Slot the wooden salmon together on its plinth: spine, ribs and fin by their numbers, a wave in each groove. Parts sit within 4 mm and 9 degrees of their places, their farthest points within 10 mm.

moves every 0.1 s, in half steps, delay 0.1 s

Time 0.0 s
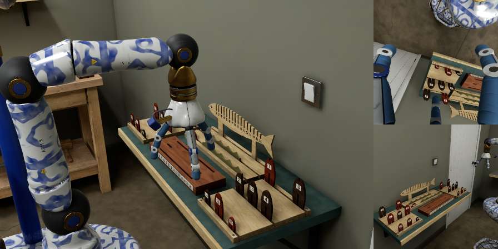C523 R496614463501600500476500597142t500418647i571541647m429541647e416559446

hold
R500494500
R500482500e500482500
R500466500e500464500
R501452498e500456500
R500448500e502458501
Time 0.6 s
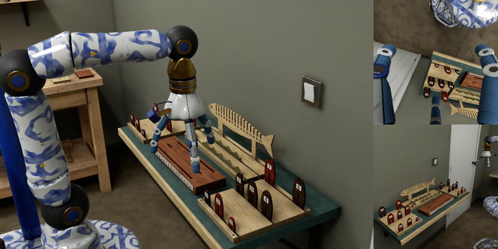C523 R496609463501600500476500597142t500418647i571541647m429541647e416555446

R500454500e500458500
R500458500e500458500
R500464500e500458500
R500480500e500466500
hold
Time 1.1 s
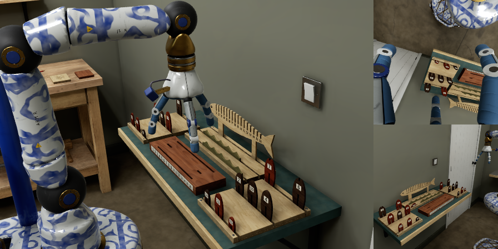C523 R496597463500600500476500597142t500418647i571541647m429541647e416543446

hold
hold
hold
hold
B501502501
B502508502
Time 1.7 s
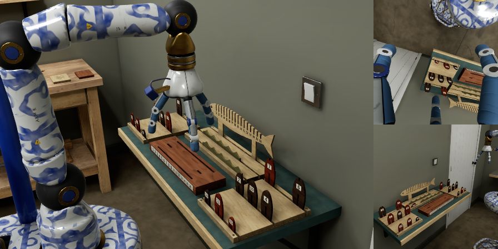C523 R496597463500600500476500597142t500418647i571541647m429541647e416541446

B505516504
B507524506
B510531509
B511538511
B513544512
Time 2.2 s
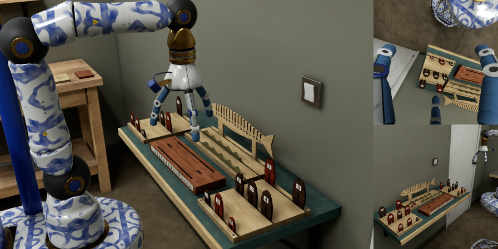C523 R496597478501600500474500596142t500418647i571541647m429541647e417541457

B515549513
B516554515
B517558516
B518561517
B518563517
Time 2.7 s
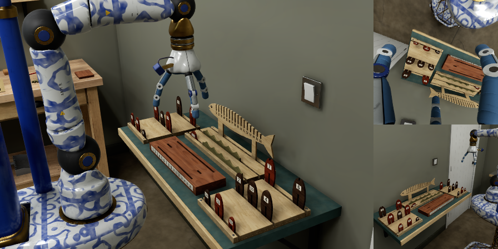C523 R495597513501600500468500595142t500418647i571541647m429541647e417541486

B518562517
B518561517
B518560517
B517557515
B516554514
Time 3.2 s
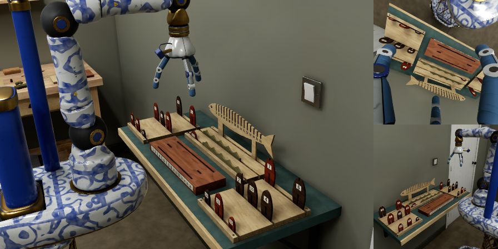C523 R492597554501600500462501593142t500418647i571541647m429541647e416541522

B514550514
B513544513
B511537510
B509530508
B507523506
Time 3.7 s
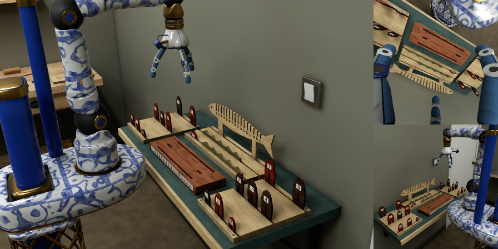C523 R488597583501600500458501591142t500418647i571541647m429541647e413541549

B505515504
B502507502
hold
hold
hold
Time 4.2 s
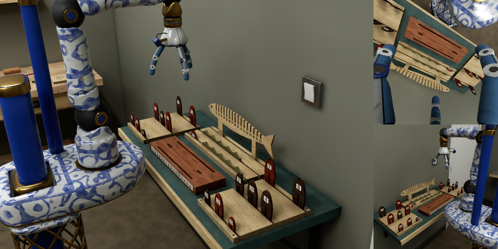C523 R487597589501600500457500590142t500418647i571541647m429541647e412541557

hold
hold
R502496501500504500500t500501500i499500500m501500500
R505496503499508502500t500507500i494497500m506497500
R510498507499514502500t500512500i490494500m510494500
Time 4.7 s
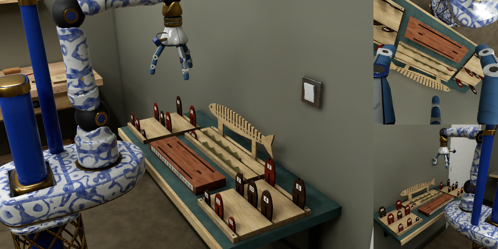C523 R487597589500600500459500591142t500419647i570541647m430541647e412541557

R516502512499518502500t500511500i491494500m509494500
R524510515499522502500t500509499i491495499m509495499
R532516521499526502500t500506500i491495500m509495500
R537522524501530503500t500505500i490495500m510495500
R540528527500532504500t500505500i490494500m510494500
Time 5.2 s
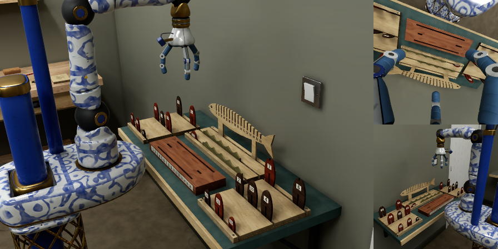C523 R493599593498600499478501598112t500434647i555532647m445532647e418541563

R542530528498532504500t500507500i490494500m510494500
R544534529499532502500t500508500i490494500m510494500
R544534529501532503500t500508500i490494500m510494500
R544534529501532503500t500508500i490494500m510494500
R546538530501530503500t500508500i490494500m510494500
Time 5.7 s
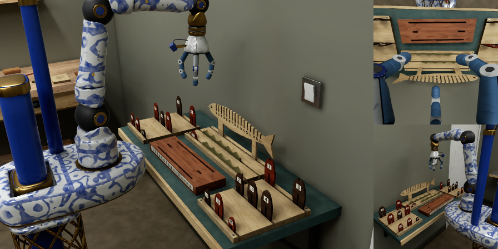C523 R505608601494600500509501600083t500445647i540523647m460523647e430542574

R546538530501530503500t500508500i489494500m511494500
R544538529502532501500t500510500i489494500m511494500
R546540530502532501500t500512500i489494500m511494500
R546540528504530502500t500512500i490494500m510494500
R546542528503532503500t500512500i495497500m505497500
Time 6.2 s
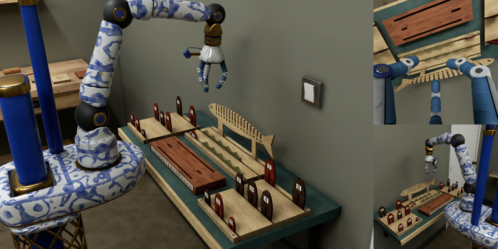C523 R517619609491600503538501593049t500460647i525515647m475515647e443548584

R544542529501532503500t500513500i496498500m504498500
R543542531502532501500t500507500i498499499m502499499
R544542529504532502500t500508497i488493495m512493495
R545542527504530502500t500502500i500499500m500499500
R545544527504530502500t500505499i495497498m505497498
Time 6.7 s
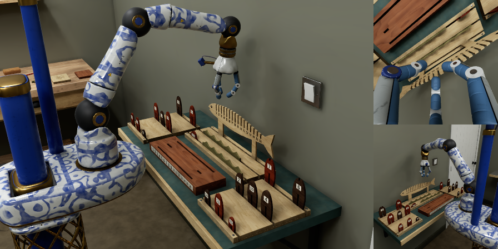C523 R529631618490599507564501577024t500475645i515509645m485509645e456556592

R540544527504532502500t500512496i488493494m512493494
R539542525504532502500t500499500i503502501m497502501
R536540523503528499500t500497502i507504503m493504503
R530536521503526499500
R524532515504522500500
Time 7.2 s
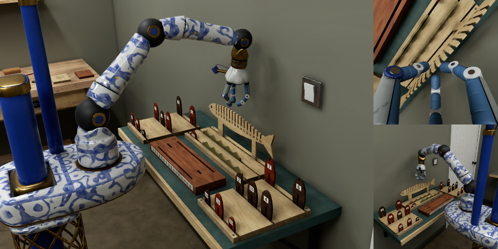C523 R540642625491599512583501556025t500477646i517510646m483510646e467566598

R519526511503518499500
R512520508502514501500
R506514505502510501500e502510510
R504510502500508500500
hold
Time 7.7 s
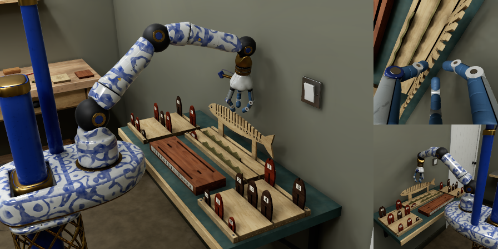C523 R544648627492598515590500544030t500476647i520511647m480511647e471571600

hold
hold
hold
R496512500501500498500
R492524498502500496500
R492534498
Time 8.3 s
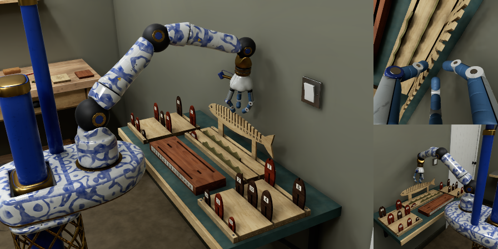C523 R544650628493599515590500543030t500476647i520511647m480511647e470571601

R496542500
R499550502
R500550500
R500546500
R500544500t500504500i497499500m503499500
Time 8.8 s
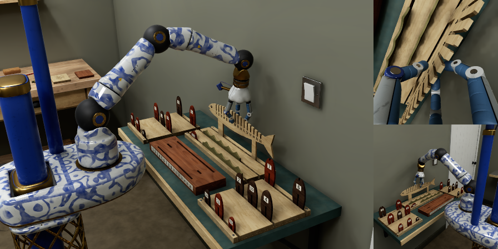C523 R543661628494599516590499543030t500476647i520511647m480511647e471573602

R501534498t500506500i496497500m505497500
R501524498t500506500i495497500
R500512500t500506500i495497500m505497500
Rt500506500i495497500m505497500
Rt500506500i495497500m505497500
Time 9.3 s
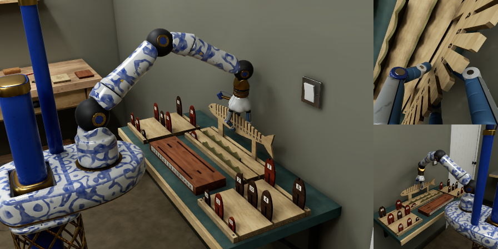C523 R543670628494599516590499543018t500483647i515509647m485509647e473576603

Rt500506500i495497500m505497500
R500500500t500501500i497498500m505497500
Rt500500499i500500499m506496499
Rm506496499
Rt500508497i493495496m507495496
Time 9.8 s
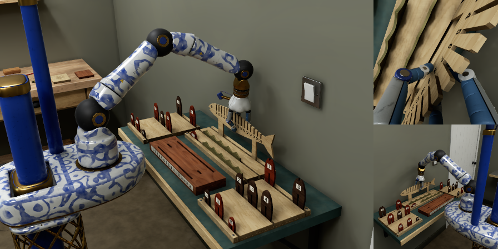C523 R543670628494599516590499543008t500486648i510507647m491506648e473576603

Rt500518492i481489489m517489488
Rt500526485i472484479m525484477
Rt500527483i473483477m527482474
Ri473483477m527482474
hold
Rm527482475
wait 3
R500480500
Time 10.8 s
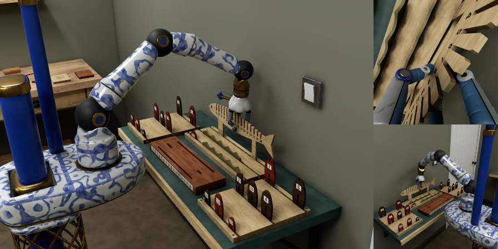C523 R543670628494599516590499543001t500489647i505505645m495505646e473576603

R498464499
R488452492501500498500
R474450486
R447452471502498496500
R422460459502498496500
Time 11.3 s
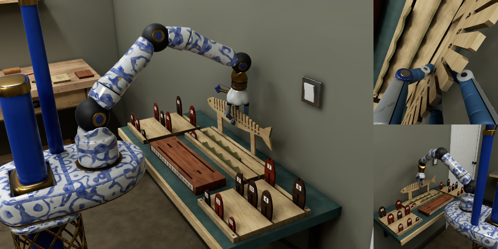C523 R540661626495599516590498543001t500489647i505505645m495505646e469570601

R403472448502498496500e419426465
R395482445
R394492444501500498500
R393498441502500496500
R395504442502498496500
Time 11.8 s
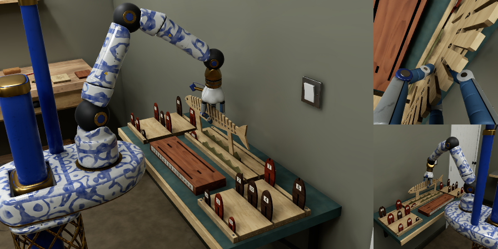C523 R515654613499598519590493544001t500489647i505505645m495505646e447551589

R399510447501498498500
R415516456500498500500
R431518464500498500500
R454520476
R475518486500500500500
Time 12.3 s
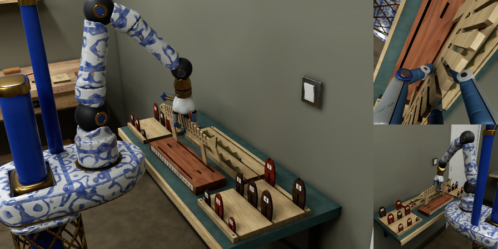C523 R491657600502598521589489545001t500489647i505505645m495505646e430542573

R490512493500500500500
hold
hold
hold
hold
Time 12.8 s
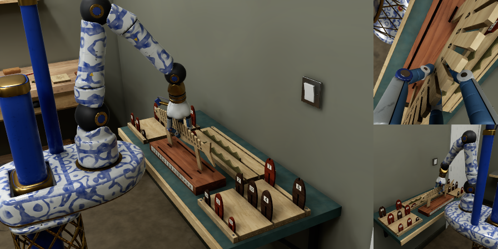C523 R488660598502598521588488545001t500489647i505505645m495505646e429542572

hold
R498504499
R496512500502500501500
R496512500
R498508499
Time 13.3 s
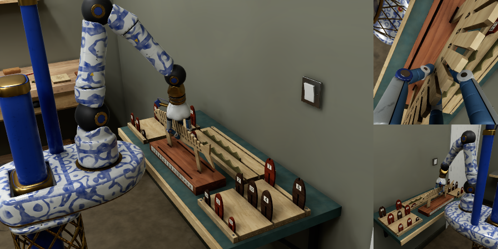C523 R487662598502598521589488545001t500489647i505505645m495505646e430542573

R498504499
R498502499
R498502499
R499502497
R497502497
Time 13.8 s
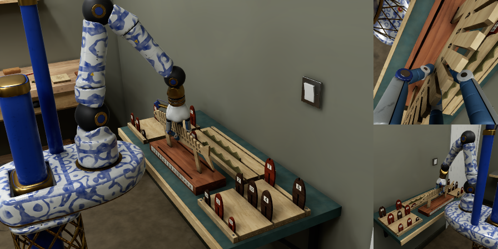C523 R487663598502598522589488545001t500489647i505505645m496505646e430542573

R495502496
R495502497
R495500497
R498500499498500504500
R507498503495500511500
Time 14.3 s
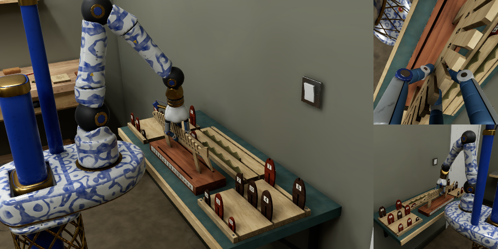C523 R485663597502598522589488545001t500489647i505505645m496505646e430542573

R515500509492500516500t500526483
R521502512490500517500
R518504508492500512500
R509504504497500505500
R504502502
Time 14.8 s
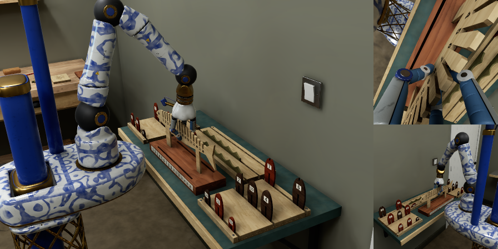C523 R489664599490598515589502545001t500489647i505505645m496505646e437545580

hold
hold
hold
R498506499
R498514499
R500516500
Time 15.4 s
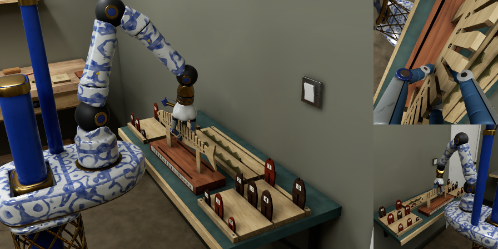C523 R489664599490598515589502545001t500489647i505505645m495505646e438545581

R503516499
R501514498
R500516500
R499518502
R500516500
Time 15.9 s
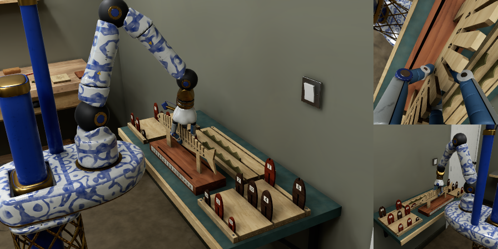C523 R489668599490598515589502545000t500489647i505505645m496505646e441546583

R501512498
hold
hold
R500504500t500514493i486490490m515490489
R500500500t500500501i499500500m501500500
R500500500t500499500i501500500m499500500
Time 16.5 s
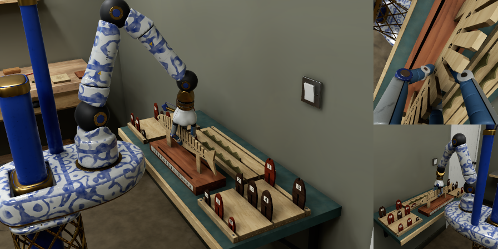C523 R489669599490598515589502545001t500489647i505505645m496505646e441547583

R502498501t500499500i501500500m499500500
R500482500t500499499i501500499m499500499
R500462500t500498499i502501499m499501499
R500442500t500492498i508504500m491504499
R500434500t500497499i504501501m495501500
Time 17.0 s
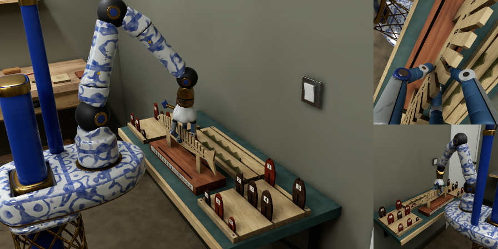C523 R489665599490598515589502545007t500486647i508507645m493507646e438545581

R496434505t500496500i506502502m492502501
R491440514i504501501
R477454536498500499500
R463466560495500497500
R448480579495500497500
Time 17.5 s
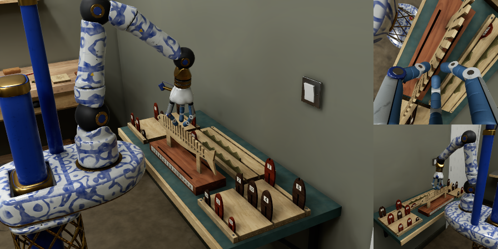C523 R487648603491598515589501545022t500480646i515510646m484510647e428542572

R439492593495500497500i501500500
R436502600495502497500
R436510600496502498500
R434516599496500498500
R436520600497500497500
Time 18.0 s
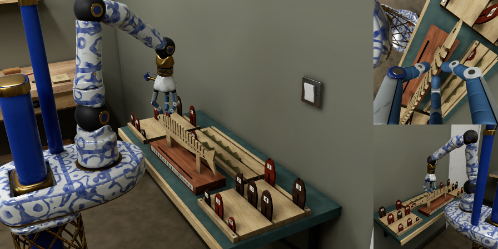C523 R471647628494599509590501544023t500480647i517510646m484510647e424542574

R436526600497500497500
R436530600496500498500
R437532598498502499500
R437534597498502499500e492526580
R439538593497500497500
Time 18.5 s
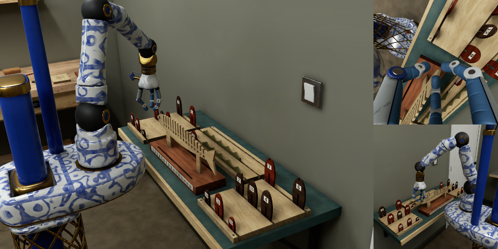C523 R453653655497600504590501544023t500480647i517510646m484510647e425545591

R444542588497500497500
R455544574496500498500
R465540557498500499500
R478534538
R489528519501500498500
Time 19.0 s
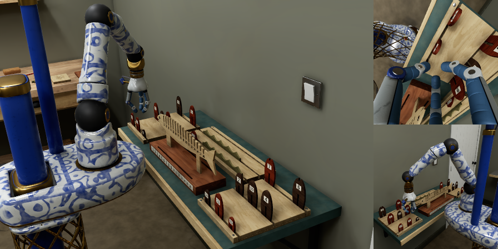C523 R439664676500600500590500543023t500480647i517510646m484510647e422555611

R497516507
hold
hold
hold
hold
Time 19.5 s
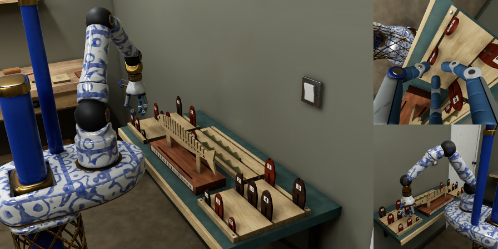C523 R438668679500600500590499543023t500480647i517510646m484510647e421557615

R496510498
R494520499500502500500
R494530499
R496534500t500503500i498499500m503498500
R498528499t500505500i496498500m505497500
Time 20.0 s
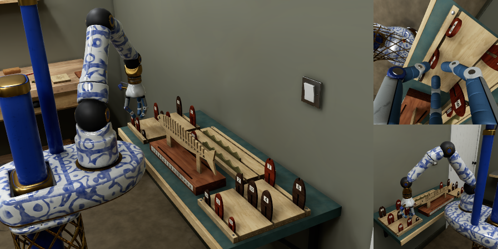C523 R437672679500600500590499543023t500480647i517510646m484510647e421558617

R500520500
R501510498t500505500i496498500m505497499
R501504498t500505500i496497500m505497499
Rt500505500i496497500m505497500
R500500500t500499500i496497500m499500500
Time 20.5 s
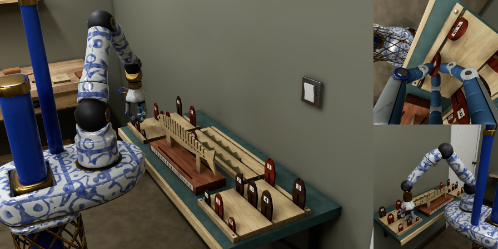C523 R437677679500600500590500543011t500487647i512507647m490507647e421560619

Ri495497500
Rt500499499i495497499m498500499
Rt500507497i495497497m506496497
Rt500517492i485490489m518489489
R500498500t500525486i477485480m527484480
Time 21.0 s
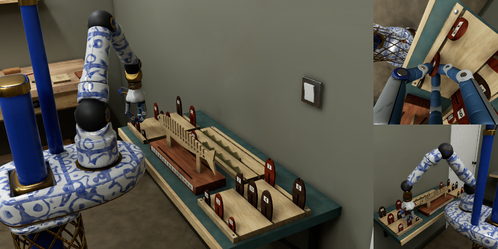C523 R437677679500600501590499543007t500486647i507505647m490506646e421560619

R500482500t500525484i475483477m526483478
R501464498498498499500i474483476m526483477
R506450492498486499500t500524485
R514442484500472500500
R523436469499462502500
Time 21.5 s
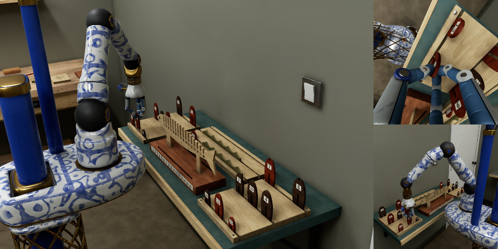C523 R437670678501600500589499546001t500489646i505505645m495505644e421558616

R530436459499454502500
R534440454499450502500
R538446451497450501500
R539450450497452501500
R540454448497452501500
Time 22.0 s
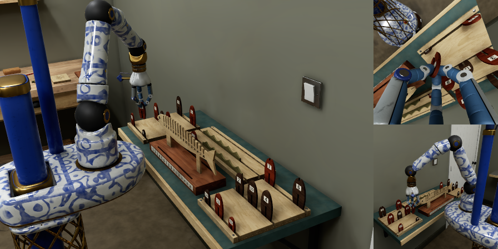C523 R445654667500600500562500579001t500489646i505505645m495505644e425549601

R540456446497450501500
R540458446497450501500
R540462448497450501500
R540466448497450501500
R539468450497450501500
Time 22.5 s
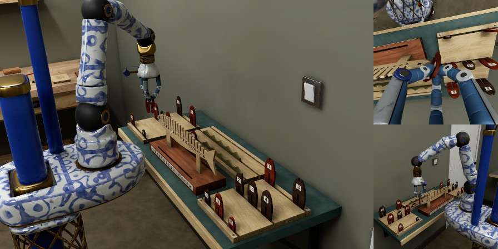C523 R456642653499600498520502598001t500489646i505505645m495505644e426544587

R539472450498450499500
R535480452498452499500
R534486456498452499500
R528494462496458498500
R522502473496466498500
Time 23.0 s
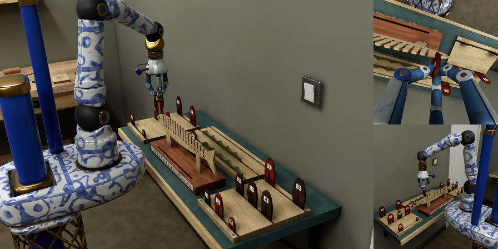C523 R466635639500600497474503596001t500489646i505505645m495505644e424542578

R512510484498476499500
R506512492500484500500
R502508496
R500502500
hold
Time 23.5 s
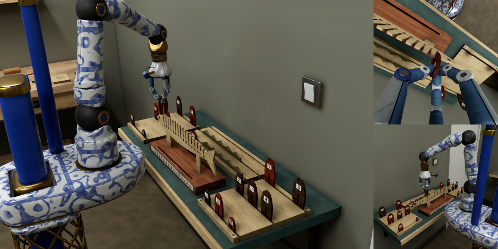C523 R470637635502600496455504589001t500489646i505505645m495505644e424542577

hold
R501506503503502499500
R500512504504502500500
R500516504
R499518502502500501500
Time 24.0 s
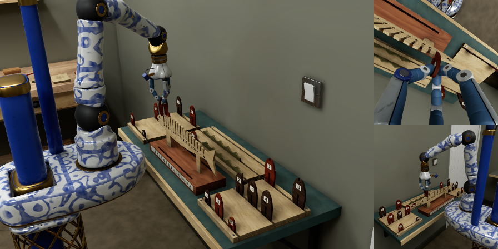C523 R470639636502600498456503590001t500489646i505505645m495505644e424542578

R500524500
R501530498
R500532500
R500526500
R500516500
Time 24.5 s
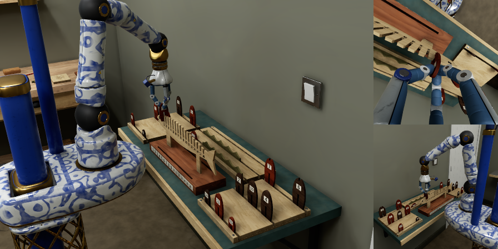C523 R470646636501600499456502590001t500489646i505505645m495505644e426543580

hold
hold
hold
R501508498
R501514498
R500518500
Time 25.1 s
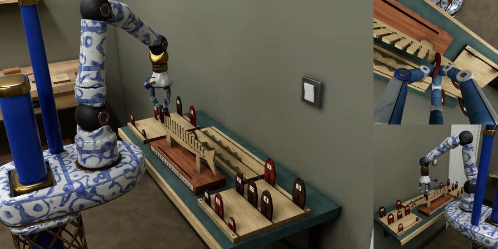C523 R470648636502600499456502590001t500489646i505505645m495505644e427543581

R500518500t500518490i480487484m520487485
R500518500t500506497i493495496m507495496
R500516500t500499500i501500500m499500500
R500508500t500499500i501501500m499501500
R499496497t500499500i501501500m499501500
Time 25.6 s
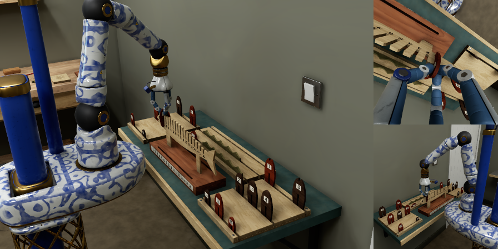C523 R470651636501600499456502590004t500487646i507506646m494506645e428543583

R499478497t500498499i501501499m499501499
R500464500t500500499i499499499m500499499
R501466498
R502476496502498501500t500501501i500498501m498498502
R502486496t500503501i499497501m500498502
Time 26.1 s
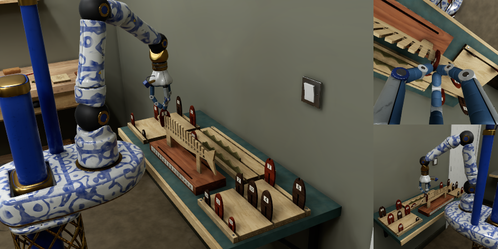C523 R470645636501600499455502589006t500486646i507506645m492506645e426543580

R502494496501498503500t500503501i498497501
R501500498501500503500t500505500i497497500m504498500
Rt500505500i496498500m504497500
R500506500t500505500m504497500
R500508500i498500499m502499499
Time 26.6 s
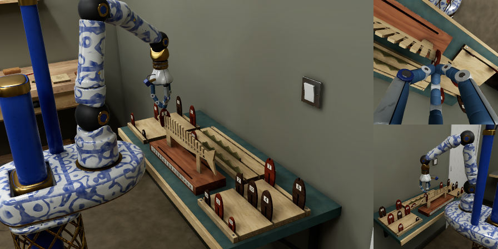C523 R470644635500600500455500589000t500491647i506503647m493504648e426542579

R500510500t500505497i493496496m507496496
R500512500t500505497
R501516498
R501518498
R501520498
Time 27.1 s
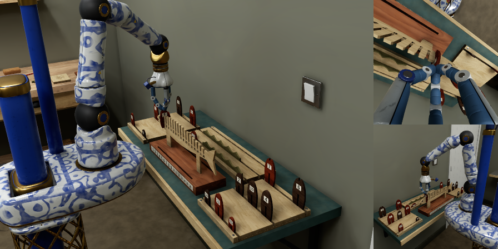C523 R470647635500600500455500589000t500492647i506503647m493504647e426543580

R501522498
R501522498
R501518498
R501512498
hold
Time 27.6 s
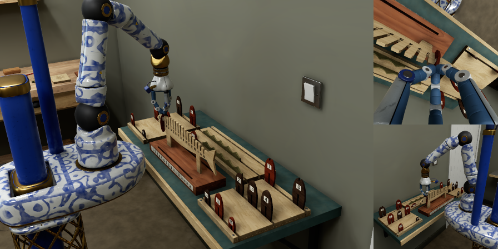C523 R470651635500600500455500589000t500492647i506503647m493503647e428543582

Rt500507497i490495495m510495495
hold
R502508496
R503498495500504500500t500502498i495498497m505498497
R507488490500508500500t500494499i504503498m497502498
R520480472498520499500t500489500i510506499m490505499
R534478450498530499500t500489500i510506500m490506500
R551482429500538500500
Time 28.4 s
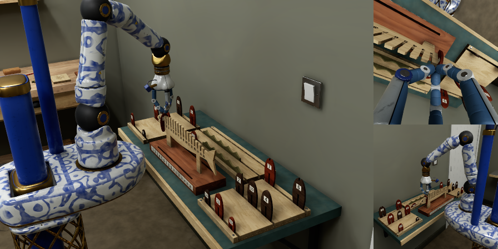C523 R472648632500600500462500592006t500488646i509505646m491505646e427543579

R563486412500544500500t500497500
R566490405500546500500
R569494404498544499500
R569498404497542501500
R569500404497542501500
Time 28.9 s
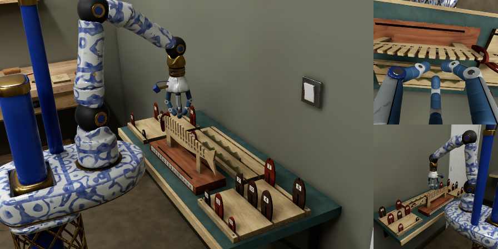C523 R488645609500600501500499600023t500480647i516510647m483510647e427542573

R569502404498542499500
R569504404499542497500
R570508402499542497500
R570510402498542499500e552516515
R569512404498542499500
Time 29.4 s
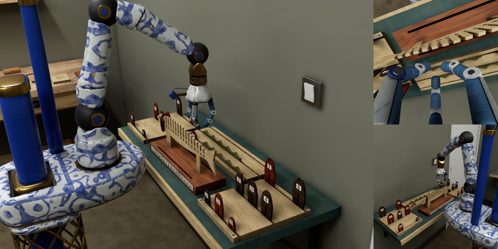C523 R507646583500600501539500592023t500480647i516510647m483510647e436544574

R571516405498542499500
R569522404498544499500
R568528406498544499500
R566534409499542497500
R560542418499540497500
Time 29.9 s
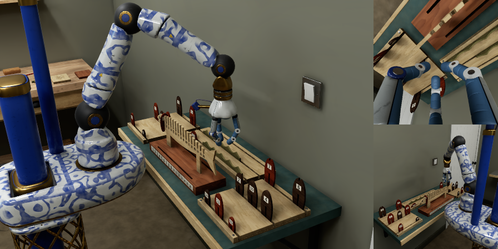C523 R525651556499600500573501569023t500480647i516510647m483510647e456552575

R547548436499536497500
R534550456499528497500
R518542475499518497500
R509532491498512499500
R503516499
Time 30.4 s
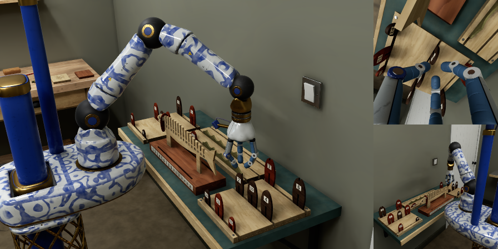C523 R536663541500600500589500545023t500480647i516510647m483510647e472562572

hold
hold
R498500499
R500502500
R498510499
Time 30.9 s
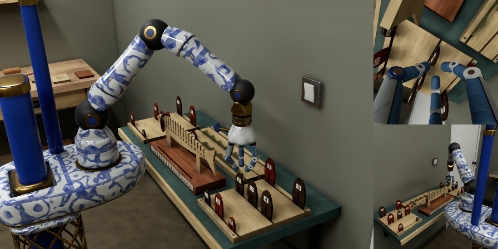C523 R537665540500600499590501543023t500480647i516510647m483510647e473563572

R496520500501498498500
R497528501
R497532501t500503500i498498500m503498500
R500528500t500505500i496497500m505497500
R500520500t500505500i496497500
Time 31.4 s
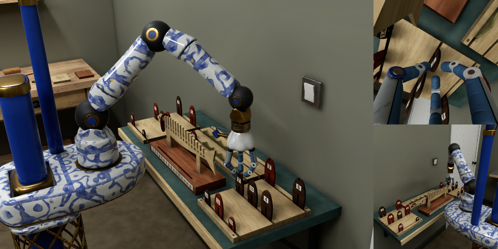C523 R536671540500600500590500543022t500481647i516509647m483510647e474565572

R500510500t500505500i495498500m505497500
R500504500t500505500i495498500m505497500
Rt500505500i495497500m505497500
Rt500499500i495497500m501499500
Rt500499499i495496499m500500499
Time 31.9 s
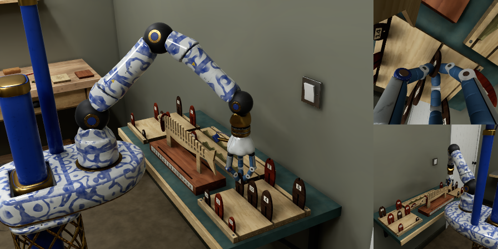C523 R536674540500600500590500544009t500487647i510507647m490506648e476566571

Rt500502499m502498499
Rt500514494i489493492m514491492
Rt500523488i479487483m524485482
R500496500t500528483i473482475m529482475
R500482500i473482475
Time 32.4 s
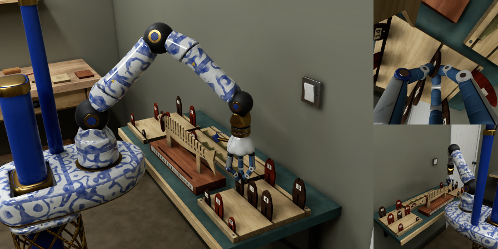C523 R536674540500600500590500544002t500488647i505505646m494505646e476566571

R499464502t500525483e487486509
R494444508500492500500t500525484e473476510
R486428520500482500500m527482476e459466507
R471420539500472500500
R455418563499464502500
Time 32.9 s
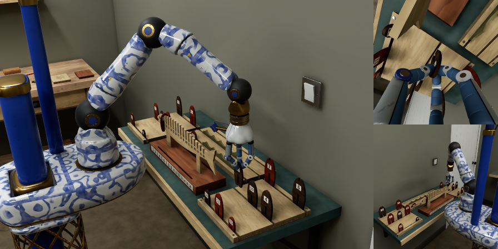C523 R535662542501600500587499549001t500489646i505505646m495505645e469560573

R443424580499458502500
R437434588499456502500
R436444591500456504500
R434450595500456504500
R431456596498456504500
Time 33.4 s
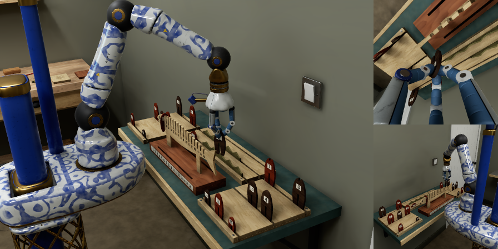C523 R520643563501600499563500578001t500489646i505505646m495505645e446547575

R430462600499456502500
R430466600501454503500
R430470600501454503500
R429474601499454502500
R428478603499454502500
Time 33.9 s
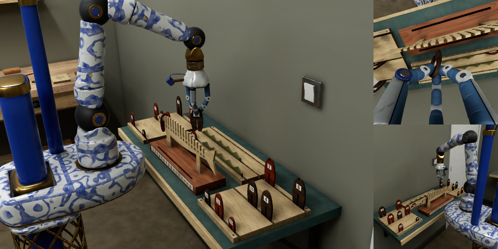C523 R501632590501600498526502597001t500489646i505505646m495505645e427542570

R425482604498452504500
R425486604499452502500
R430494600501452503500
R435502593501454503500
R446510579499460502500
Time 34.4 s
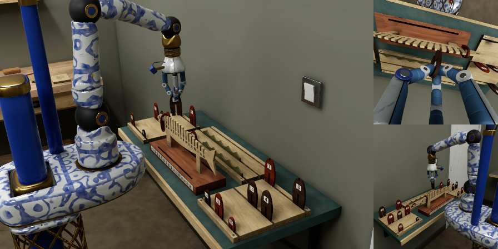C523 R482628617501600497482504598001t500489646i505505646m495505645e421541569

R460518558499466502500
R475522535502476501500
R488520516502484501500
R495512506
hold
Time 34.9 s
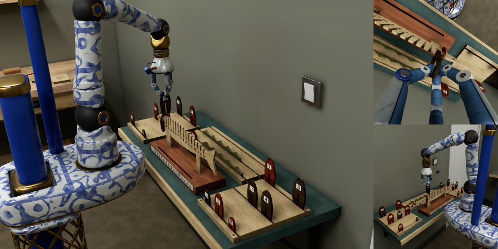C523 R472632631502600496455504589001t500489646i505505646m495505645e423542574

hold
hold
R503508499502500501500
R503516499504500500500
R503520499
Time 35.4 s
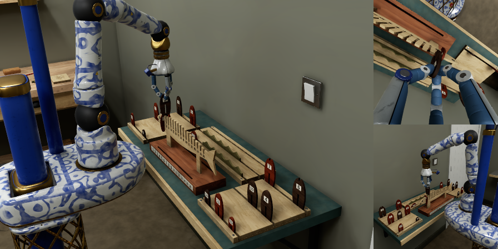C523 R472634631501600497455503589001t500489646i505505646m495505645e423542574

R501522498
R500530500
R500536500
R500536500
R500528500
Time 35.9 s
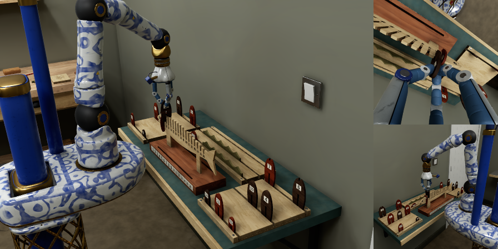C523 R473642631502600498455502589001t500489646i505505646m495505645e424542576

R498516499
R499508497
hold
hold
R500508500
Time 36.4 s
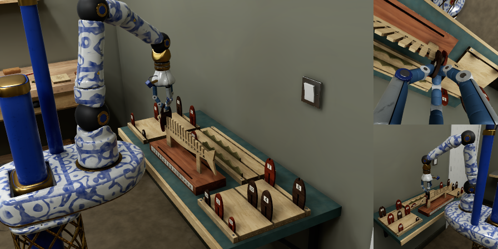C523 R473644631502600499455502589001t500489646i505505646m495505645e425542577

R499512502
R499516502
R500516500
R500518500
R500518500t500519489i479486483m521486483
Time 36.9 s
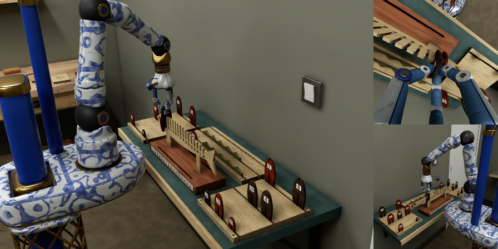C523 R472647631502600498455502589001t500489646i505505646m495505645e426543579

R500518500t500507497i492495495m508495495
R501518498t500499500i501500500m499500500
R500508500t500499500i501500500m499500500
R500496500498500499500t500499500i501500500m499500500
R500478500t500499499i501501499m499500499
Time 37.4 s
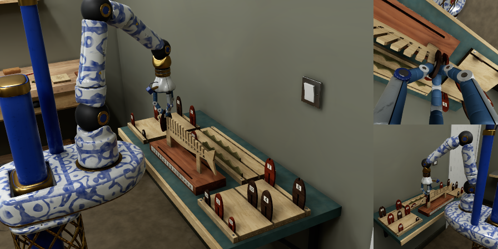C523 R473650631502600498455502589006t500487647i507506646m493506646e427543580

R500464500500500500500i501500499
R499466497502500501500
R500474496504500502500t500503500i500497501m500498501
R501486494503500503500t500504500i498497501m501497501
R503494495503500503500t500504500
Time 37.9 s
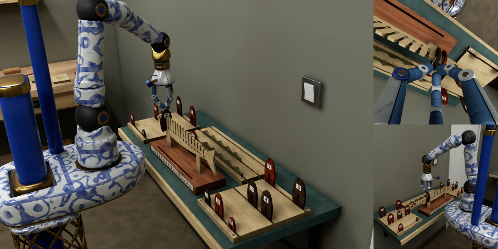C523 R472643631501600499454501589006t500487646i508505646m492506646e425542577

R501500498t500505500i496497500m504497500
R500504500t500504500m504498500
R500506500t500505500m504498500
R500508500t500502499i496498498m503499498
R500508500t500505498i493496496m507497496
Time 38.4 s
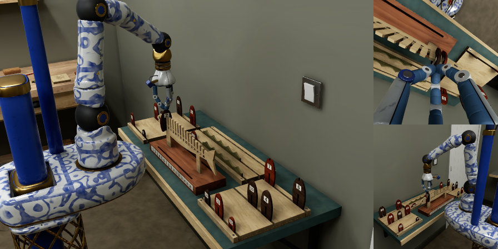C523 R473644630500600500454500589000t500492647i507504648m493504648e425542576

R500510500i492496496m507496496
R501514498t500505498
R501516498
R501518498
R501522498
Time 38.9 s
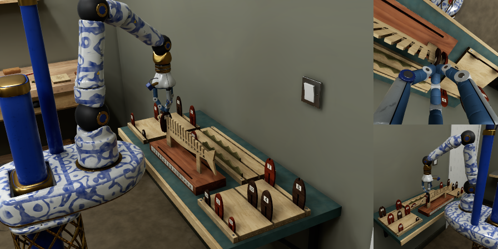C523 R472646630500600501454500589000t500492647i506504648m493504647e426542577

R500520500
R500518500
hold
hold
hold
R500500500500504500500t500503498i494497497m505498497
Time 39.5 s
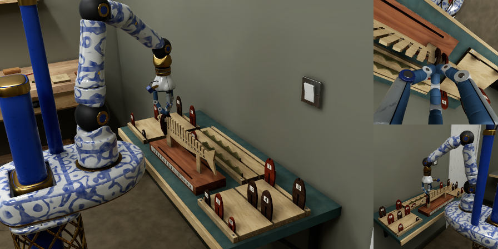C523 R472649630500600501454499589000t500492647i506503648m493503647e427543579

R499488506500510500500t500497499i501501498m499501499
R496484527498522499500t500491499i508505499m492505499
R490488546498534499500t500489500i510506500m490506500
R487496567500542500500i509505500
R483500578500546500500
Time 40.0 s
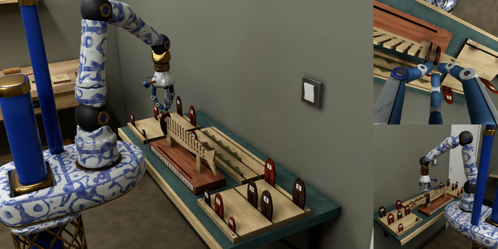C523 R471647638500600500473500596016t500483647i513508647m486508646e427543581

R480506586500548500500e511516558
R481510588502548501500i501501500e506520562
R480512590502546501500
R481512588502548501500
R482514591501548498500
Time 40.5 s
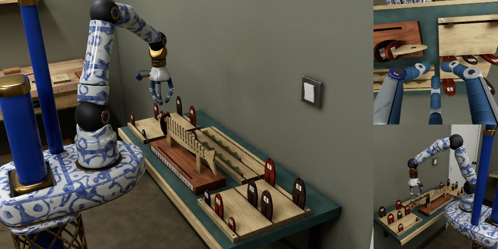C523 R466649661500600499517501598023t500480647i516510646m483509647e430548596

R482516591501548498500
R479520592502548501500
R480520590502548501500
R483522589503546499500
R484522587503546499500
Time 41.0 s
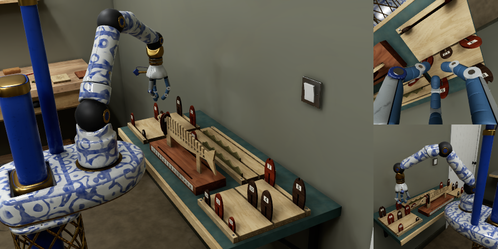C523 R460654686500600499559501581023t500480647i516510646m483509647e431559616

R484524583502546501500
R484526577502546501500
R487526560503540499500
R492522545503532499500
R497518525503522499500
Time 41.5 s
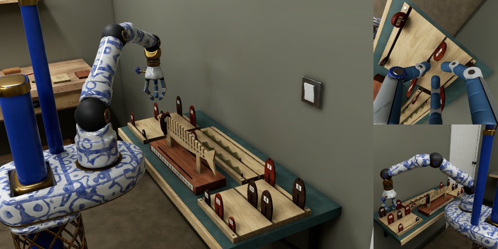C523 R456660706500600499586500551023t500480647i517510646m483509647e429575632

R499514513502514501500
R500506504
hold
R500500500501500498500
hold
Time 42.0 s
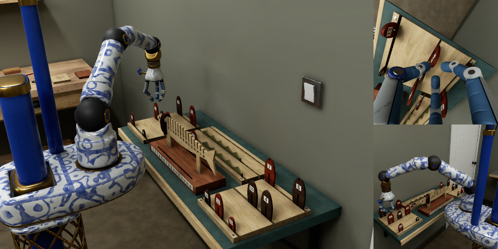C523 R456663709500600500590500543023t500480647i517510646m483509647e429579635

hold
R501508498
R499518497
R498528499
R500532500501500498500t500503499i498499500m504498499
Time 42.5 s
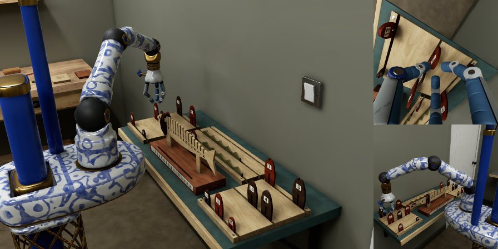C523 R456666709500600500590500543023t500480647i517510646m483509647e429579635

R501528498t500506499i496498500m505497499
R501520498t500505500m505497500
R500510500t500504500i496497500m504498500
Rt500504500i496497500m504498500
R500500500t500505500i496497500m505497500
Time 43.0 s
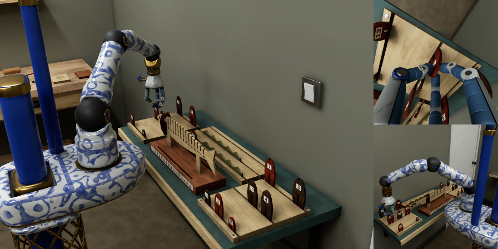C523 R456671709501600500590499543012t500486646i512507647m488507647e429581636

Rt500499500i495497500m501500500
Ri495497500
Ri495496499m499500499
Rt500507497i494496496m507495496
Rt500517492i484490488m519488488
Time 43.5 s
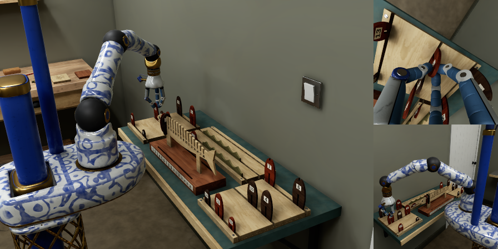C523 R456671709501600500590499543008t500485647i507505647m490506647e429581636

R500498500t500525486i476485479m527484479
R500484500t500526484i474483477m528483477
R499466497t500524485i473483476
R502446492500492500500
R503432484499484502500
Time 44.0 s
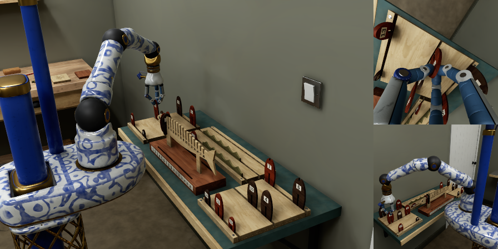C523 R455666708501600501590499544001t500488646i505504645m495504645e428580635

R508420464499474502500
R514412442500462500500
R517416424498456499500
R521426417497454501500
R521438413497454501500e498440428
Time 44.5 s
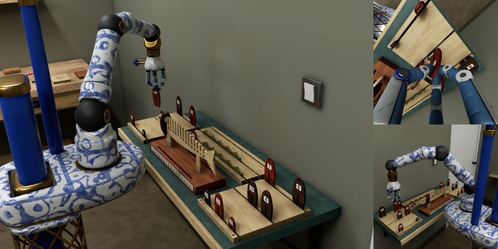C523 R459645694501600501572499570001t500488646i505504645m495504645e429564622

R521446406497454501500
R521454406497454501500
R524460405497452501500
R524464405497452501500
R521468406497454501500
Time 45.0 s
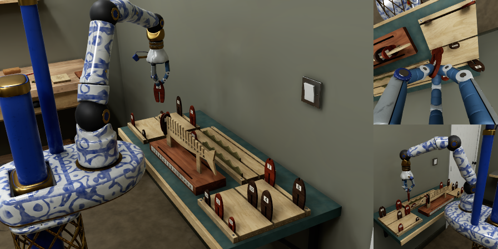C523 R465632669500600500535500594001t500488646i505504645m495504645e429550601

R521472406496454500500
R524476405496454500500
R523482407497454501500
R522488409497452501500
R520496414496454500500
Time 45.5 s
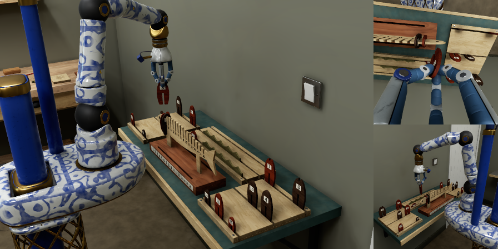C523 R471625644500600499492501600001t500488646i505504645m495504645e425543582

R518502423496458498500
R515510439498462499500
R510516454498470499500
R506520472497478501500
R504520486497486501500
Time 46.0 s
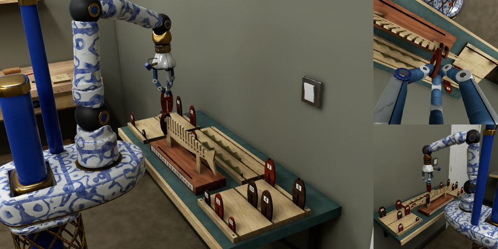C523 R474628627501600498459503591001t500488646i505504645m495504645e421541571

R502512496498494499500
hold
hold
R500500500
hold
hold
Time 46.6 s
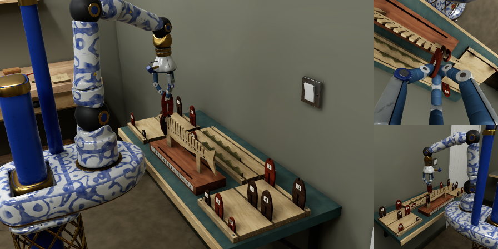C523 R475630626502600497454504589001t500488646i505504645m495504645e421541571

R500508500504502500500
R500516500507504499500
R500520500
R500526500
R500534500
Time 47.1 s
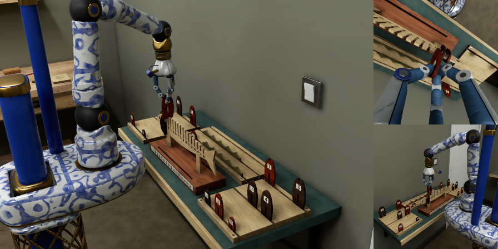C523 R475633626502600500456501590000t500488646i505504645m495504645e421541571

R501540498m525484477
R501538498
R500532500
R500520500
hold
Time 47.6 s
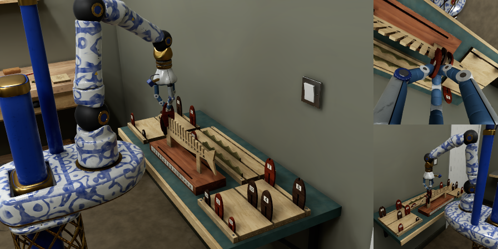C523 R475642626502600500456501590000t500488646i505504645m495504645e423542574

hold
hold
R500508500
R500514500
R500518500
R501520498
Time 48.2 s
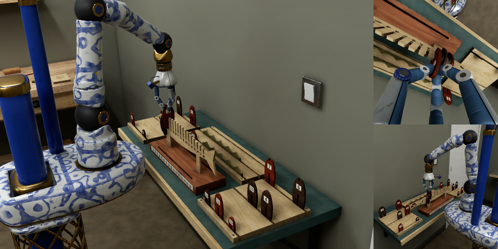C523 R475644626502600500456501590000t500488646i505504645m495504645e424542575

R501522498
R500524500t500518489i479487483m520487484
R500524500t500506497i492495495m507495495
R500520500t500499500i501500500m499500500
Rt500499500i501500500
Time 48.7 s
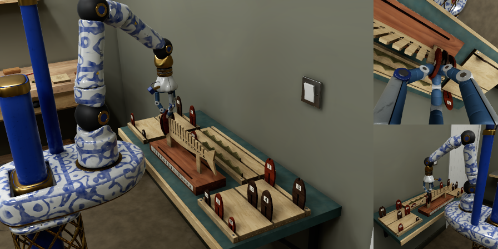C523 R475649626502600500456501590002t500487646i506505646m495505645e426542577

R501496498t500499500i501501500m499501500
R501478498t500498499i501501499m499501499
R501464498t500500499i500499499m500499499
R499466497499498502500
R500476496t500501501i502499501m496500502
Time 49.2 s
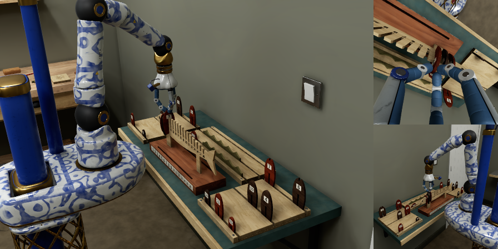C523 R475645626502600500456501590007t500485646i508506646m493506645e425542576

R502488496501498503500t500503501
R502494496t500503501
R501500498t500505500
Rt500505500
R500506500t500505500
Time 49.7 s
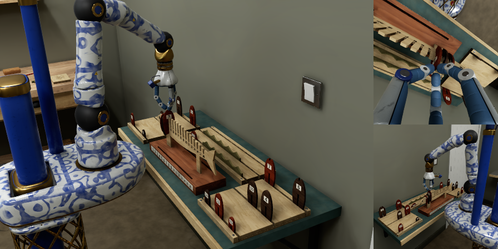C523 R475642625501600500455500589007t500490647i510505647m489507647e424542574

R500508500t500505500
R500508500t500503498i495497497m505497497
R500510500t500510494i485491491m515491491
R500512500t500514491i479488486m520488487
R500514500t500509495i486492492m513492493
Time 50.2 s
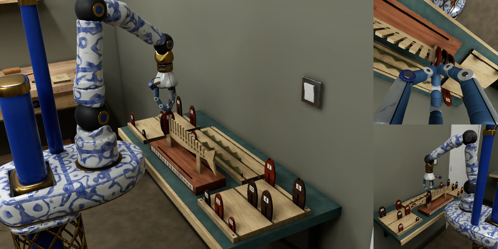C523 R475644625501600500455500589000t500495645i507504645m493505645e424542575

R501516498t500507496i489493494m509494495
R501518498t500499501i501500501m498501502
R502518501t500501501i498498501m501499502
R500516500
Rt500503498i497498498m503498498
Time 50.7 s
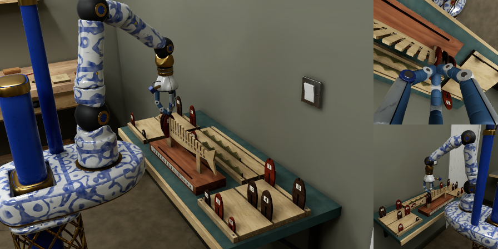C523 R475648626500600500455500589001t500494647i508505647m492505647e426542577

R501508498t500506496i493496495m506496495
hold
Ri493496496m506496496
Rt500504498
R503496495500504500500t500500499i497498498m503498498
R508484488500508500500t500492500i504502500m496502500
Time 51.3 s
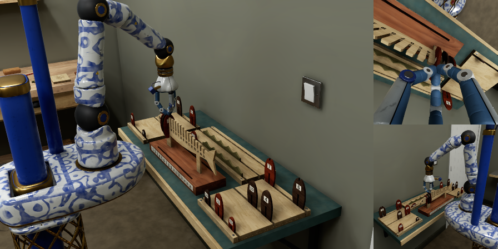C523 R475648625500600500455500589000t500495646i507505646m492505646e426542577

R523480464500520500500t500487500i509505500m491505501
R539482439500530500500t500488501i509505501
R555490415500536500500
R565494402499540502500
R568498397499540502500
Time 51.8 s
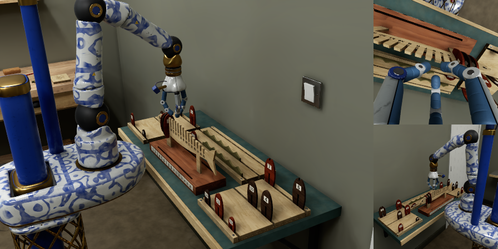C523 R485644610500600501478499598021t500481647i516509646m484509646e425542572

R570500396498538499500
R570502396498536499500
R570504396498536499500
R570506396498538499500
R571506394498538499500e555516519
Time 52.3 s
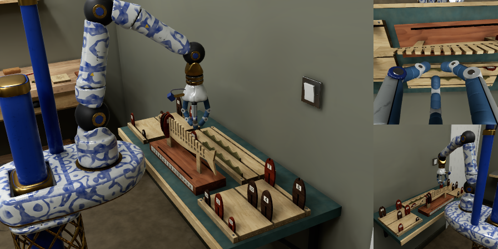C523 R504645582499600501513499599022t500480647i516509647m483509646e432543572

R570508396498536499500e563520521
R570510396499536497500
R569512393499536497500
R569512393498536499500
R570514396498536499500
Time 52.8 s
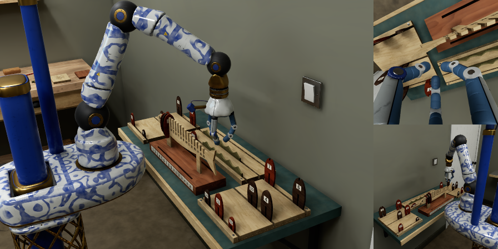C523 R522647553499600501546499589022t500480647i516509647m483509646e450549575

R570516396498536499500
R570520396498536499500
R569522398499536497500
R569526400499538497500e577572454
R564528404499538497500e570578449
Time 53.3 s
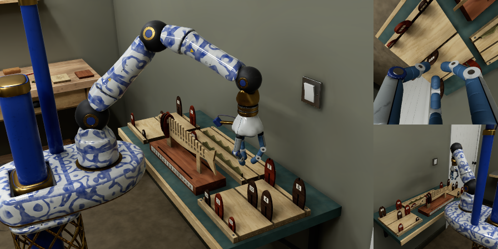C523 R541652524499600501573500568022t500480647i516509647m483509646e473563567

R555532420499534497500
R543534436499530497500
R529532461499522497500
R517526482499514497500
R508514493498508499500
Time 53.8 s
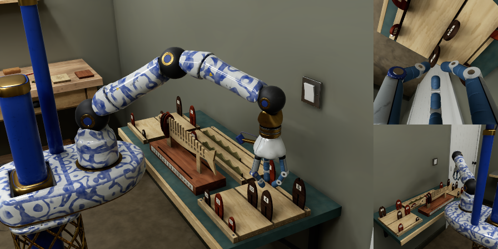C523 R552660507499600500589500546022t500480647i516509647m483509646e487582554

hold
hold
hold
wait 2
R499510502
R497520501501500498500
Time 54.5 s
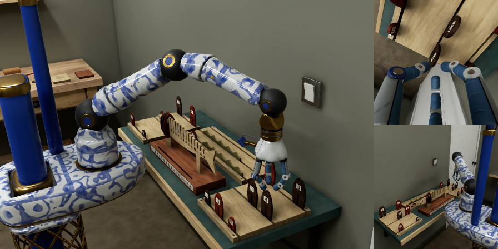C523 R553662507500600500590500544022t500480647i516509647m483509646e488583553

R497530501
R500532500t500503500i498499500m502499500
R500528500t500506500i496498500m504498500
R500518500
R500510500t500506500i495497500m504498500
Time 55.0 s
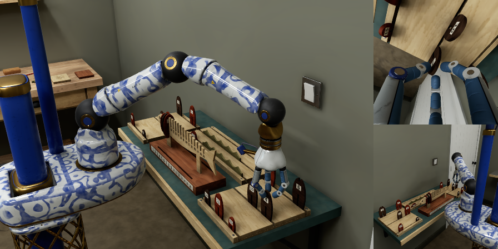C523 R553669507500600500590500543019t500483647i515509647m485509647e489585553

Rt500505500i496497500m504498500
Rt500506500i495497500m504497500
Rt500500499i500500499m504497500
Ri501500499m505496500
Rm506496499
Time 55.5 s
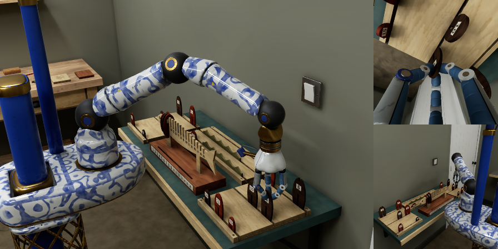C523 R553670507500600500590499544009t500488648i510507647m489507647e489585553

Rt500508497i493495497m506496496
Rt500519491i481489488m516490487
R500498500t500526485i472484479m524484478
R500482500t500527483i474483478m524482477
R499462502i474483478
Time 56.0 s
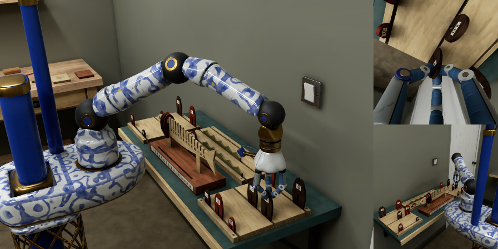C523 R553670507500600500590500544002t500490646i506506645m495506645e489585553

R496440505500496500500t500525484
R492420512500490500500i475483478m525483477
R480404528500482500500e471450524
R469398547499476502500
R459404565499470502500
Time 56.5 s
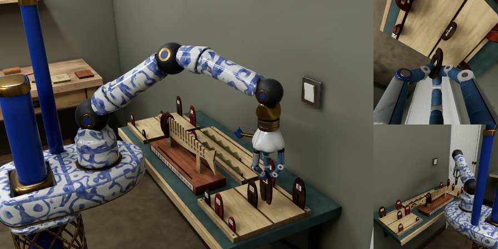C523 R551652510501600500586499550001t500490646i505506644m495506645e484577556

R449416578501466503500
R442428588501464503500
R438438595499464502500
R434448599499464502500
R432458603501464503500
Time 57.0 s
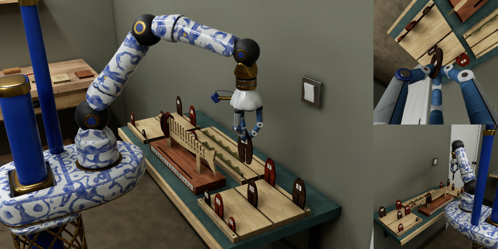C523 R537631531501600499567500574001t500490646i505506644m495506645e465557569

R432466603501462503500
R431470605501462503500
R429474606499462502500
R430480609499462502500
R430486609500460504500
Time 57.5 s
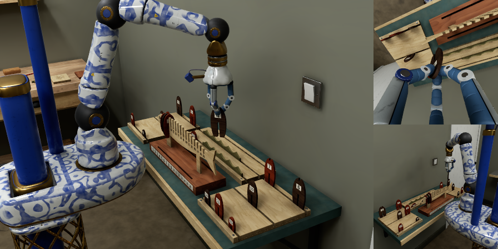C523 R518621559501600499538501593001t500490646i505506644m495506645e438544571

R430490609500462504500
R428494608501462503500
R428498608499460502500
R427502610499460502500
R430506609501460503500
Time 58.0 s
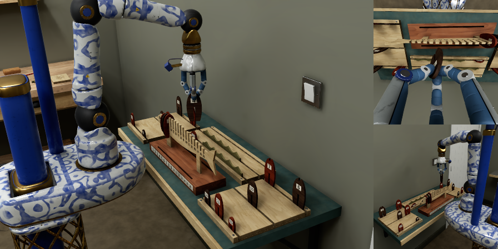C523 R499619588501600497502503600001t500490646i505506644m495506645e422541566

R430512604501460503500
R433518601502460501500
R443526586502464501500
R455530568502468501500
R470530546500474500500
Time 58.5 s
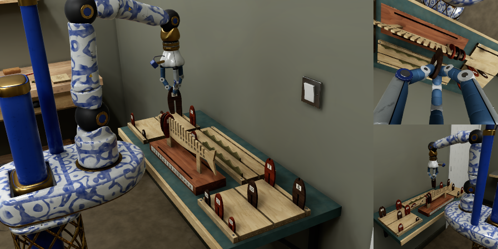C523 R482623615501600497467503594001t500490646i505506644m495506645e419541567

R485524524500484500500
R494514508501492503500
hold
hold
R500500500
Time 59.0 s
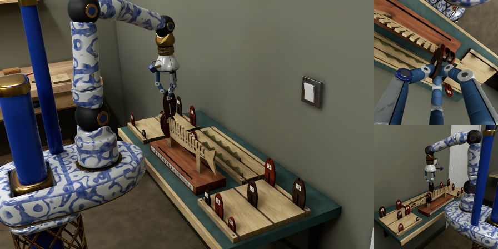C523 R477628621501600497454503589001t500490646i505506644m495506645e420541569

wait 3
R500500500
hold
hold
R503508499
R505514498
R503516497
R501518498
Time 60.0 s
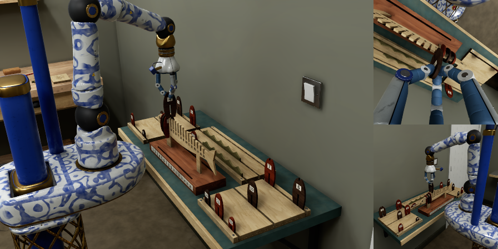C523 R478630621501600497454503589001t500490646i505506644m495506645e421541570

R500524500
R500530500
R500536500
R500538500
R500534500
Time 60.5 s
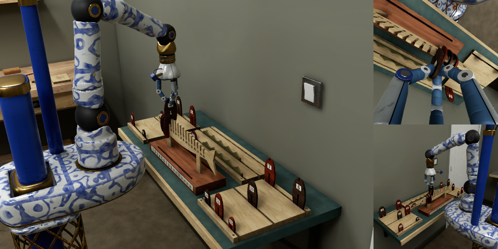C523 R478636621501600498454502589001t500490646i505506644m495506645e423542572

R500526500
R498514499
hold
R500502500i477483479
hold
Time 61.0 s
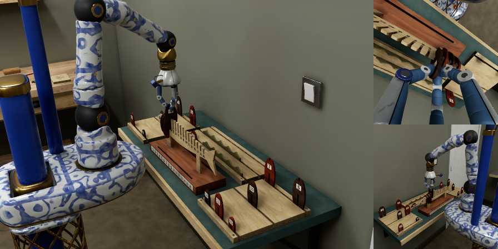C523 R478641621501600497454503589000t500490646i504506644m496506645e424542573

R501502498
R501508498
R500514500502500501500
R500518500
R500520500
R500524500
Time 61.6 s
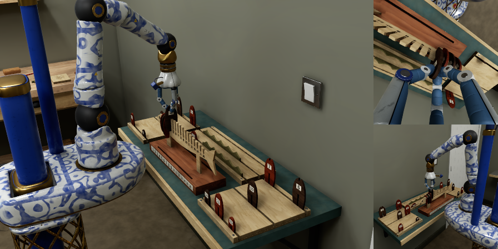C523 R478644621500600498454502589000t500490646i504506644m496506645e425542574

R500526500t500519489i482487486m519486485
R500526500t500507497i494495496m507495496
R500522500t500499500i501500500m499500500
R501510498t500499500i501500500m499500500
R501496498t500498499i501500499m498500499
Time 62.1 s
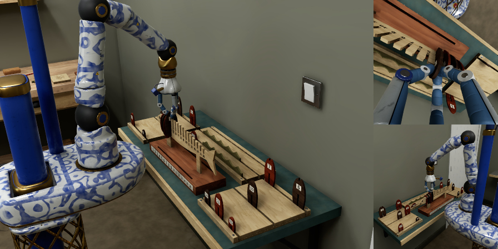C523 R478650621500600498454502589002t500489647i505507644m495507645e427543577

R500476500t500498499i501500499m499500499
R500462500t500500499i500499499m501499499
R499466497i499499500
R500476496502500501500t500502501i504498503m499498502
R499488497t500503501i501498503m501497502
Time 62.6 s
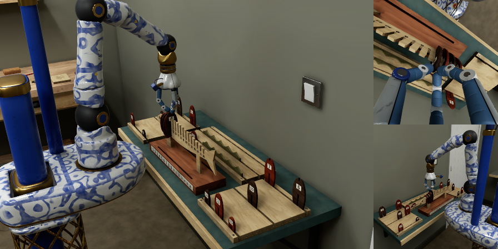C523 R478644621500600498454502589006t500487646i507507644m493507645e425542574

R499494497503500499500t500504501i500497502m502497501
R501500498t500505500i496497500m504496500
R501502498t500506500i495497500
R500506500t500505498i494497497m506496497
R500508500t500509496i489494494m511493493
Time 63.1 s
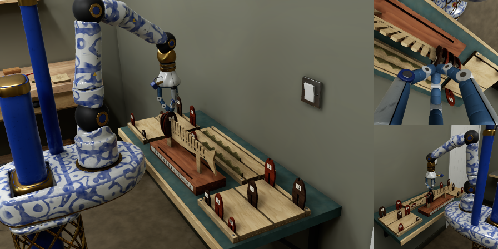C523 R478642620501600500454500589000t500492647i508504647m493504648e423542572

R500508500t500505497i493496496m508495496
R500510500
R500514500
R500514500
R500516500
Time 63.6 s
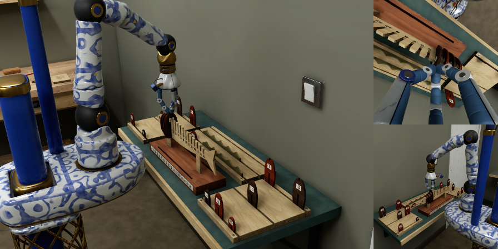C523 R478644621501600500454500589000t500492647i507504647m494503648e424542573

R501518498i494497497m506497497
R501516498
R500514500t500504498
hold
R499514497499502502500m506497497
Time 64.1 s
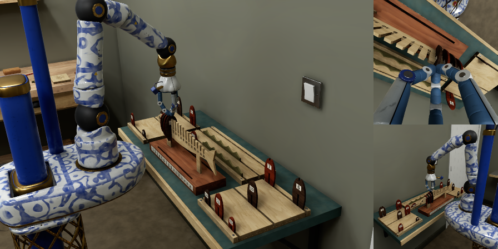C523 R478647621501600501454500589000t500492647i507503647m494503647e425542574

hold
Rm506498497
R501510498i495498497
R502500501500504500500t500500498i498500498m502501498
R504490506500510500500t500492499i505504499m494505499
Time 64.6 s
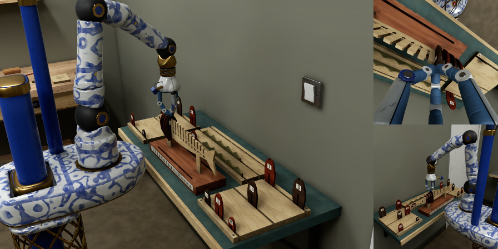C523 R478647621500600501455500589000t500492647i507503647m494503647e425542574

R507486523500522500500t500488500i510506500m489507500
R512488541498534499500t500489500m489507500
R520494558497542501500t500494500
R522500567500546500500m497502500e525512556
R524506573502546501500m499500500
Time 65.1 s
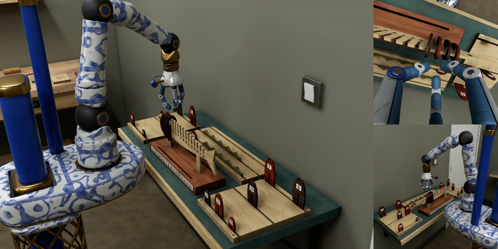C523 R481645631500600499482501598023t500480646i516509647m483511646e428543580

R523508575502546501500
R525512575501548498500
R524514577501548498500t500501500m500499500
R526514578501548498500
R526516578503546499500
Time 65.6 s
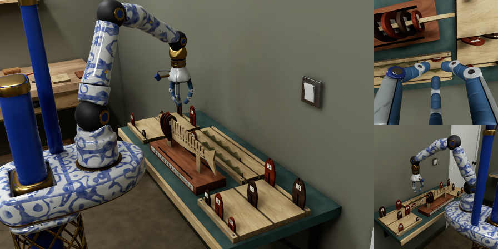C523 R487647651500600499527501596024t500480646i517510647m483510646e435549597

R526518578502546501500
R526520578502548501500
R526522576501548498500
R525522574501548498500
R523524570503546499500
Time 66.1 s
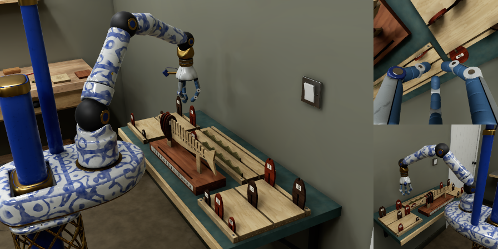C523 R494653673500600499566501575023t500481646i517510647m483510646e442562615

R521526565503544499500
R518524552503538499500
R514522537503532499500
R510518522503522499500
R504514511500514500500
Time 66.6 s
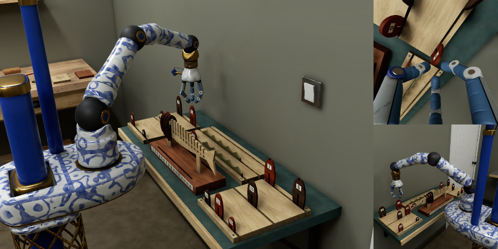C523 R499659687500600500588500547023t500481646i517510647m483510646e447576627

R501508503500508500500
hold
hold
hold
hold
R500508500501500498500
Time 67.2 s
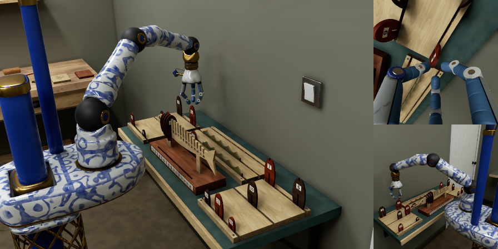C523 R499661688500600500590500543023t500481646i517510647m483510646e447578628

R500520500
R500528500
R500532500t500502500i497499500m502499500
R500526500t500504500i495498500m504498500e496510509
R501520498i495497500m504498500
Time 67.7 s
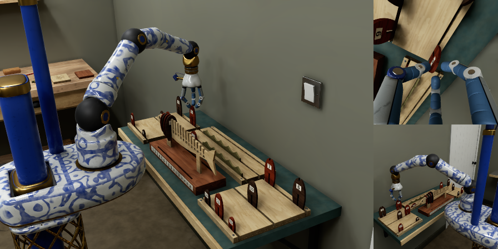C523 R499666688501600500590499543023t500481646i517509647m483510646e447580629

R500510500t500504500i495497499m504498500
Rt500504500i495497499m504498500
R500500500t500504500i495497500m504498500
Rt500502500m504497500
Rt500499500i501500500m504497500
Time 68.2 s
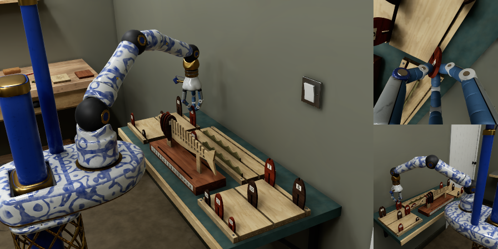C523 R499669688501600500590499543010t500486647i510506647m489507647e447581630

Rm505497500
Rm505497500
Rt500502500i499499500m502498499
R500498500t500511495i487492493m512492491
R500482500t500520489i476486483m522486481
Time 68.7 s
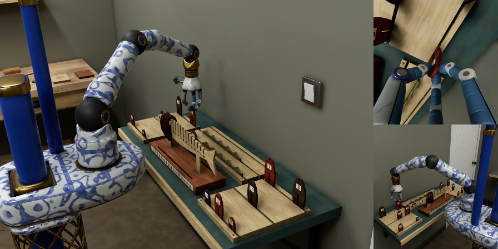C523 R499669688501600500590499543007t500485647i510506647m493505648e447581630

R499464497500498500500t500525484i471483475m528483474
R496448485500486500500i473484476
R491436472500472500500
R487430452500462500500
R482428434499454502500
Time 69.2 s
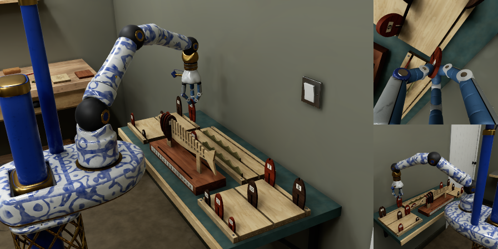C523 R498659685501600501585499552001t500488646i506504645m496504645e445574626

R479428422497450501500
R477434417497450501500
R476438414497450501500
R479440413497450501500
R479446413497450501500
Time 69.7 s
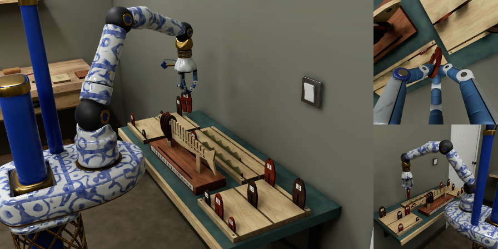C523 R493640664501600500554499584001t500488646i506504645m496504645e439555607

R478450410497450501500
R477454412497452503500
R477456412497450503500
R476462414497450501500
R478468415497450501500
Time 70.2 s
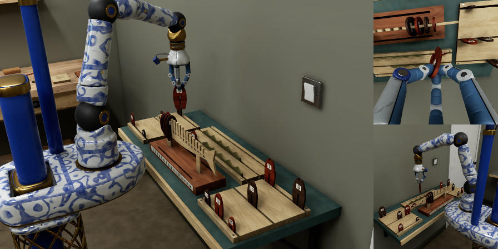C523 R486627641500600500510500600001t500488646i506504645m496504645e430544585

R479478417496452500500
R480490425496454500500
R484502440497458501500
R490514456497466501500
R495522473498476499500
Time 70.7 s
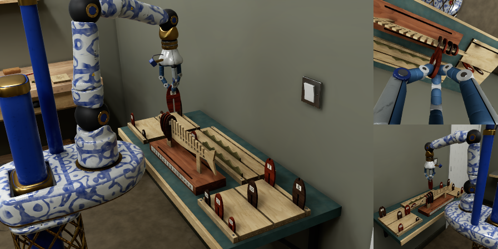C523 R481623620501600499466502594001t500488646i506504645m496504645e421541569

R497524488498484499500
R498516495
hold
hold
hold
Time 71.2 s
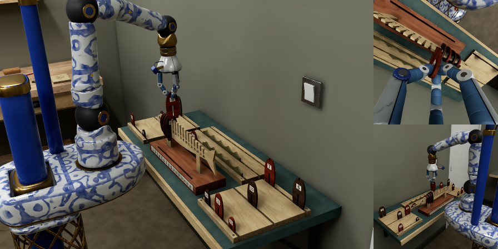C523 R480627616502600498454503589001t500488646i506504645m496504645e420541567

R499508502501502503500
R499516502503502503500
R500522500
R500528500
R500538500m526483476
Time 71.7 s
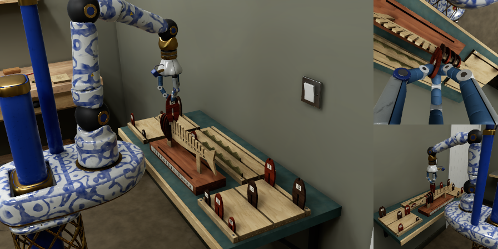C523 R480631616500600499455501589000t500488646i506504645m496504645e421541568

R500546500
R501542498
R501532498
R500518500
hold
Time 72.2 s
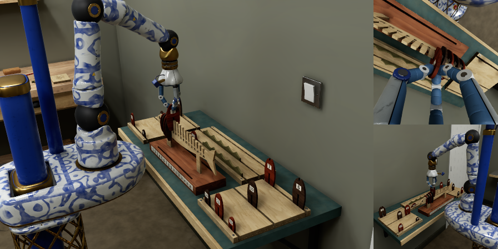C523 R480640616500600499455501589000t500488646i506504645m496504645e423541571

hold
hold
R501508498
R500514500
R500516500500502500500
R500516500
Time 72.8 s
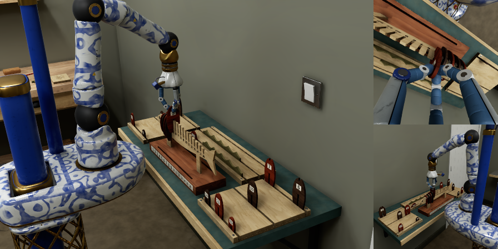C523 R480642617500600499455501589000t500488646i506504645m496504645e423541572

R501518498
R500522500
R500524500
R501526498t500518490i479488484m521487483
R501524498t500506497i492495495m508495495
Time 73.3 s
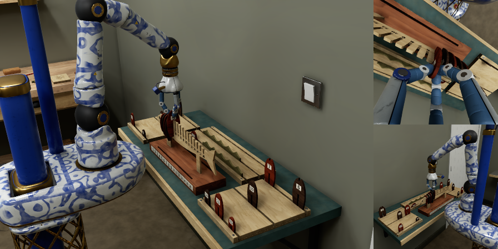C523 R480647617500600499456501590000t500488646i506504645m496504645e425542574

R500520500t500499500i501500500m499500500
R500508500t500499500i501500500m499500500
R500496500t500498500i501500500m499500500
R501478498i501500499m499500499
R501464498t500501499i499499499m501499499
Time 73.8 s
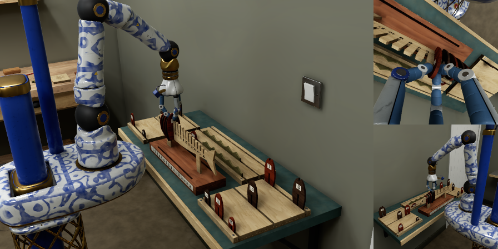C523 R480649617500600499456501590006t500485646i508506646m494506646e426542575

R499466497
R502474496502498501500t500501501i503500501m498499501
R502486496t500503501m497500501
R502494496502498501500i503502501
R501500498t500505500
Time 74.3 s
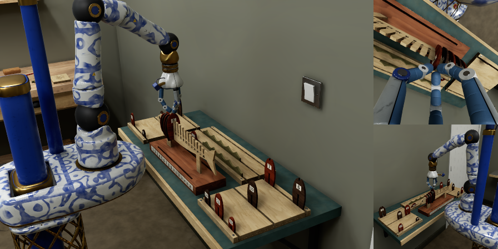C523 R480642616500600500455500589007t500487646i511506646m492505646e423541572

R501502498t500505500
R501506498t500505500
R500508500t500505500
R500508500t500504498i494496497m506496497
R500510500t500513492i482489489m518489488
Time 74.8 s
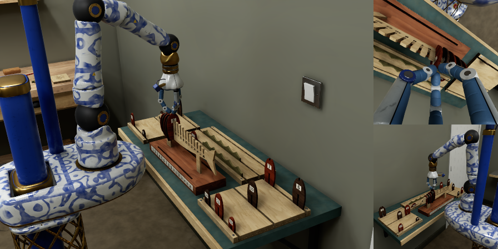C523 R480643616500600500454500589004t500494647i511507646m491505646e424541572

R500510500t500502500i497498501m504498500
R500512500t500504498i497498498m505497497
R500516500t500505498i496498498m506496497
R500516500t500508496i493496496m509494495
R500514500t500506498i495497498m506496497
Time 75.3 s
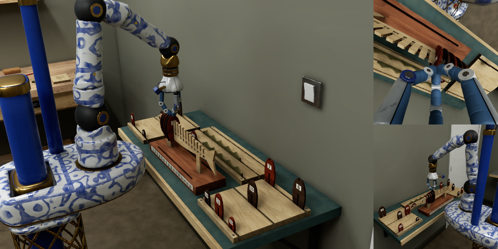C523 R480646616500600500454500589000t500495646i508505645m493505646e425542573

R501514498
Ri496497498
Rt500505497m506495496
hold
hold
R502496496501504498500t500503498i497498498m505496497
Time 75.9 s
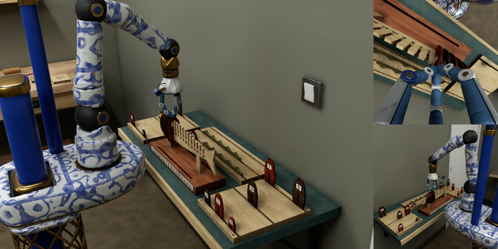C523 R480647616500600501454500589000t500495646i508505645m493505646e425542574

R509486491501510498500t500496500i502500500m499499499
R526484472502520496500t500488500i507503501m492503500
R548488454500528496500t500486500i509505501m490505500
R570494435501536494500m492505501
R583498422501540494500
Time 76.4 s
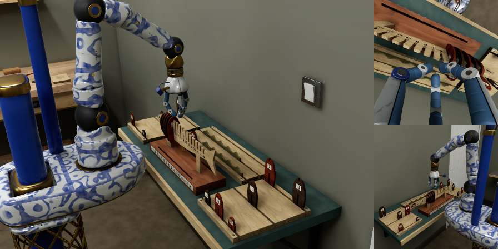C523 R488644608503600501470500595017t500483646i514508646m486508646e425541571

R588502415501540494500i502501501
R588504415500538491500
R588508415500538491500e544512525
R588508415499538493500
R590510416497536492500
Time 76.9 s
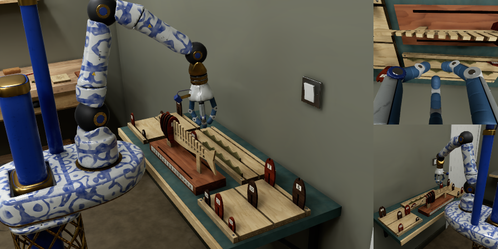C523 R512645585509600500507499600023t500480646i517510647m484510647e434543575

R590512416497536492500
R590512416497536492500
R590512416497536492500
R590514416497536492500
R590514416497536492500
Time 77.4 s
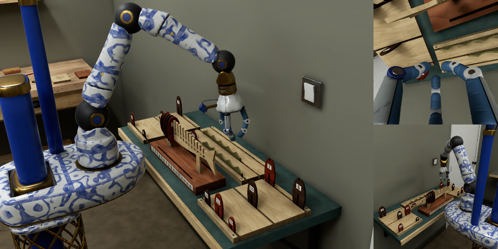C523 R536648562513599494540500592023t500480646i517510647m483510647e453551580

R590516416495536491500
R590516416494538493500
R590518416496538494500e584572486
R589520418496538494500
R588522420494538493500
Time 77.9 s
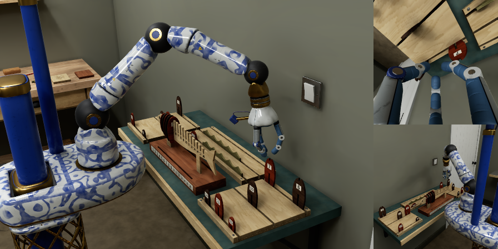C523 R560653539514598486569501573023t500480646i517510647m483510647e476567578

R584522424493538492500
R572524436494534493500
R557524449496530494500
R537520469495522496500
R518514484497514497500
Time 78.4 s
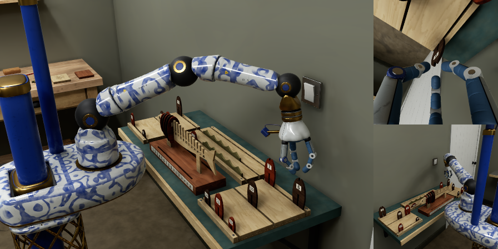C523 R578659521512597477588501547023t500480646i517510647m483510647e493592565

R506508496
hold
hold
hold
R499510502
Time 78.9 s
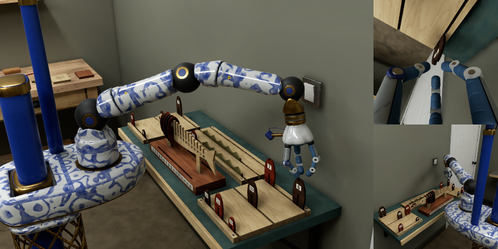C523 R579660520512596476590500544023t500480646i517510647m483510647e495596563

R499520502
R502530501
R500534500t500502500i497498500m502498500
R498530499t500504500i495497500m504497500
R500520500t500504500
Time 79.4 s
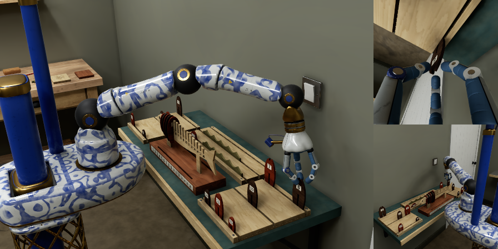C523 R579667520512596476590500544021t500481646i516509647m484509647e496598563

R500510500t500504500i495497500m505498500
R500504500t500504500i495497500m505498500
Rt500504500i495497500m505498500
Rt500504500i495497499m505497499
Rt500499500i499499499m505497500
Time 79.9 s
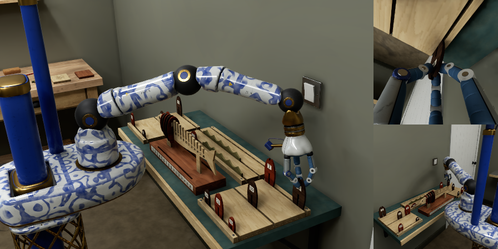C523 R579669520512596476590500544008t500486647i510506647m491506647e496599564

Rm505496500
Rt500502499i499499499m503497499
Rt500512495i487492493m511493492
R500498500t500521489i476486483m521487482
R500482500t500527483i470482474m528483473
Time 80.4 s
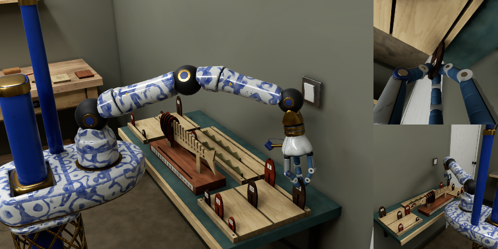C523 R580669520512596476590500544003t500487647i507504646m495504647e496599564

R497464501t500525484i472483475m527483474
R486452511500490500500m527483475
R472448527500478500500
R449444549499468502500e451406559
R428444566499464502500e429394566
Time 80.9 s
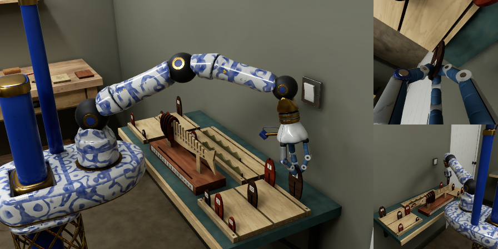C523 R575659524515596477585499553000t500488646i505504645m495504646e492589567

R416446576499462502500e413390559
R412450580499460502500e405398544
R411454582499460502500e399408532
R410458584499462502500
R408460583501462503500
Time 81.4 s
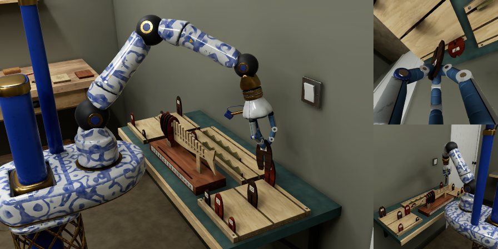C523 R553645545523596483560500580000t500488646i505504645m495504646e469561581

R408460583500464504500
R411462582498464504500
R410464584499462502500
R408466583501462503500
R408468585501462503500
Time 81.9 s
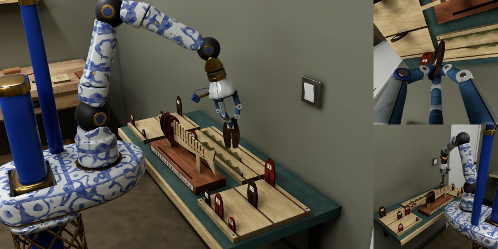C523 R528635568527596491528501596000t500488646i505504645m495504646e439545577

R408470583499462502500
R408470583499462502500
R408472583499462502500
R409476586499460502500
R410480584499460502500
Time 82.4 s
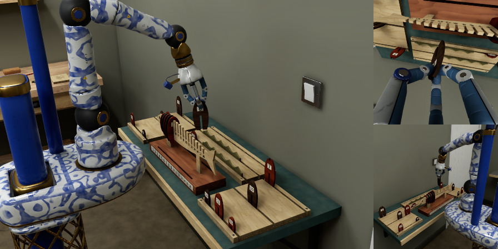C523 R503628591529596500492502600000t500488646i505504645m495504646e417541559

R412484580499460502500
R424490568501462503500e489508466
R442500554501466503500
R463508536501474503500
R482510520501484503500
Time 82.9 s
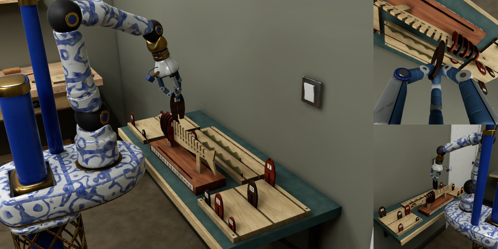C523 R484626610527596509459503591000t500488646i505504645m495504646e411543549

R492508507
R499502502500498500500
hold
R500500500
hold
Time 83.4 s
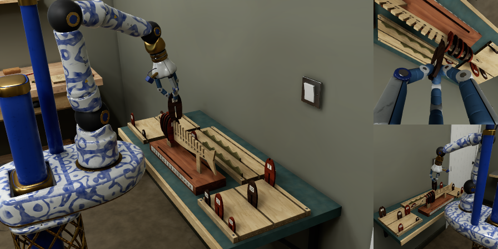C523 R482627611526596511455503589000t500488646i505504645m495504646e412543549

R500508500501500503500
R500516500502502505500
R500524500
R500528500
R500538500
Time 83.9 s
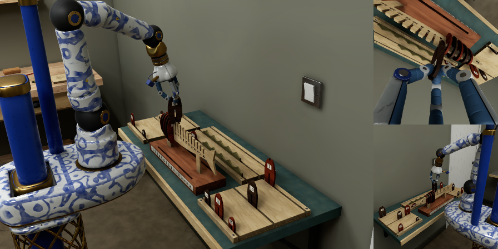C523 R482631611524596511455501589000t500488646i505504645m495504646e413542550

R500546500
R500544500
R501534498
R501520498
hold
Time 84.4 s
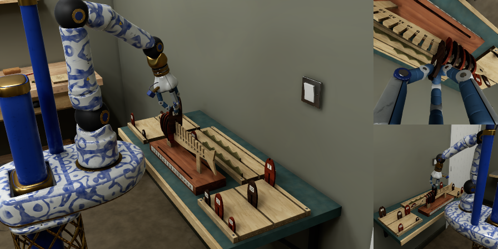C523 R482641611524596511455501589000t500488646i505504645m495504646e415542555

hold
hold
R500508500
R500514500
R501518498
R501520498
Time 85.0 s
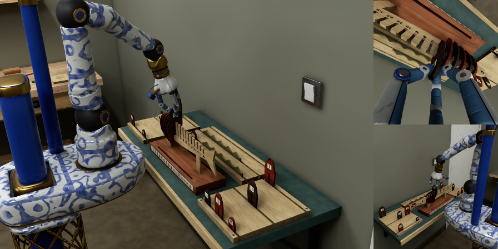C523 R482642612524596511455501589000t500488646i505504645m495504646e415541556

R500524500
R500526500t500519489i478487483m521487482
R501526498t500507497i492495495m508495495
R501522498t500499500i501500500m499500500
R500510500t500499500i501500500
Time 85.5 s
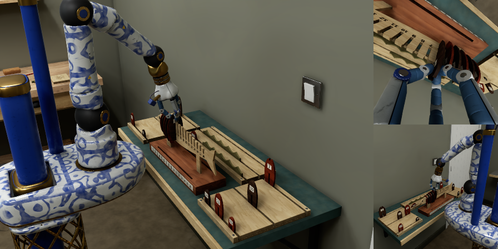C523 R482648611524596511455501589002t500488646i506505646m494505646e417541560

R500494500t500498500i501500500m499500500
R500474500t500498499i502500499m499500499
R501458498499500502500t500500499i500499499m500500499
R503462497496500509500
R505474498492500518500t500502501i500498501m499499500
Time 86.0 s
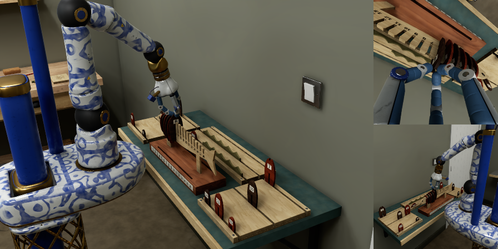C523 R482643611523597511455501589007t500485646i508506646m493506646e416541557

R504486500490498522500t500503501i502500501m498499501
R504494500493498521500t500504501
Rt500505500
R501502498498500504500t500505500
R498506499t500505500
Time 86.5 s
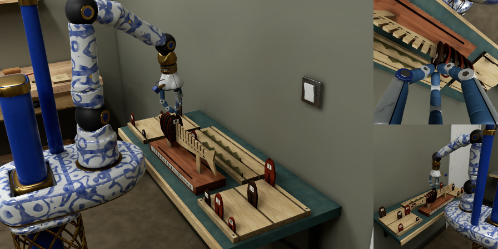C523 R483641611508600505454499589005t500490647i510506646m491505647e420541564

R500508500m501500500
R502510501t500506496i491495495m510495495
R500510500t500514491i480489488m520488487
R500514500t500516490i479487486m522487484
R501516498t500509495i488492493m513492492
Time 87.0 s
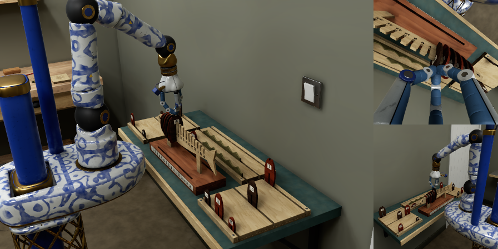C523 R483643611508600505454499589000t500495645i506504645m494504646e421541565

R501518498t500502499i498498499m504498498
R501520498t500500499i499499500m503499499
R501520498m503499498
R501516498
R501510498
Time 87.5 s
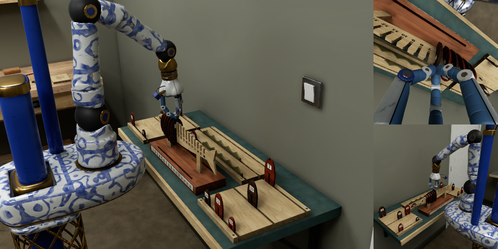C523 R483647611508600505454499589000t500493646i506504645m493504646e422541567

hold
hold
R503498497497504501500t500501500i501500500m503499499
R510488493497510501500t500495500i505502501m498502500
R528484482499522502500t500489501i509505501m493505501
R546486466499534502500t500488501i510505502m491506501
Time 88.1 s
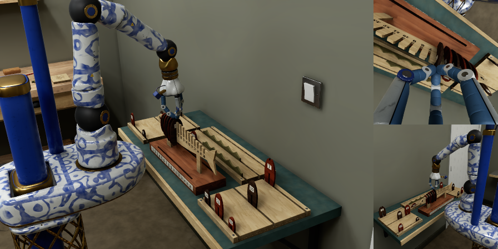C523 R484646610507600504457500590002t500492646i508505645m492505646e422541568

R568494454499542502500i507504501
R581502445499546502500t500497500m496502500
R588506439499548502500
R591508436499548502500m499500500
R592512435499546502500e567524555
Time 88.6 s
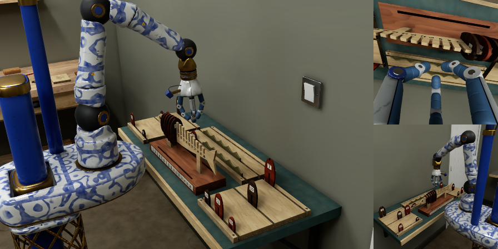C523 R502645597506600501495500600023t500480647i517510647m484510647e430543576

R595514434500546500500e575532552
R597514435500548500500
R596516432500548500500
R595520434500548500500
R595520434500548500500
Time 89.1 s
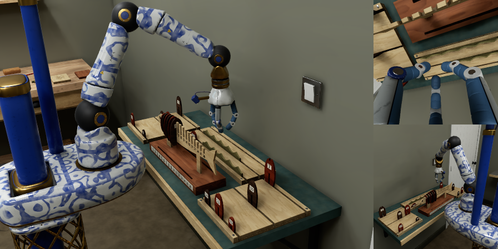C523 R527648579503600499539500592023t500481646i517510647m483510647e452552588

R594522436502548501500
R591524436502546501500
R585526440500546500500
R579526444501544498500
R565524455501538498500
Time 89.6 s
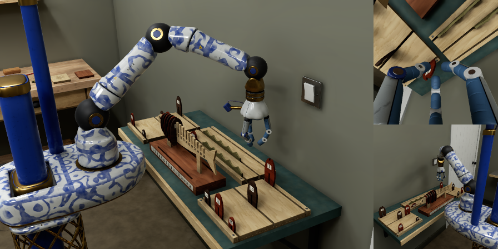C523 R552655562499600499575501566023t500481646i517510647m483510647e477571586

R548522467501532498500e543554478
R528518482501524498500
R512514492501514498500
R504506495501506498500
hold
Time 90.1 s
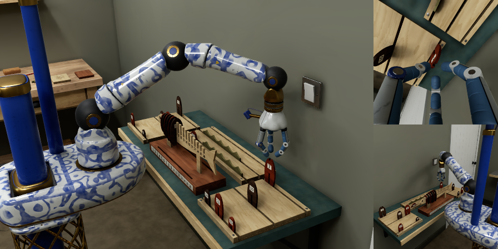C523 R563660554499600500590501544023t500481646i517510647m483510647e488583580

hold
hold
hold
R499510502
R499522502500502500500
R499532502
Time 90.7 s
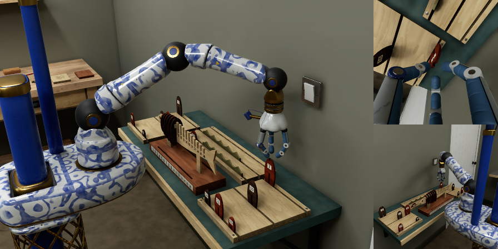C523 R563661554500600500590500544023t500481646i517510647m483510647e488583580

R500536500t500503500i498498500m502498500
R500530500t500505500i496497500m504497500
R500520500
R500510500t500505500i496498500m505497500
Rt500505500i495498500m505498500
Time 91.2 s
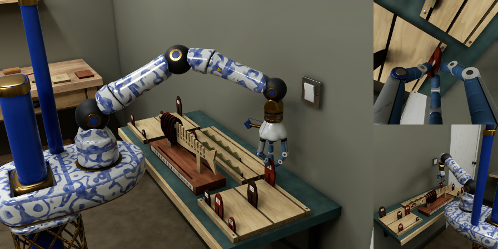C523 R563669554500600500590500543016t500485647i514508647m486508647e489586580

Rt500505500i496498500m505497500
R500500500t500499500i495497500m500500499
Ri495496499
Rt500499499i495496499m499500499
Rt500506498i495496497m505496498
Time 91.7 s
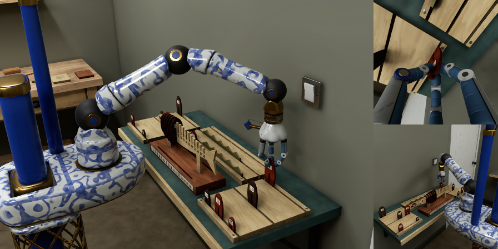C523 R563670554500600500590500543009t500486647i509506647m490507646e489586580

Rt500517492i485490489m517490490
R500496500t500525486i476485479m526484480
R500482500t500526483i474483476m526484478
R497464501498498499500i475482477m526484478
R487450509500486500500m525484478
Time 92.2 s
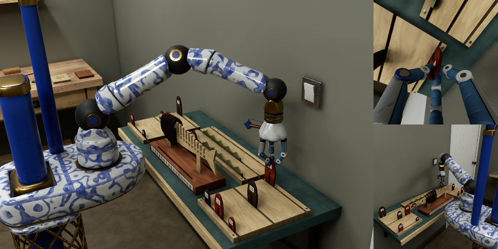C523 R563668554500600500590500543001t500489646i505505645m494505644e489586580

R471442520500474500500t500524484i474483476
R446436535500462500500t500524485e447434528
R429434549499454502500e431424534
R416436558499450502500e416418529
R410440560499450502500e407422519
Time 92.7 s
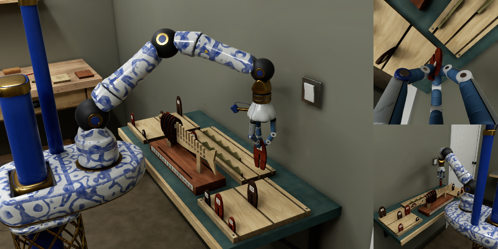C523 R553653561501600499575500566001t500489646i505505645m495505644e477571585

R407444563501450503500e404428508
R403448565500450504500
R403450565498450504500
R403452565499450502500
R403456565501450503500
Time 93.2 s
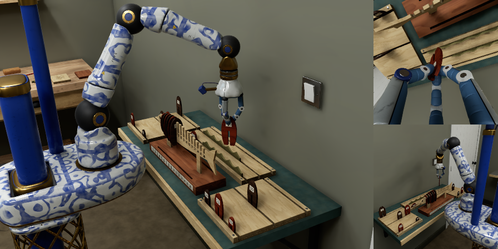C523 R528638578501600499538501593001t500489646i505505645m495505644e450551586

R405460566498450504500
R406464564498450504500
R407468563499450502500
R411474558499450502500
R418480557499452502500
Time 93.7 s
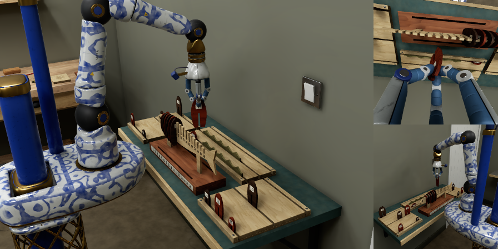C523 R502627595501600498492502600001t500489646i505505645m495505644e427542572

R434490547501458503500
R449500534500466504500
R468508521499476502500
R485512513499484502500
R496508505501492503500
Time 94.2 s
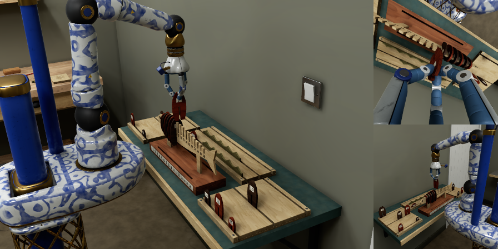C523 R486626606501600498458502591001t500489646i505505645m495505644e420541564

hold
hold
hold
R500508500
R501516498
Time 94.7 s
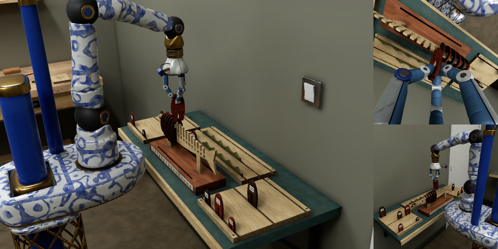C523 R486627607500600498454502589001t500489646i505505645m495505644e421541565

R501518498
R501518498
R500524500
R500532500
R500538500
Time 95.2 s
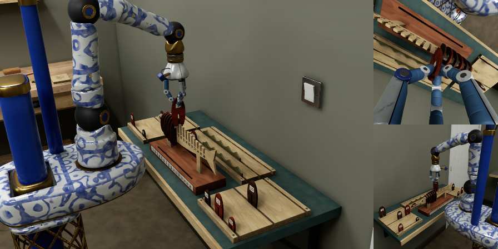C523 R486632607500600498454501589001t500489646i505505645m495505644e422541567

R500540500
R498534499
R498526499
hold
R500506500
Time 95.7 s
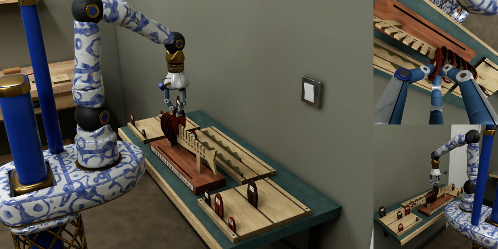C523 R486640606500600498454502589001t500489646i505505645m495505644e424541570

hold
hold
R499508502
R499514502
R499518502502500501500
R500520500
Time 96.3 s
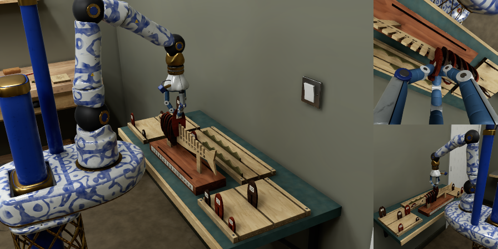C523 R486642607500600498454502589001t500489646i505505645m495505644e424541571

R498522499
R498526499t500518489i479486483m520487485
R500526500t500506497i492495496m507495496
R500520500t500499500i501500500m499500500
Rt500499500i501501500m499501500
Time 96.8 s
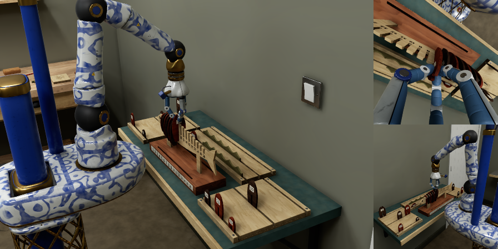C523 R485648607499600499454501589001t500489646i505505645m494505645e426542573

R500496500t500499499i501501499m499501499
R500474500t500498499i501501499m499501499
R500458500t500500499i500499499m501499499
R501462498t500501500m501499500
R503474499t500501501i501498501m497499502
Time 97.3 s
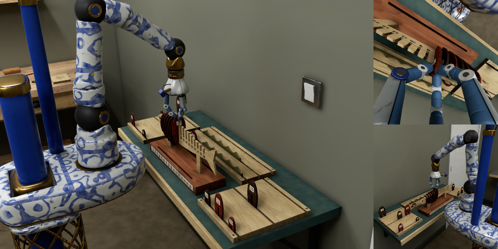C523 R485644607499600499454501589007t500486646i507507645m492507644e424541571

R503486497t500503501i499497501m499498502
R503494497503500499500t500504501m501498502
R501500498t500505500i497498501
Rt500505500i496498500m504498500
R500506500t500505500m505497500
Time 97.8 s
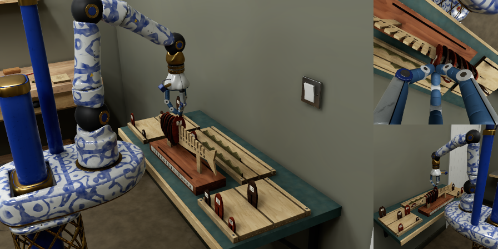C523 R486640606500600500454500589002t500490647i507504647m492505647e423541569

R500508500t500503499i496497498m505497498
R500510500t500506497i493496496m507496496
R500514500t500505497i493496497m507496496
R500516500
R501516498
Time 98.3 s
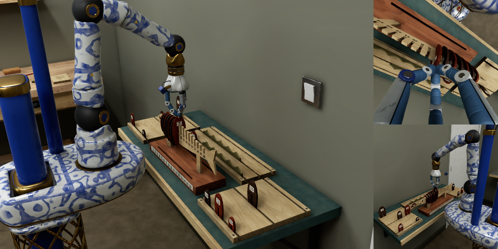C523 R486642606500600500454500589000t500492647i506503647m493504647e424541570

R499520497
R498522499
R498520499i495496497m506497497
R501516498
R501516498
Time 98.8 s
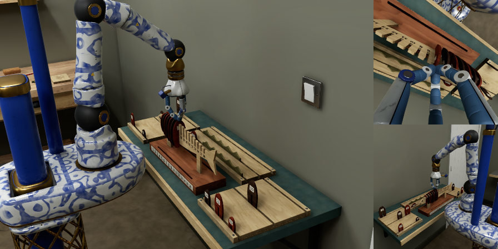C523 R486646606500600500454500589000t500492647i505503647m493503648e425541572

Rm506497497
Rt500504498
Ri495497498
R501512498m505497497
R501500503497504501500t500500498i500500499m501500498
R501488512497512503500t500493499i507505500m494504499
R499480539498524504500t500488500i512507500m490506500
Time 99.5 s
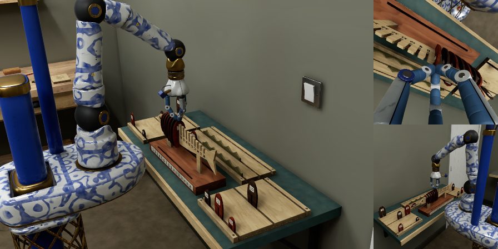C523 R486646607499600500457500590000t500491646i506503647m492503647e425542572

R498480572497534505500m490506500
R499490601498542508500e522512572
R500500619498548508500m497502500
R498504627500548509500
R500508628501548507500
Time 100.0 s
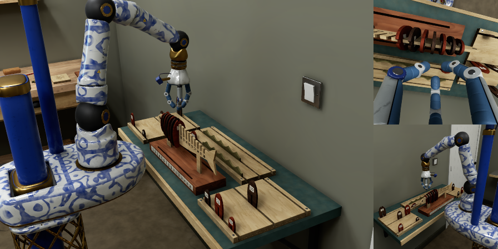C523 R485643631493600499492501600024t500480647i517510647m482509646e429544586

R498512627503546508500t500501500i499500500m501500501
R497516629503546508500
R500518628504546506500m501500500
R500518628506546507500
R499520625506544507500e515560573
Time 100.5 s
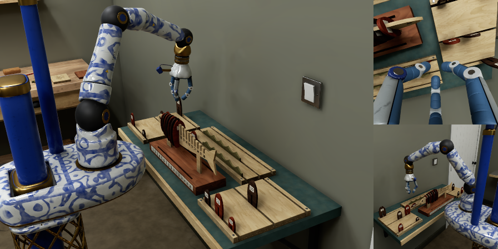C523 R484647666487599504535501594023t500481647i517510647m483510647e436556610

R499522625506546505500e514566570
R498524627508546506500e516570565
R498524627508546506500
R502528624509548504500
R501530617509548504500
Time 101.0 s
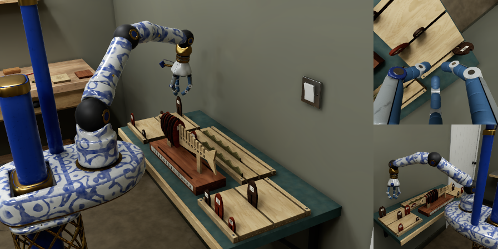C523 R483653700484598514570501571023t500481647i517510647m483510647e441575629

R499528597509542504500
R501526573510534502500
R503520546508526502500
R505514522506518501500
R505506509
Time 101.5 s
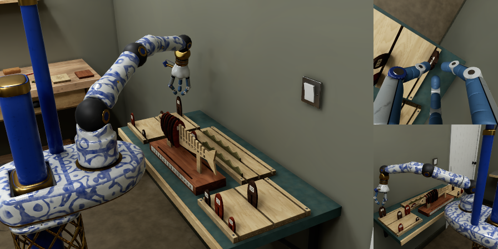C523 R483660721487596523589501545023t500481647i517510647m483510647e445594638

hold
hold
R500500500500500500500
hold
hold
R501510498
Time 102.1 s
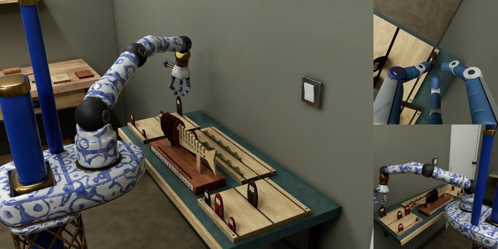C523 R483661722488596525590500543023t500481647i517510647m483510647e445595639

R498522499499500497500
R498532499
R498536499t500503500i497498500m502499500
R498530499t500506500i495497500m504498500
R498522499m504498500
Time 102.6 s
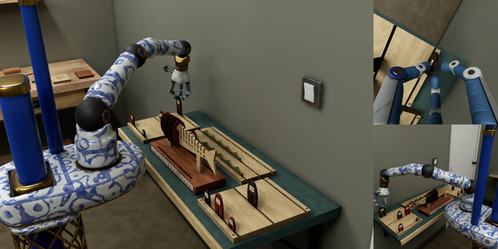C523 R483667721489596524590499543022t500481647i516510647m483509647e444596639

R500512500t500506500i495497500m504498500
Rt500506500i495497500m505497500
Rt500501500i495497500
Ri495496499m500499499
Ri494495499m499500499
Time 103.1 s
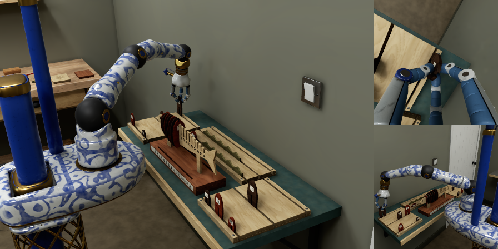C523 R483670721489596524590499543009t500488648i510507648m489507647e444597640

Rt500508496i493495495m507495496
Rt500518491i483489487m519489489
Rt500526484i475483477m528484479
R500498500t500527483i474482476m527483478
R500482500i474482475m526483477
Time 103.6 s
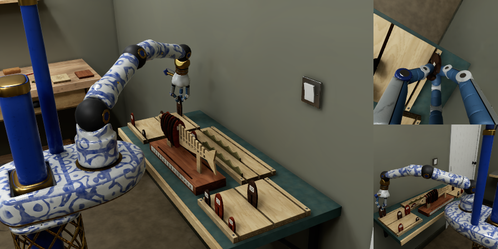C523 R483670721489596524590499543001t500489647i504505646m494505645e444597640

R499466497500498500500
R500456485500490500500
R502452468502480501500
R504444440502470501500
R506440417499464502500e490424460
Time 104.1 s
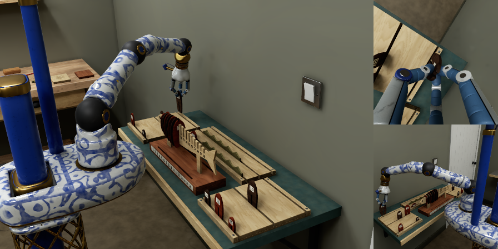C523 R483662718487596524587499550001t500489646i504505645m494505644e444591637

R506440401497460501500
R505442394497460501500
R507444391499460502500
R505446390497460501500
R505448390497462501500
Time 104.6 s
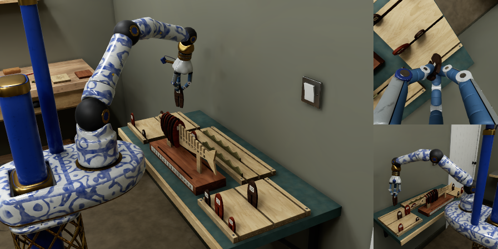C523 R484646692479596519564499577001t500489646i504505645m494505644e442569623

R505452390497462501500
R507454389497460501500
R506454388497460501500
R507456386497460501500e488466446
R507460386497460501500e486472449
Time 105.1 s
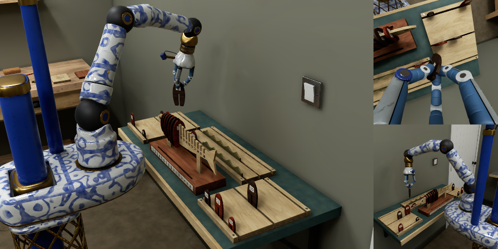C523 R485633662474596510532499595001t500489646i504505645m494505644e440555605

R507464386496460500500
R506466382496460500500
R506468382497458501500
R506474384497458501500
R506484384497456501500
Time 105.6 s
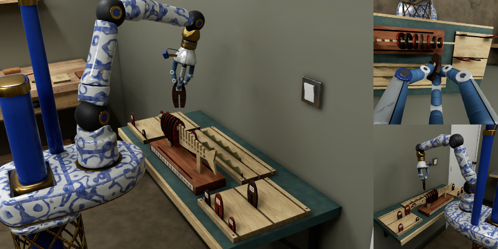C523 R487623630472596499495500600001t500489646i504505645m494505644e436547590

R507494391497456501500
R505510412496462500500
R503522435496468498500
R502528461498478499500
R502526481497486501500
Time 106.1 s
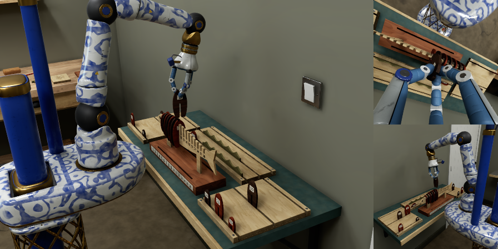C523 R488624604475596488460501592001t500489646i504505645m494505644e432544579

R503518495
hold
hold
hold
R500506500501496498500
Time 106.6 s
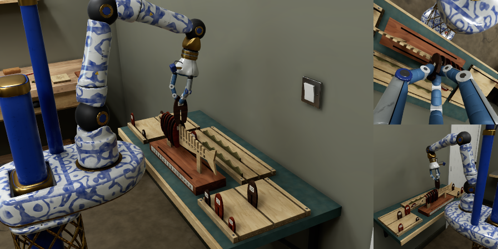C523 R488628602475596485454502589001t500489646i504505645m494505644e433544580

R501514498503494497500
R501516498
R500518500
R500524500
R500532500m526484478
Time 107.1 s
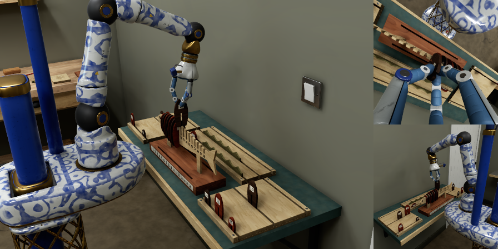C523 R489631602477596486452501588001t500489646i504505645m494505644e433544580

R498538499
R498540499
R498534499
R500526500
R500516500
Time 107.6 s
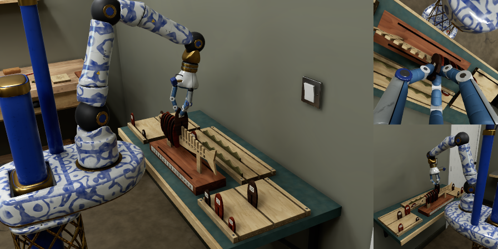C523 R488640602477596486452501588001t500489646i504505645m494505644e435545582

hold
hold
hold
R499508502
R499514502
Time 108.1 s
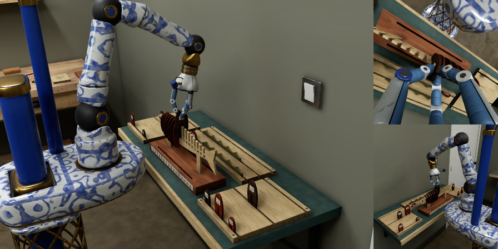C523 R489642602477596486452501588001t500489646i504505645m494505644e435545583

R499518502
R498520499
R498522499
R500526500t500520489i479486483m520487485
R500526500t500507497i492495495m507495496
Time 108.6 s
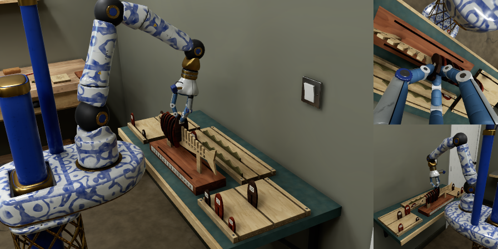C523 R488646602477596486452501588001t500489646i504505645m494505644e437546584

R500522500t500499500i501500500m499500500
R498508499t500499500i501500500m499501500
R500494500t500499499i501500499m499501499
R501474498t500498499i501500499m499501499
R501458498501500498500t500500499i500500499m500500499
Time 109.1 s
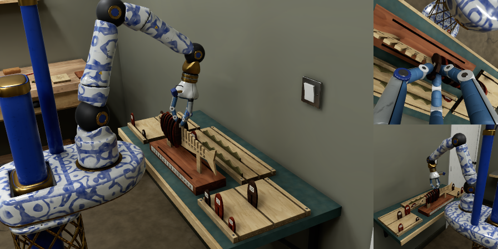C523 R488648602477596486452501588006t500486647i507507646m492507645e438546585

R499462497505502489500m501499500
R500474496510504483500t500502500i503499501m498499502
R498486495514504480500t500504500m499498502
R499494497511502481500t500504500m501498501
R499500497508502488500t500504501m503498501
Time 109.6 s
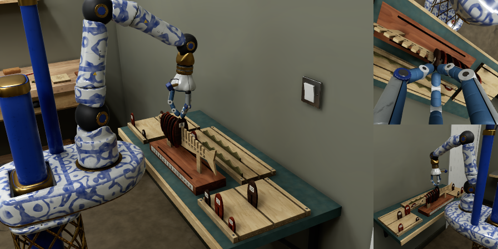C523 R489641601489599494454500589007t500489646i509506646m490506646e430543576

Rt500504500m504498500
R502504501500500500500t500505500m504498500
R500508500t500503499i497498499m503498498
R500510500t500510494i487492492m513492491
R498512499t500505497i493496497m506495496
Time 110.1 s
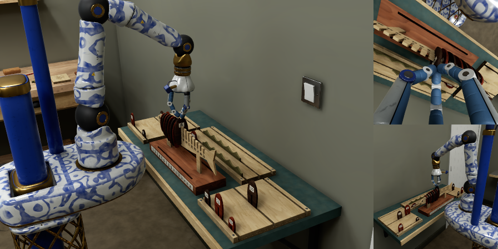C523 R489642601493600496454500589000t500493647i509505646m495505646e427542573

R498516499t500503498i496498498m503497498
R498518499t500505498i494497498m506495497
R498520499
R497522497i494497497
R499520497
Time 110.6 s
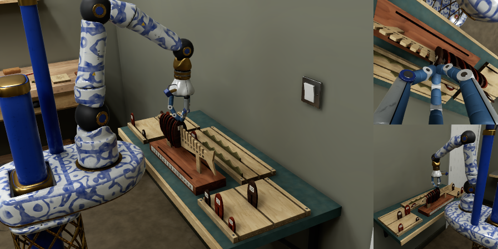C523 R488646601492600496454500589000t500494646i507504646m494504646e428542575

R498518499
hold
hold
R497494501500504500500i495497497
R495480506500512500500t500501498i498499498m503497497
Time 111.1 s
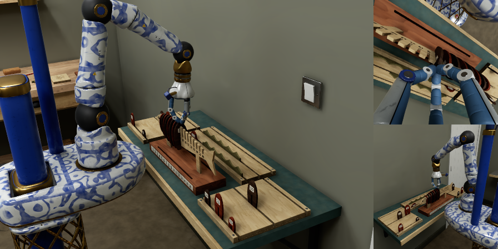C523 R488647601493600496455500589000t500494646i507504646m494504647e429543576

R494474523500522500500t500493499i505503500m495502499
R491480544501534498500t500488500i509505501m489505500
R487488562501542498500t500489501
R482496571501546498500
R482502577501548498500
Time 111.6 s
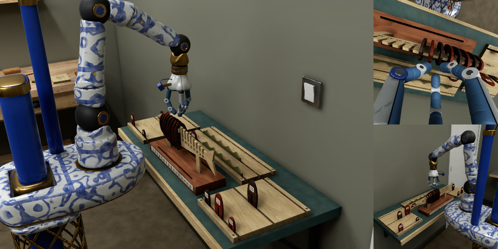C523 R486643612493600499482500598019t500482647i515509646m485508646e428542575

R484506583501548498500
R483510585501546498500m499501500e503508546
R480514586501548498500
R480516586499548497500
R481518584499548497500
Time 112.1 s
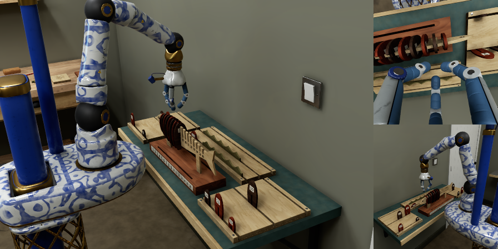C523 R481645635496600501527500596022t500481647i516509647m483510646e429544586

R481520584501548498500
R481522584501548498500
R484524583499546497500
R484526583499546497500
R483530578501546498500
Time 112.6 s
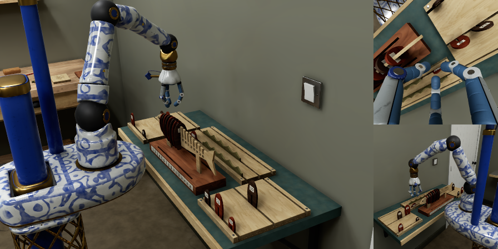C523 R476651658498600500566501575023t500481647i516509647m483510646e429550602

R485532570501546498500
R487532556499540497500
R491532542501532498500
R495526524501522498500
R499518511501514498500
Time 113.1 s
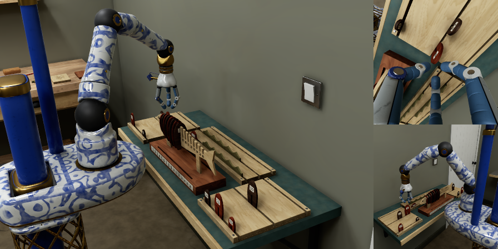C523 R472660674500600500588500547023t500481647i516509647m483510646e428559616

R498510504
hold
hold
hold
R502508501
R502520501
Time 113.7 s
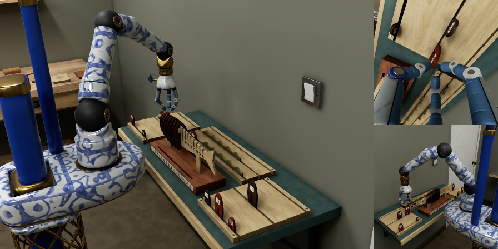C523 R472662675501600500590499543023t500481647i516509647m483510646e428560618

R500528500
R500530500t500503500i497499500m502499500
R500526500501502498500t500505500i496497500m504498500
R501518498t500505500i496497500
R501510498500500500500t500505500i495497500m504498500
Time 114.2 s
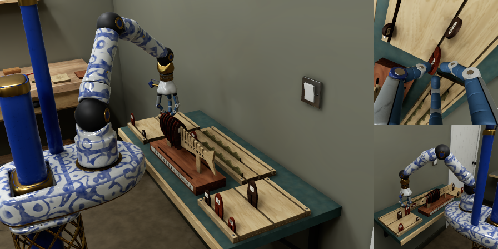C523 R472669675501600500590499543019t500483647i514509647m484509646e429563621

Rt500505500i495498500m504497500
R500500500t500506500i495497500m504497500
Rt500500499i500500499m504497500
Rt500499499m505497500
Rm505496499
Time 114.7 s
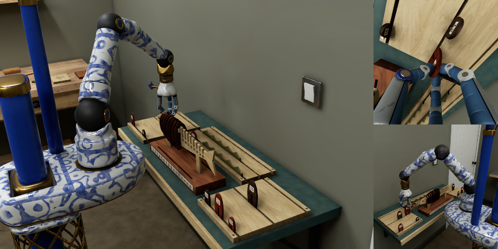C523 R472670675501600500590499543009t500488648i510507648m489507647e429563621

Rt500507497i494496497m505496496
R500500500t500517491i482489489m515490488
R500498500t500525486i473484480m524485480
R500484500t500526483i474483478m525483478
R501466498500498500500t500525484i475483478
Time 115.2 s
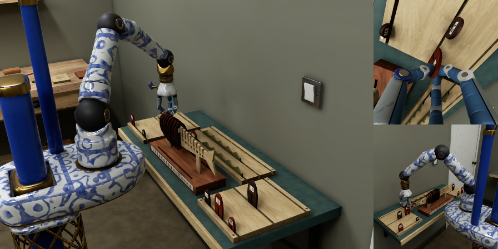C523 R472670675501600500590499543002t500489646i505505644m494505645e429563621

R501446494500492500500i478484480m524483478
R502432486500486500500e488472468
R507418466500474500500
R512410446500462500500
R516414428497456501500
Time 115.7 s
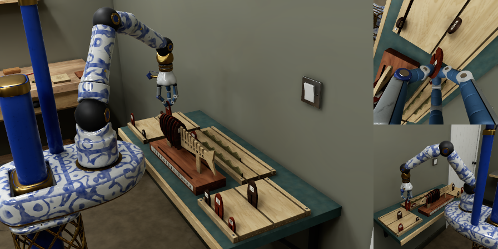C523 R473655671501600501585499553000t500489646i502505643m495505644e427556613

R517422420497454501500
R519434416497454501500
R519442412497454501500
R520448410497452501500
R521454408498452499500
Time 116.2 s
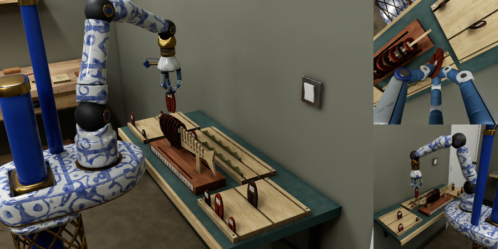C523 R477635650501600500555499583000t500489646i502505643m495505645e427546591

R521460408498452499500
R520466410497454501500
R520470410496454500500
R520476410498454499500
R520482410498452499500
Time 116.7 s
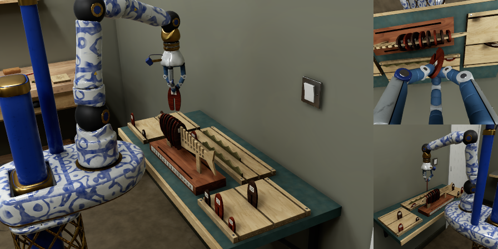C523 R483624625501600500514500599000t500489646i502505643m494504645e423541573

R518488414498452499500
R517498420498454499500
R517506426496458498500
R514516441496464498500
R509524458498470499500
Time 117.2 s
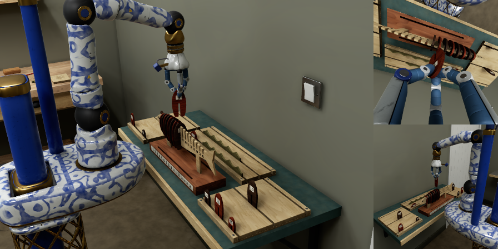C523 R488622603502600500472501596000t500489646i501506643m494504645e419541561

R506526474498478499500
R503524488498486499500
R502516496
R500506500500498500500
hold
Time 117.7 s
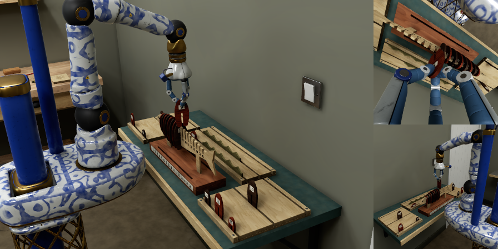C523 R489628596502600499455502589001t500489646i501506643m493503645e419541560

R500498500
hold
hold
R498502499499486497500
R498504499499472497500e500502485
R496504498499468497500
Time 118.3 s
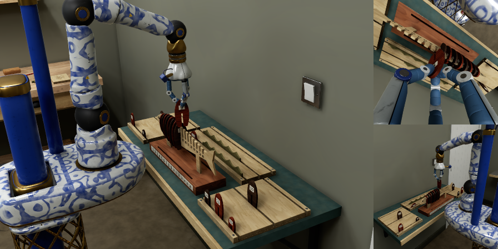C523 R489628596503600499451502587001t500489646i501506643m493503645e419541560

R498506499497470497500
R500510500499482497500
R500514500
R500520500
R500528500
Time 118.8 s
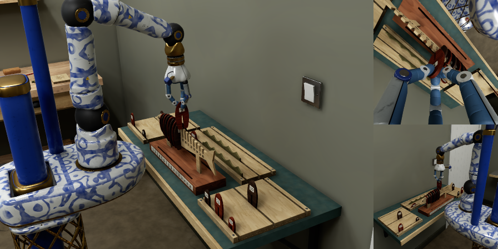C523 R489631596505600499434504575001t500489646i501506643m493503645e419541558

R500536500
R500540500
R500536500
R501528498
R501518498
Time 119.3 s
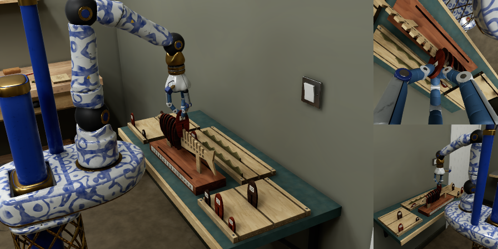C523 R489639596505600499434504575001t500489646i501506643m492503645e421541562

Rm528485476
hold
hold
R499508502498500499500
R498514504496500498500
R498516504
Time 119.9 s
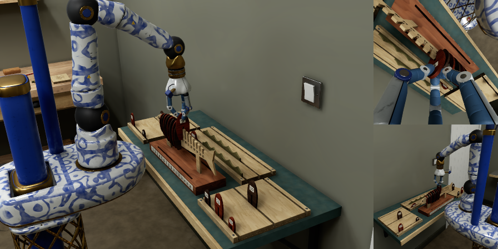C523 R489642596506600499434505575001t500489646i500506642m492503645e422541564

R499518502
R500522500
R500526500t500519489i484487486m522489483
R500524500t500507497i494495496m508496495
R500520500t500499500i501500500m500501500
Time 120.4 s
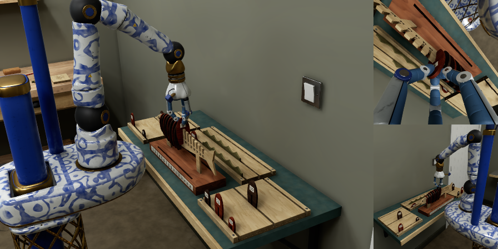C523 R489647596506600497434506575001t500489646i500506642m492503646e423541567

R499510502t500499500i501500500m500501500
R499496502t500498499i502500500m500500499
R500476500t500498499i502500500m500501499
R500462500500502500500t500501499i500499499m501500499
R501466498501512503500i500499500
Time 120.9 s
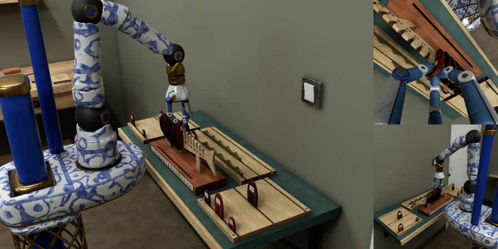C523 R489647596506600498435506575007t500485646i503508643m489504646e423541567

R503476497504526506500t500501501i506498504m502501501
R504488495506532507500t500503501i504497504m504500501
R504494495506530507500t500504501i502497503
R501500498503518503500t500505500i497497501m505498500
Rt500505500i496497500m505497500
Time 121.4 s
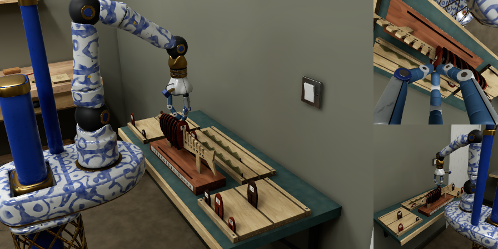C523 R489641595501600500452500588004t500489647i507505647m492505647e423541566

R500506500500502500500t500506500
R500508500t500506497i492495495m508496495
R500510500t500506497i492496496m507496496
R500512500i492495496m507496496
R501514498
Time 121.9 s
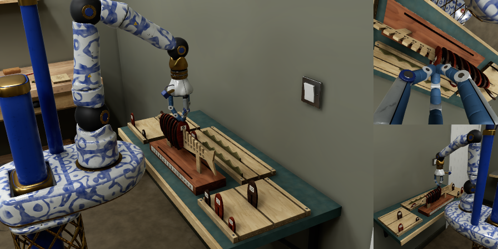C523 R489643596501600501455500589000t500492647i506503648m493503648e423541567

R503514499
R503516499
R504520502
R504518502
R503514499t500505498i493496496
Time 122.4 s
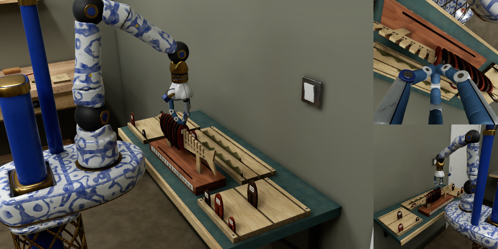C523 R490646596501600501455500589000t500492647i506503648m493503648e425541569

R501512498i493497496
hold
Rt500505497
hold
R501508498t500504498i493497497
R503498495499504502500t500500499i497500498m502499498
R507484490500510500500t500493499i505504499m495503499
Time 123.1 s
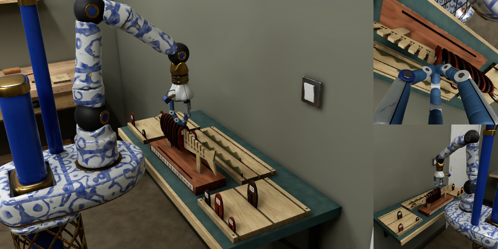C523 R490647596501600501455500589000t500492647i506503647m493503648e425541570

R518476475500522500500t500488499i511507499m490506499
R531476457500534500500m490506500
R547486440499542502500
R557494429497546501500
R560500422498548499500m499501500
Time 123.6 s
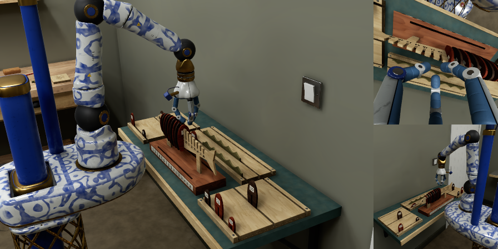C523 R497642587500600501477499597022t500480646i516510647m484509647e426542570

R561504420501548498500t500500501i500499500
R562508419500546500500i500499500e562520547
R563512417498546499500e572526544
R566516416498548499500e580532533
R564518415498548499500e584538519
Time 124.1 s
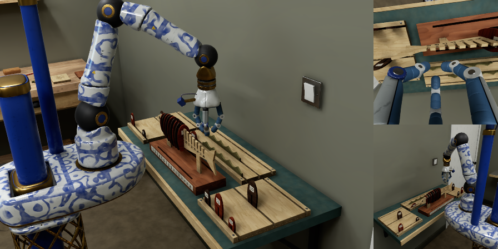C523 R513644565500600500522500598023t500480647i517510647m483510647e442546581

R563520417498548499500e584544508
R562522419499546497500e583548497
R562526419499546497500
R561530420500548500500
R557534425500546500500
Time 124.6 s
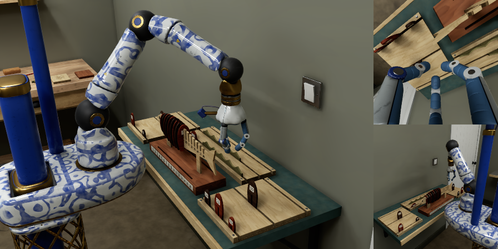C523 R530650542500600500562500578023t500480647i517510647m483510647e465559582

R553536430499544497500
R543536445499540497500
R532536460501532498500
R520532476499522497500
R508526488499514497500e515520500
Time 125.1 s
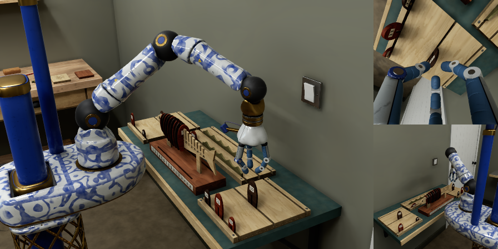C523 R543659525499600501587500549023t500480647i517510647m483510647e482574573

R502514496
R500504500500502500500
hold
hold
hold
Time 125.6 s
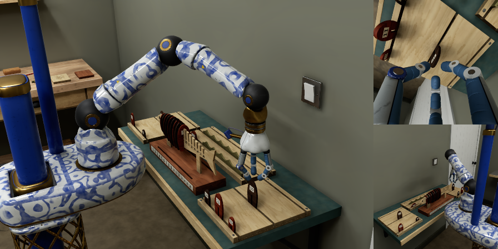C523 R544663524500600500590500543023t500480647i517510647m483510647e485577573

hold
R500508500
R500520500498500499500
R500530500
R499532502t500504500i497499500m503498500
R500526500t500506500i496498500m505497500
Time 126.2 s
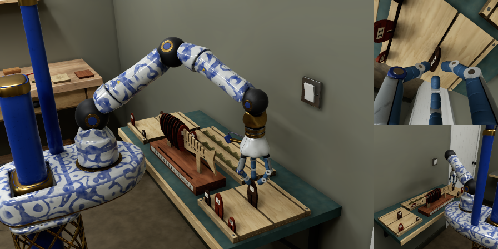C523 R544668524500600500590500543023t500480647i517509647m483510647e485578574

R500518500t500506500i495498500
R500510500t500506500i495497500m505497500
Rt500506500i495497500m505497500
Rt500501500i495497500m505497500
Rt500500499i495497499m500500499
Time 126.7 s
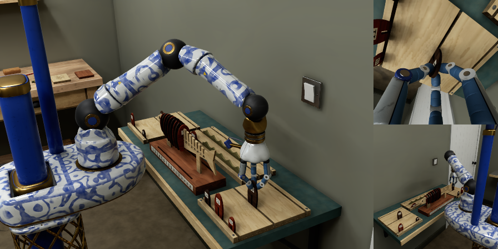C523 R544671524500600500590500543009t500488648i511507647m489507648e486580573

Ri494496499
Ri495496499
Rt500512494i490493493m513492493
Rt500521488i480487483m524485484
R500498500t500528483i474482475m530482476
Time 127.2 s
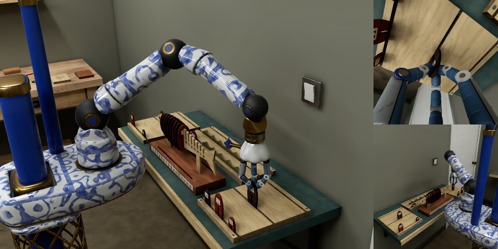C523 R544671524500600500590500543003t500487647i505505646m493505645e486580573

R500482500
R499462502500498500500t500525484i473483475
R491442509500488500500
R483426523500476500500
R466420544500464500500i474483476e449442529
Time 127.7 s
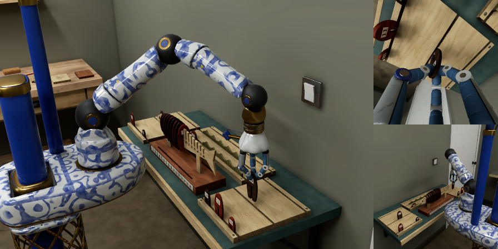C523 R543662525500600499587500549001t500489646i505505645m495505644e484576574

R453420562500456500500
R444428573499452502500
R440438576499450502500
R439446580501448503500
R436450585501448503500
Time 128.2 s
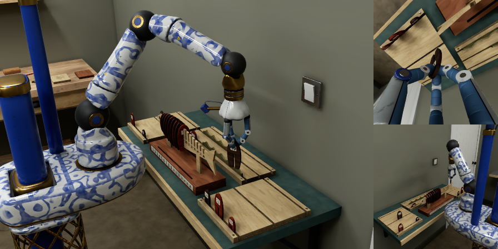C523 R530643543501600499559500581001t500489646i505505645m495505644e464557581

R436456585499450502500e405454500
R436460585498450504500
R434464584498450504500
R435468582499448502500
R435474582501448503500
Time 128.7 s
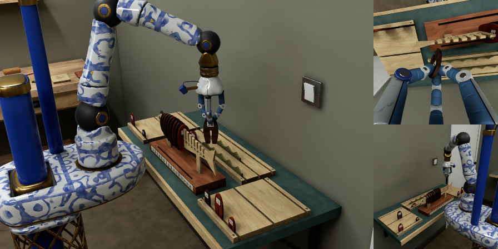C523 R512631566501600498516502599001t500489646i505505645m495505644e437545578

R438478581501450503500
R441484580499450502500
R444490573499452502500
R455498559501458503500
R466506544502466501500
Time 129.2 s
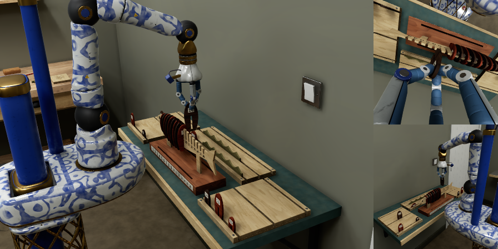C523 R496627586501600498470503595001t500489646i505505645m495505644e422541564

R479512526500476500500
R490514513500484500500
R497510507502492501500
hold
hold
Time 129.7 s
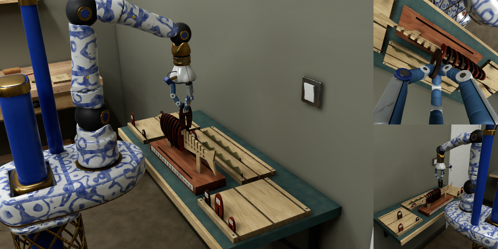C523 R493630592501600498454502589001t500489646i505505645m495505644e421541562

hold
R500508500
R500516500500502500500
R500522500
R501526498
R499534497501500498500
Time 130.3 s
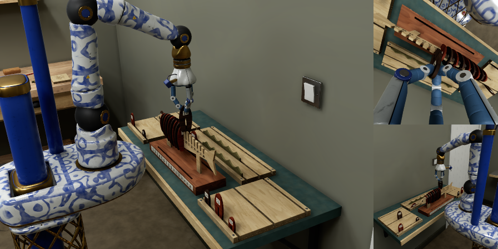C523 R493633592501600499455502589001t500489646i505505645m495505644e422541563

R500540500
R500538500
R500532500
R501518498
R501508498
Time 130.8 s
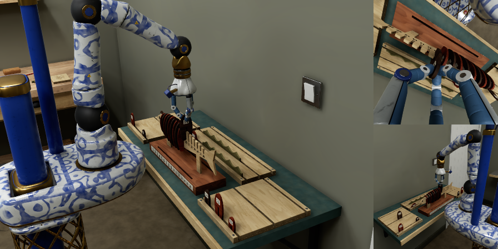C523 R492642592502600499455502589000t500489646i505505645m495505644e424541567

hold
R500502500
R500502500
R500508500
R500512500
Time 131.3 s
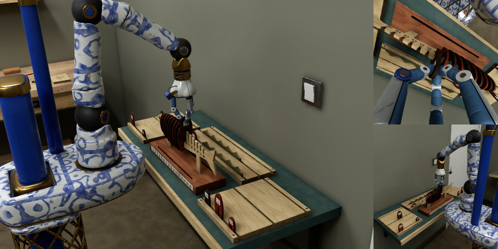C523 R492643592502600499455502589000t500489646i505505645m495505644e424541567

R502516501
R500518500498500499500
R500522500
R500524500t500519489i479486483m520487484
R501522498t500507497i492495495m508495496
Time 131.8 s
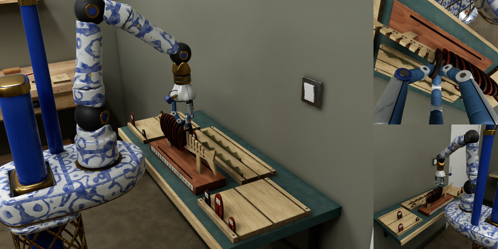C523 R492647592502600498455503589001t500489646i505505645m495505644e425541570

R500518500t500499500i501500500m499500500
R500508500t500499500i501501500m499501500
R500496500t500499499i501501499m499501499
R500478500t500498499i501501499m498501499
R500464500t500500499i500500499m500499499
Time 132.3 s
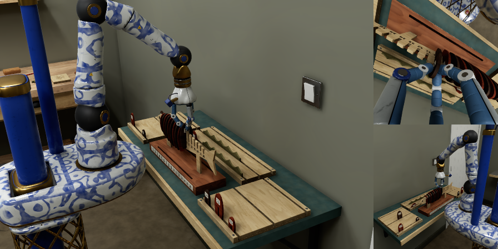C523 R493649592502600498455503589006t500486647i507506646m493507645e426542572

R501466498501500503500m500499500
R502476496503500503500t500502500i500498501m498499502
R502486496t500504501i499497501m500498502
R502494496502498501500i498497501
R502500496t500504500i497497500m503498500
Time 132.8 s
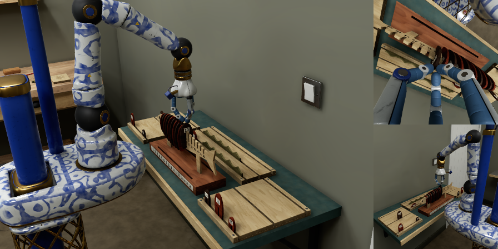C523 R493642591501600500455501589005t500488647i508505646m491505646e424541568

R501504498t500505500i496498500m504498500
R500506500t500505500m504498500
R500506500t500505500m504498500
R500508500t500505498i493496497m506497497
R500512500t500505497i493496496m507496496
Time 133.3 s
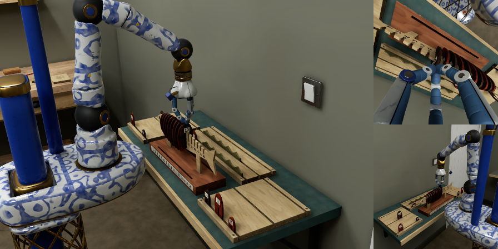C523 R493643591501600500454501589000t500492648i506504648m493504648e424541568

R500514500t500505497
R500516500i492495496
R501518498
R501520498
R501518498
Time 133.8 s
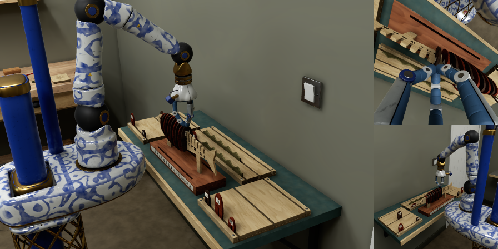C523 R493646591501600500454500589000t500492647i506504648m493504647e426542570

R501516498
Ri493496497
R503512499
hold
hold
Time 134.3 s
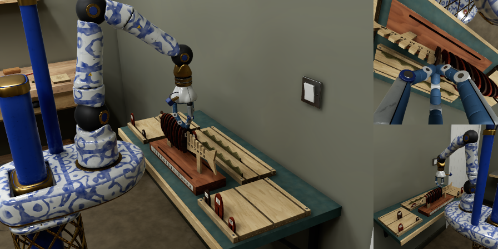C523 R493648591501600500454500589000t500492647i505503648m493504647e426542571

R502498496499506502500t500504498m506497497
R503484488499512502500t500500499i498499498m502499498
R509476471500522500500t500493499i506504498m495503499
R514474451500534500500t500488499i511507499m490506499
R521482435500542500500i511507500
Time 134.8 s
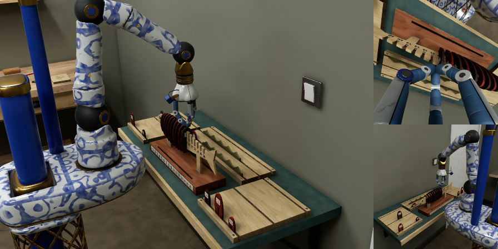C523 R494644587500600500466500594004t500489646i507505646m491505646e425542569

R525492421500546500500
R527498413498546499500
R528502411498546499500
R529506410500548500500e535508534
R529510405499548502500t500501500i500499499e549512542
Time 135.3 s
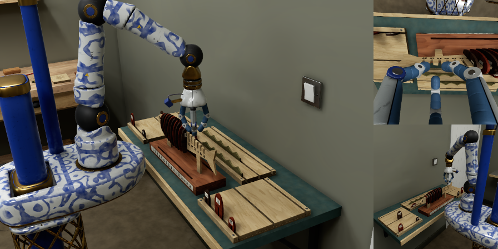C523 R501643564500600501509499600024t500480646i517511647m483510646e428542569

R530512406497548501500e560516537
R530516406498548499500i500499500e569522528
R530520406498546499500e575528519
R530522408498546499500e580532508
R527526409498548499500e580536498
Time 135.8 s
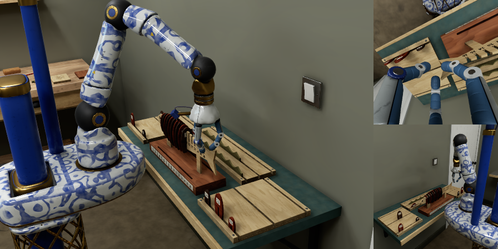C523 R509647538499600500551500586023t500481646i517510647m483510646e446547578

R527532409498548499500e580542489
R526538415498546499500e576544478
R525542423498544499500e570546473
R520544439499538497500e557542476
R514544456499530497500
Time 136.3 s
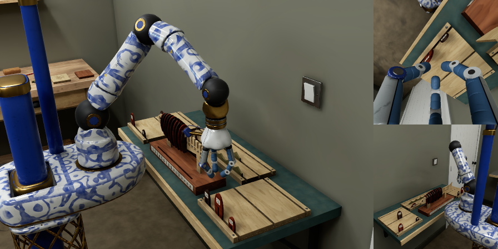C523 R516657516499600500583501556023t500481646i517510647m483510646e468559574

R507538475498522499500
R503530488498514499500
R501516498
hold
R500500500
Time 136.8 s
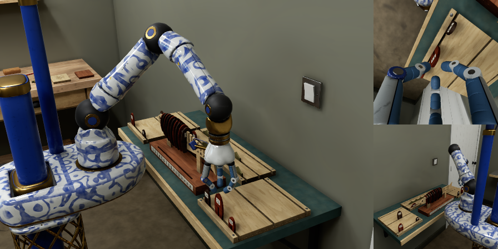C523 R517665511500600500590500544023t500481646i517510647m483510646e476566570

hold
R500502500
R500508500
R498518499500502500500
R498528499
R499532502t500502500i497498500m502499500
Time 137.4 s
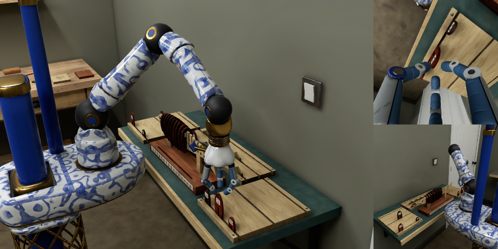C523 R517667510500600500590500543023t500481646i517510647m483510646e476566570

R500528500t500504500i495497500m504498500
R500518500t500504500
R500508500t500504500i495497499m504498500
R500504500t500504500i495497499m504498500
Rt500504500i495498500m504498500
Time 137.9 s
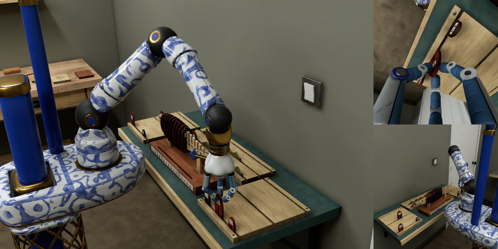C523 R517673511500600500590500543014t500485646i512507647m486508647e479569569

Rt500499500i500501500m504498500
Rt500499500i501500500m505497500
Rm505497500
Rt500501499i499499499m501499499
Rt500511495i487492493m511493492
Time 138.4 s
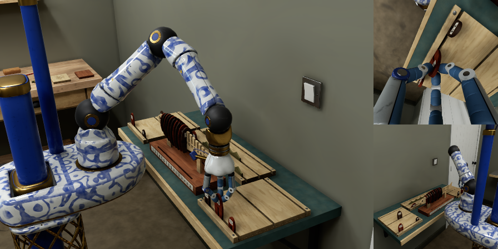C523 R517673510500600500590500543009t500485647i511506647m492506647e479569569

R500496500t500520489i477486483m521487482
R500482500t500525485i472483477m527483476
R499462502500498500500e487486509
R498440510500490500500e474474514
R494422522500478500500e457460517
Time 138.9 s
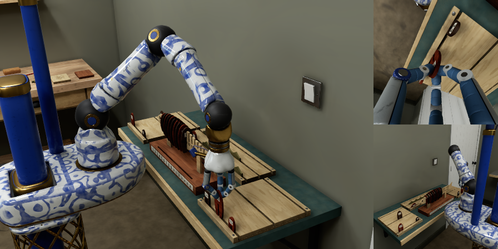C523 R517669510500600500590500543001t500488646i505504644m495504644e477567570

R486412544500466500500e437448526
R480412566500456500500
R477420582501450503500
R475434588501450503500
R475446592501450503500
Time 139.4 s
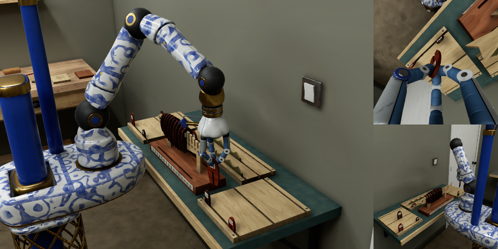C523 R513647524501600499571500571001t500488646i505504644m495504644e458553576

R473452596501448503500
R473458596499448502500e412468486
R471464595499448502500
R472470597501448503500
R472474593501450503500
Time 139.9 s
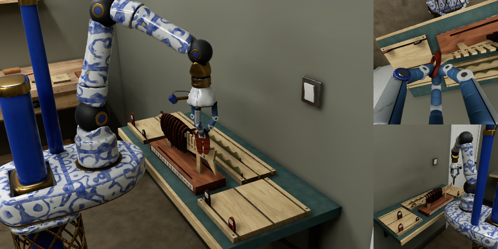C523 R506634550500600498530502595001t500488646i505504644m495504644e433543573

R472478593501450503500
R474482594502450501500
R474490589502450501500
R476498581500452500500
R480506566499458502500
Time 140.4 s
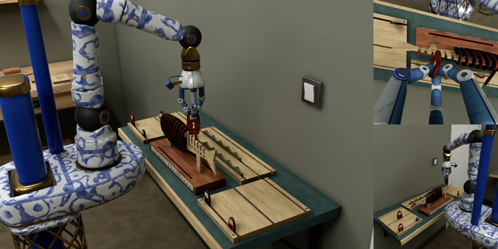C523 R499629575500600498483502599001t500488646i505504644m495504644e423541563

R485510551501464503500
R492514532502474501500
R496516514502484501500
R498510504
hold
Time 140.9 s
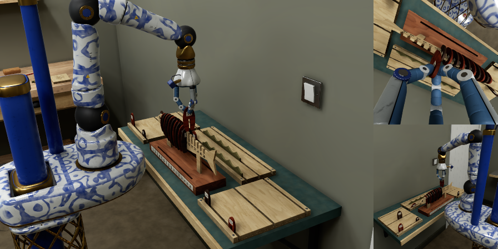C523 R496632587500600498455502589001t500488646i505504644m495504644e423541565

R500500500501500498500
hold
hold
R500506500499500502500
R500516500
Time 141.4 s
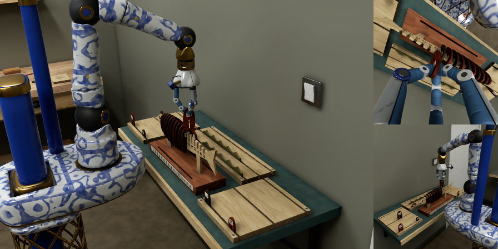C523 R496633587501600498454502589001t500488646i505504644m495504644e423541564

R500520500
R500522500
R500530500
R500538500
R500534500
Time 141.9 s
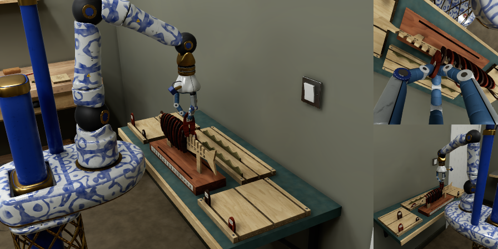C523 R496638587500600498454502589001t500488646i505504644m495504644e425541568

R498528499
R499516497
hold
R500502500
R500502500
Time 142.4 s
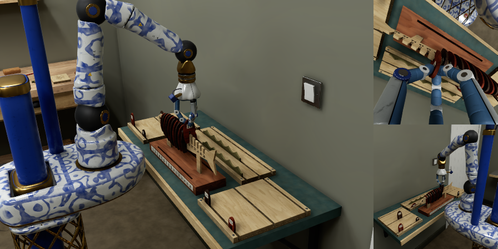C523 R495644587500600498454502589001t500488646i505504644m495504644e426542571

hold
R500506500498502499500
R501512503
R501516503498500499500
R500518500
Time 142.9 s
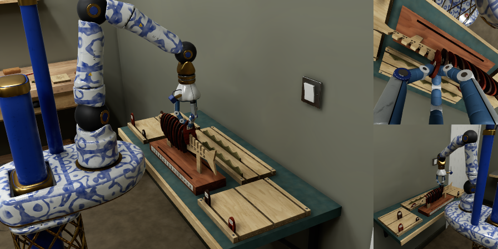C523 R496645587500600497455503589001t500488646i505504644m495504644e427542572

R499518497
R500520500t500517490i481488485m520487485
R500520500t500506497i493495496m507495496
R500516500t500499500i501500500m499500500
Rt500499500i501501500m499501500
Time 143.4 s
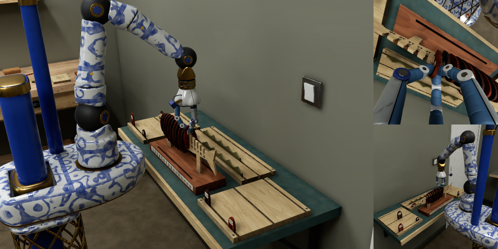C523 R496650587500600497455503589002t500487646i506505645m495505645e429542575

R500496500t500499500i501501500m499501500
R500478500t500498499i501501499m499501499
R500464500t500501499i499499499m501499499
R501466498502500501500t500502499
R502476496504500502500t500501501i502500502m498499502
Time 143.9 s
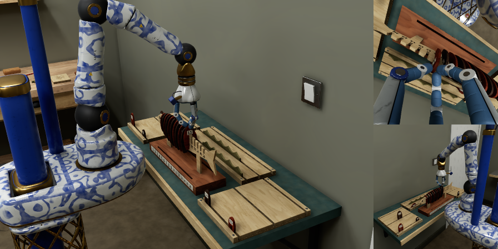C523 R496645587500600497455503589006t500485645i508506644m493506645e427542573

R503486495504500502500t500502501i500499502m500498502
R502494496504500500500t500503501m501498502
R501500498t500504501i497498501m503498501
Rt500504500i496497500m504498500
R500504500t500505500i496497500
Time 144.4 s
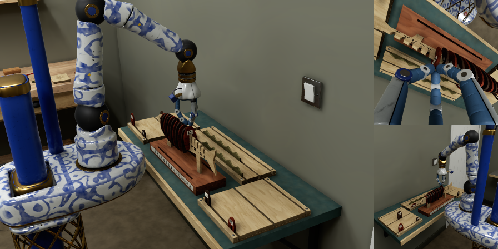C523 R496643586500600500455500589002t500489647i508505647m493504647e426542570

R500508500t500506500
R500510500t500505498i493496496m508496496
R501510498
R501514498t500504497i493496496
R500516500m508495496
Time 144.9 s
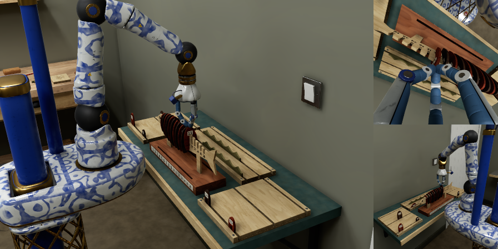C523 R496645586500600500455500589000t500492647i506504647m494503648e427542571

R498518499
R499520497
R499518497t500505498m508496496
R501516498
hold
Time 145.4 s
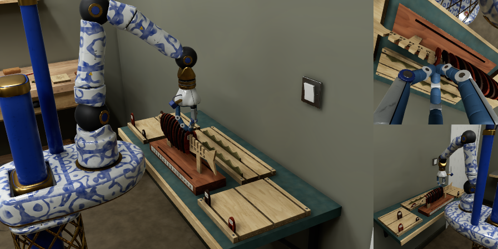C523 R496649586500600500455500589000t500492647i507504647m494503648e428542574

hold
R499494502500504500500
R496476509500510500500t500501498i497498498m504498497
R489464533500520500500t500493499i505503499m495503498
R483466560499532502500t500489499i510506499m489506498
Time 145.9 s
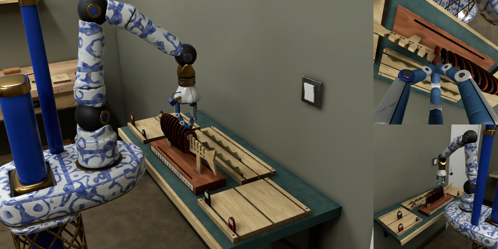C523 R495645588500600500460500592000t500491647i507503647m494503648e427542572

R474480589497542501500t500490500m490506499
R469494609500548500500
R465506618500550500500
R464512620502548501500e499508564
R464518620502548501500
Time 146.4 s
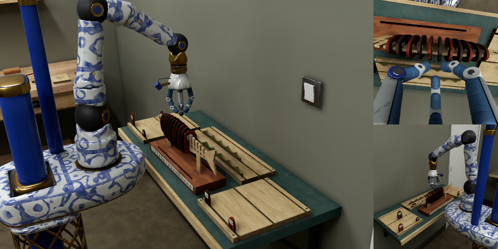C523 R487643615500600499500501600022t500481646i516509646m484509646e426542576

R464522620502546501500
R465526618502546501500
R467528619503546499500
R467530619501546498500
R465534618502546501500e483544589
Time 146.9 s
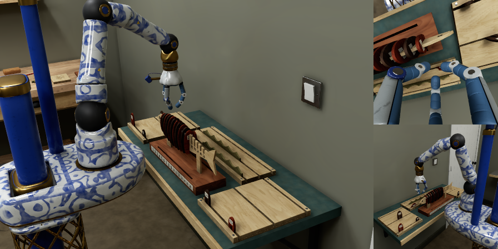C523 R477649647500600499542501591022t500480646i517509646m483509646e424547597

R467536619503546499500
R468538617503548499500
R467540613503548499500
R470542607502546501500
R477540588502540501500
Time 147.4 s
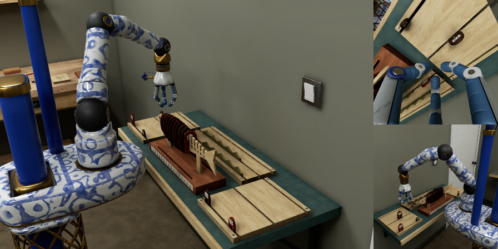C523 R468659679500600499577501564022t500480646i517509646m483509646e419562621

R483536565503534499500
R490526540503524499500
R497518521503516499500
hold
hold
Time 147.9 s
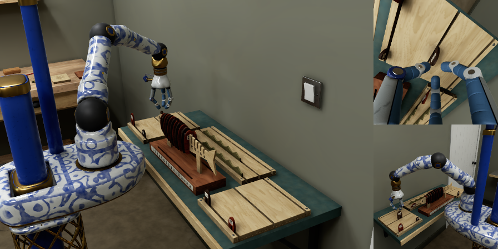C523 R464667692500600499590500543022t500480646i517509646m483509646e418573632

R500500500
R500500500
R500502500
R499508497
R498518499501500498500e492508507
R498528499e491512509
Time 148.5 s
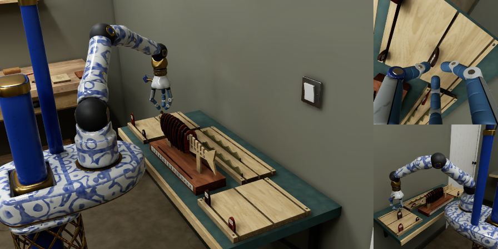C523 R464668692500600500590500543022t500480646i517509646m483509646e418574632

R498532499t500502500i498499500m502499500
R500528500t500505500i496498500m504498500
R500520500
Rt500505500i496498500m504498500
R500502500t500505500i496498500m504498500
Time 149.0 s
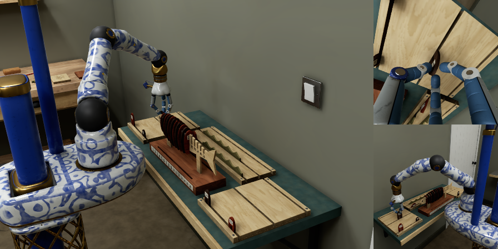C523 R464675692501600500590499543016t500484646i514508647m486508646e417577634

Rt500505500i496498500m504498500
R500500500t500499500i496497500m502499500
Rt500501499i499498499
Rt500511494i488492492m512492492
Rt500521488i479487483m522486483
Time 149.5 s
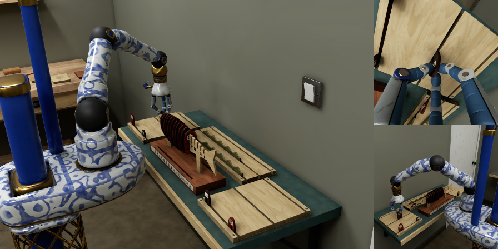C523 R464675692501600500590499543009t500486647i510506647m489507647e417577635

Rt500526483i474484477m527483477
R500498500t500525484i477484480m522484481
R500484500i478484482
R501466498i476484480m521484482
R504448486500490500500
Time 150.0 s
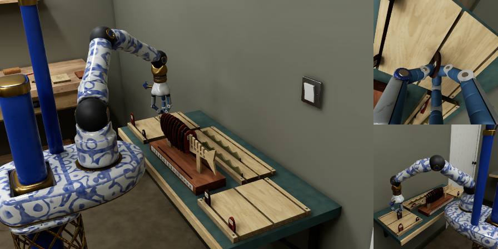C523 R464674692501600500590499543001t500489645i505505644m495505644e417576634

R508436473500480500500m523485480
R515430448500472500500t500524485i477484479
R522428424499464502500
R529430410499462502500e508438431
R531434404497462501500
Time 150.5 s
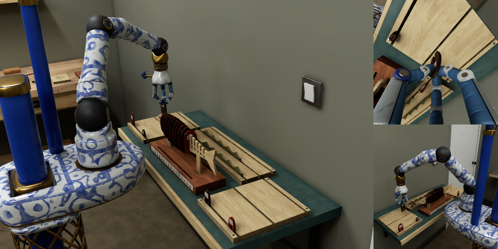C523 R467657681501600501579499561001t500489645i505505644m495505644e419563622

R528440401497460501500m523484480
R530444397497460501500
R533448396497462501500
R533452396497462501500
R534454394498460499500
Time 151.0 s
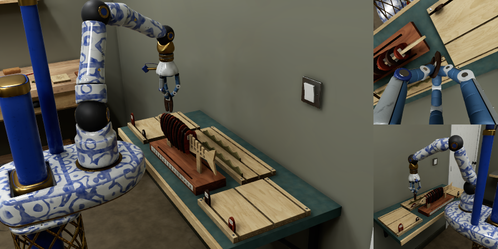C523 R475641654500600501552499585001t500489645i505505644m495505644e422549600

R534456393498460499500
R533460390497460501500
R535464391496460500500
R535468391496458500500
R534474388497458501500
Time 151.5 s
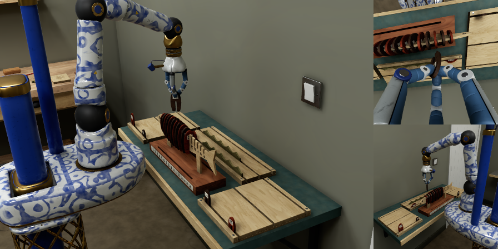C523 R485630625500600500517500599001t500489645i505505644m495505644e424542577

R535480386498458499500
R535486386498456499500
R533500392497456501500
R532514402498458499500e503500479
R526530424496464498500e507500494
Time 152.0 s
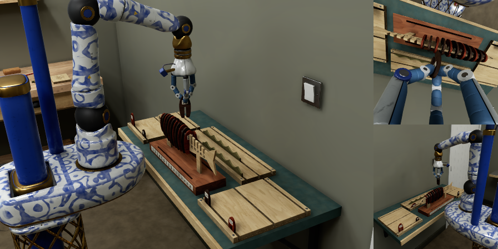C523 R494625594500600500477500597001t500489645i505505644m495505644e422541563

R516540446496472498500
R509538471498482499500
R506532487498490499500
R502518496
hold
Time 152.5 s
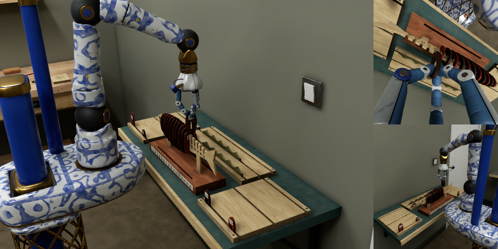C523 R498635582500600498455501589001t500489645i505505644m495505644e424541565

R500500500
hold
hold
R503506499
R503514499502498501500
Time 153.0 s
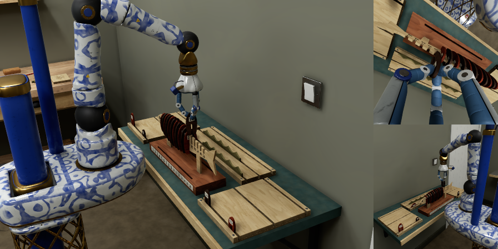C523 R498635582500600498455502589001t500489645i505505644m495505644e424541566

R502520501
R500522500
R498526499
R500532500
R500534500
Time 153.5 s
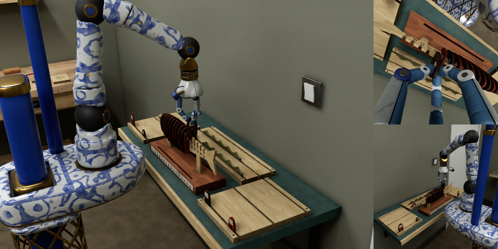C523 R498641582500600499454501589001t500489645i505505644m495505644e426542571

R500528500
R501516498
hold
hold
hold
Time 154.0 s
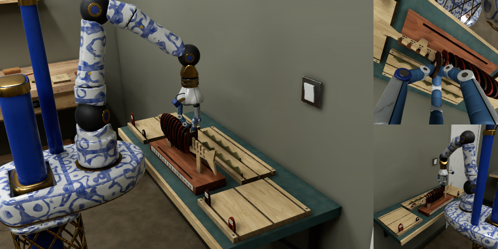C523 R498646582500600499454501589001t500489645i505505644m495505644e428542576

R497508501
R497514501498502499500
R499518502t500523485
R499520502t500518490i482487486m518488486
R500520500t500506497i493495496m507496496
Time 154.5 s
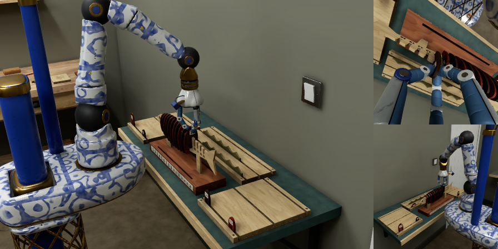C523 R498649582500600498455502589001t500489645i505505644m495505644e429543578

R500518500t500499500i500501500m499500500
Rt500499500i501501500m499501500
R498496499t500499500i501501500m499501500
R500478500t500499499i501501499m499501499
R500466500t500502499i499499499m502499499
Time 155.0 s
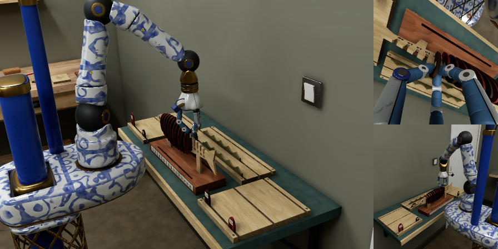C523 R498650582500600498455502589007t500486646i507507645m492507645e430543580

R501468498i498498499
R502476496502498501500i500497500m499498500
R502486496504498502500t500509495i490492494m509492494
Rt500517490i480487485m519487486
Rt500501502i501500503m499501503
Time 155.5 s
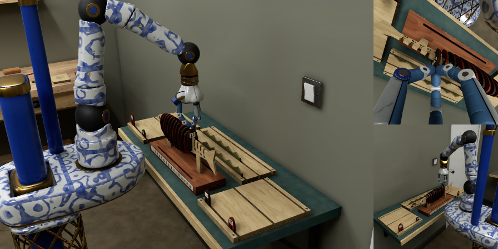C523 R498644581500600500454500589000t500491644i506503643m494503643e427542574

R502502501t500498503i501501503m498502504
R502504501t500500503i500501503m499501503
R500508500t500503501i497498501m503499501
R500510500t500505500m504498500
R501510498t500503498i497498498m503499498
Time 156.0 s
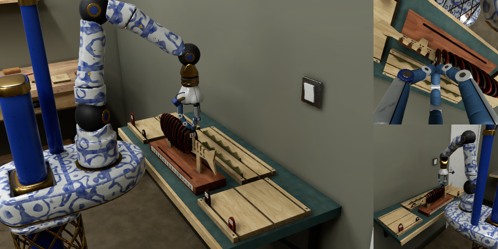C523 R498645581500600500454500589001t500491647i506504647m492504647e428542575

R501514498t500506496i492495495m508496495
R498516499
R498518499
R499520497
R501518498
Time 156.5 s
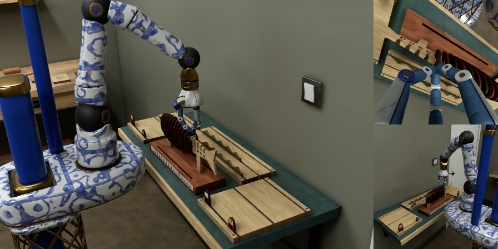C523 R498649581500600500454500589000t500493646i506504647m493504646e429543577

R501516498e506504520
hold
hold
hold
R500492500500504500500t500504498i494496496m506497497
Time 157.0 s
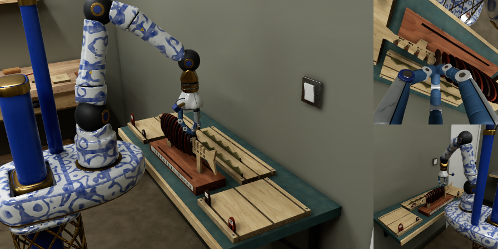C523 R498650581500600500454500589000t500493646i506504647m493504646e430543580

R497472505500508500500t500497499i500500498m500501498
R484460526500518500500t500490500i508505499m492505500
R468460549500526500500t500489500i511506500m490506500
R454470576499534502500t500491501m491505501
R444484593499540502500m495503501
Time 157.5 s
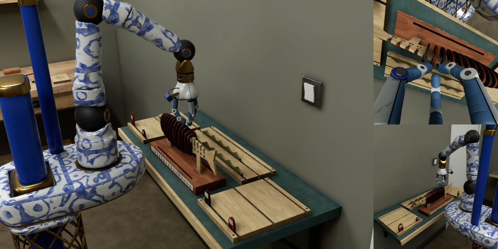C523 R493642589500600500468500595016t500483646i513508646m486508646e425541569

R437496603500542500500
R436504605500540500500
R436512605502540501500
R436516605502538501500
R434520604501538503500
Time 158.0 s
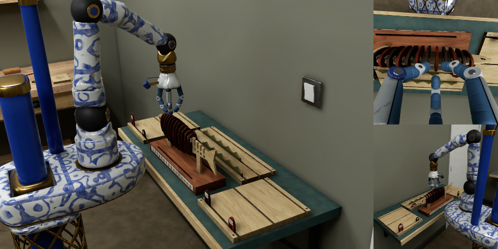C523 R477642617501600499506501600023t500480647i517510646m483510646e423541568

R436522605501538503500
R438526606502538501500
R439526604502538501500e475516577
R438528601502538501500e469520581
R437530603502536501500e467526582
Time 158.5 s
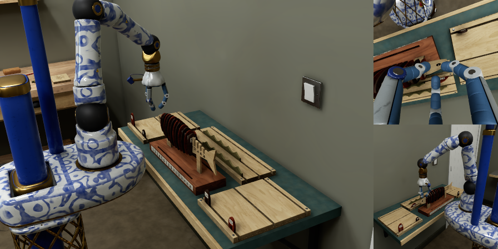C523 R459649645500600499540501592023t500480647i517510646m483510646e419544587

R439534604502536501500e467532582
R441534603504538502500e466538579
R439536602504538502500
R439538602503538499500
R443540599503538499500
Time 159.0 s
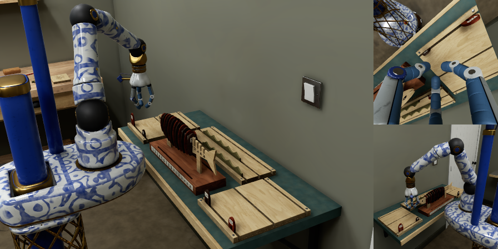C523 R442657673500600499569501573023t500480647i517510646m483510646e409553609

R445542596502538501500
R454540580502534501500
R464536563502530501500
R479528541502524501500
R490520522502516501500
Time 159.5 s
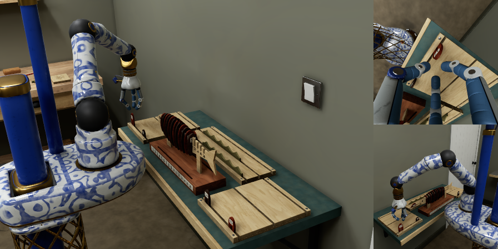C523 R429667694500600499588500548023t500480647i517510646m483510646e402568626

R497512507
R500504500502502501500
hold
R502500501
R502502501
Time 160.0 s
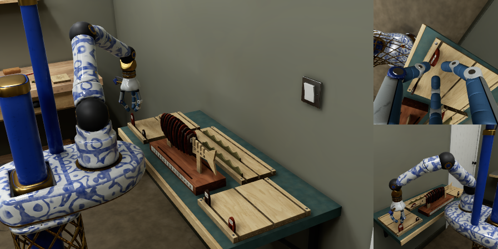C523 R429669696500600500590501543023t500480647i517510646m483510646e401571628

R500510500501500498500
R500518500e489510506
R499526502501500498500
R500532500t500503500i498499500m502499500
R501528498t500505500i496498500m504498500
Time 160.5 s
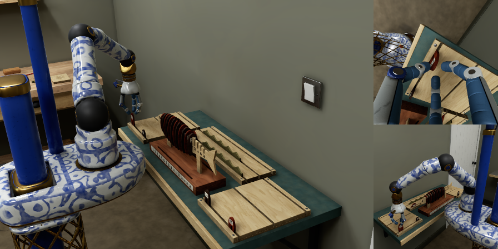C523 R428674696501600500590499543023t500480647i517510646m483510646e399573629

R500518500t500505500
R500510500t500505500i496498500m504497500
Rt500505500i496498500m504497500
Rt500505500i496498500m504497500
Rt500500499i496497500m505497500
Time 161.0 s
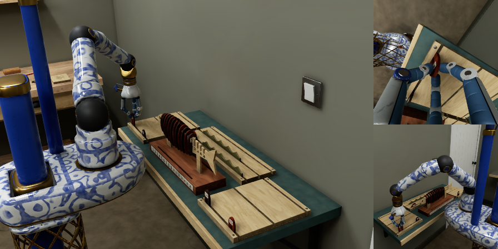C523 R429678696501600500590499543011t500487647i512507647m488507647e400575631

Ri500499500m505497500
Rt500499499m506496499
Rt500507497i493496496m506496496
Rt500518492i481489488m516490488
R500498500t500526486i473484479m524484479
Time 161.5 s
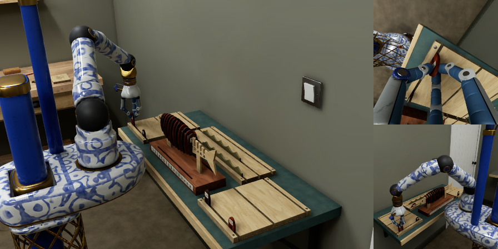C523 R429678696501600500590499543005t500487646i508506646m494505646e399574631

R500482500t500526484i474483478m525482477
R502464496500498500500i476483479
R509448485500490500500i475483477
R519436469500480500500m526483476
R532428444500472500500
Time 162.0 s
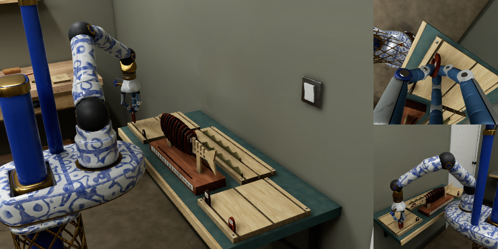C523 R430669694501600500588499548001t500489646i505505645m495505645e400570628

R544426424500466500500i475483478
R552432412499464502500
R557436405497464501500e533442420
R561442402497464501500e531450419
R560446400498464499500
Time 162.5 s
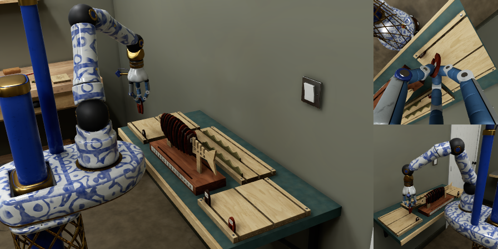C523 R443651672500600501568499573001t500489646i505505645m495505645e408553609

R560448400498466499500
R560452400497466501500
R562456399497464501500
R563458397496464498500
R563460397496464498500
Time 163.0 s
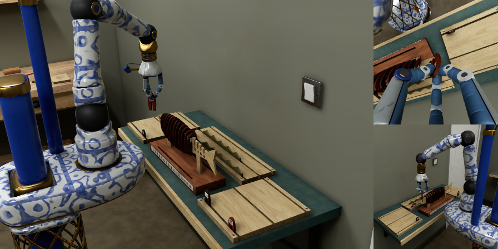C523 R460637644499600501540499591001t500489646i505505645m495505645e418543583

R563462397498464499500
R564466395497464501500
R565470393496464500500e514502432
R565474393496464498500
R567478394498462499500
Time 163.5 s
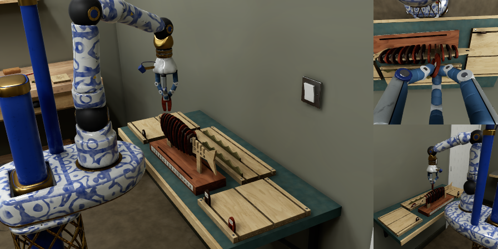C523 R477628616499600500508500600001t500489646i505505645m495505645e423541561

R568486392498462499500
R566494392496460498500e508506464
R564508395496460498500e513506473
R562522401498460499500e518504484
R548540425498466499500e521504492
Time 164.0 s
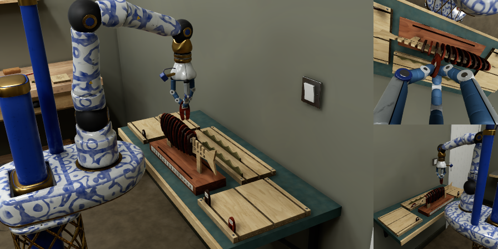C523 R494627587499600499471500596001t500489646i505505645m495505645e426543549

R532550451497474497500e527506490
R519546473497482497500e524506491
R510534487499490497500
R503520497
R500506500498500499500
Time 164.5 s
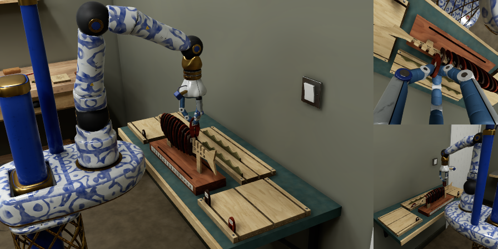C523 R500639577500600499454501589001t500489646i505505645m495505645e432545545

hold
hold
R503506499
R503514499500502500500
R502516501
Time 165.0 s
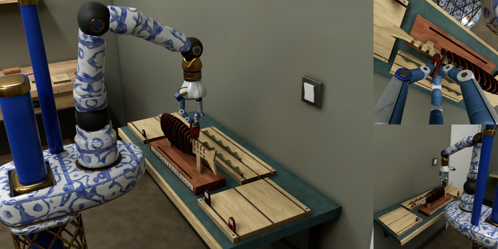C523 R501640577500600498454502589001t500489646i505505645m495505645e433545545

R500518500
R500524500
R500528500
R500528500
R500524500
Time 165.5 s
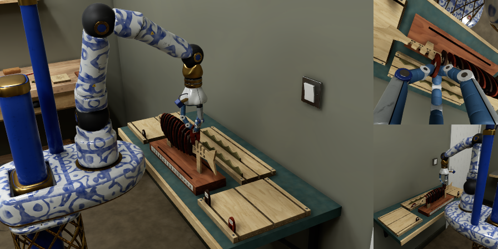C523 R501646577500600498455502589001t500489646i505505645m495505645e437546544

hold
hold
hold
R500508500
R500514500
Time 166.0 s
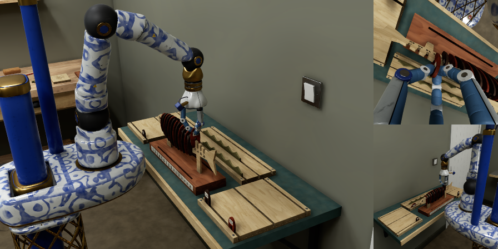C523 R501648577500600498455502589001t500489646i505505645m495505645e438547543

R500516500
R498518499t500519489i480487484m520486483
R498518499t500507497i493495496m507495496
R500516500t500499500i501500500m499500500
R500508500t500499500i501500500m499500500
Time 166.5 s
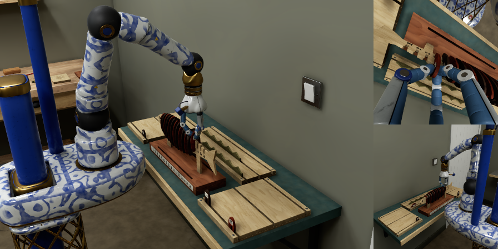C523 R501652577500600498455502589002t500489647i506506645m495506646e441548542

R500496500t500499499i501501499m499501499
R500478500t500498499i502501499m499501499
R500466500t500500499i500500499m500500499e478490514
R501468498e479492512
R502476496502500501500t500502500i502499502m499498501e485496504
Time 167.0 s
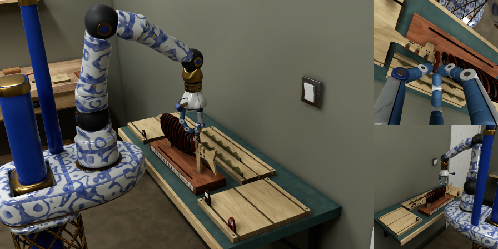C523 R501648577500600498455502589007t500486646i508507644m493507645e438547544

R503486495t500503500i501498502m501497501
R500494496503498499500t500503501i500498502m501497501
R501500498t500504501i497498501m503497501
R500502500t500504500i496498500m504498500
R500506500t500505500i495497500m503498500
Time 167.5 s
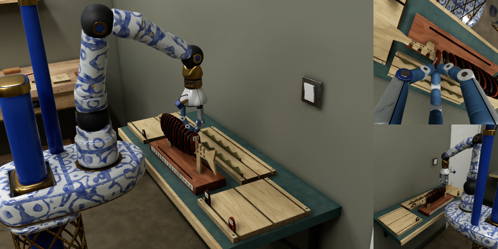C523 R501645576500600500454500589002t500490647i508505647m493504647e436546544

R500508500i497498499m502499499
R500508500t500504498i494497497m506496497
R500510500t500505497i494496496m508496496
R500512500
R500516500
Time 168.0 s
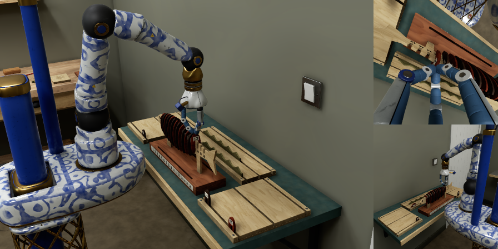C523 R501647576500600500454500589000t500492647i507504647m494503648e437547543

R498518499
R498518499
R499518497
R501516498
hold
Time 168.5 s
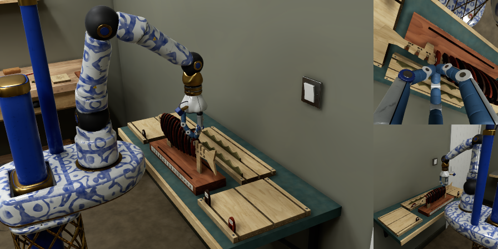C523 R501651576501600500454500589000t500492647i507504647m494503647e439548542

Rt500504498i493497497m507497497
Rt500507497i490495495m510495495
R499510497
R499508497499502502500
R500498496499506502500t500502498i495498497m505498497
R502486492500512500500t500494499i503503499m496503499
R504476482500522500500t500489500i509505500m490506499
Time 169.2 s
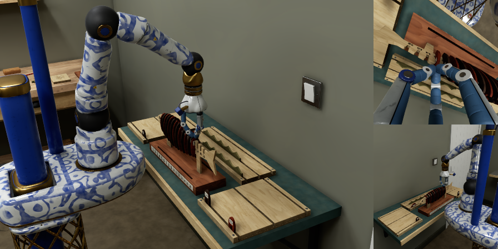C523 R501651576500600500456500590000t500493647i507504647m494504647e439548542

R505474469500534500500t500489500i509506500m489506500
R509478458500544500500
R508482451500548500500t500497500e481490518
R509488447500548500500i502501500e486492516
R511492443500548500500
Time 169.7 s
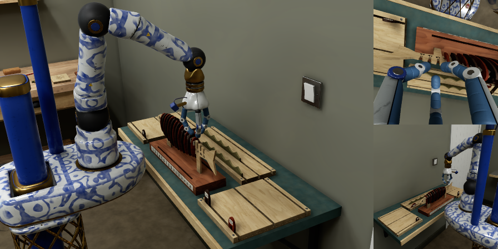C523 R502645567500600500488500599022t500481646i516510647m484509647e433545546

R512496441499548502500
R509500442499548502500
R509506442498548499500
R509510442498548499500
R511516443500548500500
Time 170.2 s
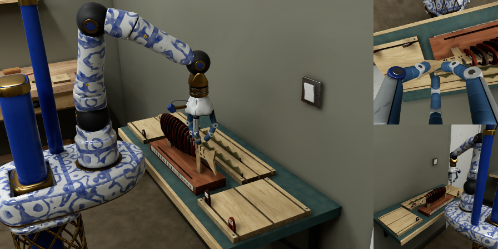C523 R505644551500600501533500594023t500480647i517510647m483510647e433545544

R511522443500548500500
R511530443497548501500e518512480
R510538445497548501500e524514478
R510552450498548499500e525522461
R508566455498544499500e525532441
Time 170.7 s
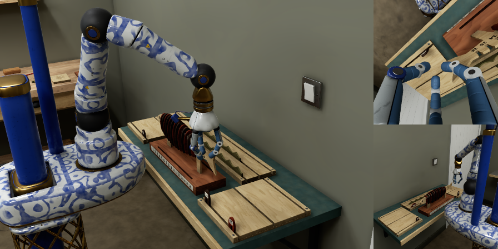C523 R508652536499600500572500570023t500480647i517510647m483510647e438549537

R504572467500536500500e527538442
R503570479500526500500e525536450
R502556492498516499500e519530463
R501538498498508499500
R500518500
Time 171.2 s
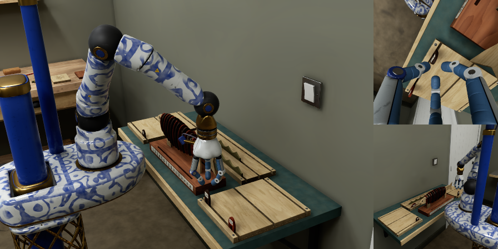C523 R509670527499600500589500545023t500480646i517510647m483510647e445558523

R500504500501502498500
hold
hold
R500510500498500499500
R499520497e506512487
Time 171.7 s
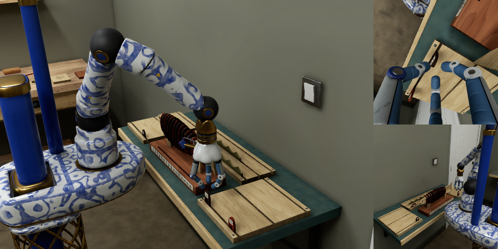C523 R509672527500600501590499543023t500480647i517510647m483510647e445559522

R501526498e508520477
R501530498t500503500i498499500m503498500e512520479
R500526500t500505500i496497500m505497500e510516483
R499518502m505497500e507514485
R500510500t500505500i496497500m505497499e501510487
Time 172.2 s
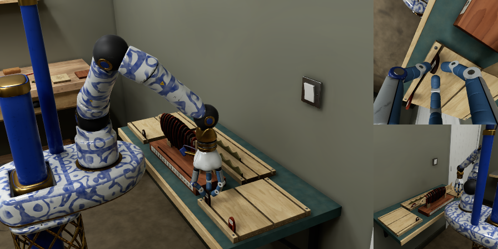C523 R509679527500600500590500543019t500483647i516509647m485508647e448564517

Rt500505500i495498500m505497499e498508490
Rt500505500i495498500m505497500
Rt500499500i495497500m501500500
Ri495496499m499500499
Rt500499499i495496499
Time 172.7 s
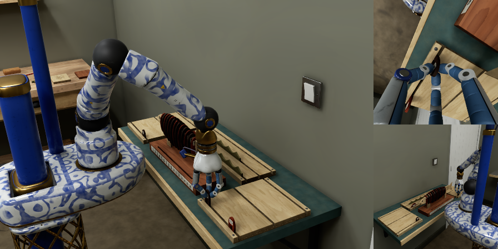C523 R509680527501600500590500543008t500487647i510507647m490506647e448565515

Rt500507497i495496497m506496497
Rt500517492i485490489m518489489
R500496500t500525486i476485479m527484480
R500482500t500526484i474483476m527483478
R499462502m526484477
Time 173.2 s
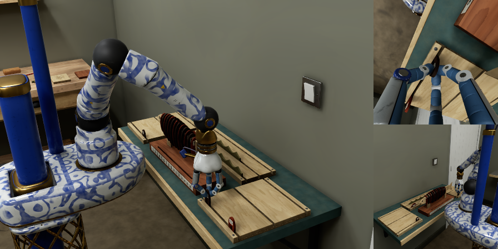C523 R509680527501600500590500543001t500488646i505504646m494504645e448565515

R499440506500490500500i473483476
R499424513500478500500
R495416524500466500500
R493416539499456502500
R492428549499450502500
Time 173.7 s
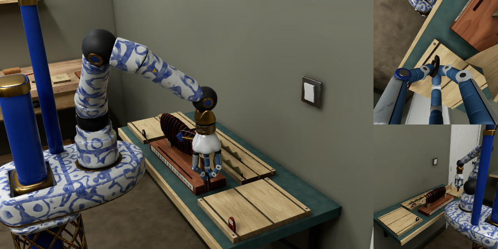C523 R509663530501600500583499556001t500489646i505504646m495505644e439559519

R493440552501448503500
R493452554501448503500
R493460554502448501500
R492466556502450501500
R492470556499450502500
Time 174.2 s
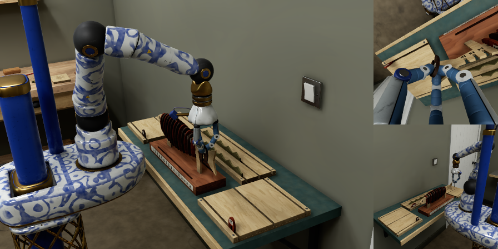C523 R507647544500600499547501588001t500489646i505504646m495505644e434555523

R493476554499450502500
R493480554502450501500
R491484553502450501500
R491488553500450500500
R493492552500450500500
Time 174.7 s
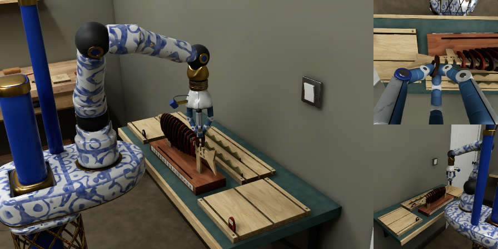C523 R505641559500600499502501600001t500489646i505504646m495505644e436555523

R493498548499452502500
R496504538499460502500
R497508530500466500500
R496510518502476501500
R498510508502484501500
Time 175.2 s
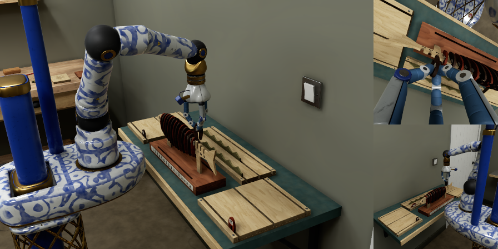C523 R503641571500600498461502592001t500489646i505504646m495505644e442558522

hold
hold
hold
R498508499501502498500
R497518501499504497500
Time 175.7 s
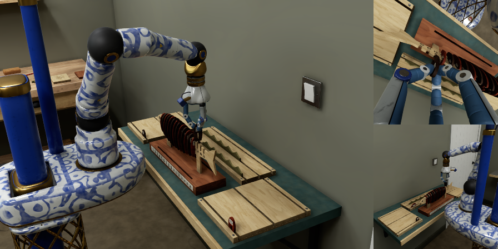C523 R503642572500600498455501589001t500489646i505504646m495505644e444559521

R499524502
R500526500
R501528498
R498528499
R500518500
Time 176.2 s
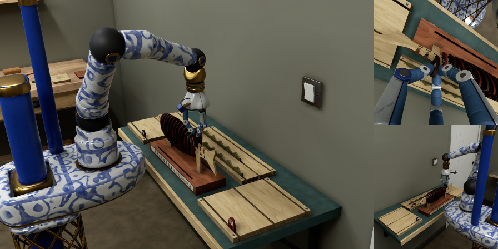C523 R503648572501600498456502590001t500489646i505504646m495505644e445559522

hold
R500502500
hold
hold
R500506500
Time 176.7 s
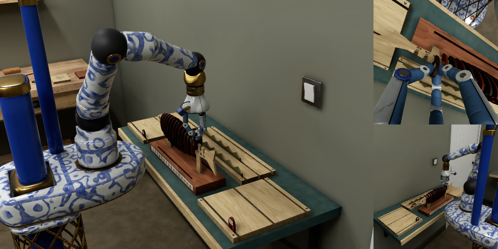C523 R503650572501600498456502590000t500489646i505504646m495505644e446560522

R502512501
R502514501
R500514500
R500516500
R500516500t500519489i479487483m520487484
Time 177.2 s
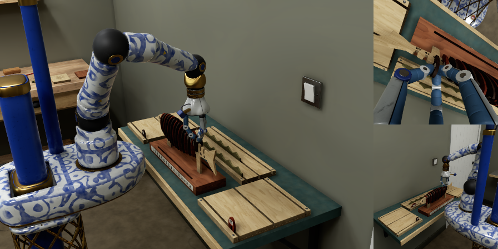C523 R503653572501600498456502590000t500489646i505504646m495505644e447560522

Rt500507497i492495495m507495496
Rt500499500i501500500m500501500
Rt500499500i501501501m499501500
Rt500499499i502501500
Rt500499499i503502501m499501499
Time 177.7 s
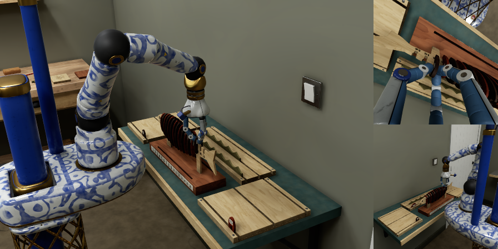C523 R503654572501600498456502590004t500486647i505504645m492506645e448560522

Rt500498499i505503501m499501499
Rt500497499i506503502
Rt500498500i506504503
Rt500501500i506504503
Ri507505504
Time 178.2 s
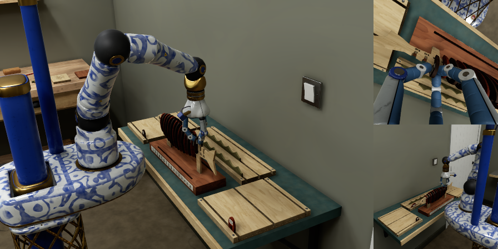C523 R503654572501600498456502590008t500483646i507505643m491507645e448561522

R500498500
R500492500i508505504
R500480500i507505504
R498468499t500501501i504502502m497500502
R499468497t500501499i496497498m499499500
R502476496502498501500t500507497i487491493m507495496
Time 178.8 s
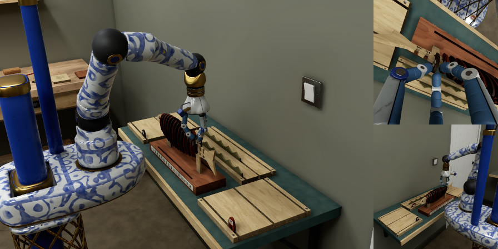C523 R503650572501600498456502590013t500485646i514510648m490507645e446560522

R502486496t500504500i495496499m502499501
R502494496504498502500t500501501i498498501
R501500498502498501500t500500502i500500502m499500503
R501504498t500503501i497499501m502498501
R500506500i496498500m504498500
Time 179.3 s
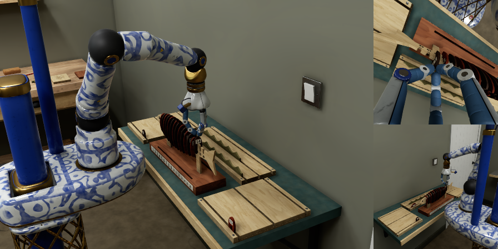C523 R503647571500600500455500589004t500489646i508504646m491505646e444560520

R500506500t500504500i496498500m505498500
R500508500t500505500m504498500
R500510500t500509496i488493493m512493493
R500512500t500504497i494496496m506497496
R500514500t500506496i491495494m509495494
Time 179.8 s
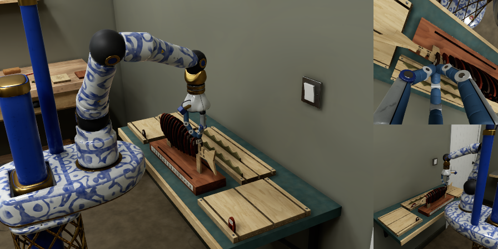C523 R503649571500600500455500589000t500493647i507504648m493504648e445560520

R500518500
R501520498i491495495
R501518498
R501516498
hold
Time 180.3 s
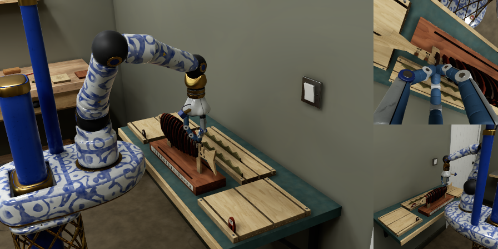C523 R503652571500600500455500589000t500493646i506504647m493504647e447561520

hold
R502490496500504500500t500505497
R502470490500508500500t500501499i496498497m504498497
R507456475500520500500t500494500i505503499m496503499
R511456457500532500500t500489501i510506500m490506500
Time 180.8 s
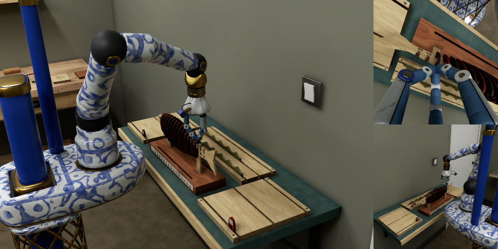C523 R503650570500600500457500591000t500492646i506503647m493503647e445560520

R519468436500542500500t500489500i510506500
R522484424500546500500t500493500
R525500417500548500500
R527510413499548502500
R526516411499548502500
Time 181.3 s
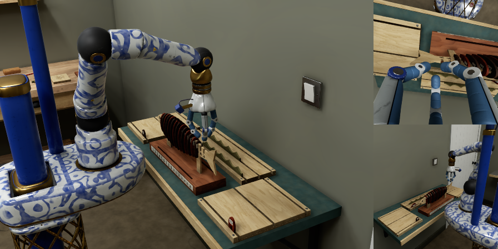C523 R508643553500600500494500600022t500481646i516509646m484509647e437558519

R526522411498548499500
R527526409498548499500
R527530409498548499500
R527536409498548499500
R526540411498548499500
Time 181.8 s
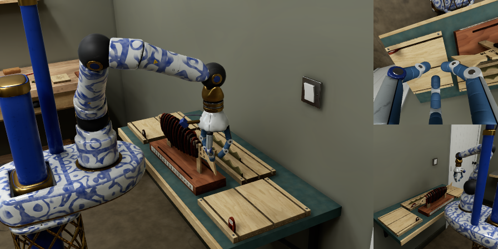C523 R515649528500600501539500592022t500481646i517510646m484509647e439562514

R528544411498546499500
R528548411498546499500
R526550420498546499500
R523554427498544499500
R519552440498540499500
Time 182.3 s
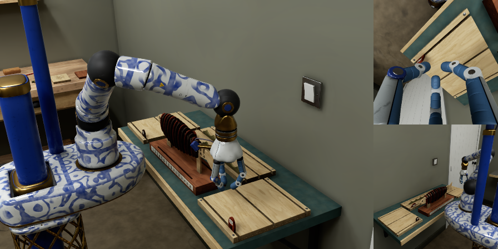C523 R522662504500600501575500566023t500481646i517510646m484509647e446572507

R514548456498532499500
R508538473498522499500
R504530486498514499500
R502516496
hold
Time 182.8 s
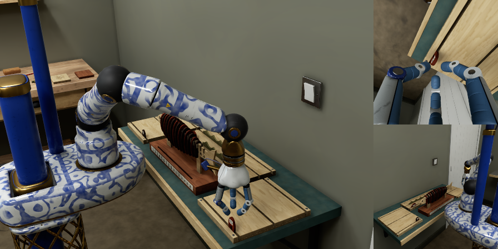C523 R526673493500600500590500544023t500481646i517510646m484509647e451580503

hold
hold
R499508502500502500500
R499518502499502497500
R500526500
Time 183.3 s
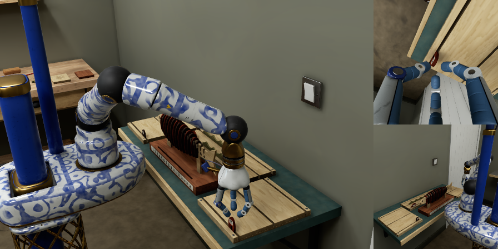C523 R526675493500600500590500543023t500481646i517510646m484509647e451581503

R498530499t500502500i498499500m503498499
R499526502t500505500i496498500m505497499
R499518502m505497500
R500510500t500505500i496498500m504498500
Rt500505500i496498500m504498500
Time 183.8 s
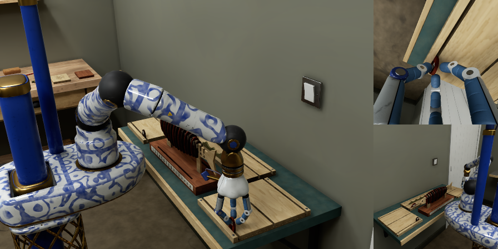C523 R525681493501600499590499543015t500484646i514508646m487507646e452583501

Rt500505500i496498500m505497500
Rt500499500i496497500m500499500
Rt500505498i495497498m505496497
Rt500515492i484490489m516490488
Rt500524486i476485480m526484479
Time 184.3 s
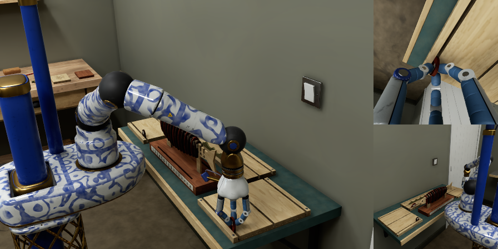C523 R525682493501600499590499543008t500486647i509506647m491506647e452584501

R500500500t500526483i476484478m526483477
R500498500i476484479m524483480
R500482500m525484478
R501462503500498500500t500524484
R498442514500486500500t500524485
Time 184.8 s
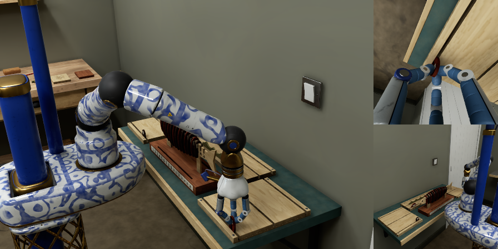C523 R525681493501600499590499543001t500489646i506505644m495505644e452583502

R493426530500474500500
R486418549500462500500
R480416568501454503500
R476420581501450503500
R476428586501450503500
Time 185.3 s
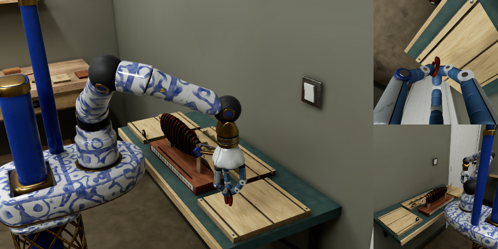C523 R523661503501600499576500565001t500489646i506505644m495505644e445572506

R477434588501450503500
R476440590501450503500
R475446592502448501500
R475450592502448501500
R476458590501450503500
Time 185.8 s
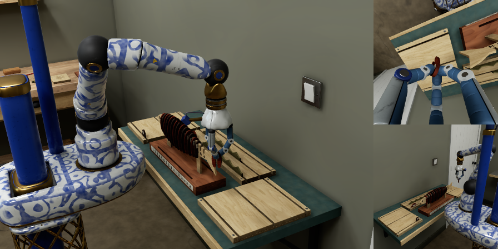C523 R516643528501600499537501593001t500489646i506505644m495505644e438562514

R476464590501450503500
R476472590502448501500
R474480589502448501500
R476494584500450500500
R480510577500454500500
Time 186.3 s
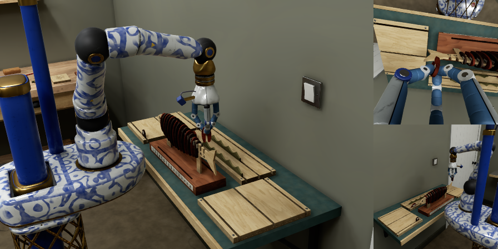C523 R509634552501600498490502599001t500489646i506505644m495505644e437558519

R484530563501460503500
R488544545501466503500
R494542523502478501500
R496534509503488499500
R499518502
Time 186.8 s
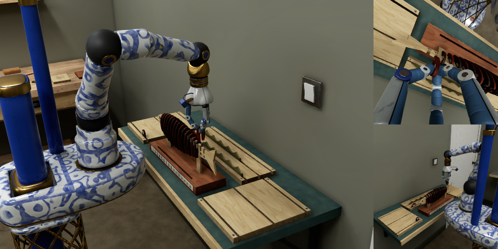C523 R505642567500600498457502590001t500489646i506505644m495505644e443560519

R500506500500498500500
hold
hold
R502508501500502500500
R502516501500504500500
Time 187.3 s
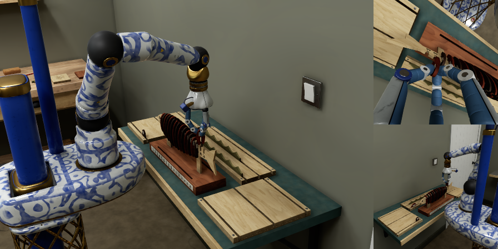C523 R505645567501600498455502589001t500489646i506505644m495505644e444561519

R503520499
R501520498
R498522499
R498524499
R500516500
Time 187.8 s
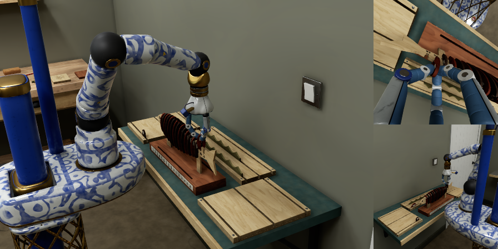C523 R506650567500600498456502590001t500489646i506505644m495505644e446562519

hold
hold
R500506500
R500512500502500501500
R500514500
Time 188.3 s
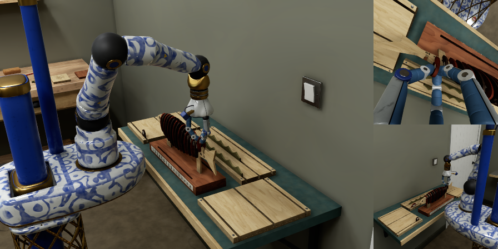C523 R506652567501600498456502590001t500489646i506505644m495505644e447562519

R500516500
R500516500
R500514500t500518489i481488485m519487485
Rt500506497i493495496m507495496
Rt500499500i501500500m499500500
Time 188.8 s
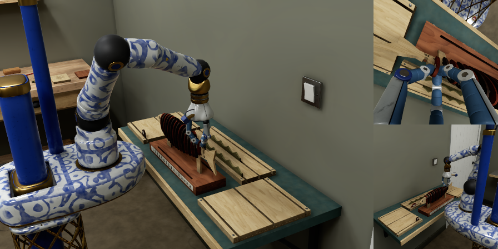C523 R506655567500600499456501590001t500489646i506505644m495505644e448563518

Rt500499500i501501500m499501500
Rt500499499i502501500m498501500
Rt500499500i502502501m499501500
Rt500498499i503502501
Rt500498500i504503502m499501500
hold
R500498500i505503503
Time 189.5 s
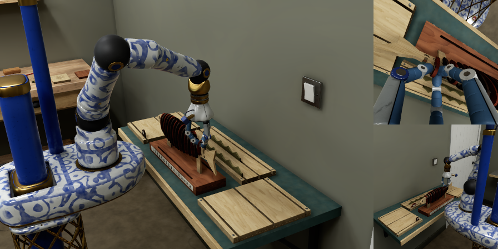C523 R506656567500600499456501590007t500485646i507506642m492507645e448563518

R500492500
R500480500t500501500i505503503
R500468500t500501501i504500503m497499502
R498468499t500502500i500498500m499498500
R499476497500498500500t500508497i490493495m508493496
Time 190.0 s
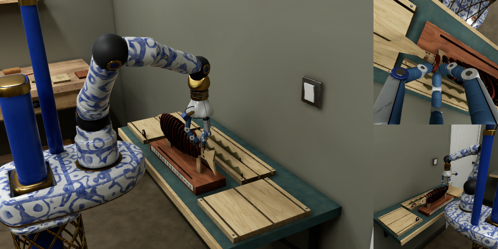C523 R506651567500600499456501590012t500485646i512509646m491507645e447562518

R502488496502498501500t500504500i496497500m502498501
R502496496t500503501m501499502
Rt500501502i500500503m500500503
R500502500t500504501i497498501m503498501
R500504500t500505500i496498500m504498500
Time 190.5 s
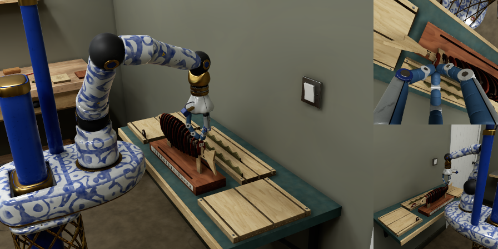C523 R506648566500600500455500589003t500490646i509505647m492504647e445562518

R500508500t500503499i496498498m504498498
R500510500t500506496i492495495m509495495
R500510500t500505497i493496496m507496496
R500510500t500505498
R500514500t500507497i491495496m509495495
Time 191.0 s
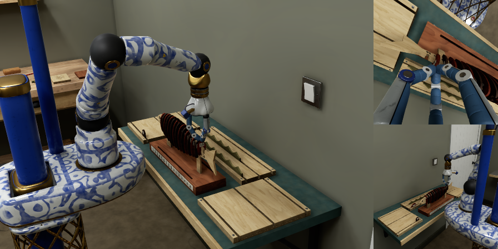C523 R506650566500600500455500589000t500493647i507504647m494504647e446562518

R501518498
R501518498i491495495
R501516498
R501514498
R501510498
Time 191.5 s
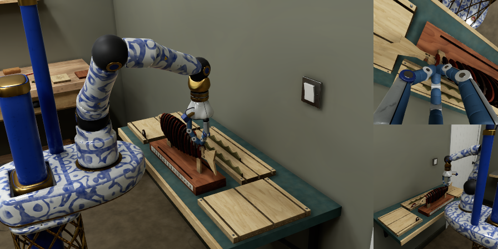C523 R506653566500600500455500589000t500493647i506504647m494504647e447563517

hold
hold
R499492502500504500500t500505498i493496496m508495496
R494474508500510500500t500498499i500500498m500500498
R480462533500522500500t500490499i508504499m492504499
R463458556500534500500t500488500i510506500m489506500
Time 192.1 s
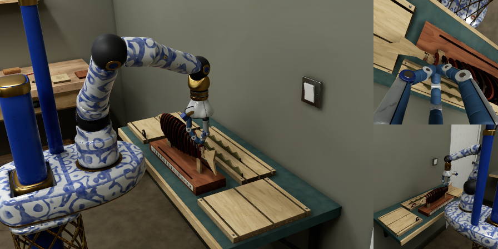C523 R505651567500600500458500591000t500492647i507504647m494504647e446562518

R450464580500542500500m491505500
R438472595500546500500
R435480602499546502500
R434488604501546503500
R433494606502546501500e476468579
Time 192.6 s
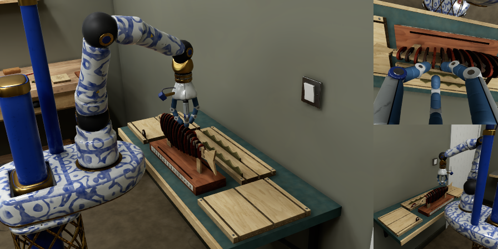C523 R491642589501600499495501600022t500481647i517510647m484509646e438549536

R431498605502544501500e476474581
R431502607502546501500e469476591
R433508606502546501500
R434514604502544501500
R434518604504544502500
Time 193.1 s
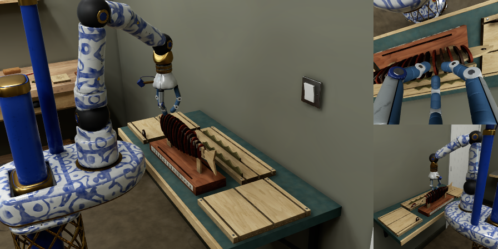C523 R473643618501600499537501593023t500481647i517510647m484509646e429542562

R436526605504544502500
R439534602502544501500
R441544598502544501500
R442556592503542499500
R448570584503540499500e450552589
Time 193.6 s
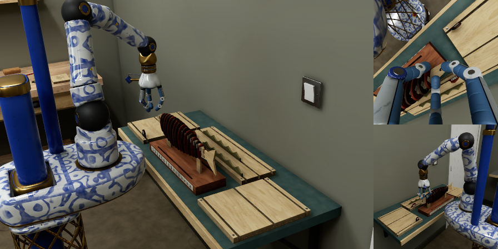C523 R456651645500600499571501570023t500481647i517510647m484509646e406547596

R456580570504536502500e459556584
R471580548504528502500
R482572529503520499500
R491554514503512499500
R497538505502506501500
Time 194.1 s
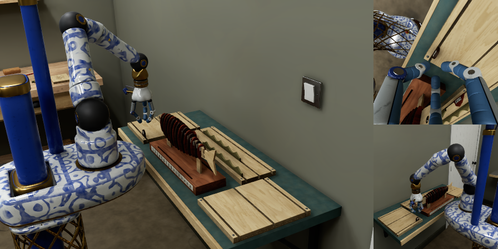C523 R446671661501600499589500546023t500481647i517510647m484509646e397561617

R500518500502504501500
R500506500
hold
hold
R500508500
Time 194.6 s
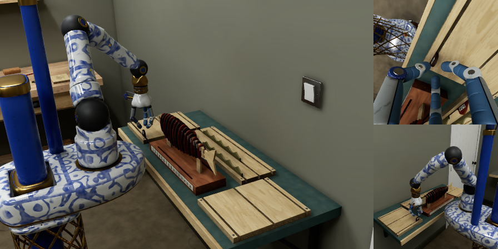C523 R445677662500600500590500543023t500481647i517510647m484509646e397563620

R498518499
R500526500501498498500
R500528500t500504500i497498500m502499501
R500524500t500506500i495497500m504498501
R500516500t500506500m504498500
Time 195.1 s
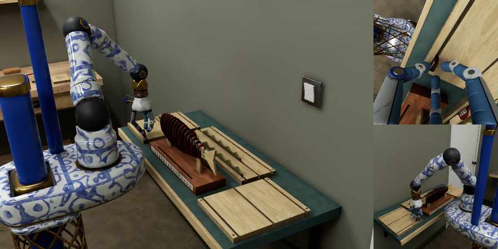C523 R445682662501600500590499544022t500481647i516510647m484509647e398565622

R500508500t500506500i495497500m506497500
Rt500506499i495497499m506497499
Rt500500499i495497499
Ri499499499m505496499
Rm505496499
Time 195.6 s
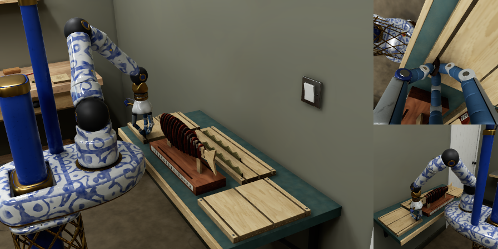C523 R445684662501600500590499544008t500487647i510506647m491507647e398566623

R500500500i501500500m502498500
Rt500511495i488493493m510494493
Rt500520489i477487484m520488484
R500496500t500526484i471483476m527483475
R500482500
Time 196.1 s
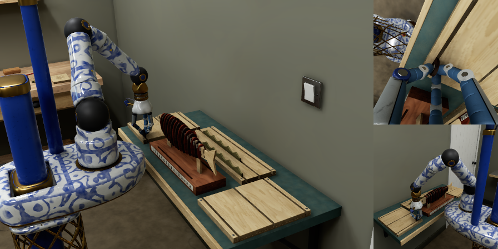C523 R445684662501600500590499544002t500487646i506505645m495504646e398566623

R500464500
R502444496500496500500t500523485e492476470
R507424490500490500500e495466458
R516408474499482502500e508452440
R526398459499476502500e522444424
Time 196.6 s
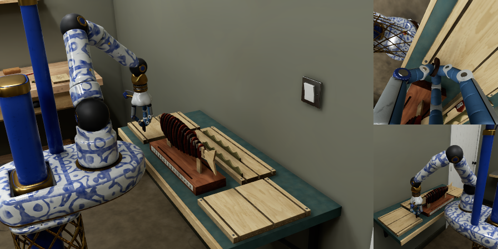C523 R445672661501600501588499547001t500488646i505504645m495504645e397561616

R539404441500470500500t500523486e533442414
R545416426498464499500e543446407
R554430413497460501500e554452402
R559440406497460501500e566460392
R562450401497458501500
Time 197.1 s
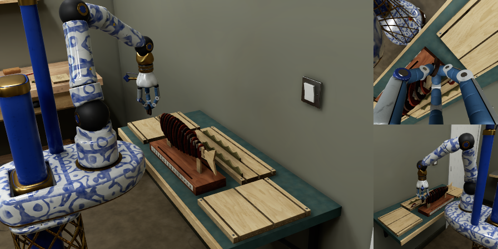C523 R456648644500600501571499570001t500488646i505504645m495504645e408545592

R562464399497456501500e620486346
R566474396498456499500e612508349
R569478393498458499500e575522367
R565482393496458498500e547528389
R566488396496456498500e533532401
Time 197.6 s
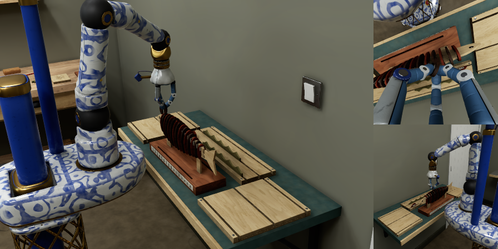C523 R474638617499600501538499592001t500488646i505504645m495504645e434544553

R569494395498456499500e527534409
R568500392498456499500e522538415
R568506392496456498500e519542421
R567510394496456498500
R565518398499454497500
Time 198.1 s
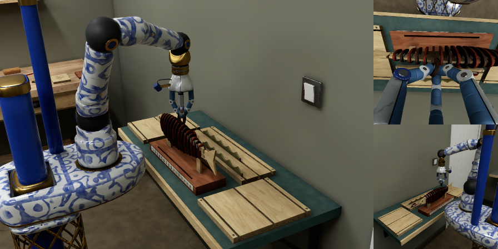C523 R492638588499600500498500600001t500488646i505504645m495504645e442554527

R561524402499454497500
R551530418496460498500
R539532439496466498500
R525530465497476497500
R513524482499484497500
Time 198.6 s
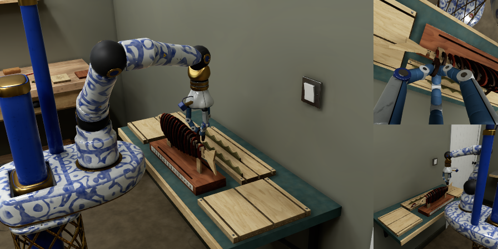C523 R506645565499600499461500592001t500488646i505504645m495504645e446567513

R503514493498492499500
R501504498
hold
hold
R500506500503498499500
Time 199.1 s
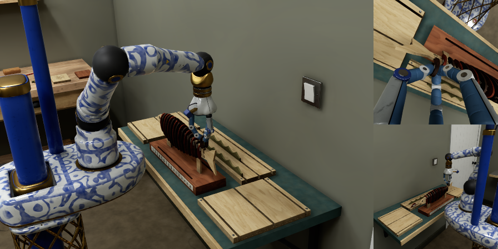C523 R508648562500600498455502589001t500488646i505504645m495504645e448569511

R500512500505498498500
R500516500
R500518500
R499518502e507510494
R500518500
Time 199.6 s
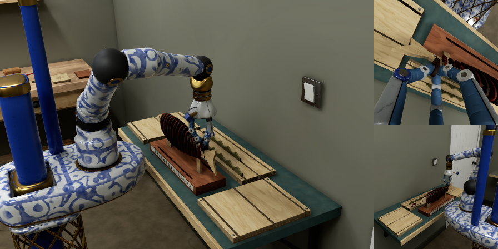C523 R508651562501600501454500589000t500488646i505504644m495504645e448571510

hold
hold
hold
R500508500498500499500
R499514502
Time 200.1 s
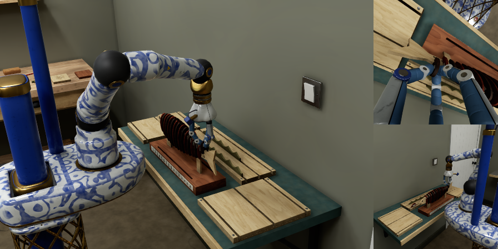C523 R508653562501600501454500589000t500488646i505504644m495504645e449572509

R499518502
R500516500t500518490i480487484m520487483
R500510500t500506497i493495495m508495495
Rt500499500i500501500m499500501
Ri501501500m499501501
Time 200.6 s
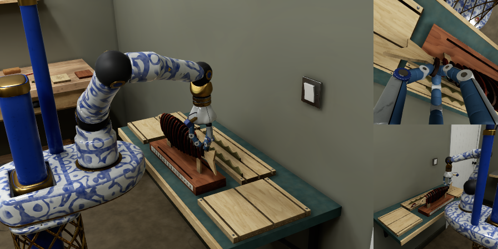C523 R508656562502600500454501589001t500488646i506504644m495504645e450572509

Rt500499499i501501500m498501500
Rt500499499i502502500m497502501
Rt500499499i502502501m496503501
Rm495503502
Rt500499500i503503502m494503503
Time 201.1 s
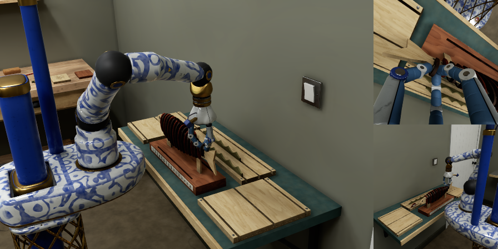C523 R508656562502600500454501589005t500484646i507505643m495504643e450572509

R500502500m498502502
R500494500i504504503m501500500
R500480500i505504503
R500470500t500501501i505502503m498500500
R501470498t500501500i501499500m500498499
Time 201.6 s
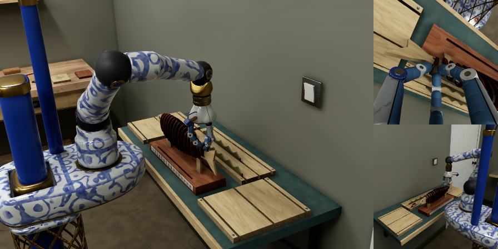C523 R508654562502600500454501589011t500483646i510508645m491507646e449571509

R502476496t500507497i492494495m508494495
R503488495501502503500t500503500i497497500m502498501
R503496495t500502501i499499502
Rt500501502i500500503m500501503
R500502500t500503501i497499501m503499501
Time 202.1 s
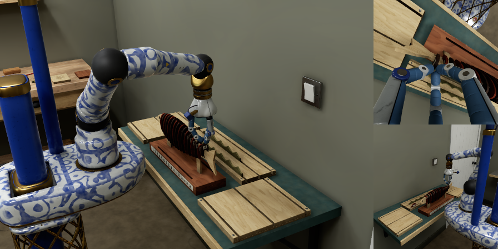C523 R508649561500600500455500589005t500487646i509505646m493504646e447570510

R500506500t500504500i496498500m504498500
R500508500t500505500i495497500
R500508500t500505500
R500510500t500505500i498499499
R500514500t500503498i493496496m507496497
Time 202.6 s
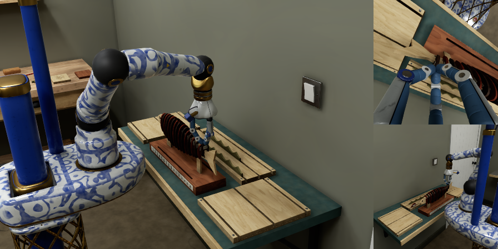C523 R508651561500600500455500589000t500491647i507504648m493504648e448571509

R500514500t500505496i490495494m509494494
R500516500i490494494
R500518500
R501520498
R502516496m509495495
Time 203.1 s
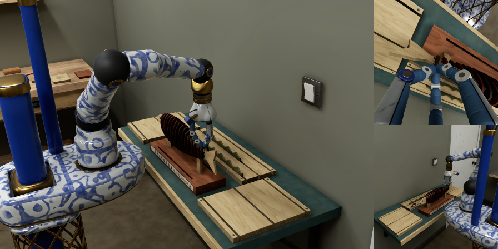C523 R508654562500600500454500589000t500492646i507504647m494503647e449571509

R502510496
hold
hold
R503492499500504500500t500503498i493496495m507496496
R502474505500510500500t500497499i500500497m500500498
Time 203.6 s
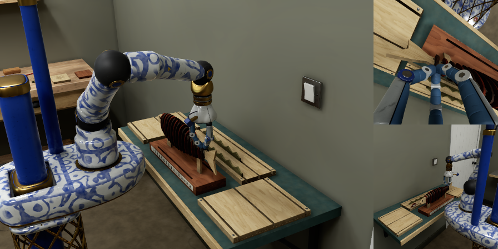C523 R508655562500600500455500589000t500492646i507503647m494503647e449572509

R497464530500522500500t500491500i508505499m492505499
R493466554497534501500t500489501i510507500m489507500
R494478574499540502500e522468552
R494490590500546500500e529470560
R492502598500548500500t500499500
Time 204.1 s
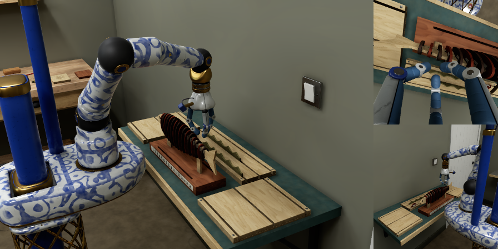C523 R507647575500600500481500598021t500481647i516509646m484509646e451565518

R491510604500548500500
R492518607502548501500
R491522606503548499500
R491526606503548499500
R491528606500548500500
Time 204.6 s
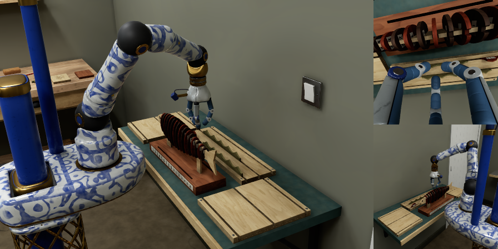C523 R505652603500600499526501596023t500481647i517510647m483510647e461559539

R491534606500546500500
R491536606503546499500
R491540604503548499500
R492544602501548498500e545538578
R492548598501546498500e555556567
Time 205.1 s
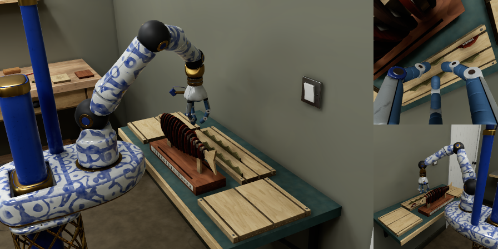C523 R502661632500600499566500575023t500481647i517510647m483510647e472563563

R493550587503544499500e555568557
R494548570503538499500e548566544
R497546554503532499500e539560534
R498538532503524499500e525542523
R500528513500514500500
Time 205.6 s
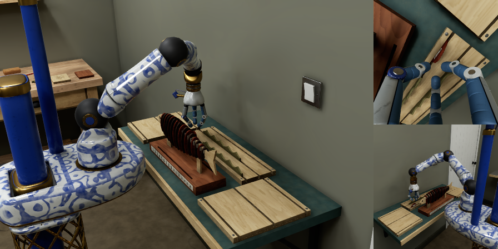C523 R501674652500600500588500547023t500481647i517510647m483510647e485579578

R501514503500506500500
R500506500
hold
hold
R500508500501500498500
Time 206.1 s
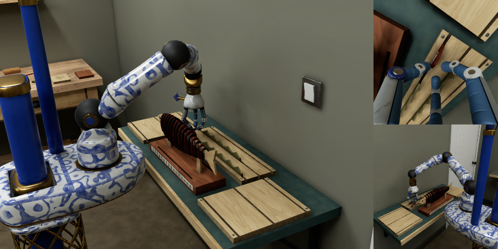C523 R501677653500600500590500543023t500481647i517510647m483510647e487582580

R500518500501502498500e510514498
R500526500501502498500e517528497
R502530501t500503500i498498500m502498500e514526498
R500526500t500505500i496497500m504497500
R500518500t500505500m504497500
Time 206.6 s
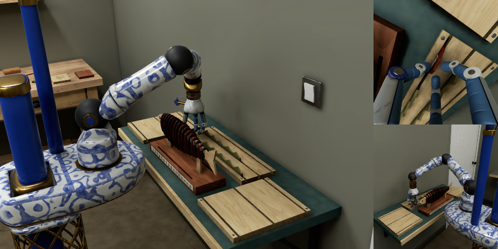C523 R501683653501600500591499542021t500482647i516509647m484509647e489586580

R500508500t500505500i496498500m505498500
R500502500t500505500i495498500m505498500
Rt500501500i496498500m505498500
R500500500t500499500i495497500m505497500
Rt500499499i500499499m505496499
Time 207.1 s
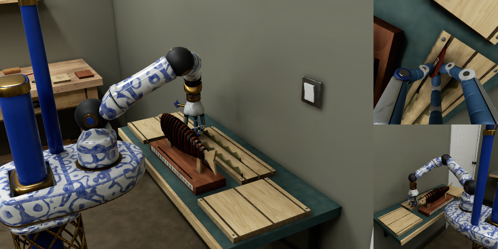C523 R501685653501600500591499543009t500487647i510507647m490507647e490588580

Rm505496499
R500500500t500505498i496497498m504497497
Rt500511495i488493494m510494493
R500496500t500516492i482490489m516490488
R500482500t500516492i482489488m517489487
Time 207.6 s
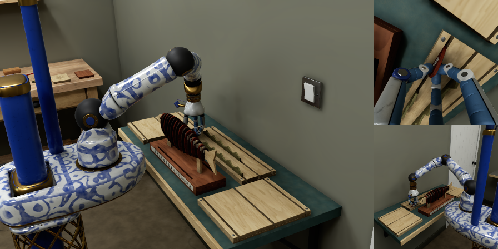C523 R501685653501600500591499543003t500487646i507505646m495504646e490588580

R499466497
R497448488
R493436472
R486424449499498502500
R483414432
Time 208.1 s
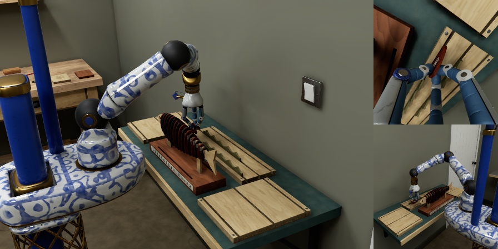C523 R500672649501600501590498543002t500488646i506504645m495504646e487581576

R479414417
R477418412498498504500
R477420408
R476424405
R475432407e438468416
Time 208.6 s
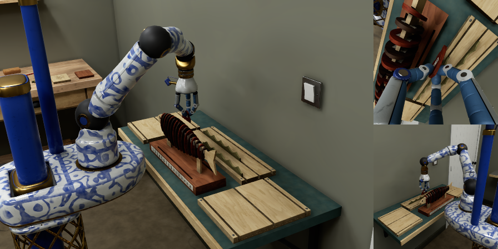C523 R494650626500600501590499544002t500488646i506504645m495504646e474565553

R477442412498498504500
R481458423
R485476438
R489496457497500503500
R494510475
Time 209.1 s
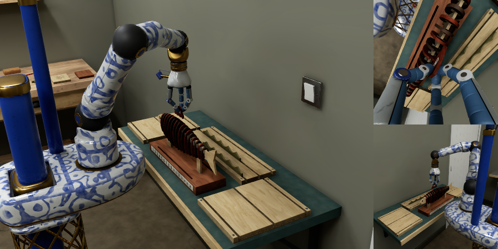C523 R488638606499600500589500545002t500488646i506504645m495504646e458560533

hold
hold
R500500500
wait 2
R503504499499502502500
R503508497500502504500
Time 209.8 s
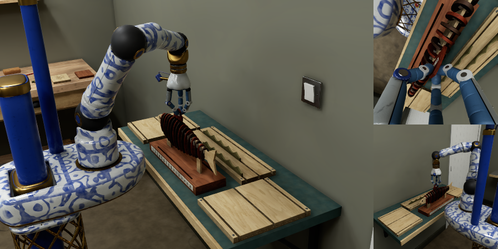C523 R488640604499600499589502545002t500488646i506504645m495504646e457560531

R503510499
R500510500
R500508500
R500508500
R498508499
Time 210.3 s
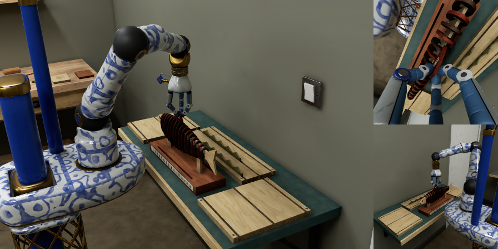C523 R488642604496600499590504544002t500488646i506504645m495504646e459561532

R498508499
R498508499501502498500e502504496
R498506499
R498502499501500498500
R498502499
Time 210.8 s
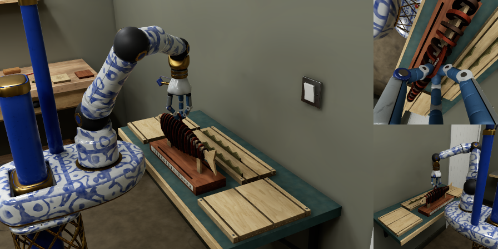C523 R488644604497600499590503544001t500488646i506504645m495504645e459561531

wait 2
Rt500512495i488492492m512492492
Rt500504498i496497497m504497497
Rt500499500i501500500m499500500
Rt500499500i501501500m499501500
Rt500498500i501501500m499501500
Ri502501500m498501500
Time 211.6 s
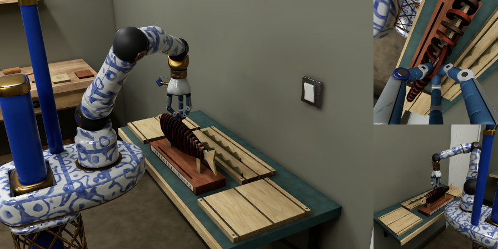C523 R488645603498600500590502544005t500486647i507505646m493505646e459561531

Rt500497499i503501499m498501499
Ri502501500m498501500
Rt500499500i503501500m497501500
Rt500501500i503501501m495502501
R500496500t500499500i506503501m493503501
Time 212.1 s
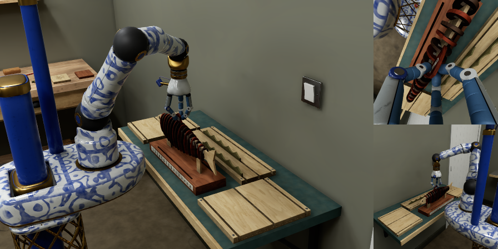C523 R488645603498600500590502544012t500483646i511507645m490507646e459561531

R500480500t500498500
R500464500m496502500
R503456499i502501500
R509458500
R527480499e510506502
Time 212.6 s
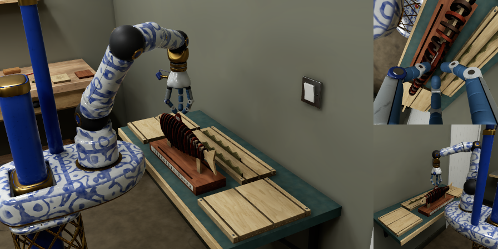C523 R488637603498600500590502544022t500481646i516510646m484510646e457560531

R550506497e528516506
R572536496501500498500e541524510
R586560496e554534512
R590578496e564544514
R588590495499502497500e564552514
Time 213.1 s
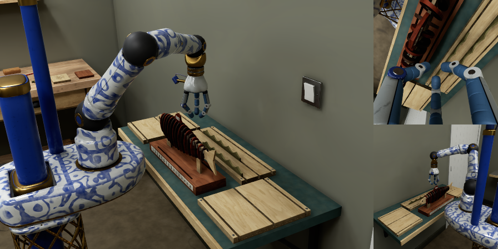C523 R505645602498600500590502544022t500481646i516510646m484510646e465565533

R581598496500502496500
R571602495
R553594496502500496500
R536580499
R520560500
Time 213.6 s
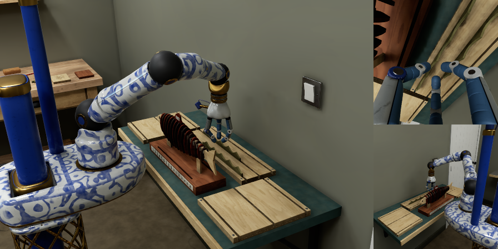C523 R524670601499600500590501543022t500481646i516510646m484510646e481580537

R509542500
R503520499
R498506499
hold
hold
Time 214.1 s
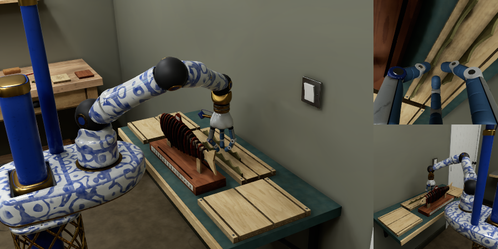C523 R526678601500600500590500543022t500481646i516510646m484510646e485585537

R500508500501500498500
R500518500
R500526500
R500530500498500499500t500502500i499499500m501499500
R500526500t500504500i497498500m503497500
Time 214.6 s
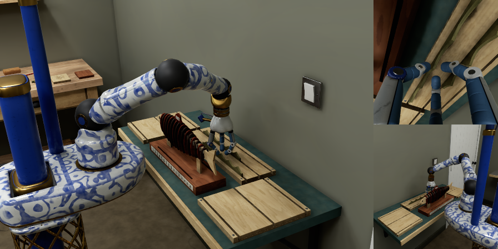C523 R526682601501600500590499543022t500481646i516510646m484510646e486587537

R500518500t500504500
Rt500504500i497498500m503498500
R500502500t500504500i497498500m504498500
Rt500504500i497498500m504498500
Ri497498500m504498500
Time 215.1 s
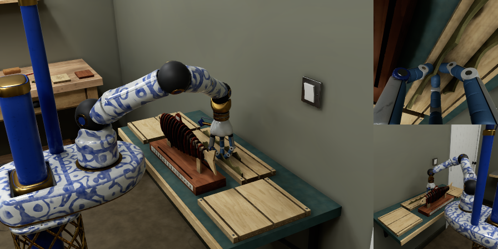C523 R526686601501600500590499543012t500487647i512507646m488507646e487588538

Rt500499500i496498500m504497500
R500502500i496497500m504497500
Ri496497500m505497500
Ri496497500m505497500
Rt500506498i495497497m505496497
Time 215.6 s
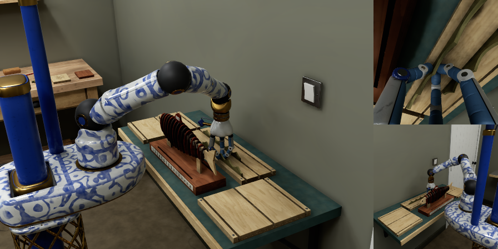C523 R526686601501600500590499543006t500485647i508505647m493505647e487588538

Rt500515493i485491489m516490488
Rt500522487i476485479m524485478
Rt500523486i474485478m526484477
R500496500t500523486
R500482500i475485479
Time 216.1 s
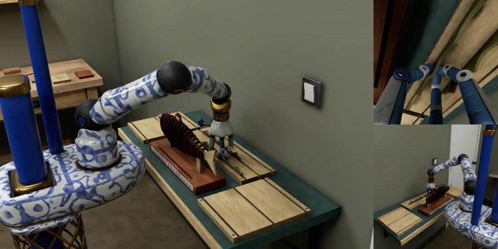C523 R526686601501600500590499543000t500488646i504504644m497504645e487589538

R500466500
R496448500501500498500
R491430500
R479410501502500496500
R470396504502498496500e455448483
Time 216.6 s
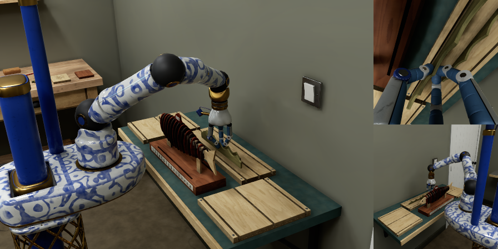C523 R524672601502600500590498543000t500488646i504504644m496504645e483582537

R463390505503498497500
R461390504503498497500
R456392504502498496500
R456398504502498496500
R463412503e456468491
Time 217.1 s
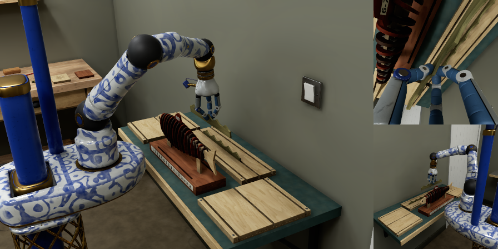C523 R514643603507600503589492544000t500488646i504504644m496504645e468567533

R471430500503500499500e467480491
R478452499e475486493
R483468499500498500500e483490494
R492484498
R498496499500500500500
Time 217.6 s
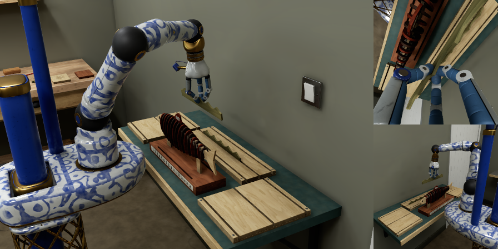C523 R507628603509600505589490545000t500488646i504504644m496504645e458561531

R500500500
hold
B499500500
B490500500
B475500500
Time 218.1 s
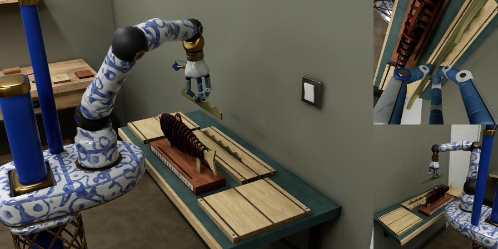C523 R507628602509600505589490545000t500488646i504504644m496504645e458561531

B461500499
B452500499
B452500500
B459500500
B472500499
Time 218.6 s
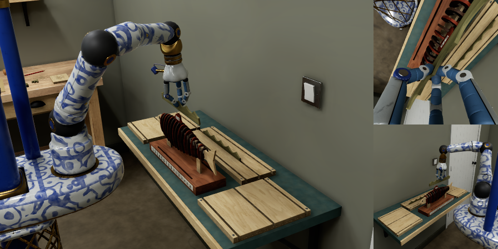C523 R486628592509599505589490545000t500488646i504504644m496504645e440561522

hold
hold
hold
hold
hold
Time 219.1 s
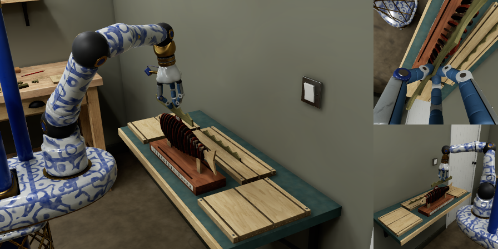C523 R483628590509600505589490545000t500488646i504504644m496504645e433561519

hold
R500502500
R493516497502500496500
R486534496503500495500
R482558496504500491500
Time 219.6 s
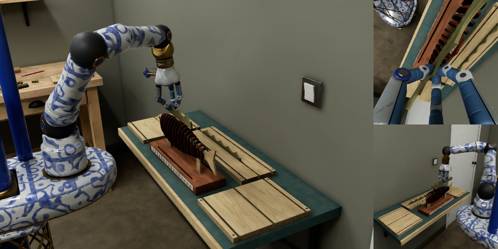C523 R481631590510599505589488545000t500488646i504504644m496504645e433561518

R481580498505500489500e493506481
R481598498508500488500e500508487
R484608501509500486500e504502500
R487608505507500485500e512498517
R492602507506500487500e523498531
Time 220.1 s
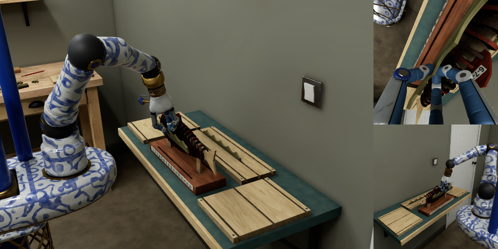C523 R477655590521597510587476544000t500488646i504504644m496504645e432561516

R499588506507500490500
R504570506506498492500
R506550505
R508532506502500496500
R505514503
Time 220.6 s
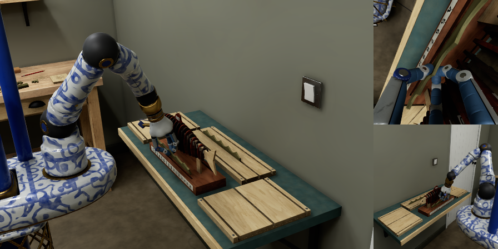C523 R478675592528595514584468543000t500488646i504504644m496504645e439563524

hold
hold
R500500500
hold
Rt500525484i475484477m527483475
R502502501494500499500t500526483i474483475m528482473
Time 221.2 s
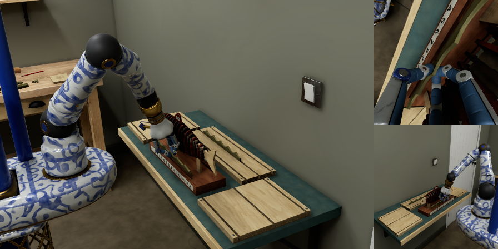C523 R478676592529595515584467543000t500488646i504504644m496504645e441564525

R503504503489498499500i473483475
R503508503491498500500
R500510500
R497508501
R496506505
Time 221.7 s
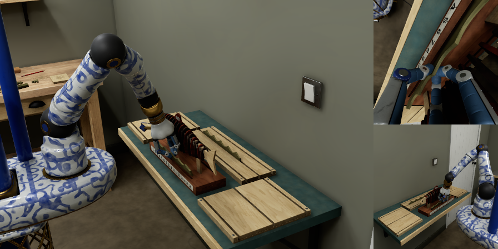C523 R479678592529595510584470545000t500488646i504504644m496504645e444564528

R498506504501500503500
R499508502503500503500
R498506499500500504500
R496504498499500506500
R495500497499500506500
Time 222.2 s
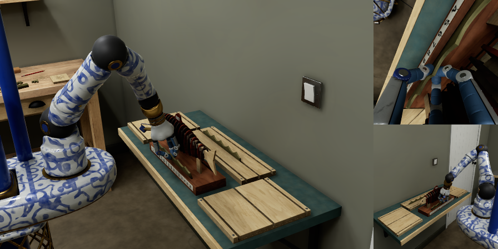C523 R478679593527596510584471545000t500488646i504504644m496504645e445565527

R495500497497500505500
hold
hold
Rt500523485i476483477m527482475
R496502498503500499500t500520488i479485482m524484480
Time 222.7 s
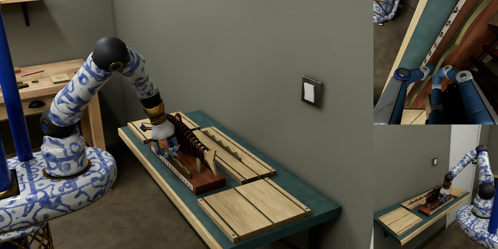C523 R478679592524597509585474546000t500489646i503505644m496505645e445566527

R498504499504500495500t500518490i481486485m521486483
R500506500503500495500t500517491i483487487m519487485
R504506502502500496500t500515492i485488489m517488487
R505504503503500493500t500515492i485489489m517488487
R505504503505500489500t500514492i486490490m516489488
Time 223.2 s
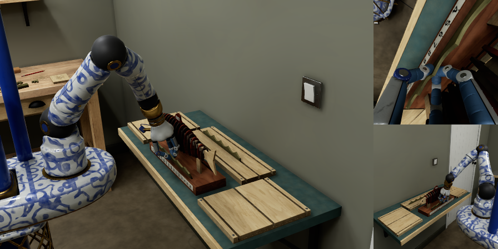C523 R478679592528595512584470545000t500488646i504504644m496504645e444565527

R507504503508500488500t500514493i487490491m515489489
R507506503509500486500m515490489
R505506503509500486500t500513493
R504506502506500487500t500513494i487489490
R503504503504500491500i488489490m514489489
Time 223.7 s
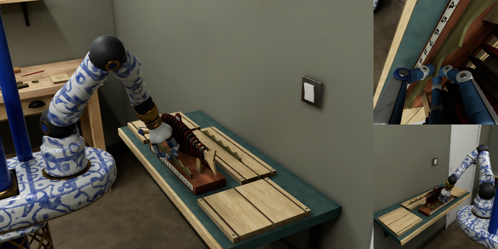C523 R479680593538591517580458543001t500489646i504506645m496506646e444565526

Rt500512494
hold
hold
R504506502t500520489i479484482m523483480
R502510501t500529480i469478467m533478465
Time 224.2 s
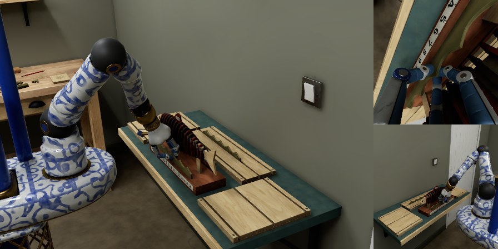C523 R479680593541589518579455542001t500489645i504506645m495506646e444567524

R501512503t500530479i468477465m534477463
R503512503
R503512503t500527481
R503512503
R503512503
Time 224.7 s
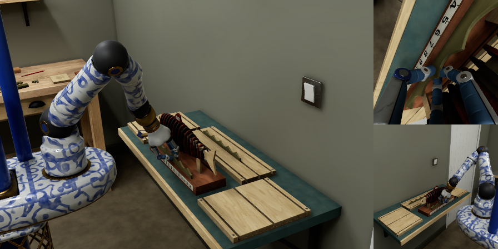C523 R479681593542589519578455542000t500492643i503507645m495507646e446568524

R503512503
R502510501
hold
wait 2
R503508503i468476464m535476461
R501512503t500527481
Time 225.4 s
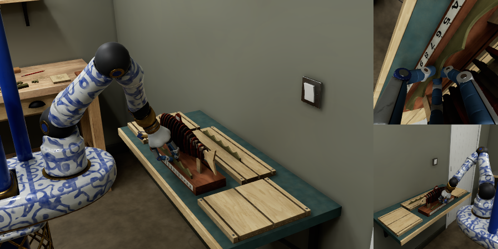C523 R479682593542589519578455542000t500492643i503508645m495507646e447569524

R502512501m536476460
R502512501
Rt500526482i468475464
hold
hold
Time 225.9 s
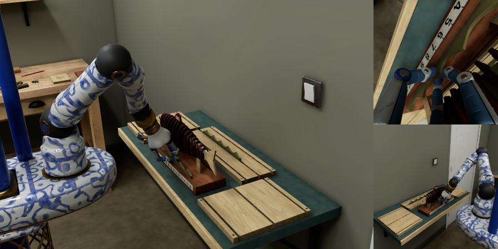C523 R479683593542589519578455542000t500493642i503509645m495508647e448571523

R502500501504502500500t500523485i470478469m533477465
R501492498507502499500t500511494i484486485m519485482
R499490497t500496502i502498498m499497496
R499488497503500497500t500491504i510502502m491501500
R498486499t500491503i509501502
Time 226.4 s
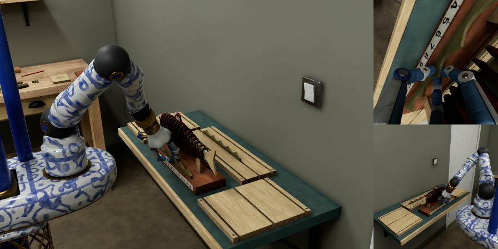C523 R479682593542588521578453541005t500489644i505509645m493508646e447571521

R498486499t500493502i508500502
R495478497501500498500t500498501i506498501m496499500
R492466494t500501500i502499500m499500500
R490452493500496500500e435442512
R490438493499490502500t500499500i502501500m498502500
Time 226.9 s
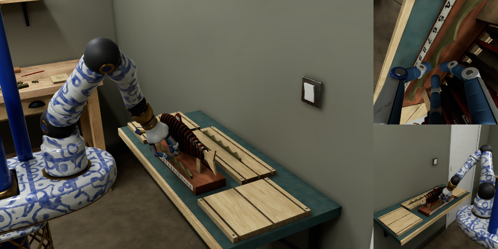C523 R478675592543588522578452541018t500483647i515508647m485508647e441565521

R487422494498480504500t500498500e388430514
R490410498498472504500i502501500e409476458
R500404504498460504500e469544391
R514400509495444506500e522592371
R522410515494434508500e557598410
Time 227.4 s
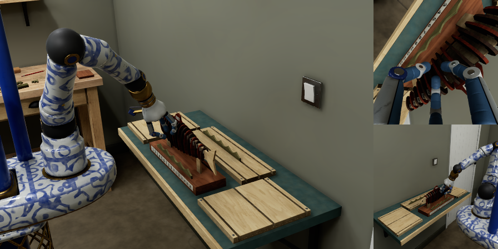C523 R476652591534589529566455561022t500481647i517509647m483510647e420557513

R525430523492430507500e577584457
R533448529490430507500e588568495
R539462529491432505500
R543474531489432504500
R542482533488434501500
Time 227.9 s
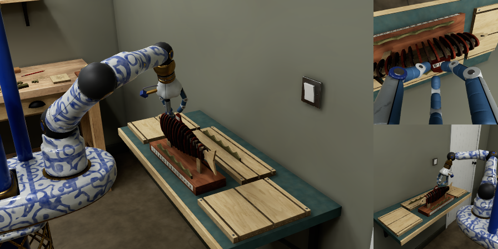C523 R484637598507594535517465592023t500481647i517509647m483510647e439578503

R544490534490434498500
R546496534491434496500e571536570
R548504535489434495500e567536579
R549510538489434495500
R549516538490434493500
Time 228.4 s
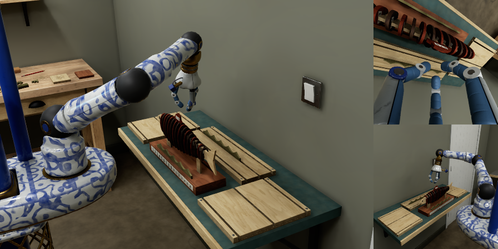C523 R495635607489597523458474587023t500481647i517509647m483510647e460587521

R549520538492434490500
R549526536492434490500e526514587
R549532536494434489500e517502587
R551538537495432487500e511510580
R549544536495432487500e509516575
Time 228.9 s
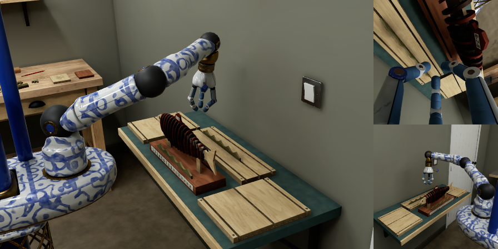C523 R508642616485599508413484547023t500481647i517509647m483510647e469593545

R549554536498434486500e508520568
R549562536500434485500
R545574532500434485500
R542586528502436486500
R534590522503446488500
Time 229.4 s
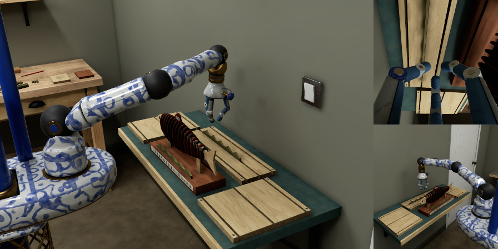C523 R521659626494600499401494487023t500481647i517509647m483510647e471601564

R524584515504458491500
R514568509503472493500
R507548503503484495500
R502526501502492496500e503504495
R500510500e500496496
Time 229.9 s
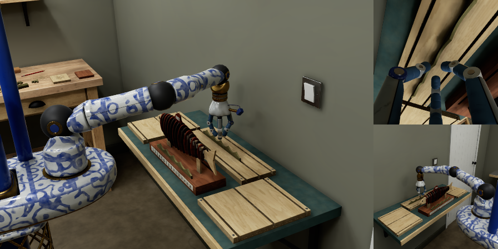C523 R526678629499600500409499458023t500481647i517509647m483510647e474612567

Re501498498
hold
hold
R498506499
R497514501498500499500
R496522500
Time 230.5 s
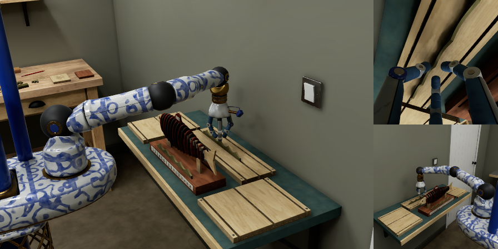C523 R525679629500600500410500457023t500481647i517509647m483510647e474612566

R496528500t500502500i499500500m501499500
R498526499t500506500i495497500m505497500e501502503
R500520500
R500512500t500506500i495497500m505497500
Rt500506500i495497500m505497500
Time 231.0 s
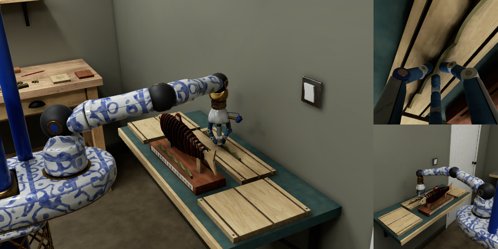C523 R525686629500600499410500457013t500486647i513507647m487508647e474613566

Rt500501500i495497500m505497500
Rt500500499i499499500m505497500
Ri500500499m506496499
Rt500504499i497498499m502498499
Rt500514494i486491492m512492492
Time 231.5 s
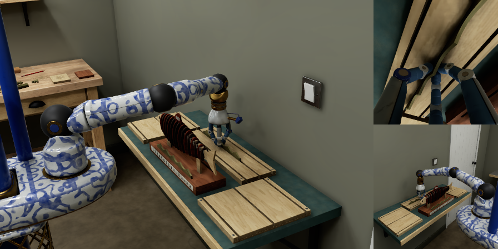C523 R525686629500600499410500457007t500486648i510506647m493505648e474613566

R500500500t500522488i476486483m521487482
Rt500526484i473483477m527483476
hold
Rm522484480
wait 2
R498488499
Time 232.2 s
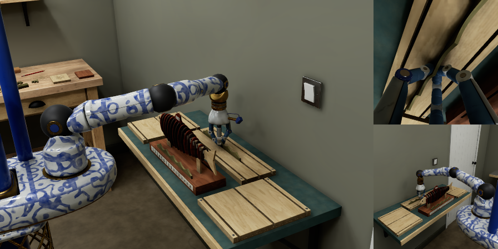C523 R525686629500600500410500457000t500488647i504504645m498504644e474614566

R498474499
R494460495498500504500
R488452488497500507500
R473450468494498513500t500524485
R453458445491498520500
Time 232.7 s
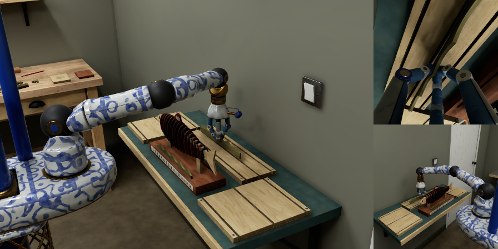C523 R524678628498600498410498457000t500488647i504504645m498505644e473610566

R438472429489498524500
R430486423488498525500
R434500429489498524500e496480447
R444510441490498522500e493480464
R458516458492498516500e496490476
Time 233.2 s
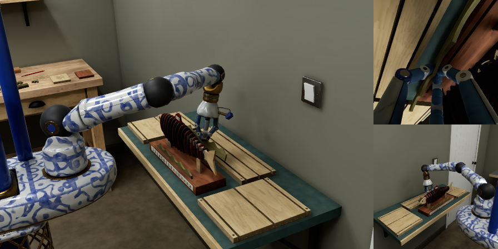C523 R507672610479597490413477457000t500488647i505504645m498505644e473603551

R472520474495498511500
R484516486
R494506495498500504500
hold
hold
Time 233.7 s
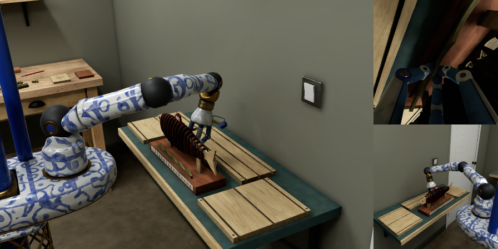C523 R500676603471595485416468457000t500488647i505504645m498504644e472602547

hold
R497504501502502496500t500527482i473483475m524483477
R495508502503508493500t500528482i472482474m525482476
R496510500503508493500
R498512499
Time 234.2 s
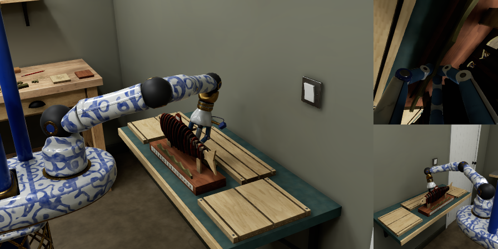C523 R500677604473595487414470459000t500489647i505504645m498505644e472602546

R501510498501502498500
R503506497
R502506496498500499500
R501508498496500498500
R501506503498500495500
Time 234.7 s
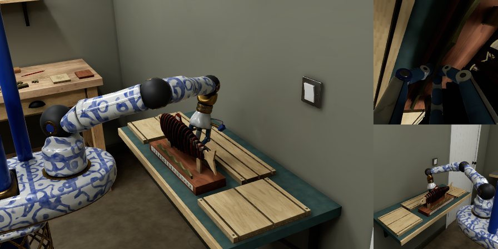C523 R500679603475596488412472461000t500489647i505504645m498505644e472602544

R503504503501500494500
R503502503503500495500
R505500504503500495500i472482473
Rt500527482m525481475
hold
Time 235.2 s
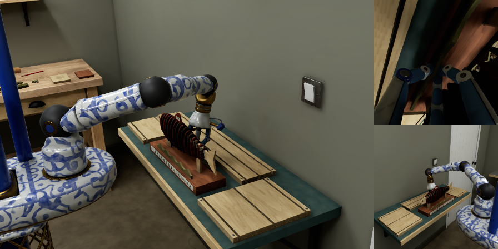C523 R500679604479597488411476461000t500489647i505505645m498506644e471601544

Ri471481473
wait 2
R501496503499500497500
R497490503495500496500
R494494504495500496500
R495504502
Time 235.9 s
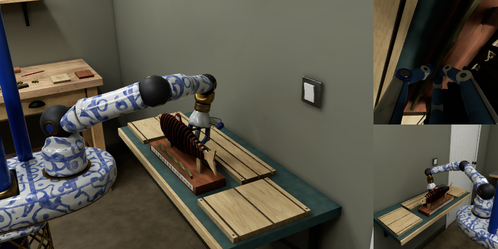C523 R500678604481597486411477462000t500489647i505505645m498505644e471600545

R497510503
R497508507
R497508507
R497510501502498501500
R500508500505498498500
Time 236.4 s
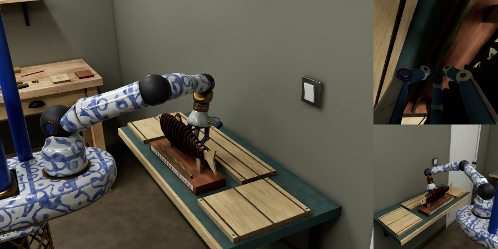C523 R500679604482597485410477462000t500489647i505505645m499505644e471600545

R504504502506500496500
R505502503504500495500
R506502501
R504502500502500496500
hold
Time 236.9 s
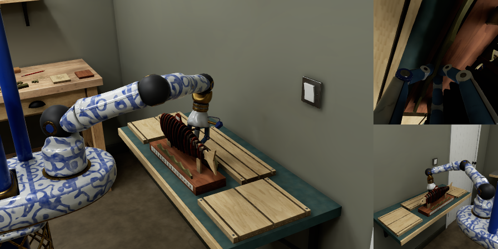C523 R500679605484598489410481460000t500490646i505505645m499506644e471599543

hold
R501500498499502502500
R500494496497506512500
R498490495495510520500
R497500497496508514500
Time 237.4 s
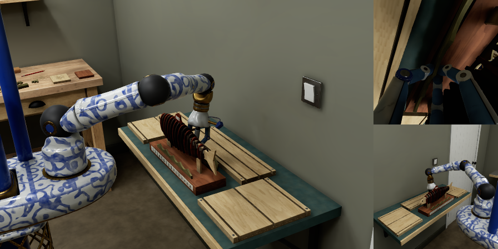C523 R501678604482598488410479462000t500489647i505505646m499505644e471600544

R498510499
R502508496
R503506495
R502508496
R501508498499500497500
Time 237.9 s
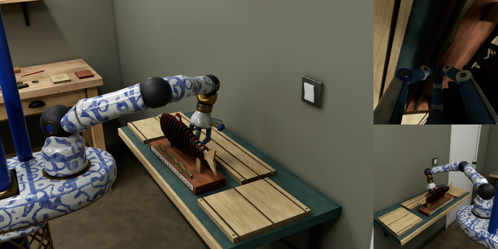C523 R500679604476596487410473466000t500490646i505505645m499506644e472602545

R504506502498500495500
R505504503501500494500
R505502503503500495500
R507502503503500495500
hold
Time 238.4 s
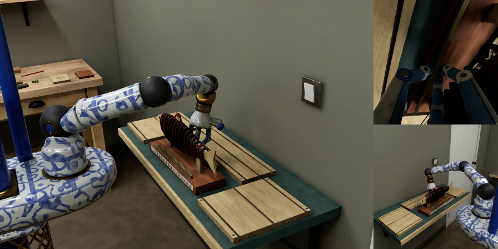C523 R501679604479597487409476466000t500490646i506505646m499506644e472601545

hold
hold
R496498498501504503500
R488492497503512508500
R488496497503512508500
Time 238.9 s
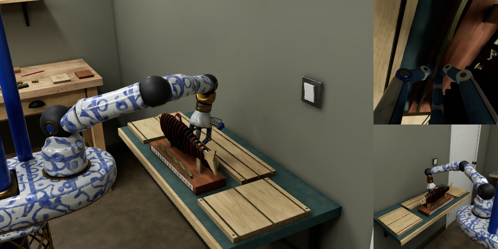C523 R501679604479597488409476467000t500490646i506504646m499506644e471601545

R495506497m524481476
R501510498
R503508495
R503508495
R501510498497500497500
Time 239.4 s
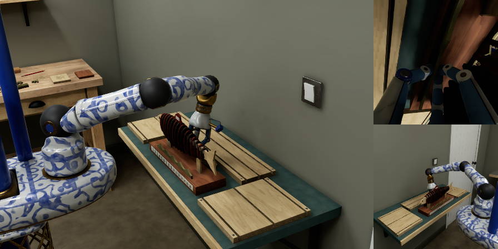C523 R500679604475596490408474472000t500490646i507504646m499506644e472601543

R502508501498500495500
R504504502501500494500
R505502503503500495500
R507502503503500495500
Ri469482472
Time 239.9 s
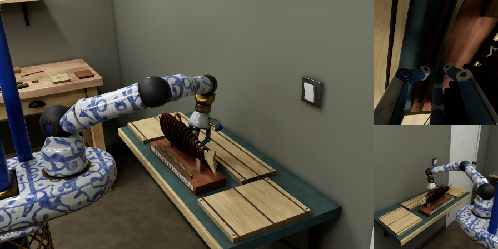C523 R500679604479597490407477472000t500490646i507504646m499506643e471600543

hold
R500502500501500498500
hold
hold
R500496500498504504500
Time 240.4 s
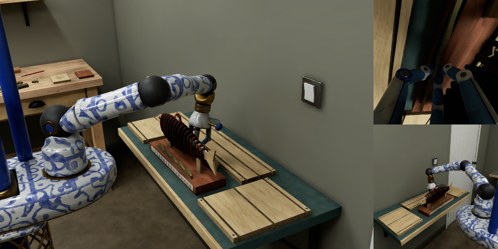C523 R501679604481598491406479472000t500490646i506504646m500506643e471600542

R498488499495508511500
R496494498497508512500
R496506498
R499510497
R502508496
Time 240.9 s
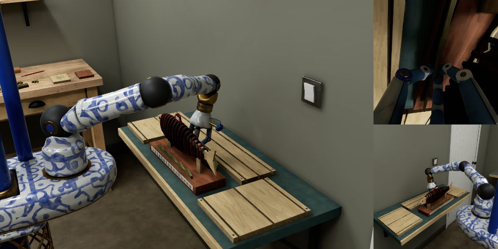C523 R500678604475596490407473477001t500490646i508503646m500506643e472601544

R503506497498500499500
R503510499496500498500
R501508503498500495500
R503504503501500494500t500526483
R505502504503500495500i468482471
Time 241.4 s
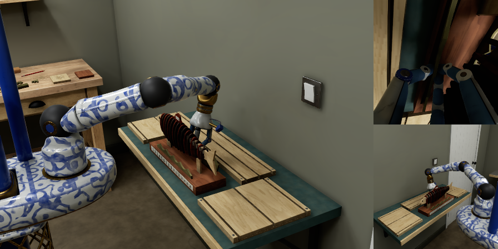C523 R501679604476596488406474478001t500490646i508504646m500506643e472601545

R506502505503500495500
hold
hold
hold
R499502497505504503500
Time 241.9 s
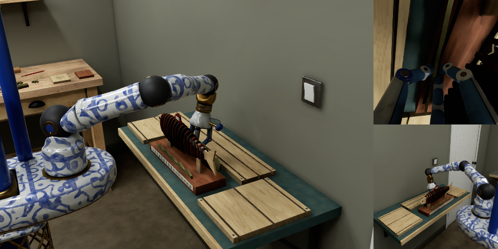C523 R501679604479597489405477477001t500490646i508504647m500506643e471600544

R498500490510512507500
R497502483515518511500
R496502480515520511500
R496506485511514510500
R496510494
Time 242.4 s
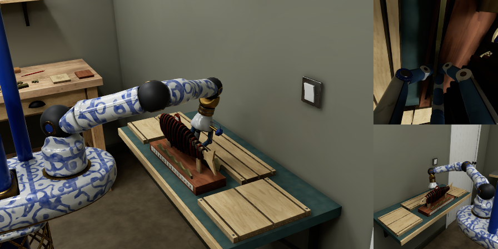C523 R501679602473596501405473486001t500490646i509503647m501506643e471602537

R500508496502502501500
R502506492
hold
R500510496498500499500
R501508498497500497500
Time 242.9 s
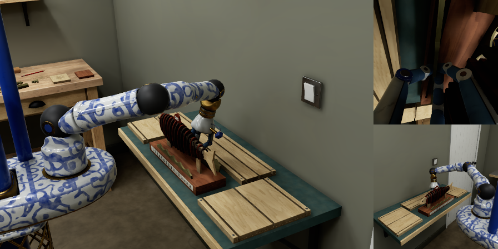C523 R501679601471596504405472488001t500490646i509503647m501506642e471603535

R504504502501502494500
R504502502503502495500
R506502501503500495500
Rt500525483
hold
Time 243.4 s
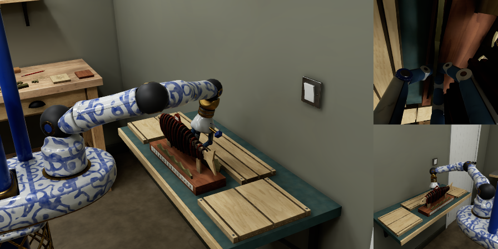C523 R502679601475597504404476488002t500490646i509503647m501506642e470602534

hold
R502498501497500503500
R504494502494500508500
R505490504492502512500m521481478
R505490504491504514500
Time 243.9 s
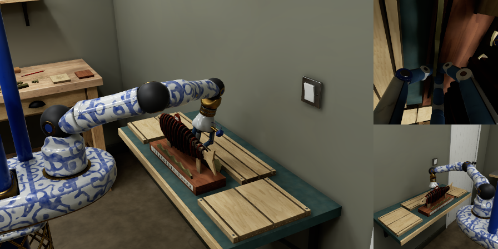C523 R502678601472596502405472489002t500490646i509503647m502506642e471602536

R503494508491506515500
R499498511491508515500e507508541
R496500509494510513500e504500530
R492500507498508508500e501496516
R493502506500506504500e499496506
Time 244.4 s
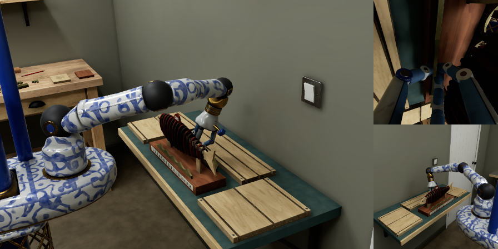C523 R502677603460591498409459498002t500490646i509503647m502506642e473604546

R495504506
R496502505500502500500
hold
hold
hold
R500502500
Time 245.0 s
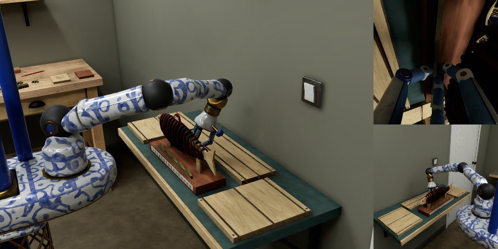C523 R501678604458591499409458501002t500490646i509503647m502506642e473604547

R500506500498500499500
R502508501
R502510501496498498500
R500510500
R500508500497500497500
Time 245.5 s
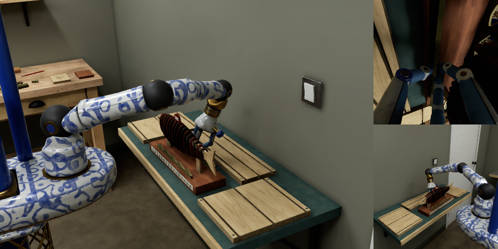C523 R501680604459591497409459501001t500490646i509503647m502506642e473605548

R500506500
R500506500500500496500
R502506501
hold
hold
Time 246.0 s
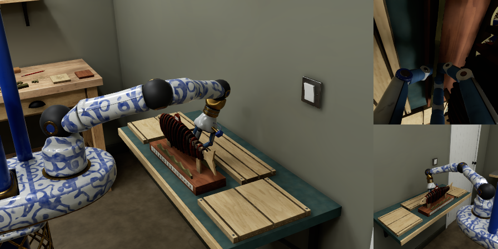C523 R501680605462592496408462501002t500490646i509503647m502506642e473604548

R500504500501496498500t500523486i469485475m518482482
R500502500503488499500t500521487i471486477m516483484
R499502497503480499500t500520488i473487479m515484485
R499502497503474497500t500519489i474487481m514485487
R499502497504470495500t500518489m514485487
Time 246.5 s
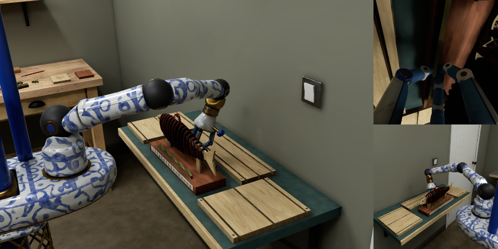C523 R501680605463593493408462491002t500490646i509503647m501506643e473604548

R499502497506468496500t500518490i476487482m513486488
R498502499506470496500t500517490i477487483
R496502498504470495500m513486488
R497504497503472495500i478487483
R499504497502476496500
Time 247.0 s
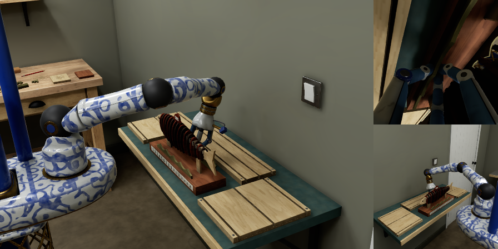C523 R501680604469594488413467465001t500489646i508505647m499506643e473603548

R499504497502484496500m514487488
R499504497501492498500t500517491i478486484
Rt500518490
hold
hold
R500504500501500498500t500517491i480487485m513488490
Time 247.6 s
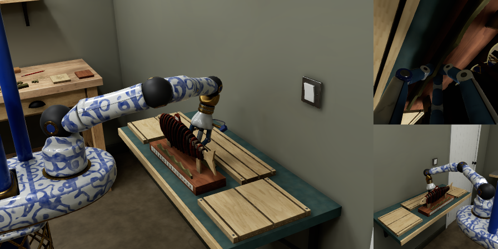C523 R500680604472595485416468456001t500489647i507506647m498506643e472603548

R498506499503500495500t500516491i481488486m512488491
Rt500515492i482488487
R496506498m511489492
R495506497498500504500
R495506497496500509500t500514492i483489488
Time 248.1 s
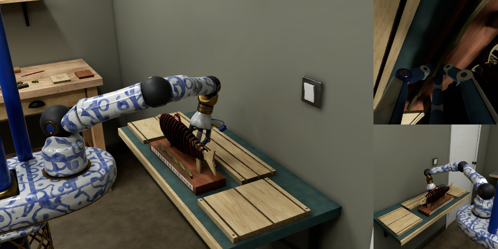C523 R500680604474596486415470456002t500489647i508505647m498506643e472602547

R495506497494498513500m510490492
R493506497493498515500
R491506496492500516500
R493508497493500515500m510490493
R495510497493498510500t500515493
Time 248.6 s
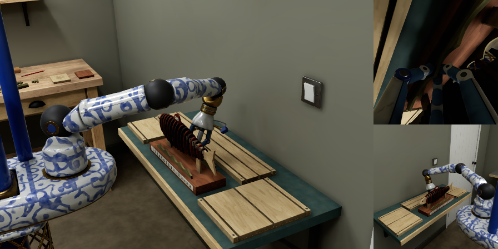C523 R499680604463591481419459458002t500488646i508505647m498505643e473605552

Rt500514493
R495508497498500504500
hold
hold
R496504498501500498500t500521488i475485480m518485485
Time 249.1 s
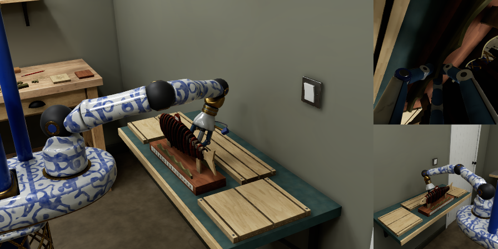C523 R499680604460589480420455459002t500488646i508505647m498506643e474607555

R496502498504500491500t500527483i469482472m524482477
R496502498507502485500t500527482i468481471m525481476
R499502497508504484500t500527482
R501502498507502485500
R500502500506502487500
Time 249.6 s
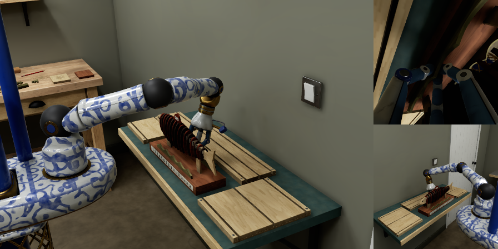C523 R499680604470594484415466459001t500489646i508504647m499505643e473604549

R502502501507502490500
R502502501505500494500
hold
hold
Rt500526484i469482473m523482479
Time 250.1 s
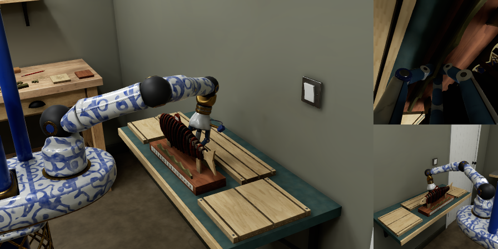C523 R500680604476596488413473459001t500489646i508505647m499505643e472601545

R502504501t500523486i472483476m520484482
R500506500t500522487i473484478m519485484
R498506499500502500500t500521488i475485480m517485485
Rt500520488i476486481m516486486
R496504498498500504500t500520489i476486482m516486487
R496506498499500506500t500519489i477487482m515487487
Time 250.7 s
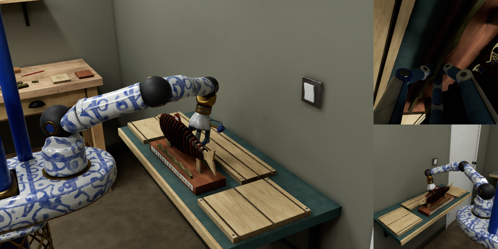C523 R500681604476596488413473460001t500489647i508505647m499505643e472601545

R496506498i477487483m515487488
R496504498499498502500
Ri478488483
Rt500519489
Rt500518490i478488484m514488489
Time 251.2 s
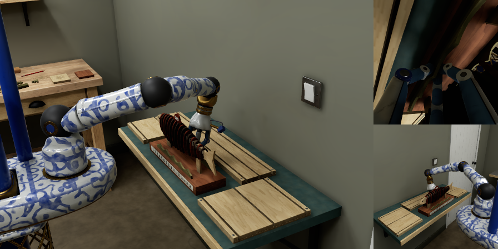C523 R499681604474596487413471459001t500488647i508504647m499505643e472602546

R495506497498500504500i479489485m513489490
R494506495497500505500t500517491i480489486m512489491
R494506495497500505500
R493506497497500507500t500516491i481489486
R493506497497500507500i481489487m512489491
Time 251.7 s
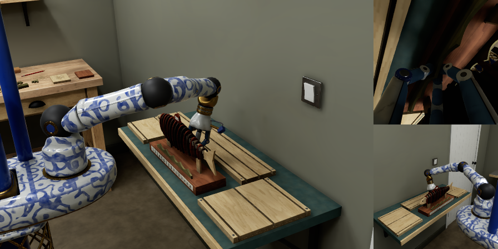C523 R499681603471595486414468460002t500488647i508504647m499505644e472602547

R493506497497500507500m511489491
R493506497496498509500t500516492
R495506496496498509500
Ri481489487
hold
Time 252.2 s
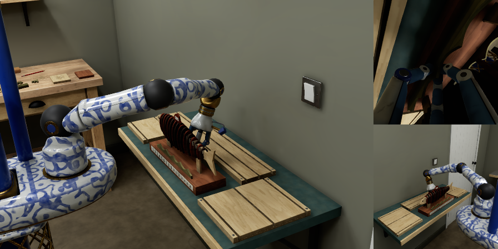C523 R499681603466593483416462461002t500488646i508505647m498506644e473605549

hold
R495506497t500523486i472484477m520483482
R496512498t500532478i463479463m529478469
R496514498t500532477i463478461m530478467
R497512497
R497512497
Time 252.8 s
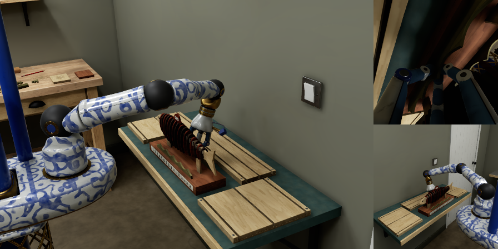C523 R499682603466593483416462461001t500490645i508505647m499507643e473605550

R495514496t500530479m529477468
hold
hold
R499506497497498505500i464478462m529478468
R501502498495494511500t500522486i471482473m522483479
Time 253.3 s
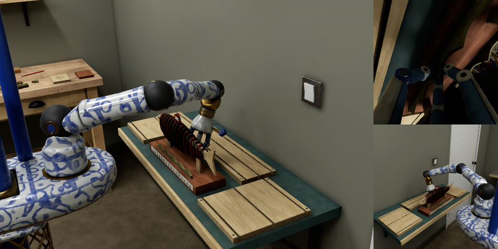C523 R499683603466592483416462461001t500491645i508506647m499507643e473606550

R500498500495494511500t500506496i490493491m504494495
R500494500496498509500t500494501i505501498m489500502
R501490498496500509500t500493502i506502499m487501503
R502488501t500494502m490502503
R502486501t500496501i505501501m492500502
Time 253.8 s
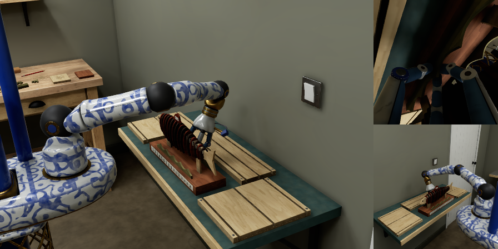C523 R499681603459589479421454461013t500484646i512508646m490508646e474609555

R502482501t500502501i499498501m500497501
R502478501502500496500t500506500i501500500m503496500
R502478501504500491500m505497500
R502484501506500487500t500507499m506497499
R501492503505500489500t500506500m505498500
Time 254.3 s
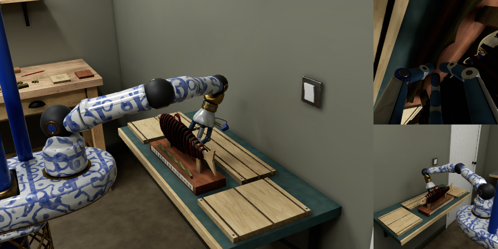C523 R500676603463591481419458460011t500488647i514508646m489506647e473605554

R502500501505500494500t500505500m505497500
R502504501t500505500m505498500
R502508501500500500500t500505497i494497497m506496496
R500510500t500503497i495497498m504497496
R498510499t500504498i495497499m505496497
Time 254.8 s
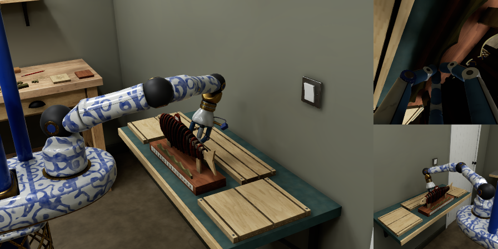C523 R500677604466593483417462459002t500495646i512507645m495504647e473604551

R501510498t500505498i494497498m507495496
R501512498
R501514498
hold
R500512496
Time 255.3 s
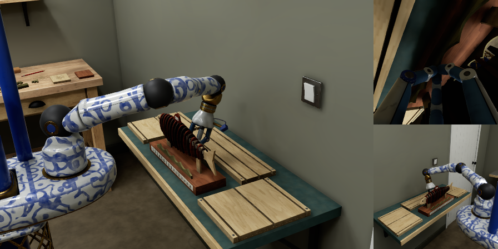C523 R500678604466593483417462459000t500496646i509506645m496505646e473605551

hold
hold
R504494500500502500500t500503498i498498499m505495497
R512472503499508497500t500496499i502500500m498498499
R516440508500524496500t500488501i506503502m491503500
R515420509502542496500t500487501i507504502m489504501
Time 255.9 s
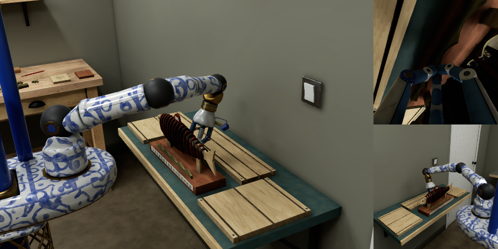C523 R501676604466593484416463461000t500494646i509506645m495505646e473604552

R510420507503556495500t500490501m490505501
R505428504501562494500
R497438501501564494500i502501500e477448465
R494448499499566493500e471444462
R489456499499566493500
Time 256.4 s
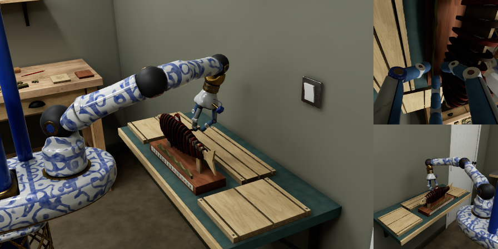C523 R504656607469595502405468507022t500481647i516509647m483510647e468592546

R487460499498564495500
R486464498498564495500
R486468498496566494500
R484470497495566496500
R482472496495566497500
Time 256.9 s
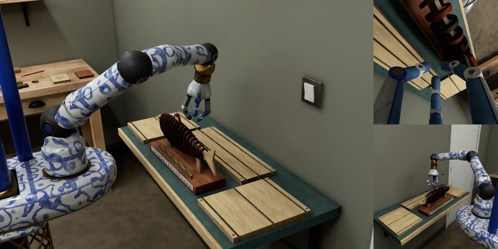C523 R501646607481597516425475562023t500481647i517510646m483510647e459577536

R482476496493564497500e449442501
R482478496493564497500e447442509
R481480498492566498500e448446513
R482482496494566499500e450452518
R482484496494566499500e450458523
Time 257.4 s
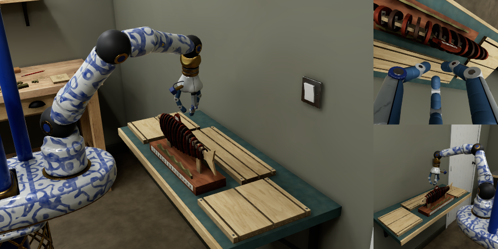C523 R496639606495598517475482595023t500481647i517510646m483510647e445562537

R480486495491566500500e452462528
R480488495490564502500e457468531
R481490498492564503500e462472531
R481492498494564504500e469478530
R482494496494564504500e474482528
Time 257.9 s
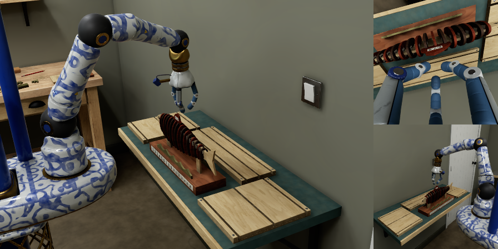C523 R491636605504599510535489593023t500481647i517510646m483510647e432552544

R484498497493562506500
R485500495493560506500e495498511
R488504497496554505500e500500504
R490508498496544505500
R494508499497530503500
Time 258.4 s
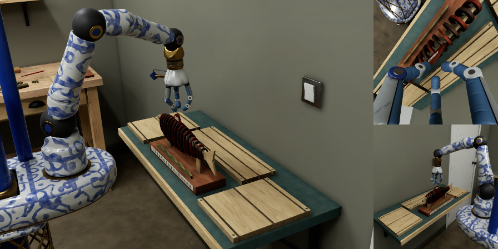C523 R487636604503600503580496559023t500481647i517510646m483510647e428549549

R498508499499520502500
hold
hold
hold
R503508499
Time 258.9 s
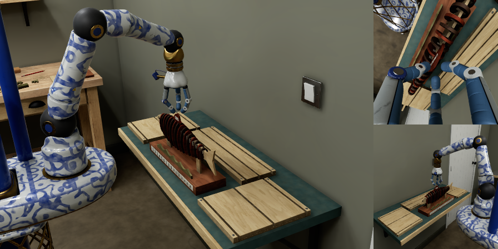C523 R486637603502600501589498545023t500481647i517510646m483510647e428549550

R503516497498500499500
R503522499e515508492
R500524500t500503500i498499500m503498500e518510489
R501520498t500506500i496498500m504497500e513508491
R500514500m505497500
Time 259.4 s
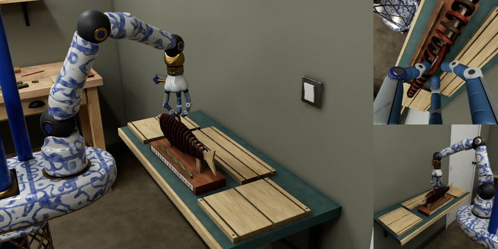C523 R486642603502600500589498545022t500481647i517510646m483510647e431551548

R500508500t500506500i496497500m505497500
Rt500506500i496497500m505497500
Rt500501500i496497500m505497500
R500500500i495497499m500500499
R502502501i495497499
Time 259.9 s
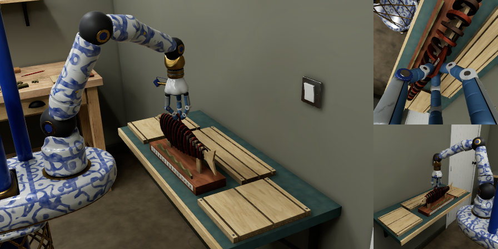C523 R486644603502600500589498545010t500488648i512507647m489507648e433552548

R504502502i495497499
R504500502i496497500m499500500
Ri496496500
R502500501t500505498i497497498m503498499
Rt500509496i492494494m508495496
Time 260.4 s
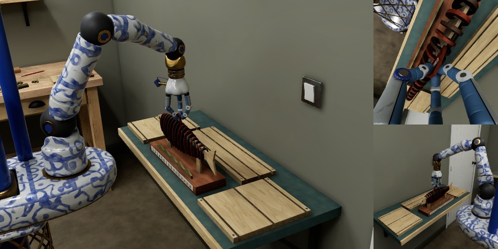C523 R487644603502600501589498545008t500486648i507505648m489507646e433552548

Rt500513494i488492491m512493493
Rt500513494i489491491m511493493
Rt500509495i492493494m508495495
Rt500503499i498498499m502498499
Rt500499500i501500500m499500500
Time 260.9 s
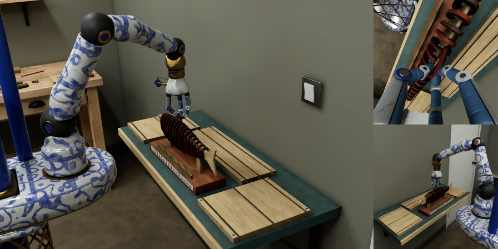C523 R487644603502600500589498545003t500488647i504505646m492505645e434552548

Rt500498500i502501500m498501500
Rt500498500i502501500m498501500
Rt500498500i502501500m497501500
Rt500496500i504502500m496502500
Rt500497500i503501500m498501500
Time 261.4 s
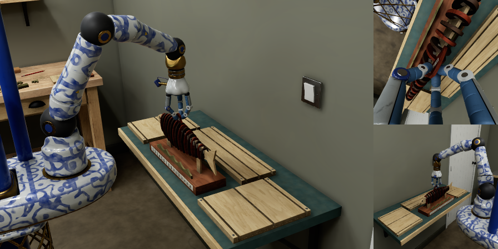C523 R487644603502600501589498545009t500484647i507507646m489507645e434552548

Rt500499499i504502500
Ri505501500m499500501
R500496500t500499499i506502500m497501501
R500482500t500498500i506502501m496502501
R500466500m496502501
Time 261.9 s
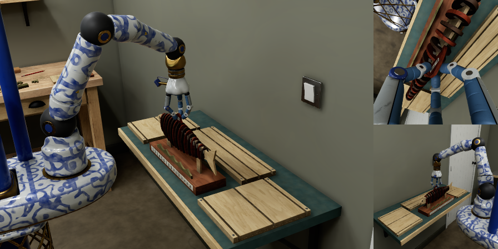C523 R487643604502600501589498545018t500482646i514509646m486508646e433552548

R500450500t500493500i508503500m493504500
R500442500t500488500i511506500m489506500
R501434498499500502500t500487500i512506500m489507500
R500432500t500492500e483492508
R502446501498500504500e490494508
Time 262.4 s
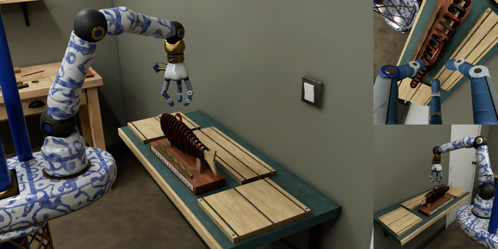C523 R487628603502600500589498545045t500469647i526515647m474515646e429550548

R502464501m498501500
R502482501
hold
hold
hold
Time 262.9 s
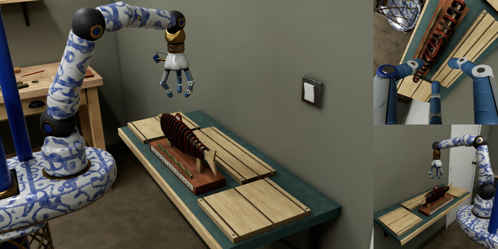C523 R487621604501600500589500545050t500467647i529516647m472517646e428549549

hold
hold
hold
hold
hold
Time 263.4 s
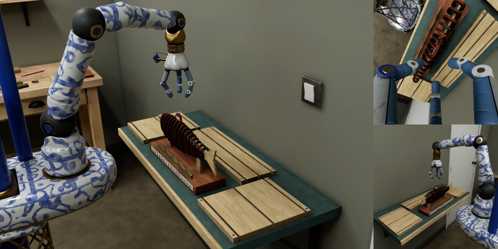C523 R487621604501600500589500545050t500467647i529516647m472517646e428549549

hold
hold
hold
hold
hold
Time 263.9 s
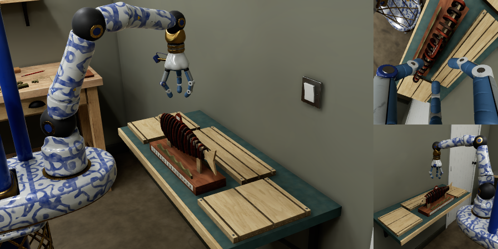C523 R487621604501600500589500545050t500467647i529516647m472517646e428549549

done
